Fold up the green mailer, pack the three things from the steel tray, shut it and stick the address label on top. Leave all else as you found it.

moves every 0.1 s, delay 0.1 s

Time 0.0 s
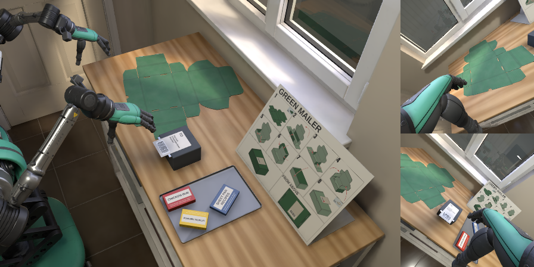C548 R450703430501600500585499552096t515488623i521606624m504606625r487607622l472604602e387694354 L401718537501600500415501447096t515512623i521394624m504394625r487393622l472396602e315705568

hold
B502504499
B506516495
B512530490
B518541487
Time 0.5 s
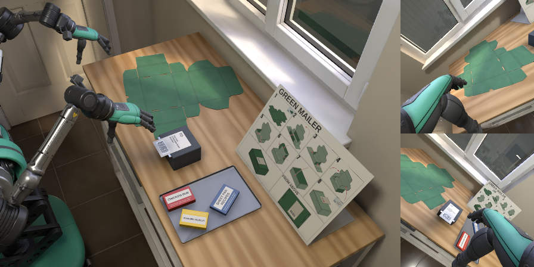C548 R449704431501600501586499551096t515488623i521606624m504606625r487607622l472604602e386694356 L402718539501600501414501448096t515512623i521394624m504394625r487393622l472396602e315705571

B520547485
B520548484
L500499498 B518543486
B514534489
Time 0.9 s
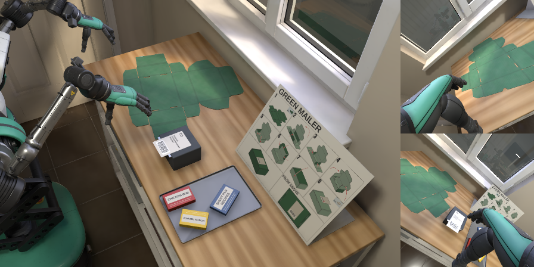C548 R445703449501600500588499547096t515488623i521606624m504606625r487607622l472604602e379694373 L403718559501600500412500452096t515512623i521394624m504394625r487393622l472396602e318705591

B509520493
R500500496
hold
hold
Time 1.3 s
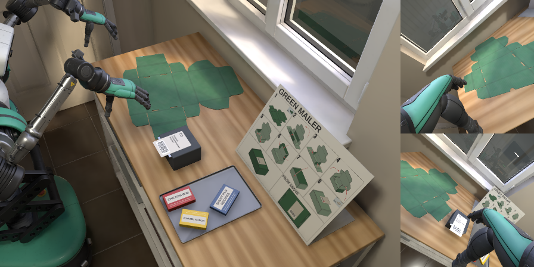C548 R445704454501600500589499546096t515488623i521606624m504606625r487607622l472604602e376694382 L404718565501600500411500454096t515512623i521394624m504394625r487393622l472396602e320705601

hold
hold
hold
hold
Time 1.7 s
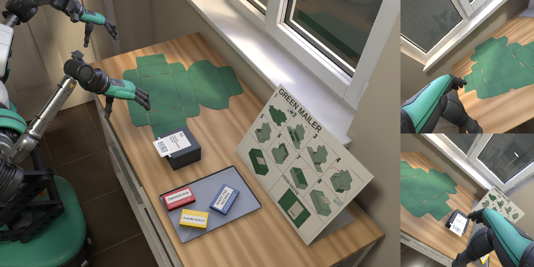C548 R444703454501600500589499546096t515488623i521606624m504606625r487607622l472604602e376694382 L404718565501600500411501454096t515512623i521394624m504394625r487393622l472396602e320705601

hold
hold
hold
R499497500 L499498500
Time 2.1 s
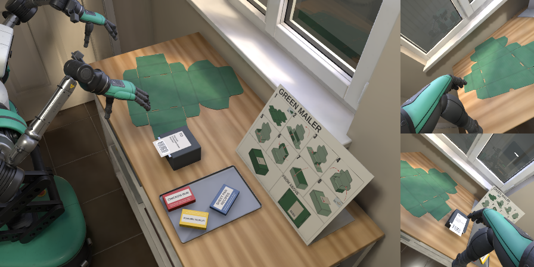C548 R444703453501600500589499546096t515488623i521606624m504606625r487607622l472604602e376694382 L404718564501600500411501454096t515512623i521394624m504394625r487393622l472396602e320705601

R498492499e497491499 L499491499e504502499
R498484499500500499500e494481498 L498483499500500499500e506500497
R497477499e492472498 L497477499e504493495
R497474499e492468500 L497474499e504489493
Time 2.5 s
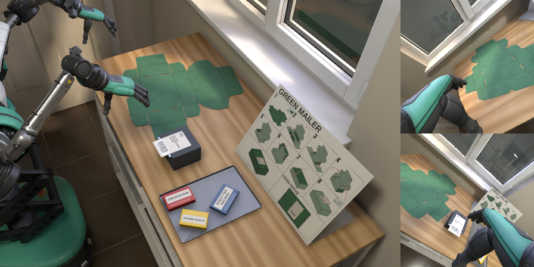C548 R444698453502600500589498546096t515488623i521606624m504606625r487607622l472604602e375689382 L403713564502600500411501454096t515512623i521394624m504394625r487393622l472396602e321705600

R499472499e492467501 L499472500e505486492
R501476500501500500500e493471500 L501477500501500500500e502486493
R501480500e494474499 L501481500e500486494
R500481500e495474499 L500481500500500500500e499486494
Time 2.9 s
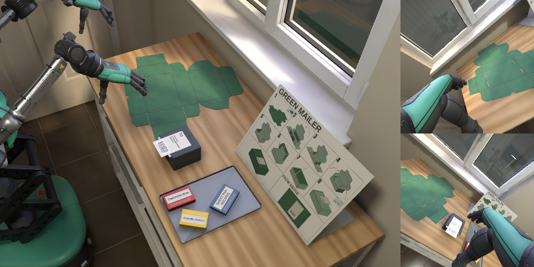C548 R443687453502600501589498546096t515488623i521606624m504606625r487607622l472604602e372675382 L403701564502600501411502454096t515512623i521394624m504394625r487393622l472396602e323699597

R500480500e495472500 L500480500e500485494
R500480500e495473500 L500481500e499485494
R500481500e496475501 L501482500e500486494
R501482501e497476501 L501482500e501487494
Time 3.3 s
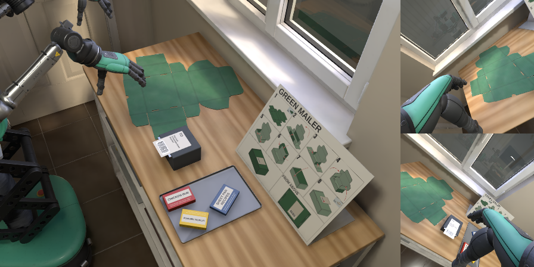C548 R443677453502600501589498546096t515488623i521606624m504606625r487607622l472604602e369661382 L403692564502600500411502454096t515512623i521394624m504394625r487393622l472396602e323691594

R501483501e498476501 L501483501e501489494
R501483501500500500500e498476501 L501484501e501490493
R501487500e499478500 L501488500500500501500e501492493
R501494500e500487500 L501494501e503499494
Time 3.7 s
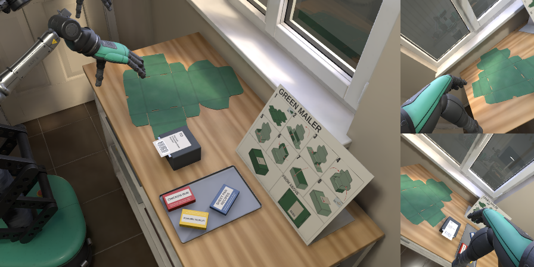C548 R444671453501600501589499546096t515488623i521606624m504606625r487607622l472604602e368653382 L403685564501600500411501454096t515512623i521394624m504394625r487393622l472396602e323687592

R501500500500500500500e501496500 L501499500e503505497
Re502501501 L501502500
R501499501
R500498500500500500500
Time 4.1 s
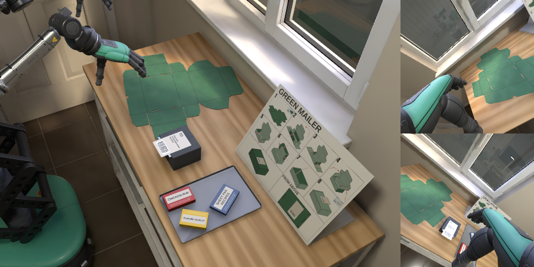C548 R445671453501600500589499546096t515488623i521606624m504606625r487607622l472604602e368650382 L404685564501600500411501454096t515512623i521394624m504394625r487393622l472396602e324687590

hold
Lt505497501i500497499m500499500
Lt534476502i501487494m500492499r500497499
Lt556446489i503478488m500478495r499488496l498496497
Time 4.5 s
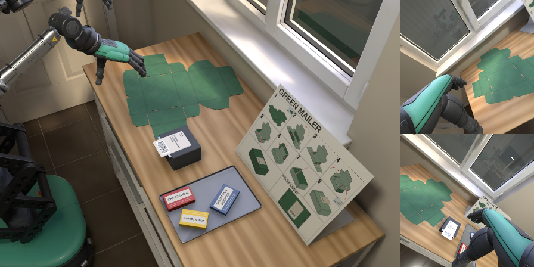C548 R444670453501600500589499546096t515488623i521606624m504606625r487607622l472604602e368649382 L404685564501600500411501454096t519510624i521392624m504393625r487393622l472396602e324687590

Lt552421468i505469477m500465486r497476488l494493495
Lt514413454i504475480m500469484r496473484l491487489
Lt485436462m500481487r497481487l491485486
Lt477466481i501494494m500490491r498490492l494489489
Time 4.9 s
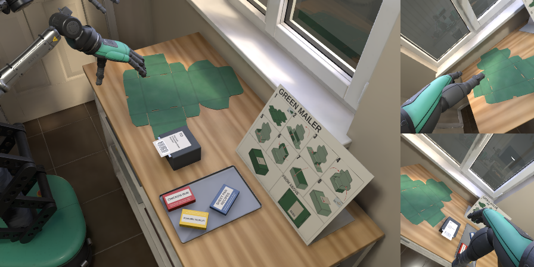C548 R445670453501600500589499546096t515488623i521606624m504606625r487607622l472604602e368649382 L404685564501600500411501454044t577417586i526361603m504355611r484366608l465388597e324687590

Lt490492497i499502502m500496496l497495494
Lt496506505i494523518m500519512r500508505l498498498
Lt493520512i491556528m500568518r502545518l501519511
Lt483533511i493578520m501598486r505586499l509559508
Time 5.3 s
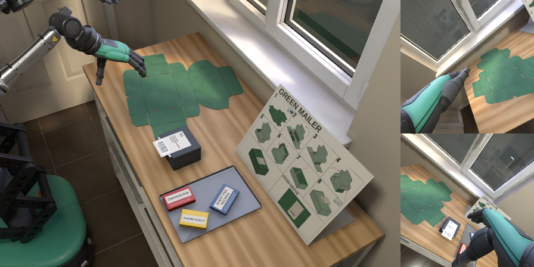C548 R445670453501600500589499546096t515488623i521606624m504606625r487607622l472604602e368649382 L404685564501600500411501454020t558403581i522373613m504363615r483367608l461383592e324687590

Lt472542501i498568505m502578458r506584461l515575480
Lt473536494i501538497m501536457r505549447l512553457
Lt482523493i500513497m501508480l509518463
Lt489512497m501502493l503502484
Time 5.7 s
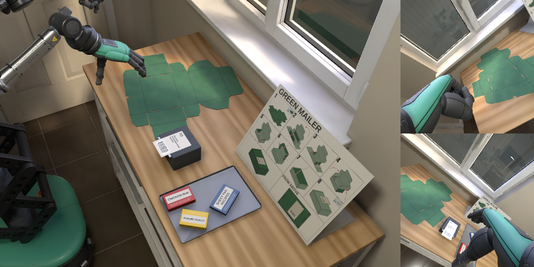C548 R444670453501600500589499546096t515488623i521606624m504606625r487607622l472604602e368649382 L404685564501600500411501454000t529448585i517448626m506456581r490460573l476461569e324687590

Lt496503498i500504499m500500495r500500497l501500495
Rt505503501i500503499 Lt497502498m500500496
Rt534524502i501513494m500508499r500503499
Rt557554489i503522488m500522494r499512496l498504497
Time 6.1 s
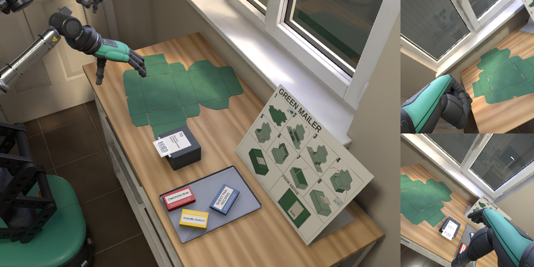C548 R445670453501600500589499546096t519490624i521608624m504607625r487607622l472604602e368649382 L404685564501600500411501454000t522455581i517452625m506457575r490460567l478461560e324687590

Rt552579468i505531477m500535486r497524488l494507495
Rt514587454i504523481m500531484r496527484l491513489
Rt484565462m501520486r497519487l491515486
Ri501506493m501512489r498510492l494511489
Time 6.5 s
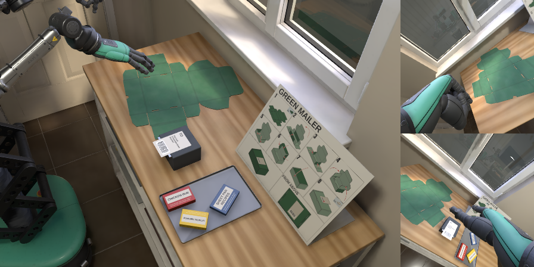C548 R445670453501600500589499546043t577583586i526636605m504644610r484634608l465612597e368649382 L404685564501600500411501454000t521456580i517452624m506457574r490460567l478461560e324687590

Rt487509497i500501499m500505495
Rt496494506i494480515m499481513r500492505l498502498
Rt494479512i491447525m499432521r502457518l501480511
Rt485466511i492424519m501402489r505414499l509440509
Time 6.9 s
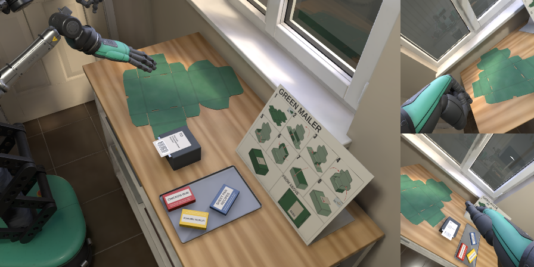C548 R445670453501600500589499546019t557598581i522626614m504638614r483633608l461618591e368649382 L404685564501600500411501454000t521456580i517452624m506457574r490460567l478461560e324687590

Rt472458501i498434505m502422458r506416462l515425480
Rt472463493i501462497m503463453r505450447l513448457
Rt480476494r502487464l509482465
Rt491489497i500497499l503498486
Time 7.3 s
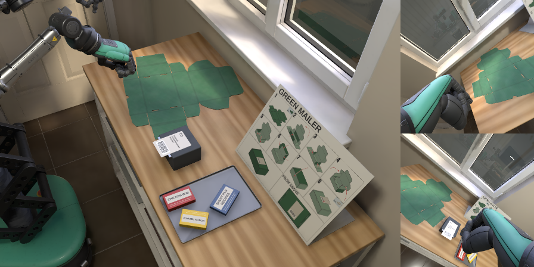C548 R444670453501600500589499546000t530552585i517549625m506545579r490540573l477539569e368649382 L404685564501600500411501454000t521456580i517452624m506457574r490460567l478461560e324687590

Rt496498497m500499498l501500495
Rt498499499r500500499l500500496
R504500496501501499500t499499499
R511501490502501497500t499499498
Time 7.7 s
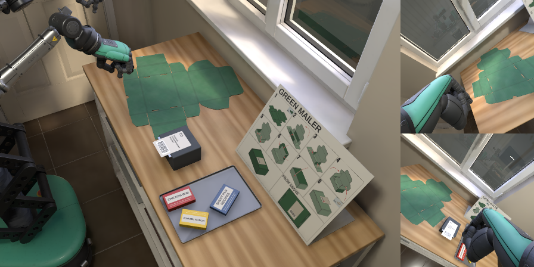C548 R445670453501600500589499546000t522545582i517548625m506543575r490540567l478539560e368649382 L404685564501600500411501454000t521456580i517452624m506457574r490460567l478461560e324687590

R518502484503502494500t499499498
R525504477505502491500e499517488 L500500500
R531507471506503489500e498522485
R536511468506503488500e500529484
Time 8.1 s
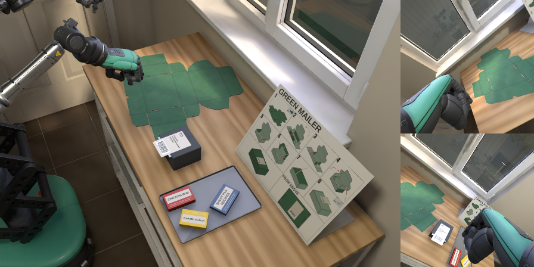C548 R454672445512599506589487543000t521544580i517548625m506543575r490540566l478539560e368655379 L404685564501600500411501454000t521456580i517452624m506457574r490460567l478461560e324687590

R539515466506502486500e503535485
R541522467505502484500e502541485
R541529471504501482500e505545489
R540534480503500482500e506550493
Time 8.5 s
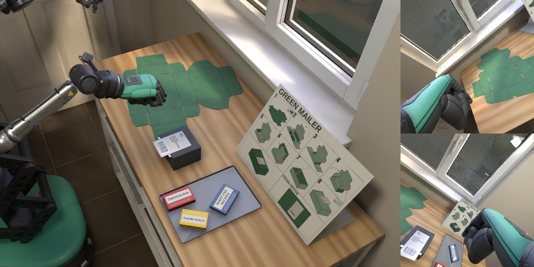C548 R472679431533593514585464538000t521544580i517548625m506543575r490540566l478539560e369669372 L404685564501600500411501454000t521456580i517452624m506457574r490460567l478461560e324687590

R538539494501498481500e511553500 Le500501500
R536541510500495480500e514555507 Le500499500
R531543525500494481500e517555515
R526546533501496488500e518551522
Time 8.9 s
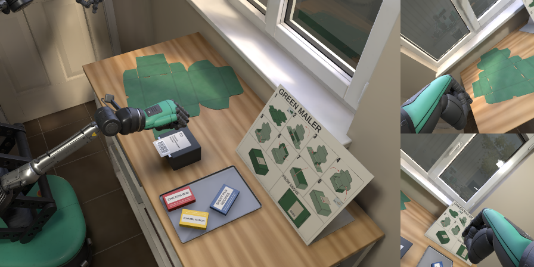C548 R489696430556581517570442541000t521544580i517548625m506543575r490540566l478539560e373692372 L404685564501600501411501454000t521456580i517452624m506457574r490460567l478461560e324687590

R521557531503501501500
R517561533504504510500
R512561541504504513500
R507555552502503513500
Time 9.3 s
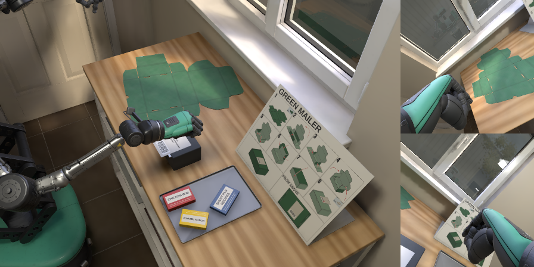C548 R498721444553582520573443538000t521544580i517548625m506543575r490540566l478539560e382712384 L404685564501600501411501454000t521456580i517452624m506457574r490460567l478461560e324687590

R502548559500501512500 L499500500499500500500
R497539564499500511500
R493530565498499509500
R491522563498499507500 L500499500
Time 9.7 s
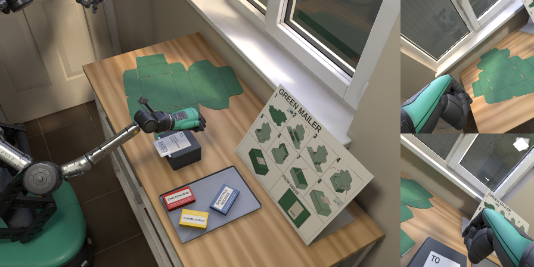C548 R498741471538590521582457537000t521544580i517548625m506543575r490540566l478539560e390724404 L404685564501600500411501454000t521456580i517452624m506457574r490460567l478461560e324687590

R489516558497499505500
R488510552496498504500
R488505545497498503500
R489502536498498501500
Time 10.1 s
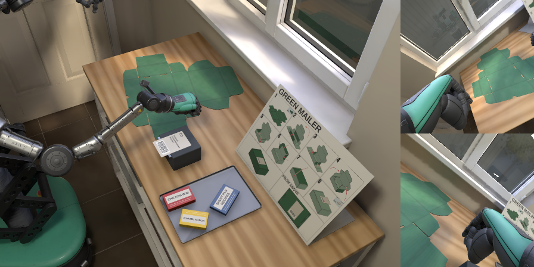C548 R494748495530594517584465541000t521544580i517548625m506543575r490540566l478539560e394726422 L404685564501600500411500454000t521456580i517452624m506457574r490460567l478461560e324687590

R491501527498499500500
R494500518
R497500508499500501500
hold
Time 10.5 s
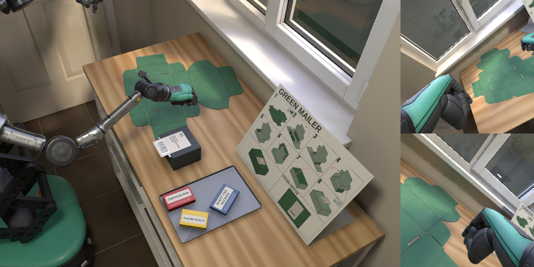C548 R491749506529594515584467543000t521544580i517548625m506543575r490540566l478539560e395727430 L404685564501600500411501454000t521456580i517452624m506457574r490460567l478461560e324687590

R500499500
R500500500
hold
R499500499
R497499498 B502500500
R495499497 B505500500
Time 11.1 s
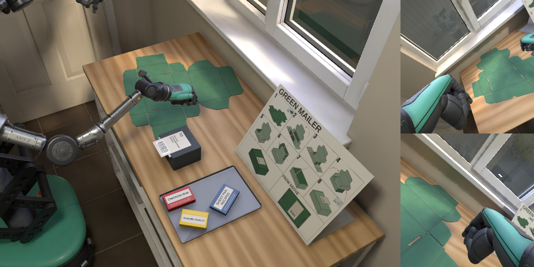C548 R490749506529595515584468543000t521544580i517548625m506543575r490540566l478539560e395726431 L404685564501600500411500454000t521456580i517452624m506457574r490460567l478461560e324687590

R494500497 B508499500
R492501496 B510499500
R490501495 B512499501
R487500494 B514499501
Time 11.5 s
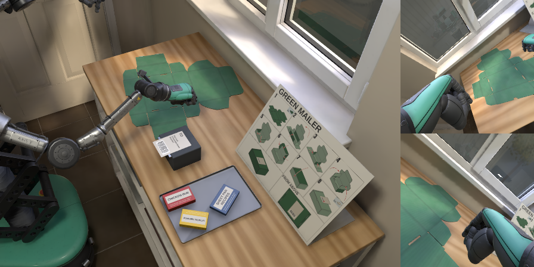C548 R490748506529595515584468543000t521544580i517548625m506543575r490540566l478539560e397728429 L407685565501600500411501454000t521456580i517452624m506457574r490460567l478461560e327687591

R486500494 B514499500
R487500494 B514499500
R487500493 B514499501
R487500494 B514499501
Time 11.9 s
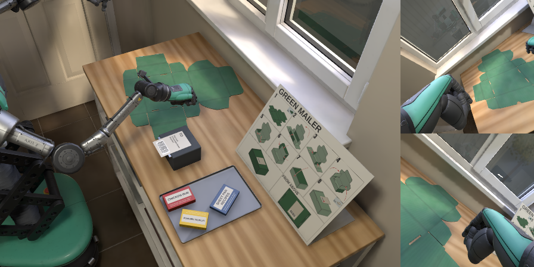C548 R490748506529595515584468543000t521544580i517548625m506543575r490540566l478539560e400730426 L412685568501600500412500453000t521456580i517452624m506457574r490460567l478461560e332687594

R489500495 B513499500
R491499496 B511499500
R492499496 B508499500
R494499497 B505500500
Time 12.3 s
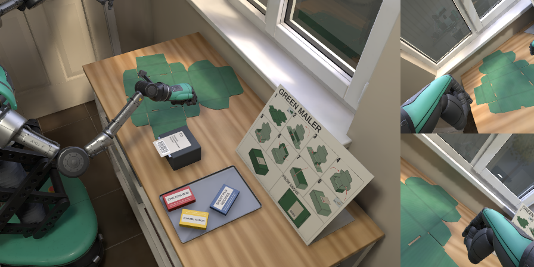C548 R491749506529595515584468543000t521544580i517548625m506543575r490540566l478539560e403732424 L417685570501600500412500453000t521456580i517452624m506457574r490460567l478461560e337687596

R497499498 B503500500
R498499500
hold
hold
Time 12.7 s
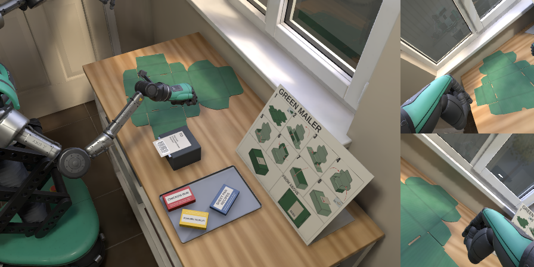C548 R491748506529595515584468544000t521544580i517548625m506543575r490540566l478539560e404732424 L418685571501600500412500453000t521456580i517452624m506457574r490460567l478461560e339687597

hold
L502502501
L512516508501500498500
L522531515502500496500
L527537519503500494500
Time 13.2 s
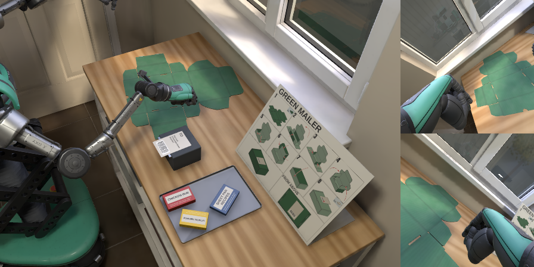C548 R490748506529595515584468544000t521544580i517548625m506543575r490540566l478539560e404732424 L421688572502600500412502453000t521456580i517452624m506457574r490460566l478461560e339689597

L528538519503500494500
L528538518503500494500
L528538518503500494500
L528538519503500493500
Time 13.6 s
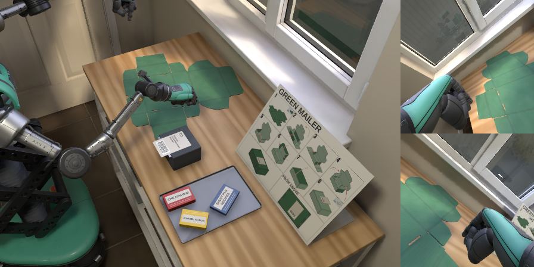C548 R491749506529595515584468544000t521544580i517548625m506543575r490540566l478539560e404732424 L433704580509599504412510454000t521456580i517452624m506457574r490460566l478461560e337697597

L528538519503500493500e499514498
L528538518503500494500
L529538518504500494500
L529538518504500493500
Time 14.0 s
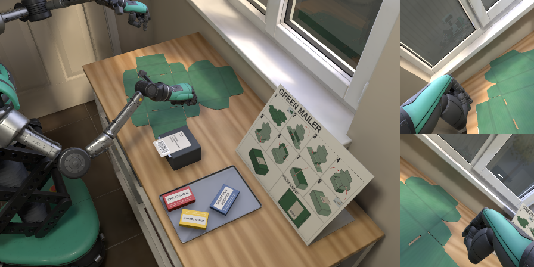C548 R491748506529595515584468544000t521544580i517548625m506543575r490540566l478539560e404732424 L446721589517598509413519454000t521456580i517452624m506457574r490460566l478461560e338704596

R500501500 L528538518503500493500
R501510500 L526540517503500494500
R502520501 L524541515503500494500
R502525501 L520543512502500495500
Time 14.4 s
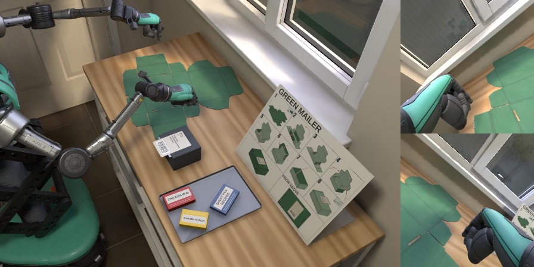C548 R491750506529595515584468544000t521544580i517548625m506543575r490540566l478539560e404733424 L458738597525596513415528456000t521456580i517452624m506457574r490460566l478461560e341710591

R502525500 L517545508
R503524500 L514548505e513510481
R502523501 L510546502e513509481
R501514501 L506528501
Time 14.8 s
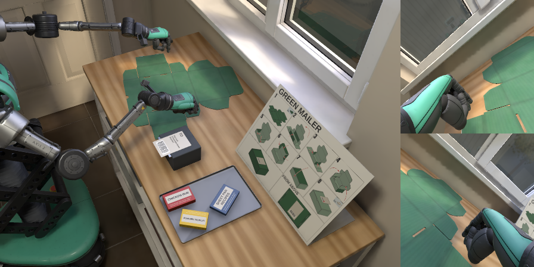C548 R492761506528595515584468544000t521544580i517548625m506543575r490540566l478539560e402736425 L466758601528595514416532456000t521456580i517452624m506457574r490460566l478461560e347716583

L502510500
hold
hold
hold
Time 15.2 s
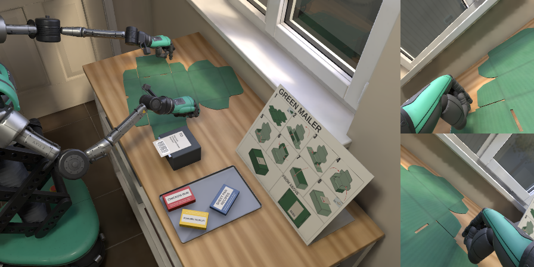C548 R492765506529595515584468544000t521544580i517548625m506543575r490540566l478539560e401737426 L468765601529595515416532456000t521456580i517452624m506457574r490460566l478461560e349717580

hold
R501505498 L501505499
R500509497 L501509498
R500507498 L501507498
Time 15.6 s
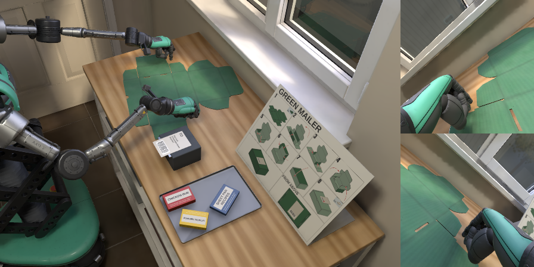C548 R493766506529595515584468544000t521544580i517548625m506543575r490540566l478539560e401737426 L468767601529595515416532456000t521456580i517452624m506457574r490460566l478461560e349718579

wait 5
L500499500
hold
hold
L500499500
hold
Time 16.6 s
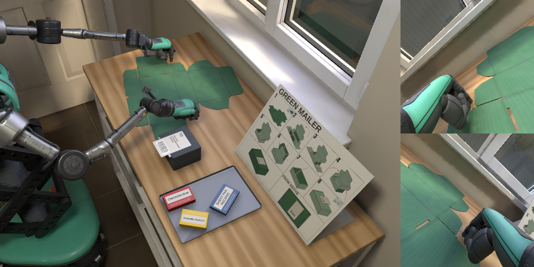C548 R493767506529595515584468544000t521544580i517548625m506543575r490540566l478539560e401737425 L468768601529595515416532456000t521456580i517452624m506457574r490460566l478461560e349718578

hold
R500501500
L499501500
R499502500 L499502499
R498502500 L498502499
R496501501 L497501497
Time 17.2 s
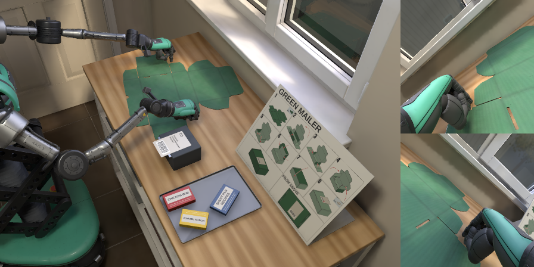C548 R493768506529595515584468544000t521544580i517548625m506543575r490540566l478539560e400737426 L468768601529595515416532456000t521456580i517452624m506457574r490460566l478461560e349718578

R495501502 L496501496
R493501501 L494501495
R490501501 L491502495
R488502500 L489503495
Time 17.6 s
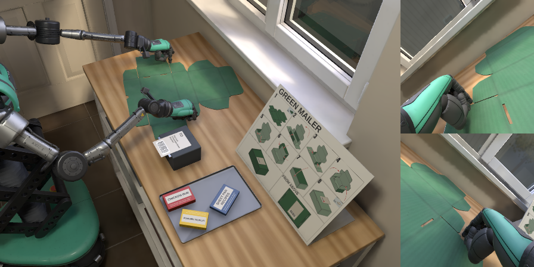C548 R490769506529595515584468544000t521544580i517548625m506543575r490540566l478539560e399738425 L466768599529595515416533456000t521456580i517452625m506457574r490460566l478461560e347720580

R487502499 L487502496
R485502498500500500500 L485502497
R481502497 L484502497
R477502496i500497499 L482503496i501503499
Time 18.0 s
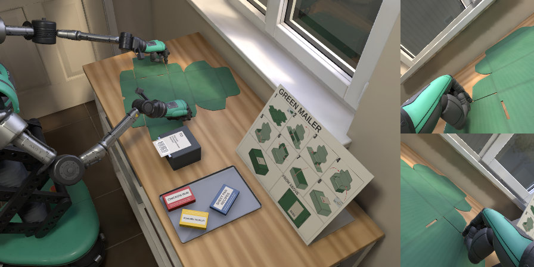C548 R485769506529594515584467543000t521544580i517550625m506543575r490540566l478539560e397740422 L461769597529594515416533456000t521456580i517450625m506457574r490460566l478461560e342722584

R475502496 L479503496
R474502495 L476502495i501505499
R472502496i501495498 L474502494i500504499
R471503496 L472502494i500505498
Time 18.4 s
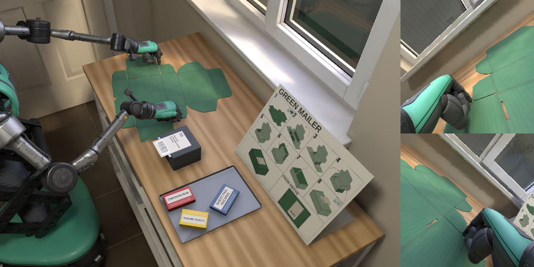C548 R475769504530594515584467543000t521544580i517550625m506543575r490540566l478539560e392742416 L452769595530594515416533456000t521456580i517450625m506457574r490460566l478461560e333725589

R471503496 L471502494
R471503496i500498499 L472502493
R472503496i500499500 L472503493
R474503497 L472503492i500502499
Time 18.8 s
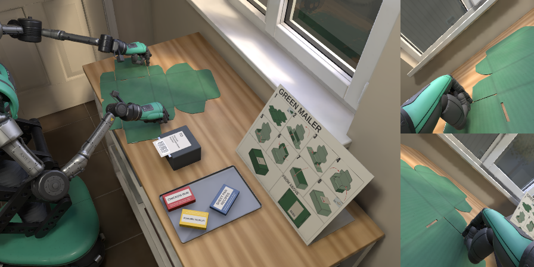C548 R463769502530594515584466543000t521544580i517549625m506543575r490540566l478539560e386744410 L440769593530594515416533456000t521456580i517452624m506457574r490460566l478461560e322727594

R477503498i500497499 L472502492
R480503498i501493498 L472502492i501505499
R483503498 L472502492i500501500
R485503499i501494498 L472503492i500502500
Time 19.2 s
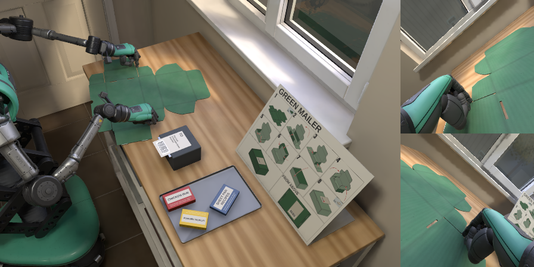C548 R453769501530594515584466543000t521544580i517549625m506543575r490540566l478539560e381745406 L428769590530594515416533456000t521456580i517451625m506457574r490460566l478461560e311727598

R487503499 L472503492i501506498
R491503500 L474502493
Ri500498499 L478503494i501507497
Ri500499499 L481503495i501505498
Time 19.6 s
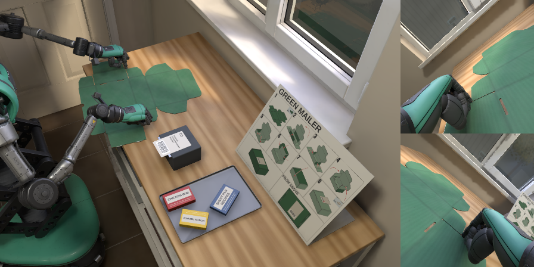C548 R448769500530594515584467543000t521544580i518546624m506543575r490540566l478539560e379745405 L416768587530594515416533456000t521456580i517452625m506457574r490460566l478461560e301726600

R499502501i500498499 L484503495
Rt500501500 L486502496500500501500
L486503497
L486503497i500502499
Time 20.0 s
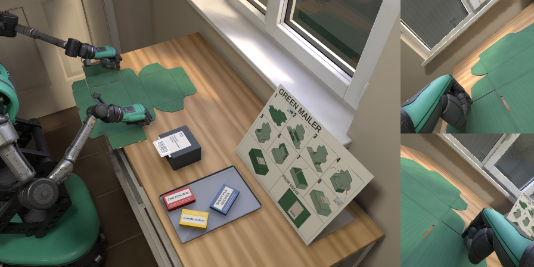C548 R448769500529594515584467543000t521543580i518544623m506543575r490540566l478539560e379745405 L409769585529594515416533456000t521456580i518455623m506457574r490460566l478461560e296724601

Ri500501500 L487502497
L492502498i500501500
R500502500i500502501
hold
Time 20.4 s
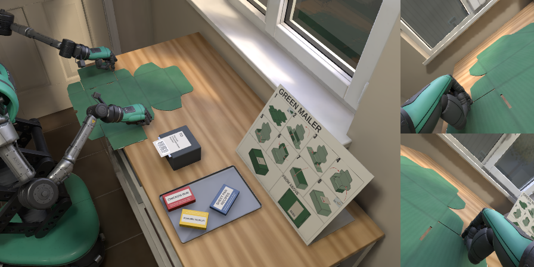C548 R448769500529594515584467543000t521543580i518545623m506543575r490540566l478539560e379745405 L404769584529594515416533456000t521456580i518455623m506457574r490460566l478461560e292723602

Ri499502501 Li500500499
R500501501i499504501 L500501501
R501495501 L501495502
R503486501 L501487503
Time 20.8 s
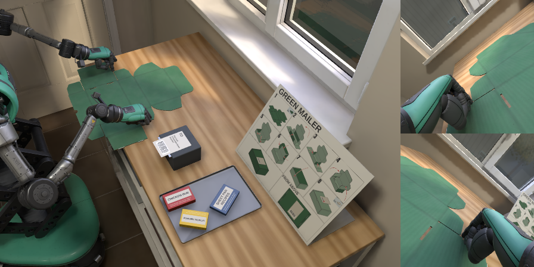C548 R448769500529594515584467544000t521544580i518546624m506543575r490540566l478539560e379745405 L404768584529594515416533456000t521456580i518455624m506457574r490460566l478461560e292723602

R503480500 L502481503
R502481499i500502501 L501481502i500499501
R502489499 L501488501
Li500498501
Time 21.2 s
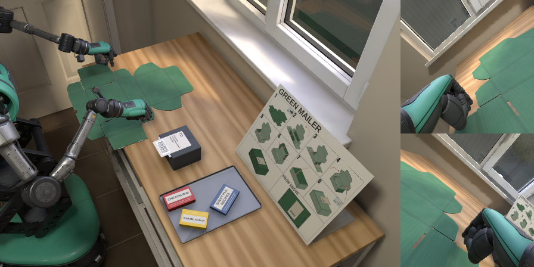C548 R449762500529594515584467544000t521544580i517546624m506543575r490540566l478539560e381744405 L405762585529595515416533456000t521456580i518455623m506457574r490460566l478461560e292720603

Li499497501
hold
hold
R499499500
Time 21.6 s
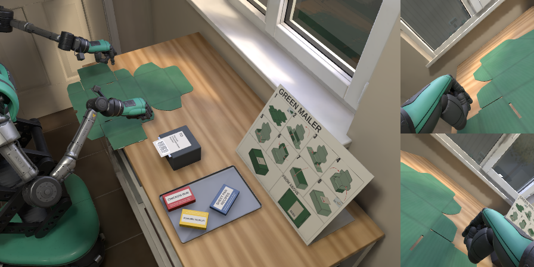C548 R449761500529595515584467544000t521544580i517548625m506543575r490540566l478539560e382744405 L405761585529595515416532456000t521456580i517452625m506457574r490460566l478461560e292720603

B496501499
B484502498
B470503496
R495496498 B463504495
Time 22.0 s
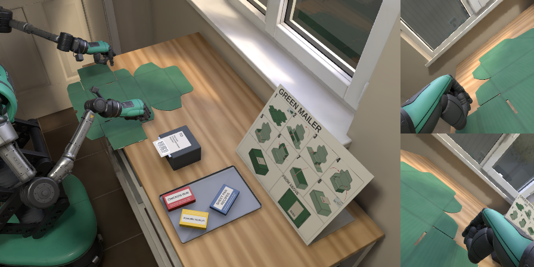C548 R446762499528595514584468543000t521544580i517548625m506543575r490540566l478539560e379744404 L402762584528595514416532457000t521456580i517452625m506457574r490460566l478461560e290720602

B467504495
B480502497
hold
hold
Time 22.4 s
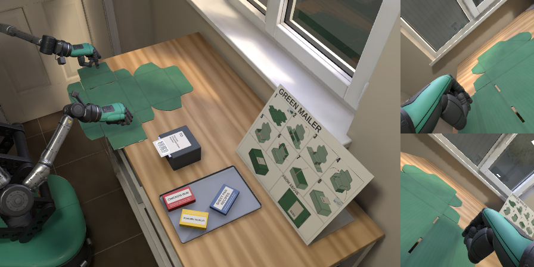C548 R432760492530594515584466542000t521544580i517548625m506543575r490540566l478539560e365744399 L390760577530594515416533458000t521456580i517452625m506457574r490460566l478461560e279720598

hold
hold
hold
hold
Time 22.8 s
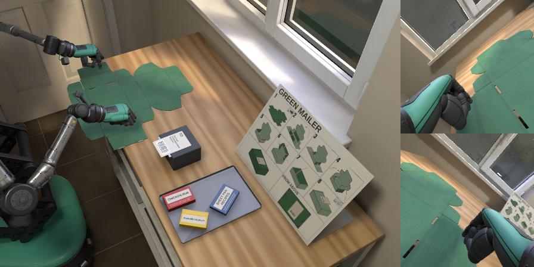C548 R434761492529595514585467542000t521544580i517548625m506543575r490540566l478539560e366744399 L392761578529595514415533458000t521456580i517452625m506457574r490460566l478461560e279720598

hold
hold
hold
hold
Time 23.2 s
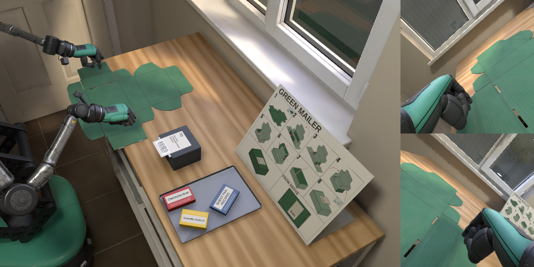C548 R434761493529595514585467542000t521544580i517548625m506543575r490540566l478539560e366744399 L392761578529595514415532458000t521456580i517452625m506457574r490460566l478461560e279720598

Lt500500503i500496501m500500501
Lt499502518i499481504m500499513r500501505l500501502
Lt497519538i500463504m498486535r499497528l501503516
Lt495548539i502456500m498455546r498469551l498487540
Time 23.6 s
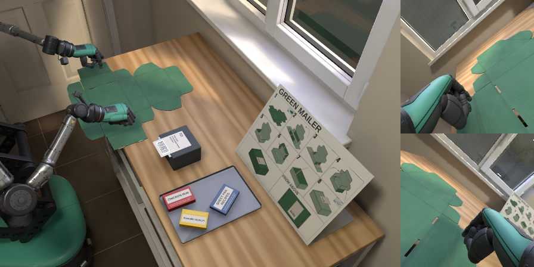C548 R434761492529595514585467542000t521544580i517548625m506543575r490540566l478539560e366744399 L392761578529595514415532458000t520456592i516440628m506457583r490461570l478462561e279720598

Lt495552523i505463496m498447534r498441547l494453545
Lt498534506m500458514r499444524l492435524
Lt499514498i502489497m500476502r499464503l496453503
Lt500505499m500488500r500484498l500478493
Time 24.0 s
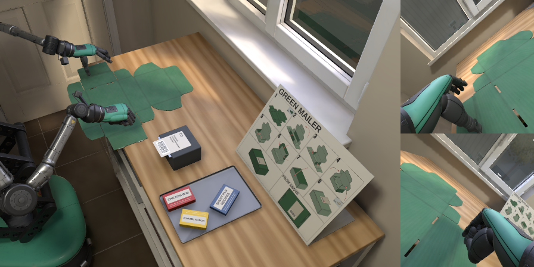C548 R434761492529595514585467542000t521544580i517548625m506543575r490540566l478539560e366744399 L392761578529595514415532458094t515508624i521397625m504402626r488404623l471409608e279720598

Ll501492496
hold
Lt500501500 B499500501
B499500503
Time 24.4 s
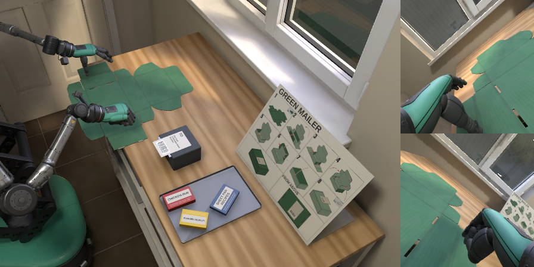C548 R434761492529595514585467542000t521544580i517548625m506543575r490540566l478539560e366744399 L392761578529595514415532458096t515512623i521394624m504394626r488393622l472396602e279720598

B499500503
hold
hold
R497500501500499500500 L501499501499500500500t500498501i500501500m500501500
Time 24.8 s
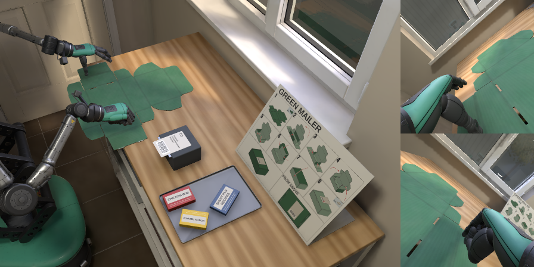C548 R433761493529595515584467543000t521544580i517548625m506543575r490540566l478539560e366744399 L391761578529595515416533457096t515512623i521394624m504394626r488393622l472396602e278720597

R479498505499494501500 L505496505493499501500t500492501i500506501m500506499r500506500l500504502
R460496510499490502500 L509493510486497503500t500487501i500511501m500512500r500512500l501509504
R451496512499488502500 L511491512482496504500t500488501i500514501m500512500r500512500
R451497513498486502500 L512491511482496503500t500488500i500512500m500513500r500512500l500504502
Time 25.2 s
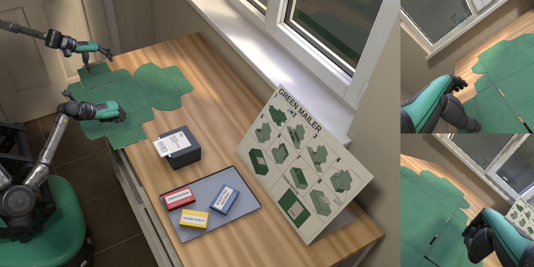C548 R422760496526595517580469551000t521544580i517548625m506543575r490540566l478539560e364744397 L393759581526597502416523451084t515502624i521404625m504403625r488402622l472402605e279719598

R451501514498486503500 L513491511482497503500t500497500i500501500m500501500r500506500l500505502
R453504514499486503500 L513491511482497503500t500486500i500505500m500503500r500506500l500507503
R457509514499486502500 L512491512482496503500t500497500i500503500m500504500
R463513513499486501500 L511492512483496503500t500492500i500504500m500504500l500504501
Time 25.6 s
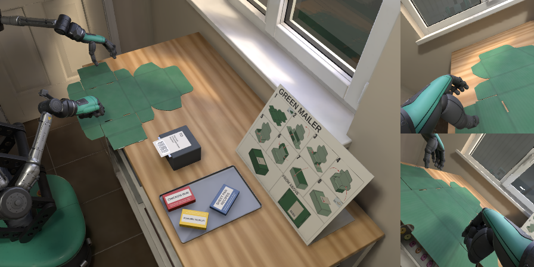C548 R401761503520596519568473568000t521544580i517548625m506543575r490540566l478539560e361744395 L399755585521595476418504443064t515490625i521412626m504409625r488412622l472409609e284718599

R473515510500490501500 L512492512483497503500t501482498i500510500m500507500
R483516506500496501500 L512492512482497503500t500503500i500501500m500502500
R492517503 L512492511482496503500
R498517501 L512493511483496503500
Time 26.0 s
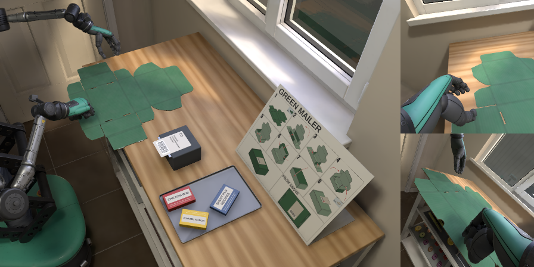C548 R390768507516597520560474575000t521544580i517548625m506543575r490540566l478539560e358746395 L404752589519586453422484440052t516483625i521418626m504415625r488413622l472412609e290718598

R501517500 L512493511483496503500
R501516501i500499500 L511494511483496503500
R501510501e501499499 L511493511483497503500
L511494511482497503500
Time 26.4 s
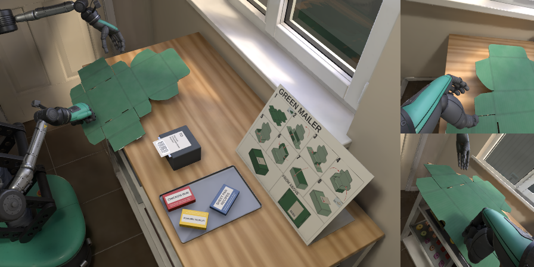C548 R390775507516597520560474575000t521544580i518548624m506543575r490540566l478539560e356746395 L409748593518569430427462444062t515492625i521415626m504415625r488413622l472412609e300718596

Ri499500500 L512494511482496503500
R500500499 L512496510483496503500
L513500508484495503500
L514506506484494502500
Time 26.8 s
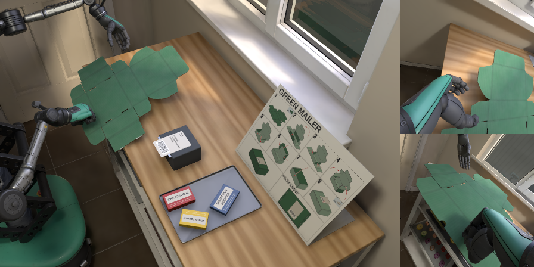C548 R390775507516597520560474575000t521544580i517547624m506543575r490540566l478539560e356746395 L414745597519552417431447451062t515492625i521415626m504415625r488413622l472412609e308718593

L514513503484492501500
L515518501485490501500
Ri499501500 L515521501485489501500
L515520500486490501500
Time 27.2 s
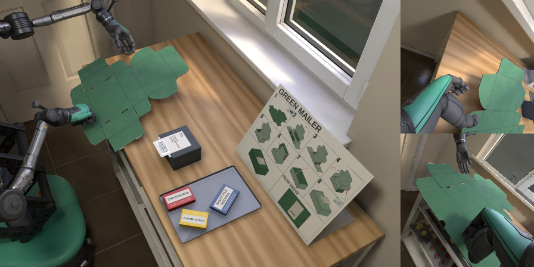C548 R390775507516597520560474575000t521544580i517547624m506543575r490540566l478539560e356746395 L421751598529531409438434458062t515492625i521415626m504415625r488413622l472412609e317718588

L509513500492494501500
Ri499502501 L503504500498497500500
hold
Ri499503501
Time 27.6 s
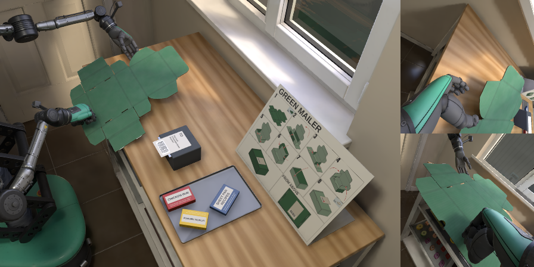C548 R391775507516597520560474575000t521544580i517547624m506543575r490540566l478539560e356746395 L424755598536521409442429460062t515492625i521415626m504415625r488413622l472412609e322719584

L500499500
hold
L505500492
L511500478
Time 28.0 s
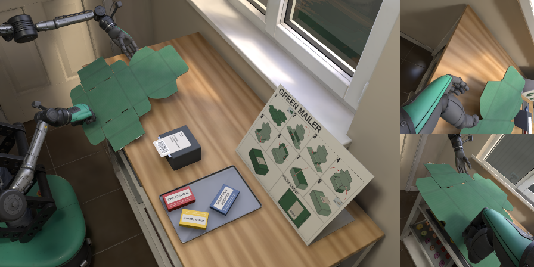C548 R390775507516597520560474575000t521544580i517548625m506543575r490540566l478539560e356746395 L425755597536522409442429460062t515492625i521415626m504415625r488413622l472412609e321719584

L516500467
L518500464e501507495
L518500464
L517500465
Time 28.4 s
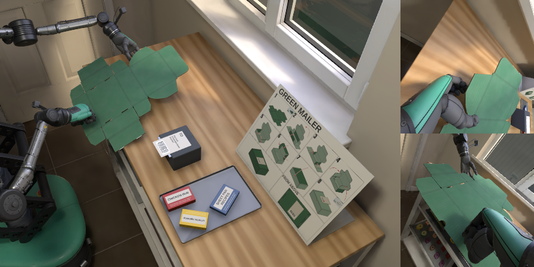C548 R390775507516597520560474575000t521544580i517548625m506543575r490540566l478539560e356746395 L432755583536522409442429460062t515492625i521415626m504415625r488413622l472412609e321723582

R501492501 L513500473
R503479503 L507499487
R507471508502501498500
R512474514504505495500i500499500
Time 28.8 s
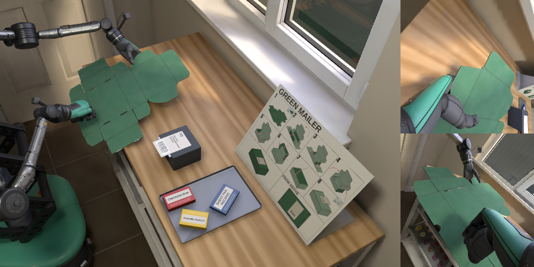C548 R392770508517596521560473575000t521544580i517549625m506543575r490540566l478539560e358746396 L436755574536522409442429460062t515492625i521415626m504415625r488413622l472412609e323724580

R519480521507508492500
R525488527510510490500
R527495529511511489500
R526499529511512489500
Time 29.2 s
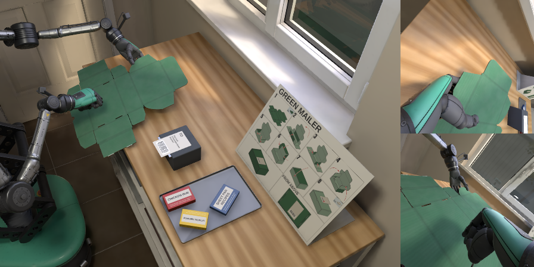C548 R401762518531591529565458563000t521544580i517548625m506543575r490540566l478539560e358752406 L436755574536522409442429460062t515492625i521415626m504415625r488413622l472412609e323724580

R522504525510510490500e487513526
R516511519507506492500e490508517
R510515511505503495500e491505510
R504518505e492503503
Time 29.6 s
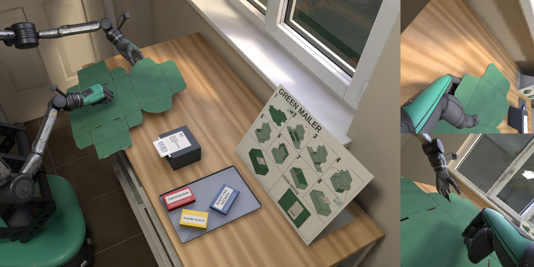C548 R411765528546582534565443550000t521544580i517548625m506543575r490540566l478539560e353757417 L436755574536522409442429460062t515492625i521415626m504415625r488413622l472412609e323724580

R501518501e494502500
R500518500i500499500e494501500
R500517500e495501500 Li501500500
R500513500e498501500
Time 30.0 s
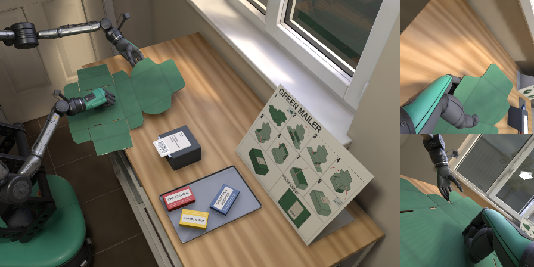C548 R411770529548580536564440548000t521544580i517551625m506543575r490540566l478539560e350758418 L436755574536522409442429460062t515492625i520414625m504415625r488413622l472412609e323724580

Ri501496499
Ri501495498 L502501501
Ri501494498
Ri501494498 L500499496500502500500i500502500
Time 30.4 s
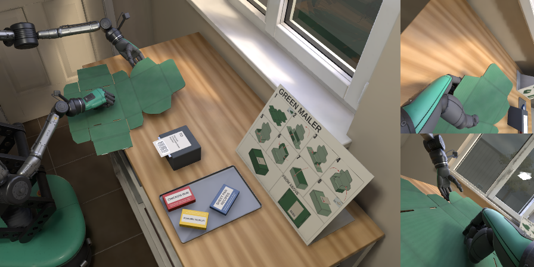C548 R411770528548580537564440547000t521544580i517552626m506543575r490540566l478539560e350758417 L436755574536522409442429460063t515492625i521413625m504415625r488413622l472412609e323725580

Ri501495498 L498497488500505500500
Ri501494498 L496495482500508500500
Ri501493498 L493492480500509500500i500503500
Ri501491497 L490486483501507499500i500504500
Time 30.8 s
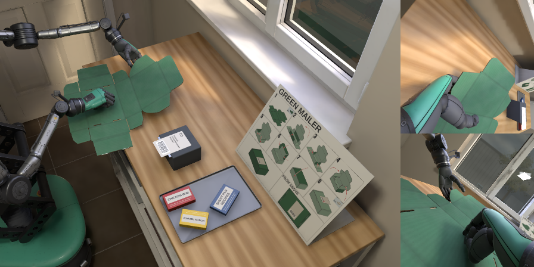C548 R411770529548580537564440547000t521544580i516552626m506543575r490540566l478539560e350758417 L434753569529522407439429464063t515492625i521413625m504415625r488413622l472412609e323725580

L486481486503505498500
Ri502491497 L483480490505504496500
L481482492507505492500
Ri502491497 L481486493508507489500i500503500
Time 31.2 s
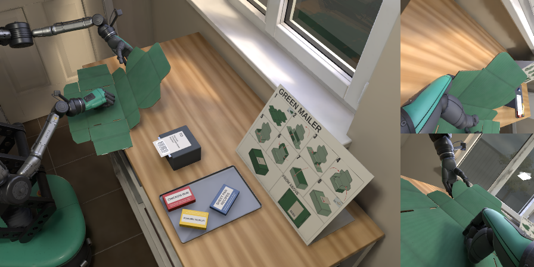C548 R411770529548580537564440547000t521544580i517552626m506543575r490540566l478539560e350758417 L427746564524526406433435465063t515492625i521414625m504414625r488413622l472412609e316726584

Ri501490496 L482489494509508487500e478502510
Ri501489496 L482492494510509487500
L482493495510509486500
Ri502489496 L483494495509510486500m500502500
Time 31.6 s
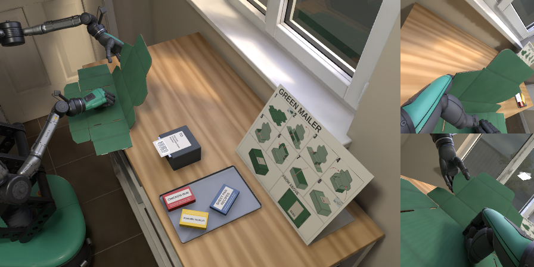C548 R411770529548580537564440547000t521544580i517551626m506543575r490540566l478539560e350758417 L418741561520535408418454465063t515492625i522414625m504413625r488413622l472412609e305728588

Ri502488495 L485496495509512487500i499503500
Ri502487495 L486498496510513488500
L487500496509514489500
Ri503484494 L487501497509514490500
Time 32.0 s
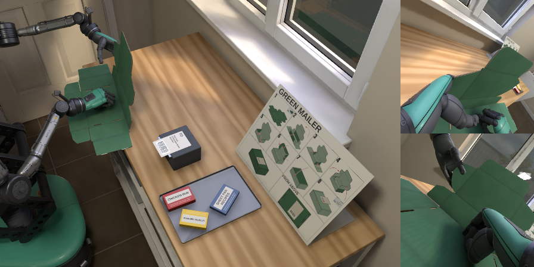C548 R411770529548580536564439547000t521544580i517551626m506543575r490540566l478539560e350758417 L410740560513543411406476475063t515492625i521415625m504414626r488413622l472412609e298730589

L487501496509514490500m500502499
Ri503485494 L487501496509515489500
R499513500498500502500i502486494 L487502496510515489500
Ri502488495 L487503495510515490500
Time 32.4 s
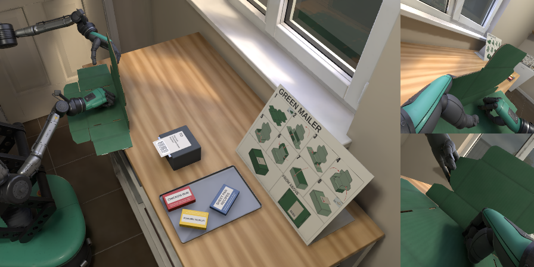C548 R412769529548580536564439547000t521544580i518548624m506543575r490540566l478539560e350758418 L404741560504552415401494492062t515492625i521415625m504415625r488413622l472412609e296731589

Ri499488495 L488505497509515491500m500500501
L488507500507516491500m500499501
Ri497489495 L488508501506516491500
Ri498490495 L489508501506515491500
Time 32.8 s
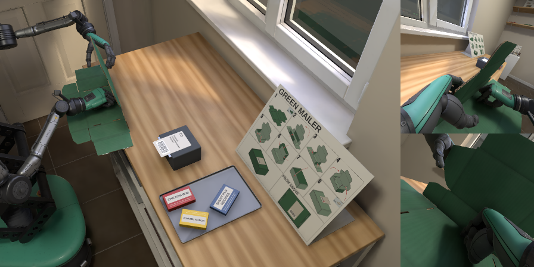C548 R411769529548580537564439547000t521544580i521546624m506543575r490540566l478539560e350758418 L397743558494563422402509515062t515492625i521415625m504415626r488413622l472412609e296732589

L490508500507515491500
Ri502490496 L491508499507516492500
Rm500501500 L492509499508516494500
Ri501490496 L493510500508516495500i500505501
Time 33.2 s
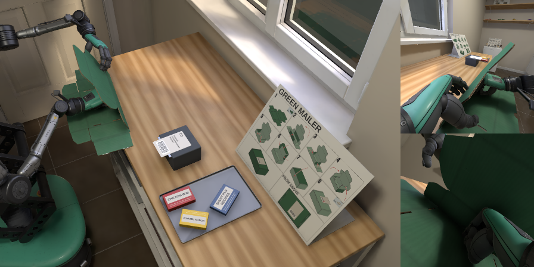C548 R411769529549579537564439547000t521544580i518548625m506542573r490540566l478539560e349758418 L392746559485573433411520541064t515492625i521412625m504414625r488413622l472412609e299732588

Ri501489496 L494510500508517496500
L496510499507513497500i500506501m500502500
L497510498504507500500i500509501m500504500
Ri503484494m500502503 L499507500501499503500i500510500
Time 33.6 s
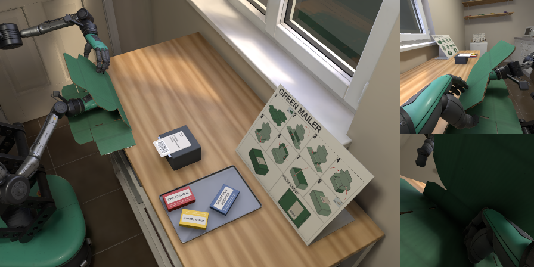C548 R410770529549579537563438547000t521544580i516552626m506542572r490540566l478539560e349758417 L390748559480579442420522556066t515492625i521409626m504412625r488413622l472412609e302731588

L505501504499491505500i500512500m500505500
Ri503482493m500503503 L512495508499487506500i499512500
Rm500503503 L516491511501486505500i499511500m501504500
L519490514505487502500m500499500e501490507
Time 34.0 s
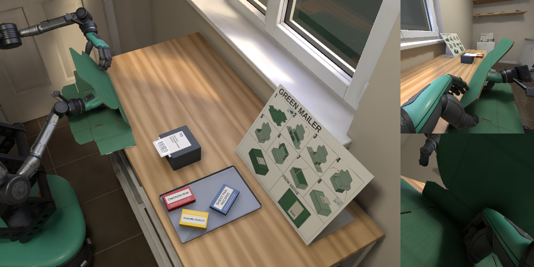C548 R411770529549579537564439547000t521544580i517549625m506544574r490540566l478539560e349758418 L394746561484577439413518545061t515492625i521416626m504416625r488413622l472412609e301731588

Ri503485494 L521491516510488500500
Rm500499499 L524493519513489500500i500502500
L526496522514489499500i500500499
L524500526514491498500i500498500
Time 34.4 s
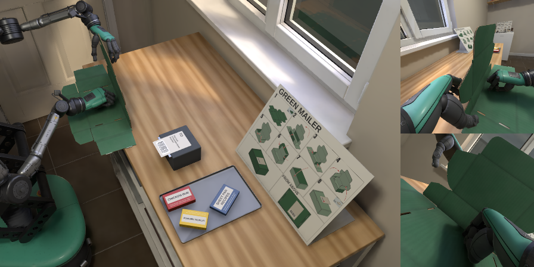C548 R411769529548580537564439547000t521544580i517548625m506545575r490540566l478539560e350758418 L403743569494586449406512532059t515492625i521421626m504415625r488413622l472412609e303726590

L518504532514493497500i500497500
L510506538513496495500i500497500
L502507543511499494500i500496500
L498505536508500495500
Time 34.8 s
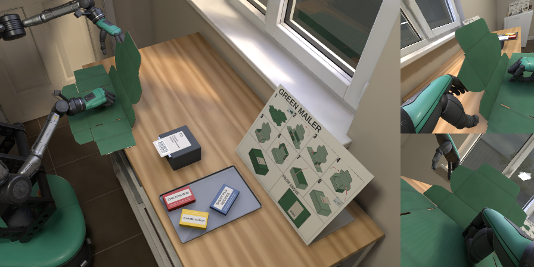C548 R411769529548580537564439547000t521544580i517548625m506544575r490540566l478539560e350758418 L409745584503594466405512527061t515492625i521418625m504415625r488413622l472412609e307722591

L499503518
Ri503486494 Li500499500
hold
hold
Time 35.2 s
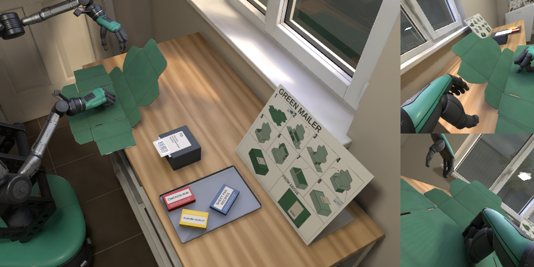C548 R411769529548580537564439547000t521544580i517548625m506544575r490540566l478539560e350758418 L408746591506596471405514528062t515492625i521415625m504415625r488413622l472412609e305721592

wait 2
L502501501
hold
L502501500
Ri504485493
hold
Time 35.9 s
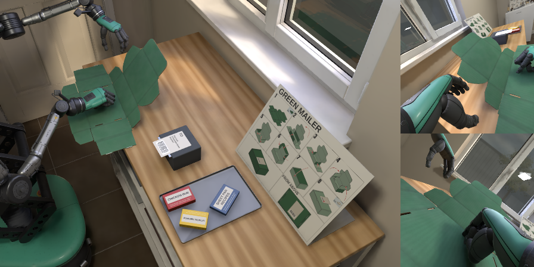C548 R411769529548580537564439547000t521544580i517548625m506544575r490540566l478539560e350758418 L409746591506596471405514528062t515492625i521415625m504415625r488413622l472412609e306721592

L500502499501501500500
Ri504484493 L496505493505505497500
L491507487508509494500
Ri504483493 L489508485510511494500
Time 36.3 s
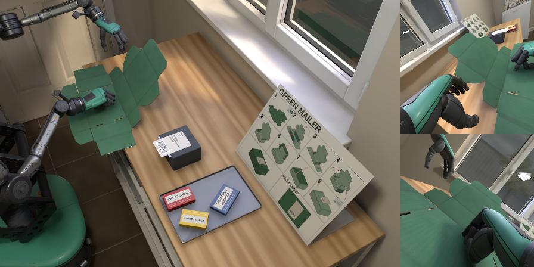C548 R411769529548580537564439547000t521544580i517549625m506544575r490540566l478539560e350758418 L407747589507597476407515533062t515492625i521415625m504415625r488413622l472412609e304722592

Ri504484493 L489509484510512494500
L490510484509513494500
L491510483507513495500
L493510481504515497500
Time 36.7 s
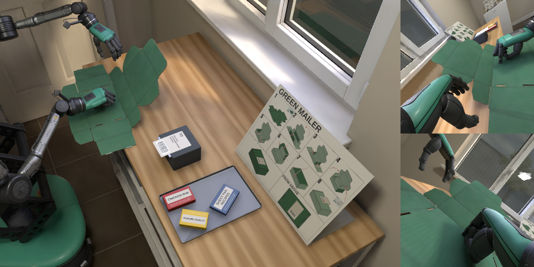C548 R411769529548580537564439547000t521544580i517548625m506544575r490540566l478539560e350758418 L402751583514598488417518552062t515492625i521415625m504415625r488413622l472412609e297725593

L494511480501517499500e504502498
L496511480500517500500
L497511480500517500500
L497512479499517501500
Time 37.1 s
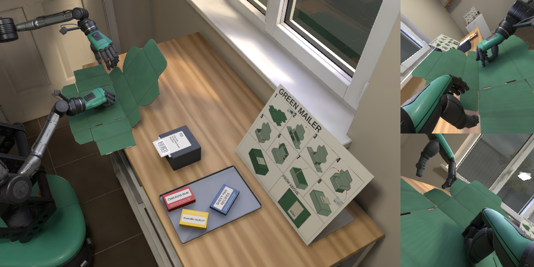C548 R411769529548580537564439547000t521544580i517548625m506544575r490540566l478539560e350758418 L399756574513598488432518572062t515492625i521415625m504415625r488413622l472412609e298726592

L497512481499516501500
R500512498i504484493 L497512484500514500500
R500510498 L498512488500510500500
R500508498 L500513492500505501500
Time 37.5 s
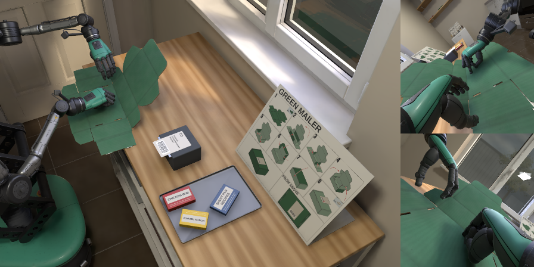C548 R411769529548580537564440547000t521544580i517548625m506544575r490540566l478539560e350758418 L398761566510598485450518585062t515492625i521415625m504415625r488413622l472412609e302728589

R500507498 L500514496
L500514497
R500507499 L500513498
R504508501498499501500i503487494 L503510501500498500500
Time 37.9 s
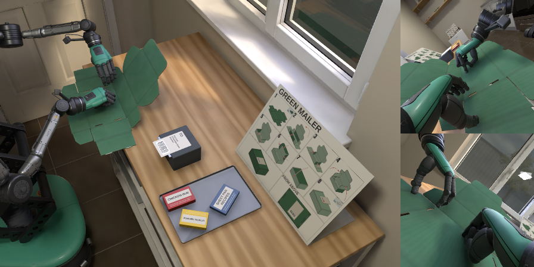C548 R412769529548580536564440548000t521544580i517546624m506544575r490540566l478539560e350758418 L398766564508598485452517586063t515492625i521415625m504415625r488413622l472412609e303730588

R510508505499497501500 L506510504500497500500
R513508507499497501500i503488494 L509510507499497500500t499499500
R514510509498497501500i503491495 L510509508498497500500t497499500
R515511510498497501500 L510509509498496500500t494499500
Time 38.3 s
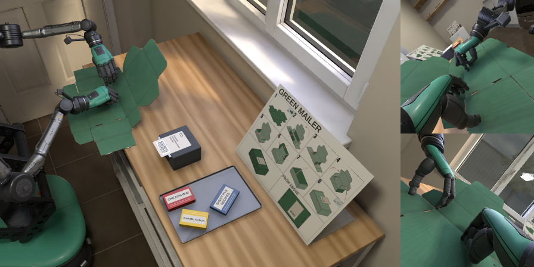C548 R415768531547580538563440550000t521544580i520536619m506544575r490540566l478539560e353757419 L399766565508599486449516584062t521492624i521415625m504415625r488413622l472412609e304730587

R515512510499497501500i501499500 L511509509499496499500t491499500
R512512507499498501500i498506504 L508509507t489500500
R507512503i499503502 Lt491501500
Ri499502501 Lt491501500
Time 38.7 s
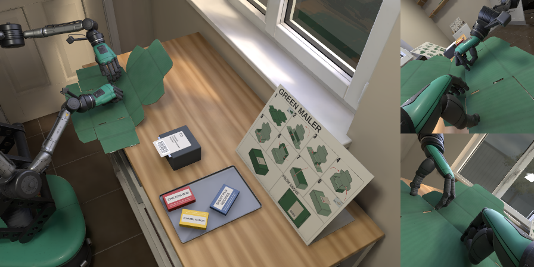C548 R418768534544580540561440552000t521543581i519537620m506544575r490540566l478539560e358756421 L402766567509599487445516582061t518490624i521415625m504415625r488413622l472412609e306730587

Ri499502501 Lt490502499
Ri498504502
R505511502i497505502 L503509503t490502499
R507510504498499500500i497504501 L505509504499499499500t490502500
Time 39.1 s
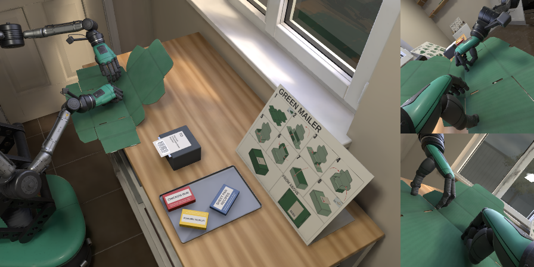C548 R418769534545580540561440552000t521543580i518541622m506544575r490540566l478539560e358756421 L402766567509599487445516582061t516491624i521415625m504415625r488413622l472412609e306730587

R510509506498498500500i497503501 L506509506499498499500
R511509506499497501500i497504501 L506509506498498500500t491503500
R511509506499497501500 L506509506498498500500
R511509507499497501500i497505501 L506509506499497499500
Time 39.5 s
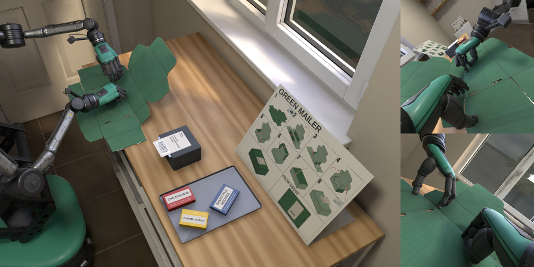C548 R421769536543580541559440555000t521543580i518544623m506544575r490540566l478539560e361755422 L403766568509599487443516580061t514491624i521415625m504415625r488413622l472412609e307729587

R510509506499498501500i495508502 L506509507t493503500
R507508504 L504509505499499499500t494503500
Ri496506502 Lt495504500
Ri496506501
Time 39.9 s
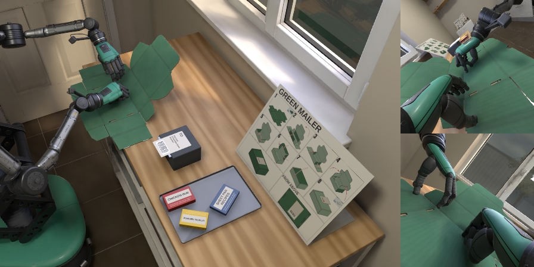C548 R423769537542580542557441556000t521544580i517546624m506544575r490540566l478539560e363754423 L405766570510599487440516579061t513491625i521415625m504415625r488413622l472412609e307729587

R503508501 Lt496504499
R503505500i496504501
R499494497497498502500i496505501 Lt497505499
R496484495494495503500e522485488
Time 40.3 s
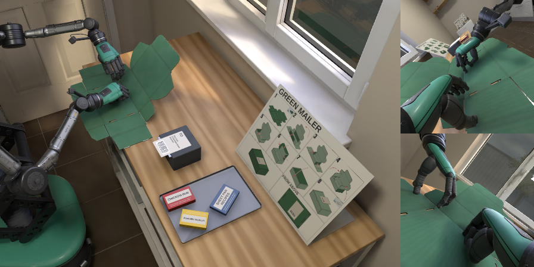C548 R423769537542581541558441557000t521544580i517551625m506544575r490540566l478539560e363754422 L405766570510599487440516579061t513491624i521415625m504415625r488413622l472412609e307729587

R496483493491492506500i499499500 Lt497505500
R498489492489489508500i500499500 L499506503
R499493493488488509500i500498500 L496494509499498500500
R501496493487488509500i501496499 L492482515499495500500
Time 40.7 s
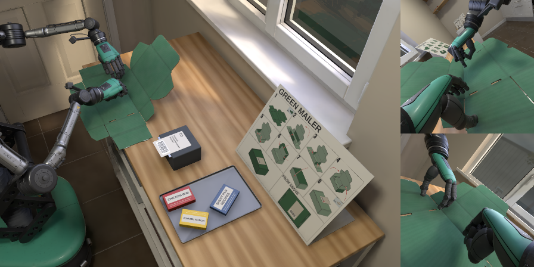C548 R421763533529589535554455571000t521544580i516552626m506544575r490540566l478539560e375746417 L405766570510599488440516578062t513492624i521415625m504415625r488413622l472412609e307729587

R500496493487488509500 L488477519498490499500t501500500
R499496493488487509500 L486481522499485499500t503497500
R500497494491486507500 L486486524500483500500t504497500e472492513
R502499495495484504500 L487490525499483500500
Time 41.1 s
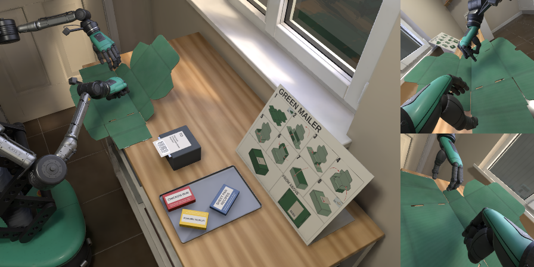C548 R420762530512597522544475586000t521544580i517548625m506544575r490540566l478539560e386735417 L400757579513599489427517566064t513494624i521415625m504415625r488413622l472412609e299727591

R503501497499483502500 L492494526498484501500
R503501499501482501500 L498497526496485502500
R503501499501481500500 L505501526495485503500
R503501499502481500500 L511504525494484503500
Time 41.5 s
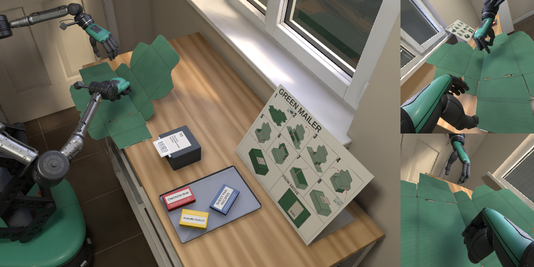C548 R421762529505598522520478595000t521544580i517548625m506544575r490540566l478539560e390730416 L398755591514598487413518546063t515493624i521415625m504415625r488413622l472412609e291724595

R503502500502481501500 L518507520495484503500
R503502500502481501500 L523511512496485502500
R503502500501482500500 L527516500497490501500
R503502500501482500500 L526518492499494500500
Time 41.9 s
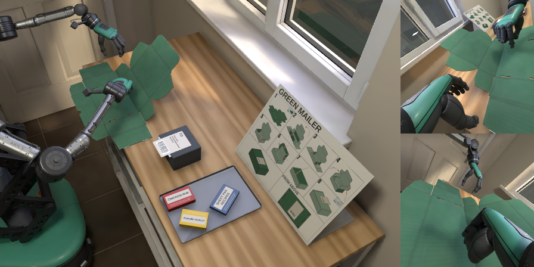C548 R422763529498597524493476597000t521544580i517548625m506544575r490540566l478539560e392728419 L406759598513598482404517524063t515493624i521415625m504415625r488413622l472412609e296725593

R502504499501483500500 L516512492
R501507500502486500500
R501511500502492500500
R500514499502497500500
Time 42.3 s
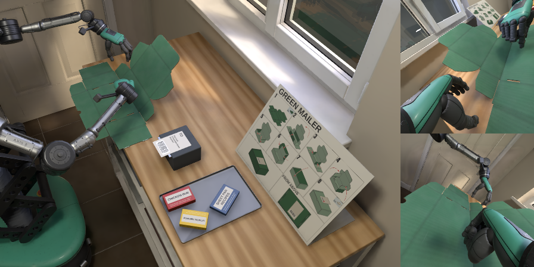C548 R423765529492596525471473592000t521544580i517548625m506544575r490540566l478539560e393728425 L412763595514597483404517521063t515493624i521415625m504415625r488413622l472412609e302727590

R500516499502500501500
R500516499502500501500
R501514499
hold
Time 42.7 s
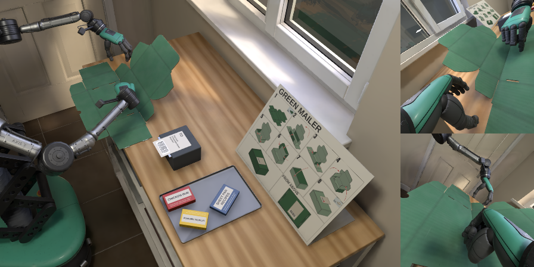C548 R423768529491595529470469590000t521544580i518548625m506544575r490540566l478539560e391731426 L411762595514597483404518521063t515493624i521415625m504415625r488413622l472412609e302727590

hold
hold
Ri499501500
hold
hold
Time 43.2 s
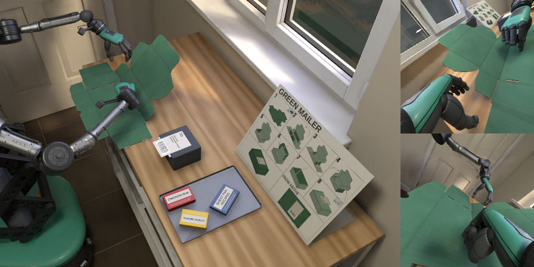C548 R423768529490595530470469590000t521544580i518547624m506544575r490540566l478539560e391731426 L411763595514597483404518521063t515493624i521415625m504415625r488413622l472412609e302727590

R501513499i499502501 L502501502
hold
hold
R501514499
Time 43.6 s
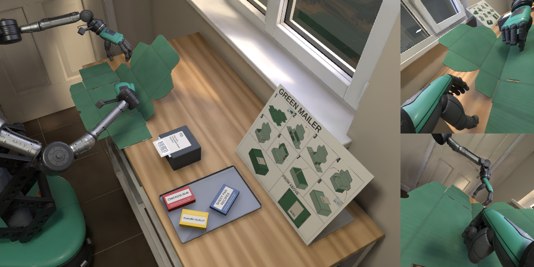C548 R423768529491595530470469590000t521544580i517547624m506544575r490540566l478539560e391731426 L411763595514597483404518521063t515493624i521415625m504415625r488413622l472412609e302727590

R501516499 L502501501
R501517499
Ri499502501
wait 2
Ri499503501 L502502488502497500500
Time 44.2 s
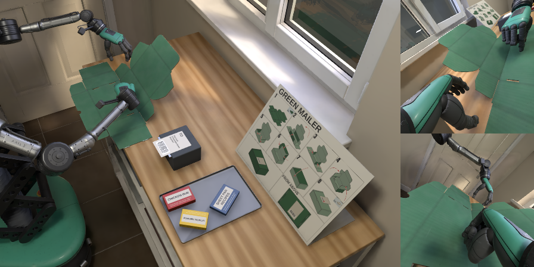C548 R423768529490595530470469590000t521544580i517547624m506544575r490540566l478539560e391731426 L411762595514597483404518521063t515493624i521415625m504415625r488413622l472412609e302727590

L501503476505494500500
R501517499 L494503473506494500500
L487502475507494499500
L482501475506494499500
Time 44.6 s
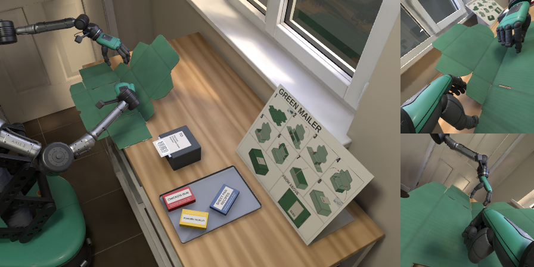C548 R423768529490595530470469590000t521544580i517548624m506544575r490540566l478539560e391731426 L409763586516598492403517514063t515493624i520414625m504415625r488413622l472412609e297728591

L479503471504495500500
Ri499504501 L480505467502494502500
L484501468501493502500i503503500
Ri499504501 L490502467500491501500
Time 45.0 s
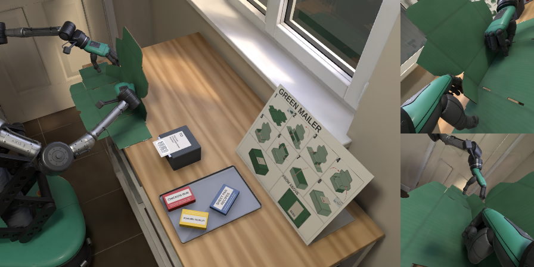C548 R423768529491595530470469590000t521544580i517547624m506544575r490540566l478539560e391731426 L400762574518598499402518505063t515493624i520414625m504415625r488413622l472412609e286730592

L497503467500489501500
L507503468500486501500
L515503470500483501500
L520504475500481501500
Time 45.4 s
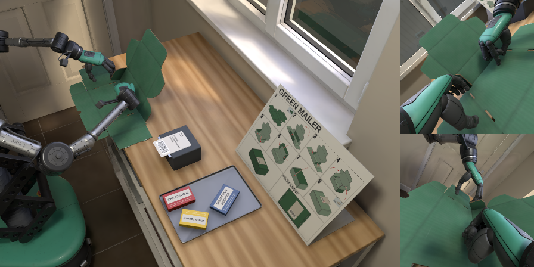C548 R423768529491595530470469590000t521544580i517547624m506544575r490540566l478539560e391731426 L399763560518598502403518486062t515493624i522416625m504415625r488413622l472412609e288736587

L523505481500482501500i500499500e535514475
L525505489500486501500i500498501
Ri499505501 L524504496501490501500
L516502499501493501500i499498500
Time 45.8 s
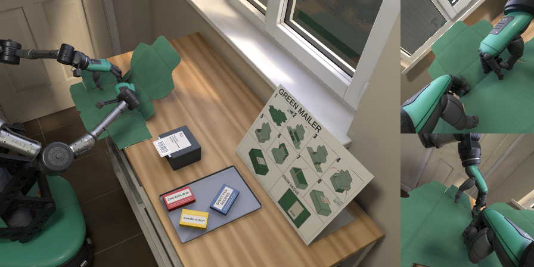C548 R423769529491595530470469590000t521544580i517547624m506544575r490540566l478539560e391731426 L408764553517598506409518463062t515492624i522416626m504415625r488413622l472412609e302743577

L507499500500496500500i499498500
L495491500500501500500
L484483498500506500500
L477474500500509500500
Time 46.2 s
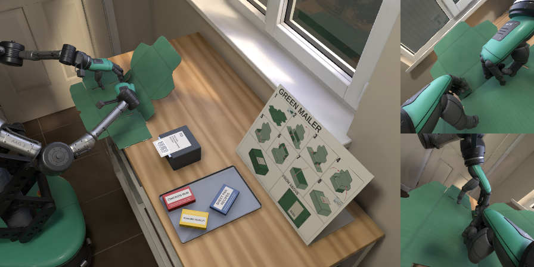C548 R423769529490595530470469590000t521544580i517547624m506544575r490540566l478539560e391731426 L408761552516598507410518461063t515492624i521414626m504415625r488413622l472412609e305743574

L474469502499512500500i500500499
Ri499506501 L476472504499514499500i500501499
L479479504498515497500
Ri498507501 L480489502497516495500
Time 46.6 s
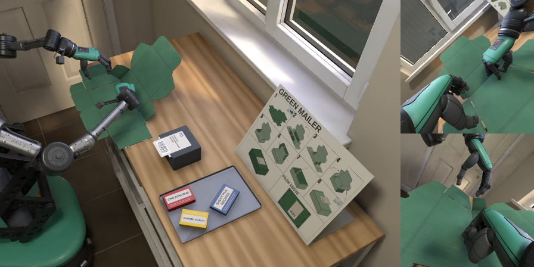C548 R423769529491595530470469590000t521544580i517547624m506544575r490540566l478539560e391731426 L397749552520598504405520478063t515492624i521414625m504415625r488413622l472412609e297739582

Ri498508502 L481497500496517494500
L482502499496517493500e458483516
Ri498509502 L483503499496517492500
Ri498509502 L483504498496517493500
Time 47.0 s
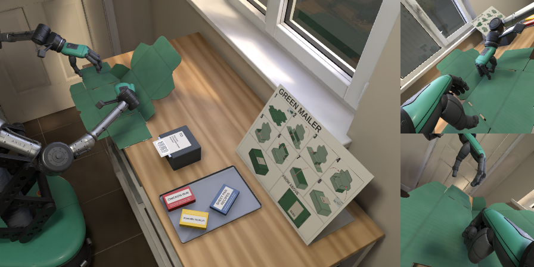C548 R423769529491595530470469590000t521544580i517548624m506544575r490540566l478539560e391731426 L388747551529595493404529501063t515492624i521415625m504415625r488413622l472412609e280734589

Ri498510502 L482504498496517493500
Ri498510502 L482504498495517492500
Ri498511502 L483504498495517492500
L484505497496516493500
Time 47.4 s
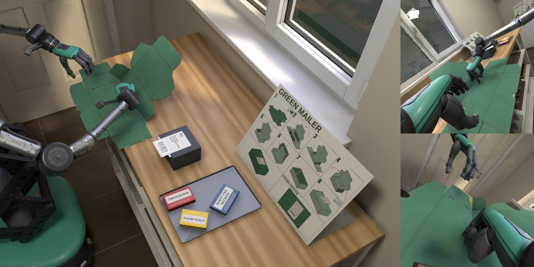C548 R423769529491595530470469590000t521544580i517548625m506544575r490540566l478539560e391731426 L380747548537591479412541524063t515492624i521415625m504415625r488413622l472412609e265721595

Ri497512502 L485507496496515493500e487477504
L487512492496511489500e485494497
Ri497512502 L488518488496506486500e481513487
Ri497512502 L489524483497502484500
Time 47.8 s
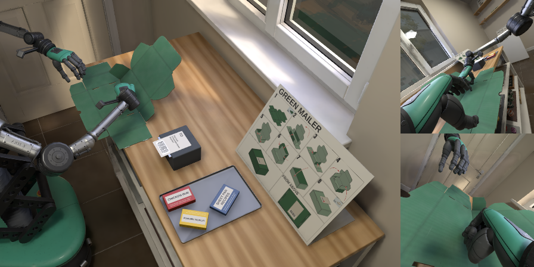C548 R423769529490595530470469590000t521544580i517549625m506544575r490540566l478539560e391731426 L373751544545583467425555537063t515492624i521415625m504415625r488413622l472412609e257711597

Ri497513502 L491527480497500482500
L496530482498499483500
L503531484499499485500
L518527486499500491500
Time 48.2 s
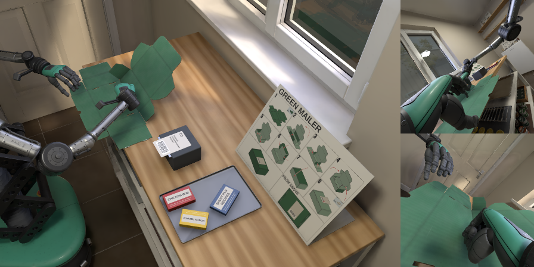C548 R423769529491595530470469590000t521544580i517549625m506544575r490540566l478539560e391731426 L370762536564568464441573535063t515492624i521415625m504415625r488413622l472412609e245735575

L530521491
L523513497500500500500
L509505500
L502501501t499499500
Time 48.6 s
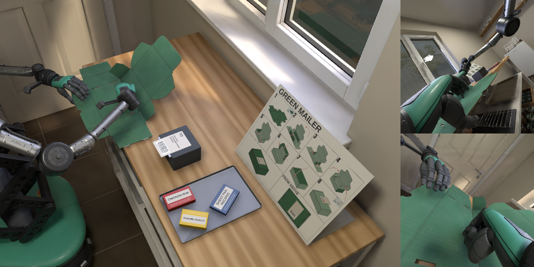C548 R423769529490595530470469590000t521544580i517551625m506544575r490540566l478539560e391731426 L378769532568564464446577534063t516493624i521415625m504415625r488413622l472412609e252748563

hold
hold
hold
L502501502t499498501
Ri498510501 L502501503
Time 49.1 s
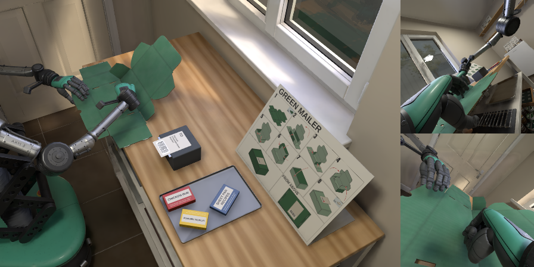C548 R423769529491595530470469590000t521544580i517552626m506544575r490540566l478539560e391731426 L378769532568564464446577534063t515493624i521415625m504415625r488413622l472412609e252748563

hold
Ri498509501
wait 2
L506487501502500503500t499498499e506487528
L510474501503500506500e515470557
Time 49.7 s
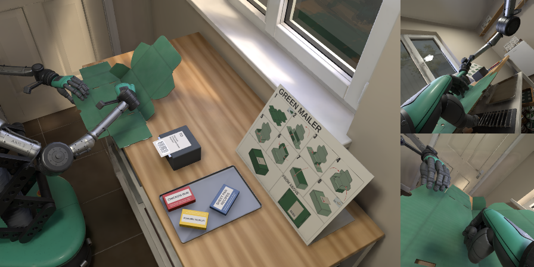C548 R423769529491595530470469590000t521544580i517551626m506544575r490540566l478539560e391731426 L378769532568564464445577534063t515492625i521415625m504415625r488413622l472412609e252748563

Ri498508501 L511477500504500508500e524459563
L510484498503501507500e521471540
Ri498508501 L509487499503500506500t498494500e510500504
L509490500504499507500e505519484
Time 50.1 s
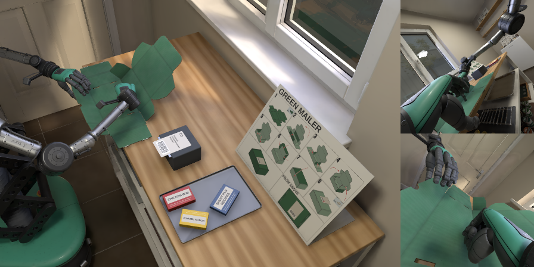C548 R424769529491595530470469590000t521544580i517551626m506544575r490540566l478539560e391731426 L381760532561572468439569538066t516495624i521415625m504415625r488413622l472412609e259735584

L512491502504497509500t498493501e511524480
L518490502505495513500
R498516501497500500500i499506501 L523489503505492516500t498492501
L526491505505491517500t498492500
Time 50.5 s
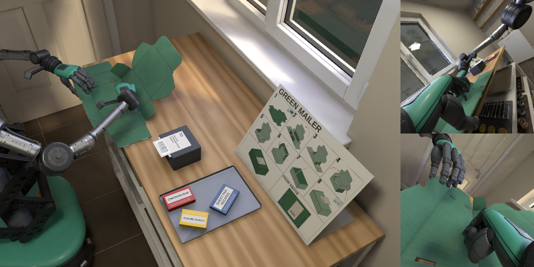C548 R424769529491595530470469590000t521544580i516552626m506544575r490540566l478539560e391731426 L385756531552582475428558539065t515495624i521415625m504415625r488413622l472412609e265744577

L526494506503490517500t498492500
L526497509502489515500
Ri499506501 L525500512500488514500t498491500
L524503514499487514500
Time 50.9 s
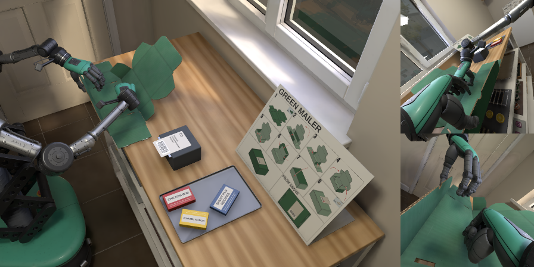C548 R424769529491595530470469590000t521544580i517551625m506544575r490540566l478539560e391731426 L395753534534593485412537529064t515494624i521415625m504415625r488413622l472412609e283750572

Ri499506501 L524507515498487513500
L522511517498488509500
Ri499505501 L520513517498489506500t498491499
L516514516498491504500
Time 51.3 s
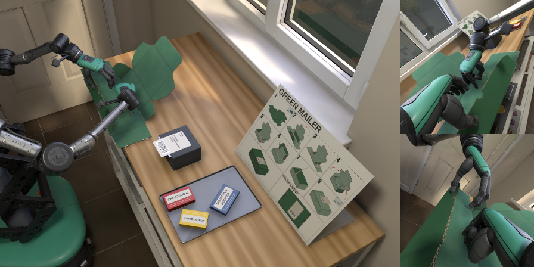C548 R424769529491595530470469590000t521544580i517552626m506544575r490540566l478539560e391731426 L404756540520597488403521510063t515492625i521415625m504415625r488413622l472412609e297750569

L512512512498493502500
L508509509
L501506504501502500500t494491500
R499516500i499504500 L488497497503510497500t493489500
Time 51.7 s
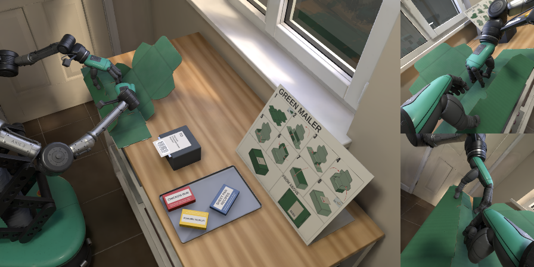C548 R424769529492595530471469590000t521544580i517552626m506544575r490540566l478539560e391731426 L408758544518598487402518499065t519494624i521415625m504415625r488413622l472412609e300750567

L478490492504515494500t492490500
L476489492502516491500t494494500
Ri499504500 L479492492500516489500t496498500
L482496493499516489500t497501500
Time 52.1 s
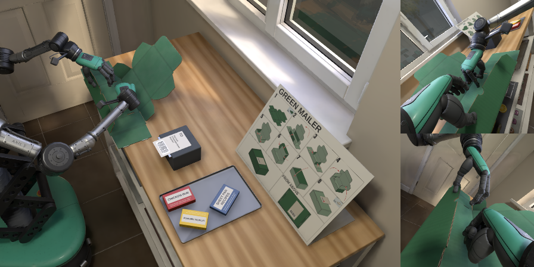C548 R424769529491595530470469590000t521544580i517551625m506544575r490540566l478539560e391731426 L400754541524596488405525517055t514485624i521415625m504415625r488413622l472412609e292749571

L483499494499515489500t498503500
L482501496498513488500t499504500
L480503499496511486500t499504500
Ri499503500 L477504501494509484500t500504500e455493500
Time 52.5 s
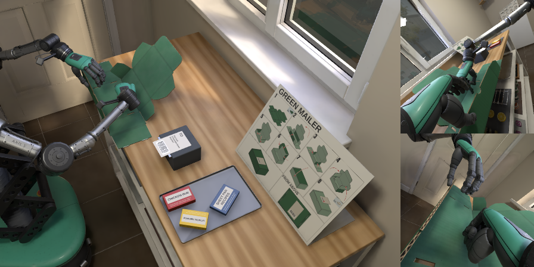C548 R424769529491595530470469590000t521544580i517551625m506544575r490540566l478539560e391731426 L393752538537591481417542536057t512487624i521415625m504415625r488413622l472412609e279748575

L474506505493508485500t501504500
L470508512493508487500t503503500
L467508521494507490500
L466508530497504494500
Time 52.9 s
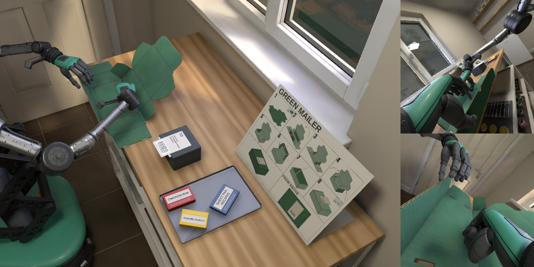C548 R423769529491595530470469590000t521544580i517551625m506544575r490540566l478539560e391731426 L381753539553578467433562541062t513491625i521415625m504415625r488413622l472412609e259742576

L471508530499502498500
L485505517499502500500
L497503506
hold
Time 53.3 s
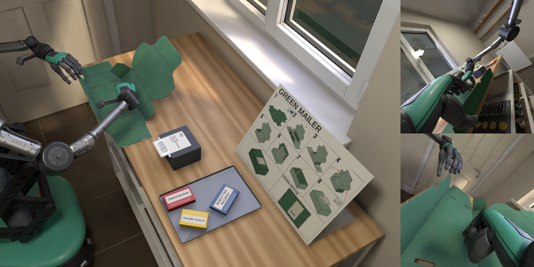C548 R423769529491595530470469590000t521544580i517551625m506544575r490540566l478539560e391731426 L370755549556574463439567542062t514492625i521415625m504415625r488413622l472412609e247739572

hold
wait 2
L501501500
hold
hold
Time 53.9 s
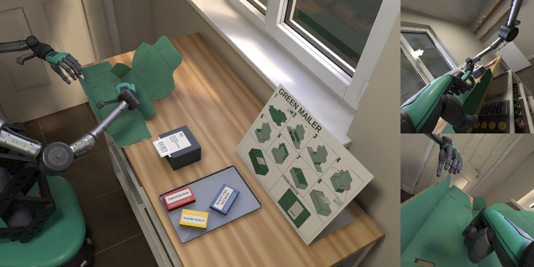C548 R423769529491595530470469590000t521544580i517551625m506544575r490540566l478539560e391731426 L370755549555574462439567542062t514492625i521415625m504415625r488413622l472412609e247739572

L511503509t501499500i500503500m500502500r500502500l500502500
L520504517t501495500i500505500m500505500r500505500l500505500
L526503518501500501500
L529501515502500503500t500499500i500501501m500501500r500504500
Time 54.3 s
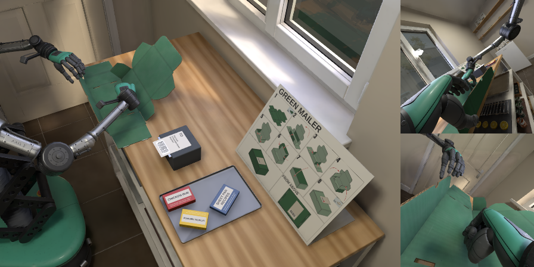C548 R423769529491595530470469590000t521544580i517551625m506544575r490540566l478539560e391731426 L374756553555574462439567542059t515491625i521417625m504417625r488416622l472415609e252741574

L531501508503500505500t500495499i500504500m500501499
L532501501505499507500t500490499i500507499m500503499r500506500l500506500
L532502494507499510500t500487499i500507499
L531504487508500513500t499500500i500497500m500500501r500499500l500498500
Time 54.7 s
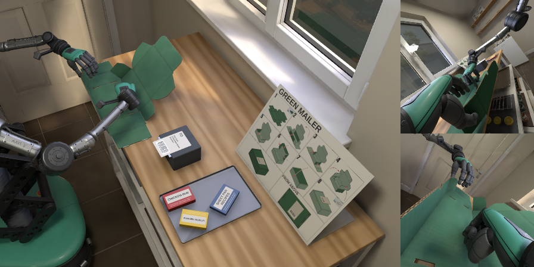C548 R423769529491595530470469590000t521544580i517551625m506544575r490540566l478539560e391731426 L386757556550580466434560545051t516487624i521423625m504420625r488420622l472419609e265741581

L527506483509499514500
L523507481510497514500t499506501
L518509478509497514500
L514510476508497514500
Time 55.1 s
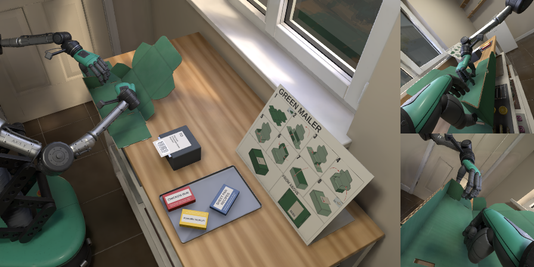C548 R423769530491595530470469590000t521544580i517551625m506544575r490540566l478539560e391731426 L397759550532592479423539551053t514488624i521420625m504420626r488420622l472417609e282738586

L509509476507496512500
L503507478506497509500t502498500
L498505482t502498500
L497503488501499501500t502497500
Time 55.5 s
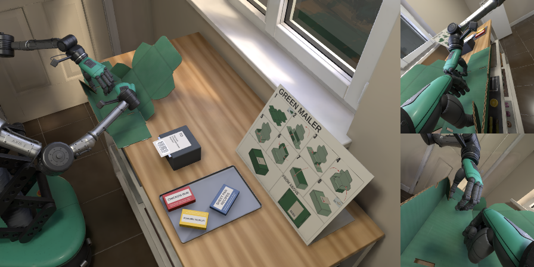C548 R423769529491595530470469590000t521544580i517551625m506544575r490540566l478539560e391731426 L399763540516598490415519550054t514489625i521420625m504420626r488420622l472417609e295739583

L501497495
L506489500499500499500t503498499
L510477506498499497500
L511467510498497497500
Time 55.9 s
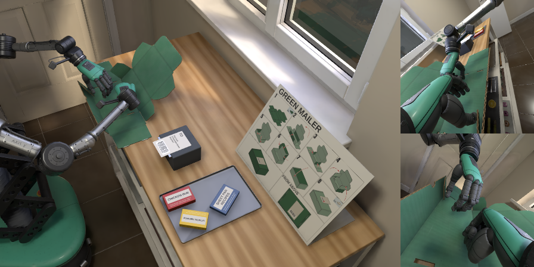C548 R423769529491595530470469590000t521544580i517551625m506544575r490540566l478539560e391731426 L399761537516598491415518549051t515486625i521420625m504420626r488420622l472417609e296739582

L510458512498496497500t501501500
L508457511498495497500t499501501
L505473507
L503492502t499501500
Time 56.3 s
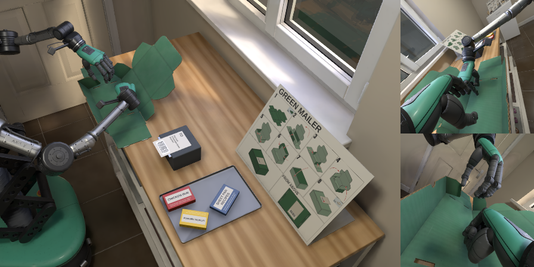C548 R423769529491595530470469590000t521544580i517551625m506544575r490540566l478539560e391731426 L403744541522597489413524544051t516486624i521420625m504420626r488420622l472417609e300736584

L502500501
hold
hold
hold
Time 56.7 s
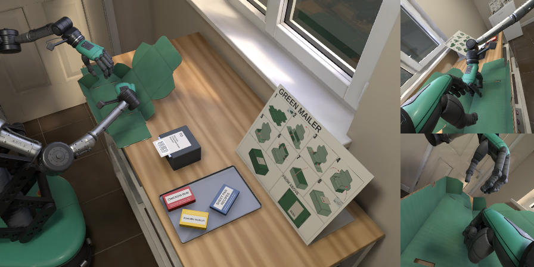C548 R423769529491595530470469590000t521544580i517551625m506544575r490540566l478539560e391731426 L403741541522597489413524543052t515487624i521420625m504420626r488420622l472417609e301735585

hold
R497516498 L486505517499496499500t500501500i500498500m500498499r500498500l500499500
R495516497 L470509534499492498500t500505500i500495500m500494499r500494500l501496500
R492516496i500502500 L463509540499491497500m500495500
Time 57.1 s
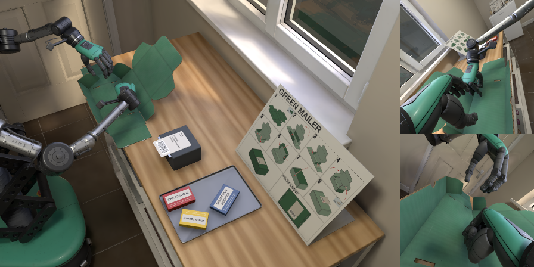C548 R424769529491595530470468590000t521544580i517551625m506544575r490540566l478539560e391731426 L401742544523597490412525541053t515487624i521419625m504420625r488419622l472417609e297735586

R490516496i500501500 L464509539498491497500l500497500
R490516496 L464512536498492498500
R491516496i500500499 L465515532499492498500
R492516496i500499499 L471517525499495495500e448465506
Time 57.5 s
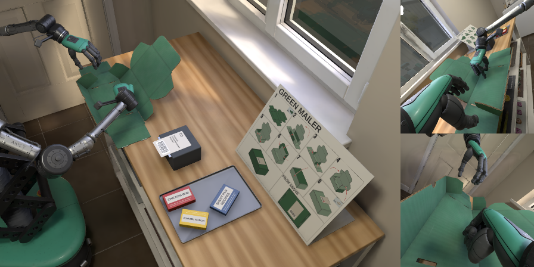C548 R422769529492595530471469590000t521544580i516553626m506544575r490540566l478539560e390732424 L385746560529595491409530529062t515492624i521415625m504415625r488414622l472412609e271729592

R491516496i500498499 L476518518498499491500e457462504
R492516496 L478519514497500490500e464463501
R494516496i500497499 L479521512497500490500e470478494
L479522512497500490500e470510478
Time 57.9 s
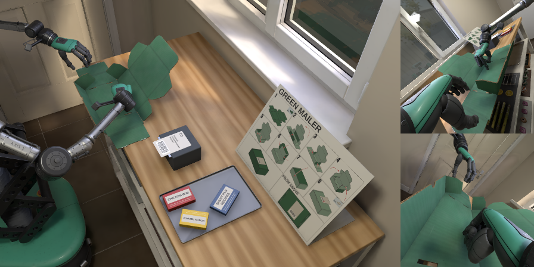C548 R420769528492595531471468590000t521544580i516553626m506544575r490540566l478539560e390732422 L374753569540591489412542524062t515492624i521415625m504415625r488414622l472412609e251713593

Ri501496498 L478525513497499490500e468541458
Ri501495498 L483518510498499492500e477540459
L492508504499500496500e491519479
Ri501494498 Le499503496
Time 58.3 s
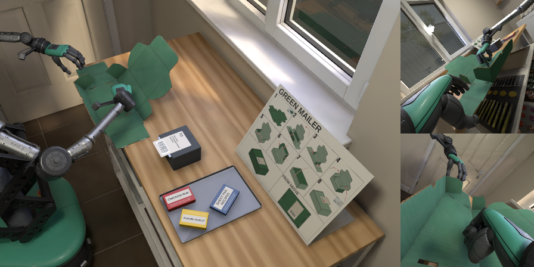C548 R420769528492595531471468590000t521544580i516554626m506544575r490540566l478539560e390732422 L365762574554583486419555521062t515492624i521415625m504415625r488414622l472412609e239724579

hold
Ri501493497
hold
Ri501493497
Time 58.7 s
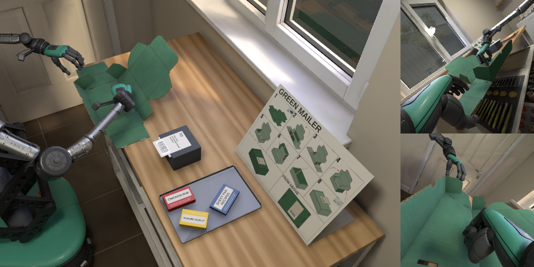C548 R420769528492595531471468590000t521544580i516553626m506544575r490540566l478539560e390732422 L365762574554583485420556521062t515492624i521415625m504415625r488414622l472412609e238725578

L501499499
Ri501492497
hold
hold
L492512495499496495500
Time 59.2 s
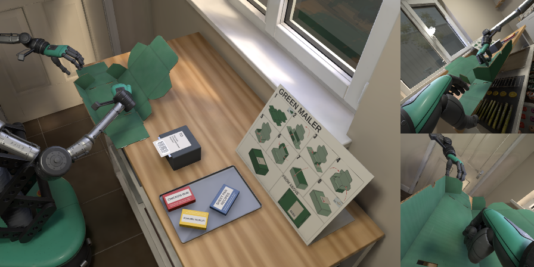C548 R420769528492595531471468590000t521544580i516552626m506544575r490540566l478539560e390732422 L365762574554583485420556521062t515492624i521415625m504415625r488414622l472412609e238725578

Ri502492497 L483523491499491490500
Ri502492497 L479527489499488489500
L481526489498488489500
Ri501492497 L486527490499488490500
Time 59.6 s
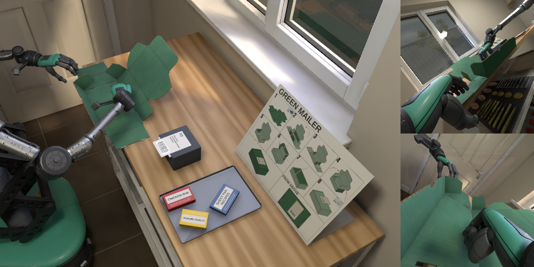C548 R420769528492595531471468590000t521544580i517551625m506544575r490540566l478539560e390732422 L358771570566574492426567510062t515492624i521415625m504415625r488414622l472412609e232736557

R497516496 L492526492500488490500e512520428
L499523495500487491500e518515443
L506520498500487492500e522513456
L513516502501489494500e522512475
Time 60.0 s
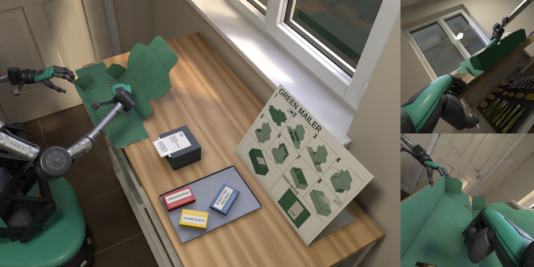C548 R420769528491595531471468590000t521544580i517551625m506544575r490540566l478539560e390732422 L356781568577563505437577496062t515492624i521415625m504415625r488414622l472412609e236746525

L519513506501492496500e521512491
L524509510500493497500e524513497
L525504511500493498500e524513498
Ri501493497 L516487507500497500500
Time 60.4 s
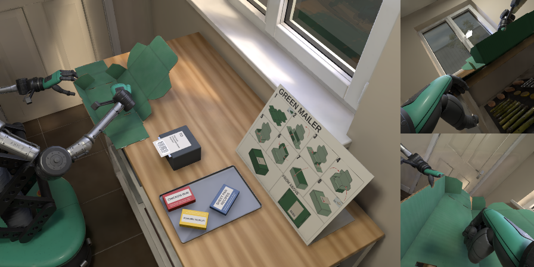C548 R420769528492595530471468590000t521544580i517550625m506544575r490540566l478539560e390732422 L364785571580558515443582488062t515492624i521415625m504415625r488414622l472412609e246752518

L507471503500502503500m500499500
Ri501495498 L503466501498505505500
R498516496i501495498 L502469500496508506500
Ri501496498 L503474499494511506500
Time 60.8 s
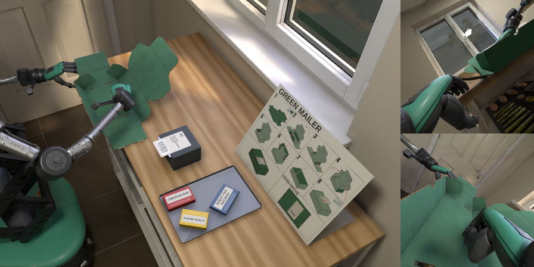C548 R419769528491595530471468590000t521544580i517549625m506544575r490540566l478539560e390732422 L367774572578562512439579489062t515492624i521415625m504415625r488414622l472412609e242751528

Ri501496498 L504479499493513507500
Ri501497498 L505481499493514508500
L506482499493514509500i500498500
Ri501497499 L508482499495513510500
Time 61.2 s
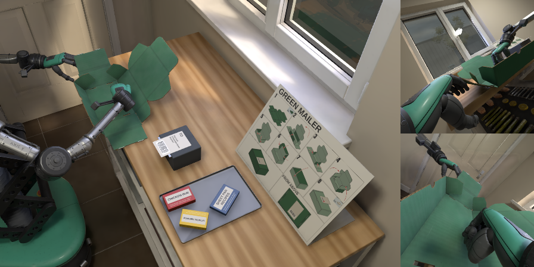C548 R419769528491595530471468590000t521544580i517549625m506544575r490540566l478539560e390732422 L368765571571570490429571494062t515492624i521416625m504414625r488414622l472412609e235736563

Ri500498499 L510481498498513511500
L512481496501514512500
L513482494502513512500i500499501
Ri500498499 L512485493502510509500e529456528
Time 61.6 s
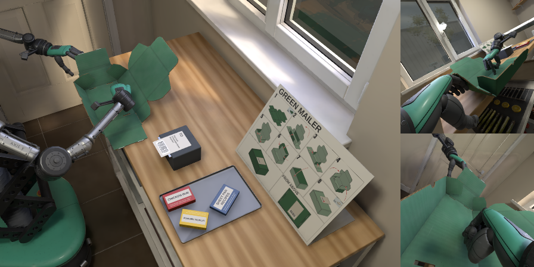C548 R419769528491595530471469590000t521544580i517550625m506544575r490540566l478539560e390732422 L371757569555580476419558508063t515492624i521415625m504414625r488414622l472412609e244712590

L510489496502507507500e519477514
Ri500499499 L508490497503506506500e512491507
L509491496503506505500i501498499e511501504
L515488491504507506500e515515503
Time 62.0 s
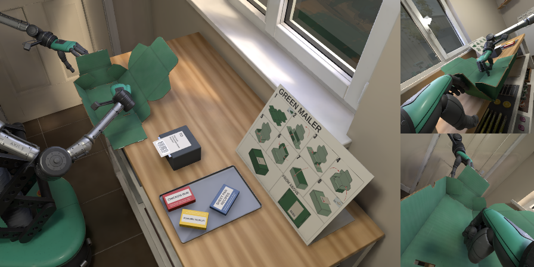C548 R419769528491595530471469590000t521544580i517550625m506544575r490540566l478539560e390732422 L374753567543586474415548519062t515492624i521415626m504414625r488414622l472412609e254699599

L522484486506510509500
Ri500499499 L520487488506508508500
L511493495
Ri500499499 Li500498500
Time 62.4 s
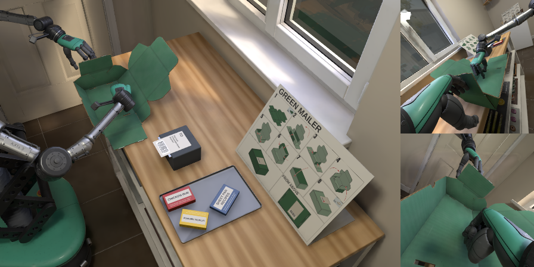C548 R419769528491595530471468590000t521544580i517550625m506544575r490540566l478539560e390732422 L381748562531592477413537532063t515492624i521415625m504414625r488414622l472412609e263709599

Ri500499499
Ri500499499
L501500501t500497500i500501500m500502500r500502500l500502500
L494497515501500502500t500492500i500507500m500507500r500507500l500508500
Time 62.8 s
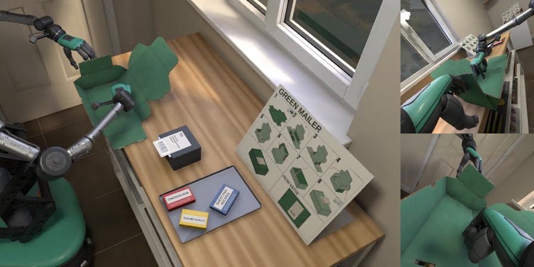C548 R419769528491595530471469590000t521544580i517550625m506544575r490540566l478539560e390732422 L380748562531592477413538532063t515492624i521414625m504414625r488414622l472412609e264710599

Ri500500499 L484492533503499505500t500487500i500512500m500512500r500512500l500512500
L480488542505500507500t500488500i500512500m500512500r500512500l500511500
L481486541508502507500t500490500i500511500m500512500r500511500l500510500
L487480533510504507500t500497500i500505500m500505500r500505500l500505500
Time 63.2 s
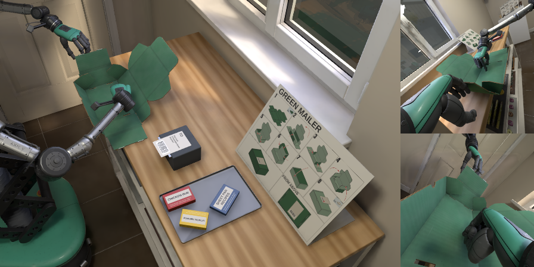C548 R419769528491595530471469590000t521544580i517550625m506544575r490540566l478539560e390732422 L373744576525595483411529534037t515479624i521427625m504427625r488427622l472425609e259700600

L495474522510507508500t500498500i500504500m500504500r500504500l500503500
L506474506508509509500t500497500
L516478491506509509500i500502500
L524487477504508507500t499500500
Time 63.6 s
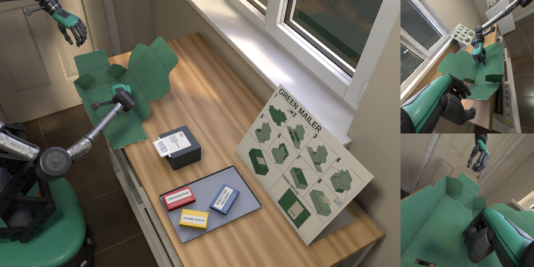C548 R419769528491595530471469590000t521544580i517551625m506544575r490540566l478539560e390732422 L372733583513599494413514546028t515475624i521432625m504433625r488432622l472430609e262701601

L529496467502507504500t500499500
L532503462502505502500
L533507459502505502500
L533509459501505502500
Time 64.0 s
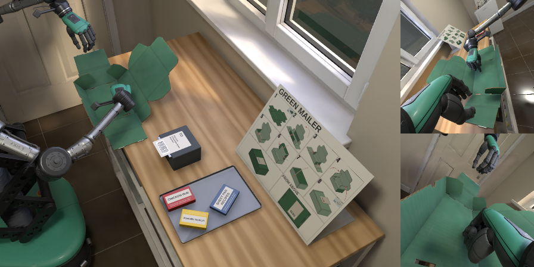C548 R419769528491595530471469590000t521544580i517551625m506544575r490540566l478539560e390732422 L383732569506600496417507555026t515474624i521433625m504433625r488432622l472430609e283714600

L532511460501505502500
L529516463501506502500
L527522466501508501500
L522531473501508500500
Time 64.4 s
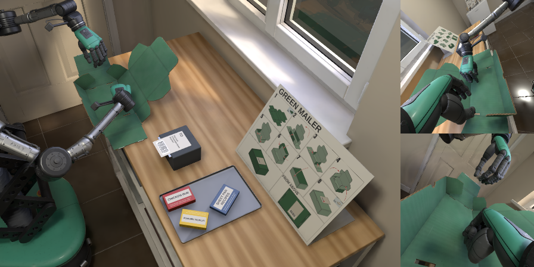C548 R419769528491595530471469590000t521544580i517551625m506544575r490540566l478539560e390732422 L396738552502600498422503562026t515474624i521433625m504433625r488432622l472430609e302719595

L516539481501506500500e511511488
Ri500500499 L509544489500504500500
L504546496
L502542499
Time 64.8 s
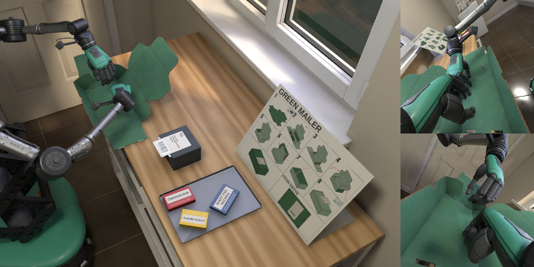C548 R419769528491595530471469590000t521544580i517551625m506544575r490540566l478539560e390732422 L402755544501600499427501569026t515474624i521433625m504433625r488432622l472430609e309724589

L501534500
L501526501
L501520501
L501511501
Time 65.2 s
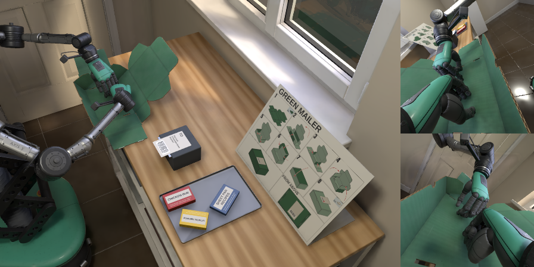C548 R419769528491595530471469590000t521544580i517551625m506544575r490540566l478539560e390732422 L402767544501600499427502569026t516474624i521433625m504433625r488432622l472430609e306730586

Lt499499500
L500511501
hold
R498515498
R499498497496501501500
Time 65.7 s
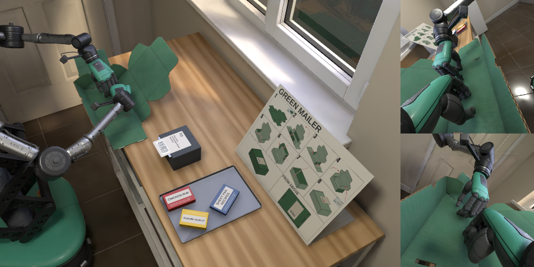C548 R419769527492595530471469590000t521544580i517551625m506544575r490540566l478539560e390732422 L402768544501600499427501569026t515474624i521433625m504433625r488432622l472430609e307730586

R500475495496504500500e508487489 Lt499499501
R504453496497509499500e511480484
R506448493497513500500i500501500e510478484
R510456488496514500500i500501500
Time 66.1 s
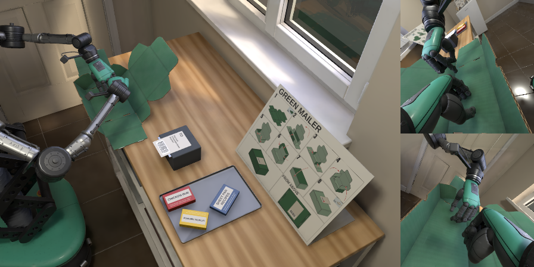C548 R420755525494596527479473594000t521544580i517547624m506544575r490540566l478539560e392727418 L402767544501600499427501569026t516474624i521433625m504433625r488432622l472430609e307730586

R516465482496515500500i500501500
R522477474497516500500i500501500 Lt498499500
R528488466497515500500i500501500
R532495461497515501500i500501500
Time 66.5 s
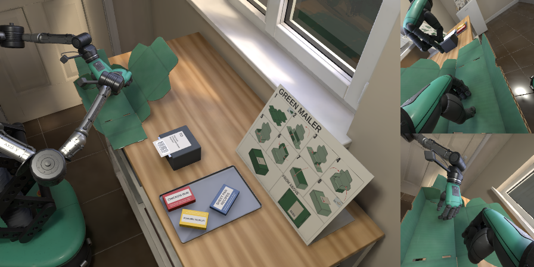C548 R427742515501597523502477597000t521544580i518546624m506544575r490540566l478539560e394719409 L402767544501600499427501569026t516474625i521433625m504433625r488432622l472430609e307730586

R533498459497516501500i500501500
R532502458497515501500
R530507457498514503500i500501500
R528512456500511507500e490490478 Lt497499500
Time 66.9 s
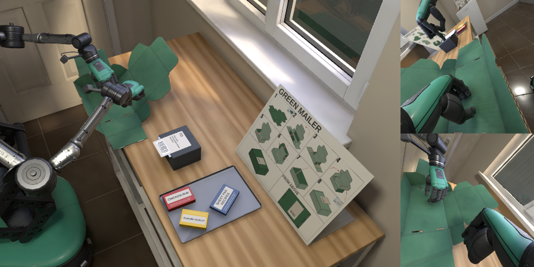C548 R440741496504598519524481595000t521544580i518545624m506544575r490540566l478539560e390714397 L402767544501600499427501569026t516474624i521433625m504433625r488432622l472430609e307730586

R526516456502507511500e491493483
R518512471502504509500i500501500
R507506490501501504500 L500511501
R502502500
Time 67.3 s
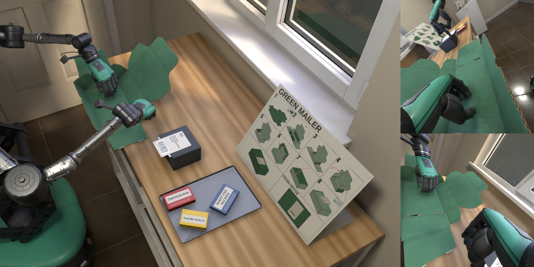C548 R448746481494598521536482592000t521544580i518545623m506544575r490540566l478539560e386712390 L402767544501600499427501569027t515474624i521433625m504433625r488432622l472430609e307730586

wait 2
R501501501 Lt497498500
hold
R502502502
hold
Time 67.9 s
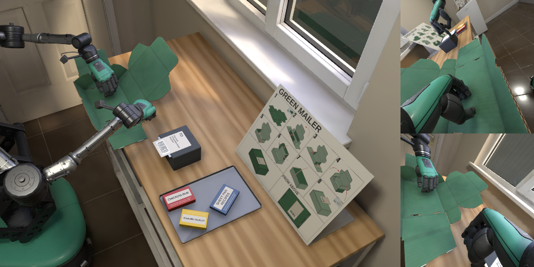C548 R448746481494598521535482592000t521544580i518545623m506544575r490540566l478539560e386712390 L402767544501600499427501569026t515474624i521433625m504433625r488432622l472430609e307730586

hold
hold
Rt500501501i499502501
Rt500501511i498514504m500500507r500499502
Rt498487534i498531505m499508528r500497518l501498510
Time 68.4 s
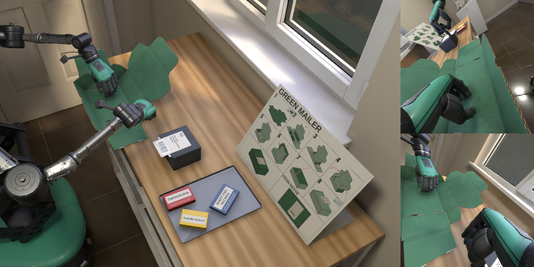C548 R448746481494598521535483592000t521544581i518546624m506544575r490540566l478539560e386712390 L402767544501600499427501569026t515474624i521433625m504433625r488432622l472430609e307730586

Rt495460542i501544503m498536546r498519546l499506534
Rt495449530i504546497m498559540r497553551l495536547
Rt497460510i502527497m499552520r498566532l493564531
Rt499478498i503517496m499527503l496553509
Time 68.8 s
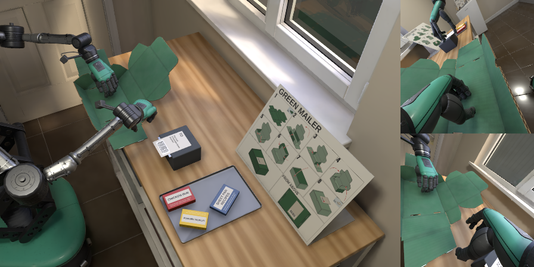C548 R448746481494598521535483592076t516501626i519596627m504589625r487573621l475558605e386712390 L402767544501600499427501569026t515474624i521433625m504433625r488432622l472430609e307730586

Rm500509499r500518499l499527495 Lt497497500
Rr500507499l500511495
R503503502t500503501i501498501m500498500r500499499l500498501
R515514511500501501500t500509501i500491501m500491500r500492500l500491504
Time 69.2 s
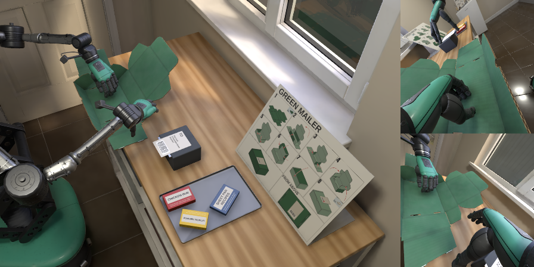C548 R448746481494598521535482592096t515488623i521606624m504605625r487605622l472601604e386712390 L402767544501600499427501569026t515474625i521433625m504433625r488432622l472430609e307730586

R528526523500502501500t500511501i500489501m500488500r500488500l500490504
R529531530500502500500t500512500i500488500m500488500r500488500l500492503
R522530532500502499500t500511500i500489500m500489500r500489500
R508526531499503498500t500506500i500497500m500498500r500495500l500499500 Lt498497500
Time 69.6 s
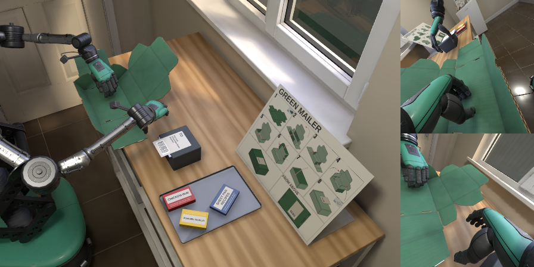C548 R458756491493597522537482591074t515502625i521591626m504591625r487591622l472590609e391718402 L402767544501600499427501569026t515474625i521433625m504433625r488432622l472430609e307730586

R494520529499504497500t500501500i500500499m500499500r500499500l500499500
R484513521498505496500t500501500i500500499m500499500r500499500
R476507513497505494500t500513499i500493500m500495499r500498500
R471503504497506493500t500501500i500497501m500499500r500499500
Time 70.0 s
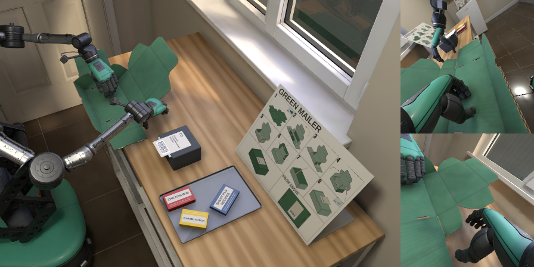C548 R454763501499598519542483589066t515507625i521588625m504588625r487587622l472588609e392722408 L402767544501600499427501569026t515474625i521433625m504433625r488432622l472430609e307730586

R468500498497506493500t500504500i500496500m500498500r500499500e491493474 Lt497498499
R465501497498506496500t500495500i501499500
R460505500498505500500i502497500m500499500 Lt497497499
R463502503498506501500i502498501
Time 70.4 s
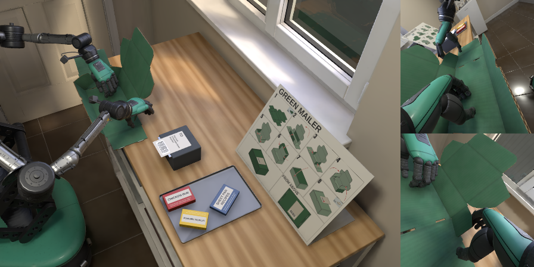C548 R440763501509598516550481585061t515510624i520586625m504586625r487586622l472588609e388720398 L402768544501600500427501569027t515475624i521433625m504433625r488432622l472430609e307730586

R466501507499507501500i502499501
R469503514499511501500 Lt497496500
R474503520499515500500i502499500
R481503527499517500500
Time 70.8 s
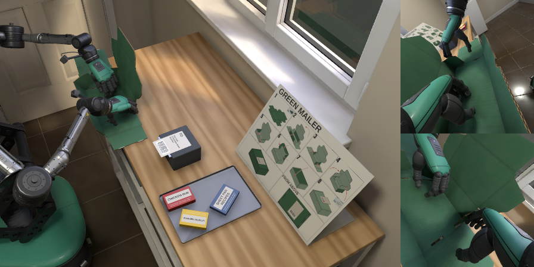C548 R426763505511598514562482577062t515508624i521585626m504586625r487586622l472588609e385723396 L402768544501600499427501569026t515474624i521433625m504433625r488432622l472430609e307730586

R488503531499518500500
R496504531499517500500
R503505528499515500500i500501500
R508504522499512500500i500502500
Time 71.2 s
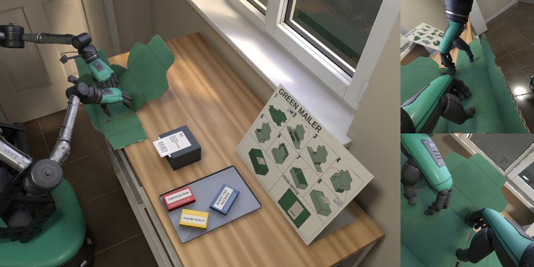C548 R421764517514598511579482558061t515508624i522584626m504586625r487586622l472588609e385734411 L402767544501600499427501569026t515473624i521433625m504433625r488432622l472430609e307730586

R510503516499509500500
R505499507i499503499
R497494499500500500500
R490484489500495500500
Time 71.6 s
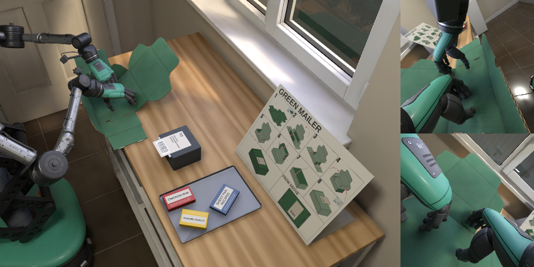C548 R423764522515598508585483550062t515508624i521585625m504586625r487586622l472588609e385737422 L402767544501600499427501569026t515473624i521433625m504433625r488432622l472430609e307730586

R486475481500491500500e505487474
R488465477500489501500e507480470
R492460476500488501500i500499501
R496473484499491501500
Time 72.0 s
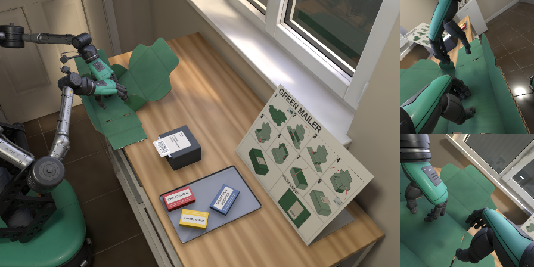C548 R417751514514598511578482560063t515508624i521587625m504586625r487586622l472588609e387732412 L402767544501600499427501569026t515474624i521433625m504433625r488432622l472430609e307730586

R499491495
Lt498497500
hold
hold
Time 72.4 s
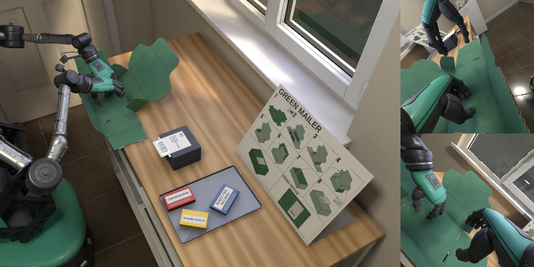C548 R416746511513598511574483565062t515508624i521586626m504586625r487586622l472588609e388728408 L402767544501600499427501569026t515473624i521433625m504433625r488432622l472430609e307730586

R502501500
R503501500
R503500500
R503500500
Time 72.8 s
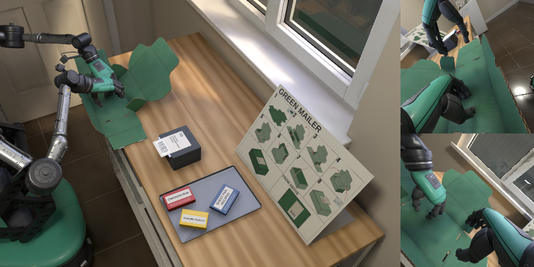C548 R416746511513599511574483565062t515508624i521586626m504586625r487586622l472588609e388728408 L402767544501600499427501569026t515474624i521433625m504433625r488432622l472430609e307730586

R502501500
hold
hold
R499499494503493498500t500505500i500496500m500495500r500495500l500495500
R497497488505486497500 Lt497498500
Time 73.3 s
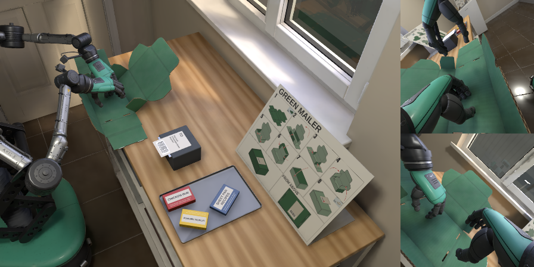C548 R416746510513598512573482566062t515508624i521585626m504585625r487586622l472588609e388728407 L402767544501600499427501569026t515474624i521433625m504433625r488432622l472430609e307730586

R496497485506483497500i500496500 Lt497498500
R497497485506482497500t500506500m500499500l500499500
R497498486506482497500t500501500
R496498486506483497500
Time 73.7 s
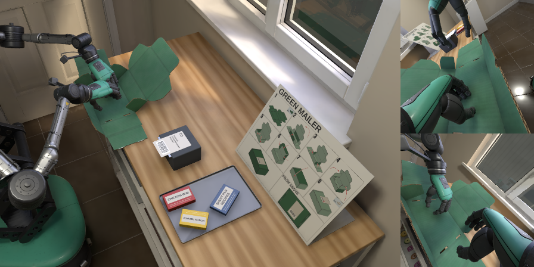C548 R414744504515596523553472580051t516515624i521581626m504581625r487581622l472583609e383721392 L402767544501600499427501569026t515474625i521433625m504433625r488432622l472430609e307730586

R494498486507483497500
R492499486507483497500
R488502486509484498500
R485504486511486499500
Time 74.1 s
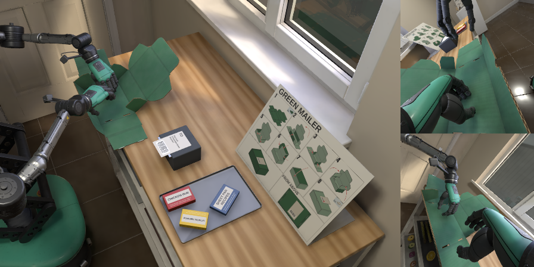C548 R410743498513592536529461588052t515514624i521581626m504581625r487581622l472583609e377708379 L402767544501600499427501569026t515474625i521433625m504433625r488432622l472430609e307730586

R488504490510491499500
R493504494507495499500
R494504496505495500500
R494503496504495500500 Lt498498499
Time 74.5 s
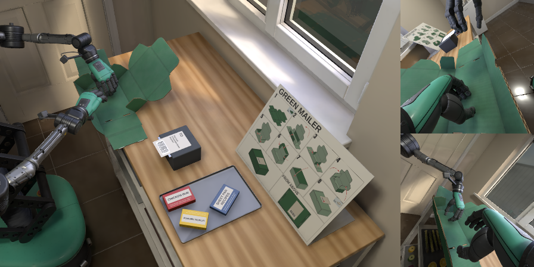C548 R405744494509586549517450585052t515514624i521581626m504581625r487581622l472583609e373697373 L402767544501600499427501569026t515474625i521433625m504433625r488432622l472430609e307730586

R494503496504496500500
R494504496504496500500
R495507497504495500500 Lt498497500
R495509497505495500500e496507498 Li500499500
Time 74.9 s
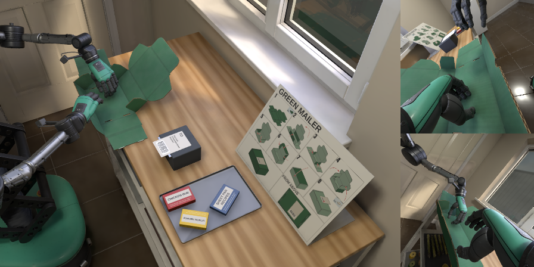C548 R401745492507583555511445583052t515514624i521581626m504581625r487581622l472583609e371694371 L402768544501600499427501569026t515474624i521433625m504433625r488432622l472430609e307730586

R496509497506495499500e493513497
R496510496506495499500e491517497
R498511496506496499500e489521497
R505517497506497500500e488533501
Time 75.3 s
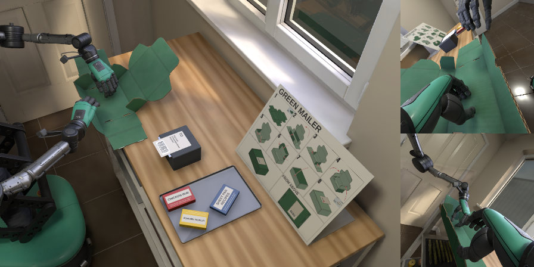C548 R399749491503578562504438578052t515514624i521581626m504581625r487581622l472583609e368699370 L402768544501600499427501569026t515474624i521432625m504433625r488432622l472430609e307730586

R511520501505497500500e490540506
R519516507e499535512
R525509512499499500500e508526515
R525504518497500500500e516517518
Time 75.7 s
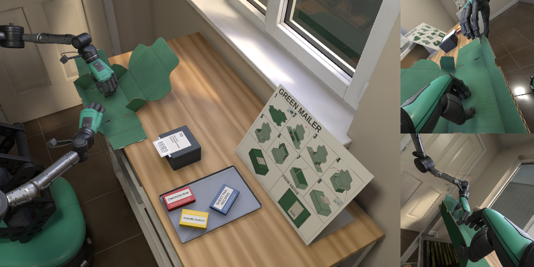C548 R404756492502575567501433575052t516514624i521581626m504581625r487581622l472583609e365714372 L402768544501600499427501569026t515474624i521432625m504433625r488432622l472430609e307730586

R523502523494500501500t499500500e522509520 Lt498497501
R518502529489500501500e529502524
R511503533484500500500e533496527
R505504533482501500500 Lt499497500
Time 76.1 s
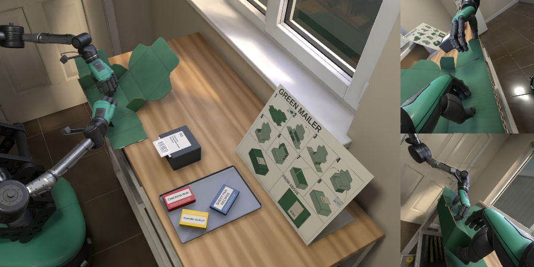C548 R412757503500582557502443582054t515512624i521581626m504581625r487581622l472583609e374719381 L402767544501600500427501569026t515474625i521432625m504433625r488432622l472430609e307730586

R500506532482502500500t499502500
R495508530482503500500
R491509527482504500500
R486509522484504500500 Lt499498499
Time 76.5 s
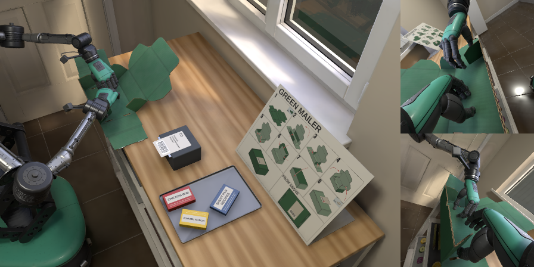C548 R411760515501595532504468595054t514512624i521581626m504581625r487581622l472583609e387717395 L402767544501600500427501569026t515473625i521432625m504433625r488432622l472430609e307730586

R484508517487504500500
R484506511493503500500t502502500
R487503506t502502500
R494497504
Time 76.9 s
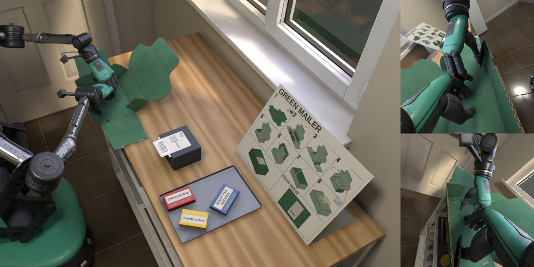C548 R404763521502599517509483598052t514513624i521581626m503580625r487581622l472583609e392720405 L402768544501600499427501569025t516473624i521433625m504433625r488432622l472430609e307730586

R501488505501500500500t502501500m501501500
R509475506503501500500 Lt498499500
R513464505505502500500t502500500m501503500
R515456502504504499500
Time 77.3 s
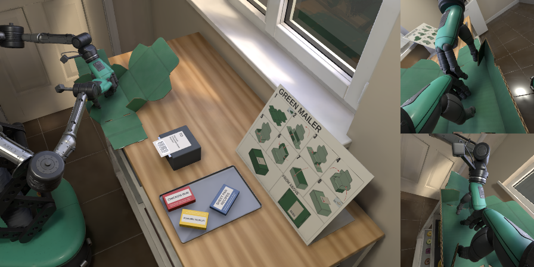C548 R406756522502598520511480597051t515515624i521581626m504580625r487581622l472583609e392719406 L402768544501600499427502569026t516473624i521432625m504433625r488432622l472430609e306730586

R513457500503504500500t500499500
R508475500 Lt498499501
R503493501500501500500m500499500
hold
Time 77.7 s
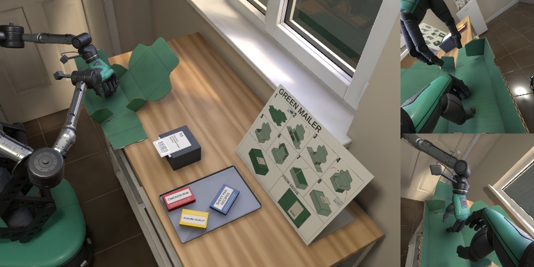C548 R409742522504597524515476596052t516514624i521581626m504581625r487581622l472583609e394715405 L402767544501600499427501569026t515474624i521432625m504433625r488432622l472430609e307730586

hold
hold
hold
hold
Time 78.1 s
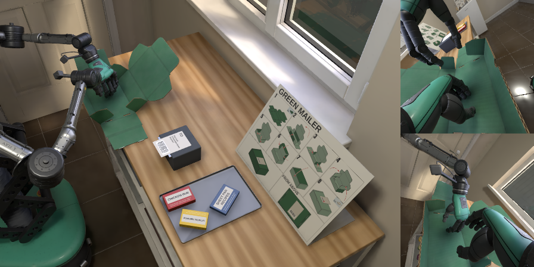C548 R409741523504597524515476596052t515514624i521581626m504580625r487581622l472583609e394715406 L402767544501600499427501569026t515474625i521432625m504433625r488432622l472430609e307730586

hold
R501501502
Re496513504
Re492524507 Lt499499500
Re489529509
R502500501e487530511
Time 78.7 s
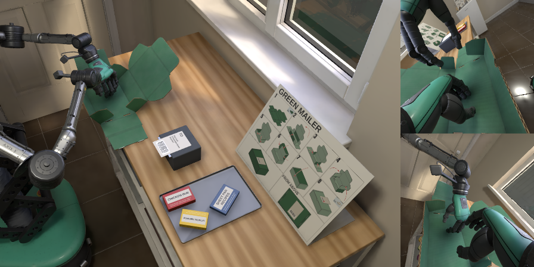C548 R409742523504597524515476596052t515514624i521581626m504580625r487581622l472583609e393720407 L402767544501600499427501569026t515474625i521432625m504433625r488432622l472430609e307730586

Re486529513
R502501501500500500500e484529515
Re482529518
R502501497500501500500t500497500i500502500m500503500r500502500l500503500e481527515 Lt499499500
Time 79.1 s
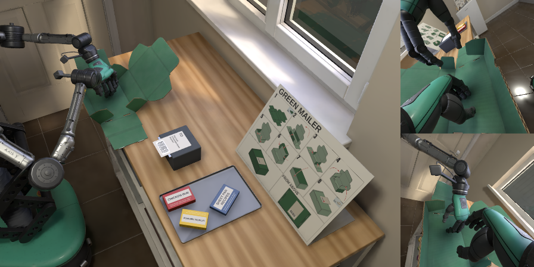C548 R409742523504597524515476596052t515514624i521581626m504580625r487581622l472583609e386733413 L402767544501600499427501569026t515474625i521432625m504433625r488432622l472430609e307730586

R506504479501504500500t500494500i500505500m500506500r500505500l500505500e480517490
R512508459502507499500
R515509449503509499500
R513510449503510500500
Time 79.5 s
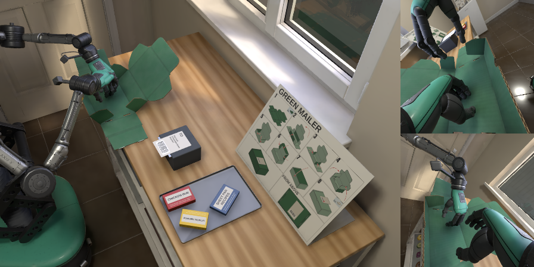C548 R412743514506596526521474594061t515509624i521585626m504585625r487585622l472588609e377740408 L402767544501600499427501569026t516473624i521432625m504433625r488432622l472430609e307730586

R511513452503509499500
R509517455504508499500e462491456
R504522459509504498500e453495462
R500526463513501496500e446498469
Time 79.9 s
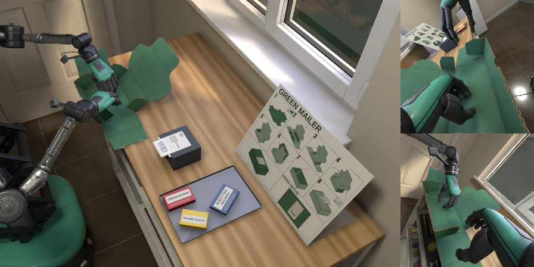C548 R416748492511595530533467589063t515508624i521586626m504586625r487586622l472588609e363736387 L402767544501600499427501569027t515474624i521432625m504433625r488432622l472430609e307730586

R497530466515501495500e441502480
R494533468516502494500e437509494
R490536473515505494500
R486536480514509494500
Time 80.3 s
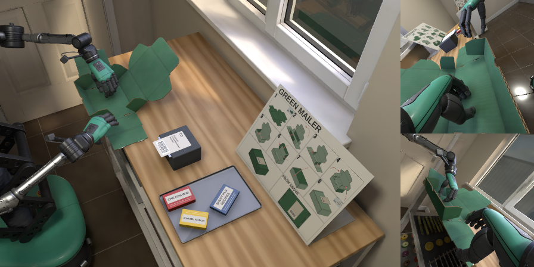C548 R414760477519585550530447579063t515508624i521586626m504586625r487586622l472588609e337737378 L402767544501600499427501569027t516474624i521432625m504433625r488432622l472430609e307730586

R485534486513512494500
R486533491512513494500
R490530497510514494500e453513544
R495528502508515495500e467508538
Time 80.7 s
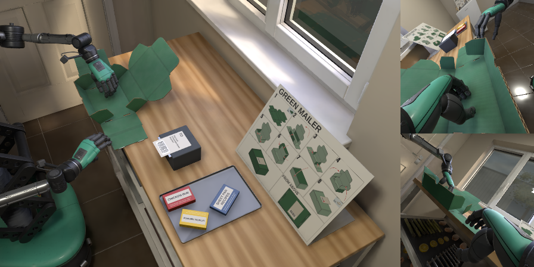C548 R408774470536570561535429561063t515508624i521586626m504586625r487586622l472588609e309746393 L402767544501600499427501569026t515474624i521432625m504433625r488432622l472430609e307730586

R504524506506514496500e481509536 Lt499499500
R513519510505512496500e493513537
R520513515504510496500
R525509517502508497500
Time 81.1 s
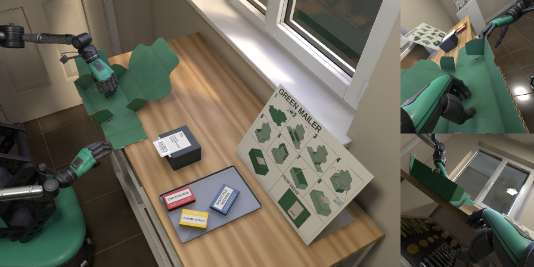C548 R409784472553560559541420545063t515508624i521586626m504586625r487586622l472588609e299751410 L402767544501600499427501569026t515474624i521432625m504433625r488432622l472430609e307730586

R520494513
R510475506499500502500m499500500
R503466502498496504500
R500468502497493506500e525486443 Lt500500501
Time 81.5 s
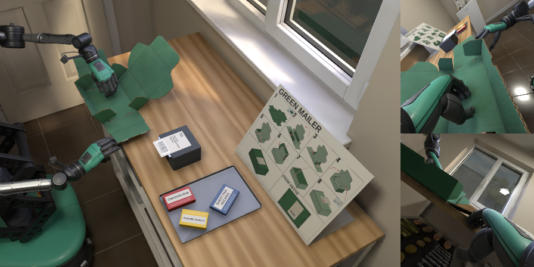C548 R417781477558559556542419541062t515508624i521586626m504585625r487586622l472588609e303754414 L402768544501600499427501569025t515473624i521432625m504433625r488432622l472430609e307730586

R501473503497490508500e540479435
R502478503498487510500m500502500e551472437 Lt501501501
R502482504498486511500e556468446 Lt501502501
R502483505498486511500m500503500e555466458
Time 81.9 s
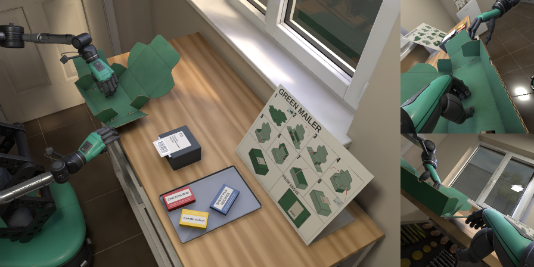C548 R416769478543567561544426550062t515508624i521586626m504584625r487586622l472588609e319745388 L402768544501600499427501569024t514472624i521432625m504433625r488432622l472430609e307730586

R503483506495487510500e557461467 Lt502503501
R504482508492487508500e559455474
R504481510490487507500e560449482 Lt503504501
R503481512489487506500e558447491
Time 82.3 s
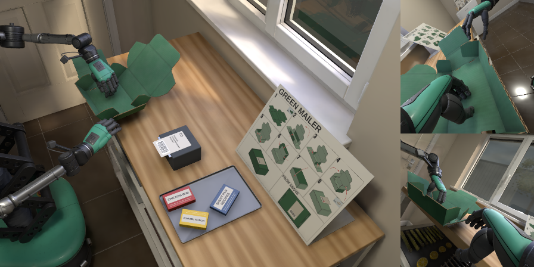C548 R416761480520575562543436564063t515508624i521586626m504586625r487586622l472588609e344728372 L402768544502600499427502569024t513472624i521432625m504433625r488432622l472430609e307730586

R503482515488487504500e551456501 Lt504504502
R503482517488488503500e539475509 Lt504504502
R502482521488489501500m500499500e528499516 Lt505505502
R501481527488489499500i500505499e524523525
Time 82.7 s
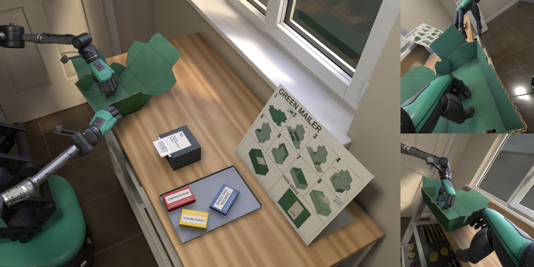C548 R416754486503586550533451581062t515508624i521582626m504587625r487586622l472588609e365711371 L402767544502600500427502569024t513472624i521432625m504433625r488432622l472430609e307730586

R501484524491491499500
R502491513496496499500i500507499 Lt505506501
R501497504i500504500 Lt506506501
R500499501500500500500
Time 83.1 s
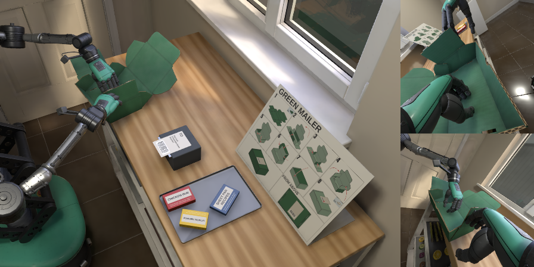C548 R417748494499592539522463590063t515508624i521585625m504586625r487586622l472588609e373718380 L403767544502600499427502569025t513472624i521432625m504433625r488432622l472430609e307730586

Lt506506502
hold
R506498491499500500500t500506500i501494500m500494500r500495500l500494500 Lt506507502
R517494473495501501500t500512500i501488500m500489500r500489500l500489500
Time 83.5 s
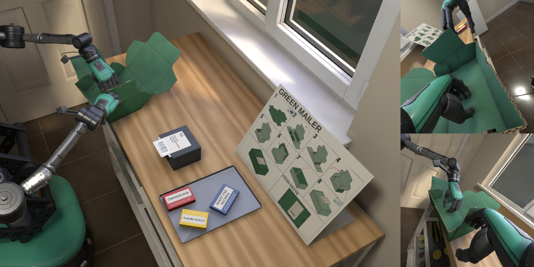C548 R416748494499592538522463590064t515508624i521587625m504586625r487586622l472588609e373718380 L403767544502600500427502569025t513472624i521432625m504433625r488432622l472430609e307730586

R523489461492501500500t500512500i500487500m500488500r500488500l500489500
R524485459490499497500t500511500i500489500m500490500r500490500l500495500 Lt506508501
R521480468488496496500t500506499i500497500m500499500r500495500l500496500 Lt507508501
R517474481487493496500t501517496i500492499m500496499r500497500l500496500
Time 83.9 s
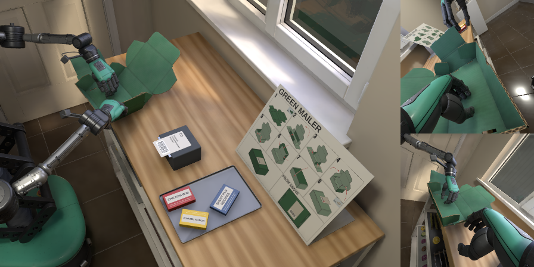C548 R425743479501596529523472593038t515520624i521573625m504573625r487573622l472576609e372707374 L403767544502600500427502569025t513473624i521432625m504433625r488432622l472430609e307730586

R512473497488490497500t502527492i499486497m501492498
R509476514490487498500t499496501i500501500m501500500 Lt507508502
R507485530492484498500t499487504i500505502m500501501
R506495540494482497500
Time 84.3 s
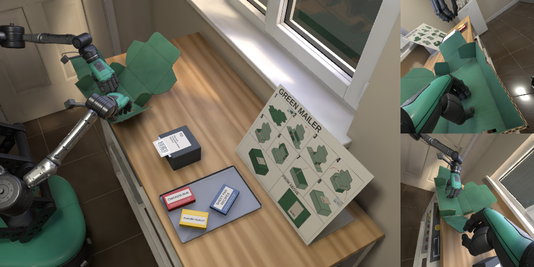C548 R430733475502599513508487599011t516540620i520563623m504567624r488571622l472572609e380711383 L403768544502600500427502569025t513473624i521432625m504433625r488432622l472430609e307730586

R505502544496482497500 Lt508508502
R505505546497482496500
R506507546498483496500
R506509545498483496500 Lt508509502
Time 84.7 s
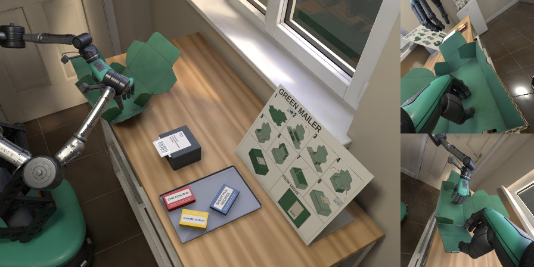C548 R433732493503600506480495598031t515524625i521570626m504570625r488571622l472572609e393718406 L403767544502600500427502569025t514473624i521432625m504433625r488432622l472430609e307730586

R505514540498484497500
R504520533498487497500
R502528524499491498500
R500533515
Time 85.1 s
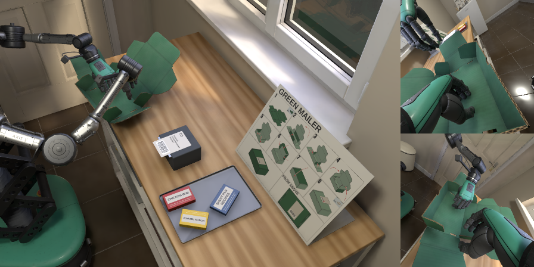C548 R435739511506600503458500591031t515524625i521570626m504570625r488571622l472572609e398718426 L403767544502600500427502569025t514473624i521432625m504433625r488432622l472430609e307730586

R499535507 Lt508510502
R500532502
R500524501 Lt509510502
R500512501
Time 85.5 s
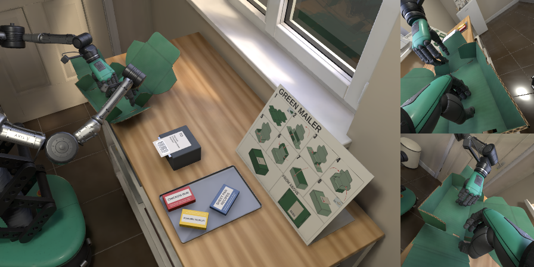C548 R435753515507600503455500589031t515524625i521570626m504570625r488571622l472572609e396722429 L403767544502600500427502569026t514473624i521432625m504433625r488432622l472430609e307730586

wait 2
Lt509509502
hold
Lt510510502
R500499500
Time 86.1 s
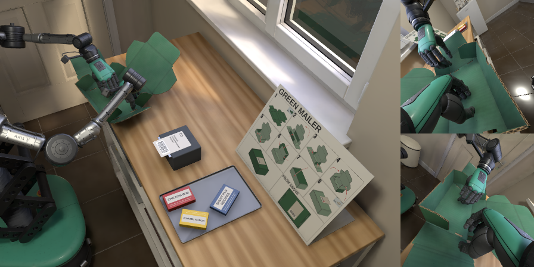C548 R435756515507600504455500589031t515524625i521570626m504570625r488571622l472572609e396724429 L403767544502600500427502569026t514473624i521432625m504433625r488432622l472430609e307730586

hold
R500499500
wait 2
Rt500505500i500495500m500497500r500497500l500497500 Lt510510501
Rt500507500i500493500m500495500r500494500l500495500
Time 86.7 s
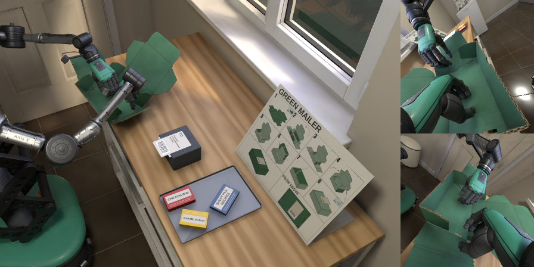C548 R435756515507600504455500589031t515524625i521570626m504570625r488571622l472572609e396723429 L403767544502600500428502569026t515474625i521432625m504433625r488432622l472430609e307730586

Ri500492499m500495500l501495500
Rt500506499i500492499m500495500r500494500l501494500
Rt500505500i500494500m500495500r500494500l500494500 Lt508508501
Rt500504500i500495500m500495500r500494500l500495500 Lt507508501
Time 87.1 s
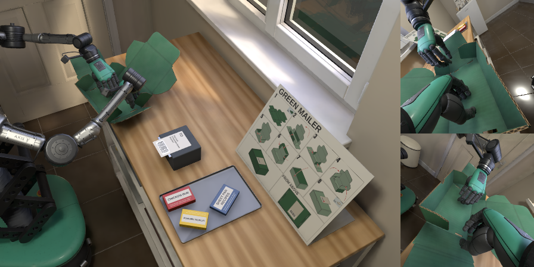C548 R435756515507600504455500589017t515531625i521561625m504564625r488564622l473566609e396723429 L403767544502600499428502569027t517475624i521432625m504433625r488432622l472430609e307730586

Rt500504500i500495500m500495500r500494500l500494500
Rt500505500i500494500m500495500r500494500l500494500 Lt506507502
Rt500505500i500495500m500495500r500494500l500494500
Rt500505500i500496500m500495500r500494500l500494500 Lt505506502
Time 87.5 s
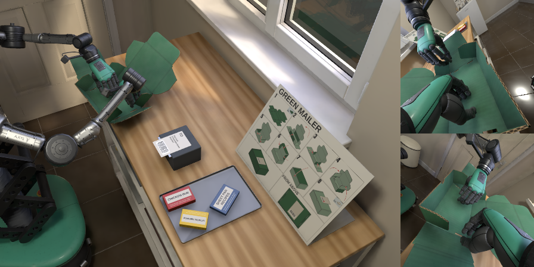C548 R435756515507600504455500589005t515536625i521554626m504558625r487556622l472558610e396723429 L403767544502600499427502569028t517475624i521432625m504433625r488432622l472430609e307730586

Rt499505500m500495500
Rt500504499i500496499m500498500 Lt504506501
Rt501515494i499491496m500496498
Rt503523490i499487494m500494497 Lt503505501
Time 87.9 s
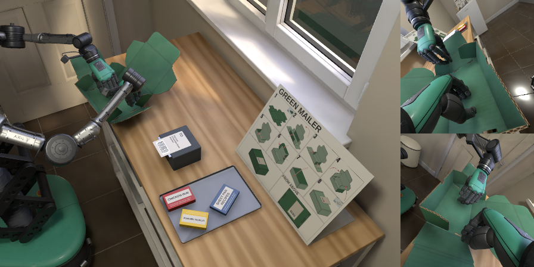C548 R435756515507600504455500589000t515541625i521552626m504552626r487551622l472553610e396723429 L403767544502600499427502569027t517475625i521432625m504433625r488432622l472430609e307730586

Rt502518493i499490496m500496498
Rt502507498i499494498m500499500
Rt501500499i499497499m500501500 Lt503505501
Ri500497499
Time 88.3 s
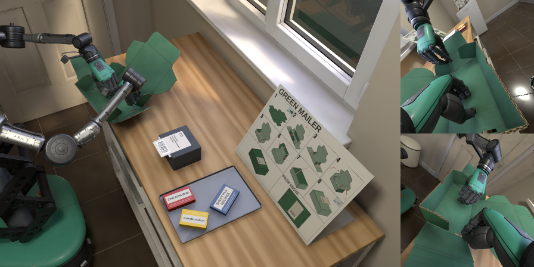C548 R435756515507600504455500589000t514544624i521552626m504551625r487551622l472553610e396723429 L403767544502600499427502569027t516475625i521432625m504433625r488432622l472430609e307730586

Lt502505501
Lt502504501
hold
Lt502504500
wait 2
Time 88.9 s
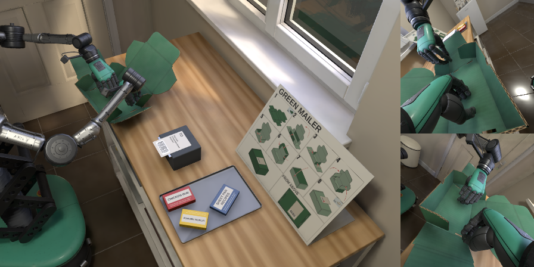C548 R435756515507600504455500589000t514542623i522552626m504551624r487551622l472553610e396723429 L402767544501600499427501569027t516474624i521432625m504433625r488432622l472430609e307730586

Lt501505501
Lt500498500i500502499m500501499
Lt500493499i500504499m500502499
Rt501503500 Lt500489498i500505499m500503499
Lt501490498i500504499
Li500502500
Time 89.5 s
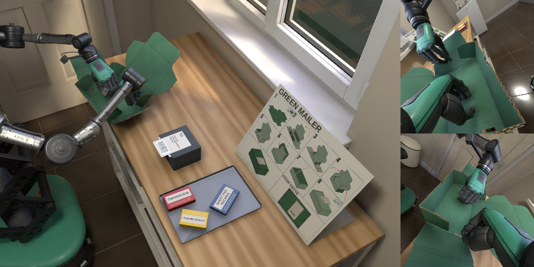C548 R434755515507600504455500589000t514542623i522552626m504551624r487551622l472553610e396723429 L402768544501600499427501569022t515472623i521436624m504435624r488432622l472430609e307730586

Lt500503502i500495502m500497501
Rt500499500i500501500m500503501r500504500l500504500
R501500499t500488501i500511501m500512502r499514501l499511501 Lt500504502
Rt500480500i501519500m501516500r500519501l500520500 Li500496500
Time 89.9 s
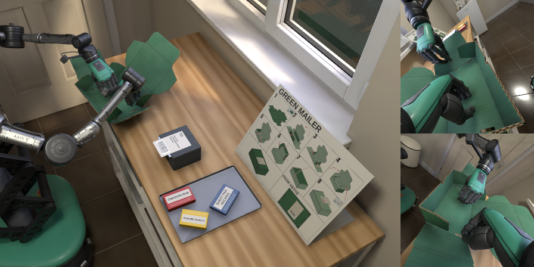C548 R434755515507600504455500589000t514542624i522552626m504552625r487551622l472553609e396723429 L402768544501600499427501569023t515472624i521435625m504434625r488432622l472430609e307730586

R501500500t500479500i500519500m501518500r500519500l501519499 Lt500502501
R501499501t501487500i499513499m500512500r501511499l500512499
R501499500l500506499 Li500501500
Rr500502499l500502500 Lt500502501i500501500
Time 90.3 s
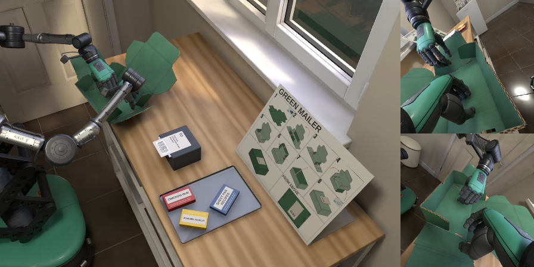C548 R434755514507600504455500589036t515521624i522572626m504572625r487573622l472575609e396723428 L402767544501600499427501569027t515474624i521432625m504433625r488432622l472430609e307730586

R501500500
R504500503500498500500
R509501507500495500500
R511502510500493500500
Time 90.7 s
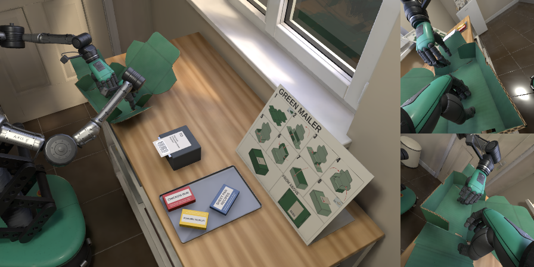C548 R435755514507600504454500589040t515519625i521574626m504574626r487575621l472577609e396723429 L402767544501600499427501569026t515474624i521432625m504433625r488432622l472430609e307730586

R511503511500493500500
R512502511500493500500
R512502510500493500500
R508501507500495499500
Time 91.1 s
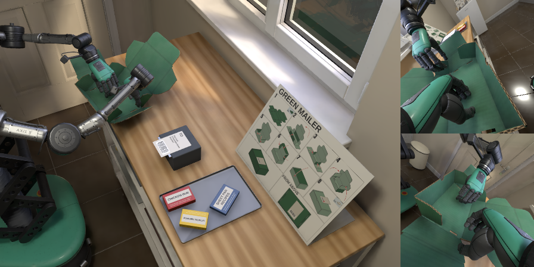C548 R439755519507600505445500583040t515519625i521574626m504574626r487575621l472577609e398719438 L402767544501600499427501569026t515474624i521432625m504433625r488432622l472430609e307730586

hold
R502501501500500500500 Lt500502501
hold
hold
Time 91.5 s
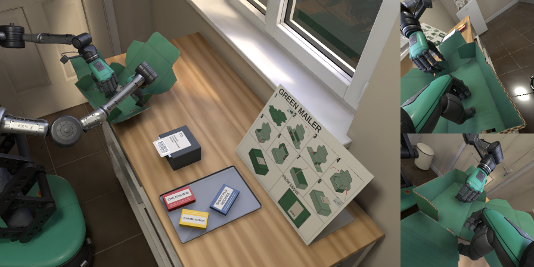C548 R441755520507600505441500581040t515519625i521574626m504574626r487575621l472577609e398717442 L402767544501600499427501569026t515474624i521432625m504433625r488432622l472430609e307730586

hold
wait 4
R501502502t500505500i500495500m500495500r500496500l500496500
R500502502t500506500i500494500m500494500r500495500l500495500
R500501502t500506500i500494500m500494500l500495500
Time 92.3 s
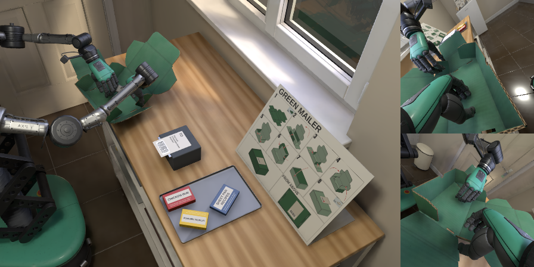C548 R441756521507600505441500581035t515522625i521572626m504571626r487573621l472574609e398718442 L402767544501600499427501569026t515474624i521432625m504433625r488432622l472430609e307730586

R500500502t500505500i500494500m500494500r500495500l500495500
Rt500505500i500494500m500494500r500495500l500495500
Rt500505500i500494500m500494500r500495500l500495500 Lt501503501
R501501501t500505500i500494500m500494500r500495500l500495500
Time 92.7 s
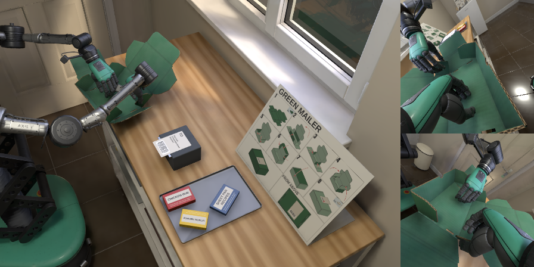C548 R441756521507600505441500581021t515528625i521564626m504563626r487566621l472568609e398718442 L402767544501600499427501569026t515474624i521432625m504433625r488432622l472430609e307730586

Rt499505500i500494500m500494500r500495500l500495500
Rt499505500i500494500m500494500r500495500l500495500
Rt500505500i500494500m500494500r500495500l501495500
Rt500506500i500493500m500494500r500495500l501494500 Lt500503501
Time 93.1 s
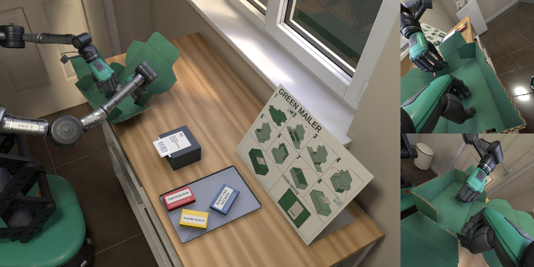C548 R441756521507600505441500581007t515534625i521557626m504556626r487560621l472562609e398718442 L402767544501600499427501569026t515474625i521432625m504433625r488432622l472430609e307730586

Rt500506499m500495499r500495500l500495500
Rt500502499i500497499m500498499r500494500l500494500
Rt501513495i499493497m501496497r500491500l500492500
Rt503525489i499488494m501493496
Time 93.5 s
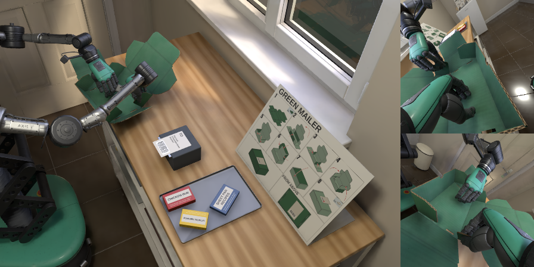C548 R441756521507600505441500581001t515536625i521551626m504553626r487553622l472554609e398718442 L402767544501600499427501569026t515474625i521432625m504433625r488432622l472430609e307730586

Rt505533484i499486493m501491496r501495498
Ri499487493m500493496r502493497l501498499
Rt505534483i500486493m500492496l501498499
Rr501495497
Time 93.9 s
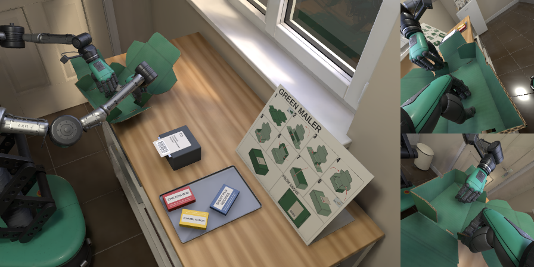C548 R441756521507600505441500580000t514537624i518549625m504550625r487551622l472550609e398718442 L402767544501600499427501569026t515473625i521432625m504433625r488432622l472430609e307730586

Rt506534484m501493497r501494497 Lt500503500
R501501500
R496503498500501499500
R491506495501501498500t506532484i502483492m501491495e498508482
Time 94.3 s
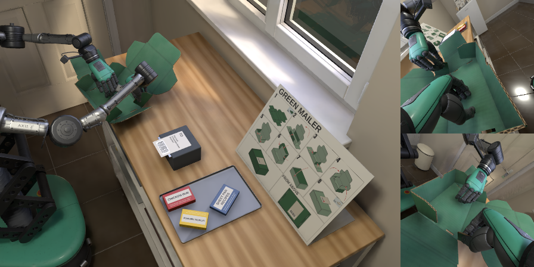C548 R440756521507600505440500580000t514538624i517550625m504551625r487552622l471550609e398718443 L402768544501600499427501569026t515474624i521432625m504433625r488432622l472430609e307730586

R489508493501501498500
R489510492501502499500
R490512492501503500500i498485493m501493497r501496498l500499500
R490513491500503500500 Lt500503502
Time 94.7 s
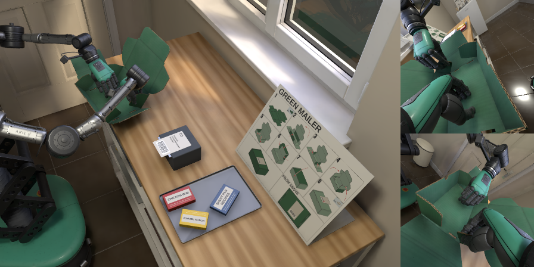C548 R436757519512599508441500581000t515538624i522550625m504550624r488550621l473549609e397721435 L402768544501600499427502569026t515474624i521433625m504433625r488432622l472430609e307730586

R491513490500504501500
R491512490500505501500
R490512489500506501500
R490512490500506501500 Lt499504501
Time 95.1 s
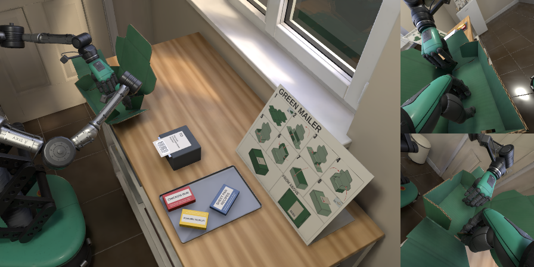C548 R431760516515598509446500584000t515538624i524550625m505550625r488550621l472550610e395725427 L402767544501600499427502569026t516473625i521432625m504433625r488432622l472430609e307730586

R491511491499507501500
R492511492499508502500 Lt498504501
R494512493
R497512494499503502500 Lt497504501
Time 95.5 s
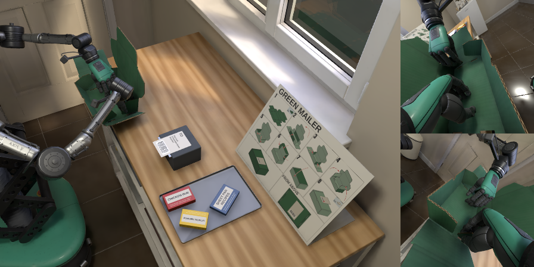C548 R427762513517598509454500589000t514538624i524550625m505550625r488550621l472550610e392728419 L402767544501600499427502569025t517473625i521432625m504433625r488432622l472430609e307730586

R499509496 Lt497505501
Rt507532484m500493497r500496498l501497499
Lt496505500
hold
L499505501t496509500i500497500m500496500r500496500l500497500
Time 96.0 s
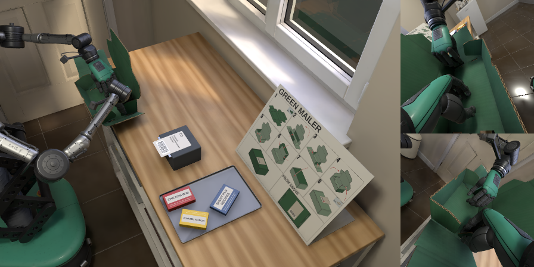C548 R427763512517598509454500589000t514538624i524550625m504551625r487551621l472550610e391729418 L402767544501600499427502569025t516473624i521432625m504433625r488432622l472430609e307730586

Rt508532484i496484492 L498485501t496516500i500491500m500491500r500491500l500491500
L498464502t497525500i500486500m500486500r500489500l501488500
L497452502t500518500i500483500m500484500r500487500l500484499
Ri500480491r501498499l499500500 L493455506499499499500t502510500i500486500m500485500r500486500l501488499
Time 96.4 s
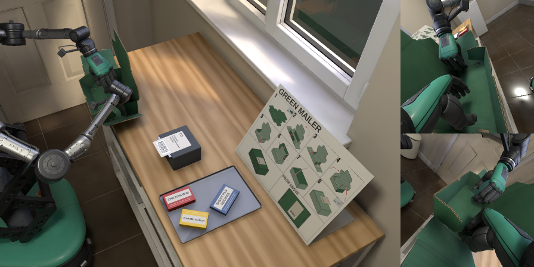C548 R427764512516598508455500589000t515540624i519552626m504551625r487549620l473548609e391729417 L401758544501600499427502569056t512492624i521421625m504421625r488422622l473419610e307728588

L487464515498498497500i500491500r500489500
L481472524496497496500t502500500
L474481532494496495500l499498499e458489518
L470486537494495494500
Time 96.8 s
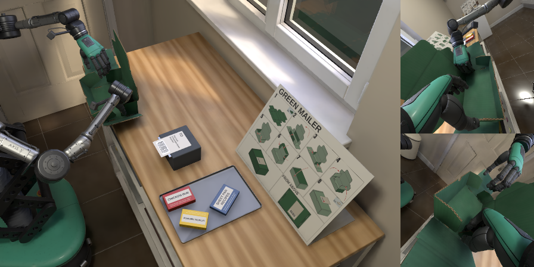C548 R427764512516598508455500589000t515539624i520552626m504551625r488549620l472548609e391729417 L395743552507600495425509566073t515497624i521409625m504409625r488409622l473409608e301723593

L468488539494495493500
L472490534495495494500l501501501
L484494519497497497500l501502501
Rr500499500l501500500 Ll501501501
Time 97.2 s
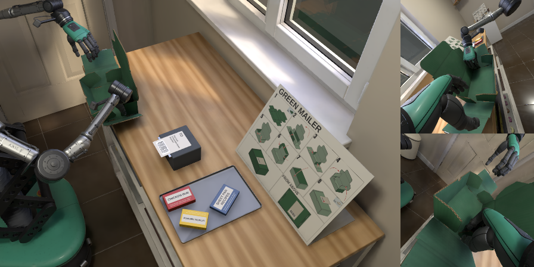C548 R427764512516598508455500589000t515539624i520552626m504551625r488549620l472548609e391729417 L382737567517598488422521559073t515497624i521409625m504409625r488409622l473408608e278716599

Ll500499500
hold
hold
hold
L500501501
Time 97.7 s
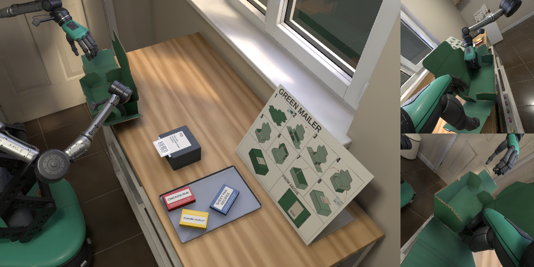C548 R427764512516598508455500589000t515540624i520552626m504551625r488549621l473548609e391729417 L382737567517598488422521559073t515497624i521409625m504409625r488409622l473408608e277716599

hold
hold
R500503500 L485504514498503498500t500501500i500499500m500499500r500499500l500499500
R500501500 L472508528496505496500t500507500i500494500m500494500r500493500l499494498
R499500500 L469511536495505494500t500511500i500491501m500488500r500490500l500492496
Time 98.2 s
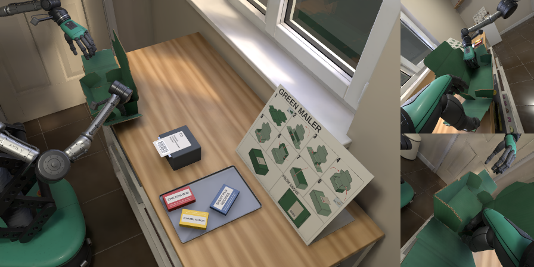C548 R427764512515598508455500589000t515540624i520552626m504551625r488549621l473548609e391729418 L378739571518597485424524561074t515498624i521409625m504408625r488409622l473407608e273714599

R499499500 L473512538494504493500t500513499i500487499m500486500r500489500l500490495
L478514539493503493500r500492500l500493496
L482517539493503493500r500494500e488499496
L486523533493503492500
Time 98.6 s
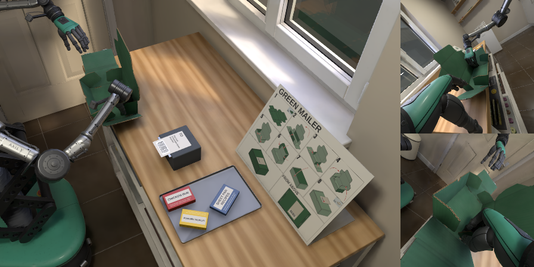C548 R427763512515599508455500589000t515540624i520552626m504551625r488550621l473548609e391729418 L368744587527593475431537562096t515511623i521396625m504394625r488395622l472397603e259707599

L491529525493503492500
L496538515492505492500
L501540507492506492500
L502526501495504495500
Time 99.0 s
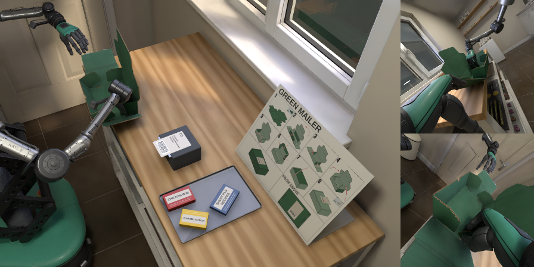C548 R427763512515599508455500589000t515540624i520552626m504551625r488550621l473548609e391728418 L365757596537585462441553561096t515512623i521396625m504393625r488393622l472396602e260718595

L501509499
Rt507530485i499479490m501494497r500498499
hold
hold
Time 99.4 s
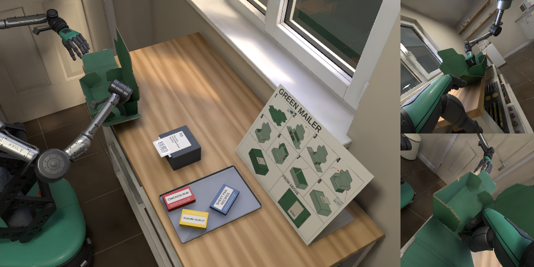C548 R427763512515599508455500589000t515540624i521552626m504551625r488549621l473548609e391728418 L365762596539583459443556561096t515512623i521396625m504393625r488393622l472396602e264724593

Ri497481490
hold
L500499499
hold
hold
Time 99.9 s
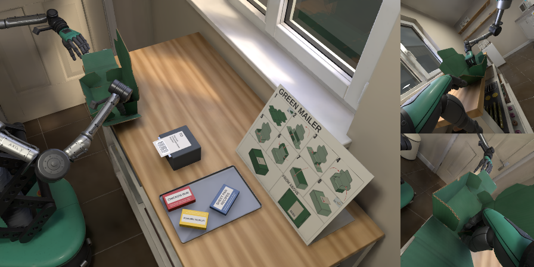C548 R427763512515599508455500589000t516539624i523552626m505551625r487549621l473548609e391728418 L365762596538583459443556561096t515512623i521396625m504393625r488393622l472396602e264724593

hold
L507497485
L514494469499501500500e498500500
L515489464499499499500
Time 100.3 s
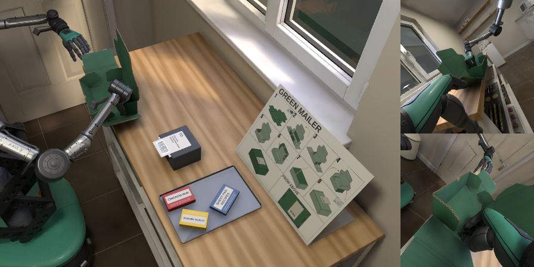C548 R427763512515598508455500590000t516539624i523552626m505551625r487549621l473548609e391728418 L367761591538583459443556561096t515512623i521396625m504393625r488393622l472396602e264724593

L514484465499497498500
L512481465498495498500
L511481466498494498500
L511482465498492498500e490493500
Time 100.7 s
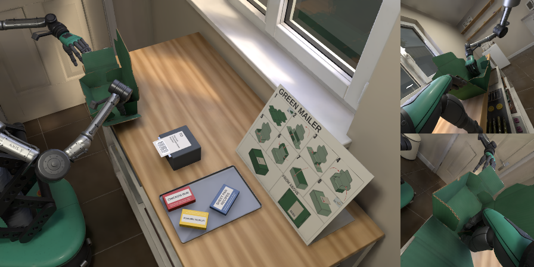C548 R427763512515599508455500589000t516539624i523552626m505551625r487549621l473548609e391729418 L373754576542581459441558556096t515512623i521396625m504393625r488393622l472396602e261723593

L511483466497490497500i500497499e488492500
L506489479498492497500
L502496493i500496499
hold
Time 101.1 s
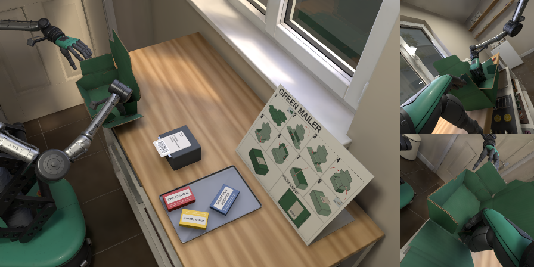C548 R427763511515598508455500589000t517539624i523552626m505551625r487549621l473548609e391729418 L377748565549579463437561548096t515512623i521395624m504393625r488393622l472396602e257720593

hold
Li501497499
R500502499
R500505500
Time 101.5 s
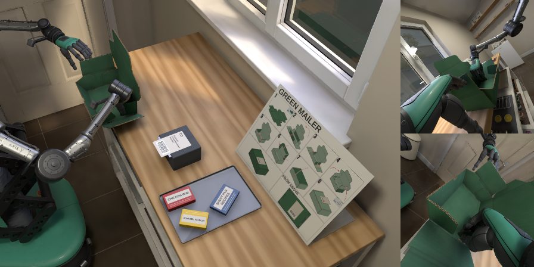C548 R427763512515599508455500589000t517539624i523552626m505551625r487549621l473548609e391729418 L377748565549579463438562548096t515512623i521394624m504393625r488393622l472396602e257720593

R500509500t504530486i496480491m500494498r501498499
R500511500
R501511500i496478490
R502509499
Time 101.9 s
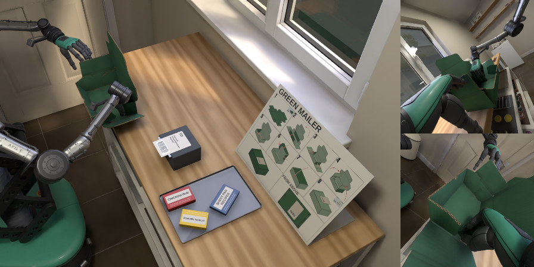C548 R426765512515598508455500589000t516541624i521554626m505551626r488549620l473548609e390729417 L377748565549579463438562548096t515512623i521393624m504393625r488393622l472396602e257720593

L501501500
Li500501500
hold
R502509499
R502511499
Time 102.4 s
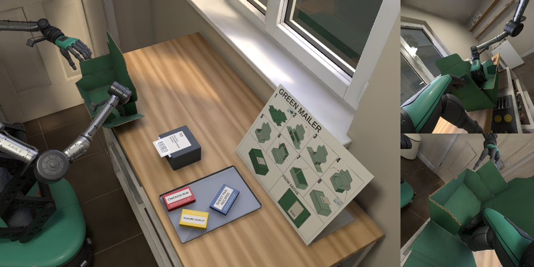C548 R426765512516598508455499589000t517540624i522553626m505551626r488549620l473548609e390729417 L376748565549579463438562548096t515512623i521394624m504393625r488393622l472396602e257720593

R502512499
Rt502529485i497480491m500491495
hold
R503512499
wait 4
L502500487499494499500
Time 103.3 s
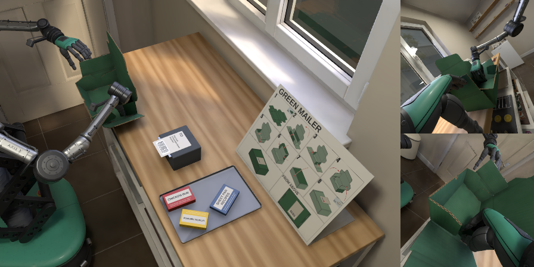C548 R426765512516598509455499589000t516541624i522553626m504550625r488549620l473548609e390730418 L376748565549579463438562548096t515512623i521394624m504393625r488393622l472396602e257720593

L502501473498488498500
L504502467497486496500i500500501
L507503468497487495500
L509504471497487494500i501499500
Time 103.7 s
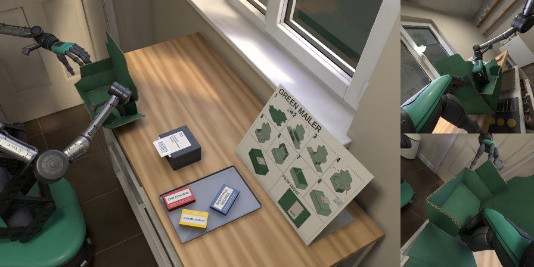C548 R426765512516598509455499589000t516540624i522553626m504550625r488549620l473548609e390730418 L377749556557576468434565537096t515512623i520395624m504393625r488393622l472396602e253719592

L510505472497488494500
L508504472498490496500i502497499e518491512
L506504476500490498500i503498499e520491512
R502512498 L504506482501491501500
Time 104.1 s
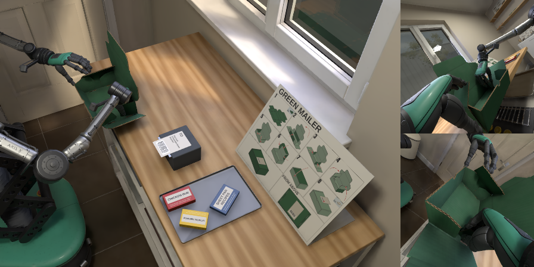C548 R426765512516598509455499589000t516541624i522553626m504550625r488549620l473548609e390730418 L380750544568569476435572522096t515512623i519395624m504393625r488393622l472396602e257718594

L503505491
L502504498501499501500i501497499
Lm501502500
Li500496499
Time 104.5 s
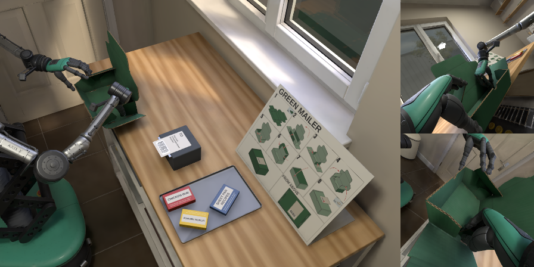C548 R426765512516598509455499589000t516541624i522553626m504551625r488549620l473548609e390730418 L381751540570569483433572517096t515512623i522396625m503392625r488393622l472396602e261718595

L502501501500503501500i499499500m502504501
L504500503500510501500
L505500505500516501500m502504501
L506501507500517502500
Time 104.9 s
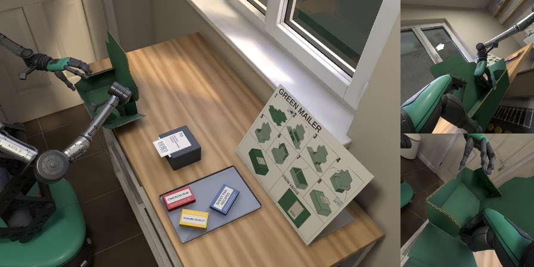C548 R426765512516598509455499589000t516541624i522553626m504551625r488549620l473548609e390730418 L381751540569569478434572521096t515512623i522394624m503393625r488393622l472396602e260717595

L504502508501516503500
L503499507502513505500
L503497504504510508500m502501501e513487511
L502495502507506511500
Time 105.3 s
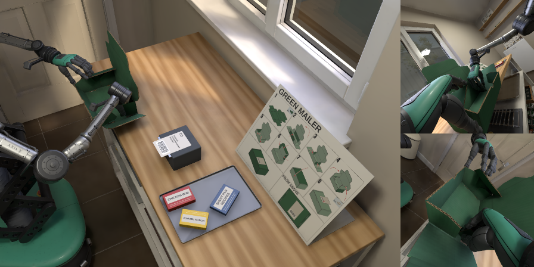C548 R426765512516598509455499589000t516541624i522553626m504551625r488549620l473548609e390730418 L382750542559572464438569537096t515512623i521396625m504394625r488393622l472396602e260723592

L500496501508501512500
L499498499505495509500
L498499495502492506500m501500500
L499499493501490504500
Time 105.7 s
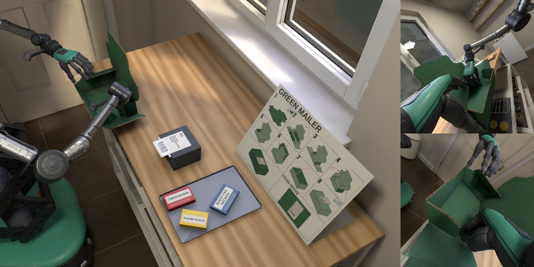C548 R426765512516598509455499589000t516541624i522553626m504551625r488549620l473548609e390729418 L381749543548583471429556543096t515512623i521396625m505394626r488393622l472396602e265711599

L500501491501488502500
L502503489501486500500
L504504490499485497500m501502500
L507505492498484495500
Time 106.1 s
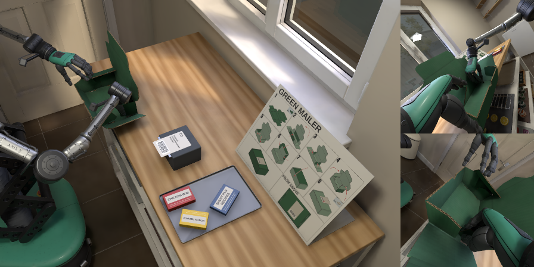C548 R426765512516598509455499589000t516541624i522553626m504551625r488549620l473548609e390729418 L380749540550584480421553531096t515512623i521396625m504393625r488393622l472396602e263718596

L511505495499483494500e494551462
L514505499500484495500e499547460
L510503501500489497500m499501500e500530472
Lm498501500e499511488
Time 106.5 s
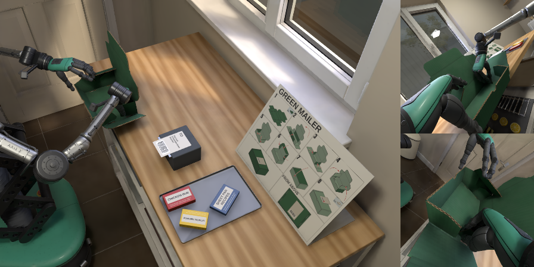C548 R426765512516598509455499589000t516541624i522553626m504551625r488549620l473548609e390730418 L384750537560579491421561511096t515512623i521396625m506394625r488393622l472396602e261739581

hold
L502502502r500500499
Lm498501500
Lm497501501
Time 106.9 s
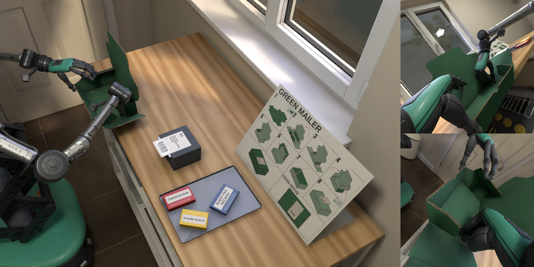C548 R426765512516598509455499589000t516541624i522553626m504551625r488549620l473548609e390730418 L385750537562579494422562509096t515512623i521396625m505394625r488393621l472396602e260741578

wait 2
L507501505
L514502510r499501501
L518503512m498502500
L518503511499500501500
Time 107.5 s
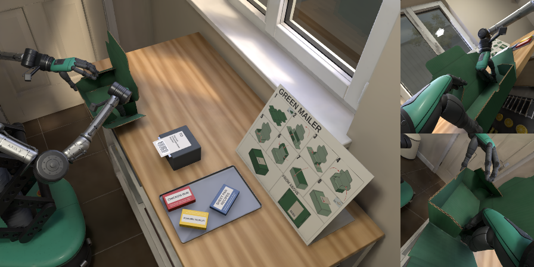C548 R426765512516598509455499589000t516541624i522553626m504551625r488549620l473548609e390730418 L387750539561579494422562509096t516512623i521396625m503394626r487393621l472396602e263741579

L517506508499500505500
L516510505500500510500r501502501
L512509503501500510500
Lm499499499
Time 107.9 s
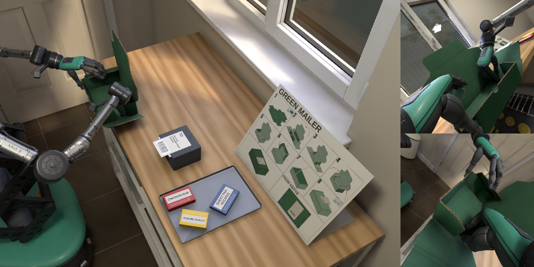C548 R427765512516598509455499590000t516540624i522553626m504550625r488549620l473548609e390730417 L394752542556583494418556509096t515513623i521396625m503395626r487392621l472396602e271741582

L502503501
hold
Lm500499500
Lr500503501
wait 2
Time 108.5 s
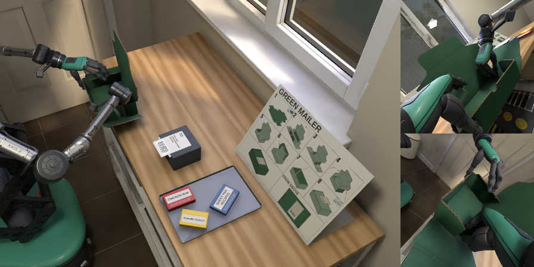C548 R427765512516598509455499590000t516540624i522553626m504550625r488548620l473548609e390730417 L394753543553585495416553509096t515512623i521396625m503393625r488393622l472396602e273740583

Lr500503500
Lm501501500
Lm501501501
Lr500503501
hold
L502502501497502501500t499495502i500503501m500505500r500507501l500503502
L502501503492507502500t500490503m500501500r500508501l500504503
L502499504489511503500t500483504i499506502m500502500
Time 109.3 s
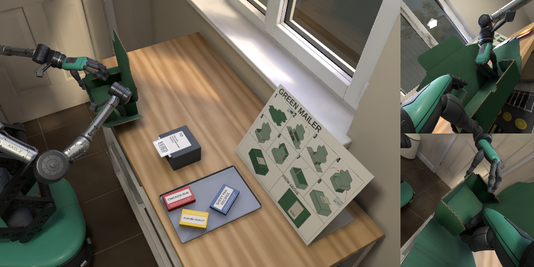C548 R427765512516598509455499590000t516540624i522553626m504550625r488549620l473548609e390730417 L394753543553585493416553509096t515512623i521396625m504395626r488393621l472396602e273740583

L501498504488513504500t500476503i499509502m500504500
L501498504488513503500t500478502i499509502
L502497504488511503500t499485501i500505501r501505501l499500500
L502497504489510503500t499495499i500501500r501506501l500501500
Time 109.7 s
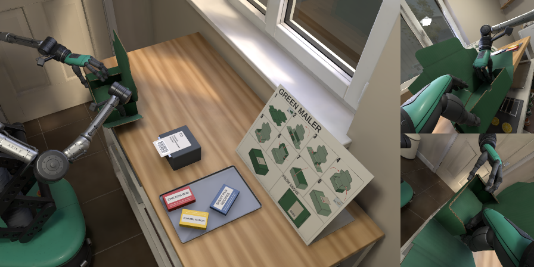C548 R427765512516598509455499590000t516540624i522553626m504550625r488548620l473548609e390730417 L394752543546584471416551516076t517494627i520406627m504399626r487396621l472401605e274727594

L503499504490509503500t498500499i500497499r501506501
L503501504492508504500t498504499i500496499m500499500r501506501
L503505501495506506500t497504499r500506500l499499500e509498502
L503510499499503508500t497504499i500498499r500506500
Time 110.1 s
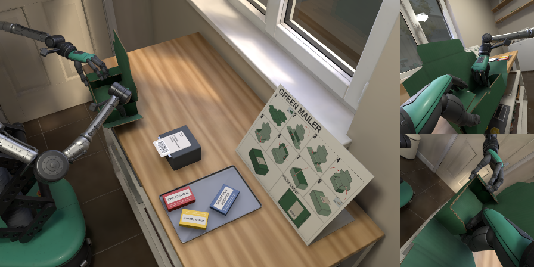C548 R427765512516598509455499590000t516540624i522553626m504550625r488548620l473548609e390730417 L394751544537580454416550519076t518494626i520405627m504400626r487399621l473405607e277719598

L503509499501501506500t498504499i500498499
hold
Lt499502500r500504501l500501500
L501501501
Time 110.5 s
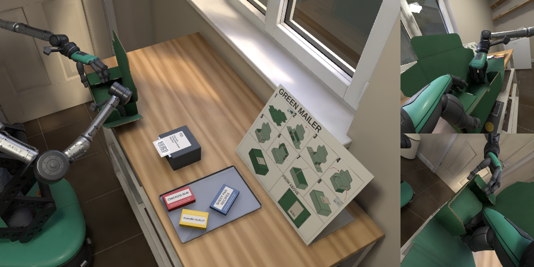C548 R427765512516598509455499590000t516540624i522553626m504550625r488548620l473548609e390730417 L394754544530583453413544521083t516499625i521403626m504399626r487402621l472404607e280718598

Lt499501500
L501502501500501501500
L500502505501507501500
L499502508502513501500t499501500
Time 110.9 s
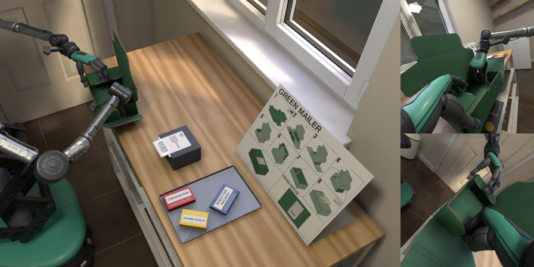C548 R427765512516598509455499590000t516540624i522553626m504550625r488548620l473548609e390730417 L394754544530583453413544521085t516501625i521402626m504399626r488402621l472405607e280718598

L499502509502516501500
L499502510502517501500i500499500
L501502510503517499500
L504503511504516498500
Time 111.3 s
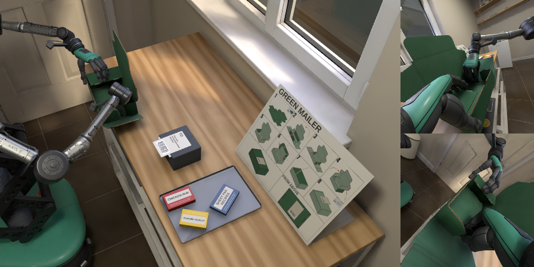C548 R427765512516598509455499590000t516540624i522553626m504550625r488548620l473548609e390730417 L392754547519585450419542541087t518503625i521402626m504399626r488401621l472405607e284721597

L505504510505516498500
L507504510506516497500t497501500
L509504510506515496500t496499500
L510504510506514495500t499505500i500498500r499497500l500494498
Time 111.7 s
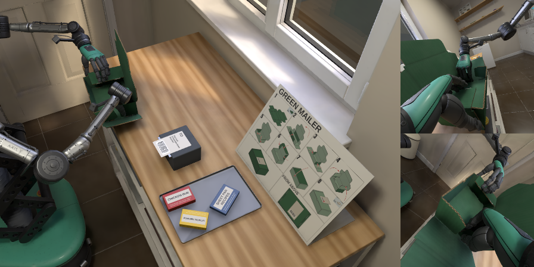C548 R427765512516598509456499590000t516540624i522553626m504550625r488548620l473548609e390730417 L393755552511587453434542562088t516503625i521401626m504399626r488402621l472405607e292724595

L512505510507513493500e521497496
L511504508505509494500r499496500
L507503504503504497500r499497501
Lm499501500
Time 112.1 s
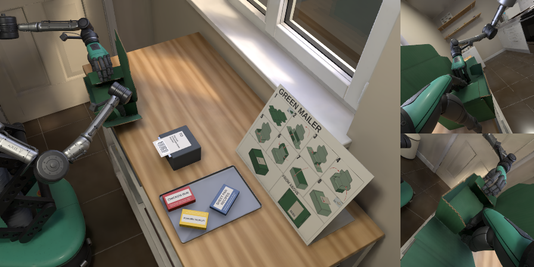C548 R427765512516598509456499590000t516540624i522553626m504550625r488548620l473548609e390730417 L397756555512590458451542577094t515507624i521399626m505398625r488399621l472400604e300723593

Lr500501500
R502501501500500500500 L502501501500500500500m498502500
hold
Li501500499
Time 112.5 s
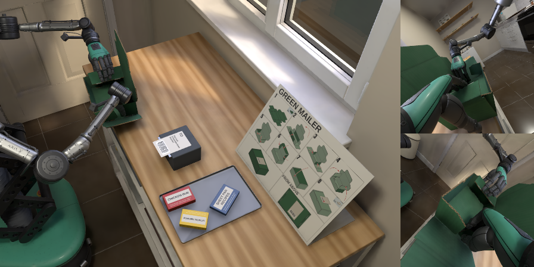C548 R427765512516598509456499590000t516540624i522553626m504551625r488549620l473548609e390730417 L398756556512590459453542578094t515507624i521399626m505398625r487398622l472399604e301724593

Lm499502500
hold
R500503500 Li500499500
R499508499499500501500
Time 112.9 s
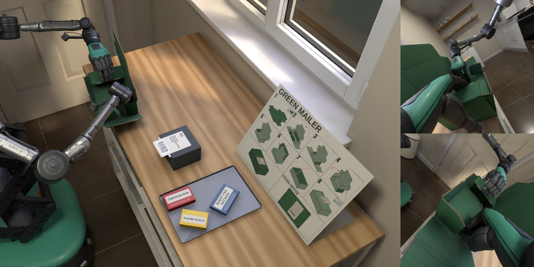C548 R427765512516598509456499590000t516540624i522553626m504551625r488549620l473548609e390730417 L398756556512590459453542578094t515507624i522399625m503398625r487398621l472399604e301724593

R498514498498499501500 L500502502501501500500m500502501
R498514498498499501500 L504503505503505497500
L510503507505509493500
R499514499 L510503506504507494500
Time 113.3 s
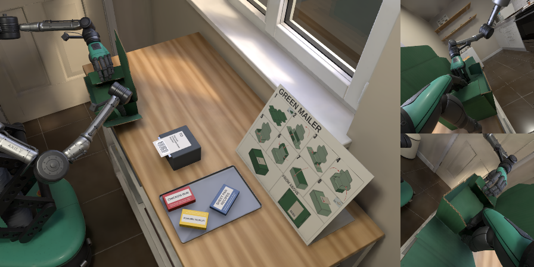C548 R427765512516598509455499589000t515540624i522553626m504550625r488549620l473548609e390730417 L398757557513591460456541580095t515507624i521398625m504397625r487398621l472399604e302723592

L505503503502503498500m499504500
L502502502i499502500
Li499502501m499504501
hold
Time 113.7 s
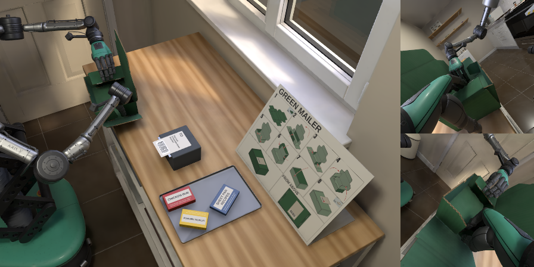C548 R427765512516598509455499589000t515540624i522553626m504550625r488549620l473548609e390730418 L400757558516591462465541584095t515507624i521397625m504398625r487398621l472399604e306723591

R499511499 Li499503501m499505501
R499508499
R499505499
R499502499 Li499503501
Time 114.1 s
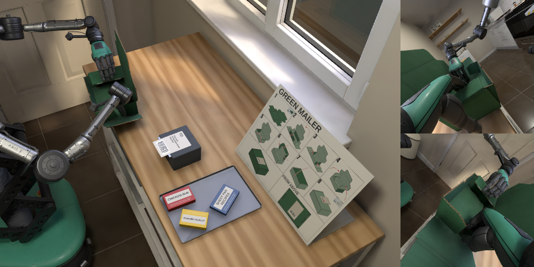C548 R427765512516598508455500589000t516540624i522553626m504551625r488549620l473548609e390730418 L400757558516591462465541584094t515507624i521398625m504398625r487398621l472399604e306723591

hold
R499502500
Lm500504500
Lm500504500
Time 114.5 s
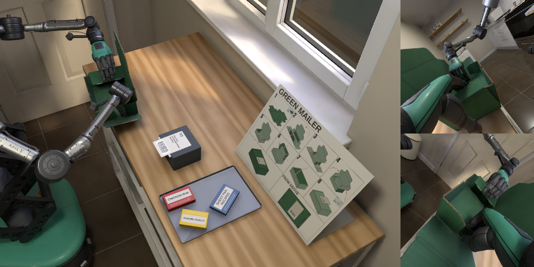C548 R427765511515599508455500589000t516540624i522553626m503551625r488549621l473548609e391729418 L401757558515591462465541584094t515507624i521399626m503399626r487398621l472399604e306723591

Lt500498500i500499500m500502500r500502500l500499499
R499501500 L500501499501501501500t500492500i500498499m501500500r500508500l500503502
R499499500 L500501497501504501500t500487500i500497499r500513500l500505503
R500498500 L501500495t500488500m500499500r500513500
L501500495502501501500t500488500r500500501l501507503
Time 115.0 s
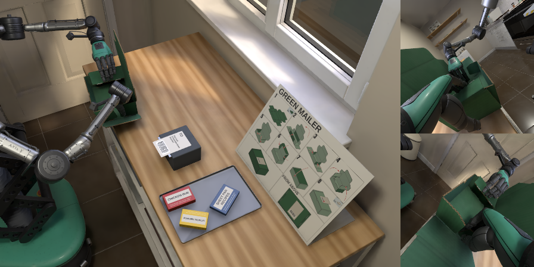C548 R427765511515599507455500589000t516540624i522553626m503551625r488549621l473548609e391729418 L401757558514591462467540585085t515499624i520399626m504399625r487406621l472402606e307723591

L501501496t500487500r500497500l501510503
L502501496t500497500i501500500m500501500r500494500l500502500
L503500496501500501500t500494499i500504501m500504500r500498500l500494498
L503499495i500504501m500505500
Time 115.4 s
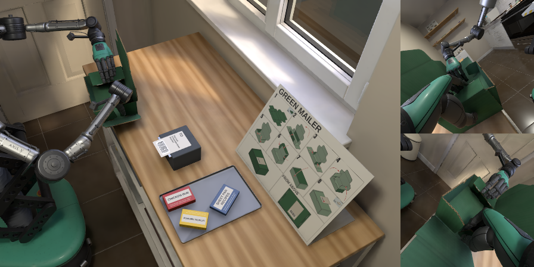C548 R427764511515599507455500589000t516540624i522553626m503551625r488549621l473548609e391729418 L401757556513592464467539586073t515486625i521398625m504398625r487405621l473412609e308723590

L503499495502500500500m500503500r500501500
L503499495t500493500i500499500
L502499497501500500500
L502499500i500498499r500501500
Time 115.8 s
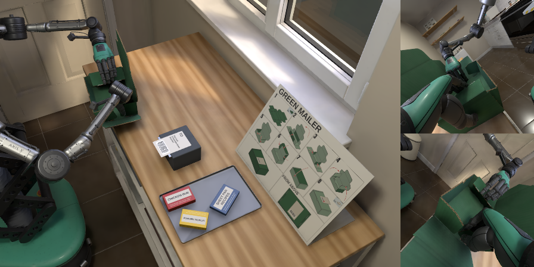C548 R427764511515599507455500589000t516540624i522553626m504550625r488548620l473548609e391729418 L402757555512593466467537587072t516489624i521402627m504402625r487405622l473404606e309723590

L501498502501500500500
L501498502501500501500
L500499503501500501500m500502501
L500499503501500500500
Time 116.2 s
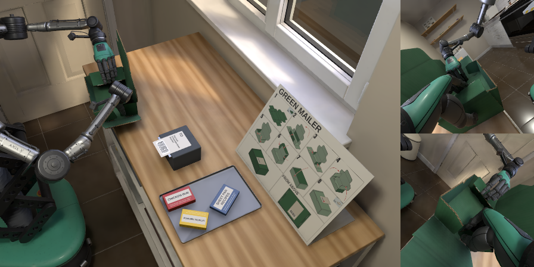C548 R427764511515599507455500589000t516540624i522553626m504550625r488548620l473548609e391729418 L403756555512594467467535588071t516487624i521402626m504401625r487406622l473404606e310722590

L500499503501500500500m500502500
L499500503
hold
Li500499500m500502500l500501500
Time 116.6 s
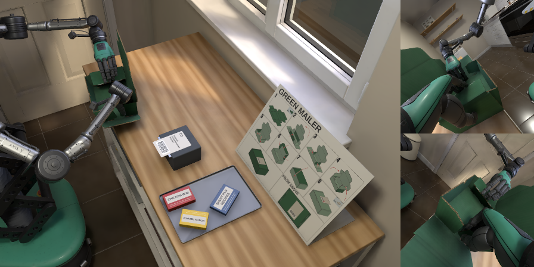C548 R427764511515599507455500589000t516540624i522553626m504550625r488548620l473548609e391729418 L403756556511594468467534588068t515485624i521402627m504403625r487406622l473404606e310722590

Lr500501500l500501501
hold
Li500501500
Rt501530485 L501500499501501500500i500502500
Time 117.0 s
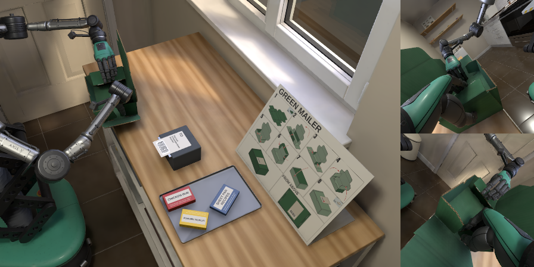C548 R427764511515599507455500589000t516540624i522553626m504550625r488548620l473548609e391729418 L403756557511594468467534588068t515484624i521401626m504403625r487407622l472405607e310722590

L502500498502502501500
L502500498m500503500r500501500l500501500
Lt499496499i500502500
hold
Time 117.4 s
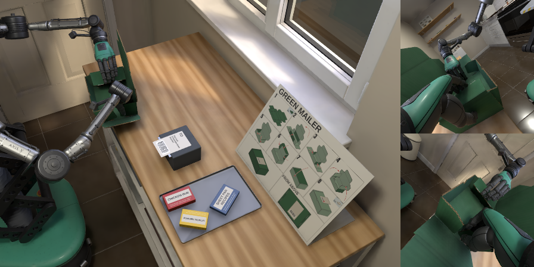C548 R427764511515599507455500589000t516540624i522553626m504550625r488548620l473548609e391729418 L403756556510595469468533589068t516485624i521402626m504403625r487407622l473406607e311721590

hold
Lt499494500r500501500l500500501
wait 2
L500503500501501500500
L500507500
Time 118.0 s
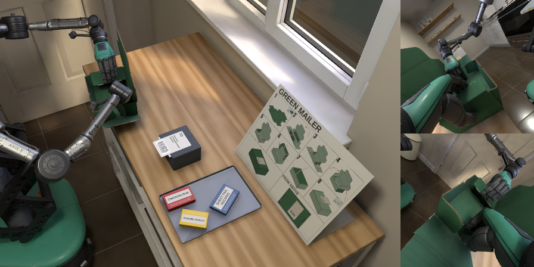C548 R427764511515599507455500589000t516540624i522553626m504550625r488548620l473548609e391729418 L403756556510595469468533589067t516485625i521402626m504404625r487408621l473406607e311721590

L500509500502500501500
L500510501502500501500
L499511502503500501500t499496499i500502500
L499513502503500502500t499497500i500503501m500504501r500502500
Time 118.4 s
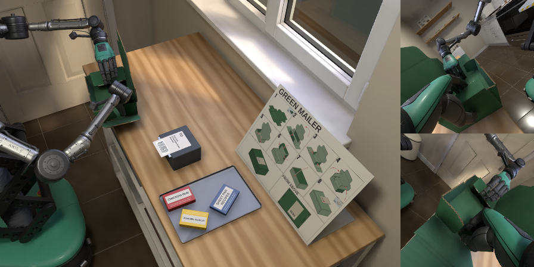C548 R427764511515599507455500589000t516540624i522553626m504550625r488548620l473548609e391729418 L403758557510595471469531590066t516483624i521401625m504403625r487407621l473406607e312721590

L499515503504500503500
L499517503505500503500t500498500i500505501m500504501r500502501
L498517503
Rt500530485 L498517502504500504500
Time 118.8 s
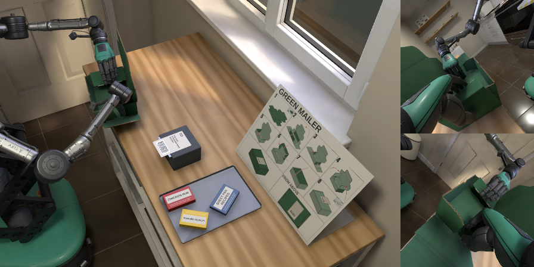C548 R427764511515599508455500589000t516540624i522553626m504550625r488548620l473548609e391729418 L403758557511595472470530590067t515481624i521399625m504400624r488405621l473406607e312721590

L499516502r500503501
Lr500503501
L499515501504500504500
L499510501502500503500r500502501
L499503501499500502500
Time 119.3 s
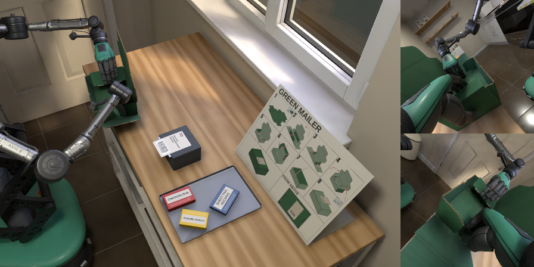C548 R427764511515599508455500589000t516540624i522553626m504550625r488548620l473548609e391729418 L403758557511595472470530590067t516481624i521398625m504400624r488404621l473406607e312721589

L499498501495500501500
L499494501492500499500t500498500e498500501
L500492502488499496500t500496499i500502500l500501500
L500491504484499495500i500501500
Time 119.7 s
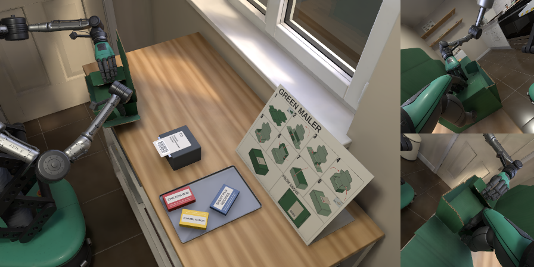C548 R427764511515599508455500589000t516540624i522553626m504550625r488548620l473548609e391729418 L403757557512592463470539587064t515483624i521403626m504404625r488406622l473406607e311722590

L499493503482500494500t500495499
L499494503482500494500t500495500i500503501l500500501
L499495503483500494500
L499495502484500494500i500502500m500503500
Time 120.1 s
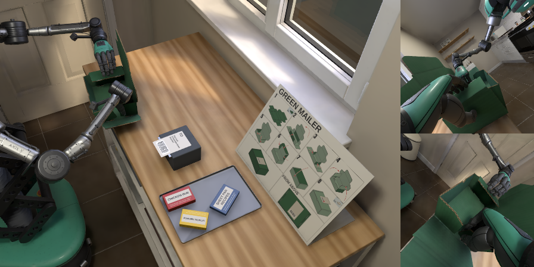C548 R427764511515599508455500589000t516540624i522553626m504550625r488548620l473548609e391729418 L402753558520579441474562574062t516481624i521405626m504405625r488406622l473407607e310727587

L499497501489500496500t500497500
hold
L501500499t499496499i500501500m500502500l500501501
hold
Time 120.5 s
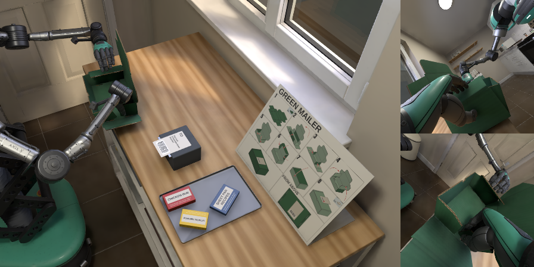C548 R427764511515599508455500589000t516540624i522553626m504550625r488548620l473548609e391729417 L402751559524567430478574563059t516481624i521407626m504407625r488406622l473407608e310730585

Lt499495499
L499500503i500501500
R499500500 L497500508
R499499500 L496499510m500501500l500499500
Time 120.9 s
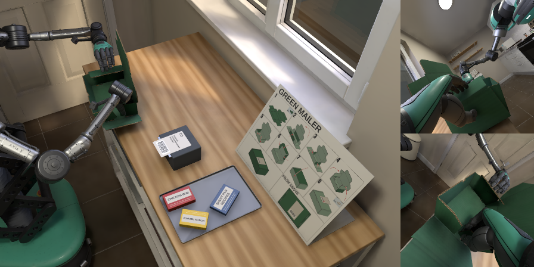C548 R427764511515599508455500589000t516540624i522553626m504550625r488548620l473548609e391729417 L402751559524567430478574563057t516480624i521407626m504408625r488406622l473410609e311730585

R500499500 L496498511t500497500i500501500m500501500
R500499500 L495496513t500497500i500502500m500502500l499500500
L494492515t500496500i500502500m500502500l500501500
L493486519t500495499i500503500m500503500l500502500
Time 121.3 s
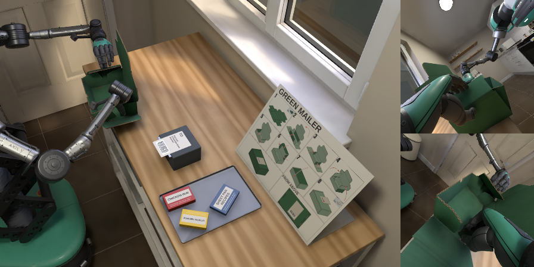C548 R427764511515599507455500589000t516540624i522553626m504550625r488548620l473548609e391729418 L400750564524567430478574563052t516476624i521409626m504410625r488406622l473410609e310729586

L493484518t500494499i500504500m500503500l500502500e497489508
L496491509t500494499i500505500m500503500r500501500l500502500
Lt500495499i500505500m500504500l500502500
Lt499511502i500499500r500502500l500504500
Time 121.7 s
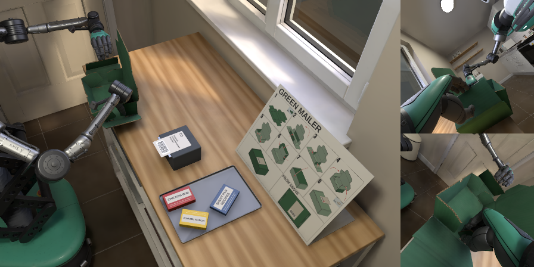C548 R427764511515599507455500589000t516540624i522553626m504550625r488549620l473548609e391729418 L398745571524567430478574563041t516469623i521413626m504413625r488406622l473412609e309725588

R500500500 L500500500i500496500m500508500r500507500l500506500
R500499500 L499499501t500507501i500498499r500512500l500503500
R500498500 L498497503t501493499i500504500m500501500
L496493507502498501500
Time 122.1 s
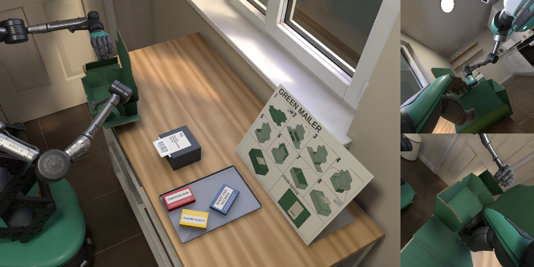C548 R427764511515599507455500589000t516540624i522553626m504551626r488549620l473548609e391729418 L398745571524567430478574563048t515478624i521412626m504420626r488414622l473418609e309725588

R500498500t500529485i497481491m501490494r500498499 L491488513504494504500t500496499i500504500r500502500
L487487516507490508500t500499499i500503499m500501499r500502500l500501500
R499499500 L486490515508488510500t499510501m500505500r500504500l500505500
L486494512508488510500i500505500r500505500l500505500
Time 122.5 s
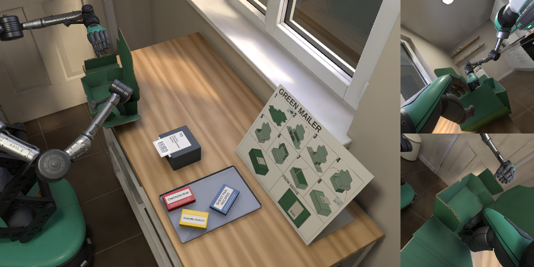C548 R427763511515599507455500589000t515540624i523553626m502550625r488549621l473548609e391729418 L394741576525573436468569565038t516471623i521418625m504418625r488419622l473418609e302723593

L487495511509487510500i500505500m500505500r500505500l500504500
L489496510508487510500i500505500m500504500
Rr501496498 L491497507507487509500t500498500i500501500m500501500
L493499504504485507500t501488498i500505499m500502499
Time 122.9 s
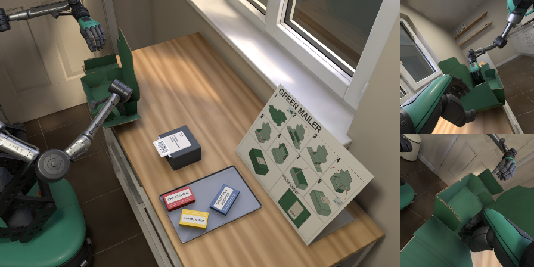C548 R427763511515599507455500589000t515540624i523552626m502550625r488549621l473548609e391729418 L389739581524584451446553565041t515480624i521423625m504425625r488425622l473423609e288718598

L496501500501483505500t500499500i501500500m500501500e472487505
L498502498499482503500t500504500i500501500e473486504
L500503496498482502500t500507501i500500501
L500504495498481501500
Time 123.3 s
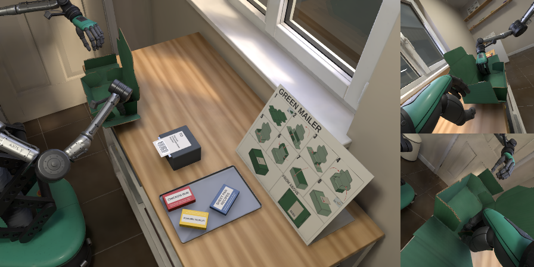C548 R427763511515599507455500589000t515540624i523552626m502550625r488549621l473548609e391729418 L387740582528587460427546550037t515477624i521425625m504426625r488426622l473423609e277712601

L501503495498481501500
L501503495498482502500
L501504495498482502500
L500504496498482502500
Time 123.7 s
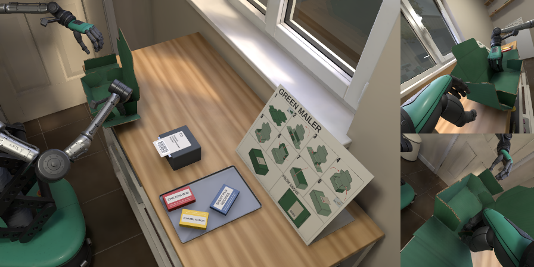C548 R427763511515599507455500589000t515540624i523552626m502550625r488549621l473548609e391729418 L388741581536587467415545526039t515480624i521426626m504426625r488426622l473423609e268707601

L500503497499482501500
L500503497499483500500
Rm503489493 L499503496499486499500
L499504497499487498500
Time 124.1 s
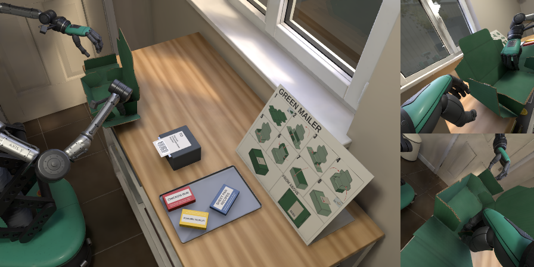C548 R427763511515599507455500589000t515540624i523552626m502550625r488549621l473548609e391729418 L388743579543587475410544502039t515480624i521426626m504426625r488426622l473423609e264701601

L499504498500486498500e494511496
L499504498500484498500e494520494
L499504498499482498500e495526492
L499504499499481497500e497528491
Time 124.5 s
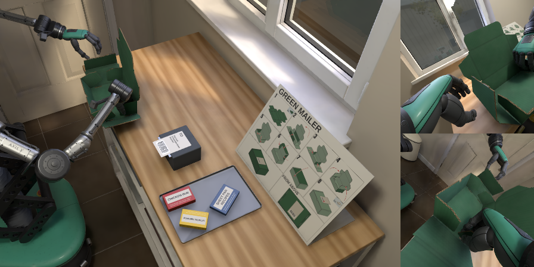C548 R427763511515599507455500589000t515539624i523552626m502550625r488549621l473548609e391729418 L388745578549586484413547483039t515480624i521426626m504426625r488426622l473423609e261705600

L499504499500480497500
L500505498500480497500
L500505497500481498500
L499505497500481498500
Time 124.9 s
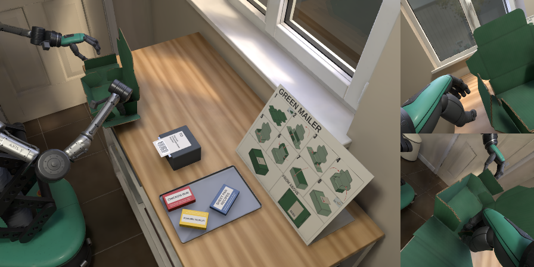C548 R427763511515599507455500589000t515539624i523552626m502550625r488549621l473548609e391729418 L388747578556583497424550459039t515480624i521426626m504426625r488426622l473423609e261719595

L499504497500483498500
L499503498500490499500
hold
hold
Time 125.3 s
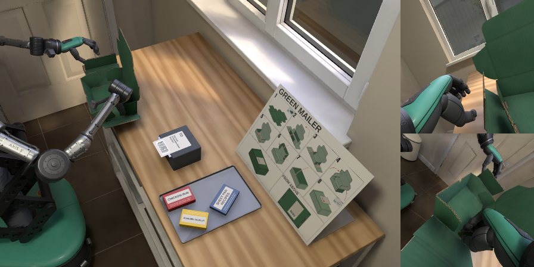C548 R427763511515599507455500589000t515539624i523552626m502550625r488549621l473548609e391729418 L387748577557581510437552443039t515480624i521426626m504426625r488426622l473423609e264731588

hold
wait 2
R499499499
hold
hold
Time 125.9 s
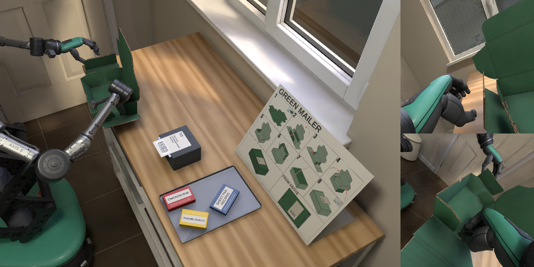C548 R427763511515599507455500589000t515539624i523552626m502550625r488549621l473548609e391729417 L387748577557581510437552443039t515480624i521426626m504426625r488426622l473423609e264732588

Lt499504500i500503500m500503500r500503500l500503500
Rm503488493r501496498 Lt497519500i501506501m499506502r498506502l499509501
Lt496518501i501506501m499508501r498509500l499512500
Rm502490494 Lt496521498i501507500m500509499r499510499l500512499
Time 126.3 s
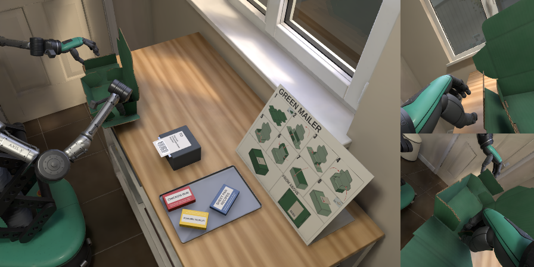C548 R426763511515599507455500589000t516539624i523552626m505550625r488549621l473548609e391729417 L387748577557581510437552443046t513491625i521430626m504430627r486430623l472429610e264732588

Rm498493496 Lt497521496i500509499m500510498r501511497l501511498
Rm497494497 Lt497521494i500509498m500510497r502510497l502509499
Lt498518493i499509498m500510497r502510497l502508499
Rt500531485m499491495 Lt499512494i499509498m501509497r501508498l502505499
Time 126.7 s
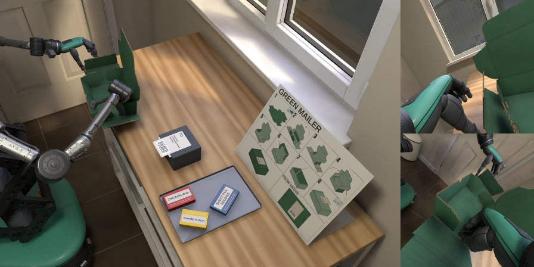C548 R426763511515599507455500589000t516539624i523552626m505551625r489549621l473548609e391729417 L387748577557581510437552443061t509517620i522441625m504443624r487443620l473443608e264732588

Lt499507496i499508498l501503499
Rm501490494
Rm502489493r500495497 Lt500501500i500503499
hold
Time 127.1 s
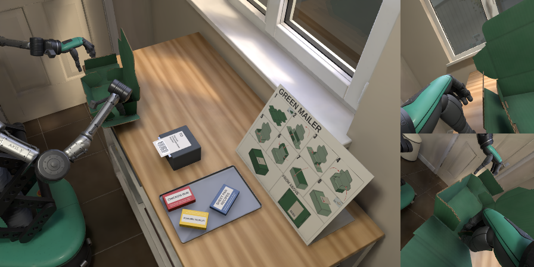C548 R426763511515599507455500589000t516539624i523552626m505550625r489549621l473548609e391729417 L387748577557581510437552443062t508526616i521449623m505450622r488450618l474447607e264732588

Rt501531485m499492495 L500501499501499501500
L498509491504495505500
L496517483508492508500
Rm500491495 L498513480507494506500
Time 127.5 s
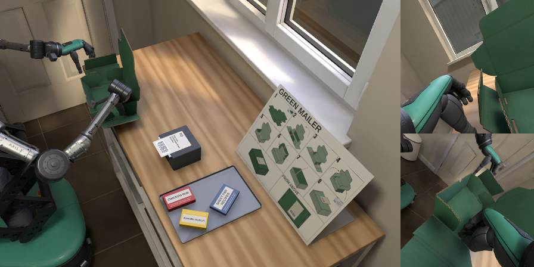C548 R426763511515599507455500589000t516539624i523552626m504550625r488548620l473548609e391729417 L387751575553583516437551442059t509524617i521450623m505450622r488450618l474447607e266734587

L502506482
L505499484e513509493
Rm502490494 L505495485
L506494484
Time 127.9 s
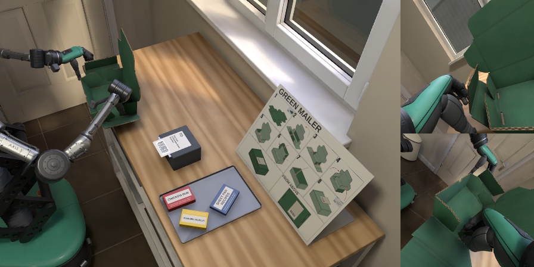C548 R426763511515599507455500589000t516539624i523552626m503550625r488548620l473548609e391729417 L387753568549584522438552442060t509524617i521450623m505450622r488450618l474447607e272742581

L506495484i499502500
Rt501531484m498493496 L506496485i499503499
L505498487i499505499
L505499489
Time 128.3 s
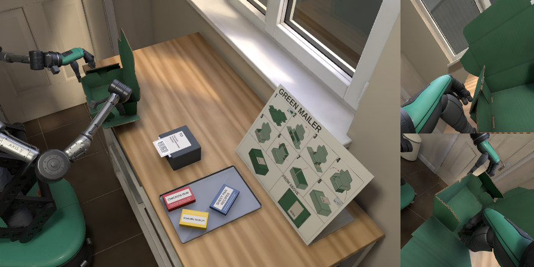C548 R426763511515599507455500589000t516539624i523552626m505550625r488548620l473548609e391729417 L390750561549584522437552442060t508525617i520450623m505450622r488450618l474447607e278745578

Rm501491495 L504500490t500504498i501505498
L503501493t502506496i501502498
Lt503508496i502498500
Lt503507496i502494501
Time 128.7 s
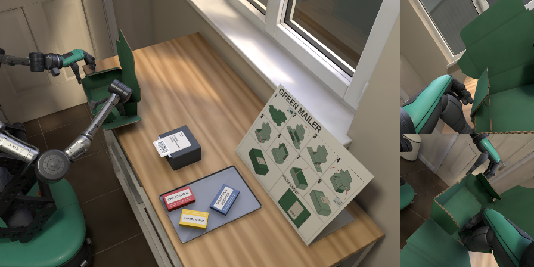C548 R427763511515599507455500589000t516539624i523553626m505549625r488546619l473548609e391729417 L391750558549584522437552442060t506527615i521454621m505450622r488450618l474447607e281747575

Lt498504496i501492502
L500501500t495504495i499490503
R499502500 L497499500500498500500
R499504500 L494498500500497500500
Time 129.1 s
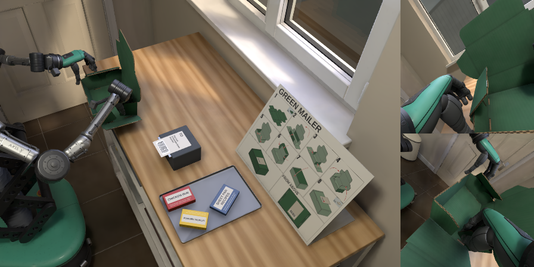C548 R427763511515599507455500589000t516539624i523553626m505549625r488546619l473548609e391729417 L391750558549584522437551442070t503532610i521445624m505450622r488450618l474447607e281747575

L493499498500496500500i500506499
L495499496500495500500i501506499
L498500496500496500500i501506499
L500501498i500507499
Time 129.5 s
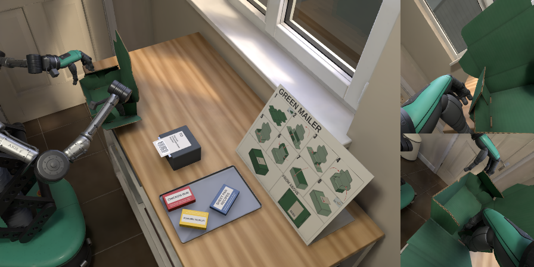C548 R426763511515599507455500589000t516539624i523553626m505549625r488546619l473548609e391729417 L388749557548584525441552438069t501532610i522446624m505450622r488450618l474447607e281749573

Li499507498
R500500500 L500500500500500500500i498510496
Li498511495
Li499508496
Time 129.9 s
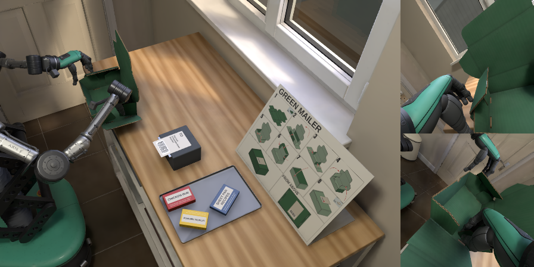C548 R426763511515599507455500589000t516539624i523553626m505549625r488546619l473548609e391729417 L388749557548584526442552437066t501532610i521452623m505450622r488450618l474447607e282749572

Li499503498
Li500497500
Li501494501
Rt501531484i496481491m500492496r501498499 Li502493502
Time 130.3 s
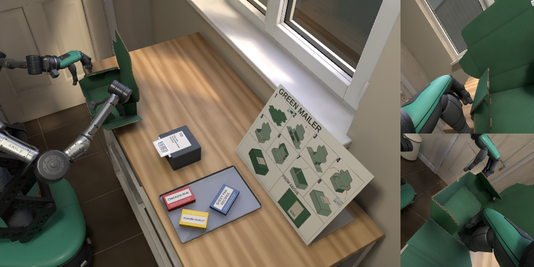C548 R426763511515599507455500589000t516539624i523553626m505549625r488546619l473548609e391729417 L388749557548584525442552437065t501532610i520454621m505450622r488450618l474447607e282749572

R501502501 L502501499500499500500i503491503
R501503502 L503502496500498501500i503493503
R501504501m501492495r500499500 L503502495500498501500i501499501
L504502495i499506499
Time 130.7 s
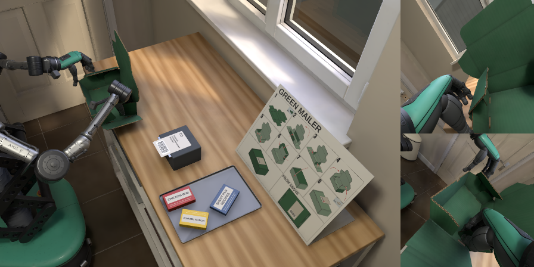C548 R426764511515599508455500589000t516540624i523553626m504549625r489546619l473548609e391729417 L389750556547584526443552436070t501532610i523444624m505450622r488450618l474447607e283750571

Li497506499
Li497506499
Li498509497
Li499512495
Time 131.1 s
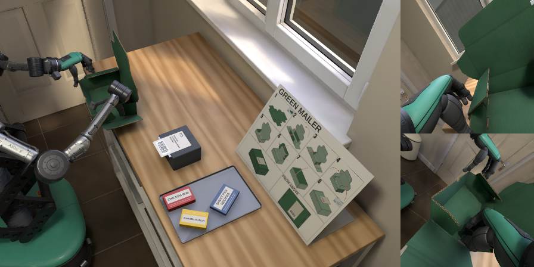C548 R426764511515599508455500589000t516540624i523553626m505550624r488547619l473548609e391729417 L389749555547584527443552436069t501532610i520446625m505450622r488450618l474447607e285751570

Lt501498503i500506498m500506495r501507495l503505497
Lt502491507i501499500m501511492r502511493l505509495
Lt503481511i501499499m501511492r502511493l504509495
Lt503483508i502496500m501510491r501510492l503509494
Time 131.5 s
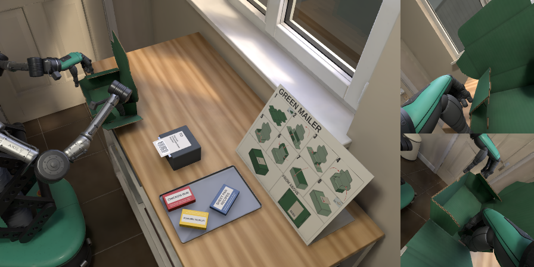C548 R426764511515599508455500589000t516540624i523553626m505550624r488547619l473548609e391729417 L389750555546584527443552436057t503527615i520451623m505458615r490458613l478454603e285751570

Lt504483507m501509491r501509492l503508494
Lt505484504i501499500m500508491r501509491l504508493
Rt500531484i497480491m500493497 L501500499t506484503i500503499m500505493r501508491l505507493
Lt507484501i499507498m500503494r501505493l503506494
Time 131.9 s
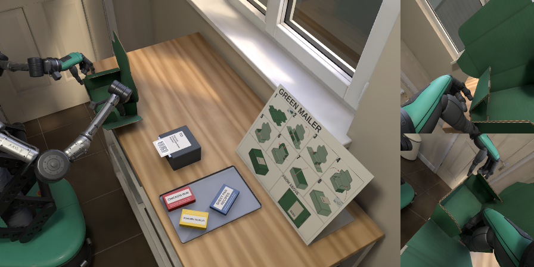C548 R426764511515599508455500589000t516540624i522553626m505549624r488546619l473548609e391729417 L389750555546585527443551436034t507506623i522447623m506470604r491470602l480464596e285751570

Lt507481500i498506499m500501495r500503494l503503495
Rt501531484i500481492m501492496
R501501500
hold
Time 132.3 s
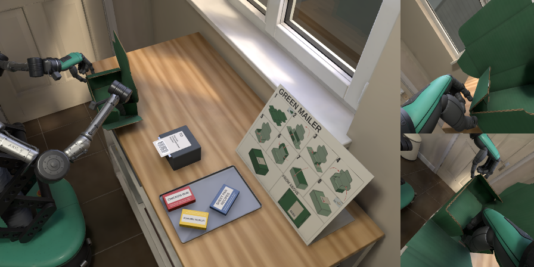C548 R426764511515599508455500589000t515541623i518554626m504550625r488547619l473548609e391729417 L389750554546584527443552436017t513492624i520448624m506471598r491475595l481469590e285751570

hold
L500500500502500498500
L500499499504500496500
L499499498505501495500t499507501i501502499m500500496r500500496l503501496
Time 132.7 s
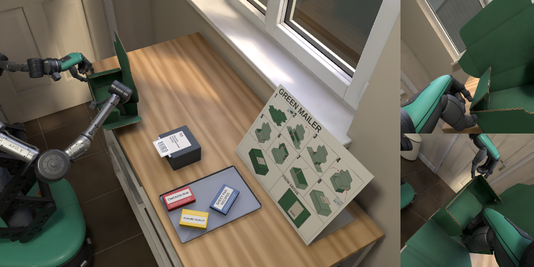C548 R427764511515599508455500589000t515541623i517554626m505550625r488546619l473548609e391729418 L389750555548583528444554437014t514490623i520450624m506471598r491475595l481469590e284751570

L499498498505501495500t499506501i502500499
L499498498505500495500i502498500m500500496r500500496l503501496
L500499498505501496500t500502501i502498500m500500496r500500496l503501496
L501501498502501499500t500500501i500500499m500500495r500500496l503501496
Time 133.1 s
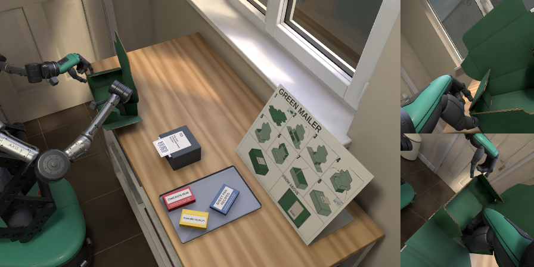C548 R427764511515599508455500589000t515541623i517554626m505550625r488546619l473548609e391729418 L389749554554577534448562442021t512496624i522449623m506471593r492475590l481470587e282751570

L502502499498501502500t500500501i498502499m500500496r500500496l503500496
L503503498496501503500
L504504498496501503500t500503499i499503500m500499496r500499497l503500496
L503505498497501503500i499505499r500499497l503500496
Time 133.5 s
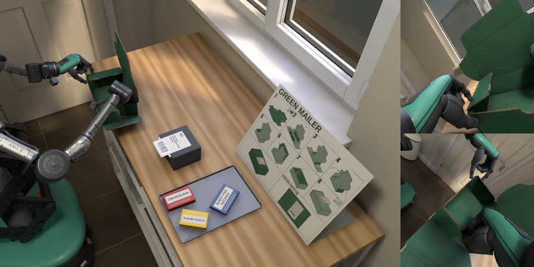C548 R427764511515599508455500589000t515541623i517554626m505550625r488546619l473548609e391729418 L390750553553579531445560441022t512497625i521449623m506471589r492475585l481470583e282751570

L502506499497500503500i500506499m500499496r499499497l502500496
L502507499497500503500m500499496r499499497l502500496
L503509499498500503500i500507498m500499496r499499497l502500496
L502509500499500503500i499507496m500499496r500498497l503500496
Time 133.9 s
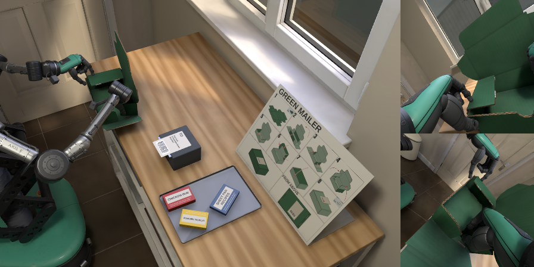C548 R427764511515599508455500589000t515541623i517554626m505550625r488546619l473548609e391729418 L390750552551581528443556440025t511500624i521450624m506470583r492474580l481471578e283751569

Rt500530484i502480491 L502509500i499503498m500498496r500498497l502500496
L502509500499500502500i500501499r499498497l502499496
Li500502498m500498496r499499497l502499496
Ri497481492r500501501 L501508501r499498497l502499496
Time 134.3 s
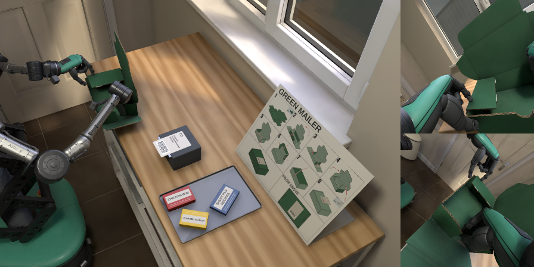C548 R427764511515599508455500589000t517540624i523554626m505549625r488546619l473548609e391729418 L390750552550582528443556439027t511500624i521449623m506468578r492472576l481470573e284752569

Li500504498m500498497r500498497l502499496
Li500506498m500498497r499498497l502499496
L502509500499500502500i500507498m500498497r499498497l501499496
Ri502480491r500499500 L503510500498501503500i499506499r499498497l501499496
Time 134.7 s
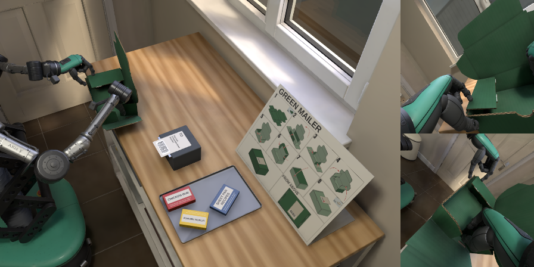C548 R426764511515599507455500589000t515541623i517554626m505550625r488547620l473548609e391729418 L390750552550582527443555439028t511500624i521449623m506465574r492470571l481469569e284752569

L503511499i499506499r499498497l501499497
L502512500498500503500r500498497l501498497
L502512501498500503500i499506498l501498497
R500501501 L501509501i499505497
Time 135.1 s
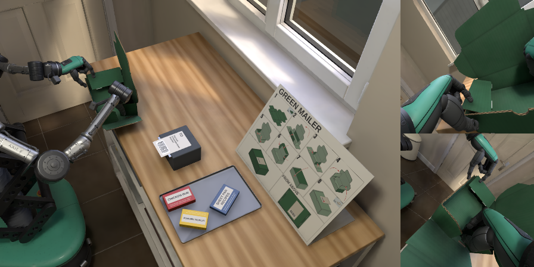C548 R427764511515599508455500589000t515541623i520554626m505550625r488546620l473548609e391729418 L391752551549584525441553438028t511500624i521452623m506464572r491468567l480467564e284752569

L501509501499500502500i499502498l501499498
L500509502498500503500i499499499
Rt499530484i500481492r500498499 L500505502i500497500e501498503
Li501495501l501500500
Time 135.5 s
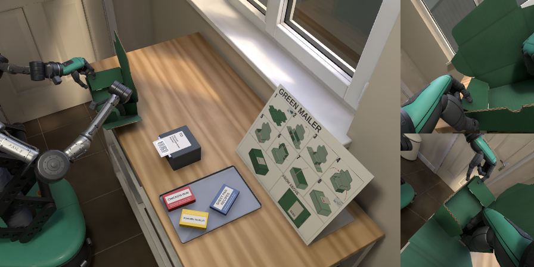C548 R426764511515599508455500589000t515541623i520554626m505550625r488547621l473548609e391729418 L391754551547585523440550438027t511500624i520452622m506464572r491467567l481466562e285752568

L500503502i502495502
Ri502480491m500491495 Li502497503
Li501501501
R500500500 L500500500500500500500i500503500
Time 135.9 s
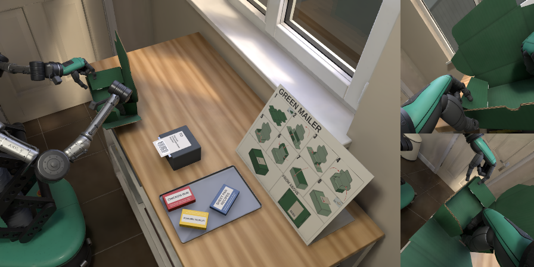C548 R426764511515599508455500589000t515541623i518554626m504550625r488547621l473548609e391729418 L391754551547585523440550438028t512500624i522449623m506464572r491467567l481466562e285752569

hold
Li498504499
Li498504498
hold
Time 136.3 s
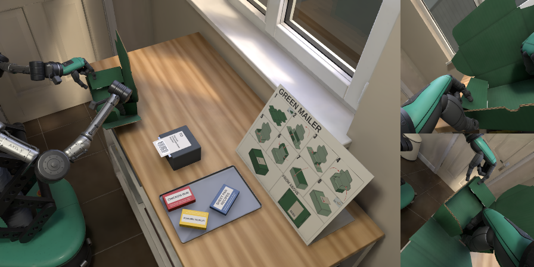C548 R426764511515599508455500589000t515541623i518554626m504550625r488547621l473548609e391729418 L391754550547585523440550438027t512500624i521451623m506464572r491467567l481466562e285752569

L500502502i499502498
R501501501 L500503503i500501499
R502502500 L499504503500499501500i500500499
Ri501480492m501492496 L498505503i501498500
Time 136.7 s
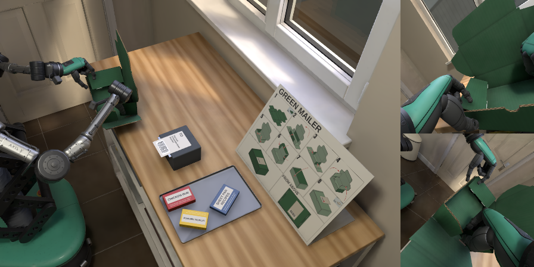C548 R426764511515599508455500589000t515541623i518554626m504550625r488547621l473548609e391729418 L392754551547585522440550438027t512500624i520452622m506464572r491467567l481466562e285752569

L499504503501499501500i502497501
Li502497502
Li501500501
Ri500481492m500491495 Li500502501
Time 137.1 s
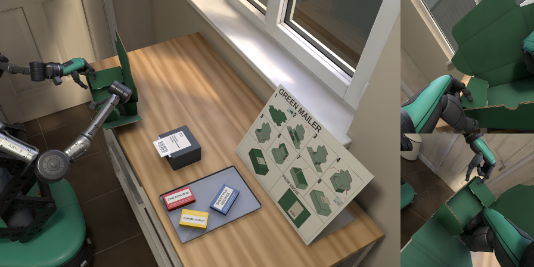C548 R426764511515599508455500589000t515541623i520554627m505551625r488547621l473548609e391729418 L391754551547585524440550438028t512500624i522450623m506464572r491467567l481466562e285752569

Li498503500
hold
Ri501480491
L500502503499502503500i499502498
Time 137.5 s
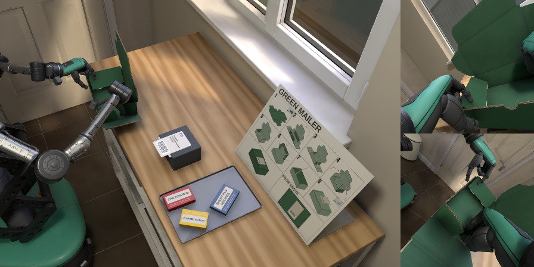C548 R426764511515599508455500589000t515541623i518554626m505551625r488547621l473548609e391729418 L391754551547585523440550438027t512500624i520451623m506464572r491467567l481466562e285752569

L500502503497507507500i499499499
L500501504495512510500i499497500
L500501504495514511500i500498500
L501501504495514511500i502500500
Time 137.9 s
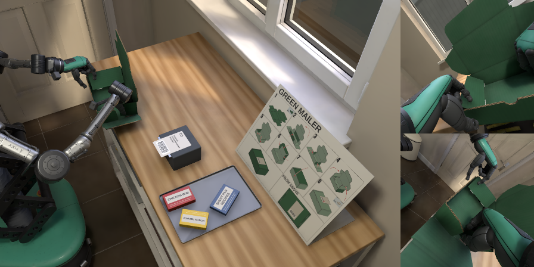C548 R426764511515599508455500589000t515541623i519554626m505551625r488548621l473548609e391729418 L391754551540591513428540444028t512500624i520449623m506464572r491467567l481466562e285750572

L502501504495514511500i502501500
L502500503495515510500i501503500e502485518
L501500502498517509500i500504500
L501500502500517507500
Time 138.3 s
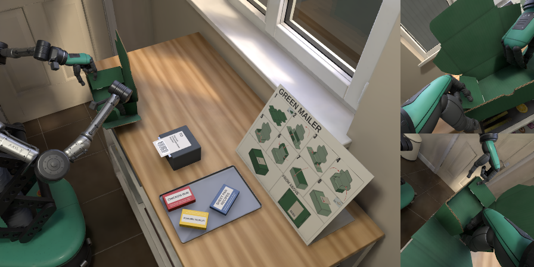C548 R426764511515599508455500589000t515541623i519554626m505551625r488548621l473548609e391729418 L392755551527596500412525460028t512500624i522450623m506464572r491467567l481466562e285744579

L501500502501517506500i499504499
L501500501501518507500i498503498
Rr501496498 L501500502501518507500i498500499
L501500502501518507500i498497500
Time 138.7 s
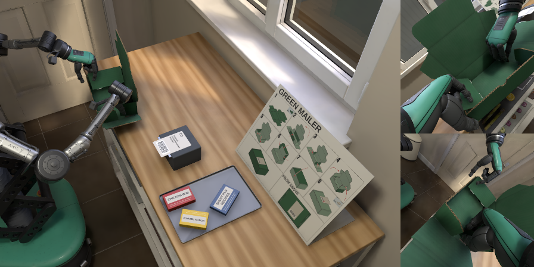C548 R426764511515599508455500589000t515541623i519554626m505551625r488548621l473548609e391729418 L392755551517598496403516485027t512500624i520452623m506464572r491467567l481466562e286738585

L501501502501518506500i499496500
L501501502501518505500i501497500
L501501502502518504500
L501500501502518502500i502501501
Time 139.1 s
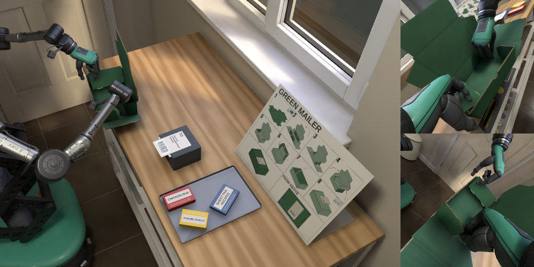C548 R426764511515599508455500589000t515541623i519554626m505551625r488547621l473548609e391729418 L392754552508600495401508511029t512500624i520449622m506464572r491467567l481466562e289734588

L501500500502518502500i501504500
L501501500502518502500i501506499
L501501500502518502500i499507498
L501501500502519502500i498507498
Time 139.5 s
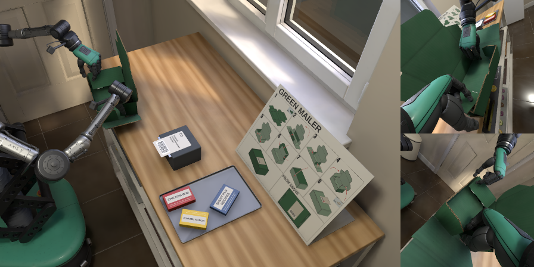C548 R427764511515599508455500589000t515541623i519554626m505551625r488547621l473548609e391729418 L392755552503600497407504538027t512500624i522451623m506464572r491467567l481466562e292731590

L501501500502519502500i498506497
L501500500502518501500i498503498
L501500501502518501500i499497500
L501501501501518501500i499494501
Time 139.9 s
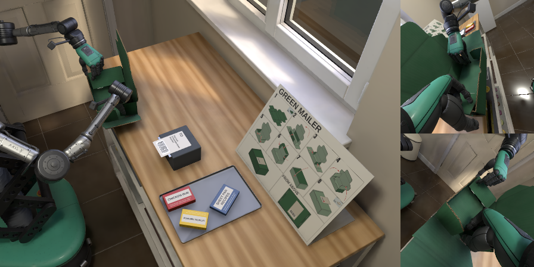C548 R427764511515599508455500589000t515541623i519554626m505551625r488547621l473548609e391729418 L392754551501600499421501562026t512500624i520453622m506464572r491467567l481466562e297729590

L501501500501518501500i501494501
L501501499501519501500i502494501
L502500499501519501500i502497501
L502500499501518501500i502501500
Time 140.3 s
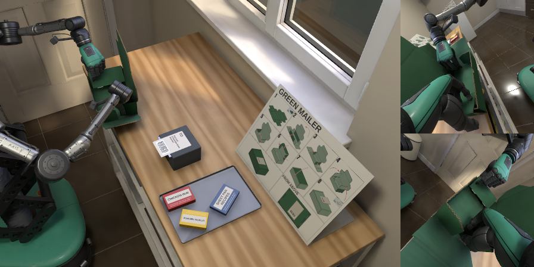C548 R427764511515599508455500589000t515541623i519554626m505551625r488547621l473548609e391729418 L392755551499600501442499581030t512500624i521446623m506464572r491467567l481466562e302728589

L501501499501518501500i501506499
L501501499501515501500i500506499
L501500500501508501500i499506499
Li498506499
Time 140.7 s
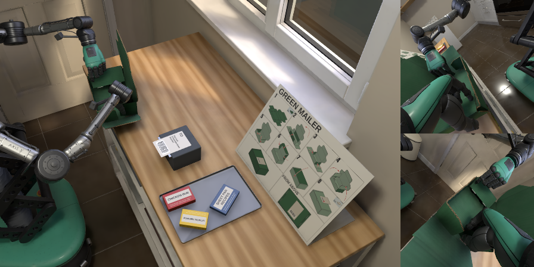C548 R427764511515599508455500589000t515541623i519554626m505551625r488547621l473548609e391729418 L393755551499600503463497593028t512500624i522449624m506464572r491467567l481466562e309727587

Li498508497
L500501501i498508496
Li498503498
Li499498500
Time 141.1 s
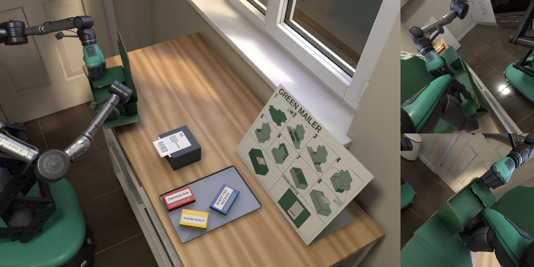C548 R427764511515599508455500589000t515541623i519554626m505551625r488547621l473548609e391729418 L393754551498600503463497593026t512500624i520454622m506464572r491467567l481466562e310726587

Lt501495500i500494501m500501505r499501505l501501504
Lt501493500i502494501m500498508r499499508l501498507
Li502493502m500498509r499498508l501498507
Lt501497500i503494502m500497509r500497508l501497507
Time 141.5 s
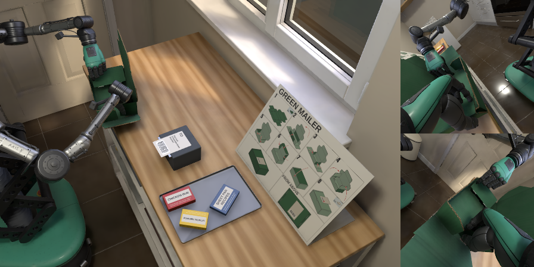C548 R427764511515599508455500589000t515541623i519554626m505551625r488547621l473548609e391729418 L393755551498600503463496593023t512495624i520449622m506464579r491467573l481466568e309727587

Lt501498500i502497502m500496508r500497508l500497507
Lt501497500i501504500m500496508r499496508l500497507
Li499506499m500497507r499496508l499496507
Lt501498501i497507499m500499506r499497507l500497506
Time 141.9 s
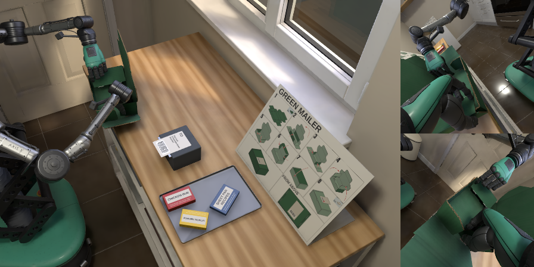C548 R427764511515599508455500589000t515541623i519554626m505551625r488547621l473548609e391729418 L393755551498600503463496593026t513493624i523446625m506459589r490463584l480462576e309727587

Rt500529485i500480491m500492496 Lt501496501i497509497m500500505r500498505l500498505
Lt501494501i498511495m500500504r500499505l500499504
hold
Ri498484493
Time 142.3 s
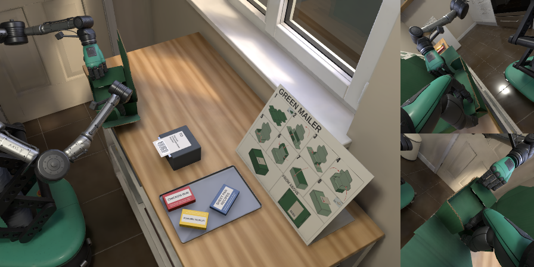C548 R427764511515599508455500589000t516540624i522553626m505551625r488547621l473548609e391729418 L393754551498600503463496593021t513493625i520454622m506459596r490460591l479460583e309727587

Lt500500499i501495501m500499504r500500504l500500503
Lt500502498i502493501
Ri497485494m500493497 L500503500500501500500t500504498m499500504r500500504l500500503
L501505500i503492502m499500504r500499504l500499503
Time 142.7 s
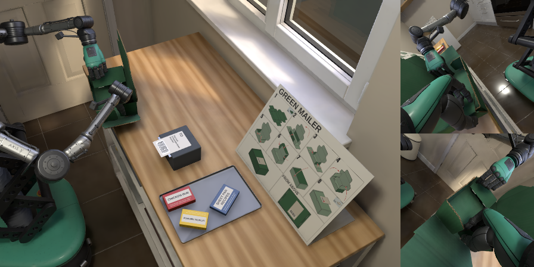C548 R427764511515599508455500589000t516540624i523554626m505551625r488547621l473548609e391729418 L393755551498600503463496593024t513494624i521451622m506458600r490460596l479460586e309727587

L501507500500501500500t500500501i502494503m500500504r500499504l500499503
L501507500500502500500t500498501i500500501m500499504r500499504l500499503
L501505500t500497501i497506499m500499504r500499504l500499503
Li497506499m500499504r500499504l499499503
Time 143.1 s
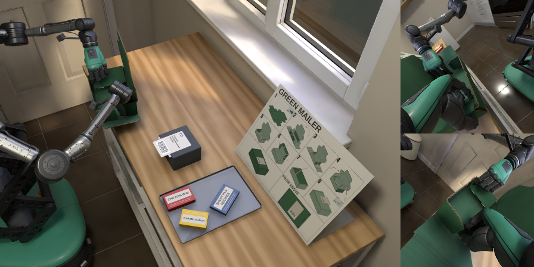C548 R427764511515599508455500589000t516540624i523554627m504551625r488547621l473548609e391729418 L393757551498600503466496594028t513494624i523446624m505458605r490459601l479459590e310727587

L500501501i498506499m500499504r499499504l499499503
R500500500 L500500500i499508497m500498504r500499504l500499503
Lt501500501i499509496m499498504r500498504l499499503
Lt502496501i500507496m500498504r500498504l500498503
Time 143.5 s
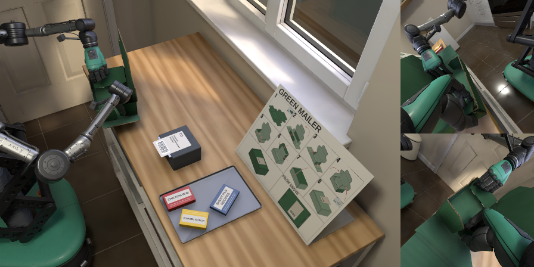C548 R427764511515599508455500589000t516541624i523554627m504551625r488548621l473548609e391729418 L394757551498600503466496594026t512495624i520451623m505456611r489457607l478457594e310727587

Lt503494502i501504498m500498504r500498504l499498503
Li501500499m500498504r500498504l500498503
Rr501495497 Lt502496501i502497500m500498503r499498504l499498503
hold
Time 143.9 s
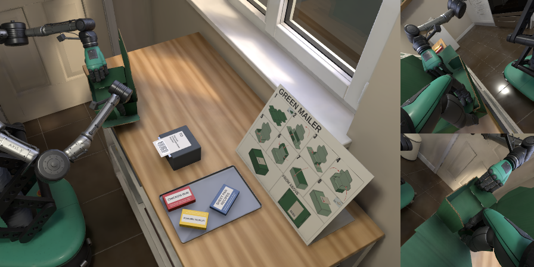C548 R427764511515599508455500589000t516541624i523554627m504551625r488548621l473548609e391729418 L394757551498600503466496594025t514493626i520452622m505453616r489454612l478455598e310727587

L500503500
R499502501 L501505499499501499500t500504498i499500501m500498503r500497503l499498503
L501507499t500507498i498503500m499499503r500497503
L502509500t499505499i498504500r500497503l500498502
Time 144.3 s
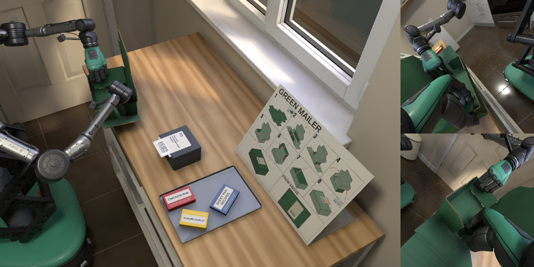C548 R427764511515599508455500589000t516540624i523554627m504551625r488547620l473548609e391729418 L394758551499600502466497594029t515495625i521451622m505452618r488452616l476453602e310727586

L502509501499501500500t499500499i499503500m499500503r500497503l499498502
L502508501t500497500i499500501m500499503r500497503l499498502
L502509501t498493499i500496501m500497503l499498502
L502511501t497488499i502494501m501495504l499498502
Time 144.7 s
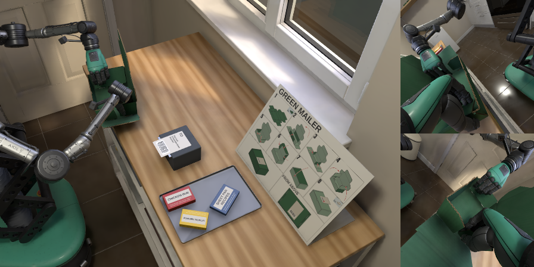C548 R427764511515599508455500589000t516540624i523554627m504551625r488547620l473548609e391729418 L395760550500600501467499595032t515498624i519453623m504450622r488448620l475450604e310728586

L502512500t495486500i502494501m501494504l499498502
L502513499t495484500i503494501m502496504l499498502
Lt495485500i502498500m501500501l499497502
Lt495487501i501502499m500506498
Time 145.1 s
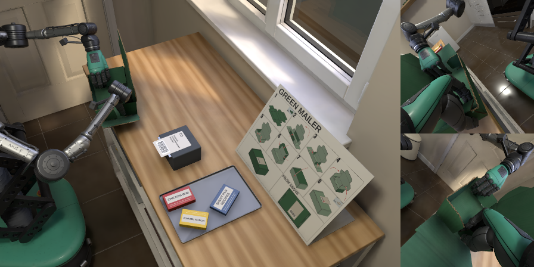C548 R426764512515599508455500589000t516540624i523554627m504550625r488547620l473548609e391729418 L395762550500600502467498594037t513496624i523446623m506442627r488447620l474447607e310729585

hold
hold
L500508501t504491500i498495502m499503498r499497501l499500501
L500508502t505477499i498501500m499506497r500499501
L500509503t506466496i498508497m499510495r500501500
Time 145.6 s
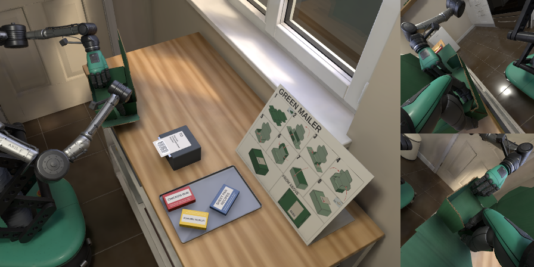C548 R426764511515599508455500589000t516540624i523554627m504551625r488547620l473548609e391729418 L395762550500600501467499594038t511497624i522446623m505442626r488446620l473445608e310729585

L500508503501501501500t505463494i499513494m500512495
L500508503t504460493i499517494m501517494r500503499l500501500
L500508503t504462493i498518493m501518494l500505500
L499509504501500502500r500503499
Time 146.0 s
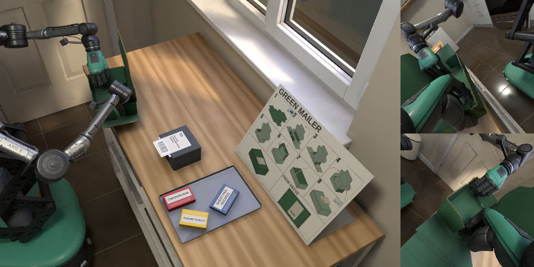C548 R427764511515599508455500589000t516540624i523554627m504551625r488547620l473548609e391729418 L395762551500600502469499595035t513493624i523445624m504442627r488446621l472446609e310729585

L498509505
L499510507t505461492i498515493m502516492
L499510508
L498511508
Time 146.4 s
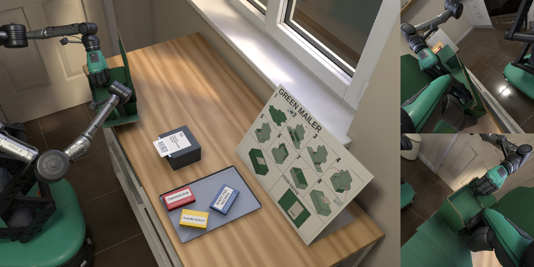C548 R427764511515599508455500589000t516540624i523554626m504551625r488548620l473548609e391729418 L395762551500600501470499595033t513492624i521446625m504442628r487446621l472450609e310729585

L497511508503500502500
L497512508
L497512508
L497512509503499503500
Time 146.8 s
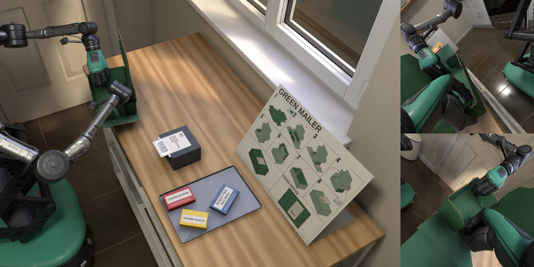C548 R426764511515599508455500589000t516540624i523554626m504551625r488548621l473548609e391729418 L395762552501600502470499595033t513490624i521444625m506441628r487445621l472450609e310729586

L496513510
L496513509
L496514510
Ri496485494r501493496l502499499 L497514509503499503500
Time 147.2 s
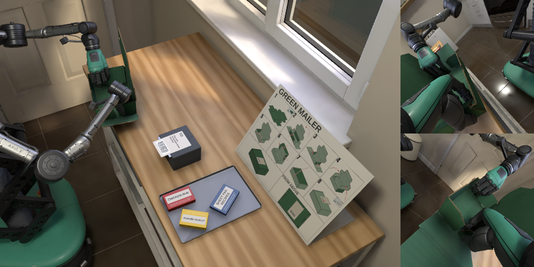C548 R426764511515599508455500589000t516540624i523553626m504551626r488549621l473548609e391729418 L394762553501600503470498595032t513489624i521444625m506441628r487445621l472450609e309728586

L496515510
Ri497484493m500492496 L496515511503499503500
R503502501i499481492r501493496l500501500 L496516512
L496516511503500504500
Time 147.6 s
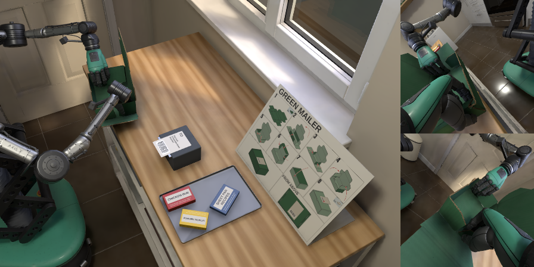C548 R426764511515599508454500589000t515541623i519553626m504552626r488550621l474548609e391729418 L394762554501600503470497595032t513489624i521444625m506440628r487444621l472450609e309728586

Rm501493497l499500500 L496517512
Ri498485493 L496517510503499503500
hold
hold
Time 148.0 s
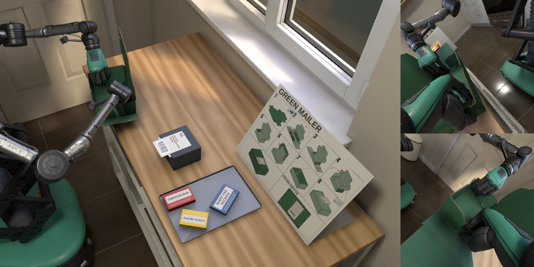C548 R426764511515599508454500589000t515540623i522552626m503552626r488550621l473550609e391729418 L394763555501600504470496595031t513488624i521444625m506440628r487444621l472450609e309728586

hold
hold
L497512507502499503500
L498508504501499502500
R505502501 L499505502501499501500
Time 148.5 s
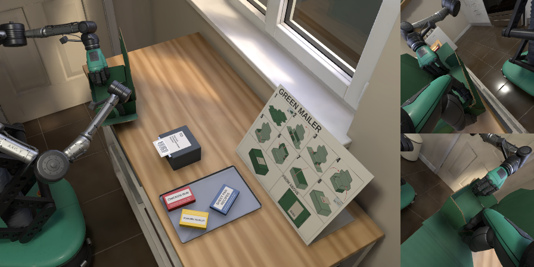C548 R426764511515599508454500589000t515541623i521553626m503552626r488550621l472550609e391729418 L394762555501600504470496595031t513488624i521444625m506440628r487444622l472450609e309728586

R508502502500500500500 L500503500501498500500
R511502502500497500500 L502503499501496500500
R513503502500496500500 L503503499501495501500
R515503503500496500500 L503503498501494501500
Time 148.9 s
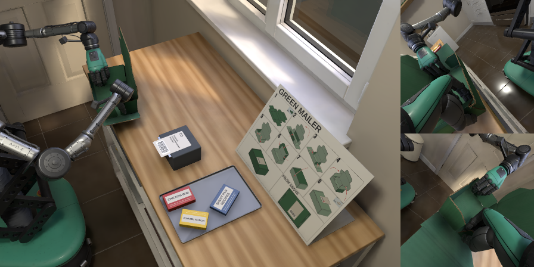C548 R428764513515599508452500588000t515541623i521553626m503552626r488550621l472550609e391729420 L394762555502600504467497594031t513489624i521444625m506441628r487445621l472450609e308729586

R516503504500495500500 L504503498501494501500
R515502505499495500500 L504503498501494501500
R515502505499495500500 L503503498501494501500
R513502504500496500500 L503503499501494501500
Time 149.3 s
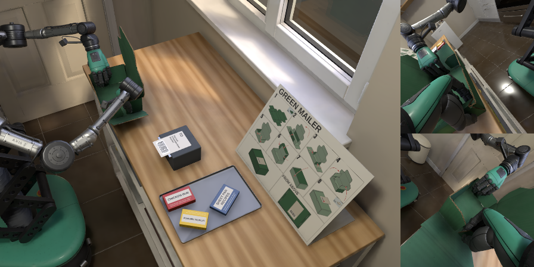C548 R433764514514599509445500583000t515541623i521553626m503552626r488550621l472550609e394727426 L396762553501600503460497591031t513488624i521444625m506441628r487445621l472450609e308729586

R510502503500497500500t501529486i499484493m502492496 L502503500501495501500
R508502501500498500500 L501503500
R507502500 L501503500501498501500
R505502500m501490495r501492495
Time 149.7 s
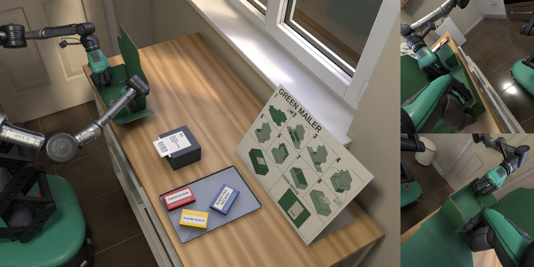C548 R436764516513599510439499579000t515541623i520553626m504552626r488550621l473549609e395725431 L397762553501600503454497589031t513488624i521444625m506441628r487446621l472450609e308730586

hold
Rm500489494
hold
Lt501488499i500501500m500501500r500501500
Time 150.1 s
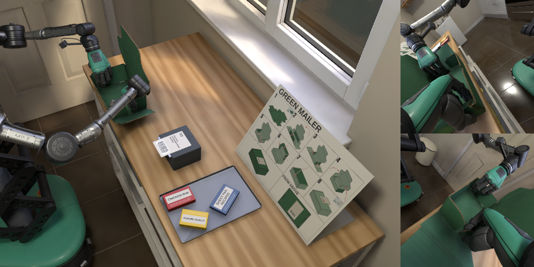C548 R437764516513599510439499579000t515541624i520553626m505552626r487550620l472550609e395725432 L397762552501600503453497588031t513488624i521444625m507441628r487446621l472450609e308730586

Rm501491496 Lt498513500i500501500m500501500r500499500
Lt497517500i500501500r500501500
Lt497517499m500501499r500501500
Lt497517497i500502499
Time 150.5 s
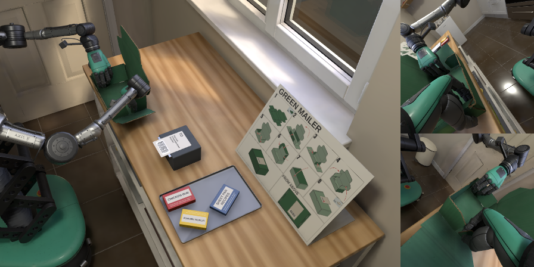C548 R437764516513599510439499579000t515541624i520553626m503552626r487550620l472550609e395725432 L397762552501600504453497588041t511498624i521443626m507441628r487445621l472450609e308730586

Lt498517495
Lt498516493m500501500
Lt499512494
hold
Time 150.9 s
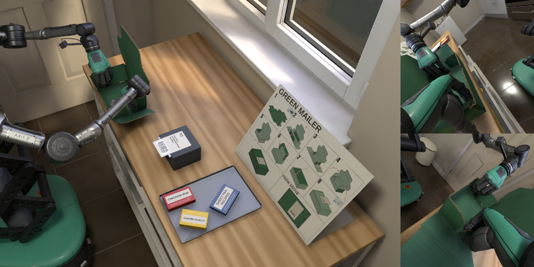C548 R437764516513599510439499579000t515541624i520553626m503552626r487550620l472550609e395725432 L397762552501600504453497588063t508520619i521443625m507441628r487445622l472450609e308730586

Lt500502499i500503499
Lt500499501r500500499
Lt500498501r500499500
Rt500528486l499499500
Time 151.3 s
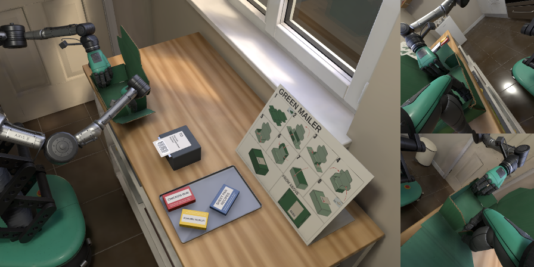C548 R437764516513599510439499579000t515541624i520553626m503552626r487550620l472550609e395725432 L397762552501600504453497588068t508525617i521443625m507441628r487445621l472450609e308730586

L499502502501499501500t499500500r500501500
L500498501501494502500t500499501r500501500
L501495499501490503500m500501500
L501493498501487503500t500502499
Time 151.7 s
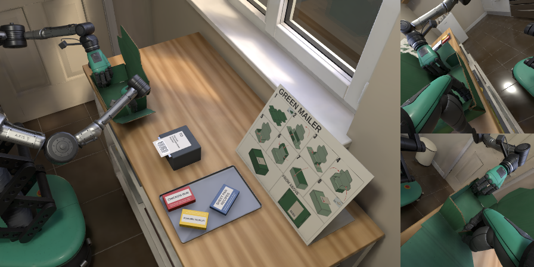C548 R437764516513599510439499579000t514541624i520553626m503552626r487550620l471549609e395725432 L397762552499600505448495585065t507522618i521444625m507441628r487444622l472450609e308729586

L501492497502486503500t500505497i499500500
L501493496503484503500i500499501
L501495495503483503500t500501499
L501496495503483503500t500498501
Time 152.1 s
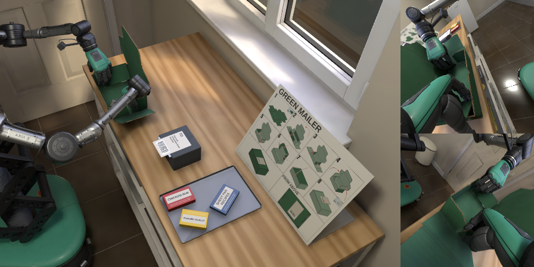C548 R437764516513599510439500579000t514541624i520553626m503551626r487550620l471549609e395725432 L398759551493600507431490571068t508526616i521444625m507442628r487444622l472450609e308729586

L501497495503483503500
L501498495502483502500t500498502
L501499495501483501500
L501499495499483499500t500502500
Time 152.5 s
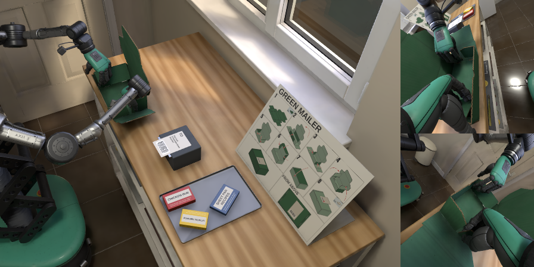C548 R437764516513599510439500579000t514541624i520553626m503551626r487550620l471549609e395725432 L398757548488599508415486551063t508520619i521444625m507442628r487444622l472450609e309729586

L501500496499483498500t499506497
L501501497499483497500
Rm502491495l501499500 L501501497499484496500t499506497
L502502497499484494500e492504500
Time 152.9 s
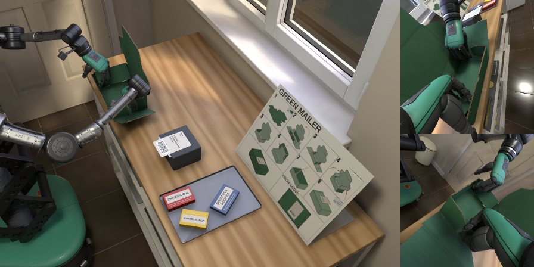C548 R437764516513599510439500579000t514541624i520553626m503552626r487550620l471549609e395725432 L398757547490599503404490528066t507524617i521444625m507442628r487445622l472450609e307731585

L503502498499485492500
L503503498499485491500
L503503498499486492500
L502503499499491495500
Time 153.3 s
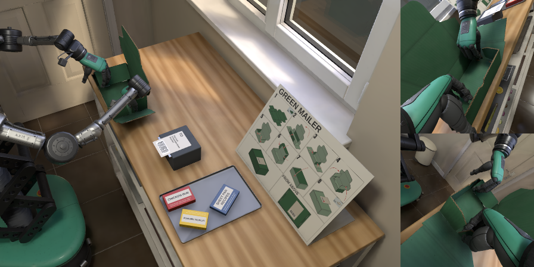C548 R437764516513599510439500579000t514541624i520553626m503552625r487550620l472549609e395725432 L400758545502600500400502505065t507523618i521444625m507442628r487446621l473450609e303734585

Rm501490495r502493496
Lt500503498
hold
Rm502492496r501494497 Lt501493503l498495500
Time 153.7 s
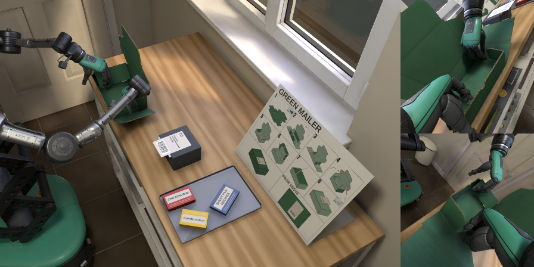C548 R437764516513599510439500579000t514541624i520553626m502551625r488550620l472549609e395725432 L400758545505600500400505500067t507525616i521444625m507442628r487446621l473450609e302735584

Lt502483508
Lt503484506l499496500
R501501499500500500500 Lt503479506l502501498
Rm502491495 Lt503479503l506509496
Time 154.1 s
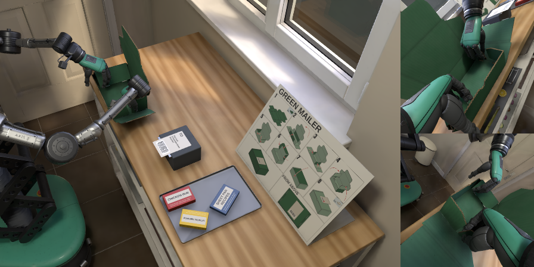C548 R437764516513599510439500579000t514541624i520553626m503551625r488550620l472548609e395725432 L400758545505600500400505500052t510509623i521444625m507442628r487446621l473446609e302735584

Lt503480502l505509496
Lt503484500l504509495
R501501500 Lt502488499l503509494
Rm501490495 Ll503509494
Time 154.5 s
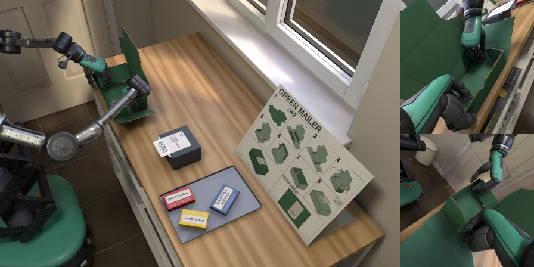C548 R437764516513599510439500579000t514541624i520553626m503552625r488550620l472548609e395725432 L400758545505600500400505500028t513486625i521444625m507442628r487446621l479457603e302735584

Ll503508493
Ll501508493
Lt501498500l503506493
Lt501500500l502504494
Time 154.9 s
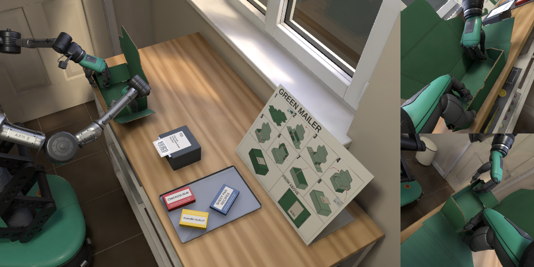C548 R437764516513599510439500579000t514541624i520553626m503551625r488550620l472548609e395725432 L400758545505600500400505500023t514481625i521444625m507442628r487446621l483468594e302735584

Lt501501501l502502495
R502505499 L501500501t501502501l500502496
R502509499 L502500501t500501500l500501496
R501508499 L502500501t499498499l500501496
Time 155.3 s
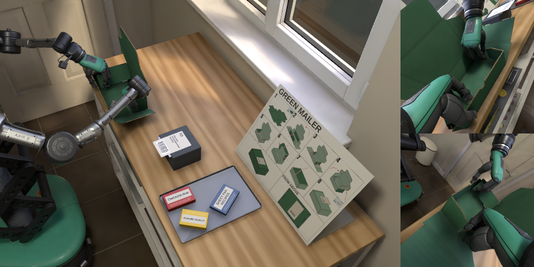C548 R437765516513599511439499579000t514541624i520553626m503551625r488549620l472548609e395725432 L401758545505600500400505500025t515483626i521444625m507442628r487445621l485472587e302735584

R502507499 Ll500501496
Ll500501496
Rm502492496r501496498 Lt500499500l500501496
R501501500500500500500 Lt500501501l500500497
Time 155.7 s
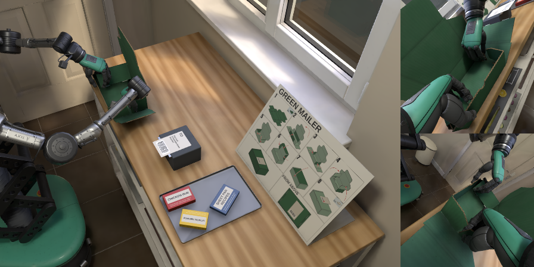C548 R437765516513598511439499579000t514541624i520553626m503551625r488549619l472548609e395725432 L401758545505600500400505500023t514481625i521444625m507442628r487446621l485473582e302735584

Lt500502501l500500497
Rm501490495 Lt501502501l500500497
L500500500l500500497
Lt500498499l500500497
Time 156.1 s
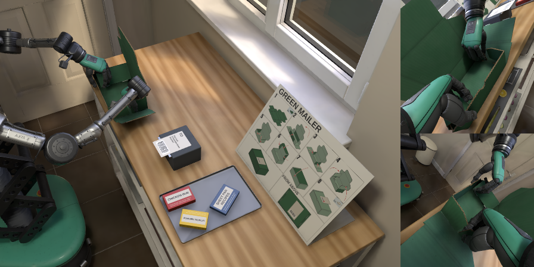C548 R437765516513598511439499579000t515541624i520554626m502551625r488549619l472548609e395725431 L401758545505600500400505500026t515483626i521444625m507442628r487446621l485473577e302735584

R502502500i500483493m502492496r500497498 Ll500500497
R503505499499501501500 L501501500t499497499l499500497
R503507499i498486494 Ll499499497
Rt499529485i494492497 Lt500499500l499499497
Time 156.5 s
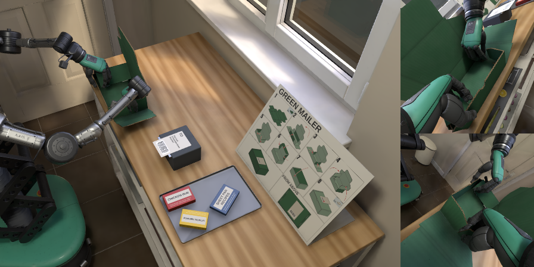C548 R437765516513599511439499579000t516540624i528553626m503550625r488549619l472548609e395725432 L401758545505600500400505500024t515481625i521444625m507442628r487446621l484473573e302735584

Lt500502501l500499497
R502507498i496487495r501497499l502499499 Lt500504501l500499497
R502507498499501500500t499527486i496483493m502490495r501497499 Lt500501500l500499497
Lt500498499l499499497
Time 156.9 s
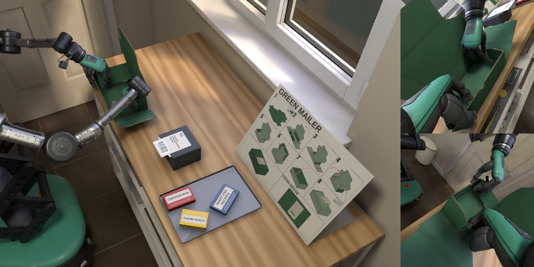C548 R437765516513599511439499579000t515542623i523555627m502552625r488550619l473548609e395725432 L401758545505600500400505500026t514484626i521444625m507442628r487446621l484471569e302735584

Lt500497499l499499497
R503506499i498482493l501500500 Lt500498499l499499497
Ll499499497
L502501500l499499497
Lt500499500l499499497
Rl500499500 L502501501t500500501l500498497
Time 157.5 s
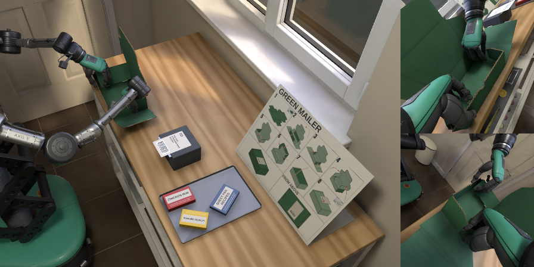C548 R437765516513599511439500579000t515542623i522555627m502552625r488550620l473549609e395725432 L401758545505600500400505500023t515481624i521444625m507442628r487446621l482469563e302735584

L502501501t500499501l500498497
Lt501498501l499498497
Lt502493501
Lt502489501l499498498
Lt502486500l499498498
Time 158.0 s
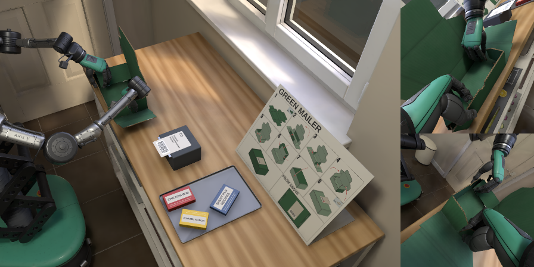C548 R437765516513599511439500579000t515542623i522555627m502552625r488550620l472548609e395725432 L401758545505600500400505500022t516479626i521444625m507442628r487446621l481466559e302735584

Lt502485498l499498498
Lt501489497l499498498
L502501500t500496496l499498498
Lt499504496
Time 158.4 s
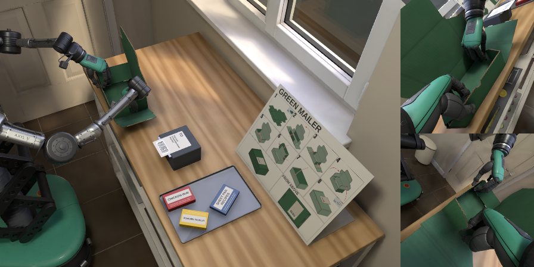C548 R437765516513599511439500580000t515542623i522555627m502552625r488550620l472548609e395725432 L401758545505600500400505500010t517468625i521444625m507442628r487446621l480464556e302735584

hold
Rt501527487i498481492m503489494r500498499 Lt498507502
Lt498503503
Ri495483493 Lt499496502
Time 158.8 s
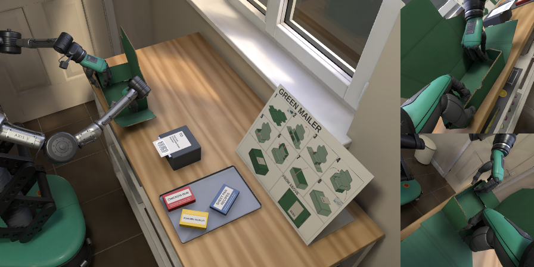C548 R438765516514598511440500580000t516541623i527554627m504551625r488550619l472548609e395725432 L401758545505600500400505500017t516475624i521444625m507442628r487446621l479463555e302735584

Rt499529486i492488495m501489494 Lt500497501
Ri494485494 Lt500497500
Rt500527486i498481492m499485491l501500500 Lt500499500
Ri497482492m497483489 L501502501t499500499
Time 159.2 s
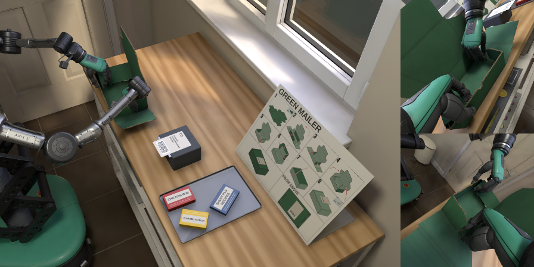C548 R438765516514598511440500580000t516541623i522555627m509552625r488550619l472548609e395725432 L401758545505600500400505500016t516474626i521444625m507442628r487446621l479463555e302735584

Rm498484490 L501503501500499500500t499501499
Ri500479491m501487493 L501505502500497500500t499502499
Rt502527487i503477490m502489495 L501506502500496500500t499502499
Ri502478490m503491496 L501506503499496501500t500499499
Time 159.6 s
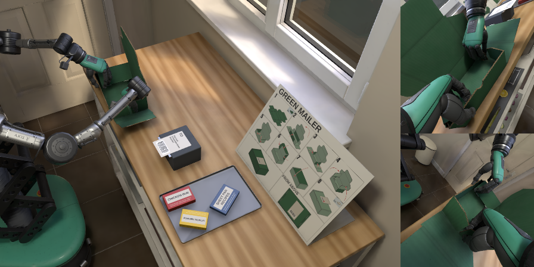C548 R437765516513599510439500580000t514542623i519554626m501551624r488550619l473548609e395725432 L401759546506600500400506498018t515476625i521444625m507442628r487446621l479463555e302736583

Ri499480492 L501506503497494502500t501498500
Ri499481492m502488494 L501505503497494501500
Ri497482493
Ri497483493m500487493r500499500
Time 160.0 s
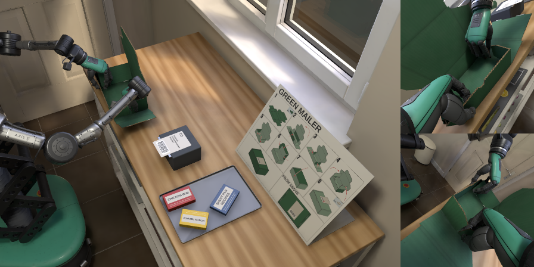C548 R438765516513599511440500580000t516541623i521554627m506552625r488550619l473548609e395725432 L401761547504600498401504490017t516475624i521444625m507442628r487446621l479463555e302737583

R501500500500500500500i500480491m498484490 Lt500498500
Rm497482489 Lt500499500
Rt499528486i497484493r500498499
Ri498483492m499486491 Lt500499500
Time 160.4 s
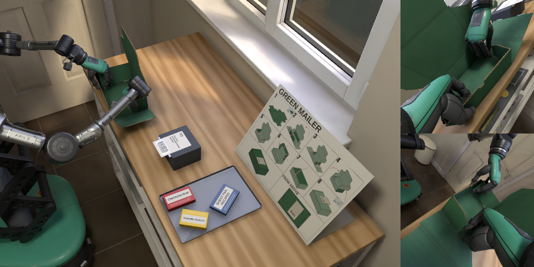C548 R438765516513599511440500580000t516541623i521554626m505551625r488550620l473548609e395725432 L401761547504600498401504490016t516474624i521444625m507442628r487446621l479463555e301737583

Ri498482492m500487492 Lt500498500
R501501500i500480491 Lt500499500
R501504499i502478490m500486492 L500500500499499501500
R500506499499500500500i499482492m499485491 L499499501
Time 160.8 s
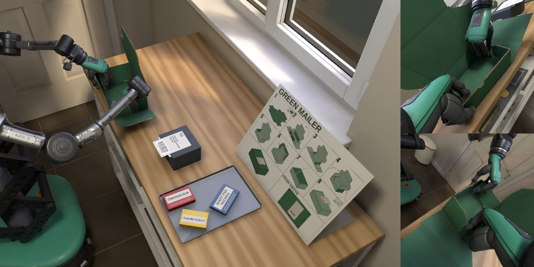C548 R438765516514598511440500580000t515541623i520554626m506552625r488550620l473548609e395725432 L401761547504600498401504490016t516473625i521444625m507442628r487445621l479463555e301737583

Lt500501500
Ri500480491m501488493 L500501501500499500500
hold
Ri500479491m499485491
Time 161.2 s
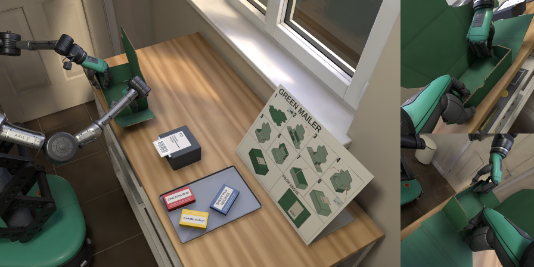C548 R437765516514598511439500580000t515541623i519554626m508552625r488550620l473548609e395725432 L401761547504600497401504489016t516474625i521444625m507442628r487445621l479463555e302737583

Ri499481492m497483489 Lt501496500
R500506498i498482492m498484490
Ri497485494m500487493
Ri495488495m501490494 L501500500t500497500
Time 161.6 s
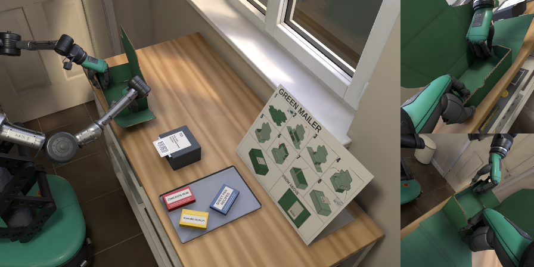C548 R438765517514598511440500580000t516540624i527553626m504550624r488549619l473548609e395725432 L401761547504600497401504489014t516472625i521444625m507442628r487445621l479463555e301737583

Ri494489496m501493496 Lt500495499
Ri495485494m501491495 Lt500494499
Ri496483493m500487492 Lt500493498
Ri496481492m502489495 Lt500492498
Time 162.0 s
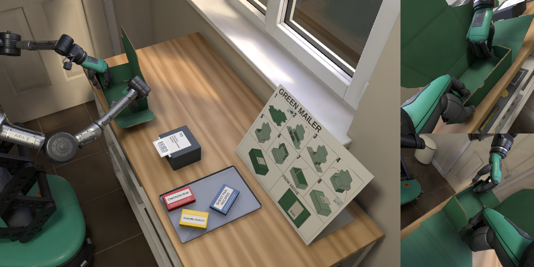C548 R437765516514598511440500580000t515542623i523555627m502552625r488550620l473548609e395725432 L401761547504600497401503489013t516471625i521444625m507442628r487445621l479463555e302737583

Rm503492496 Lt500492498
Ri498480491m502491496
Rt502526487i502475489m501487493
Ri501477489r501498500
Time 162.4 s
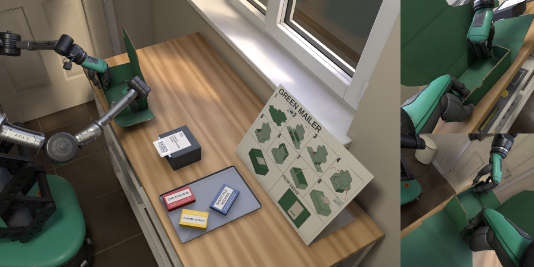C548 R437765516514598511439500580000t515542623i521555627m503552625r488550620l473548609e395725432 L401761547504600497401504489009t515467624i521444625m507442628r487445621l479463555e302737583

Ri498481492m501489494
hold
Ri500479490m502491495 L500499502
R502505498i502476489m503493497r500498499 L500498503
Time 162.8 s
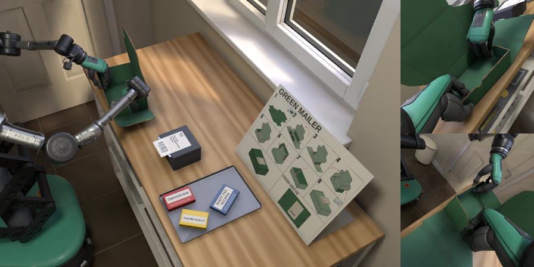C548 R437765516514598510439500579000t514542623i517555626m501551625r488549620l473548609e395725432 L401761547504600497401504489008t515465623i521444625m507442628r487445622l479463555e302737583

L500498504501499501500t499507501
Ri499478491m502490495 L500498504t498512502
R501505497t501526487i499479491m502489494 L500498504501499500500t498514502
L499499505501498500500t500503501
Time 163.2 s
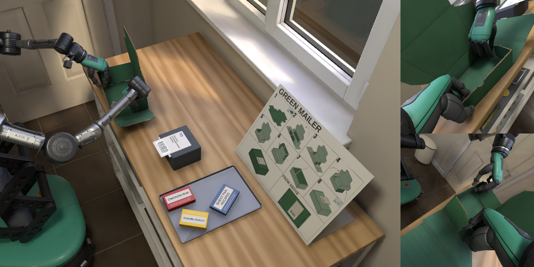C548 R438765516514598511440500580000t515542623i522555627m504552625r488549620l473548609e395725432 L401760548503600498401503488015t514473625i521444625m507442628r487446621l479463555e302736583

R501506496i498480492m501487493 L499499505t501496500
Ri499479491m500486492 Lt501493499
R502505497i501476489
Ri502475488m502489494
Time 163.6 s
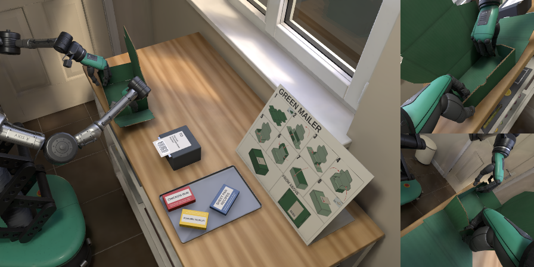C548 R437765516514598511439500579000t514542623i518555627m502552625r488550620l473548609e395725431 L400759550504600499401503486013t515471625i521444625m507442628r487445622l479463555e301736583

R501501500500500500500i499478490m502491495 L501500500
Ri498480491m502490495
R500501499i498481492m501488494
Rt499526487i497482492m502490494
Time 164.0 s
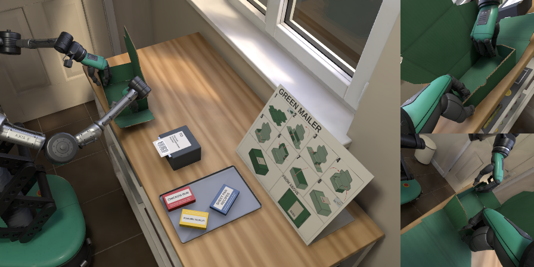C548 R438765516514598511439499580000t517542623i524555627m504551625r488549620l473548609e395725431 L401759550503600499401503486012t515470624i521444625m507442628r487446621l479463555e301736583

Rm501488493
Ri497481492
R500504498i494486495m499486492r500499500 L499501501
R500507496499500501500t496528486i492490496 L499502502
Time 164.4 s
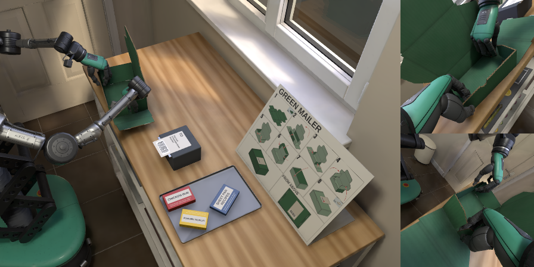C548 R438765516514598511440500580000t519540624i529553626m507550625r488548620l473548609e395725431 L401759550504600499401503486012t515470624i521444625m507442628r487446621l479463555e301736583

R500508496498499501500i493489496 L498502503501500500500
Ri495483493m499487492r501497499 L498501504
Rt499526487i497481492 L499500505501499500500
L500500505
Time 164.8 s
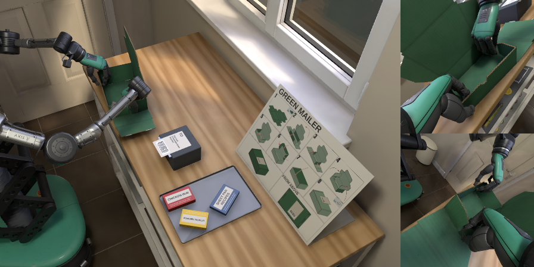C548 R437765515513599511439500579000t516541623i522555627m507551625r488549621l473548609e395725431 L400760551504600500401504486012t515470624i521444625m507442628r487444622l479463555e300736584

Ri497481492m498485491 L500500505
Rt498527487i496483493
Ri494485494r500498499
Ri494487495m500488494
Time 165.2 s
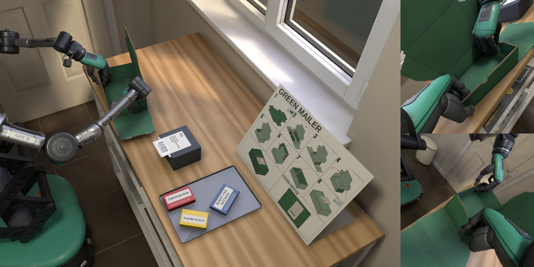C548 R437765515513599510439500579000t517541623i524554627m505551624r488549620l473548609e395725432 L400760552504600500401504486012t515470624i521444625m507442628r487444622l479463555e300736584

Ri497482492m500488494r500497499
R501506499i497481492m501491496 L500500503
Ri496482492m503494497r501496498 L500500504
L499500505
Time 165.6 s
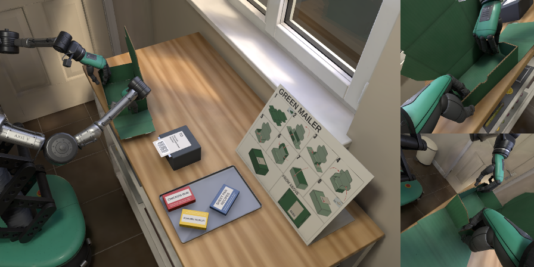C548 R437765515513599510439500579000t516541623i524554627m502551625r488549621l473548609e395725431 L399760552504600500401504486012t515470624i521444626m507442628r487443622l479463555e300736584

Rm502492496 L499500506
Rt500526487i498480491m501489494 L499500507
Ri498478490 L499500507
R502506499m502490495 L499501506
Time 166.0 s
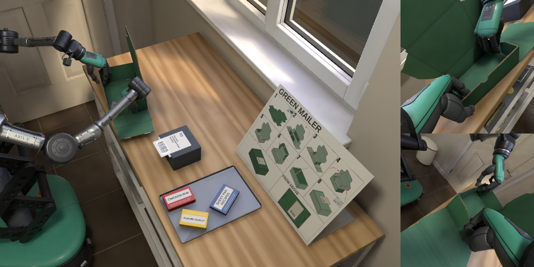C548 R437765515513599510439500579000t515542623i522555627m502551625r488549621l473548609e395725431 L399759553504600500401504486013t515470624i521443626m507442628r487442623l479463555e299735585

Ri497480491m503493497 Li500502499r500504498
Ri496481492
Rm502491495
Ri494484493m502490495 L499500503r500504499
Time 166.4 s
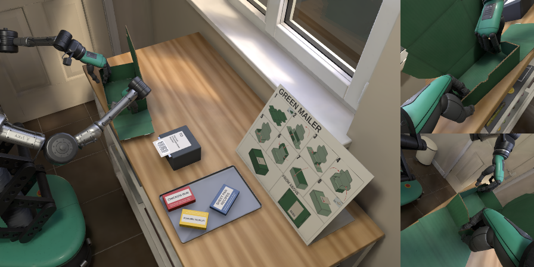C548 R437765515513599511439500579000t516540623i528553626m503551625r488550621l473549609e395725431 L399760554504600500401504486012t515470624i521443625m507442628r487443622l479463555e298735585

Rt498529486i492490496r500496498l500499499 Lr500503499
Rt499529486i493488495m501490495 Lr500503499
Rt500527487i497483492m500488493l501498499
Ri497481492m500487493r501494497 L500501502499499500500
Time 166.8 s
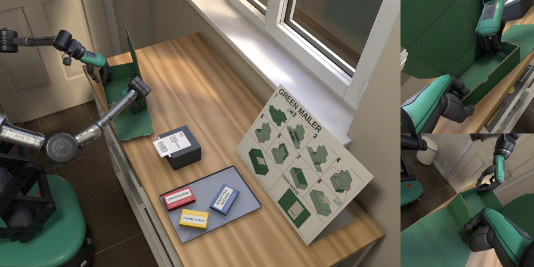C548 R437765515513599510438500579000t515541623i522554627m505552625r488550621l473549609e395725431 L399759554504600500401504486012t515470624i521443625m507442628r487443622l479463555e298735585

Ri496483493m501488494 L501501502498497500500
Rt499528487i493487495m501491496 L501502502497495500500
Ri494485494m501490495r501495498l501499499 L501502502496494500500i500501500
Ri496483492m500488493l502499499 L501503502496494500500
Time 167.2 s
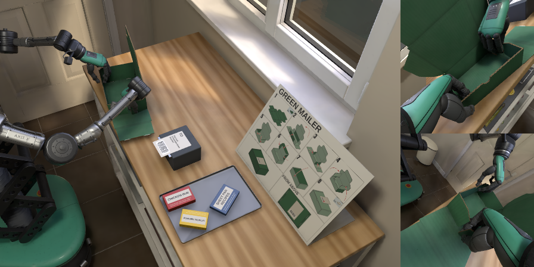C548 R437765515513599510438500579000t515541623i523554627m504552625r488550621l473549609e395725431 L399760554505600497402504481012t515470624i521444625m507442628r487443622l479463555e298736585

Ri497481491m501490494 L502503502496494500500
L502503502497496500500
Rt501527487m503493497r501494497l501500500
Ri500479491 L500503502
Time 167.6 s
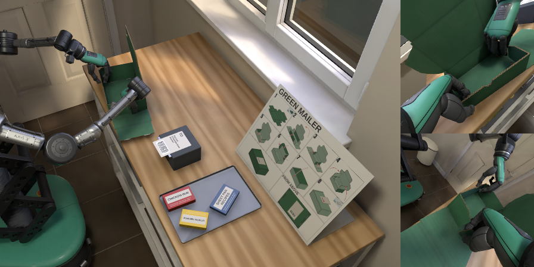C548 R437765515513599510438500579000t514541623i518553626m501552625r488550621l474549609e395725431 L400760554506600493403504476012t515470624i521445625m507442628r487444622l479463555e298737584

Rm503491496
Ri500480491m502490494l500500499
Ri498481492m501489494l499500500 L500504502500499501500
L500505502501499501500
L500506502501499501500
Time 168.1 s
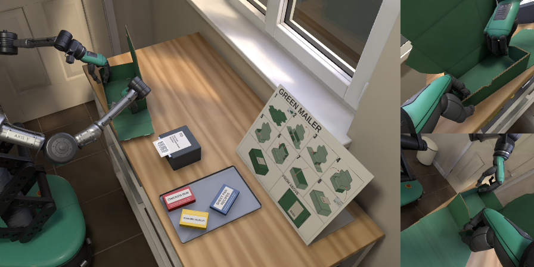C548 R437765515513599510438500579000t515541623i521553626m503552625r488550621l473550608e395725431 L400760554506600493403504476012t515470624i521445625m507442628r487445621l479463555e298737584

Ri499480491m503492496 L500507503501499501500
L500507503502499502500
L500506503504499502500
Ri497482492m501489494l500499500 L500506504506499502500
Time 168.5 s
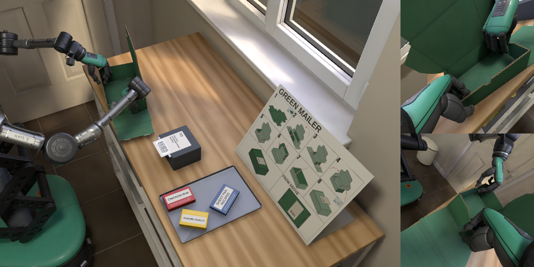C548 R437765515513599510438500579000t515541623i522553626m504552625r488550621l473550609e395725431 L400761554505600496403504475012t515470624i521445625m507442628r488445621l479463555e298737584

L500506504506499503500
Ri496484493m501488494 L500505504506498503500
L499505505506498502500
L499505505506499502500
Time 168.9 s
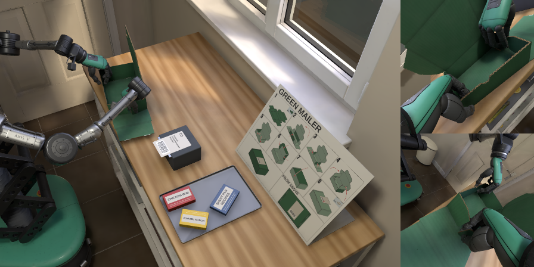C548 R437765515513599510439500579000t516540624i525553626m505551625r488550621l473549609e395725431 L400762555502600506403504475012t515470624i521445625m507442628r488446621l479463555e301737583

Ri497482492m498485491l501499499 L500506505507499503500
L500505505505499502500
L499504504502499501500
Rt501528487i496484493m499487492 L499503504l500499499
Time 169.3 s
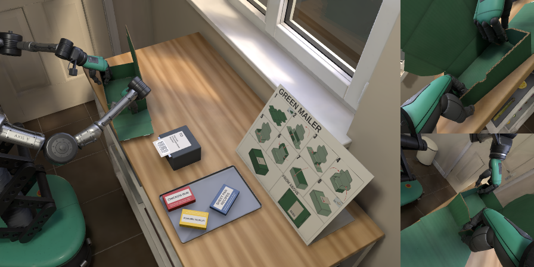C548 R437765515513599510438500579000t515540623i524553626m506551625r488550621l473549609e395725431 L400763556500599515403504475012t515470624i521445625m507442628r488446621l479463555e303736582

hold
Ll499499498
L499502504498499500500
L499501505494499499500
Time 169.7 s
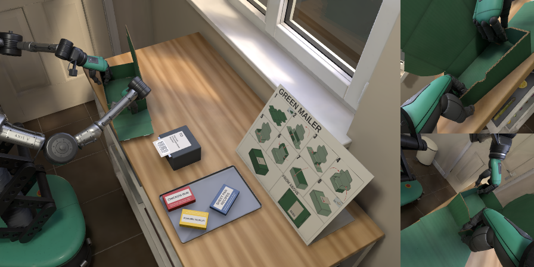C548 R437765515513599510439500579000t516540624i524553626m506551625r488550621l473549609e395725431 L400763556500599516403504475012t515470624i521445625m507442628r488445621l479461553e303736582

L499500505491499499500l501501501
Rm499486492r501493496l501500500 L499500506491499498500
L499502506493499498500
R502505499t502528486m500488493 L499504505
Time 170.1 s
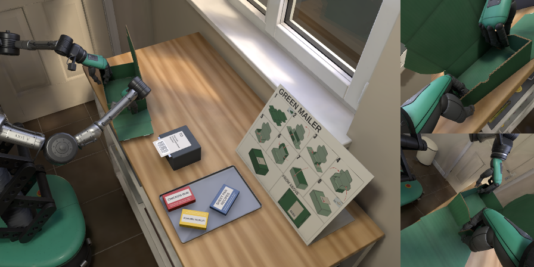C548 R437765515513599510438500579000t515540624i524552626m504551625r488550621l473550609e395725431 L400762556503600505403504476012t515470624i521445625m507442628r488445621l479462554e300737583

R502504499m501492496 L499507504
R502503499m502493497 L499509504
L499509504l500500501
R502503499 L499511504l499500501
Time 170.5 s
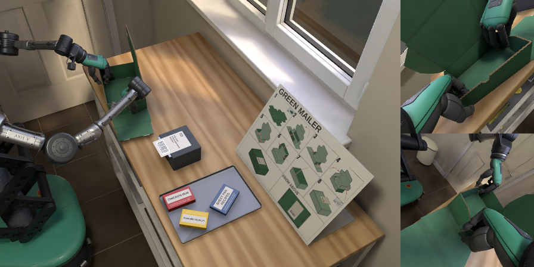C548 R437765515513599510438500579000t515540623i524553626m503552625r488550621l474550609e395725431 L400763556504600504403505476012t515470624i521445625m507442628r488445621l479462554e299737583

Rt502528487m502491495 L499513504l499499502
L498514504497499502500
R502503500i495483493m501490495 L498515503
Rm501489494 Ll501499502
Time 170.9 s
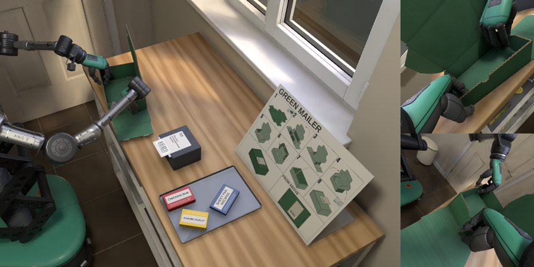C548 R437765515513599510438500579000t515540624i524553626m504552625r488550621l474550609e395725432 L400763556505600505403506476012t515470624i521445625m507442628r488445621l478462554e299737583

Ll502500502
hold
Ri495483492m500488493 Ll502500502
Ll502500501
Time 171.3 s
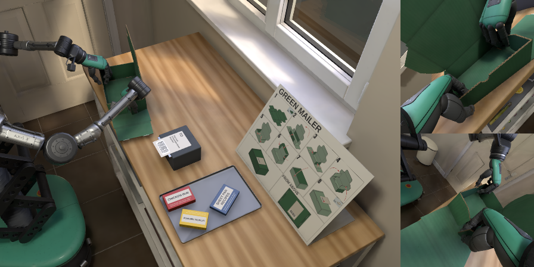C548 R437765515513599510439500579000t516540624i524552626m506552625r488550621l474550609e395725432 L400763556505600506403506476012t515470624i521445625m507442628r488445621l479462555e299737583

Ll501501500
Ll499501500
Ll498500499
R503502500 L498514503497498502500l498499499
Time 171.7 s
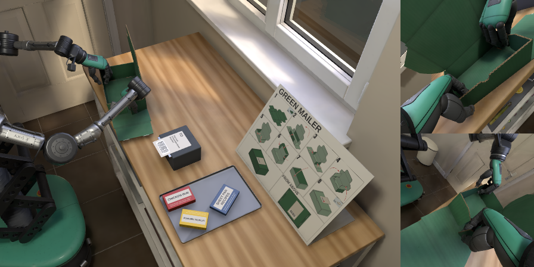C548 R437765515513599510438500579000t515540624i521553626m505552625r488550621l474550609e395725432 L400763556505600506403506476012t515470624i521445625m507442628r488446621l479463555e299737583

R503501500t503528487i499482492m500487493r502491495l499500500 L498514504499498503500
R503500500 L498514504501498504500l500499500
R503498500t504528487m501489495r501492496 L498514504502498503500l502499501
R503497500i502481492m503494497r501493496l501499500 L498514504501499503500l504499501
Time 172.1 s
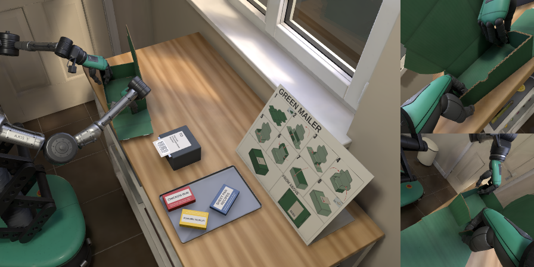C548 R437765515513599510438500579000t514540624i517552626m501551625r489550621l472551609e395725432 L400764557503599510403506476012t515470624i521445625m507442628r488446621l476462554e300737583

Rm503492496 L498515504l505500502
Rm502490494 L498516504l505501502
R503500501t503527487i498482492m501488493r500493496l499498499 L498518504
L498519504l501501502
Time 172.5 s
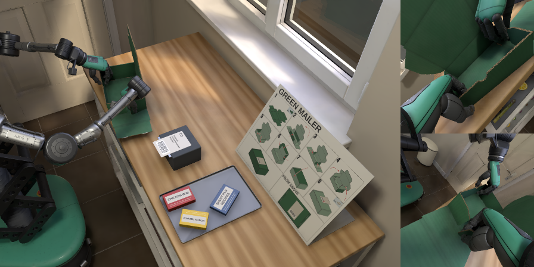C548 R437764515513599510438500579000t516540624i522553626m504552626r489551621l473550609e395725431 L400764557503599513403506476012t515470624i521445625m507442628r488447621l480463555e301737583

R503500501500501500500 L497520504l499500501
Ri497484492m503493496r501493496l500499500 L497521504l499499501
Ll499498501
Ll499497501
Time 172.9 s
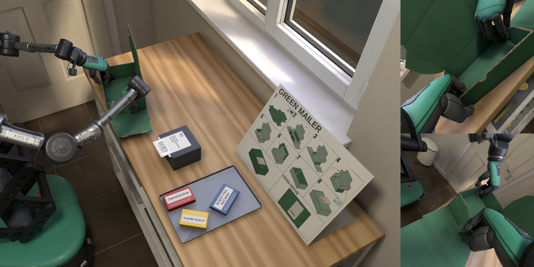C548 R437764515513599510438500579000t516540624i522553626m502552625r488551621l472550609e395725432 L400764557504599514403507476012t515470624i521445625m507442628r488447621l477463555e301737582

Ri498483493m502490495l501498499 Ll500497501
Rt502527487m502489494 Ll502498501
Ll505500501
R503502501i495484493m501488493l500499500 L498517504l506501501
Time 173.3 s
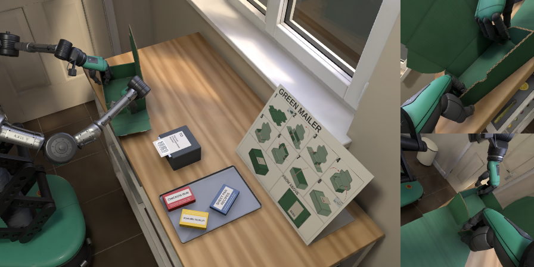C548 R437764515513599510439500579000t517540624i525552626m505552625r489551620l473549609e395725431 L400764557504599514403507476012t515470624i521445625m507442628r488446621l475461554e300737582

R503504501 L498513504l506501501
Rm500487492r500494497 L498508504l505501501
Ri499482492l501498499 L498504503l504501500
L499501503498498502500l501501499
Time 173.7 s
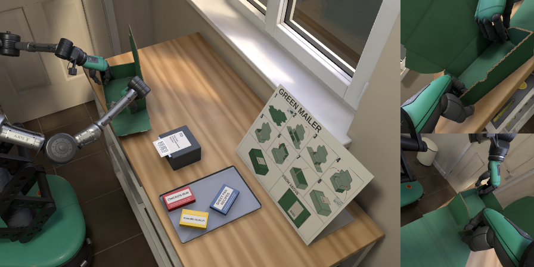C548 R437765515513599510438500579000t516541624i519553626m504552625r488550620l472549609e395725431 L400764557502599513403505476012t515470624i521445625m507442628r488446621l480463556e301737583

Rt501527487m501488493r501493496 L499499503l499500498
L499499502502499501500l498499498
Ri497484493m500486492l501499500 L500500502504499501500l498498499e504496501
Rt500528486m497483490 L500500501l498498500
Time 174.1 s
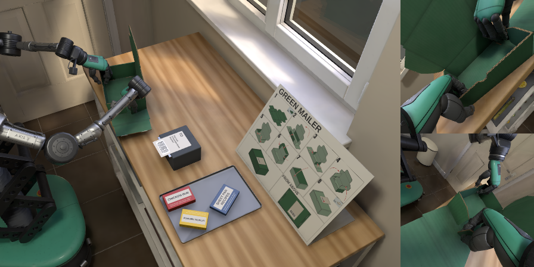C548 R437765515513599510438500579000t517540624i523552626m508551625r488550620l473549609e395725431 L399763557500599515403503476012t515470624i521445625m507442628r488444622l478463554e302737582

Rm499485491 L499501501501499500500l499498500
Rm501491495 L499501501l501499501
Ll504500502
Lt500496500l504501502
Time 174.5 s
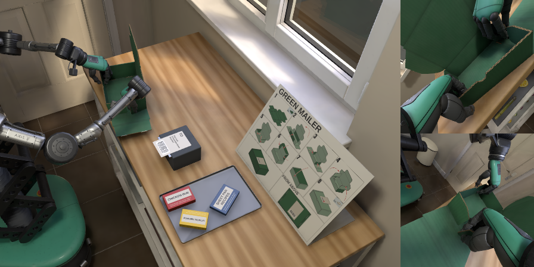C548 R437765515513599510438500579000t517540624i524552626m503551625r488550620l473549609e395725431 L399763557500599516403504475012t515470624i521444626m507442628r488443622l477461554e303736583

Ll504501501
Ll503502500
Ll502502499
Ll499501498
Ll497499497
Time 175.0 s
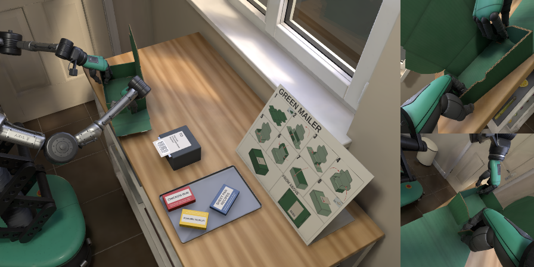C548 R437765515513599510438500579000t517540624i524552626m503551625r488550620l473549609e395725431 L399763557500599516403504475008t515466624i521444626m507442628r488444622l481464555e303736583

Ll497499498
Ll497498499
Ll499498501
Ll500498502
Ll503499503
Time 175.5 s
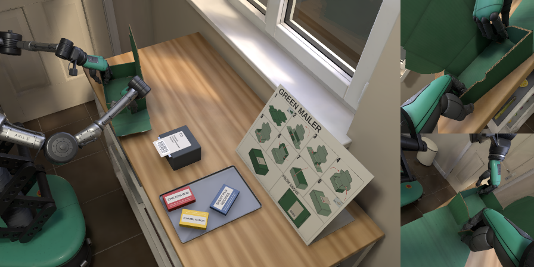C548 R437765515513599510438500579000t517540624i524552626m503551625r488550620l473549609e395725431 L399763557500599516403504475008t515466624i521444626m507442628r488443622l476461553e303736583

Ll503500503
Ll503501502
Lt501493499i500494500m498493499l502502501
Li499494500l501502498
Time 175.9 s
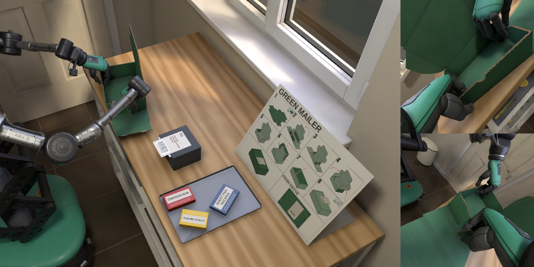C548 R437765515513599510438500579000t517540624i524552626m503551625r488550620l473549609e395725431 L399763557500599517403504475008t515466624i521444626m506441628r487443622l480462557e303736583

Lt501494500i499494500m498493499l500501496
L500500501i500493500m499496498l498500495
Lt500497500l498499496
Rt499528486i495484493m502490495 Lt500495499i501497500l497498498
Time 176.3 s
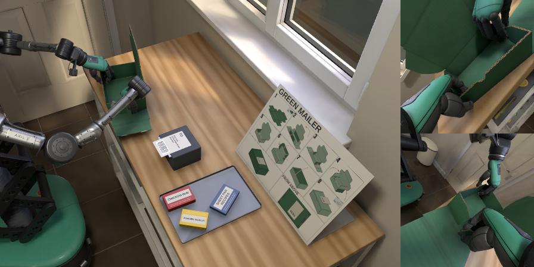C548 R437765515513599510438500579000t516540624i524552626m503551625r488550620l473549609e395725431 L399763557499599517403504475011t516460624i521435625m504433626r487443622l479463552e303736583

Ll499498501
L500500501500499500500t500495498l500499504
R503502499i503482492m501488493l501498499 Ll502500505
Lt500498497l503500505
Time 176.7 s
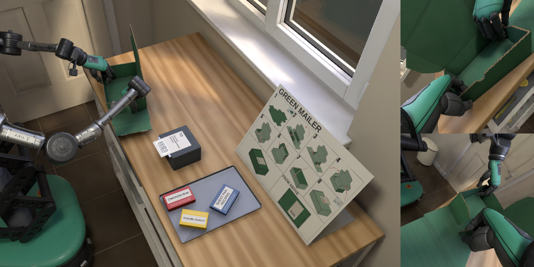C548 R437765515513599510438500579000t515541623i516553626m503552625r488550620l473549609e395725431 L399763557499599517403504475009t515457624i522433626m504433625r487443622l478461554e303736583

Rm503490495
Ri498483493m503492496l500499499
hold
Ri497484493m501489494r501494497l500499500
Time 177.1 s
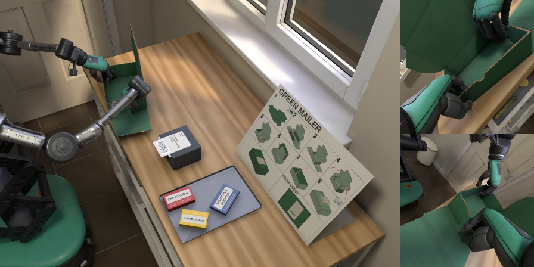C548 R437765515513599510438500579000t516540624i522553626m503551625r488550620l473549609e395725432 L399763557499599517403504475010t515457622i522433626m504433625r487443622l480461557e303736583

L500503501
L500505501
Rt499528486m503491495 L500507501l498501496
L500509501l498501495
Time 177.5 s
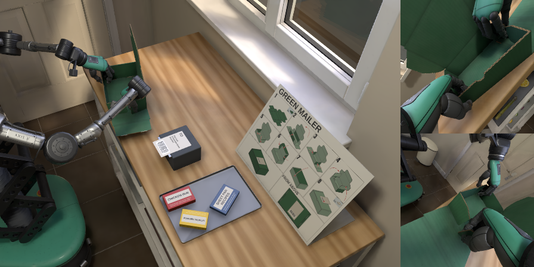C548 R437765515513599510438500579000t516540624i521553626m501551625r488550620l472549609e395725432 L399764557500598517403504475010t515457622i522433626m504433625r487443622l480461557e303736583

L499511501l498501495
Rm502489494 L498513500r499500500l499501496
L498514500
L498516500r500501500l502501498
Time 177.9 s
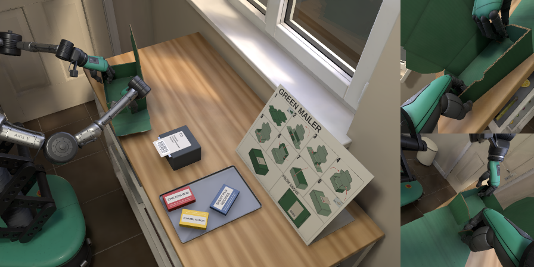C548 R437765515513599510438500579000t515540624i521553626m501551625r488550620l472549609e395725432 L400764557501598518403505476011t515459622i522433626m504433625r487445621l476462553e303736582

Ri498483493m503491495l500498499 L498518500
L497519500
L497520500
Rm503490494
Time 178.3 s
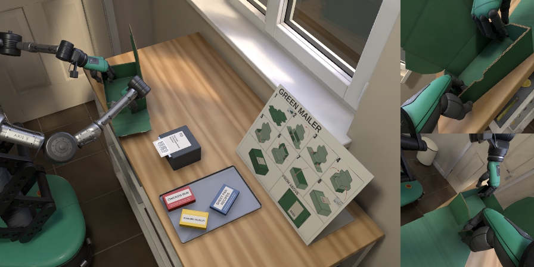C548 R437765515513599510438500579000t515540624i522553626m502551625r488550620l472549609e395725432 L400764557501598519403506476012t515460622i522433626m504433625r488446621l477463553e303736582

Ll502498503
Ll503498504
Rt498528486m501488493
Ll502498504
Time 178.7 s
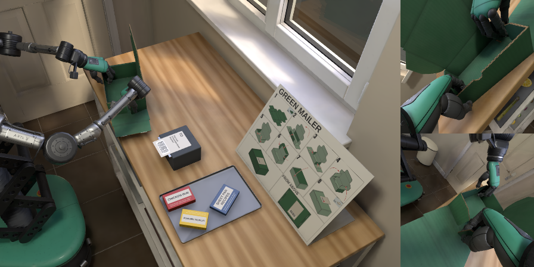C548 R437765515513599510438500579000t516540624i522553626m504552625r488550620l472549609e395725432 L400765557501598520403506475011t515458622i522433626m504433625r487444622l479462555e303737582

Ll501499503
Rm503490495l501499499 Ll499499501
hold
Lt498508502i499503500m500504500r500501500l501500498
Lt497515504i500511498m500511497r499500500l502501497
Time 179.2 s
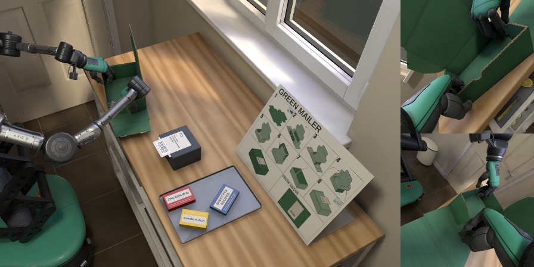C548 R437765515513599510439500579000t515540624i522553626m502551625r488550620l473549609e395725432 L400765557502598521403507475010t515458622i522433626m504433625r487444622l477462555e303737582

Lt496519504i500511497m500511496r500499500l502502497
Lt499505502i500511497m500511496r500499500
Lt501496499i499510496m501510496
Lt502492499i499509497m501509497l501499500
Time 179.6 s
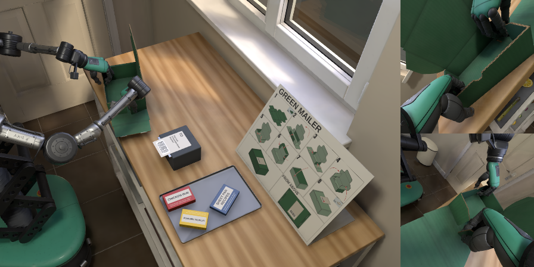C548 R437765515513599510439500579000t516540624i522553626m502551625r488550620l473549609e395725432 L400765557501598520403506475015t511474626i521445623m504444622r488445621l478464553e303737582

Lt501495499i499510496m501510496l501498501
Rm503489493r501495498l500499500 Li499510495m500510494l501496502
Li499511495m500511493
Li500512494l501497503
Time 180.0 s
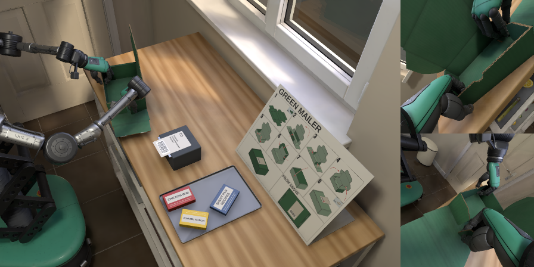C548 R437765515513599510438500579000t516540624i522553626m502551625r488550620l473549609e395725432 L401765558502598520403507475004t513466625i521447623m505448621r488446621l478463552e303737582

Li500512494m500511493l501499504
Ll501501505
hold
Lm497511493l501501506
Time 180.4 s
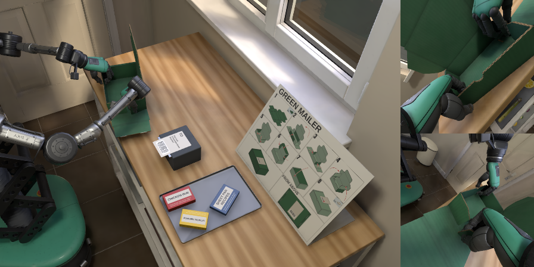C548 R437765515513599510439500579000t516540624i522553626m503551625r488550620l473549609e395725431 L401765558502598521404508474003t513466625i522448622m508448621r488446621l478462553e303737582

R503502501500502500500 L495514499
R502502502500503500500 L495509499l501499505
R501502503500504500500 L496505499l501497503
R500501504500506500500 L496501499l501495501
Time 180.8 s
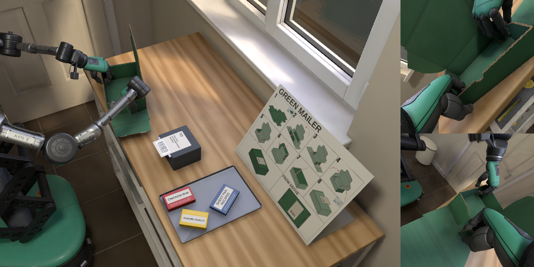C548 R437765515513599510440500580000t516540624i522553626m503551625r488550620l473549609e395725431 L400765558502598520404507474004t513466625i522447622m507447621r488445621l478465556e303737582

R500501505500506500500 L496500498496500503500
R499501505500505500500 L496500498497499502500i498512494m498511493l501497498
R499501505500504500500 L494501495498496501500t500499499i498511494m498511492l501500497
R500501505 L491501492498494501500i498511494m499510492l501502497
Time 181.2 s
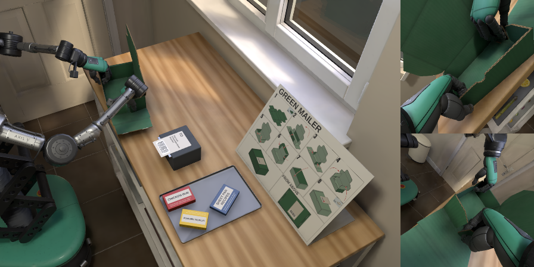C548 R436765518514599509446500584000t516540624i522552626m503552625r488551620l473550609e394726431 L399764556499598518404504472000t513468625i521453620m506454618r488446621l479460555e303737581

R500501504500500500500 L490501490499493501500t501496499i499511494l501504498
R500500503500498500500 L490501489499493501500t500495499m500507495l500504498
R501500502500496500500 L490501488499493500500m500504498l499504500
R501500501500495500500t497528486r501494497l500498499 L491500489500493500500i500507496m500500501r500499501l499502502
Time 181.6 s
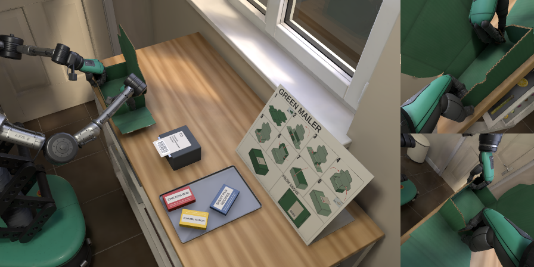C548 R435765519513599509445500583000t516540624i522553626m503551625r488551620l473549609e394726432 L395764553497599517407504463000t513470625i520456619m505457615r488446621l479464552e303739580

R501500501500496500500 L493500492500494501500
R501500500500498500500 L495501494500496501500i501498501m500496503l501496502
Li501497501m499494503l501495502
L498501498m499493503l501495502
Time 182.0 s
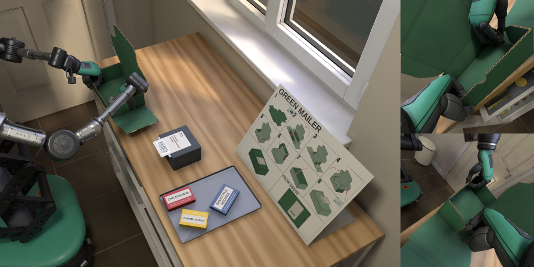C548 R435765520513599509439500579000t516540624i522553626m503551625r489550620l472549609e395725434 L393764549496599517411504455000t513470625i518455619m505455617r488445622l479465554e305741577

L499501499499500500500i501501499m499496501r500501500l500496501
R502500500500500500500 Lt501497499i501504498m500501499
Li501507497m501504498l500501499
hold
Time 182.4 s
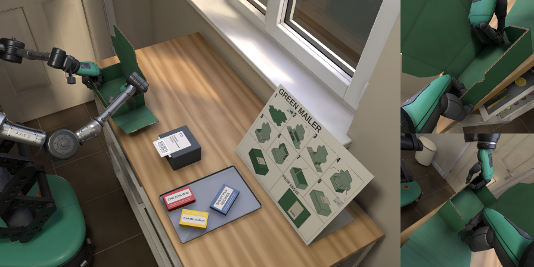C548 R435765520513599509439500579000t516540624i522553626m503551625r489550620l472549609e395725435 L392764549496599516411504455002t513467624i520452621m504450620r488444622l479459555e305741577

Rt498524489i498486494m502490495r500496498
Rt498510496i499494498m501496498r500498499l500499500 L501501499500501500500
Rt500499500i500501500m499500500r500501500l500501500 L502501500500502500500
Ri500501500m499501500 L503501501499502500500
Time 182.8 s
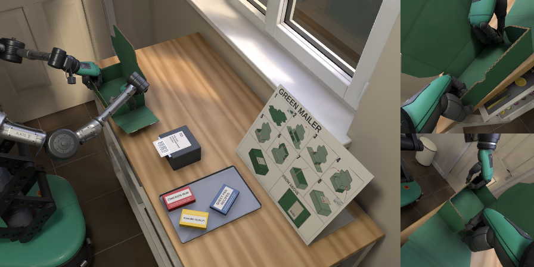C548 R435765520513599509439500579000t516540624i522553626m504552625r488550620l472549609e395725435 L392764549496598517411504455000t514468624i522454620m505453618r488446622l479461555e305741577

Rt499499500i500502500m500502500r500502500 L504501501499502500500i499501499m500501500l500502500
R500490498t499499500i500502500m500502500r500502500l500503500 L505501501500503500500i499502499l499503500
R499476495t499496500i500505500m500505500r500505500l500505500 L505501501500503500500i499503499l499504500
R497470490499503504500t500492500i500511500m500508500r500508501l499513500 L503503501i499504498
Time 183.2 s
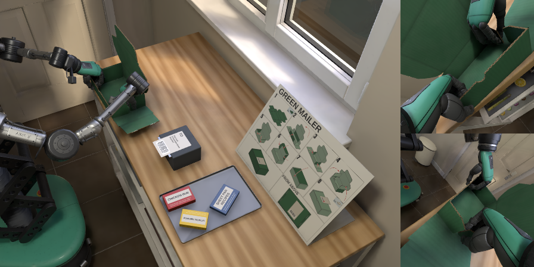C548 R435763520513599509439500579002t516537624i522555627m503554625r488553620l473550609e395725434 L394764550496598517409503458000t513469625i521454620m505454618r488446622l479463555e305740577

R495472484497506509500t500494500i499507499m501507500r500508501l499510500 L501505500i499505498l500500499
R496480478497507511500t500498500i499503499l500507500 L500507500i499505497l501497499
R500490474498507511500r499503500l500504500 L500509500
R503504477500504509500i500499500 Li501500500l501498501
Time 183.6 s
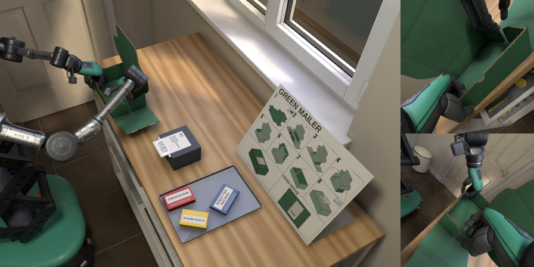C548 R433751513503600506445496583017t515531624i521563626m504562625r488561621l472562609e396722429 L395764550497598517409504460000t513470625i520455620m505454618r488446622l478464554e305740577

R506516484502501505500 Ll501499502
R504521493 Ll501499503
R501519501501500501500 L500509501l500499503
R497512508 L500509501i500502499l499499503
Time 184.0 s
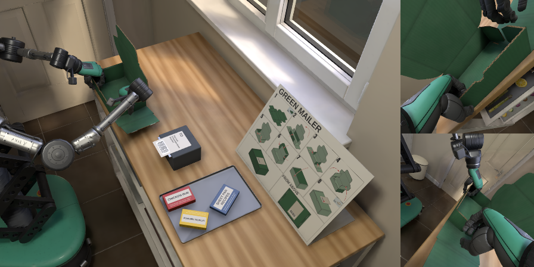C548 R434756505495600508449491585015t515532624i521562626m504562625r487563621l472565609e395725425 L395764550497598518409505460001t513470625i521454620m505454618r488446622l480462554e305740577

R495506511 Li499503498
R494503512
R494502512
R497501509
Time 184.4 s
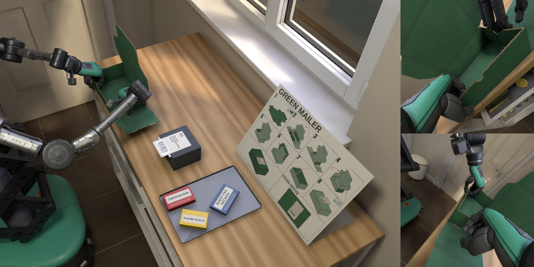C548 R431759509495599509449490585015t515532624i521562626m504562625r487563621l472565609e394726426 L395764550497598519409505459000t513469624i520453620m505454618r488446622l478462555e305740577

hold
R501500502
hold
R501501501
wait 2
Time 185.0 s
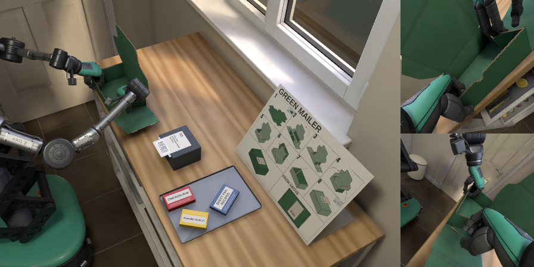C548 R430759511495599509449490585015t515532624i521562626m504562625r487563621l472565609e394727427 L395764550497598519409506459000t513469624i520453620m505454618r488446622l478462555e305740577

hold
R502501502
R502502503
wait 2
R503487498t500498500i500501500m500501500r500501501l500501500e504493496
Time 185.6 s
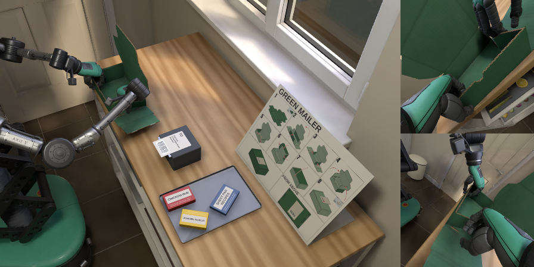C548 R430760511495599509449490585015t515532624i521562626m504562625r487563621l472565609e394727428 L395764550497598519409506459000t513469624i520453620m505454618r488446622l478462555e305740577

R505475494500501501500t500493500i500507500m500507500r500506501l500507500
R505475487503504501500t500487500i500512500m500512500r500510500l500512500
R504483480506507502500t500484500i500516500m500514500r500515500l500516500
R504490474509510504500t500482500i500517500m500515500r501513500l500517500
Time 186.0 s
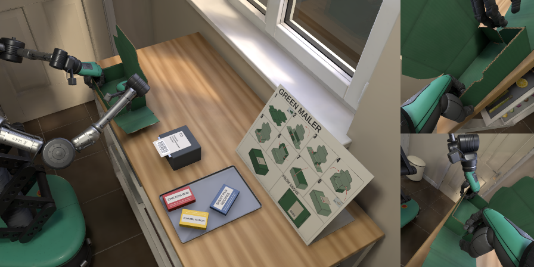C548 R432752508495599511451488586028t515525624i521569626m504569625r487568622l472572609e395724424 L395764550497598519409506459000t513469624i520453620m505454618r488446622l478462555e305740577

R504495470511513505500t500482500i500517499m500517500r500517500l500515499
R504497468511514505500t500482500i500517500m500519500r500519500l500514497
R504497468511514504500t500486501i500517500m500519500r500521500l500512495
R504497469511513504500t500486499i500512500m500516500r500517499l500511495
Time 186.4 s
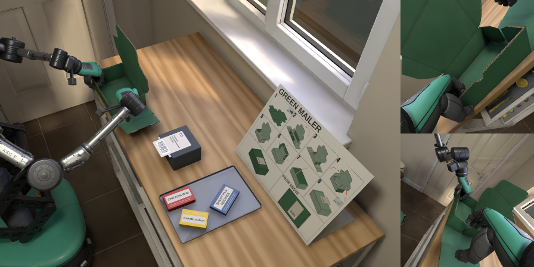C548 R432748495493596527468472591073t515503624i521591625m504590626r487590622l472593608e388728407 L395764550497598519409506459000t513469624i520453620m505454618r488446622l478462555e305740577

R503499469511513505500t500490498i500507498l500508496
R500503472511514504500i500504499
R497508475511514502500e468501466
R494514480510514501500
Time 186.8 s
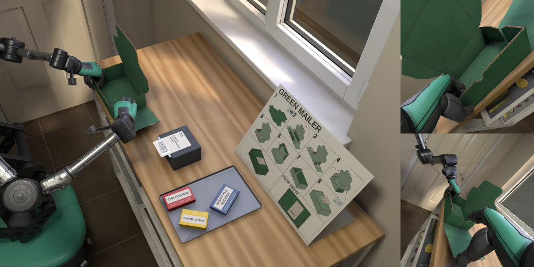C548 R433747482496589544489455589096t515488623i521604624m504606626r487606621l472604602e376729391 L395764550497598519409506459000t513469624i520453620m505454618r488446622l478462555e305740577

R492518484509515500500
R490520486509516499500
R490520487509515499500
R490520487509515499500
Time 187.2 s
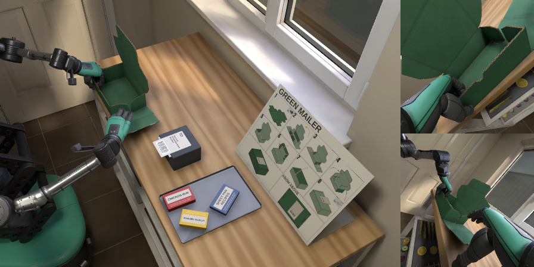C548 R429753474508582557508442581096t515487623i521606624m504606626r487606621l472605602e358732380 L395764550497598519409506459000t513469624i520453620m505454618r488446622l478462555e305740577

R490521487509515499500
R491522488509515499500
R493524490509515498500e454520515
R496529495508515497500 Le496499503
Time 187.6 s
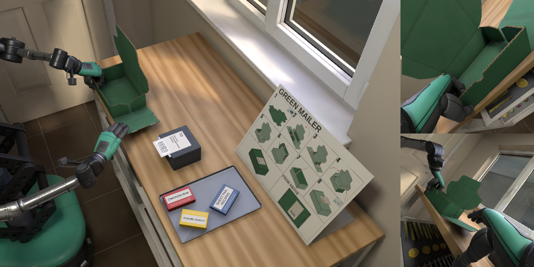C548 R425761468524572565524431568096t515487623i521606624m504606626r487606621l472605602e337741382 L395764550497598519409506459000t513469624i520453620m505454618r488446622l478462555e305741577

R499533501508513496500
R502532507507510496500
R504528511506508497500
R507520514503505499500
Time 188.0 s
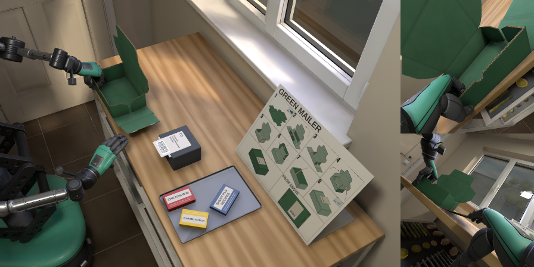C548 R424774468541562567532422553096t515487623i521606624m504606626r487606621l472605602e322751396 L395764550497598519409506459000t513469624i520453620m505454618r488446622l478462555e305740578

R509512517501503499500
R511506517
R510503516
R507501509
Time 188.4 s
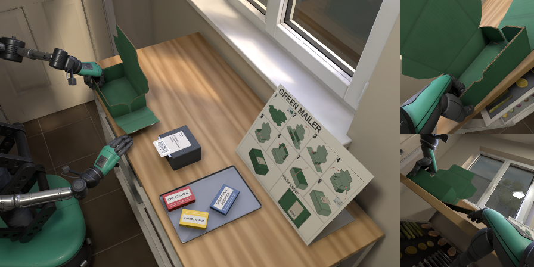C548 R428780474546559567533419549096t515487623i521606624m504606626r487606621l472605602e323756405 L395764550497598519409506459000t513469624i520453620m505454618r488446622l478462555e305740578

R503501503
R501500501
hold
hold
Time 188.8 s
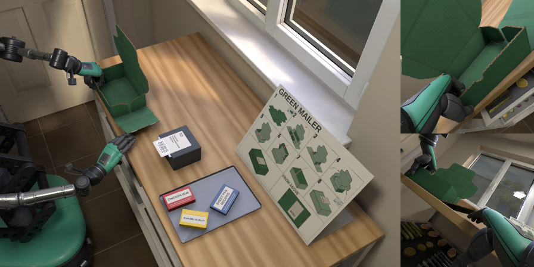C548 R429780476546559567533419549096t515487623i521606624m504606626r487606621l472605602e325757406 L395764550497598519409506459000t513469624i520453620m505454618r488446622l478462555e305740578

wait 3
R501500501
R501495504500500501500
R500490506499500501500
R500488507e504495488
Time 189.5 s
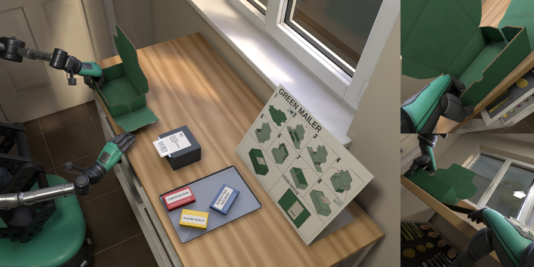C548 R429778477545559567533420549096t515487623i521606624m504606626r487606621l472605602e325756405 L395764550497598519409506459000t513469624i520453620m505454618r488446622l478462555e305740578

R500487506499500501500e505494486
R500487506498499502500e507493484
R499487506496498503500e511491481
R499487505496497503500e513489479
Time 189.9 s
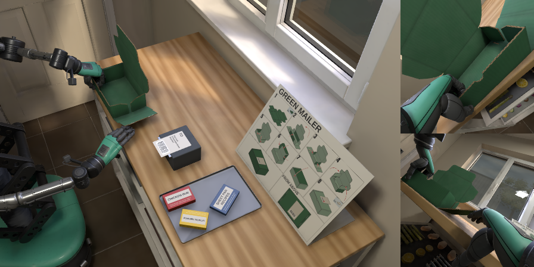C548 R429773479543562565534422552096t515487623i521606624m504606626r487606621l472605602e327754399 L395764550497598519409506459000t513469624i520453620m505454618r488446622l478462555e305740578

R500487504497498502500e514488480
R500492504498499501500e509492488
hold
Rm501501499
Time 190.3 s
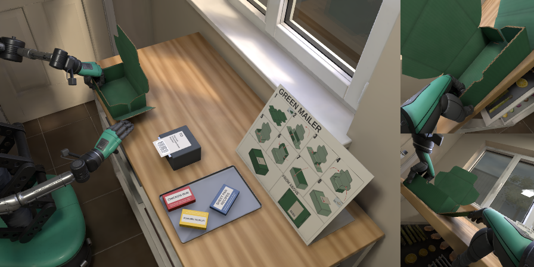C548 R428768481540566564535425556096t515487623i521606624m504606626r487606621l472605602e332749392 L395764550497598519409506459000t513469624i520453620m505454618r488446622l478462555e305740578

hold
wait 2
Rm499500501
hold
hold
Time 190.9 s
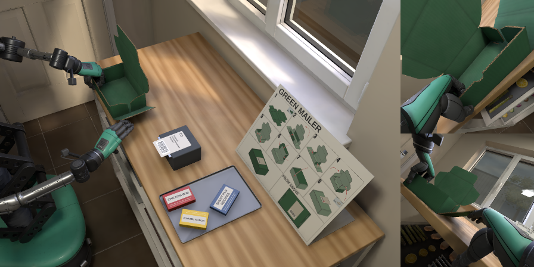C548 R428768481540566564535425556096t515487623i521606624m504607625r487606621l472605602e332749392 L395764550497598519409506459000t513469624i520453620m505454618r488446622l478462555e305740578

hold
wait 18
R503487505495494503500t500511501i500491501m500494499r500493500l500496502
R504475510490488506500t500516501i500485501m500489499r500488500l500492504
R505474512489485506500t500515501i500486501m500489500r500487500l500492504
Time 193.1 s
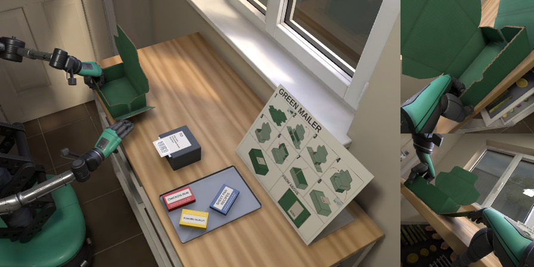C548 R428766481537568563534427559096t515490623i521603625m504605626r488605621l472603603e336747388 L395764550497598519409506459000t513469624i520453620m505454618r488446622l478462556e305740578

R506478511490485504500t500507500i500489500m500488500r500487500
R508481512491484503500t500506500i500495500m500489500r500494500l500494503
R510484512492483503500i500497500m500495500r500495500l500492503
R511487512494483502500m501500500
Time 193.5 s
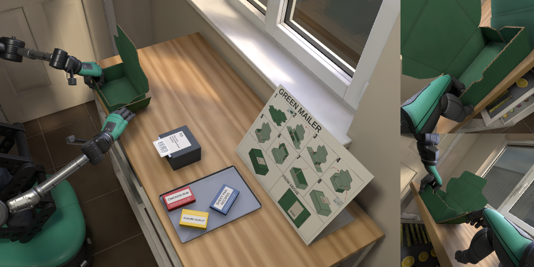C548 R430756486518579558523439576068t515505624i521586626m504589625r488588621l472595607e358734381 L395764550497598519409506459000t513469624i520453620m505454618r488446622l478462556e305740578

R512489512495482501500t500506500i500497500m500499500
R513491513496482500500t500510500i500495500m500498500
R514492514497482500500t500499500i500501499
R513495515498481500500t500496500i500502500m500499500
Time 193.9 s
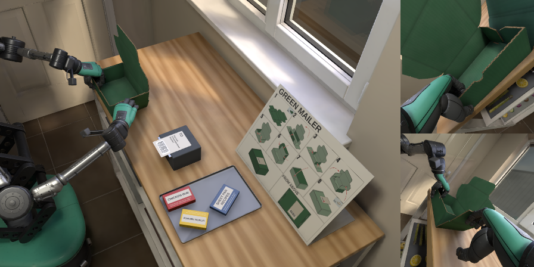C548 R434751490502584554502446584058t515512624i521583626m504587625r488586621l472588609e372733391 L395764550497598519409506459000t513469624i520453620m505454618r488446622l478462556e305740578

R513496515499481500500i500503500
R513497515500482500500
R511498516501482501500
R505497518502484501500
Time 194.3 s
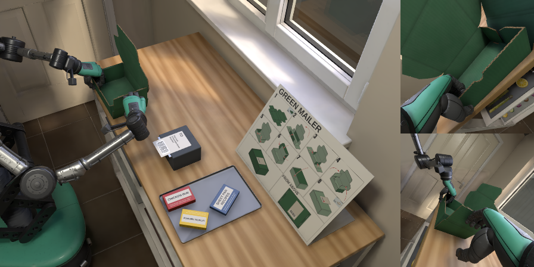C548 R438749496486585551478447582062t515509624i521585625m504585625r488586621l472588609e385732408 L395764550497598519409506459000t513469624i520453620m505454618r488446622l478462556e305740578

R499495520503487501500
R495494522505491502500
R492495525506494504500
R492498528505496503500
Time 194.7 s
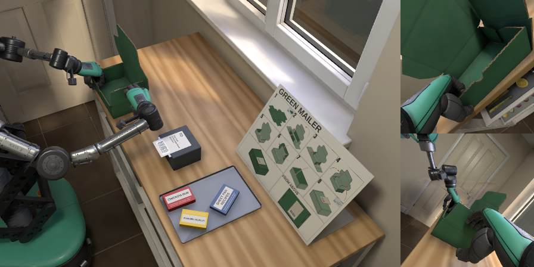C548 R438746504474581552464442573062t515508624i521585625m504585625r488586621l472588609e392729423 L395764550497598519409506459000t513469624i520453620m505454618r488446622l478462556e305740578

R493502530502496501500
R492508528497498499500i500502500
R491513524493500496500e501499507
R494518516489500493500i500503500e502497501
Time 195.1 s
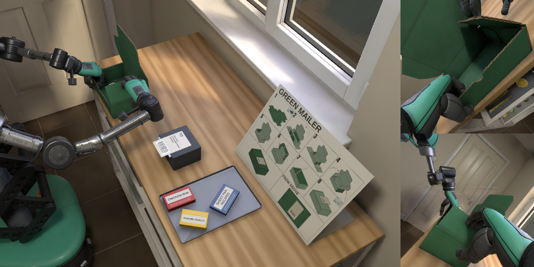C548 R434747516469579553461439569061t515508624i521583625m504585625r488586621l472588609e392729432 L395764550497598519409506459000t513469624i520453620m505454618r488446622l478462555e305740578

R497518509487500492500i500503500
R499512504491500495500i500501500m500501501
R501505501496500498500i500499500
hold
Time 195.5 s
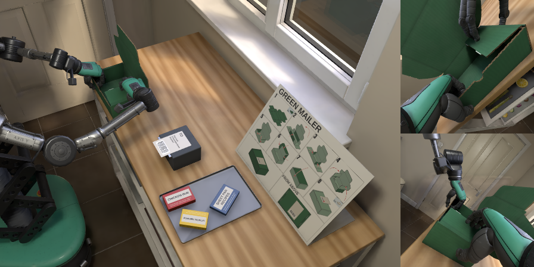C548 R432753520477589540455454577063t515508624i521587625m504586625r488586621l472588609e393728432 L395764550497598519409506459000t513469624i520453620m505454618r488446622l478462555e305740578

hold
R502504503498500499500t500504500i500497500m500497500r500497500l500498500
R503506504496500498500t500509500i500492500m500491500r500491500l500492500
R504506505495500498500t500501500i500497500m500495500r500494500l500495500
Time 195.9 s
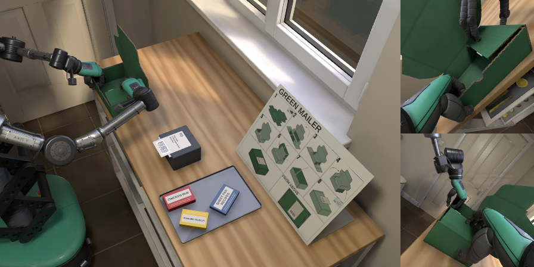C548 R432754520478590538455457578060t515510624i521584625m504586626r488585621l472586610e394727433 L395764550497598519409506459000t513469624i520453620m505454618r488446622l478462556e305740578

R505506504495500497500t500509500i500496500r500495500l500495500
R505506504495500497500i500498500r500497500
R504506504495500498500
R503504503497500498500t500505499i500495499m500496499r500497500l500497500
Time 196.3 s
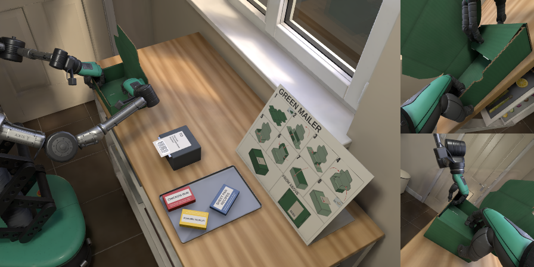C548 R433756521481593532453463580048t515518624i521580625m504582626r488578621l473580610e394726435 L395764550497598519409506459000t513469624i520453620m505454618r488446622l478462556e305740578

Rt500504499m500495499r500496500l500496500
Ri499495500l500496500
Rt500504500m500497500r500497500
Rl500498500
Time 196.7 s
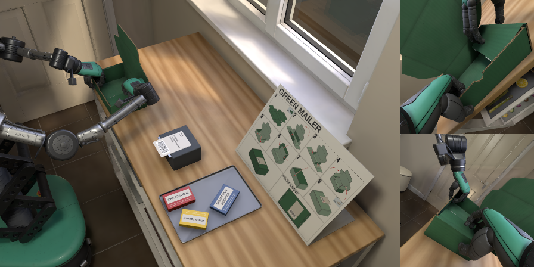C548 R434757521483594530453466581042t516521624i521577625m504579625r488574621l473576610e395725435 L395764550497598519409506459000t513469624i520453620m505454618r488446622l478462556e305740578

R501502502497500499500t500505499i500496499m500498500
R500506504491500496500t500506499i500495499m500497500l500498500
R499510505486500492500
R499513505484500491500i500497500
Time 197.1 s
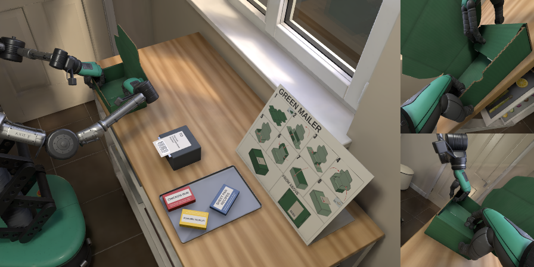C548 R434757521486596524452472583039t516522624i521575625m504577625r488573621l473574610e395724436 L395764550497598519409506459000t513469624i520453620m505454618r488446622l478462556e305740578

R498515505484500491500l500499500
R499515505487500493500m500498500
R500513504492500496500t500505499i500498500l500498500
R500508502496500498500t499504500
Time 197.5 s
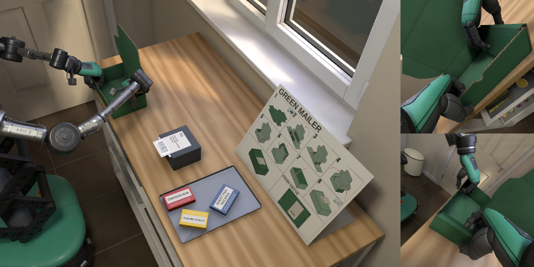C548 R433762522498600503450497587037t515523624i521573625m504575625r488572621l473573610e396721439 L395764550497598519409506459000t513469624i520453620m505454618r488446622l478462556e305740578

R500505502t499502500i500499500
Rt500501500i500501500
Rt500501500m500501500
Rt500506499i500499500m499500500
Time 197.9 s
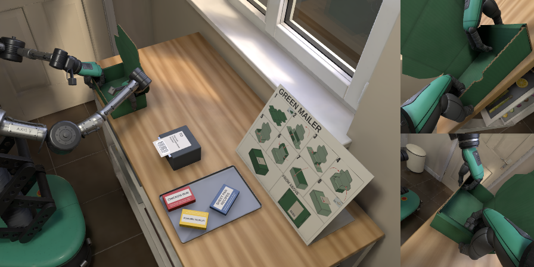C548 R433764522500600500450500587036t515522624i521573625m504574625r488572621l473571610e396721439 L395764550497598519409506459000t513469624i520453620m505454618r488446622l478462556e305740578

R501505500499500500500t501515497i500494500m500497500r500498500
R502506500498500499500t501516496i500493499m500497499
R502507500498500499500t502516496i500492499m501496499l500499500
R501507501498500500500t502515496i500492498m500496499r500498500l500498500
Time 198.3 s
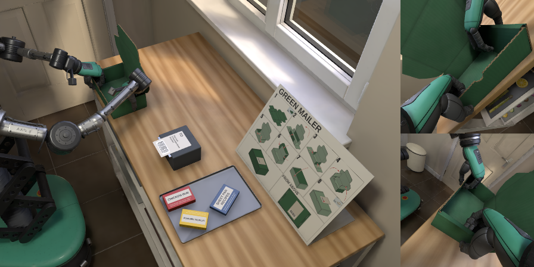C548 R434765521501600498451502587030t515527623i521571625m504572625r488571621l473571610e396721439 L395764550497598519409506459000t513469624i520453620m505454618r488446622l478462556e305740578

R500506500498500500500t501514497i500492499
R500505501t501514497i500493499m500497500r500498500l500498500 Li500502499l501500499
R501506500499500500500t502515496i499492499m500497500r500498500 Li500503499l502501497
R501506499t502517495i499490497m500495499r500498500l500498500 Li500505498m499501499l502501496
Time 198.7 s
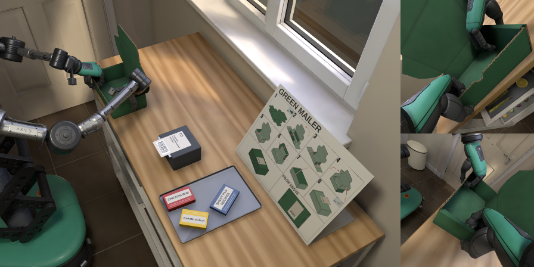C548 R434766521502600496451505587023t515531623i521568625m504569624r488569621l473569610e396721439 L395764550497598519409506459000t513469624i520453620m505454618r488446622l478462555e305740578

R502507499498499500500t502518495i499488497r500497499l500498500 Li500506498
R502508498t502519494m500494498 Li500506498
R503508497498500500500i500487497r500497499 Li499506497m501500500l499500500
R503509497t502520493m500493498
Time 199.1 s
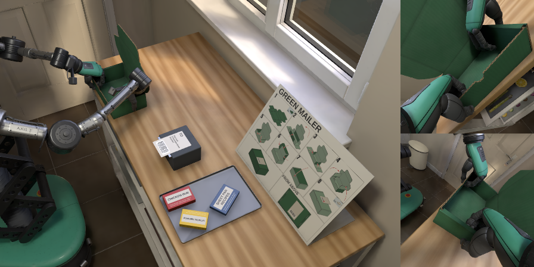C548 R434766520503600495450506586022t515532623i521568625m504569624r488568621l473567610e397721440 L395765550497598518409504460000t513470625i521455620m504454617r488446622l480463552e306740578

R503509497t502520493i500485496
Rt502521492
hold
Rt503522492i499484496m501492498r500496499
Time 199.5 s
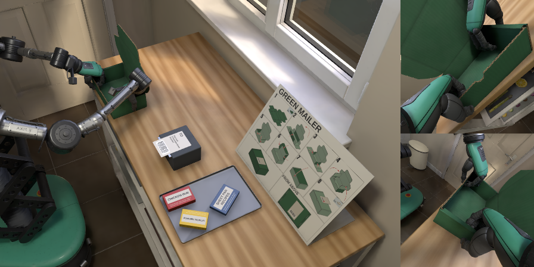C548 R435766520503600495450506586021t515533623i521568625m504569624r487568621l473567610e397721440 L395765550497598518409505460000t513470625i520455620m505454618r488445622l479463553e306740578

Rt503523491i499483495m501491497
hold
Rt502523491i499484495m500492497l500498499
hold
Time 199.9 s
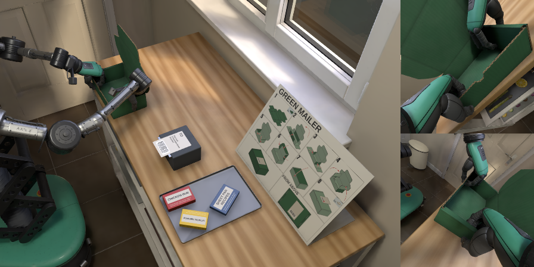C548 R435766520503600495450506587015t515536622i521565624m504566623r487566621l473567610e397721439 L395765550497598518409505460000t513470625i520455620m505454618r488445622l479463553e306740578

R500507500499500500500i499486496r500498500l500498500
Rt503519493m500494499l500498500
hold
Rt503517493i500490497m500497500r500499500l500498500
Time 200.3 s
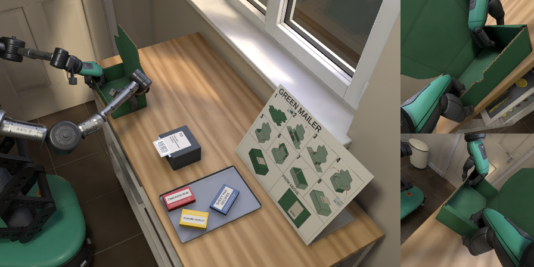C548 R435766519504600494451507587004t515541620i521559623m504561622r487563620l473564609e397721439 L395765550497598518409505460000t513470625i520455620m505454618r488445622l478463553e306740578

Rt503518493i500488497m500496500r500499500l500498500
Rm500496499
Rt503519493i499488496m500495499r500499500l500498500
Rt502517494i499490496m500496499 L499508500t501496499i500500499l501499501
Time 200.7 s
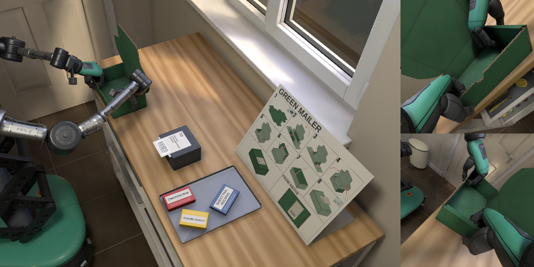C548 R435766519504600494451507587004t515540621i521559624m504560623r488562620l473562609e397721439 L395765550497598518409505460000t513470625i520455620m505454618r488445622l478463553e306740578

R499508502t502512496i500492497m500498499 L500504499t500499500i500500499l500500501
R500511502t502508497i500494498 L501499498t500501500i500501500l499500500
R500512502t501506498i500497499m500499499r500501501 L502491498t500502500i500501500m500499500r500498500l499500500
R499511501t500505499i500498500m500500501 L503480497t500503500i500499500m500498500r500497500
R499509500t500504499i500500501 L503471497t500503500i500498500m500497500r500496500l500499501
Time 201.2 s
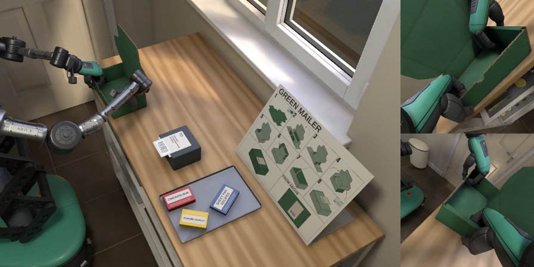C548 R435768519504600494450507587005t516538622i521558623m504559622r488562621l473561609e396722439 L395763549496598517409503459003t512471625i520453621m505454618r488445622l478463553e306740577

Rt500506498i500499500m500501501r500499500l499499500 L504467498499501500500t501504500i500489502m500490503r500492500l501503516
Rt500507498 L505467498498507499500t502508500i500481504m500486505r500484500l501493541
Rt500506499i500501501l500498500 L506469497498512498500t502507500i501480504m499481506r500487500l498476548
Rm500499500l500499500 L503476498497515497500i501485502m499484504r500491500l496469534e497490511
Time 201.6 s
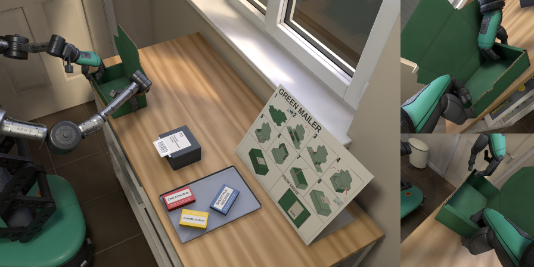C548 R435768520504600495450506587006t515537623i521557623m504559623r488562621l473560609e396722439 L396749548498599516407504463018t513476625i520442623m505444621r488435622l480466573e311737578

R500508499i500502501 L501483499496517497500m499489502r500496500l496478514
Ri500501501m500501501l499499500 L497491501496518497500i500496500m500494501l497487504
L494496502497518496500l497488502
Rm500499500 L492499503496518496500l498490502
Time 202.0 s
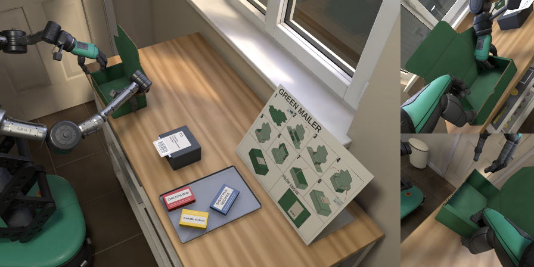C548 R435768520504600495450506587006t515537623i521557623m504559624r488562621l473559609e396722439 L396741547505599511401507487038t515481625i521427625m504427625r488426622l475435608e308733583

L491502503496518497500
Ri500502501 L490502504496518497500l500497500
L490502504496518497500
L491502504496517496500
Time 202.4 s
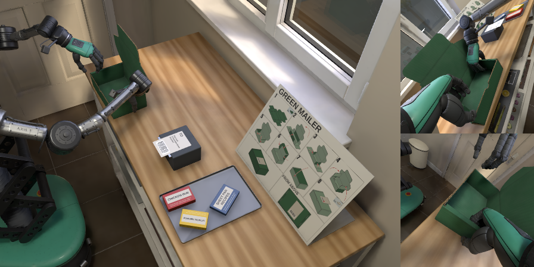C548 R435768520504600495450506587006t515536624i521556623m504558624r488562621l473558609e396722439 L392741548513599503402512514040t515481625i521427625m504426625r488426622l473424609e296733588

L491502504496517496500
L491502504496518497500
L491503504497518497500
L491503505497518497500
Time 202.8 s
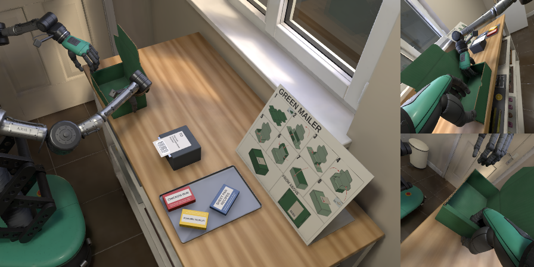C548 R435768520504600495450507587006t515536624i521557623m504558624r488562621l473558609e396722439 L388741549518598494410519539040t515481625i521427625m504426625r488426622l473424609e286730591

L492502504496516497500
L496501503497510498500
hold
hold
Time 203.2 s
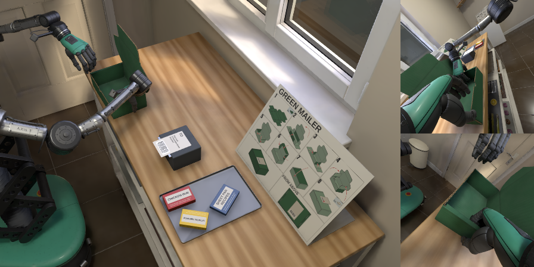C548 R435768520504600495450507587006t515536624i521557623m504558624r488562621l473558609e396722439 L384742550520597485422525557040t515481625i521427625m504426625r488426622l473424609e281729593

L501501500
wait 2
Lt505498500i500495501m500499500
Lt530483498i501479500m499487503r500495500l499499500
Lt549462485i503454490m499465502r498477501l497490499
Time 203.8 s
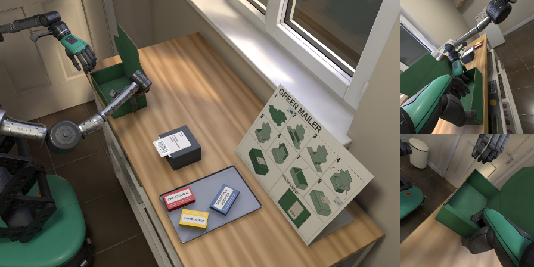C548 R435768520504600495450507586006t515536624i521557623m504558624r488562621l473558609e396722439 L384742550520597485422525557040t516481625i521425625m504426625r488426622l473424609e281729593

Lt546444468i505446479m500442491r497458495l493478494
Lt518438456i504458477m501442479r496447483l490465484
Lt491450463i503476481m501464481r497459480l491467480
Lt487473480i501489489r498479486l496482488
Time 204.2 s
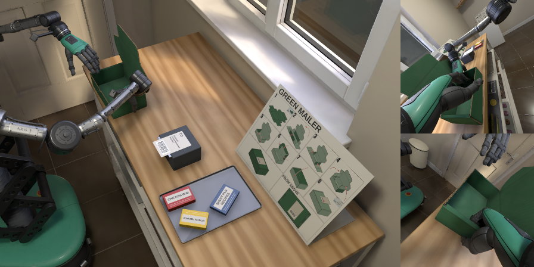C548 R435768520504600495450507586006t515536624i521557623m504558624r488562621l473558609e396722439 L384742550520597485422525557042t572425595i525368608m504367619r484382617l466400603e281729593

Lt491489492m500491492r499490491l498490491
Lt494497499m500493493r500493493l499495495
R501501500500500500500
Lt498499500
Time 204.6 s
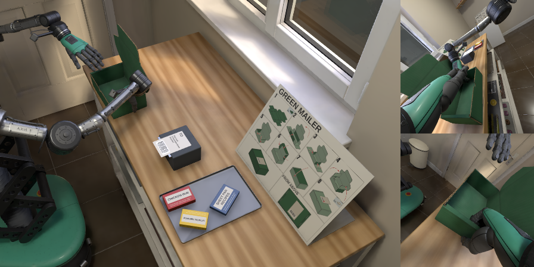C548 R435768520504600495450507586006t515536624i521557623m504558624r488562621l473558609e396722439 L384742550520597485422525557029t558397574i526357597m504348604r482358600l461378587e281729593

Lr500499499
Rt501506498m500498499
R500500500
Lt501500500
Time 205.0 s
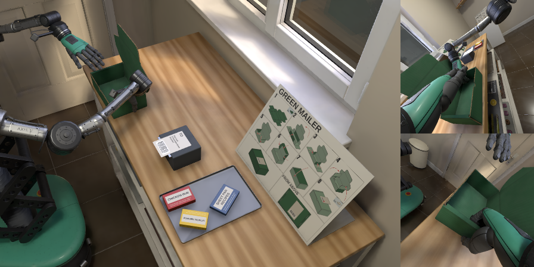C548 R435768520504600495450507586006t515537623i521558624m504559624r488562621l473558609e396722439 L385742550520597485422525557029t556396574i526357597m504347602r483355597l460377585e281729593

hold
Lt499500500
Lt497499500
Rt500503499m500499499 L493500509500498500500t496499500
Rt500499500m500499500 L480499527500493501500t499500500
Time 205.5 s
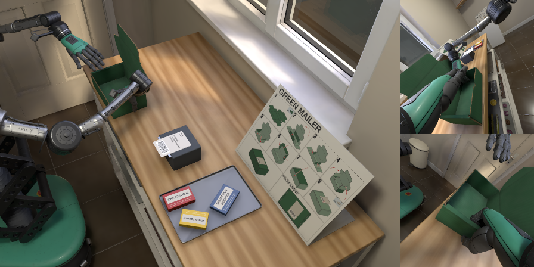C548 R435768520504600495450507586006t515537623i521558624m504559624r488562621l473558609e396721439 L385742550520597485422525557030t556396574i526357597m504347602r483355597l460377585e281729593

Ri500501500m500501500r500501500l500501500 L469499540500490501500
Rt500498500i500502500m500502500r500502500l500502500 L466499543500489500500
Rt500498500i500503500m500503500r500503500l500503500 L470499539500490500500e452454506
Rt500497500i500504500m500503500r500504500l500504500 L477500534500492501500e465468500
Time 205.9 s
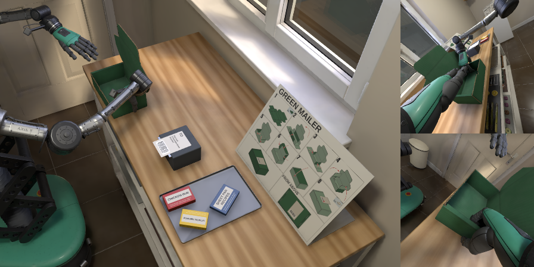C548 R435768520504600495450507586009t515535624i521559624m504560624r487563621l473559609e396722439 L374742565522597488415525546029t555396574i526357597m504347602r483355597l460377585e263718596

Rt500491501i500511501m500508501r500508500l499511500 L481500531500493501500e476502489
R500494500499500500500t500491501i500512501r500505500l500511500 L481502536500492500500e479524481
R499485499t500493500i500510501m500506501r500503500l500508500 L481506544500490499500
R499474499t500496500i500503501 L483509550500489498500
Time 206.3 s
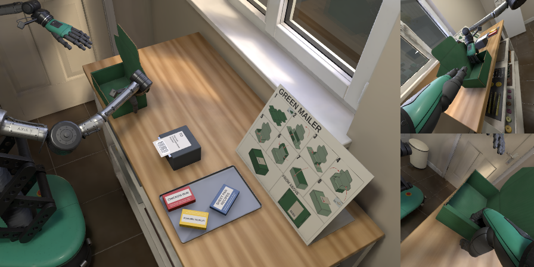C548 R435767519503600494450507586025t515528624i521569625m504567625r487570621l472569609e397721439 L365742580524597490410526536030t555396574i526357597m504347602r483355597l460377585e250715592

R498466499i500498500 L487510551500490497500
R497463496500501501500 L489511551499490497500
R496464492501503501500 L490512551499489497500
R493469487503507501500 L490512551500489497500e501505497
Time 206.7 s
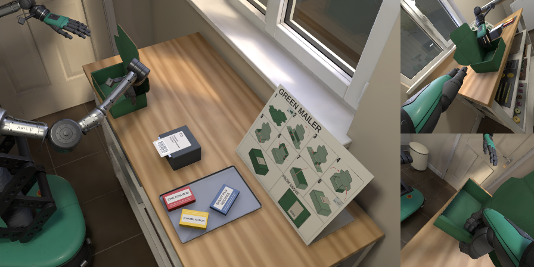C548 R434753519503600494451507587031t515524624i521570625m504570625r487570621l473572609e398718437 L359745602529595493407530522030t555396574i526357597m504347602r483355597l460377585e246723585

R490475482505512502500 L490511550500490497500
R488481477506514503500 L493507535500493498500
R487484475506515503500 L497503514
R487485474506515503500
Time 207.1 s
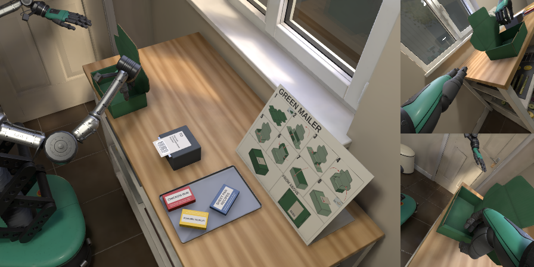C548 R430742512501600501465500594031t514524624i521570625m504570625r487570621l473572609e398719424 L356750622534594496407535508030t555396574i526357597m504347602r483355597l460377585e247725584

R487486475507515503500e488500457
R490490483505510503500
R495496493502504502500
hold
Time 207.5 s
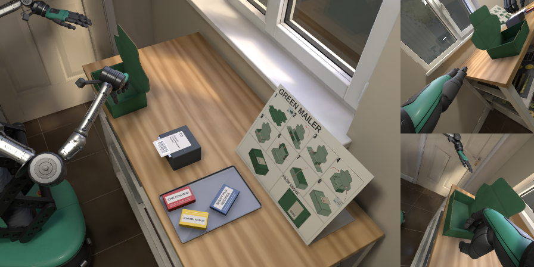C548 R425736502499599510485490598031t515524624i521570625m504570625r487570621l473572609e393720407 L355750622534594497406534508030t555396574i526357597m504347602r483355597l460377585e247726584

hold
hold
hold
R500499499 L500499499
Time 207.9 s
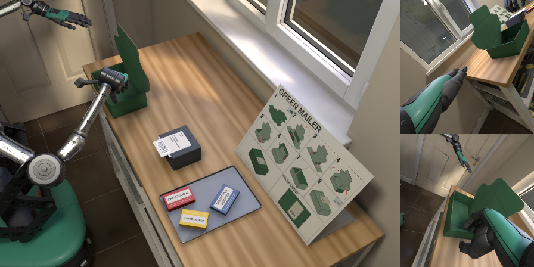C548 R425736502498599510486490598031t515524624i521570625m504570625r487570621l473572609e392720407 L355750622534594497406534508030t555396574i526357597m504347602r483355597l460377585e247726584

R500499498 L499498499
R500499498
hold
hold
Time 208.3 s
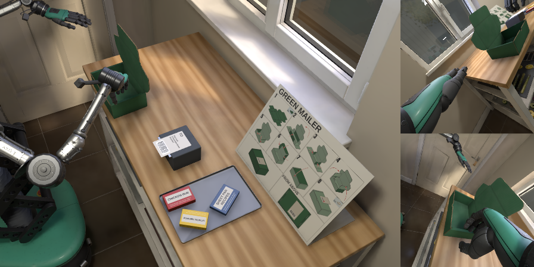C548 R425735502498599510486490598031t515524624i521570625m504570625r487570621l473572609e392719406 L355749622534594497406534508030t555396574i526357597m504347602r483355597l460377585e246725584

hold
B503493500
B510481500
R502501497500500500500 B516468500
R506503496 B521458500
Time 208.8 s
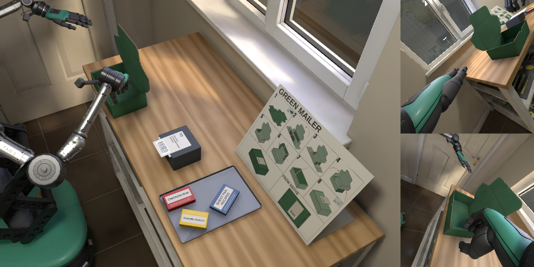C548 R426735500499600510485490598031t515524624i521570625m504570625r487570621l473572609e396719404 L357750621535594496407535508030t555396574i526357597m504347602r483355597l460377585e250726582

B524451500
B524451501
B522455501
B518464500
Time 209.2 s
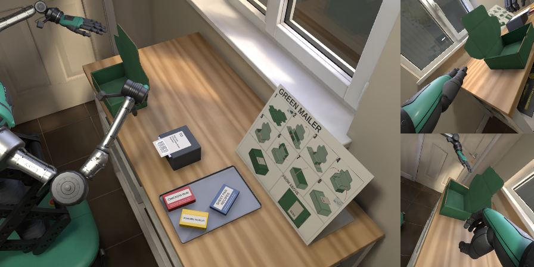C548 R446736485498599510485490598031t515524624i521570625m504570625r487570621l473572609e414719391 L377749606534594497406534508030t555396574i526357597m504347602r483355597l460377585e267726568

B512475500
hold
R496498502
hold
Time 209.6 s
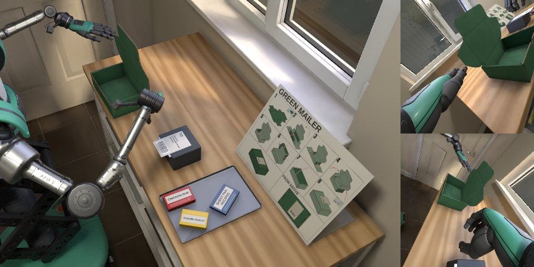C548 R457736478498599510485490598031t515524624i521570625m504570625r487570621l473572609e424719383 L387749598534594497406534508030t555396574i526357597m504347602r483355597l460377585e277725561

hold
hold
hold
hold
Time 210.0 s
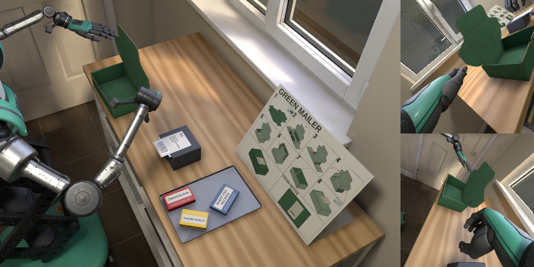C548 R455735479498600510485490598031t515524624i521570625m504570625r487570621l473572609e423719383 L386749599534594497406534508030t555396574i526357597m504347602r483355597l460377585e277726561

hold
hold
hold
R510501479499503500500t500497500i500503500m500503500r500503500l500503500
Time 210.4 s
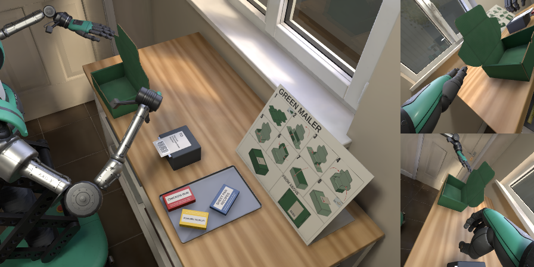C548 R455735479498600510485490598031t515524624i521570625m504570625r487570621l473572609e423719383 L386749599534594497406534508030t555396574i526357597m504347602r483355597l460377585e277726561

R520502459498506500500t500491500i500509500m500509500r500509500l500508500
R524502452499507500500t501486500i500514500m500514500r500513501l500514500
R523503452498506500500t501483500i500516500m500516500r500515501l500513500
R523503453498506500500t500486500i500513500m500513500r500513500l500510499
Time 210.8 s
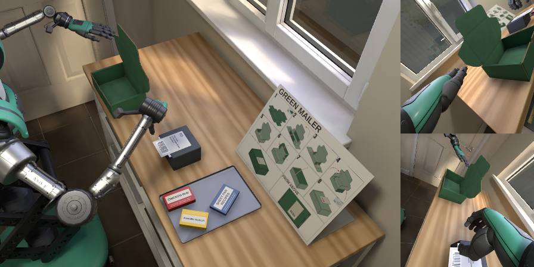C548 R462736465499600509492491599048t515516624i521579625m504578625r487579622l473581609e420717374 L386749599534594497406534508030t555396574i526357597m504347602r483355597l460377585e277726561

R524503453498507500500
R523503453497507500500l500503499
R523503453497506500500l500502499
R523503453498506500500r500501500
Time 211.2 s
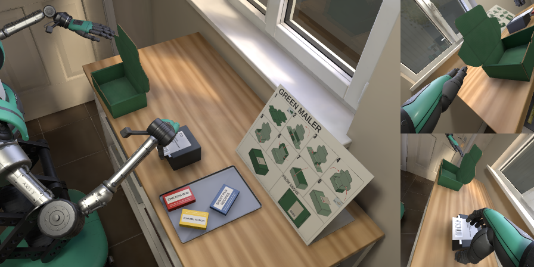C548 R472738444500600506502494600074t515502624i521591625m504591625r487591622l473591608e414712363 L386749599534594497406534508030t555396574i526357597m504347602r483355597l460377585e277726561

R523503452498507500500e492486486
R523503453497507500500l500499501e494486489
R523504454497507500500
R522506456498506500500l500500501
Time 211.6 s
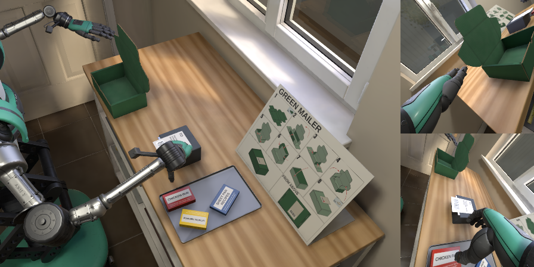C548 R482739423500600503512497599075t515502624i521591625m504591625r487592622l473592608e411706357 L386749599534594497406534508030t555396574i526357597m504347602r483355597l460377585e277725561

R520509460498505500500l500502499
R518515466
R516520472499500500500
R514524477499498500500
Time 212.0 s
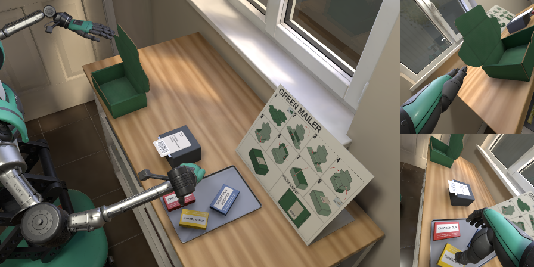C548 R491743405500600501519500598075t515502624i521591625m504591625r487592622l473591609e411706357 L386749599534594497406534508030t555396574i526357597m504347602r483355597l460377585e277725561

R512524480499498500500
R507515488
R502505496500499499500
hold
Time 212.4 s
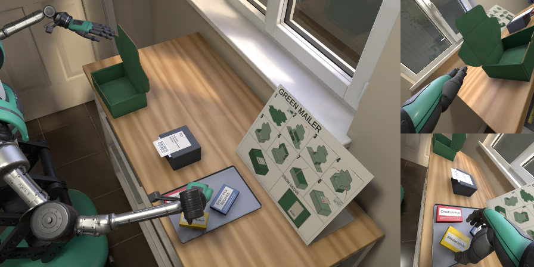C548 R495753396499600500517500599075t515502624i521591625m504591625r487592622l473591609e413709361 L386749599534594497406534508030t555396574i526357597m504347602r483355597l460377585e277725561

hold
hold
hold
R500510500
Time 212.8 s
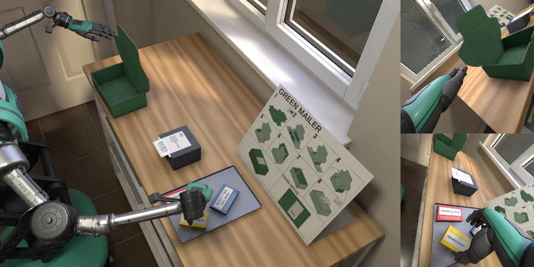C548 R496753396500600500517500599075t515502624i521591625m504591625r487592622l473591609e413709361 L386749599534594497406534508030t555396574i526357597m504347602r483355597l460377585e277725561

R500520500
R499524500
R500523500
R500521500
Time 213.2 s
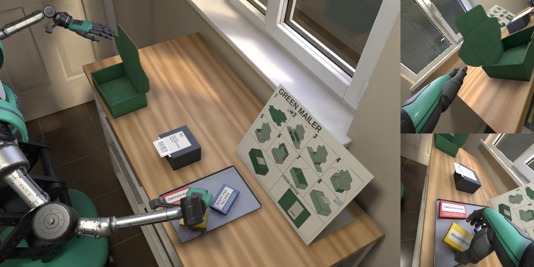C548 R495761396500600500517500599075t515502624i521591625m504591625r487592622l473591609e413712362 L386749599534594497406534508030t555396574i526357597m504347602r483355597l460377585e277725561

R500517500
R500509501
hold
hold
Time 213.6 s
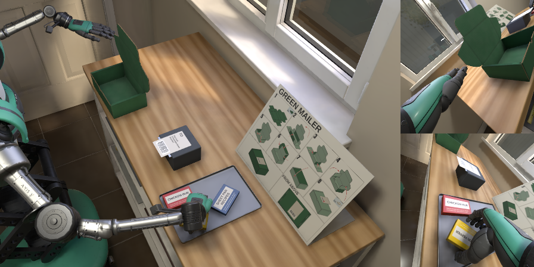C548 R496767396500600500517500599075t515502624i521591625m504591625r487592622l473591609e413714363 L386749599534594497406534508030t555396574i526357597m504347602r483355597l460377585e277725561

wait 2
R500500499
R500502499
R500504500
R499506501
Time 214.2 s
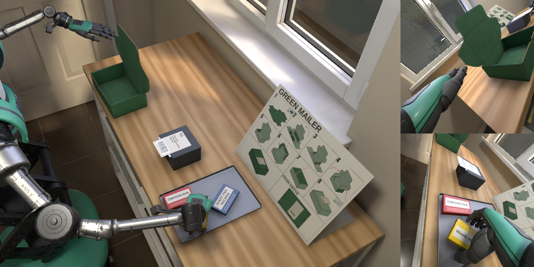C548 R496767396500600500517500599075t515502624i521591625m504591625r487592622l473591609e413714363 L386749599534594497406534508030t555396574i526357597m504347602r483355597l460377585e277725561

R500499500
R500499499
hold
hold
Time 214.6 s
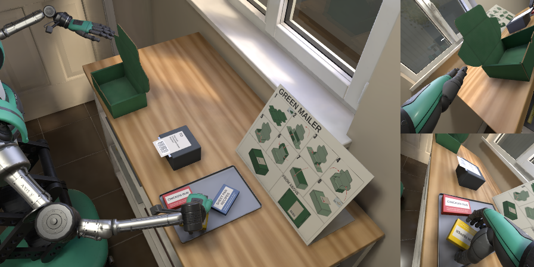C548 R496767396500600500517500599075t514502624i521591625m504591625r487592622l473591609e413714363 L386749599534594497406534508030t555396574i526357597m504347602r483355597l460377585e277725561

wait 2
R500499501t501505500i500494500m500495500r500495500l499495501
Rl499495501
R499499501t500505500i500494500m500495500r500495500l499497500
Rt500505500i500494500m500495500r500495500l499502499
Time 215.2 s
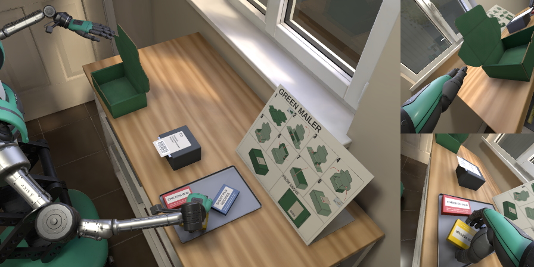C548 R496767396500600500517500599066t515506624i521586625m504587625r487588622l473583611e413714363 L386749599534594497406534508030t555396574i526357597m504347602r483355597l460377585e277725561

Rt500505500i500494500m500495500r500495500l499503498
Rt500505500i500495500m500495500r500495500l499504498
Rt500505500i500495500m500495500r500495500l499508498
Rt500504500i500495500m500495500r500495500
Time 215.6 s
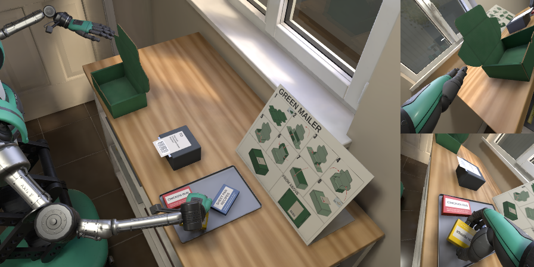C548 R495767397500600500517500599055t515511624i521580625m504581625r487582622l473583611e413714363 L386749599534594497406534508030t555396574i526357597m504347602r483355597l460377585e277725561

R500500500t500499500i501500500m500495500r500495500
Rt500501500i501500500m500499500r500494500
Rt500510500i500496500r500496500
Rt501519498i499492499m500498499r500499500
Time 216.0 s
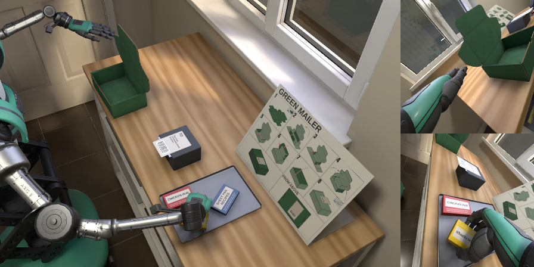C548 R495767397500600500517500599053t515510624i522579625m504578626r487576622l472590609e413714363 L386749599534594497406534508030t555396574i526357597m504347602r483355597l460377585e277725561

Rt501522497i499490499m500495499r500497499l500499500
Rr500496499
Rt500521496i500488498m500493498
Rt500521497l500498501
hold
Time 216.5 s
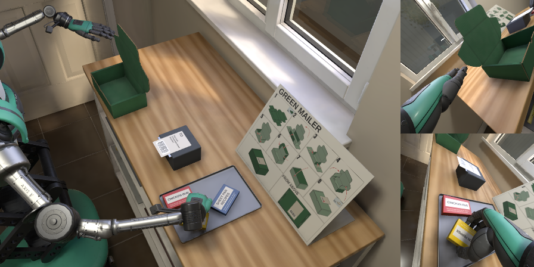C548 R495767397500600500517500599050t516513624i521578625m504578625r487577622l472589609e413714363 L386749599534594497406534508030t555396574i526357597m504347602r483355597l460377585e277725561

Rm501494499
R500500501l500501500
hold
hold
hold
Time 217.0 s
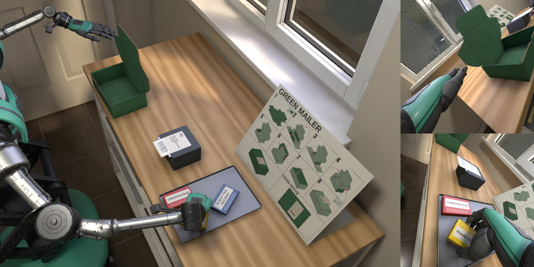C548 R495767397500600500517500599050t516513625i521578625m504577625r487577622l472588610e413714363 L386749599534594497406534508030t555396574i526357597m504347602r483355597l460377585e277725561

R500485500
R499470501
R497459504500501500500
R495456509500502501500
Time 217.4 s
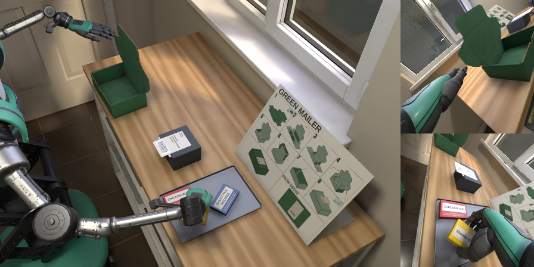C548 R495759397500600500517500599050t516513625i521578625m504577625r487577622l472588610e413712362 L386749599534594497406534508030t555396574i526357597m504347602r483355597l460377585e277725561

R491457516500503501500
R486463524500505500500
R481474532501506499500t499521496r501496499
R478484539502507498500e488485485
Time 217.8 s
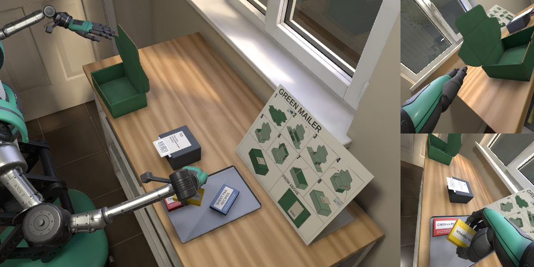C548 R491741406500600500523500597050t516513625i521578625m504577625r487577622l472588610e411707358 L386749599534594497406534508030t555396574i526357597m504347602r483355597l460377585e277725561

R476492544502507498500e489486487
R474496546503508498500e494489492
R474499548503508498500e496494495
R475498548503507498500
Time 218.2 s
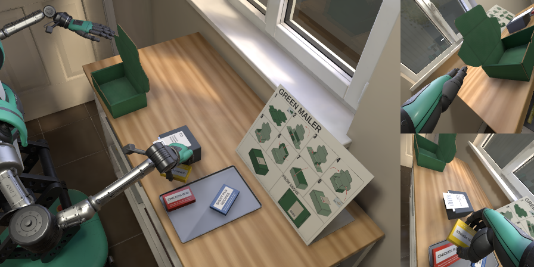C548 R480738425504600502534497594050t515513624i521577625m504577625r488577621l472588610e406701352 L386749599534594497406534508030t555396574i526357597m504347602r483355597l460377585e277725561

R475498548503507498500
R474498548503508498500
R474498548502508498500
R474498547502507498500
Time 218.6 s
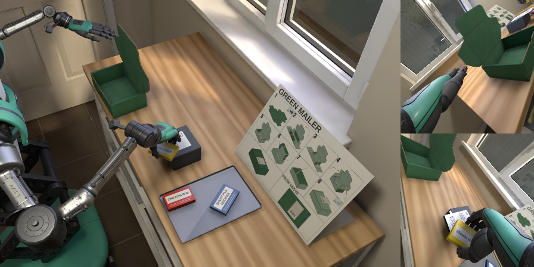C548 R469738447507600505544492590050t515513624i521577625m504577625r488577621l472588610e408704354 L386749599534594497406534508030t555396574i526357597m504347602r483355597l460377585e277726561

R474498548503507497500
R474499548503507497500
R474498547502507498500
R474498547502508498500
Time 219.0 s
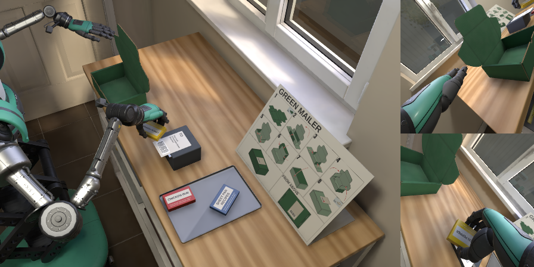C548 R457737470512599507554487583050t515513624i521577625m504577625r488577621l472588610e416718369 L386749599534594497406534508030t555396574i526357597m504347602r483355597l460377585e277726561

R474499547501509499500
R473500547500509500500
R471501546500510502500
R470502545499511504500
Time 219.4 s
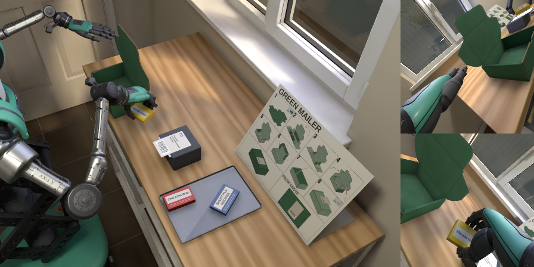C548 R447737489513599507564487576050t515513624i521577625m504577625r488577621l472588610e421726385 L386749599534594497406534508030t555396574i526357597m504347602r483355597l460377585e277726561

R471502545498512505500
R471502546498512504500
R470502545498512504500
R470502545498511505500e493494557
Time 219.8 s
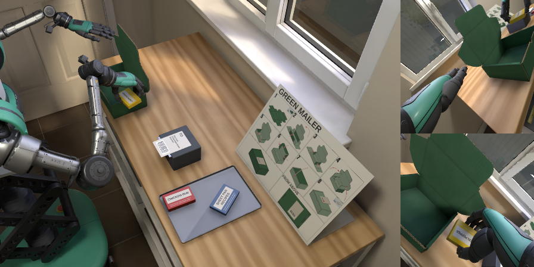C548 R434739509506600503577494563050t515513624i521577625m504577625r488577621l472588610e422730412 L386749599534594497406534508030t555396574i526357597m504347602r483355597l460377585e277726561

R471504545498510505500e496483551
R473506545499509504500e499474546
R477510543500506502500e499473539
R481515539e492483532
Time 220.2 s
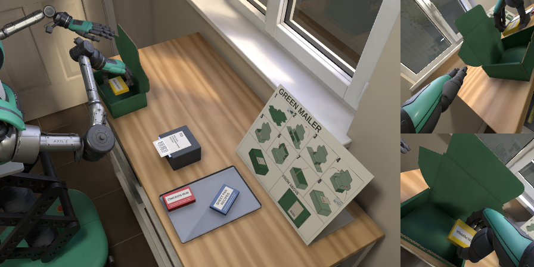C548 R422741529500600499586500551050t515513624i521577625m504577625r488577621l472588610e421724436 L386749599534594497406534508030t555396574i526357597m504347602r483355597l460377585e277725561

R486523531e487498523
R490530522e487507514
R495535513e491511505
R499535507e496507499
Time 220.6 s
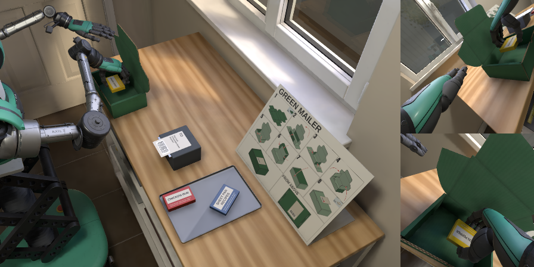C548 R416752541500600499587501550050t515513624i521577625m504577625r488577621l472588610e416721447 L386749599534594497406534508030t555396574i526357597m504347602r483355597l460377585e277725561

R500531503e501502497
R500525501e501502497
R500519500
R500513499
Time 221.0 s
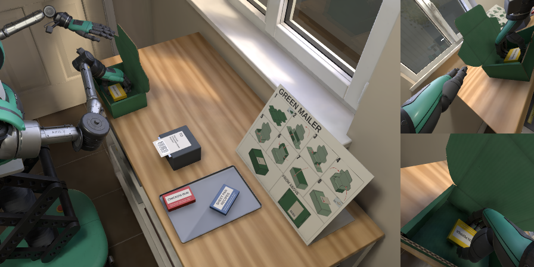C548 R416765543500600500586500550050t515513624i521577625m504577625r488577621l472588610e415723447 L386749599534594497406534508030t555396574i526357597m504347602r483355597l460377585e277725561

R500507499
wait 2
R500501500t500511499i500494500m500497500r500499500
Rt500501500i500500501m500499500r500499500l500501500
Rt500499500i500501500m500501500r500501500
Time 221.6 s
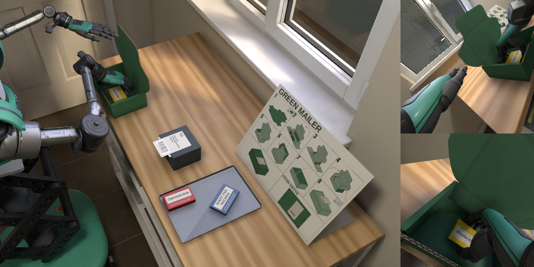C548 R416767543500600500586500550050t515512624i521577625m504577625r488577621l472588610e415724446 L386749599534594497406534508030t555396574i526357597m504347602r483355597l460377585e277725561

Rt500499500i500502500m500502500r500502500l500502499
Rt500499500i500502500m500503500r500503500l500502499
Rt500498500i500503500m500503500r500503500l500503499
Rt500494500i500509500m500509500r500508500l500506498
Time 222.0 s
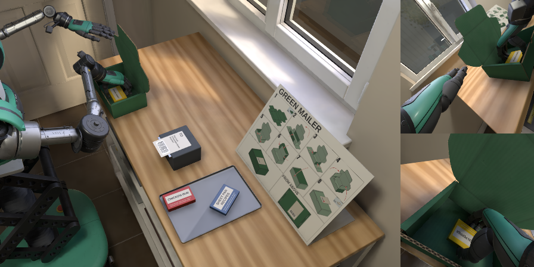C548 R416767543500600500586500550055t515510624i521579625m504580625r487579621l472590609e415724446 L386749599534594497406534508030t555396574i526357597m504347602r483355597l460377585e277725561

Rt500496500i500510500l500504499
Rt500499500i500509499m500507500
Ri500506499m500504500l500499501
Ri500501500l500498501
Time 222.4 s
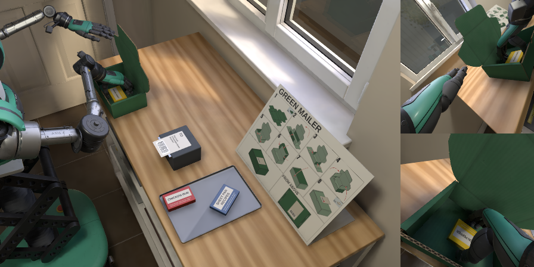C548 R416767543500600500586500550067t515506624i521589625m504586625r487587621l472595607e415724446 L386749599534594497406534508030t555396574i526357597m504347602r483355597l460377585e277725561

Ri500497501l500496501
Rl500497501
Rl500497501
Ri500498500m499501501
R500493499t500494500i500505500m499508501r500507500l500505498
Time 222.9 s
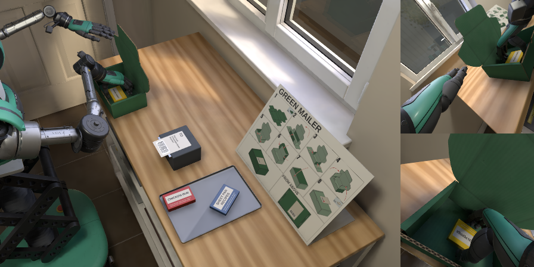C548 R416767543500600500586500550067t515507624i521588626m504588625r487587621l472590609e415724446 L386749599534594497406534508030t555396574i526357597m504347602r483355597l460377585e277725561

R499480498t500492500i500508499m499511500r500509500l500507497
R499468496i500507500m500506500
R500461492m501500500l500502499
R504460485l500499501e512485494
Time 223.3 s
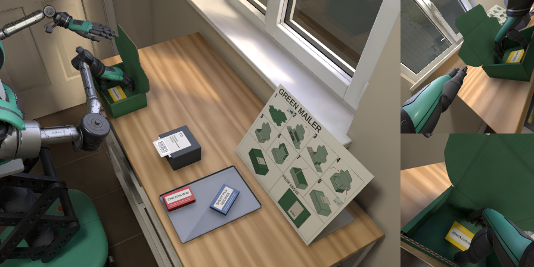C548 R416760542500600500586500550082t515500624i521595625m503597625r487595621l472595607e416722446 L386749599534594497406534508030t555396574i526357597m504347602r483355597l460377585e277725561

R508463477i500499500e516487486
R513470468499499500500l500500501e518492476
R518480461499497499500l500501499e519497465
R523486458500493498500e519498455
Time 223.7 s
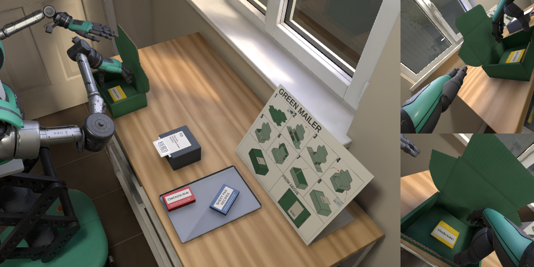C548 R419744532500600500586500551082t515499624i521595626m504596626r487596621l472595607e423717440 L386750599534594497406534508030t555396574i526357597m504347602r483355597l460377585e277726561

R525491457500487497500
R527494458501483496500
R528496459501482496500
R527497459501482496500
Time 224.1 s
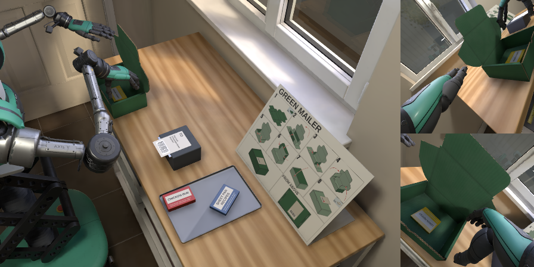C548 R430739514505600502576495565082t515499624i521595626m504596626r487596621l473593608e429717417 L386749599534594497406534508030t555396574i526357597m504347602r483355597l460377585e277726561

R527496459501482496500
R528497459501482496500e493486439
R528497459501482496500e489482442
R527497457500482497500
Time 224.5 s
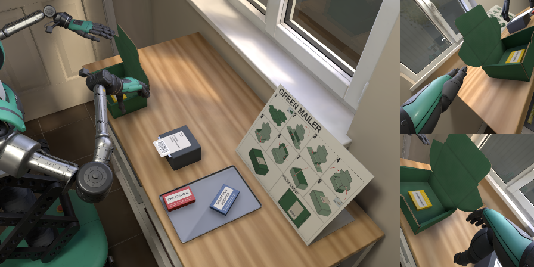C548 R442738496511599505555490583082t515499624i521595626m504596626r487596621l473593608e428713390 L386749599534594497406534508030t555396574i526357597m504347602r483355597l460377585e277725561

R526499456500483498500
R526500455499483500500
R526501453497482502500
R525502452497482503500
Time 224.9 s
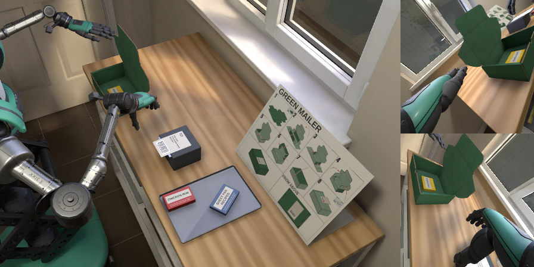C548 R453737476513599508530489595082t515499624i521595626m504596626r487596621l473593608e421705369 L386749599534594497406534508030t555396574i526357597m504347602r483355597l460377585e277725561

R524503452497483503500
R524502451497482503500
R523502451496482503500
R524502452496482503500
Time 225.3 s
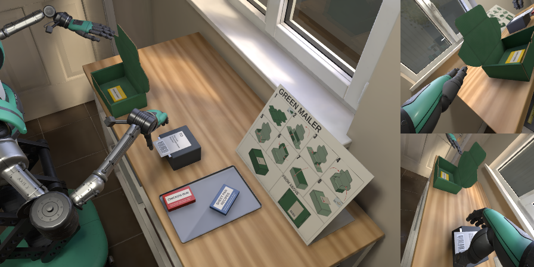C548 R464738455507600506505493600082t515499624i521595626m504596626r487596621l473593608e415700360 L386749599534594497406534508030t555396574i526357597m504347602r483355597l460377585e277725561

R524503452496482503500
R523505453496482503500
R521508456496482504500e510503512
R519513462496485503500
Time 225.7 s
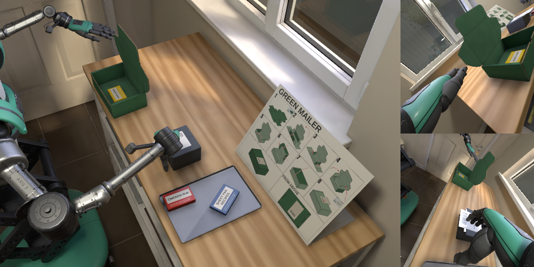C548 R474739434503600503478498598082t515499624i521595625m504596626r487596621l473593608e415700360 L386749599534594497406534508030t555396574i526357597m504347602r483355597l460377585e277725561

R516518468497490501500
R514523473498494501500
R513527476499496500500
R509522483499497500500
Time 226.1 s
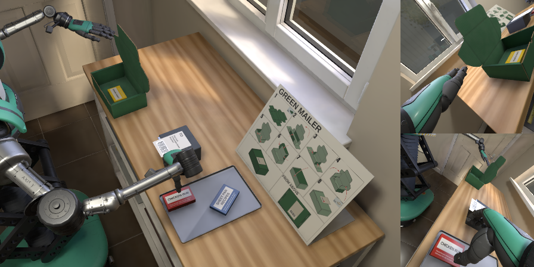C548 R481746419500600501463499593082t515499624i521595625m504596626r487596621l473593608e418702364 L386749599534594497406534508030t555396574i526357597m504347602r483355597l460377585e277725561

R504510493
R501502499
hold
hold
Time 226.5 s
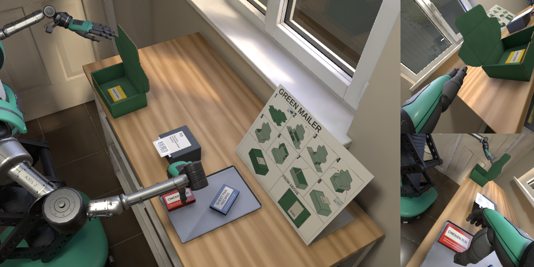C548 R484752414500600500461500592082t515499624i521595625m504595626r487596621l473593608e419704366 L386749599534594497406534508030t555396574i526357597m504347602r483355597l460377585e277725561

R500511500
R500523500
R500526500
R500521500
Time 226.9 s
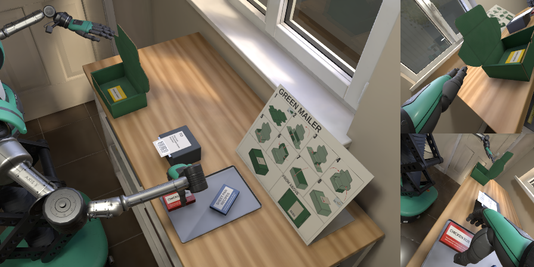C548 R483757414500600500460500592082t515499624i521595625m504595626r487596621l473593608e419706367 L386749599534594497406534508030t555396574i526357597m504347602r483355597l460377585e277725561

R499513500
hold
hold
hold
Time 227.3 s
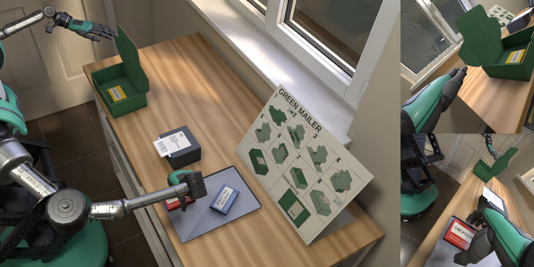C548 R483764414500600500461500592082t515499624i521595625m504595626r487596621l473593608e419708367 L386749599534594497406534508030t555396574i526357597m504347602r483355597l460377585e277725561

R501500497t500503500i500498500m500498500r500497500l499499501
R503500494t500506500i500495500m500496500r500494500
R503500494501500499500m500496500
R502500495i500497500m500496500
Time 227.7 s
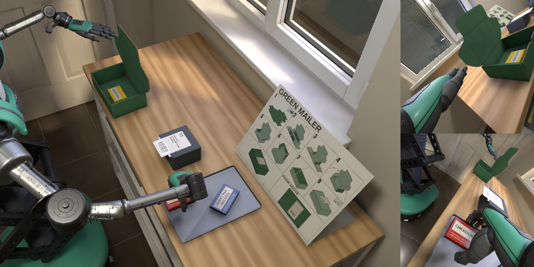C548 R484764413500600500461500592074t515503624i521591625m504593626r487591621l472592608e419708367 L386749599534594497406534508030t555396574i526357597m504347602r483355597l460377585e277725561

R502501495t500505500i500498500m500499499
R502501496t500511500i500495500m500498499
R501500498t500499500i500499500m500499500
R500500499t500496500
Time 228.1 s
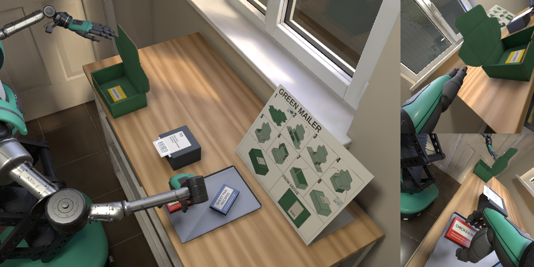C548 R485764411500600501461500592063t515511624i521587625m504590625r487590621l472592608e419708367 L386749599534594497406534508030t555396574i526357597m504347602r483355597l460377585e277725561

Ri500502500
hold
hold
R500502500
R500505500
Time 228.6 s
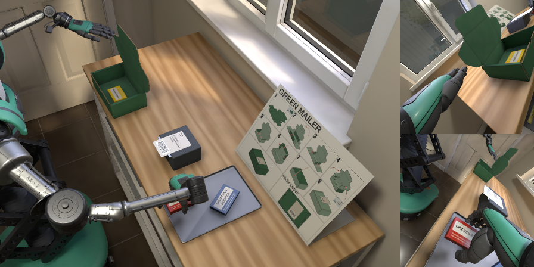C548 R485764411501600500461500592070t515505624i521589625m504590625r487590621l472592608e419708367 L386749599534594497406534508030t555396574i526357597m504347602r483355597l460377585e277725561

R500507500
R500506500
hold
hold
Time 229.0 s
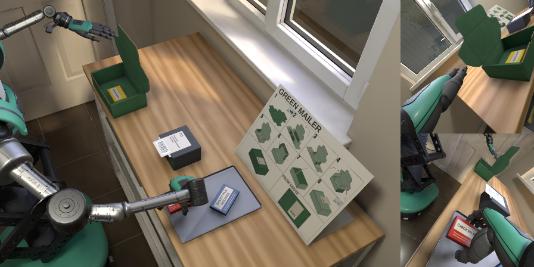C548 R485767411500600500461500592070t515505624i521589625m504590625r487590621l472592608e419709368 L386749599534594497406534508030t555396574i526357597m504347602r483355597l460377585e277725561

hold
Rt500505500i500495500m500495500r500495500l500493501
hold
Rt500505500i500495500m500495500r500495500l500494500
Rt500505500i500495500m500495500r500495500l500496500
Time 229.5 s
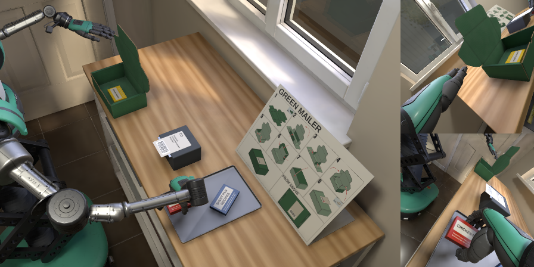C548 R485767411500600500461500592061t515509624i521585625m504585625r487585621l472585609e419709368 L386749599534594497406534508030t555396574i526357597m504347602r483355597l460377585e277725561

Ri500495500m500495500r500495500l500495500
Rt500504500i500495500m500495500r500495500l500495500
Rt500503500i500499500m500499500r500495500l500497500
Rt500511499i500496499m500499499r500499500
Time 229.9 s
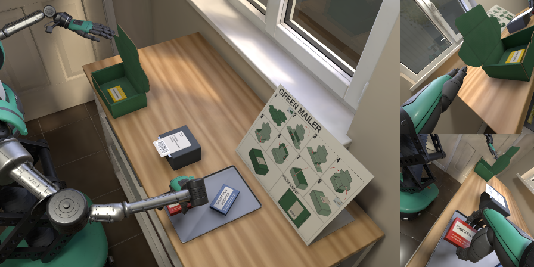C548 R485767411501600500461500592055t515511624i521581626m504581626r487581621l472579609e419709368 L386749599534594497406534508030t555396574i526357597m504347602r483355597l460377585e277725561

Rt501520498i500492499m500497499r500499500
Rt501522497i499490499m500495499r500498500
R500500500t500521497i499488499m500493499l500499500
Rl500498500
hold
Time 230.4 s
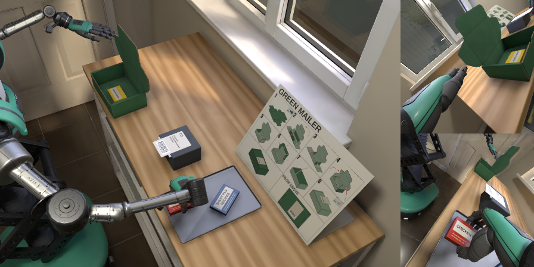C548 R485767411501600500461500592053t516513624i521581625m504581625r487581622l472577609e419709368 L386749599534594497406534508030t555396574i526357597m504347602r483355597l460377585e277725561

Ri500488499
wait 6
R500485500
R499469501t499521497e500487494
R497458504500502500500
R494455509500503501500
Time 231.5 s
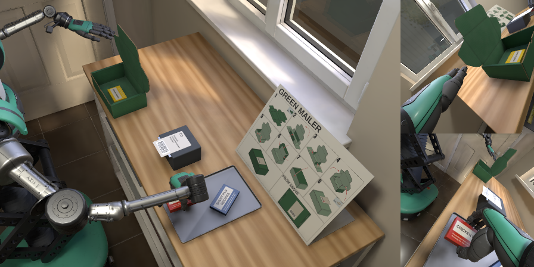C548 R485760411501600500461500592053t516513625i521581625m504581625r487581622l472577609e419706367 L386749599534594497406534508030t555396574i526357597m504347602r483355597l460377585e277725561

R489457518500506501500
R486463526500509500500
R482475535501512499500
R479484542503515498500
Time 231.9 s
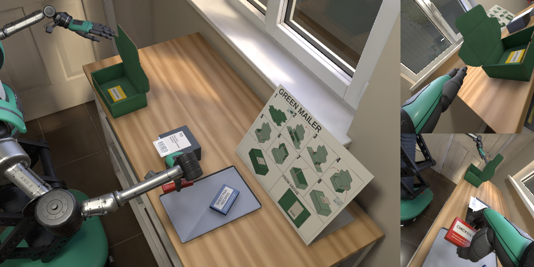C548 R481742418500600500469500595053t515513625i521581625m504581625r487581622l472577609e417701362 L386749599534594497406534508030t555396574i526357597m504347602r483355597l460377585e277725561

R476492546504516498500
R475496548504516498500
R475498550504515497500
R475499551504515497500e501499501
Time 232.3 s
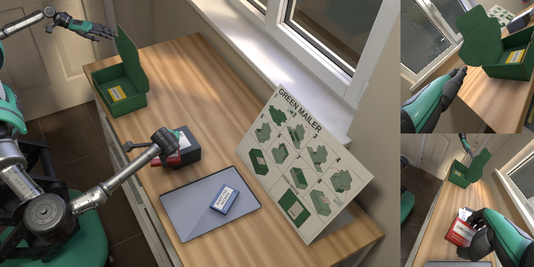C548 R471738438504600503492497600053t515513625i521581625m504581625r487581622l472577609e413699358 L386749599534594497406534508030t555396574i526357597m504347602r483355597l460377585e277725561

R476498551504516498500e505501505
R476498550504516498500
R475499550503516497500
R475498551503516497500
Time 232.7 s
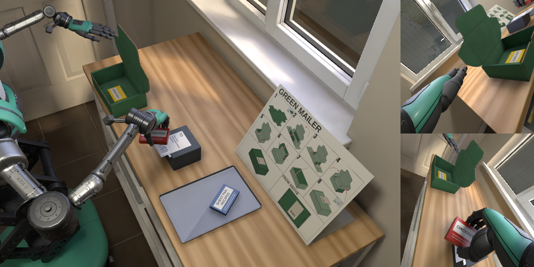C548 R461737460509599507515492599053t515513625i521580625m504581625r487581622l472577609e415700360 L386749599534594497406534508030t555396574i526357597m504347602r483355597l460377585e277725561

R475499550503516497500
R474499548503516498500
R474499547502517501500
R474501545500518503500
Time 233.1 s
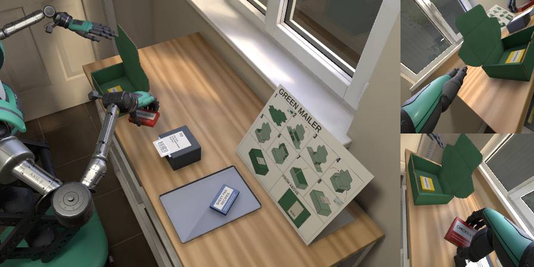C548 R450737482514599508538487592053t515513625i521580625m504581625r487581622l472577609e423707373 L386749599534594497406534508030t555396574i526357597m504347602r483355597l460377585e277725561

R473502544499519504500
R472502543498519504500e512510562
R472502543498518504500e507506564
R472502542499518504500e501505564
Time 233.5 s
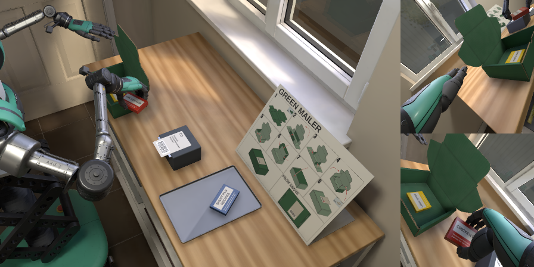C548 R439738501509600504562491578053t515513625i521580625m504581625r487581622l472577609e430714398 L386749599534594497406534508030t555396574i526357597m504347602r483355597l460377585e277725561

R472503542499519505500
R473503543499518505500
R474505544499514503500
R476509544500509502500
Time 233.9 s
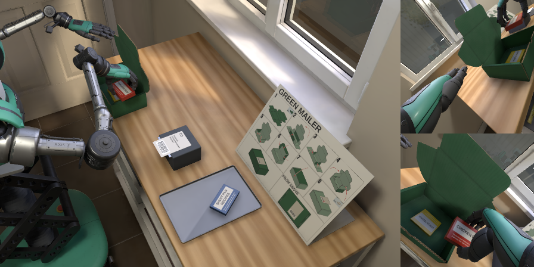C548 R427739520502600501582498557053t515513625i521581625m504581625r487581622l472577609e428716426 L386749599534594497406534508030t555396574i526357597m504347602r483355597l460377585e277725561

R480515540500504501500
R485522533500501500500e484501528
R490528523e488504516
R495531514
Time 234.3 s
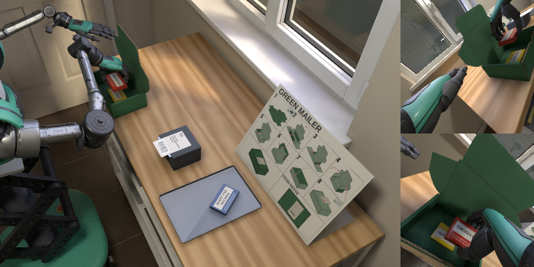C548 R418746538500600499587501550053t515513625i521581625m504581625r487581622l472577609e420716445 L386749599534594497406534508030t555396574i526357597m504347602r483355597l460377585e277725561

R499530507
R500526503
R500520501
R500514500
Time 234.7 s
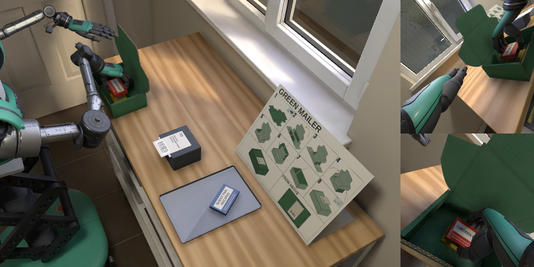C548 R417758542500600500587500550053t515513625i521581625m504581625r487581622l472577609e417720447 L386749599534594497406534508030t555396574i526357597m504347602r483355597l460377585e277725561

R500507499
hold
R500500500
hold
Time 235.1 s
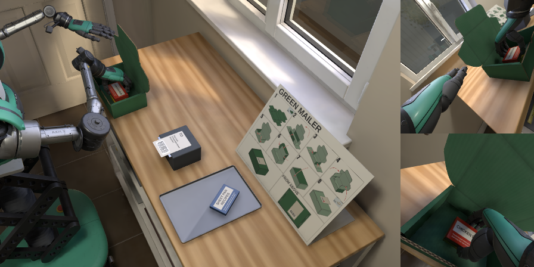C548 R417762542500600500587500550053t515513625i521581625m504581625r487581622l472577609e416722446 L386749599534594497406534508030t555396574i526357597m504347602r483355597l460377585e277725561

hold
R500501500
R500502500
R500503499
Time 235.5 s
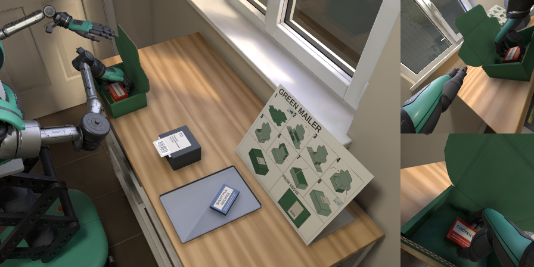C548 R417763542500600500586500550053t515513625i521580625m504581625r487581622l472577609e416722446 L386749599534594497406534508030t555396574i526357597m504347602r483355597l460377585e277725561

R500499499
hold
hold
hold
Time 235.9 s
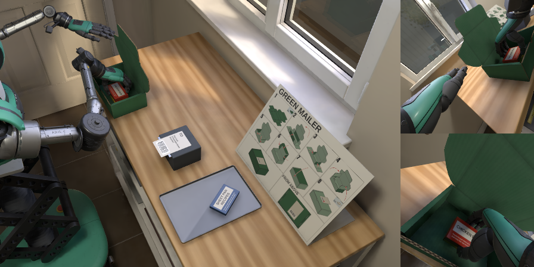C548 R417763542500600500586500550053t515513625i521581625m504581625r487581622l472577609e416722446 L386749599534594497406534508030t555396574i526357597m504347602r483355597l460377585e277725561

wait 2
Rt499511499i500494500m500497500r500498500
Rt500501500i500500501m500499500r500499500
R500500500t500499500i500501500m500501500r500501500l500501500
Rt500499500i500501500m500502500r500502500l500502500
R500500500t500499500i500502500m500503500r500503500l500503500
Rt500498500i500503500m500503500r500503500l500504500
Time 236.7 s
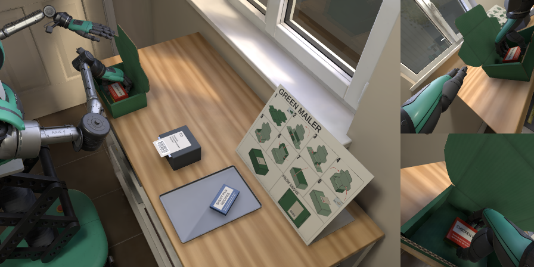C548 R417763542500600500586500550057t515511625i521582626m504583626r487582622l472577609e416722446 L386749599534594497406534508030t555396574i526357597m504347602r483355597l460377585e277725561

Rt500493500i500506500m500505500r500505500l500511500
Rt500495500
hold
Rl501502499
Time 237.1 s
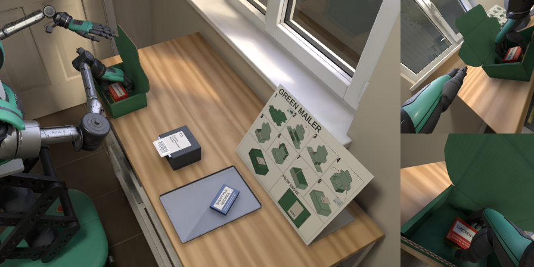C548 R417763542500600500586500550067t515505625i521588626m504588626r487587622l472589609e416722446 L386749599534594497406534508030t555396574i526357597m504347602r483355597l460377585e277725561

hold
Rt500501500
hold
Rl499503499
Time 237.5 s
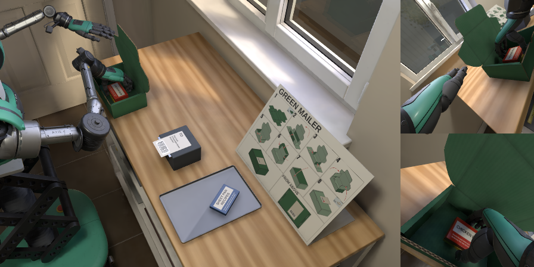C548 R417763542500600500586500550068t515505625i521588626m504588626r487588622l474587610e416722446 L386749599534594497406534508030t555396574i526357597m504347602r483355597l460377585e277725561

hold
R500492499t500493500i500506500m500506500r501507500l499507498
R498479497
R499469493l499507497
R501466486
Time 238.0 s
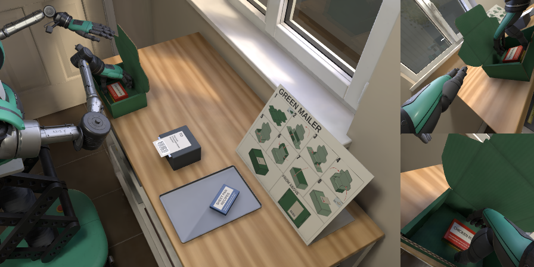C548 R416757541500600500586500550079t515500625i521594626m504593626r488594622l473592608e417721446 L386749599534594497406534508030t555396574i526357597m504347602r483355597l460377585e277725561

R506467478m500501500
R512471468e518492476
R518478461500502500500e520492468
R524484456501506499500e522488461
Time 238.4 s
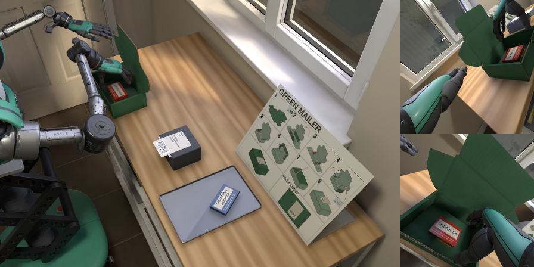C548 R420744530500600501587499550081t515498625i521594626m504594626r488595622l473592608e422718440 L386749599534594497406534508030t555396574i526357597m504347602r483355597l460377585e277725561

R527490454502509498500e518489458
R529494454502512497500e512496458
R530495455503514497500e507500460
R531497455503515497500e505500459
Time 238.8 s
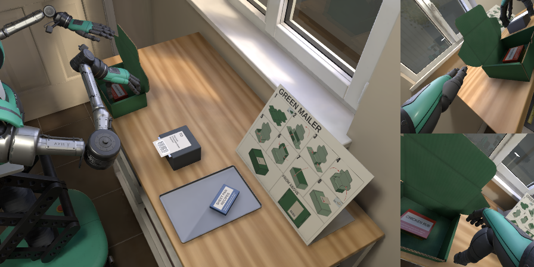C548 R432739510505600504593494536081t515498625i521594626m504595626r488595622l473592608e429714422 L386749599534594497406534508030t555396574i526357597m504347602r483355597l460377585e277725561

R531497455503515496500e503499459
R531496455503515496500e500498460
R532497456502514497500e498497461
R533498458502514498500e496495463
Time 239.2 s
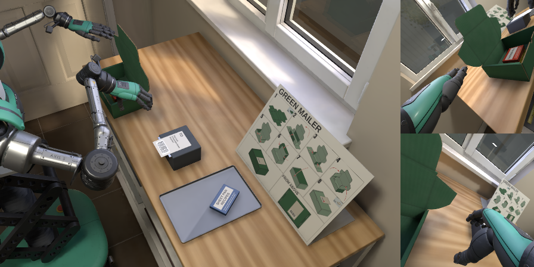C548 R445737491512599508598487514081t515498625i521594626m504595626r488595622l473592608e431714404 L386749599534594497406534508030t555396574i526357597m504347602r483355597l460377585e277725561

R536500460501513499500e495494466
R539500463500511501500e495493470
R540501465499510503500e495492474
R541501465499510503500
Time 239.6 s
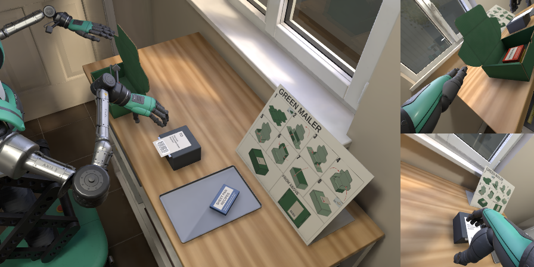C548 R461737473513599507599487496081t515498625i521594626m504595626r488595622l473592608e428712388 L386749599534594497406534508030t555396574i526357597m504347602r483355597l460377585e277725561

R542501465499510503500
R542503465498509503500
R542502466499509503500
R542501466499510502500
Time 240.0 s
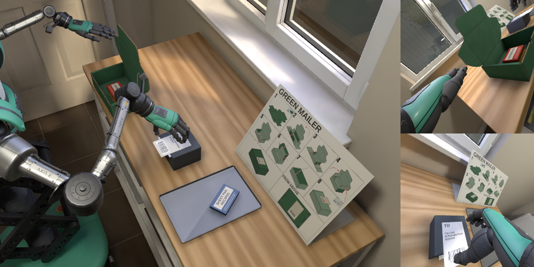C548 R479738458508600504598493482081t515498625i521594626m504595626r488595622l473592608e426709380 L386749599534594497406534508030t555396574i526357597m504347602r483355597l460377585e277725561

R542502465499510502500e500493494
R542501465499510502500e501496498
R542501466499510502500
R541502466499510502500
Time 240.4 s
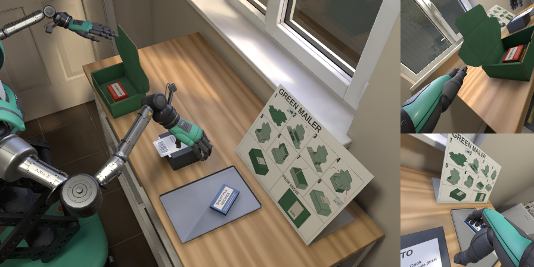C548 R498739442504600502594497467081t515498625i521594626m504595626r488595622l473592608e426707378 L386749599534594497406534508030t555396574i526357597m504347602r483355597l460377585e277726561

R540503467499509502500
R537506468499509502500
R531511471499508502500
R524517474499506500500
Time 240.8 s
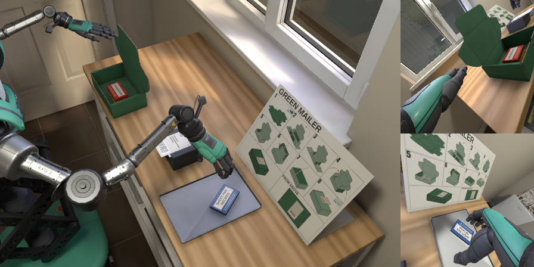C548 R514742427500600501589501455081t515498625i521594626m504595626r488595622l473592608e428706382 L386749599534594497406534508030t555396574i526357597m504347602r483355597l460377585e277725561

R519521476500504499500
R515525478500503499500
R510521484
R504511493
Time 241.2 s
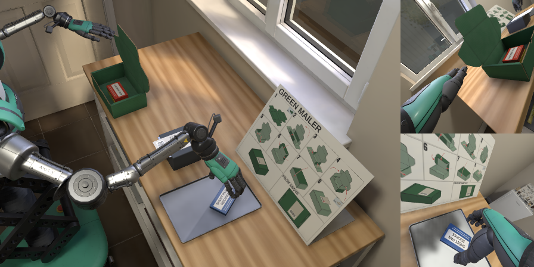C548 R522751417499600500586501449081t515498625i521594626m504595626r488595622l473592608e428708383 L386749599534594497406534508030t555396574i526357597m504347602r483355597l460377585e277725561

hold
hold
hold
R500511500
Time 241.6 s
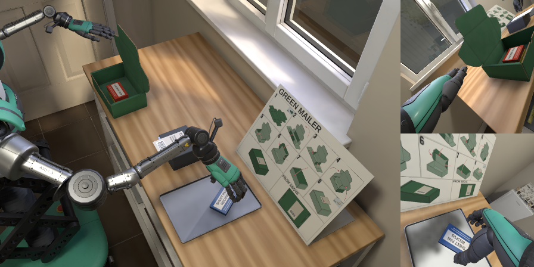C548 R522753416500600500586500449081t515498625i521594626m504595626r488595622l473592608e428709383 L386749599534594497406534508030t555396574i526357597m504347602r483355597l460377585e277725561

R500522501
R500526501e499506502
R499525500e499505502
R499519500
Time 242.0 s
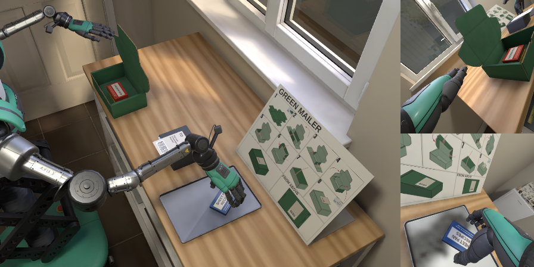C548 R523762416500600500586500449081t515498625i521594626m504595626r488595622l473592608e427711384 L386749599534594497406534508030t555396574i526357597m504347602r483355597l460377585e277726561

R500513500500500499500
R500507500
hold
hold
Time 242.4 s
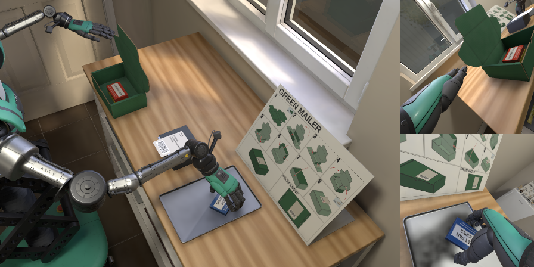C548 R522767416501600500586500449081t515498625i521594626m504595625r488595622l473592608e427713385 L386749599534594497406534508030t555396574i526357597m504347602r483355597l460377585e277725561

hold
Rt500502500m500498500r500498500l500496501
Rt500504500i500498500m500495500r500496500l500494501
Rl499496500
Rt500504500i500498500m500495500r500496500l499500499
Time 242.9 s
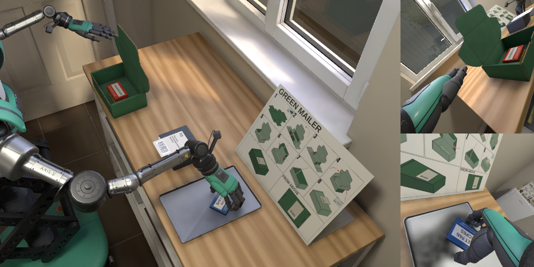C548 R522767416501600500586500449076t515501625i521593626m504591625r488592622l474584610e427713385 L386749599534594497406534508030t555396574i526357597m504347602r483355597l460377585e277725561

Rt500503500i500498500m500495500r500496500l499502499
Rt500503500i500498500m500495500r500496500l499503498
Rt500504500i500498500m500495500r499496500l499508498
Ri500498500m500495500r499495500
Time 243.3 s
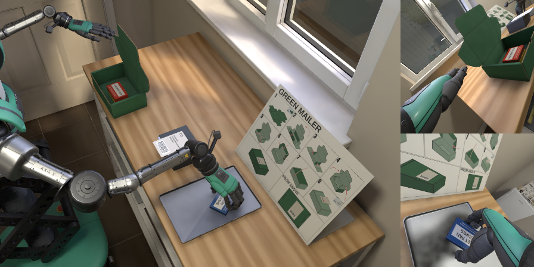C548 R522767416501600500586500449068t515505625i521591626m504586625r488587622l473582611e427713385 L386749599534594497406534508030t555396574i526357597m504347602r483355597l460377585e277725561

Rt500504500i500498500m500495500r500495500
Rt500504500i500498500m500495500r500495500
Rt500504500i500497500m500495500r500495500
Rt500499500m500500499r500495500
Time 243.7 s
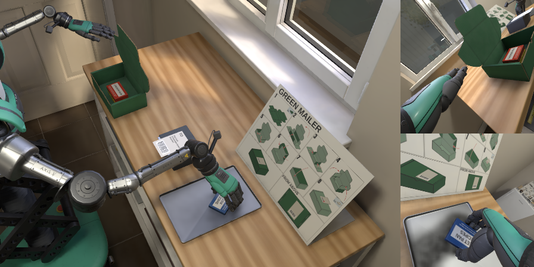C548 R522767416501600500586500449061t515508625i521588626m504581626r487581622l472590609e427713385 L386749599534594497406534508030t555396574i526357597m504347602r483355597l460377585e277725561

Ri500498500r500495500
Ri500497500m500501500r500500499
Rr500501500
Rt499500500i500497500
Ri500497500
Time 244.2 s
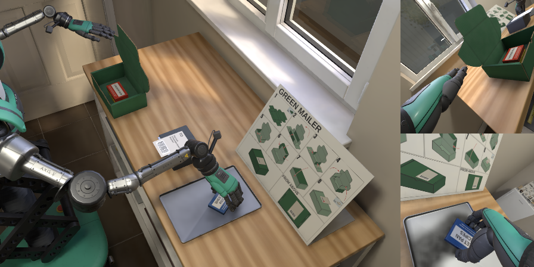C548 R522767416501600500586500449061t515507625i521584626m504581626r487580622l472590609e427713385 L386749599534594497406534508030t555396574i526357597m504347602r483355597l460377585e277725561

Ri500497500
Ri500496500
Ri500496500
Ri500495500
Rt500504500i500498500m500498500r500499500
Rt501513499i500496499m500496499r500498499
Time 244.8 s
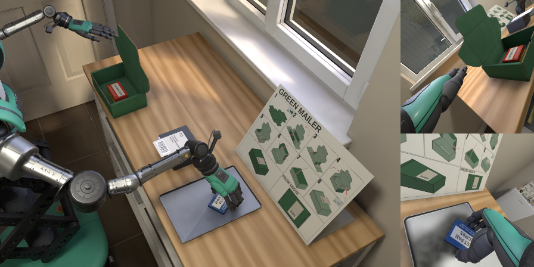C548 R522767416501600500586500449059t515506625i521579626m504581626r487580622l472590609e427713385 L386749599534594497406534508030t555396574i526357597m504347602r483355597l460377585e277725561

Rt501521499i500492499m500495499r500497499
Rt501521498i500490498m500495499l500499500
Rt501521498i500487498m500493499
Ri500486498
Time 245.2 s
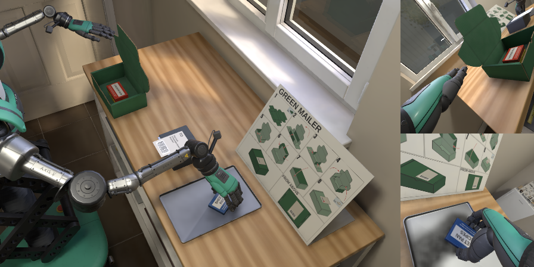C548 R522767416501600500586500449055t515509625i521579625m504580625r487579621l473589609e427713385 L386749599534594497406534508030t555396574i526357597m504347602r483355597l460377585e277725561

Rr500497500l500498500
hold
hold
Ri499487498l500499500
hold
hold
Rt500521497r501497500l500499500
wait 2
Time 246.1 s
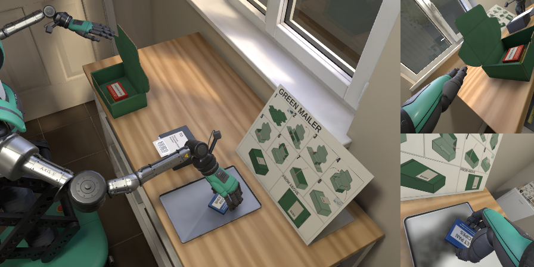C548 R522767416500600500586500449055t515509625i521579625m504579625r487578622l473586609e427713385 L386749599534594497406534508030t555396574i526357597m504347602r483355597l460377585e277725561

R500485500l500499500
R499469501
R497459504
R494456509499498500500
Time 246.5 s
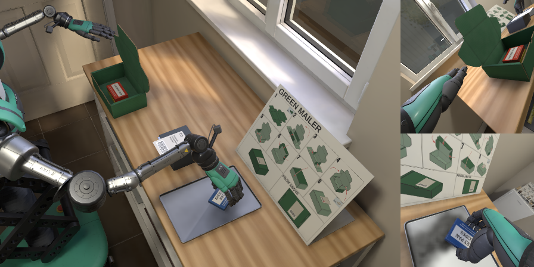C548 R522758417501600500586499449055t515509624i521579625m504579625r488578622l473584609e427711384 L386749599534594497406534508030t555396574i526357597m504347602r483355597l460377585e277725561

R488457515499496500500l500499500
R482463522500494500500
R474475528501492500500e498493491
R467484532501491499500e496496489
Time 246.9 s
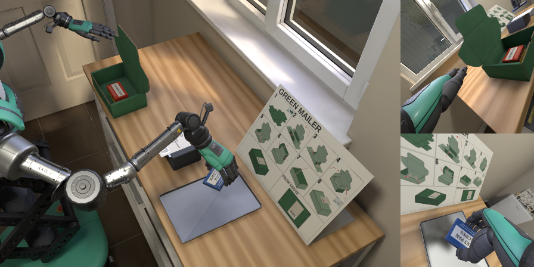C548 R516741424502600500589498455055t515509624i521579625m504579625r488578622l473583609e428706382 L386749599534594497406534508030t555396574i526357597m504347602r483355597l460377585e277725561

R461493534501491498500e495501489
R458498535501491498500e495503491
R457500536501491498500
R458499536501491498500
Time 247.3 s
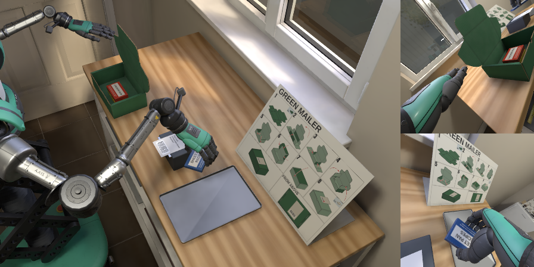C548 R500738440506600501595495468055t515509624i521579625m504579625r488578622l473583609e426706377 L386749599534594497406534508030t555396574i526357597m504347602r483355597l460377585e277725561

R458500536501490498500
R457500536501490498500
R457500536501491498500t499521498l500499500
R458499536501491498500e505505514
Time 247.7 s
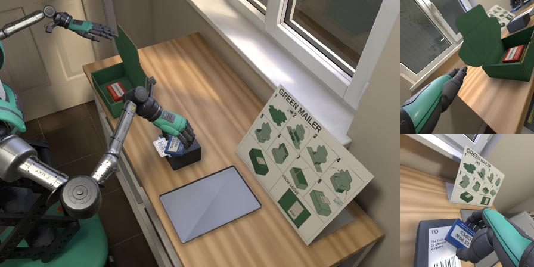C548 R481738455510599504598491481055t515509624i521579625m504579625r488578622l473583609e425709378 L386749599534594497406534508030t555396574i526357597m504347602r483355597l460377585e277725561

R458499536501491498500e505505517
R458498536501491498500e505507520
R458499536501491498500e505508524
R459500536500490498500e506509528
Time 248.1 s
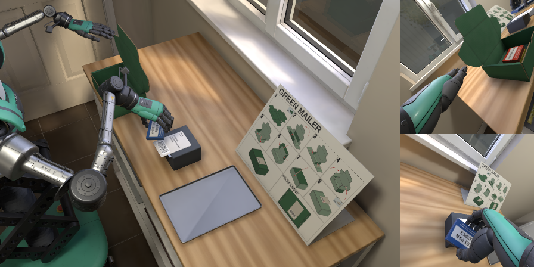C548 R463737472513599506599487494055t514509624i521579625m504579625r488578622l473582609e427712385 L386749599534594497406534508030t555396574i526357597m504347602r483355597l460377585e277725561

R462500538500489499500e505508532
R464500540499489500500e505506535
R467501542498487502500e503504540
R469503544497486504500e502503540
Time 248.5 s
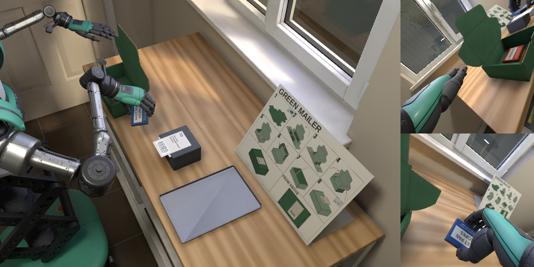C548 R447737489514599507598486511055t514509624i521579625m504579625r488578622l473582609e430715399 L386749599534594497406534508030t555396574i526357597m504347602r483355597l460377585e277725561

R469503545497485505500e500501541
R470502545496485504500
R470502545496485504500
R470503546497486504500
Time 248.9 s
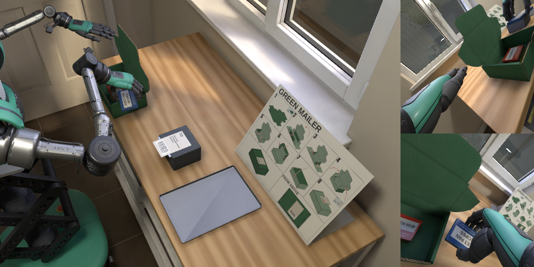C548 R432739511505600503593495536055t514509624i521579625m504579625r488578622l473582609e429716422 L386749599534594497406534508030t555396574i526357597m504347602r483355597l460377585e277725561

R472504546498487503500
R474507546498489503500e488495539
R477512544499493502500
R481516540
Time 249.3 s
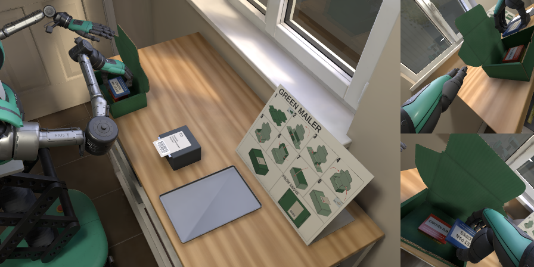C548 R422742529500600499587500550055t514509624i521579625m504579625r488578622l473582609e425715435 L386749599534594497406534508030t555396574i526357597m504347602r483355597l460377585e277725561

R487522531
R492526521
R497526511
R499524505
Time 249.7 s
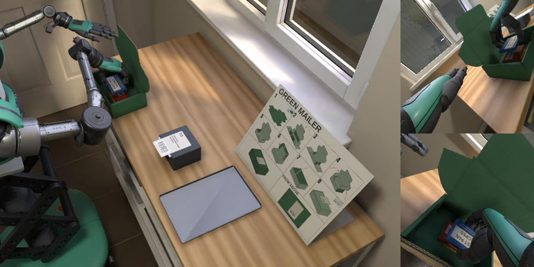C548 R416752542500600499586500551055t514509624i521579625m504579625r488578622l473582609e418716447 L386749599534594497406534508030t555396574i526357597m504347602r483355597l460377585e277725561

R500519501
R501514500
R501508500e501500499
Rt501522498i501488499m501494499r499497499l500499500
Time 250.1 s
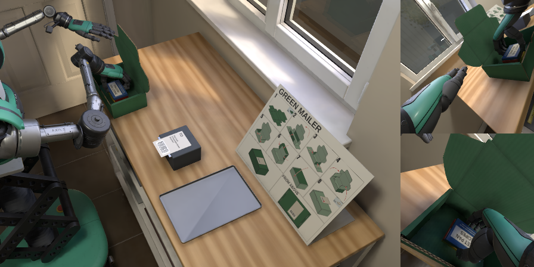C548 R416759543500600500586500551055t514509624i520578625m504578625r488578622l473582609e417720447 L386749599534594497406534508030t555396574i526357597m504347602r483355597l460377585e277725561

R500502499
hold
R500500500
hold
hold
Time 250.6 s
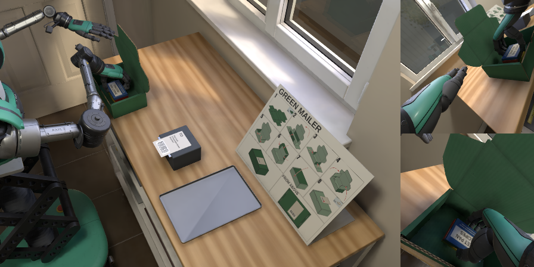C548 R416759542500600500586500550055t514509624i522578626m504579625r487578621l473582609e417719447 L386749599534594497406534508030t555396574i526357597m504347602r483355597l460377585e277725561

hold
R500500500
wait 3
Rt502521498i499489498l500499500
Rt501510500i500495500m500497500r500499500
Rt499500500i501500500m500501500r500501500l500501500
Rt500499500i500501500l500502500
Rt500499500i500502500m500502500r500502500l500503500
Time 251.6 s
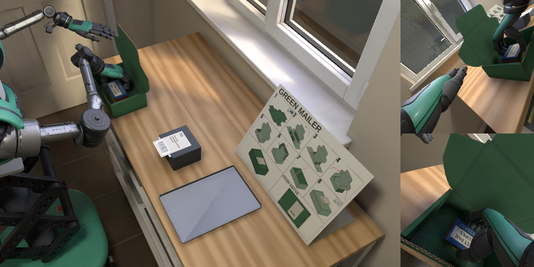C548 R416759543500600500586500550057t515507624i522579626m505579625r487579621l473582609e417719447 L386749599534594497406534508030t555396574i526357597m504347602r483355597l460377585e277725561

Rt500498500i500502500m500502500r500502500l500503500
Rt500497500i500503500m500503500r500504500l500503500
Rt500495500i500508500m500508500r500509500l501505500
Rt500498500
Rt500501500r501505500
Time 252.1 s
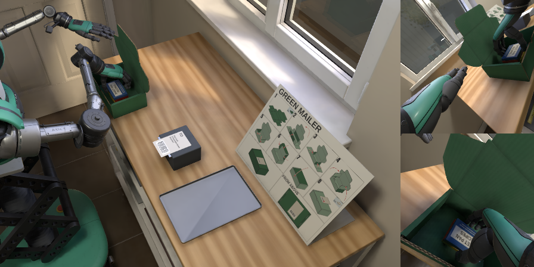C548 R416759543500600500586500550068t515503625i522586626m504586625r487586621l473589609e417719447 L386749599534594497406534508030t555396574i526357597m504347602r483355597l460377585e277725561

Ri499501500l499502499
hold
hold
R499489496l500501500
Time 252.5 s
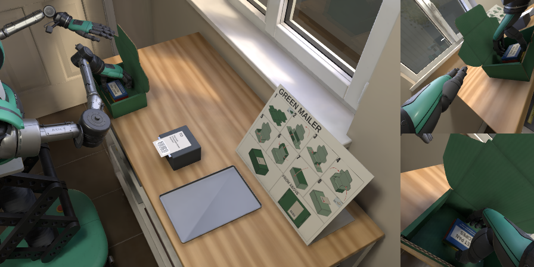C548 R416759543500600500586500550069t515504624i521589626m504589625r488589621l472591608e417719447 L386749599534594497406534508030t555396574i526357597m504347602r483355597l460377585e277725561

R499479492
R499476486501499499500
R499478481502497498500
R501485473503493496500
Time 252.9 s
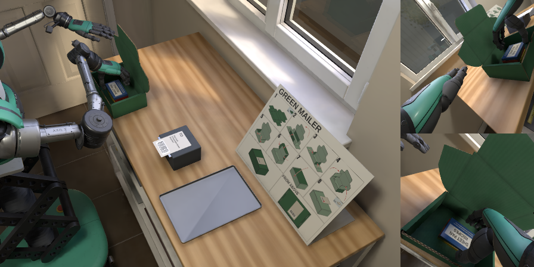C548 R416751538501600501586498551069t515504624i521589626m504589625r488589621l472591608e419718445 L386749599534594497406534508030t555396574i526357597m504347602r483355597l460377585e277725561

R502493465505489494500
R501499460506486493500e519503447
R501503459507486493500e515501443
R502505459507486493500
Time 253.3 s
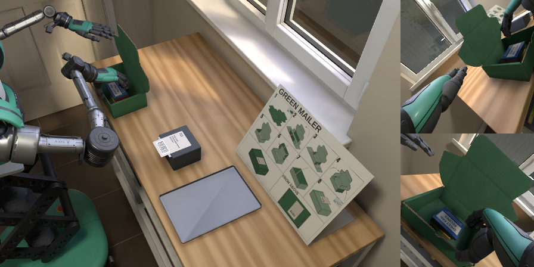C548 R417748523510599510575485565069t515504624i521589626m504589625r488589621l472591609e426719428 L386749599534594497406534508030t555396574i526357597m504347602r483355597l460377585e277725561

R503505459506486494500
R506504461505485495500
R509505463505485496500
R513505465505484497500e491482434
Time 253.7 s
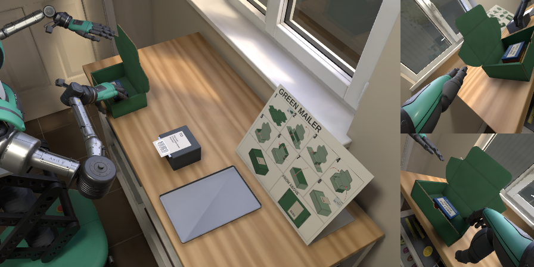C548 R419750506516596522557472577069t515504624i521589626m504589625r488589621l472591609e429718400 L386749599534594497406534508030t555396574i526357597m504347602r483355597l460377585e277725561

R516505466505484498500e487475437
R518504467505484499500
R519504468505483499500
R519505468505483499500
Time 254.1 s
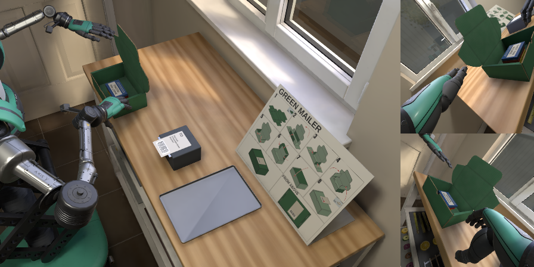C548 R425752492513594533535465587069t515504624i521589626m504589625r488589621l472591609e422709373 L386749599534594497406534508030t555396574i526357597m504347602r483355597l460377585e277725561

R519504470504485499500
R513501481503491499500
hold
hold
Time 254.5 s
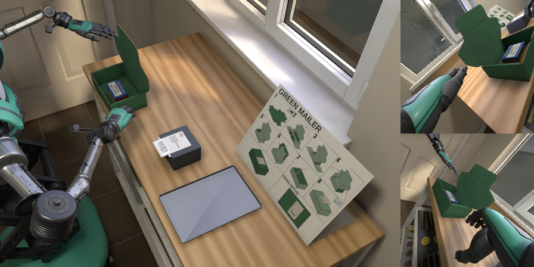C548 R431753482509591540518459589069t515504624i521589626m504589625r488589621l472591609e415699359 L386749599534594497406534508030t555396574i526357597m504347602r483355597l460377585e277725561

R501500501
hold
Rt501501500
Rt517507501i501509498m499504501r500501500
Rt544532494i503528492m499516500r499510500l499502499
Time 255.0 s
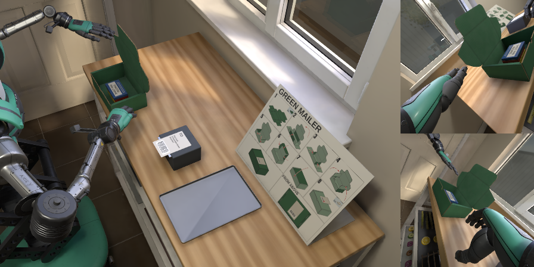C548 R431753482509591540519460590069t515505624i521589626m504589625r488589621l472591609e415699359 L386749599534594497406534508030t555396574i526357597m504347602r483355597l460377585e277725561

Rt554557478i504540484m500538496r498526496l495512494
Rt536573460i504540477m501553481r496545483l491523486
Rt498570456i503523484m501544477r496539482l490527480
Rt485544470i502510491r497522486l493517485
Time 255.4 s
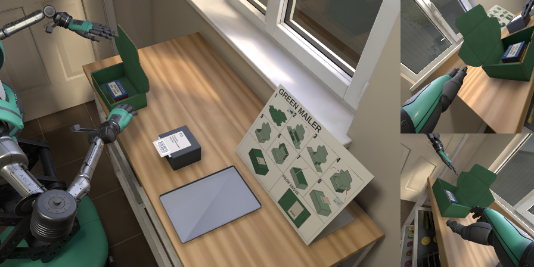C548 R431753482509591539519460590056t574559604i525629610m504628621r485618617l467604602e415699359 L386749599534594497406534508030t555396574i526357597m504347602r483355597l460377585e277725561

Rt484519488i501506494m500509491r499509491
Rt490505499i500505494m500503497l498504495
Rt495503499i500503496r500505495
Rt497501500i500502497 B498506502
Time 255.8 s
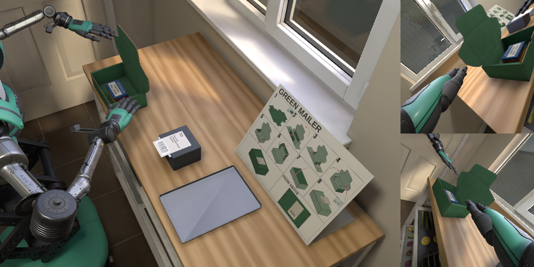C548 R431753482509591539519460590031t558602575i527643598m505653602r483642600l460621587e415699359 L386749599534594497406534508030t555396574i526357597m504347602r483355597l460377585e277725561

Rt499501499i501502497 B495515504
B491525506
B488532509
B487537510
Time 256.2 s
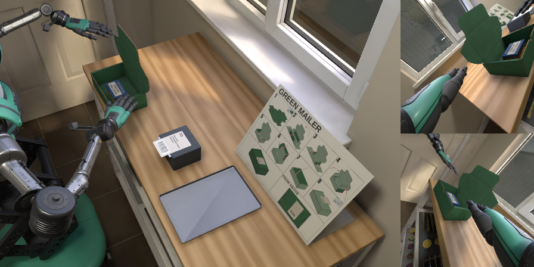C548 R427753487508591540518459590029t555604574i527641600m504653602r483645598l460623585e411699365 L380749603534594498406534507030t555396574i526357597m504347602r483355597l460377585e271725565

B487539510
B487537510
B489531509
B492524506
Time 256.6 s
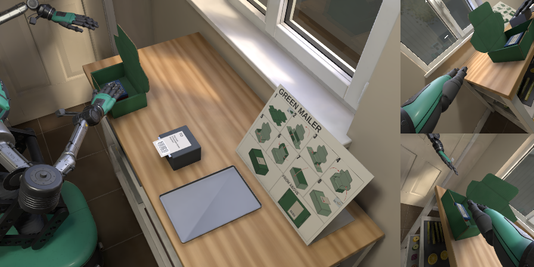C548 R412753503507592540515460590028t556604574i527641600m505653602r483645598l460623585e401699379 L362750618534594498406534504030t555396574i526357597m504347602r483355597l460377585e255725575

B495514504
hold
hold
hold
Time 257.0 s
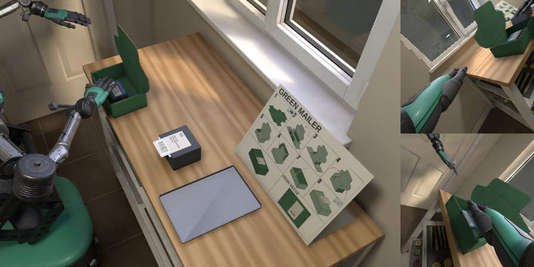C548 R406753509507592540514460591028t556604574i527641600m505653602r483645598l460623585e397699385 L354750623535594499406535503030t555396574i526357597m504347602r483355597l460377585e249725579

hold
hold
hold
hold
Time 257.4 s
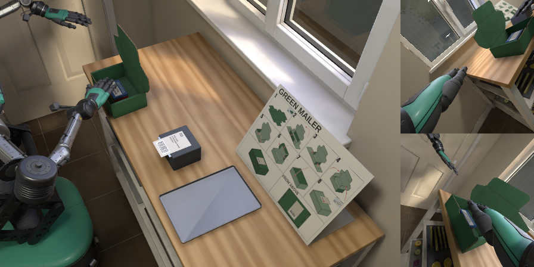C548 R407753508506591540514460590028t556604574i527641600m505653602r483645598l460623585e397699385 L355749623534594499406534503030t555396574i526357597m504347602r483355597l460377585e249725579

hold
hold
Re497508499
Re495513498
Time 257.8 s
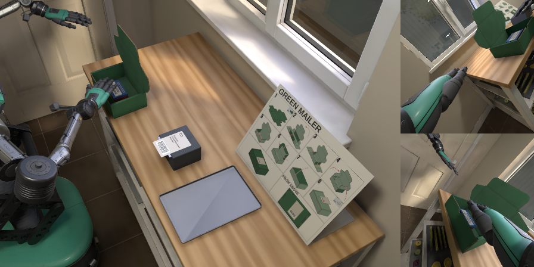C548 R407753508506591540514460590028t556604574i527641600m505653602r483645598l460623585e397699385 L355749623534594499406534503030t555396574i526357597m504347602r483355597l460377585e249725579

Re495512498
Re495511498
Re495512498
Re495513499
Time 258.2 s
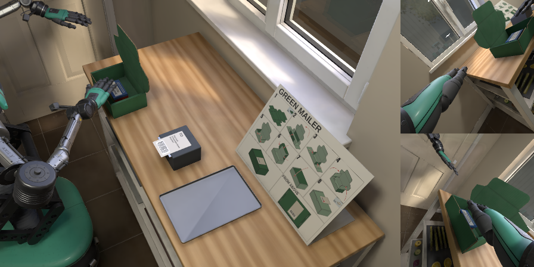C548 R407753508506592540514460590028t556604574i527641600m505653602r483645598l460623585e395704384 L355749623534594499406534503030t555396574i526357597m504347602r483355597l460377585e249725579

Re494515499
Re493515499
Re492516499
Re491518500
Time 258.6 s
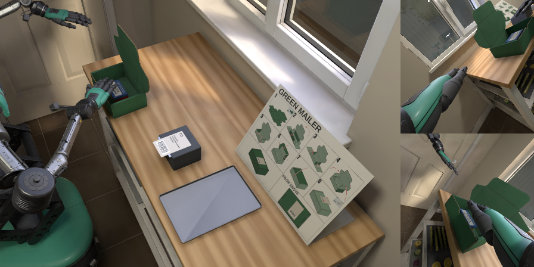C548 R407753508506592540514460591028t556604574i527641600m505653602r483645598l460623585e392710383 L355749623534594499406534503030t555396574i526357597m504347602r483355597l460377585e249726579

R500500500e490520501
Re488522502
R500499501e486525503
Re488522503
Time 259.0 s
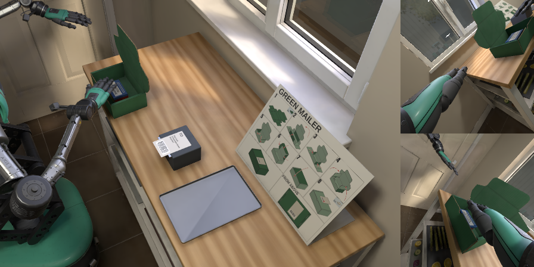C548 R407753508506592540514460591028t556604574i527641600m505653602r483645598l460623585e388719384 L355749623534594499406534503030t555396574i526357597m504347602r483355597l460377585e249725579

R500500500
hold
hold
hold
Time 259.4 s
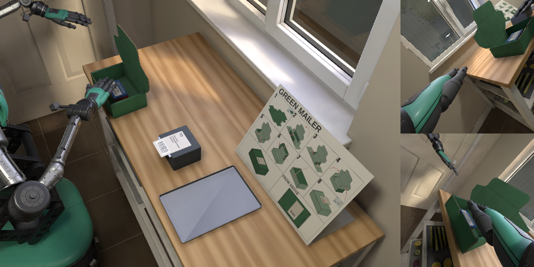C548 R407753508506592540514460590028t556604574i527641600m505653602r483645598l460623585e385724385 L355749623534594499406534503030t555396574i526357597m504347602r483355597l460377585e249725579

R488510516503505499500e487529513 L516502494499507498500
R478521532506510498500e471556528 L533504489499514495500
R478525534507511499500 L539505488498516494500
R484525528505509499500 L539506488498516494500
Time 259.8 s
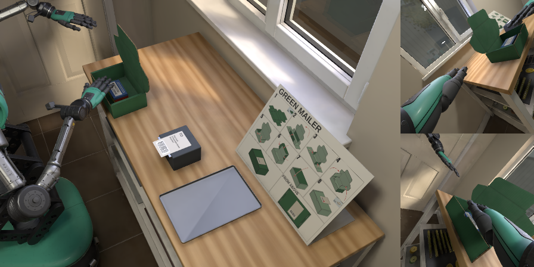C548 R401759517511589544521455587028t555604574i527641600m505653602r483645598l460623585e379736391 L364751619537592493409538515030t555396574i526357597m504347602r483355597l460377585e254725582

R490526518503505499500 L540505487498516494500
R495525510 L540504486498516493500
R498524504 L540504486498516493500
R500521501i500501498 L541506487499516494500
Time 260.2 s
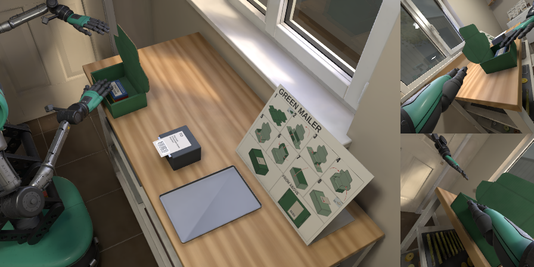C548 R398769524515587547526451583029t555604574i527643598m505653602r483645598l460623585e368748399 L381753613542588480419547535030t555396574i526357597m504347602r483355597l460377585e272730587

R500517500i500497503 L542507488499516494500
R500513500i500496504 L541508489498515495500
Ri501495505 L539507487498511496500
Ri501495506l501499501 L535506485498507497500
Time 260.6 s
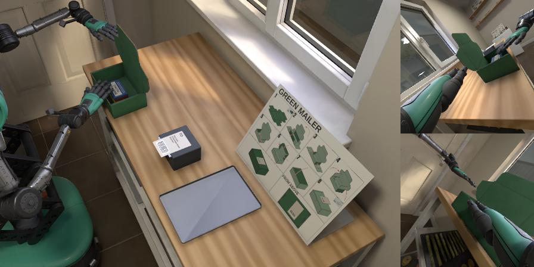C548 R398772524516585550525448581032t555604574i526648591m505653602r483645597l460624584e366749399 L399756607543584467433554551030t555396574i526357597m504347602r483355597l460377585e297732586

Ri502494506r499499500 L528505481499504498500
Ri502493507l501499502 L520503478
Ri502493507r499500499 L511501486
Ri502492508r500501500
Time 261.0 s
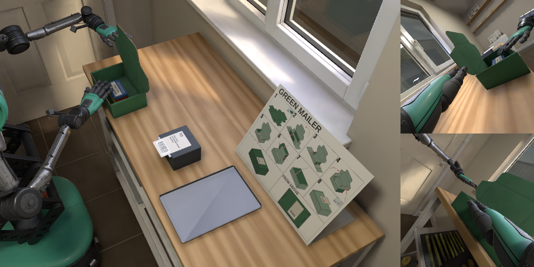C548 R398772524516585550525448581032t555604574i527648591m505653602r482644598l460624584e366749399 L409758598543583464437556554030t555396574i526357597m504347602r483355597l460377585e309731583

Ri502493507l500497503
Ri502493506l500496504
R499512499i502494505r500500499
Rr501499501l500499500
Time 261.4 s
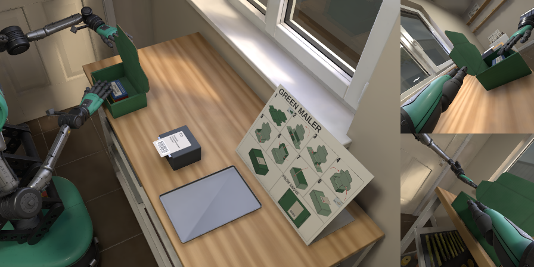C548 R398772524517585549525448582031t555604574i527646594m505653602r482647596l461622586e366749399 L410757598543583464437556553030t555396574i526357597m504347602r483355597l460377585e309732582

Ri502496502 L501501501
Ri502496504l499501499 L501501502
hold
Ri502496505
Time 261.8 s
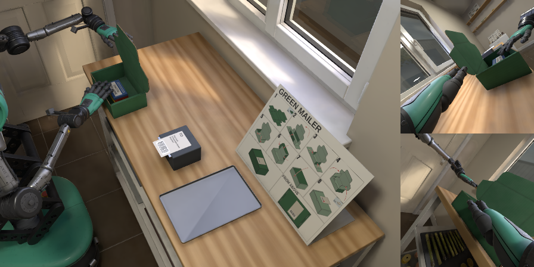C548 R398772524517586548526449582030t555604574i527644593m505653602r482647595l460622585e366749399 L410758598543583464437556553030t555396574i526357597m504347602r483355597l460377585e310732582

Rr500497502l500499501
Ri502496506r500497502l500499501
Rr500497502 L495501497500499501500
Rr500497502l500499501 L484501489500498501500
Ri501495506r500497501 L476501482501496501500
Rr500499500l500501500 L475500478501494502500i501500501e451514498
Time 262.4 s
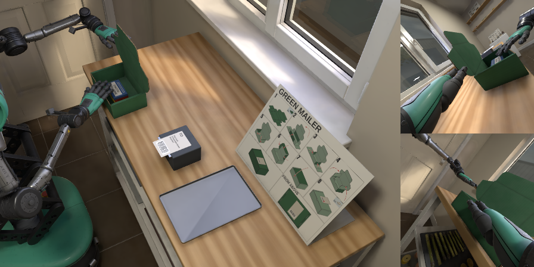C548 R398772524517586549526449582030t555604574i527645594m505653602r482646596l460622586e366749399 L407758596543583465435555553030t555396574i526357597m504347602r483355597l460377585e304734582

Rr500499498 L477499475502490503500e450508498
Rr500500499 L481499472502486504500i502500500e449504496
Ri501494508r500499502l500499501 L485498469502484504500i503501501
Ri501494508l501498502 L487498466502484503500i504501501
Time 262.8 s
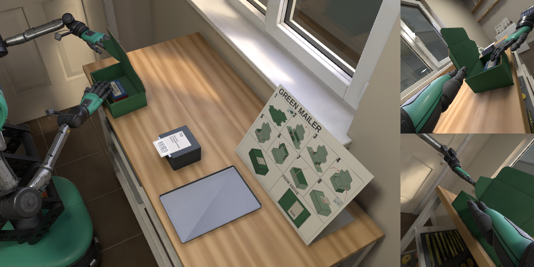C548 R398772524517586548525449582030t555604574i527645594m505653602r482645596l460625583e366749399 L396757587544586474425551543030t555396574i523356597m504347602r483355597l460377585e282738581

Rl501498503 L491498465502484503500i505500499
Ri500491510r500501500l501498503 L496498466502485503500i506499499
Ri500492510l500499501 L502498468502485503500e492508490
Ri500491510 L508497471502484502500i506499499e505524478
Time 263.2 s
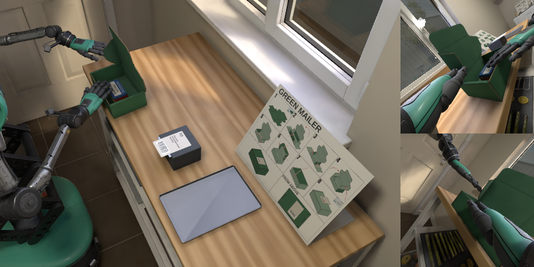C548 R398772524517586549525448582031t555604574i527646594m505653602r482645598l460624584e366749399 L392756573545588487415547523029t555396574i525357597m502347602r483355597l460377585e267736580

Ri500490511l500498502 L513496474501482502500i502501500m504499499
Rl501498502 L517497477501482503500i499501501m505499499
Rl500499500 L521497481501482503500
Rl500499499 L523498485501483503500i498500500m504499499
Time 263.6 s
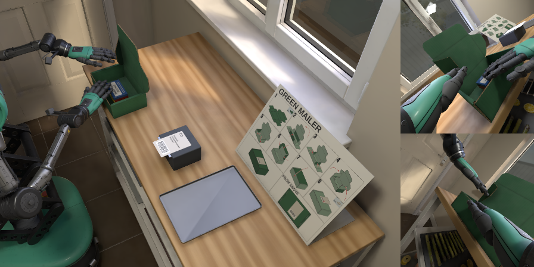C548 R398771524517585549525448582030t555604574i527645596m505653602r482645597l460622586e367749399 L395755561544590499410544499029t555396574i529357597m503347603r483355597l460377585e272748568

L522499489501487502500
Rl500500498 L520500494501492501500m502498499
Rl500501497 L516501497501496501500
Rl500501496 Lm500499498
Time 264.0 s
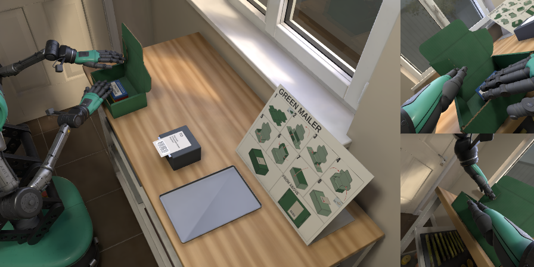C548 R398771524517586549525448582030t555604574i527644596m505653602r482645597l460622587e367749399 L404754556542590508411543482030t555396574i527357597m506347602r483355597l460377585e285756556

Rl500502496 Lm500498497
Rr500501499l500502495 Lm500499499
Ri500488512r500501499l500501497
Rl500500501 L497501499m499500500
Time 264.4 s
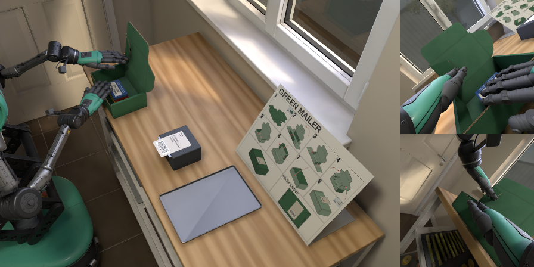C548 R398772524516585549525448582031t555604574i527646594m505653602r482646596l460624582e366749399 L405754556542590509412543481030t555396574i527357597m506346601r483355597l460377585e287757555

Ri500488512l500500501 L488502494500503501500
Rl500500502 L481503491500505500500
Ri501488512r500498501l500499502 L480503490500507500500
R501504497r500498502 L481503492500509500500
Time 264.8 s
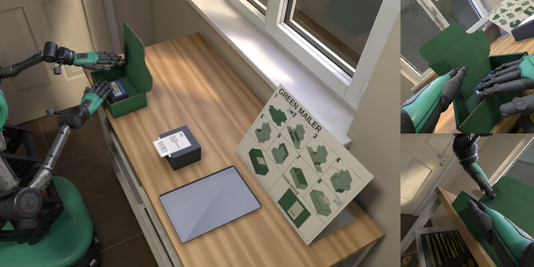C548 R398772525516585549526448581030t555604574i527645595m505653602r482648594l460625582e366749399 L400755553542590508411543484030t555396574i527357597m505346601r483355597l460377585e281756555

R503489494l500497504 L483503495500513500500m500501501
R508478488497498501500i500488512r500499501 L484503497500516500500
R514476478498494500500l500499501 L484503497499517500500
R519480471499490500500i499504497 L488505490499515499500
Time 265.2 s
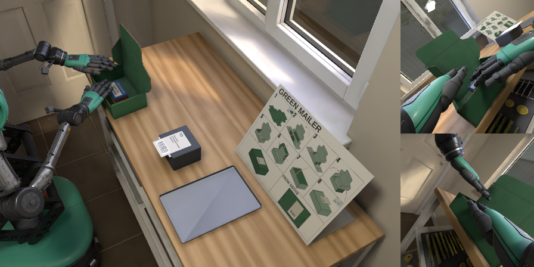C548 R400767522515587547525451583025t555604574i528634606m505653602r482645597l460623586e370746396 L393756550543590500410543501030t555396574i527357597m505347602r483355597l460377585e271751563

R522487466499489501500i499509492 L498509476499510497500
R523491465500490501500i500509492 L506512467499506496500
R523493470500492501500i500506494 L506512473499504497500
R522495475500495501500 L504512483
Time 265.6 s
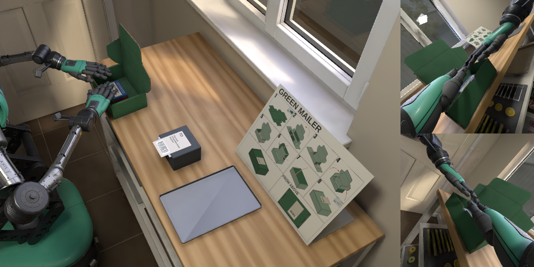C548 R408761508508587548512451586028t556604574i527641600m505653602r482645597l460622585e385721382 L391760541546588492413547516030t555396574i527357597m505347602r483355597l460377585e267749566

R519496480500496500500 L503512488500501499500
R519497480500496500500e494493492 L503512489500501499500
R527497473500495501500 L503517492
R535496468500494501500 L503521495
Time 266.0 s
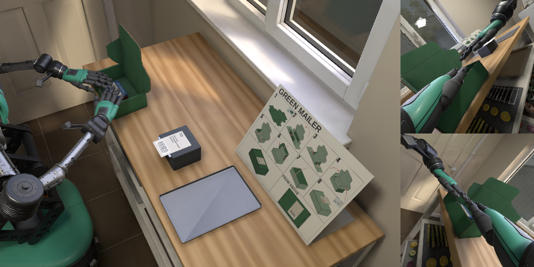C548 R417759498505587548506451587030t555604574i527644597m505653602r482645597l460622585e386709377 L392765535547588491414548518030t555396574i527357597m505347602r483355597l460377585e268751562

R539494468500494500500 L502521498
R541495471500494500500 L501518499
R542497481500494500500 L499513500i500501502
R543499494500494500500 Li501503505
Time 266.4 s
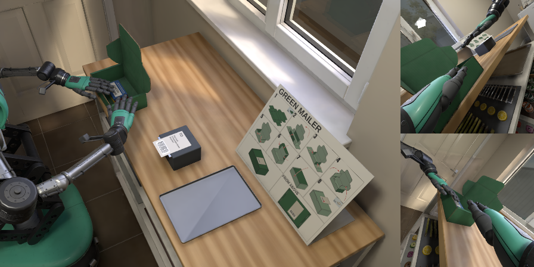C548 R433756484500587549499451587030t555604574i527644597m505653602r482645597l460622585e385710376 L394772533549587491415550518031t555396574i526354593m505347602r483355597l460377585e268752559

R545500509499493500500
R546501520499493500500e529524550 Li501506508
R545501526499493500500e532514557 Li501508510l500501502
R542500528499494500500e531505560 Li501509510
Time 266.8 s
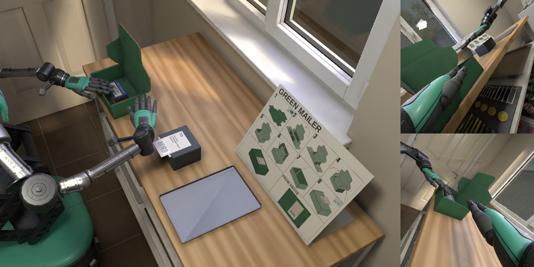C548 R451756486495587549490451586030t555604574i527644597m505653602r482645597l460622585e394722392 L394772533550586491416551518033t555396574i527351590m505347602r483355597l460376584e267752559

R533500529499495499500 Li501508510l500501501
R522500529499495499500 Li501507508
R507501529 Li501507508l500502502
R496500526 Ll500502501
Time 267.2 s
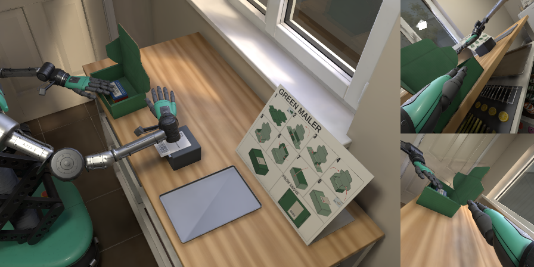C548 R465756498490587548481451585030t555604574i527644597m505653602r482645597l460622585e405722417 L394772533550586491416551518031t555396574i527354594m505347602r483355597l460377585e268752559

R495501514 Li500508508l500501500
R499501504 Li500508508l500500499
Li500507508
Ll500499498
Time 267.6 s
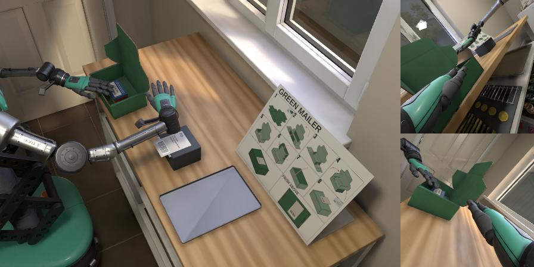C548 R464756505490588547481452586030t555604574i527644597m505653602r482645597l460622585e406723421 L394771533550586491416551518030t555396574i527357596m505347602r483355597l461379588e268752559

Ll499499497
Ll499498496
R501500501 Li500508509l499498495
R502501501 Ll499497494
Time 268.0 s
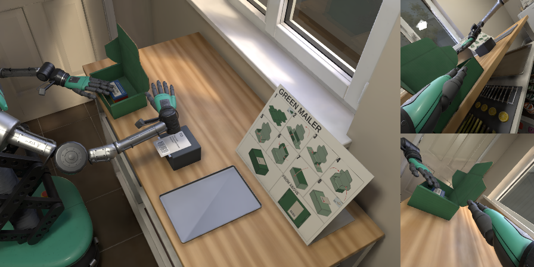C548 R464756505490588547481452586030t555604574i527644597m505653602r482645597l460622585e406723421 L394771533550586491416551518030t555396574i527356596m505347602r483355597l460379587e268752559

Ll499497494
Li501510511l499497494
Li501511512l500498496
Li501512513l500500499
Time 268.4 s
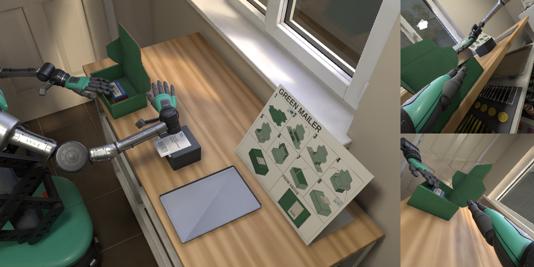C548 R464756505490588547481452586030t555604574i527644597m505653602r482645597l460622585e406723421 L394772533550586490416551517031t555396574i526354593m505347602r483355597l459374580e267752559

R492500497500501500500 Li501512513l501501501
R480501490500503500500 Li501513513l501502504
R471501487500506500500i500501499e482506453 L499510501501501504500i501513514r499501501l501502505
R467501489501509500500 Li501513514l501503506
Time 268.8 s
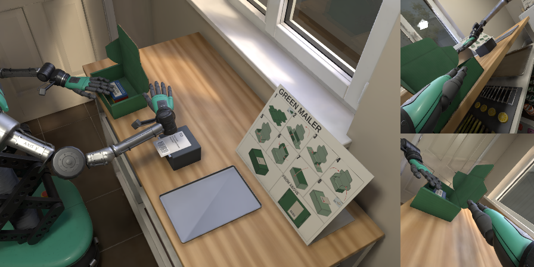C548 R460757503491588547483452586030t555604574i526644597m505653602r482645597l460622585e403725414 L394772533550586490416551517031t555396574i527355594m505347602r483355597l460375580e267752559

R466501494500511501500 L498511501i501513513
R465501499500514501500i502499501 L498511501501500504500i500514514l500502503
R464500504499516500500i503498501
R464500507498517500500 Lr501500500l500501502
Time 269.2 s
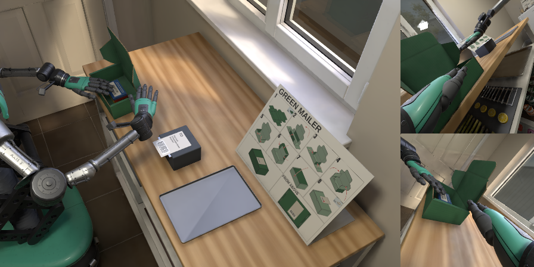C548 R446756500500588548499452588030t555604574i523645596m505653602r482645597l460622585e394723394 L394772533551585489416552518030t555396574i527357597m505347602r482356598l461378585e267752560

R468499509498515500500
R475499510499511500500i505498502 Ll500500501
R480499512499509499500i506500501 L500512502l500501501
R482499515498510499500i507500500 Ll499500500
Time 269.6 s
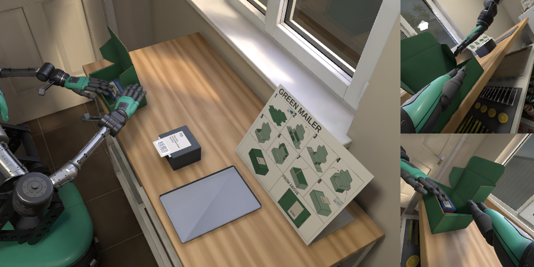C548 R433756502510588546520453586029t555604574i524643597m505653602r482645597l460622585e391714384 L394771533551585490416552518030t555396574i527357597m505347602r483356598l460378586e267752560

R483498518497513500500i505500500
R486497521497515500500i501500500m504501499
R490496524498517499500i497501500 Li500511511l500499499
R494497526498518500500m504501498
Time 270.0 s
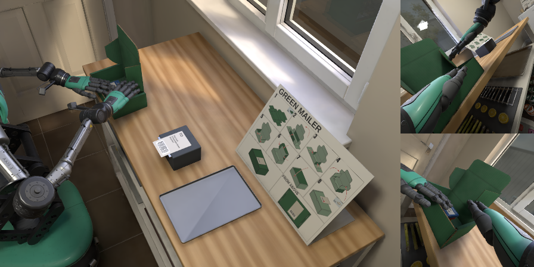C548 R426755509517589541537455582029t556604574i530643597m502653603r482645597l460622585e388724387 L394771533551586490416552518030t555396574i527357597m505347602r483356598l459377586e268752560

R498498526498517500500i498500500
R501499525498515500500 Ll501502502
R504500521498510500500m502502499
R505501516498505499500m502502499 Ll501501500
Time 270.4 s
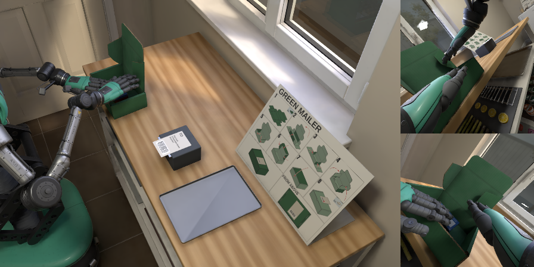C548 R424754519526590535556457571029t555604574i527643597m505653602r482645597l460622585e384741403 L394771533551586490416552518030t555396574i527357597m505347602r483356598l460377586e268752560

R504501509499502499500 Ll500499498
Rm500499501 Ll500498497
Rm500497503
Rm500500499
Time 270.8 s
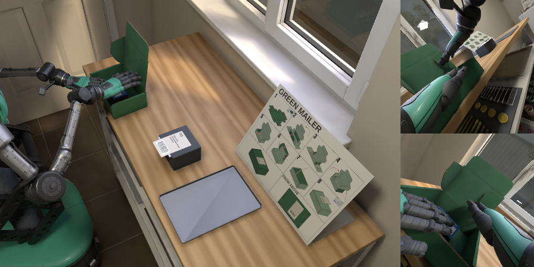C548 R425754523528590533559457568030t556604574i527644597m506654602r482645597l460622585e384744409 L394772533551586489416552517030t555396574i527356596m505347602r483356598l460377585e267752560

Ll499499499
R496502498m499504495 Ll499499499
R486502492499499501500m499504494
R478498489499498501500m499503494
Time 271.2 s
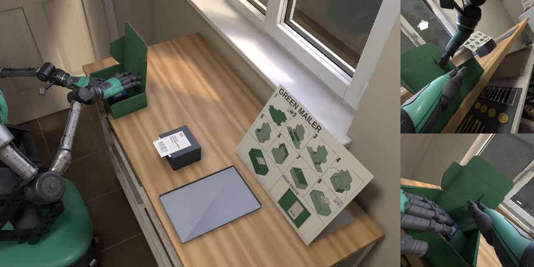C548 R424754523529590533559457568029t556604574i527644597m506651605r482645597l460622585e383744409 L394772533551586489416552517030t555396574i527356596m505347602r483356598l460376583e267752560

R475494490500497500500m500503494
R475488495501499499500m500503494 Ll500501501
R476481501503502498500m500501497
R476474512504504497500m500500499
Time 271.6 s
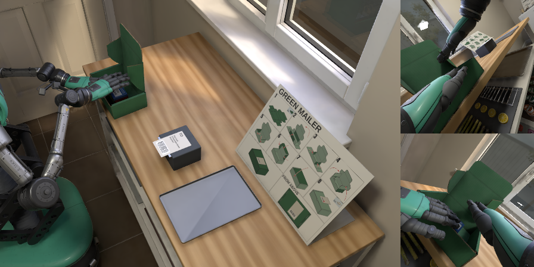C548 R413752519528590534557456569029t555604574i527644597m505653603r482645597l460622585e380745404 L394772533551585489416552517030t555396574i527356596m505347602r483356598l460376583e267752560

R478471522505506495500m500500499
R481469531506507494500m500500499
R483468536506507494500m500500499
R487466537505508494500m500504495 Li501513513l501500501
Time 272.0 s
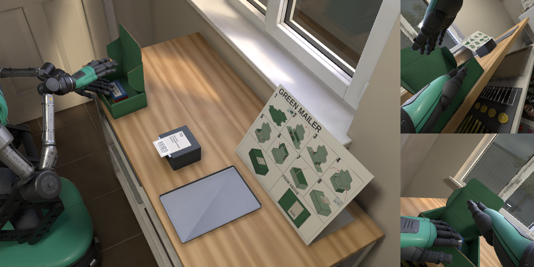C548 R404739527537584538559446560028t556604574i527644597m505649607r482645597l460622585e376752418 L394772533551585489416552517030t555396574i527356596m505347602r483356598l460376584e267752560

R492463534504509496500e501499562
R501462529502510499500e514485560 Ll501501502
R512463525499511501500e517477557 Ll500502502
R523469525496509504500e512475551 Li500513513
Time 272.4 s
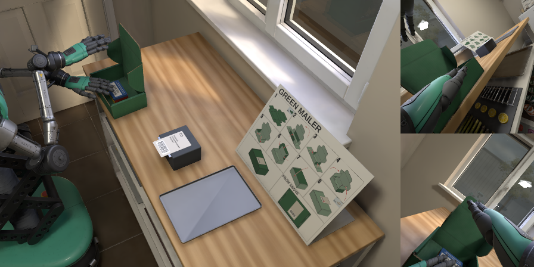C548 R401723542547580537563440549028t555604574i527644597m505650606r482645597l460622585e378751445 L394772533551586489416552517030t555396574i527356596m505347602r483356598l461376584e267752560

R533478526494504508500e517471539 Ll500501501
R530487520495500507500e521473522
R517494509e513486507
R506499502500500501500e504497500
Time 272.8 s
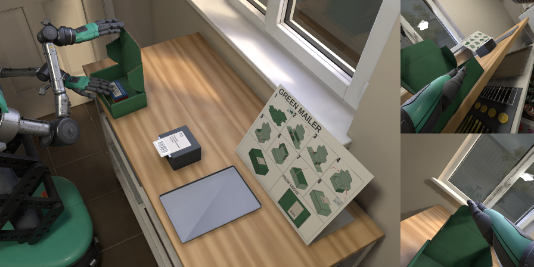C548 R412713551543586527572449547028t556604574i527644597m505650606r482645597l460622585e385739463 L394772533551586489416552517030t555396574i527356596m505347602r483356598l461378586e267752560

Ll499500500
Li500514513
R504503503499500501500e503497500
R508507509497500505500e508490503
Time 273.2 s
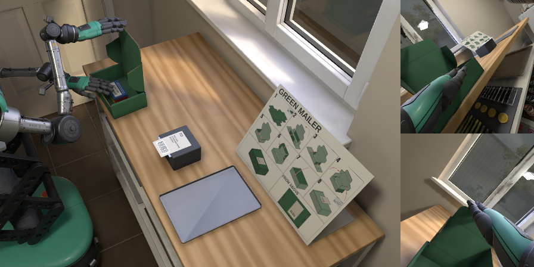C548 R413712552542587527573450547028t556604574i527644597m505650606r482645597l460622585e386738463 L394772533551586489416552517030t555396574i527357597m505347602r483356598l460377585e267752560

R509511510497500505500e510489502 Li500513513
R505513505498500503500e508495496
R497512499500500500500e507500490 Li499513512
R490511494502500497500e505503485 Li499513513
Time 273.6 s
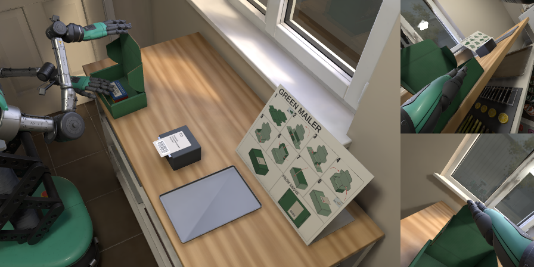C548 R415716554537590524575456549028t556604574i527644597m505651605r482645597l460622585e390735463 L394771533551585489416552517030t555396574i527356596m505347602r483356598l460377585e267752560

R486512491504500495500m500501498e501509483 Ll501500500
R482512489504500494500m500496503
R481514489504500494500m500500499
R482516489504500494500m500496503 Li501514513
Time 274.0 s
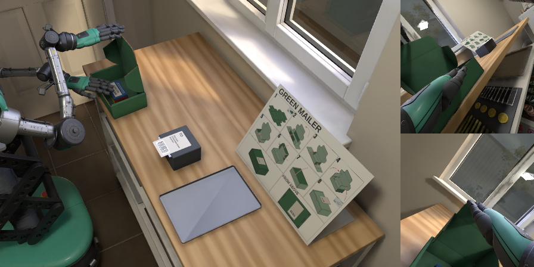C548 R409719551545585529571447546030t556604574i527644596m505654602r482645597l460622585e391738456 L394772533551586489416552517030t555396574i526356596m505347602r483356598l460377585e268752560

R484518490504500494500m500500498
R485520491504500494500m500496502 Li501513513
R489520493503500496500m499499499e490513484 Li501513513
R494519497501500498500i499498502m499497500r500499502 Li501513513l499500500
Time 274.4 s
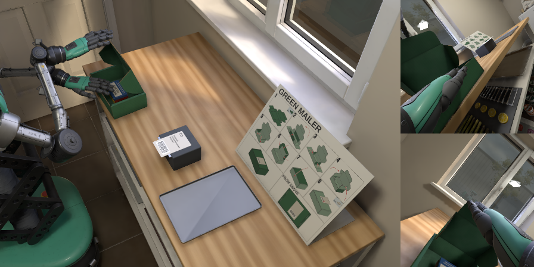C548 R401725547555576536564435541031t555604574i527645595m505655601r482645596l460622585e388743448 L394772533551586489416552517030t555396574i526357597m505347602r483356598l461377585e268752560

R499518500i499497504m499498499r500499502
R504518502i500496505m500499499
R507520504i500494508
R509522505m500500502
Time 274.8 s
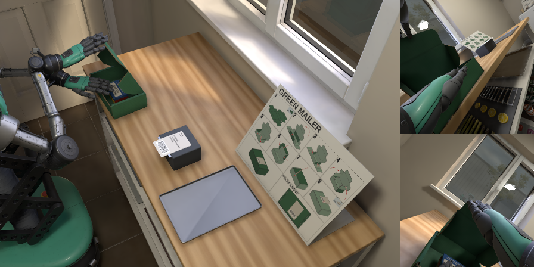C548 R399729545558572538560430539032t555604574i527649590m504653599r482650591l460622585e386746444 L394771533551586489416552517030t555396574i527356597m505347602r483356598l460377585e268752560

R509521504497500504500i500491511
R507515504r500494508
Ri500492509m500498504r500494507 Ll501500500
Ri500493508m500498504r500494506
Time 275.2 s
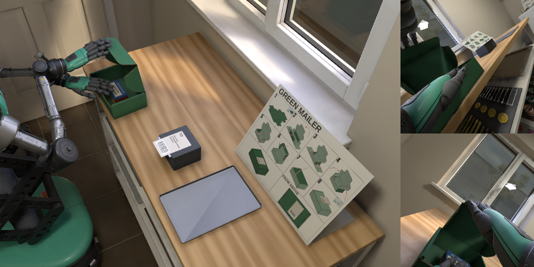C548 R401734547558572537561431540030t556604574i527644595m504653600r482647596l460622585e385747443 L394771533551586489416552517030t555396574i527356597m505347602r483356598l460377585e267752560

Rm500499502r500495506
Rm500501499
Ri500497503r500498502
Rr501496503
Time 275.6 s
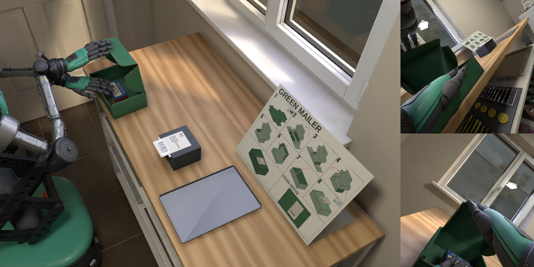C548 R401734547557573537561432540027t556604574i527640600m504652603r482642601l460622585e385747443 L394771533551586489416552517030t555396574i527356597m505347602r483356598l461377585e267752560

Rr501497502
R503503499499498501500i500499501r501500500
R504503493498492499500r500502498 Ll499500501
R506504488497486497500i499500500r500502498 Li500514513
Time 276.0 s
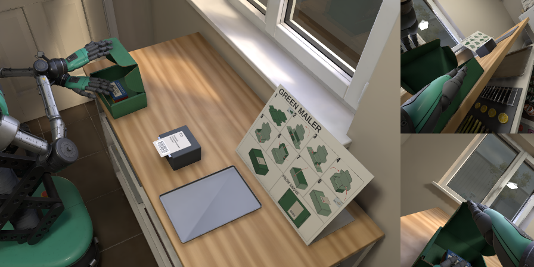C548 R402734546557573538561432541028t556604574i527640600m504653602r483641601l460622585e386747442 L394771533551585489416552517030t555396574i527356597m505347602r483356598l461377585e267752560

R507504485497483496500i499501500r500502498
R507504485497483496500i499500500r500502498e517482456 Ll500500499
R507504485498484496500i499500500r500502498e515479458 Li500513512l500501500
R508506486499485495500i498498502 Li500513512l500500499
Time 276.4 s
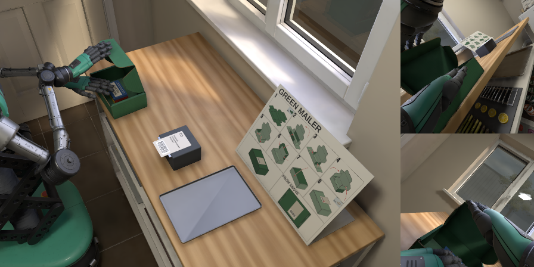C548 R403735541552571547545430556029t556604574i528643597m504653602r483644599l460623585e392742425 L394771533551586489416552517029t555396574i527358598m505347602r483356598l460377585e268752560

R509511488500486492500i498499501 Ll500501501
R509515490501488490500 Ll500500501
R507520493503491491500
R504523496504495492500
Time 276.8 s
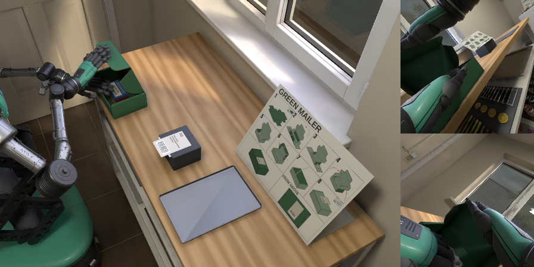C548 R406739536550565557523426563030t555604574i527645595m504653602r483645598l460623585e394735409 L394771533551586489416552517029t555396574i527358598m505347602r483356598l460377585e267752560

R501524497502498495500i499497504
R497522497i499496504
R492519495497500504500i499495505m500500501 Li500512512l501501501
R489518492494500508500
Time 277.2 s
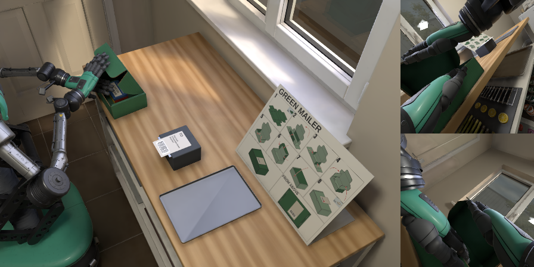C548 R406747534552558562514422562030t555604574i527645595m504654601r483645597l460623584e389737405 L394771533551586489416552517029t555396574i527358598m505347602r483356598l460377585e268752560

R488516491493500511500i499496504 Li500512512l500499499
R487514492491500513500i499497504m501499501 Li500512512l500500499
R487513492489500515500i500501499r499496504e509491500 Ll500500499
R489512493490500514500i501503497l501499502e510490501 Li501512512
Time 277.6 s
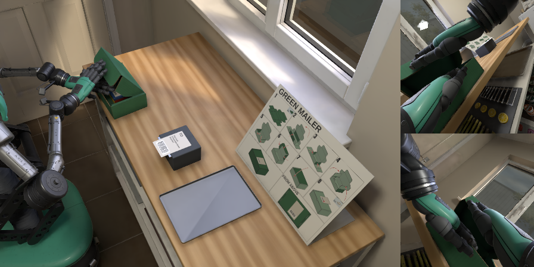C548 R400752530544569557523430567029t556604574i525640600m504656599r483648593l460623584e389736402 L394771533551586489416552517030t555396574i526356597m505347602r483356598l460377585e268752560

R494509496493500509500m500496505l500500501 Ll500501501
Ri501502498m500495506 L499512501l500501501
Rm500495506l500501499
Rm500495506r498494508l500500499 Ll500501501
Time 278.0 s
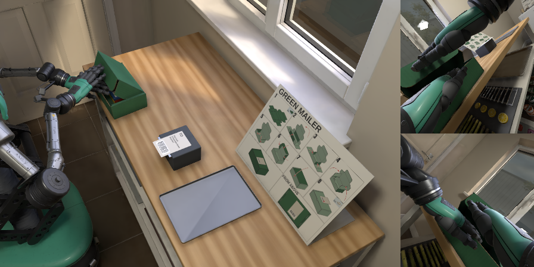C548 R396755528536578552530438572030t556604574i526643597m505656599r483649591l460623585e391734402 L394772533551586489416552517030t555396574i527356596m505347602r483356598l460378585e267752560

R504505502m500495506 Li501513513l500500501
R505505503m499495505r498493509
R506506503r499491510
R507506503m499496504r499490511 Ll500499499
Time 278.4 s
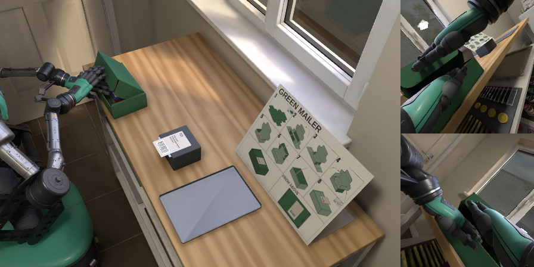C548 R396755528536578552530438572029t556604574i527643597m505653602r482649592l460623585e391734402 L394771533551586489416552517030t555396574i527356596m505347602r483356598l460378586e267752560

R506505504r499490511
Rm500499501r499492509l500500501
R500499500498501503500m500503497
R492487496498502504500m500504496r499494505
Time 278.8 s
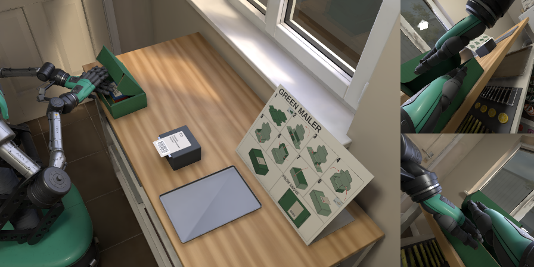C548 R398756529535579551531439573027t556604574i527643597m504649606r482642601l460623584e392734403 L394771533551586489416552517030t555396574i527356596m505347602r483356598l460377585e267752560

R485474495498504504500r500502498l500500499
R484469497498507504500r501506494l500501498
R486468501498509505500r501507493l500500499
R488467505498511505500
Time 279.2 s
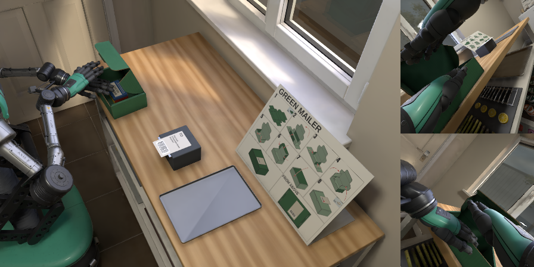C548 R392747527534582547539442572029t556604574i527643597m504653602r482641602l460623585e393735406 L394771533551586489416552517030t555396574i527356596m505347602r483356598l460377585e267752560

R487468507497512505500l500499501e503513550 Li500514513
R483471505497513505500r500501499e500512557
R479475502497514504500 Ll499500500
R474479499496514504500
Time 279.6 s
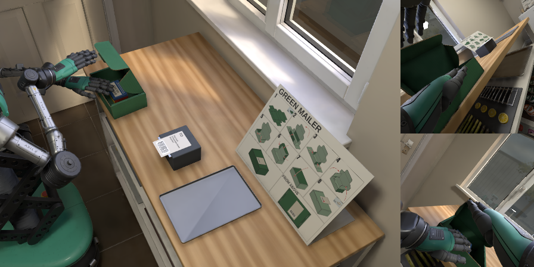C548 R386733529534586538556448565029t555604574i527643597m504653602r482645598l460623585e393740426 L394771533551585489416552517029t555396574i527358598m505347602r483356598l460377585e267752560

R474483498496512504500 Li500513512
R485491500
R497498501 Li500511511
R502500500500501500500
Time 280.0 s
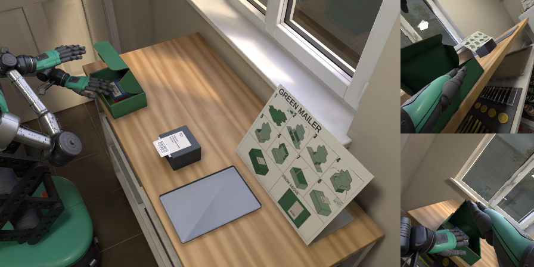C548 R376726528535589529568454557029t555604574i527643597m504653602r482645598l460623585e389743446 L394771533551585489416552517029t555396574i527358598m505347602r483356598l459376584e267752560

hold
Ll501500500
hold
hold
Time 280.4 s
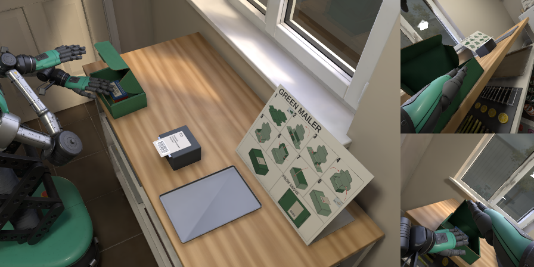C548 R376726528536589529569454556029t556604574i527643597m504653602r482645598l460623585e389743447 L394772533551586490416552517030t555396574i527357597m505347602r483356598l460376584e267752560

L496500504l500501501
L492485509
L486475519502502506500i500509509l500501501
L478472527502505508500i500506506
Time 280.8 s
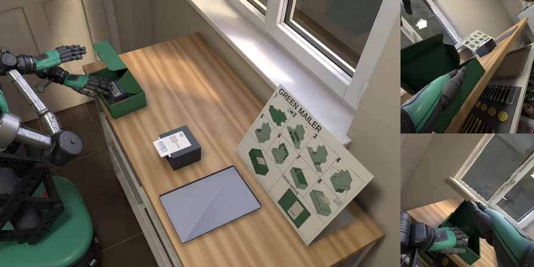C548 R376726528535589529569454556029t555604574i527643597m504653602r482645598l460623585e389743447 L392769535549587490415550518026t555396574i527365605m505347602r483356598l460377585e267751562

L473476534502507508500i500495495e485457546
L471482540502507508500i499492492e480447544
L472486544502507508500i499491491e480439539
L474488546502507508500i500493493e482436532
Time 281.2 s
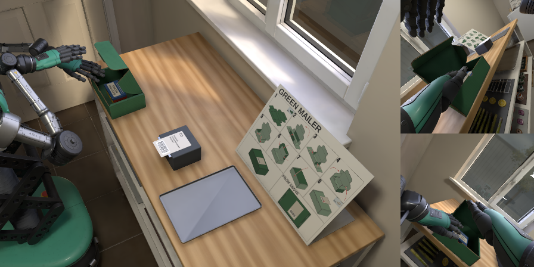C548 R376726528536589529569454556029t556604574i527643597m504653602r482645598l460623585e389743447 L381759549538592490412539527026t555396574i527364605m505347602r483356598l460378586e260733580

L481491549502507507500i500496495e490448522
L489495550502508507500e499473512
L499499551501509505500e510503504
L509504550501510502500
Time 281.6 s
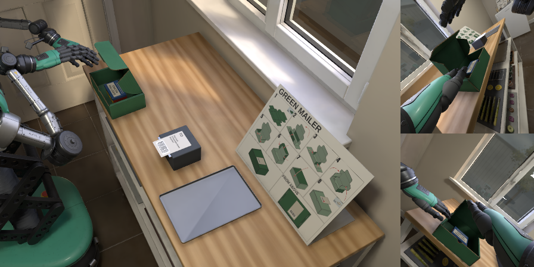C548 R376726528536589529569454556029t556604574i527643597m504653602r482645598l460623585e389743447 L372755570527596489412529538030t555396574i526357597m505347602r483356598l460378586e256713590

L521509545500510501500
L531512539500510500500
L539514531500509499500
L544516525500508499500
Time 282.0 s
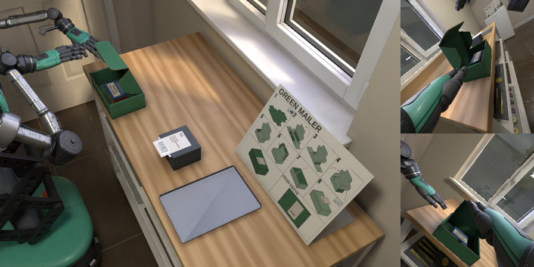C548 R376726528536589529569454556029t556604574i527643597m504653602r482645598l460623585e389743447 L380759590523596485418527551030t555396574i526357597m505347602r483356598l460378586e271725590

L546518521500508498500
R500500500 L546518517500508498500
L540517507500506498500
L533516497500503499500
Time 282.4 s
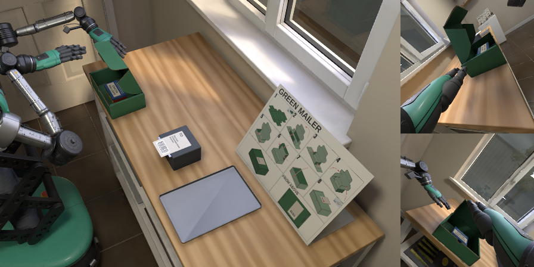C548 R376726528536589529569454556029t556604574i527643597m504653602r482645598l460623585e389743447 L400766599523595480426530561030t555396574i526357597m505347602r483356598l460378586e300730587

L526516487
L520514478
L511510482
L504504492
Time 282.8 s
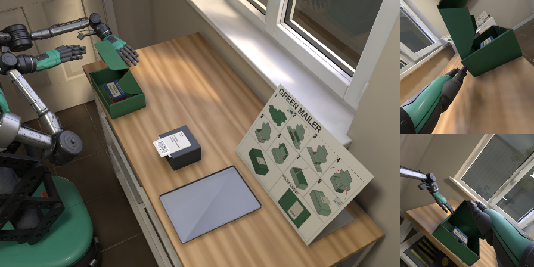C548 R376726528536589529569454556029t555604574i527643597m504653602r482645598l460623585e389743447 L412773593523595479429531563030t555396574i526357597m505347602r483356598l460378586e314730582

hold
hold
hold
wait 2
L499500500
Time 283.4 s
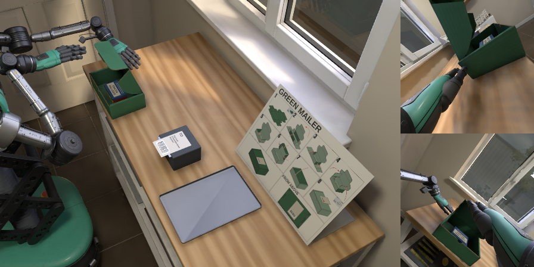C548 R376726528536589529569454556029t556604574i527643597m504653602r482645598l460623585e389743447 L413774591523595480428531563030t555396574i526357597m505347602r483356598l460378586e314731581

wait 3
Rt506496502i500498503m500499501
Rt521476515i499488513m501491508r501486512l500497504
Rt519447533i498478519m501476517r503439522l504471518
Rt492421545i498470521m502467519r506404495l513431509
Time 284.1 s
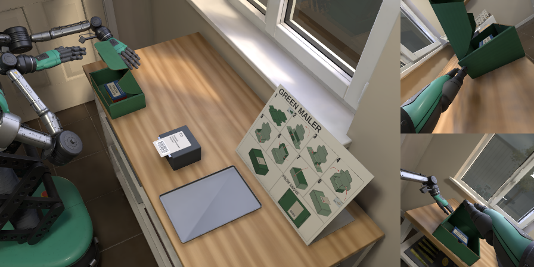C548 R376726528536589529569454556036t570591582i526636605m505647608r483635607l460620588e389743447 L413774591523595480428531563030t555396574i526357597m505347602r483356598l460378586e313731581

Rt447411535i498479513m501468514r507417459l517424477
Rt447436517i499488507m501478507r502459453l511451460
Rt464466502i499492504m500488502r501492473l508486467
Rt487485497r501499491
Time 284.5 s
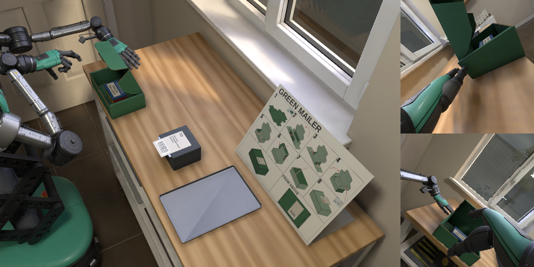C548 R376726528536589529569454556096t527497626i524611622m506610626r490540574l477539568e389743447 L413774591523595480428531563030t555396574i526357597m505347602r483356598l460378586e313731581

Rt491499500i500496502m500497500r500500494l501500495
R508491508500502501500t494507500i500493501m500493499 L498500498500501500500
R519479519499504501500t496511501i500488501m500488500e503488525 L496499495
R525472525498506501500t499512500i500490500m500488500e505482532 L495500495500501500500
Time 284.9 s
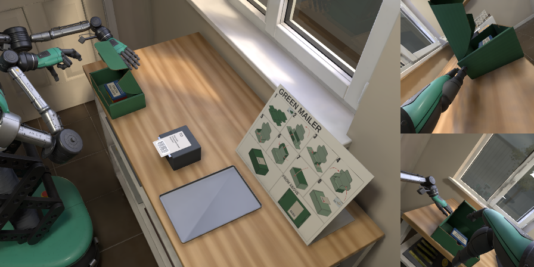C548 R379724530535589528570455555093t516494624i523600626m506602625r490540567l479539560e389743449 L413774590523595479429531563030t555396574i526357597m505347602r483356598l460378586e313731581

R526470527499507501500t500508500i500493499m500487500e503480533 L495500495500501500500
R526471527499506501500i500492499m500488500e502480531 L497500496500501500500
R527472526499506501500t500503498i500489500m500488500e503478528
R529476525500506501500t500508500i500489500m500495500e504479522
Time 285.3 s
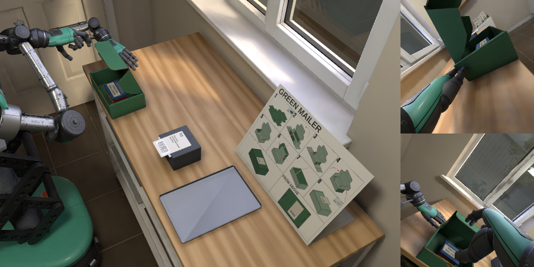C548 R390711542536591522576458549068t515504625i523588625m506586625r490540566l479539560e390734463 L411774589523595479430531564030t555396574i526357597m505347602r483356598l460378586e311732582

R532482525500504501500t500505500i500495500m500495500 Lt502500500
R532491522500502500500t500505500i500497500
R532499519t500504500m500498500 Lt499500500
R527507516t499500500 Lt499500500
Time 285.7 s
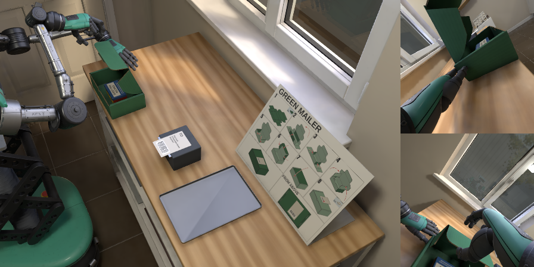C548 R404705552535592519579460546054t515511624i523580626m506579625r490540566l479539560e392726471 L411774589523595479430531564030t557397574i526357597m505347602r483356598l460378586e311732582

R520514512t500505500i500497500m500497500r500500499l500500499 Lt499500500
R510517506500500501500t500502500i501500500m501500500
R501518500499500503500i500501500m500501500
R496517497499500503500l501500500 Lt501500500
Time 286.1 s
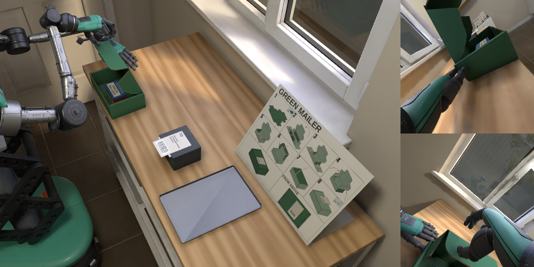C548 R411711556534592519580461546049t515515624i524578626m506578625r490540566l478539559e392727469 L411774589523595479430531564030t556396574i526357597m505347602r483356598l460378586e311732582

R494517496499500502500 Lt500499500
R494518496
R494518496
R494517496e499508490 Lt497499500
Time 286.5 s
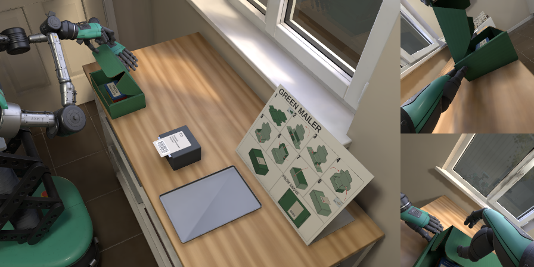C548 R408719554531593518581464546050t515515624i523579626m506580625r490540566l479539559e390731467 L411774589523595479430531564030t557396574i526357597m505347602r483356598l460378586e311732582

R494518496e499508490 Lt496499500
R494518496e498509491
R494518497t499499500 Lt502501500
R495518497 Lt502501500i500501501
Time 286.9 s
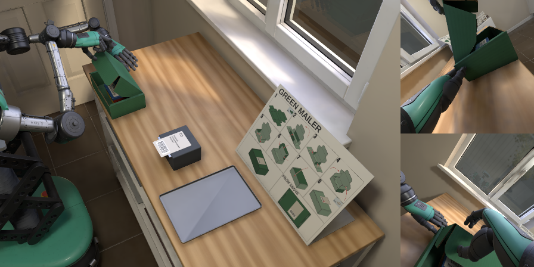C548 R406726553531593518581464546050t515515624i523579626m506580625r490540566l479539559e389735463 L411774589523595479430531564029t554395574i526357597m505347602r483356598l460378586e311732582

R496519497
R497519498 Li501500500
R498519498 Lt499500500
R499514499
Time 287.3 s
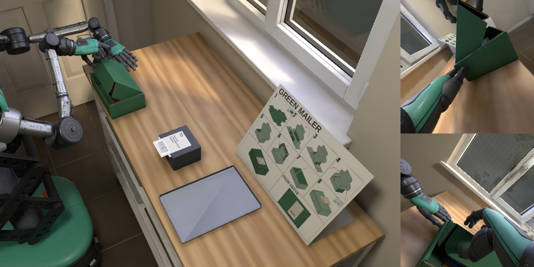C548 R404734552531593518581464546051t515513624i523579626m506580625r490540566l479539559e388739459 L411774589523595479430531564029t555396574i526357597m505347602r483356598l460378586e311732582

Rt500501500 Lt501500500
Rt500502500 Lt503501500
hold
Rt500503500 Lt500500501
R501506500 Lt499499500
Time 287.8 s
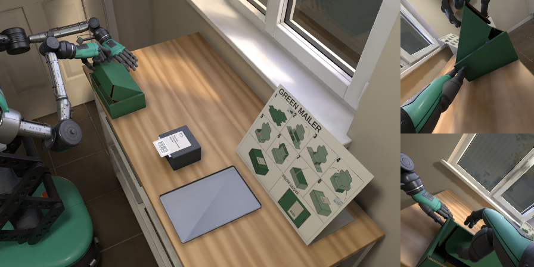C548 R403736551531593518581464546052t515513624i523579626m506580625r490540566l479539559e387741458 L411774589523595479430531564030t557397574i527357597m505347602r483356598l460378586e311732582

R501513500t500503500
R501517500t500503500
R501516500501500499500 Lt501500500
R499515499t500504500r500500501 Li501500501
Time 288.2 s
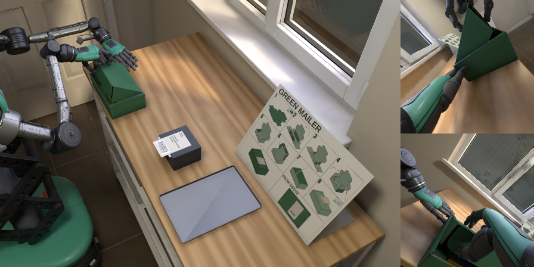C548 R403741551531593518581464546051t514513624i523579626m506580625r490540565l479539559e386742456 L411774589523595479430531564029t556396574i526357597m505347602r483356598l460378586e311732582

R497513498500500500500t501504500 Lt499500500
R498509498m500499500r500501502
Ri500499500r500501501 Li502500500
Rt501508500i500496500m500496500r500500499l500500499 Li502501501
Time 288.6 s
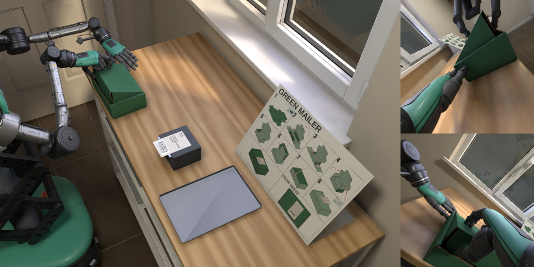C548 R402745550532593518581463546054t515512625i523580626m506581625r490540566l479539559e385744453 L411773589523595479429531564030t556396574i526356597m505347602r483356598l460378586e311732582

Rt500509499r500500497l500500498
Rt500508499r500500498
R500502499498500503500t500503500i500499500m500499500r500501500l501500500e502497501 Li503500500
R499502498497500505500t500499500i500501500m500501500r500500502l500500502
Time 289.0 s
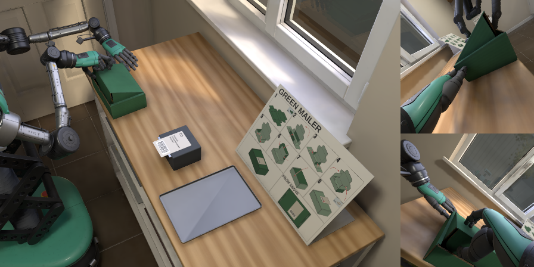C548 R402745550532593518581463546052t515513624i524580626m506581625r490540564l479539558e385744453 L411774589523595479429531564030t556396574i526357597m505347602r483356598l460378586e311732582

R500501497496500506500t500498500i500502500m500501500
R499502496496500506500t500498500i500502500m500502500l500500501 Li502500500
R499502496496500506500t500498500i500502500m500502500
R498502496496500507500t500496500i500504500m500503500 Li501500499
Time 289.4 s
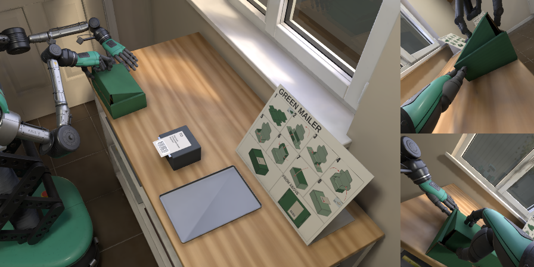C548 R401746549525596514583471548058t515510625i524582626m507584625r490540566l479539559e385743454 L411774589522595479429531564030t556396574i528356596m505347602r483356598l460378586e311732581

R498502496497500506500t500491500i499510500m499508500 Li501500499
R498502496498500503500t500490500i499514499m499511500 Li500501500
R498504497499500502500i499513499m499511500 Li500501501
R497505498i500505500 Li500501502
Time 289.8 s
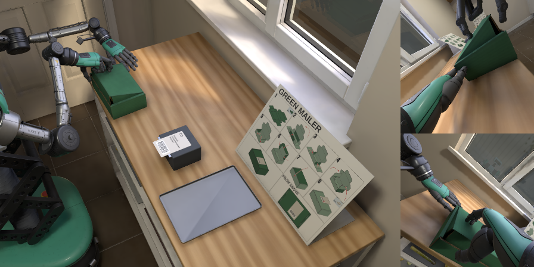C548 R400747547518598511585479549076t515502625i523593625m506593625r490540566l479539559e384744455 L411774589522595479430531564030t556396574i528357596m505347602r483356598l460378586e311732581

R497506498i500498500m500501500 Li500501502
R497508498i501495501 Li500500501
R497510498500500500500i501495501m500496501
R497511498i500495501m500495501 Li500500499
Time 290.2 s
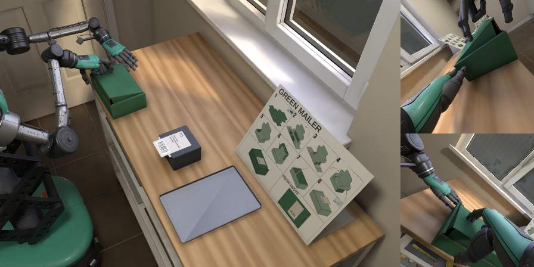C548 R399749547518598511585479549086t515498625i523598625m506601625r490540566l479539559e384745453 L411774589523595479430531564029t556396574i527357598m505347602r483356598l460378586e311732581

R497511499500500500500m500494501 Li499500499
R498511499i500496500m500494500
R499508499m500494500
Ri500500499
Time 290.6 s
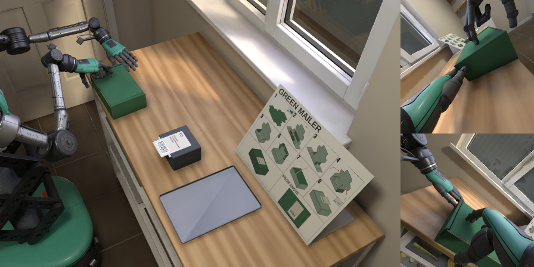C548 R398753546519598511585478549083t515498625i524594626m506598625r490540566l479539559e383746451 L411774589523595479430531564029t556396574i527357597m505347602r483356598l460378586e311732581

Rm500493501 L500500500
R500504500
Ri500496501m500494501
R501494497t500506500i500491501m500492501 L499497506
R503481494t500511500i500486501m500487501 L499493514
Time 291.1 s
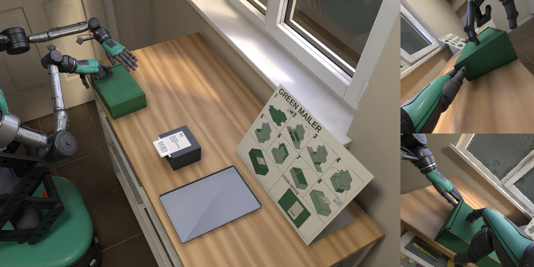C548 R398754546520597512584477549082t515498625i524593625m506598625r490540566l479539559e383746451 L411774589523595479430531564030t556396574i526357597m505347602r483356598l460378586e311732581

R510474487501499498500t500511500i500489500m500488500e512493494 L496488518
R516476479504498493500t500510500i500489500m500488500e515495478 L492484517
R523483470507498489500t500510500m500488500e514498460 L486479512
R529488463508498488500t500510500i500494500m500488500e512499446 L480474508500499500500
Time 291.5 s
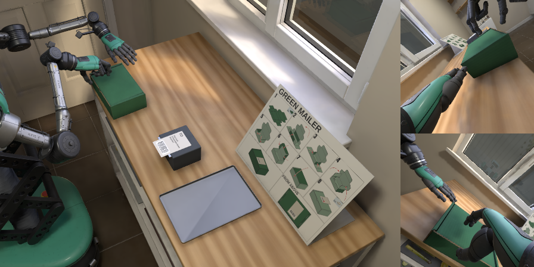C548 R402745541523596514583473549055t515510625i524578626m506583626r490540566l479539559e387745447 L409769596523595479430531564030t556396574i526357597m505347602r483356598l460378586e311729584

R531493459508498488500t500509500i500496500m500494500e509496437 L474472503
R530497457508499487500t500500499i500496499m500498499e504491432 L470472497501502501500
R529500456508500487500t501508498i499494498m500494498r500500498l500500499e498485430 L468473491501504502500e468492511
R528503455508501488500t500502500i500499500m500499500r499500500l500500501e492480431 L467475488501505502500
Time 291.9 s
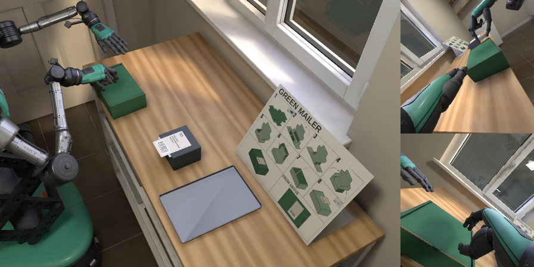C548 R416741524540588526574452547037t515520624i524571626m506572625r490540566l479539559e390743420 L399757597522595480430530565030t556396574i526357597m505347602r483356598l460378586e299728588

R527507455508501488500t500505500i500499500m500498500r500500499l500501500e488474433 L476483490501504502500
R526509455508501487500t500499501i500503501m500502501r500500501l500500501e486467438 L489493495
R525510454508502488500e487462446
R524511453507502489500
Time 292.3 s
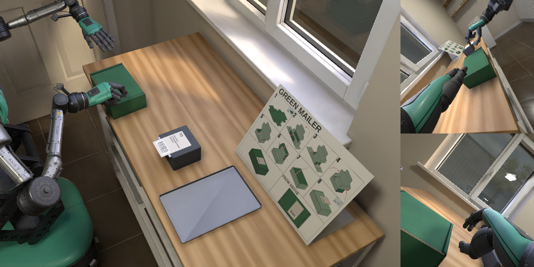C548 R428743504557575535563433540031t515524624i523569625m506570625r490540566l478539559e385731391 L388750593519596481432527569030t556396574i526357597m505347602r483356598l460378586e290725591

R523513453506502490500
R521513453506502490500
R521512453506502491500 L500500500
R522510453506502491500
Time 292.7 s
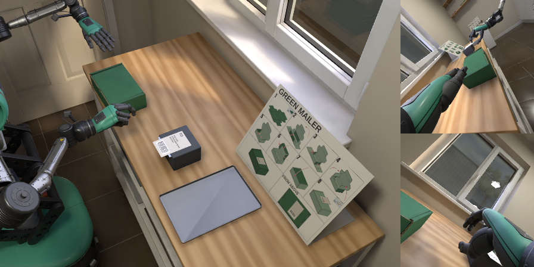C548 R438747483568561540552421532033t515523624i523571625m506571625r490540566l478539560e381712375 L388750593519596481432527568030t556396574i526357597m505347602r483356598l460378586e290725591

R524507454504503493500
R526505454502503496500
R528503454502503498500
R528502455501503499500
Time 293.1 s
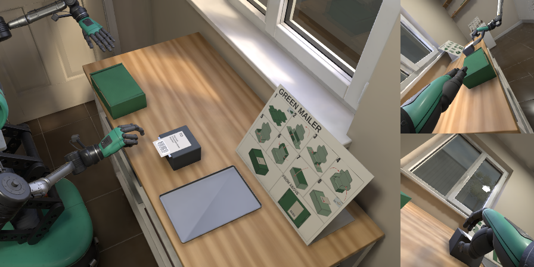C548 R448750463575551542545414526033t515523624i523571625m506571625r490540566l478539560e382696371 L389750593519596481432527568030t556396574i526357597m505347602r483356598l460378586e290725591

R520501468501503499500
R508500486
hold
hold
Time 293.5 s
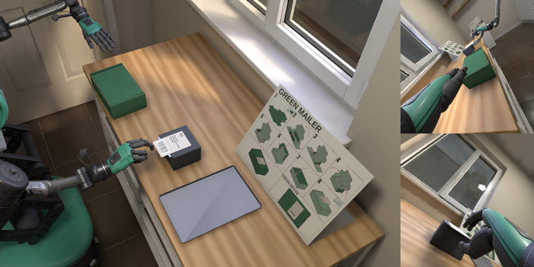C548 R456751450576550541544413523033t515523624i523571625m506571625r490540566l478539560e384688372 L389750593519596481432527568030t556396574i526357597m505347602r483356598l460378586e290725591

hold
hold
hold
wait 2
R509501505
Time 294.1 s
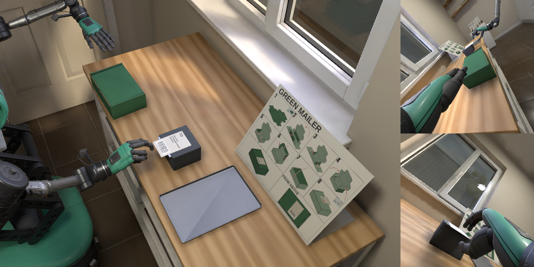C548 R456751450577550541544413523033t515523624i523571625m506571625r490540566l478539560e384688372 L389750593519596481432527569030t556396574i526357597m505347602r483356598l460378586e290725591

R518502510
R519502511
R517501509
R513500507
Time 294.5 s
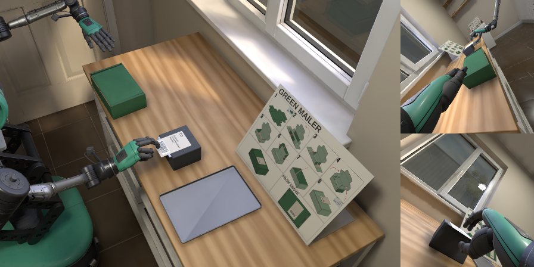C548 R462752453577550540544413523033t515523624i523571625m506571625r490540566l478539560e383695372 L389750593519596481432527569030t556396574i526357597m505347602r483356598l460378586e290725591

R510499505
R505499503
hold
R500500500
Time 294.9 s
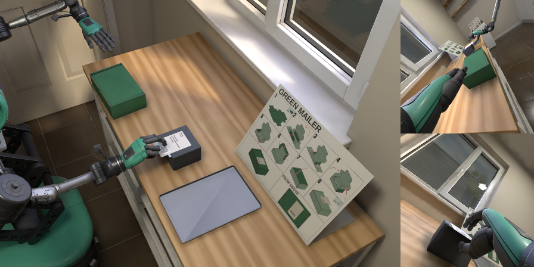C548 R466752455577550540544413523033t515523624i523571625m506571625r490540566l478539560e382701372 L389750593519596481432527569030t556396574i526357597m505347602r483356598l460378586e290725591

hold
Rt500503500i500497500m500497500
Rt500506500i500495500m500495500
Ri500495500m500495500
Rt500505500i500495500m500495500
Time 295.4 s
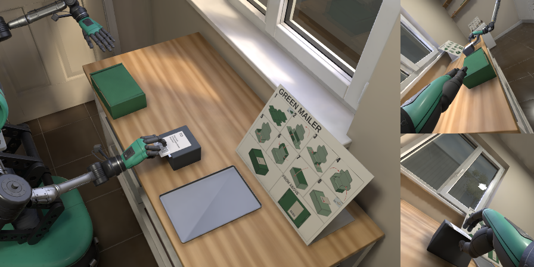C548 R467752455577550540544413523026t515527624i523568626m506567625r490540566l478539560e382701372 L389750593519596481432527568030t556396574i526357597m505347602r483356598l460378586e290725591

Rt500504500i500495500m500495500
Rt500504500i500495500m500495500
Rt500504500i500494500m500495500
Rt500504500i500494500m500494500
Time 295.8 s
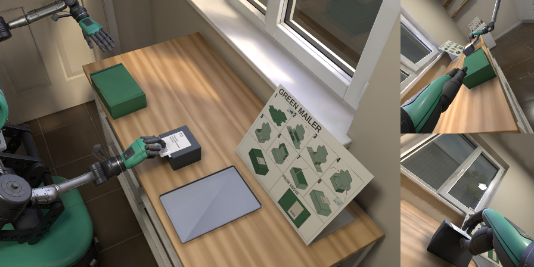C548 R466752455577550540544413523014t515532624i523561626m506561626r490540566l478539560e382701372 L389750593519596481432527569030t556396574i526357597m505347602r483356598l460378586e290725591

Rt500505500i500494500m500494500
Rt500505500i500494500m500494500
Rt500505500i500494500m500494500
Ri500498500m500499500
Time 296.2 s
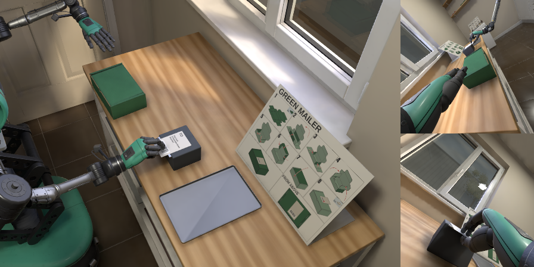C548 R466752455577550540544413523003t515537625i524555626m506555626r490540566l478539560e382701372 L389750593519596481432527569030t556396574i526357597m505347602r483356598l460378586e290725591

Rt500505498i500497498m500497498r500500499l501500499
Rt500509497i499496498m499495497r500500497l501500497
Rt501509496i499494497m499494496
Rr500500497l501500497
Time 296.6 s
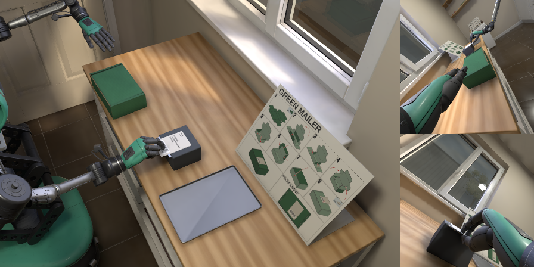C548 R466752455577550540544413523000t515539624i524554626m506554626r490540564l479539558e382701372 L389750593519596481432527568030t556396574i526357597m505347602r483356598l460378586e290725591

R500501500m500494497r500500497l501501497
Rt501506498i498494498r500500497
Rr500500497l500500498
R499500500r500500497l500500498
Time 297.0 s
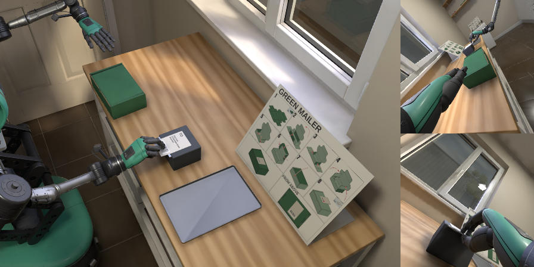C548 R467751455577549540544413523000t516540623i524554625m506554625r490540561l479540555e382701372 L389750593519596481432527568030t556396574i526357597m505347602r483356598l460378586e290725591

R500495500
R500489500r500501498l500501498
R501483501
R502479501
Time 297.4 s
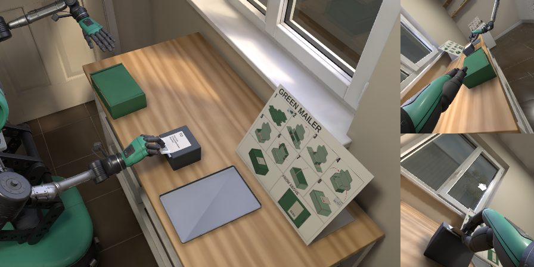C548 R467749456577550540544413523000t515540623i523552625m506552625r490540558l479540552e383698372 L389750593519596481432527568030t556396574i526357597m505347602r483356598l460378586e290725591

R504475502t501507498r500501499l500501499
R505471503
R503468502
R500466501r499501499
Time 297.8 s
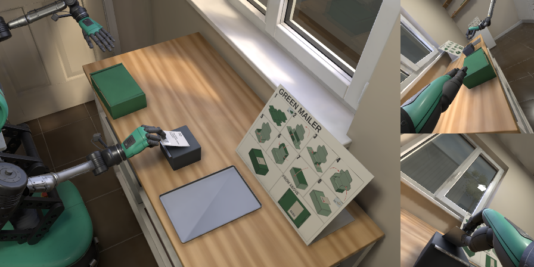C548 R469737457577550541544413523000t515540623i523552625m506552625r490541557l478541551e384689372 L389750593519596481432527569030t556396574i526357597m505347602r483356598l460378586e290725591

R493466500e496461502
R486469501e493462503
R482476509500498499500e494473502
R479485519500497500500e498489502
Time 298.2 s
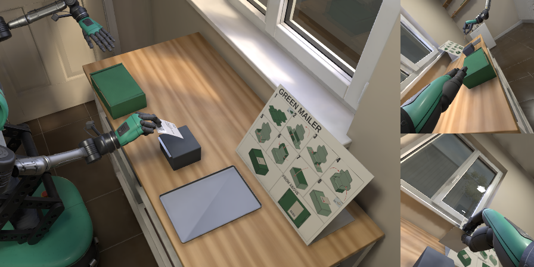C548 R464723457577550541544413523000t515540623i523552625m506552625r490542556l478541551e383672373 L389750593519596481432527569030t556396574i526357597m505347602r483356598l460378586e290725591

R479492530500496500500
R479498539500495500500
R479501543500495500500
R479501543500495500500
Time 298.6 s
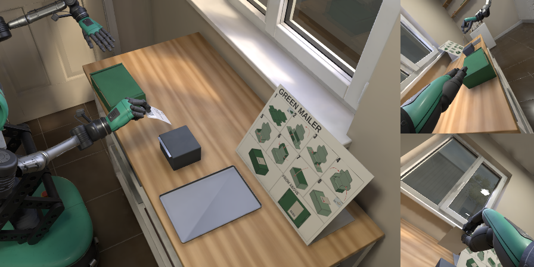C548 R455721472574550545543413526000t515540623i523552625m506552625r490542556l478541551e384676373 L389750593519596481432527568030t556396574i526357597m505347602r483356598l460378586e290725591

R479501543500495500500
R479501543500494499500
R479500544501494499500
R479500545501494500500
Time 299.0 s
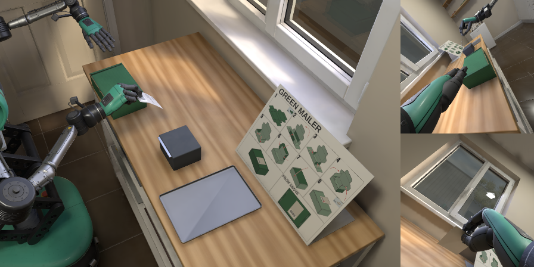C548 R446721490571550550540413529000t515540623i523552625m506552625r490542556l478541551e384707375 L389750593519596481432527569030t556396574i526357597m505347602r483356598l460378586e290725591

R478501544500495500500e506543532
R476502543500495500500e507536534
R473503541e504535537
R472504540e501534539
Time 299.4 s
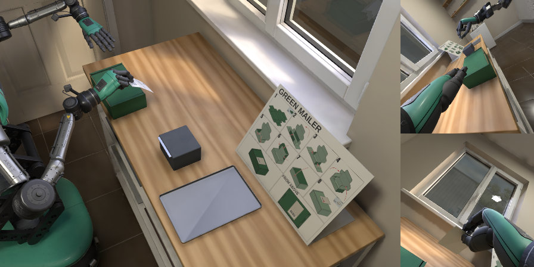C548 R437722510567550555539413532000t515540623i523552625m506552625r490542556l478541551e386728389 L389750593519596481432527569030t556396574i526357597m505347602r483356598l460378586e290725591

R471504539500499499500e498530541
R469505538e495528541
R469505537e493525541
R471505534e492521539
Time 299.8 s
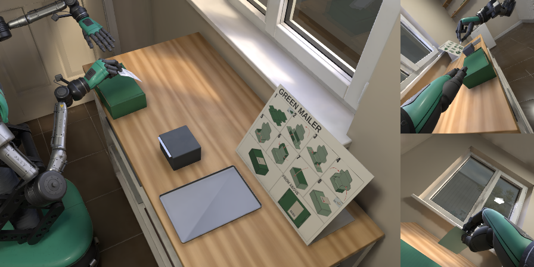C548 R424724527567550555538413532000t515540623i523552625m506552625r490542556l478541551e385742407 L389750593519596481432527569030t556396574i526357597m505347602r483356598l460378586e290725591

R482503521e495511524
R493501507
hold
hold
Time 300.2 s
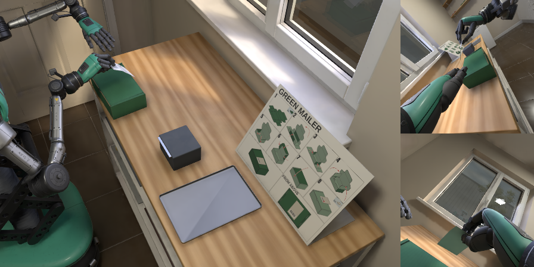C548 R417725535567550555538413532000t515540623i523552625m506552625r490542556l478541551e383747418 L389750593519596481432527569030t556396574i526357597m505347602r483356598l460378586e290725591

hold
hold
R499509501500507500500
R497517501500513500500
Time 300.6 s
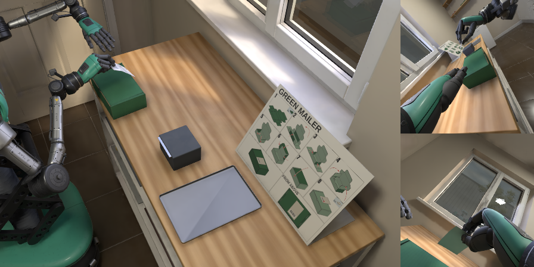C548 R418726534568549555538413531000t515540623i523552625m506552625r490542556l478541551e383747417 L389750593519596481432527568030t556396574i526357597m505347602r483356598l460378586e290725591

R495520501500510500500
R496519500500505500500
R496518498
R496517497
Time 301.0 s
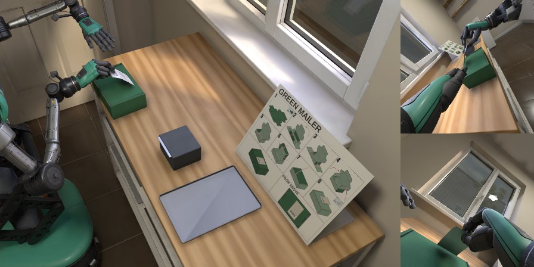C548 R416735534574550546542413526000t515540623i523552625m506552625r490542556l478541551e377752422 L389750593519596481432527568030t556396574i526357597m505347602r483356598l460378586e290725591

R495516496
R493516496e498500493
R492516496
R493515496
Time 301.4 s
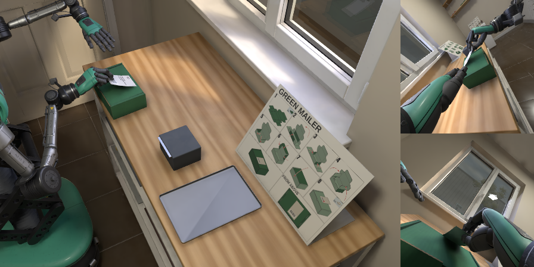C548 R413742533574549546542413526000t515540623i523552625m506552625r490542556l478541551e375753419 L389750593519596481432527568030t556396574i526357597m505347602r483356598l460378586e290725591

R496509497
hold
hold
hold
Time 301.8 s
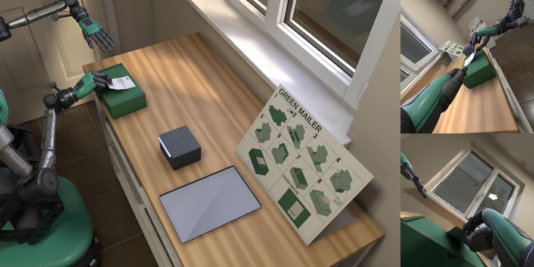C548 R412745532574550546542413526000t515540623i523552625m506552625r490542556l478541551e373753418 L389750593519596481432527569030t556396574i526357597m505347602r483356598l460378586e290725591

L513501481501502501500
L525502462502504502500
L531503454503504502500
L531503454503504502500
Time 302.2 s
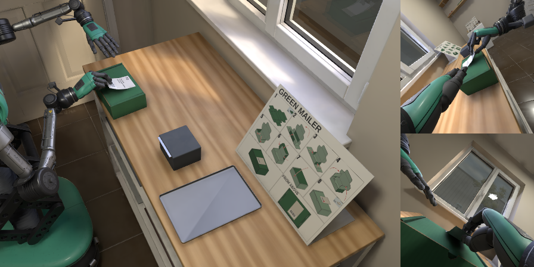C548 R412745532574550546542413527000t515540623i523552625m506552625r490542556l478541551e373753418 L395751583516597482434524571030t556396574i526357597m505347602r483356598l460378586e295727590

L529504454502504501500
L528505456501503500500
L524508462501502500500
L520512469
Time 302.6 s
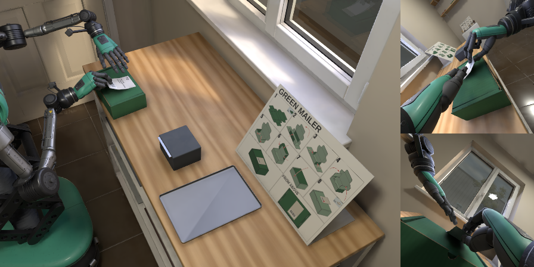C548 R412745532574550546542413527000t515540623i523552625m506552625r490542556l478541551e373753418 L408754563513598484438521575030t556396574i526357597m505347602r483356598l460378586e307729585

L513515480500501500500
L507517489
Rt500507498m500497499r500501499 L503517495
L500517499
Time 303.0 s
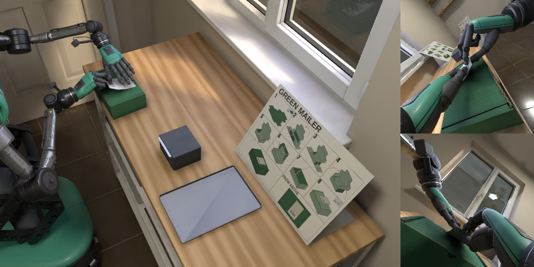C548 R412745532574550546542413527000t515540624i523552625m506552625r490542556l478541551e373753418 L413761556513598484439520576030t556396574i526357597m505347602r483356598l460378586e313732581

L500516500i500500501
L499517500t499500501
L499515500
Lt498500502i501502502
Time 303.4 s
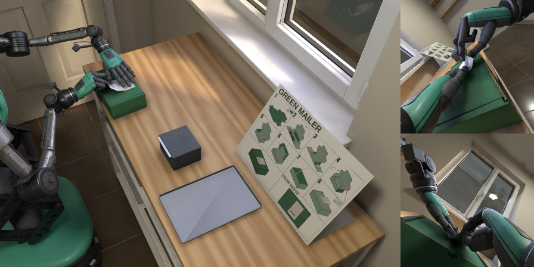C548 R412745532574550546542413527000t515539624i523551625m507552625r490543556l478541551e373753418 L413764556516597482439524576034t558397573i526353593m505343597r482352594l460378586e312734579

Rt501509497 Lt497500502i501503503m499504505r500503504
Lt495499502i501503504m499505506r500504505
R501500500 Li501505506r500505506
Lt494499502m499508510
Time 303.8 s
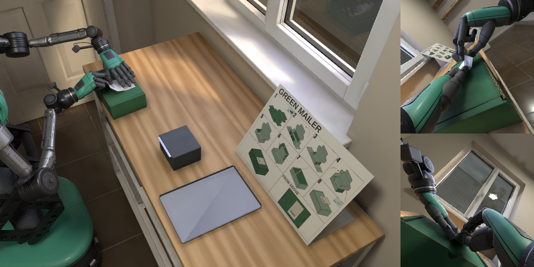C548 R412745532574550546542413527000t515539624i523551625m507552625r490543556l478541551e373753418 L413765555517597481440525575034t559397573i526353593m505342596r482352594l460378586e311735579

Lt495499502r500506507
Lt495499502i501507507m499507509r500506507
R501500500 Lt493499502i501507508m499508510r500506507
Lt495499502r500507507
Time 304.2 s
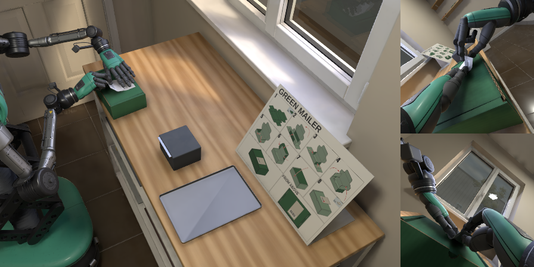C548 R412745532574550546542413527000t515539624i523552625m507552625r490543556l478541551e373753418 L413765555517597481440526575033t558397574i526355594m505344598r482354595l460378586e311735579

Li502506507r501507507
Lt493498501i502507507r501506507
Lt495499501i502507507m499508509r501506507
Rt500504499i500498500m500499500 Lt495499501i502507508
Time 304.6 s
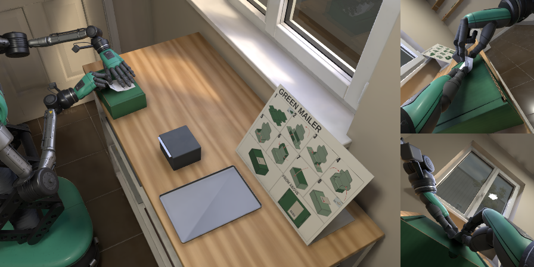C548 R412745532574550546542413526000t515539624i523552625m507552625r490543556l478541551e373753418 L414764555518596480440526575032t557397575i526356595m504344600r482355597l460378586e311735579

R501500500t500499500i500501500m500501500 Lt494499501i502507508m499508509
Lm499508508
Rt500499500i500502500m500502500 Lt494499501r501506507
Rt500499500i500503500m500503500 Lt495499500m498508508
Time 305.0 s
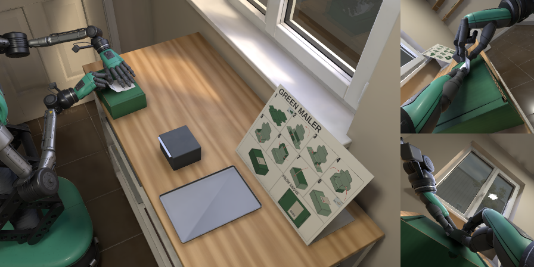C548 R412745532574549546542413526000t515537624i523552625m507552625r490543556l478541551e373753418 L414764555518596480440527575030t551396575i527356596m505345600r482355597l460378586e311735579

Rt500497500i500504500m500504500 Lt502500499m498510510
Rt500494499i500507500m500508500r500499502l501498502 Lt505500499i501508508m498511510r500505505
Rt499494499r500498506l500498505
Rt499495499i500505500r500499505l500498505 Lt503501500
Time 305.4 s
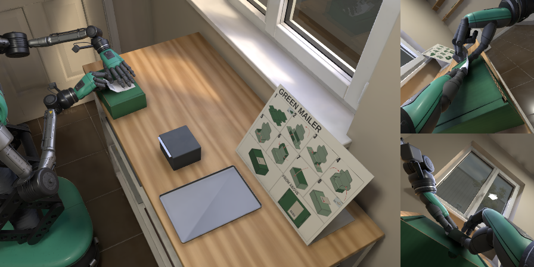C548 R412745532574549546542413526012t516532624i523558625m507559625r490542557l479540552e373753418 L414764555518596480440527575029t553395575i527357597m505346600r482355597l460378586e311735579

Rr500499503 Lm497511511r501506506
Rr500500502l501500502 Lt501500500
Rr500500502l501500502
R499500499t499501500r500500502 Lm497509510
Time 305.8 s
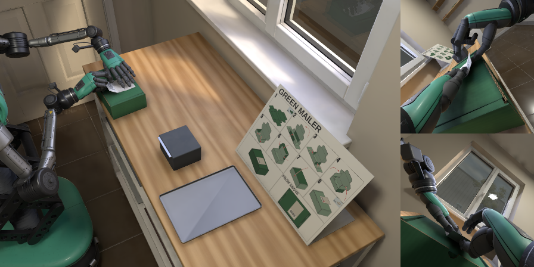C548 R412745532574549546542413526019t515528624i523562625m507562625r490541562l478539557e373753418 L414764555518596480440527575030t555396575i527357597m505346600r482355598l460378586e311735579

R495499497t499502500r500500502l500500502
R492499494t499503500r500500502 Lm497510511
R490499492500499501500t499504500r500500502 Li500507507m497512512r500506506
R488498491500498501500t501504500
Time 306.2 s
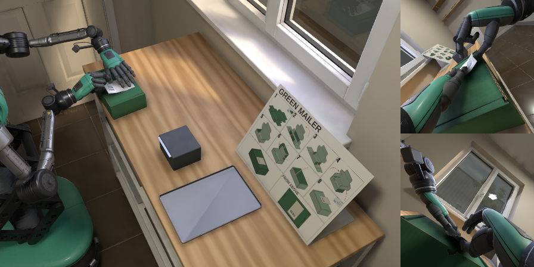C548 R410746530574550546542413527019t514528624i523562625m507562625r490541565l478539559e373753417 L414764555518596480440527576030t556396574i528357597m505346601r483355598l460378586e311735579

R489498489500498500500r500499501
R494498489499496502500t501502500 Li499506506m497512512
R500495488497493504500
R507495488494491507500 Lr502505506
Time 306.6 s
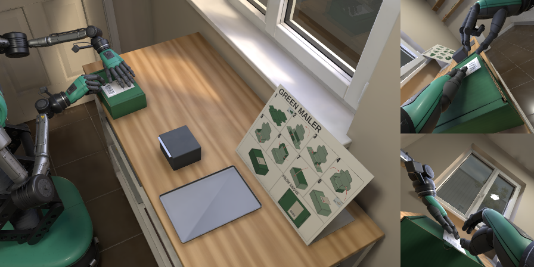C548 R406744525570552549542414530015t515532624i523562625m507562625r490540566l478539559e372752411 L414764555518596480440527576029t556396574i527358598m504346601r481356598l460378586e311735579

R513495488491490510500 Li499505506m497512513
R515495490489490511500
R515497493488491510500e527472485 Li499505505m497513513
R516500495487491510500 Li499505505m497514513r502505505
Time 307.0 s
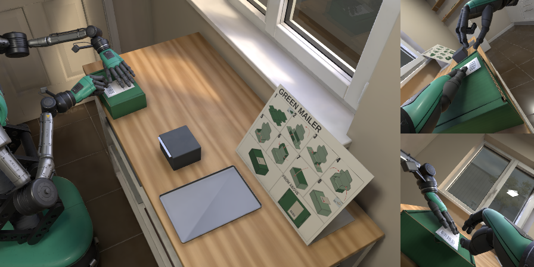C548 R410742520555567550548426547015t515532624i523562625m507562625r490540566l478539559e380743401 L414764555518596480440527576030t556396574i527357598m504346601r482355598l460378586e311735579

R516501496487491511500
R516502497487492511500 Li498504504
R516503497487492511500
R516503497487492511500 Lr503504504
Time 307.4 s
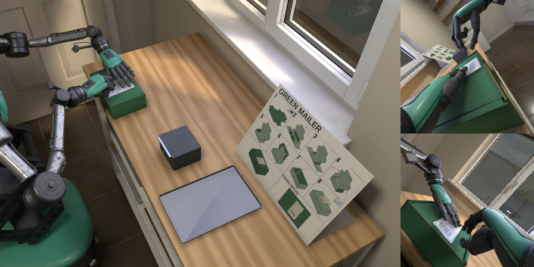C548 R416743518537583541551444566015t515532624i523562625m507562625r490540566l478539559e390731397 L414764555518596480440527576029t556396574i527358598m504346601r482356598l460378586e311735579

R516502497487492511500 Li498503504m498513513
R515503497487491511500
R514505498487491511500 Lm498514513
R511507498490494508500 Li498503503
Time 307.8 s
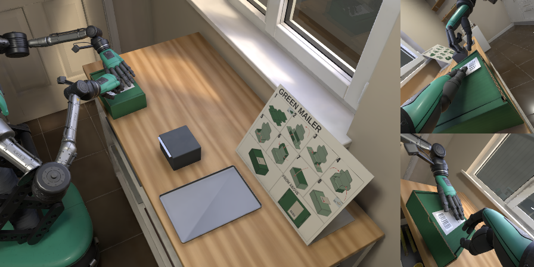C548 R421745516519594527548467581015t515532624i523562625m507562625r490540566l478539559e398721398 L414764555518596480440527576030t556396574i527357597m504345601r482355597l460378586e311735579

R507509499495497505500
R503513499
R501515500 Lm498515514
R502512501 Li498504504
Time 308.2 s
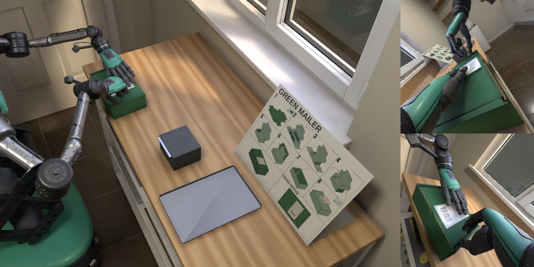C548 R423749515512597522547475585013t515534624i523562625m507562625r490540566l478539559e400719399 L414764555518596480440527576030t555396574i527357597m504346601r482355597l460378586e311735579

R502510501t499497501
Li499503503m498515514r503504505
Rt499495501
Rt499494501 Lm499515515
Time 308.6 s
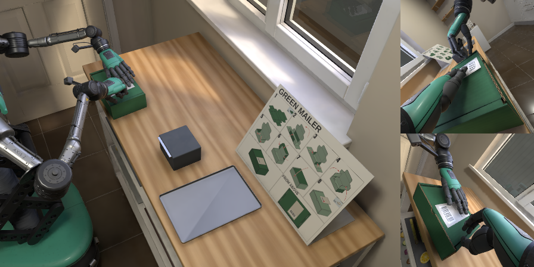C548 R423749514512597522547475585011t515535623i523562625m507562625r490540566l478539559e399719399 L413764555518596480440526575029t555396574i526357597m504346601r482355598l460378586e311735579

Rt499494502
Rt499493502 L500508500502502504500m499516515
L501502497499506502500m499516515r503504504
R503509501t499492502 L502502495499506502500i500502502
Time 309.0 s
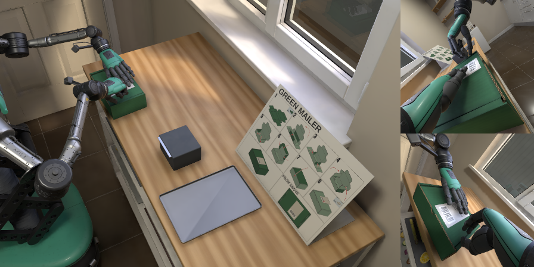C548 R423749515512597522547475585012t515535623i523562625m507562625r490540566l478539559e400720399 L413764554519596479442528576028t555396574i525359599m502348603r483357600l460378586e311735578

L502506494i501499499r501502502
Rt499492502 L499510497502502503500i501497497m503511510r498497497
L496514502i501497497r497496496
L493515508m507510509
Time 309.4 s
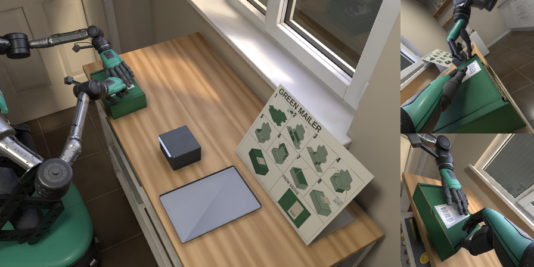C548 R423749515512597522546475585013t515533624i523562625m507562625r490540566l478539559e400719399 L414764553519595475445531577027t555396574i526358598m498350606r484357600l460378586e313735578

Rt499492502 L490513514m508511510
Rt499491503 L488509519m509511511r500499499
L486506521m507513513
Rt498490503 L487501516m504514513r500500499
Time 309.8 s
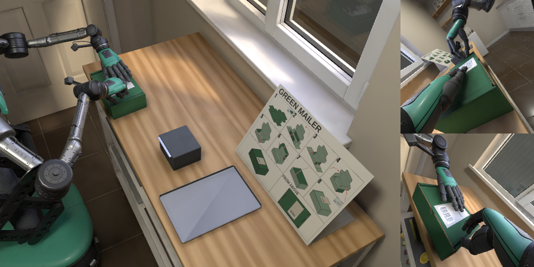C548 R423749515512597522547475585013t516534624i523562625m507562625r490540566l478539559e400720399 L410765558518595476445531578031t555396574i527356596m505345600r482353595l460378586e310735579

Rt498489502 L489494509i500501501r500501500
Rt498489502 L491490495m501513512r500502501
L492489482m500511509
L492493472m500506505
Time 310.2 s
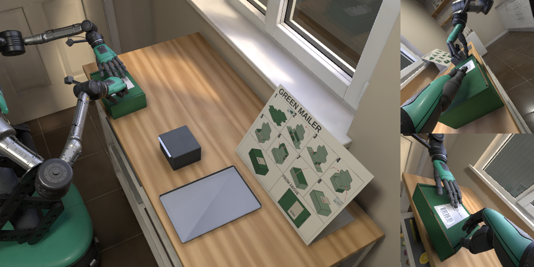C548 R423749515512597522546475585014t515533625i523562625m507562625r490540566l478539559e400719399 L405761558517596477445528578024t555396574i527357597m507357612r482355597l460378586e305735581

Rt498489501 L493499467m500503503r500500501
L495505471m499496497
L497510479m499495496
L498514489m499495495
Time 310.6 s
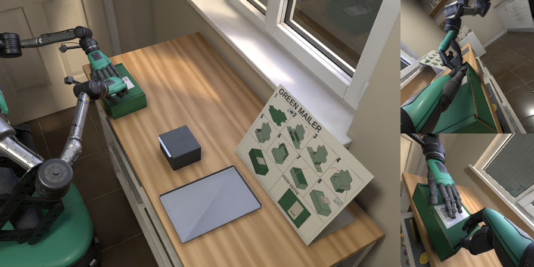C548 R423749515512597522546475585014t515533624i523562625m507562625r490540566l478539559e400719400 L402761547516596478445528579025t555396574i527357597m506356611r482355597l460378586e302737580

L498516497m499499499
L496515504m500499500
Rt499489502 L494513509m501502503
L491510515r500501501
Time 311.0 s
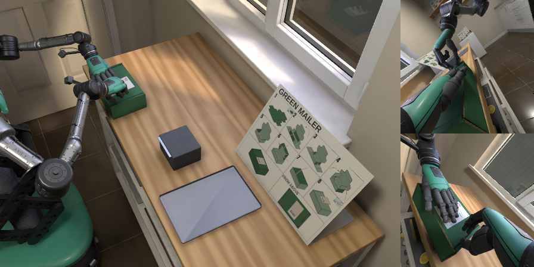C548 R423749515512597522546475585014t515532624i523562625m507562625r490540566l478539559e400719400 L400766546517596476445530578031t555396574i527356596m503344599r482353595l460378586e300739579

L488508521
L487507524i500502503m501508509r500504504
Rt498488502 L487506524i500503504r500504505e488493509
L491506519m500509510
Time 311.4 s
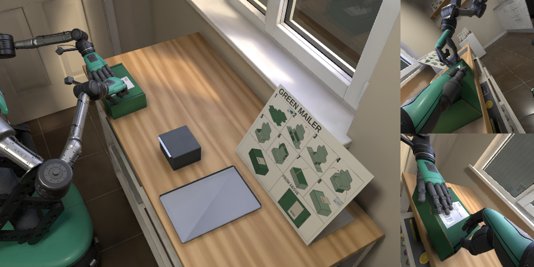C548 R423749515512597522547475585014t515533624i523562625m507562625r490540566l478539559e400720399 L395766553518595476446530579032t555396574i527354594m505343598r482353594l460377585e295738581

Li500502503m500509510
Rt498487502 Li500503503m499510511r500505506
Li500503503r500506507
R502501501500500500500 Lm499511512
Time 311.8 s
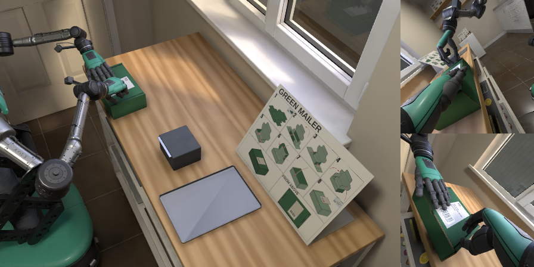C548 R423749515512597522546475585014t515533624i523562625m507562625r490540566l478539559e400720399 L394766556518595476446530579032t555396574i527355595m505344598r482353595l460377585e293737583

L499507504i500504505m499512512r500507507
R501502501 Li499505505m498512513r500507508
Li499505505m498513513r500507508
Rt498493501 Lm498513513
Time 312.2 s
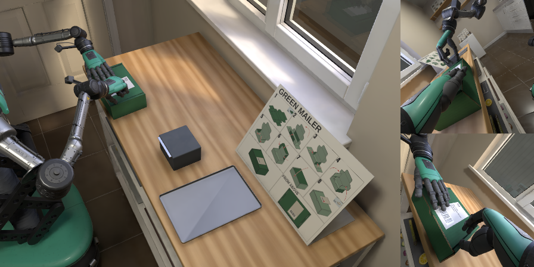C548 R424748515512597522546475585019t515528625i523562625m507562625r490540566l478539559e400719400 L394766556518595475446531579031t555396574i527356596m505345600r483354596l460377585e293737583

R501500501t499494501 Li499505505m498513513r500507508
Rt499495501 Li499505505m498513513
Rt499497501 Li499505506
R500502501t499500500 Lm498513513r500507507
R501500501t500501500 Lm498513513
Rt500502499 Li500503504m498513513r500506506
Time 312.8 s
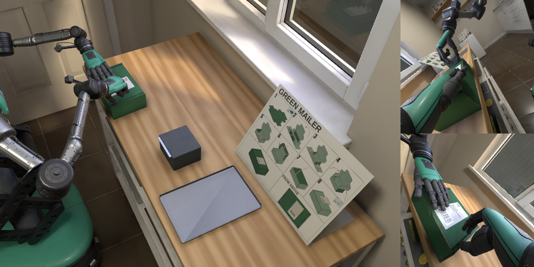C548 R424748515512597522546475585021t514525626i523562625m507562625r490540566l478539559e400719400 L394766555519595475447531579030t555396574i527357597m505346601r482355597l460377585e293737583

Rt501504499 Lr500506506
Rt501505499 Lm498514513
Rt501504499 Li500503503
Rt500496499i501507500m500507500 L499503505
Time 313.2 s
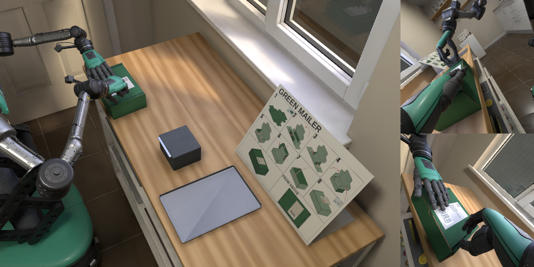C548 R424748515512597522546475585017t515530625i523562625m507562625r490540566l478539559e400719400 L394766556519595475447531579030t555396574i527357598m505346601r482355597l460377585e293737583

Rt500489500i501512500m500512500 L499493505r500506506
Rt500484500i500516500m500516500 L498484507m498513512
R500500501t500485500i500515500m500515500 L497478509i500499499m498511510r500504503
R499499500t500489500 L492476513501497501500i500497497m499504504r500496496
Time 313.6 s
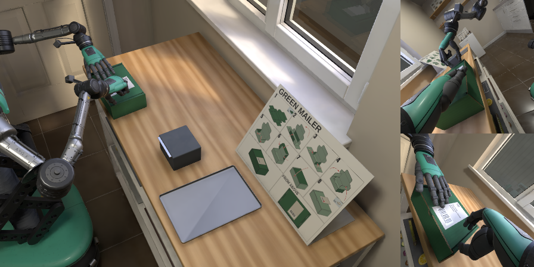C548 R424748515512597522546475585042t515519624i524576625m507576625r490540566l478539559e400719400 L393761558516596477445528579023t555396574i527360600m503357612r482361603l460377585e293735584

R499497498t500491500 L487476519500494500500m501494495
R501491496499500500500t500493500 L480480527499491500500m502488489r500495496
R505483493t500498500 L474484534499487499500i500500499m502489489r500497497
R510480488499497501500t500501500 L471486537498485498500
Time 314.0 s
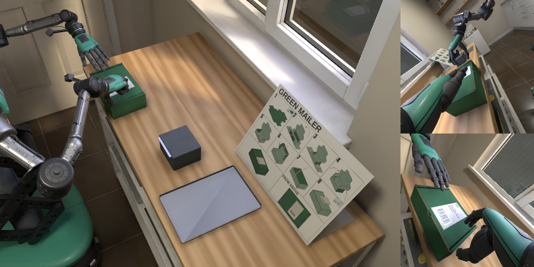C548 R424745514512597521547476585059t515509624i524583625m507583625r490540566l478539559e400718399 L387751567519596478437529572027t555396574i527357597m504351606r482356598l460377585e286731588

R517480481498494501500 L470487538498485498500
R523480475498492501500 L470487539498485499500e456475503
R527481470498491501500 L470487539498485499500
R529481469497491501500 L477490529499488499500
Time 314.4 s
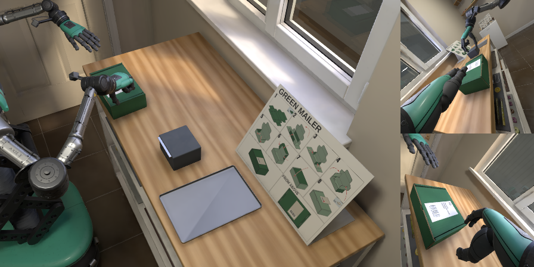C548 R432736505509598520539478590058t515510624i524583625m507583625r490540566l478539559e400711394 L374745584527594481423533555029t555396574i527357597m505347602r482355597l460377585e267722590

R529482469497491502500 L489495513
R522486476498493502500
R511493488
hold
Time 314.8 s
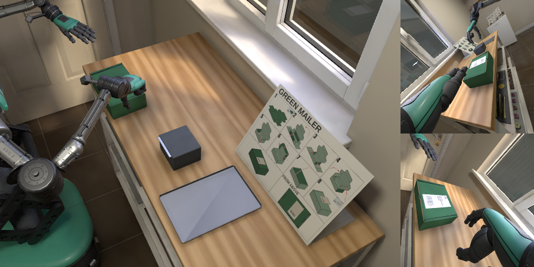C548 R442729493505598517529482594058t515510624i524583625m507583625r490540566l478539559e398704388 L370743590530594482420534549029t555396574i527357597m505347602r482355597l460377585e259717589

hold
hold
hold
hold
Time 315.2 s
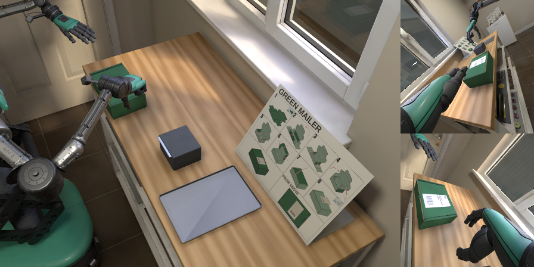C548 R442729493505598517529482594058t515510624i524583625m507583625r490540566l478539559e398704388 L370743590529594482420534549029t555396574i527357597m505347602r482355597l460377585e259717589

hold
hold
hold
hold
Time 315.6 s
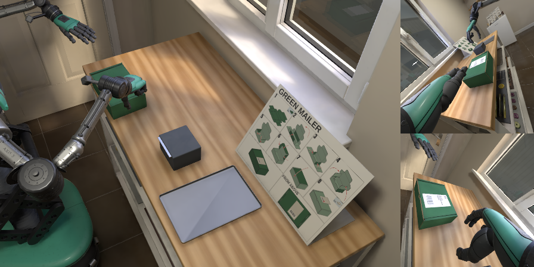C548 R442729493505598517529482594058t515510624i524583625m507583625r490540566l478539559e398704388 L370743590529594482420534549029t555396574i527357597m505347602r482355597l460377585e259717589

hold
hold
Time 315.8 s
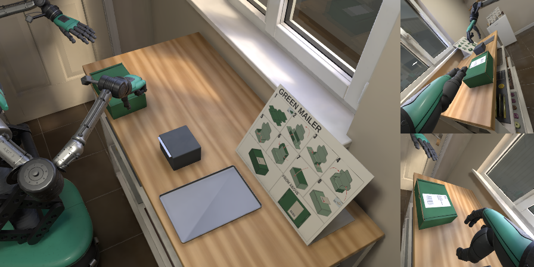C548 R442729493505598517529482594058t515510624i524583625m507583625r490540566l478539559e398704388 L370743590529594482420534549029t555396574i527357597m505347602r482355597l460377585e259717589

hold
hold
hold
L500500500
done
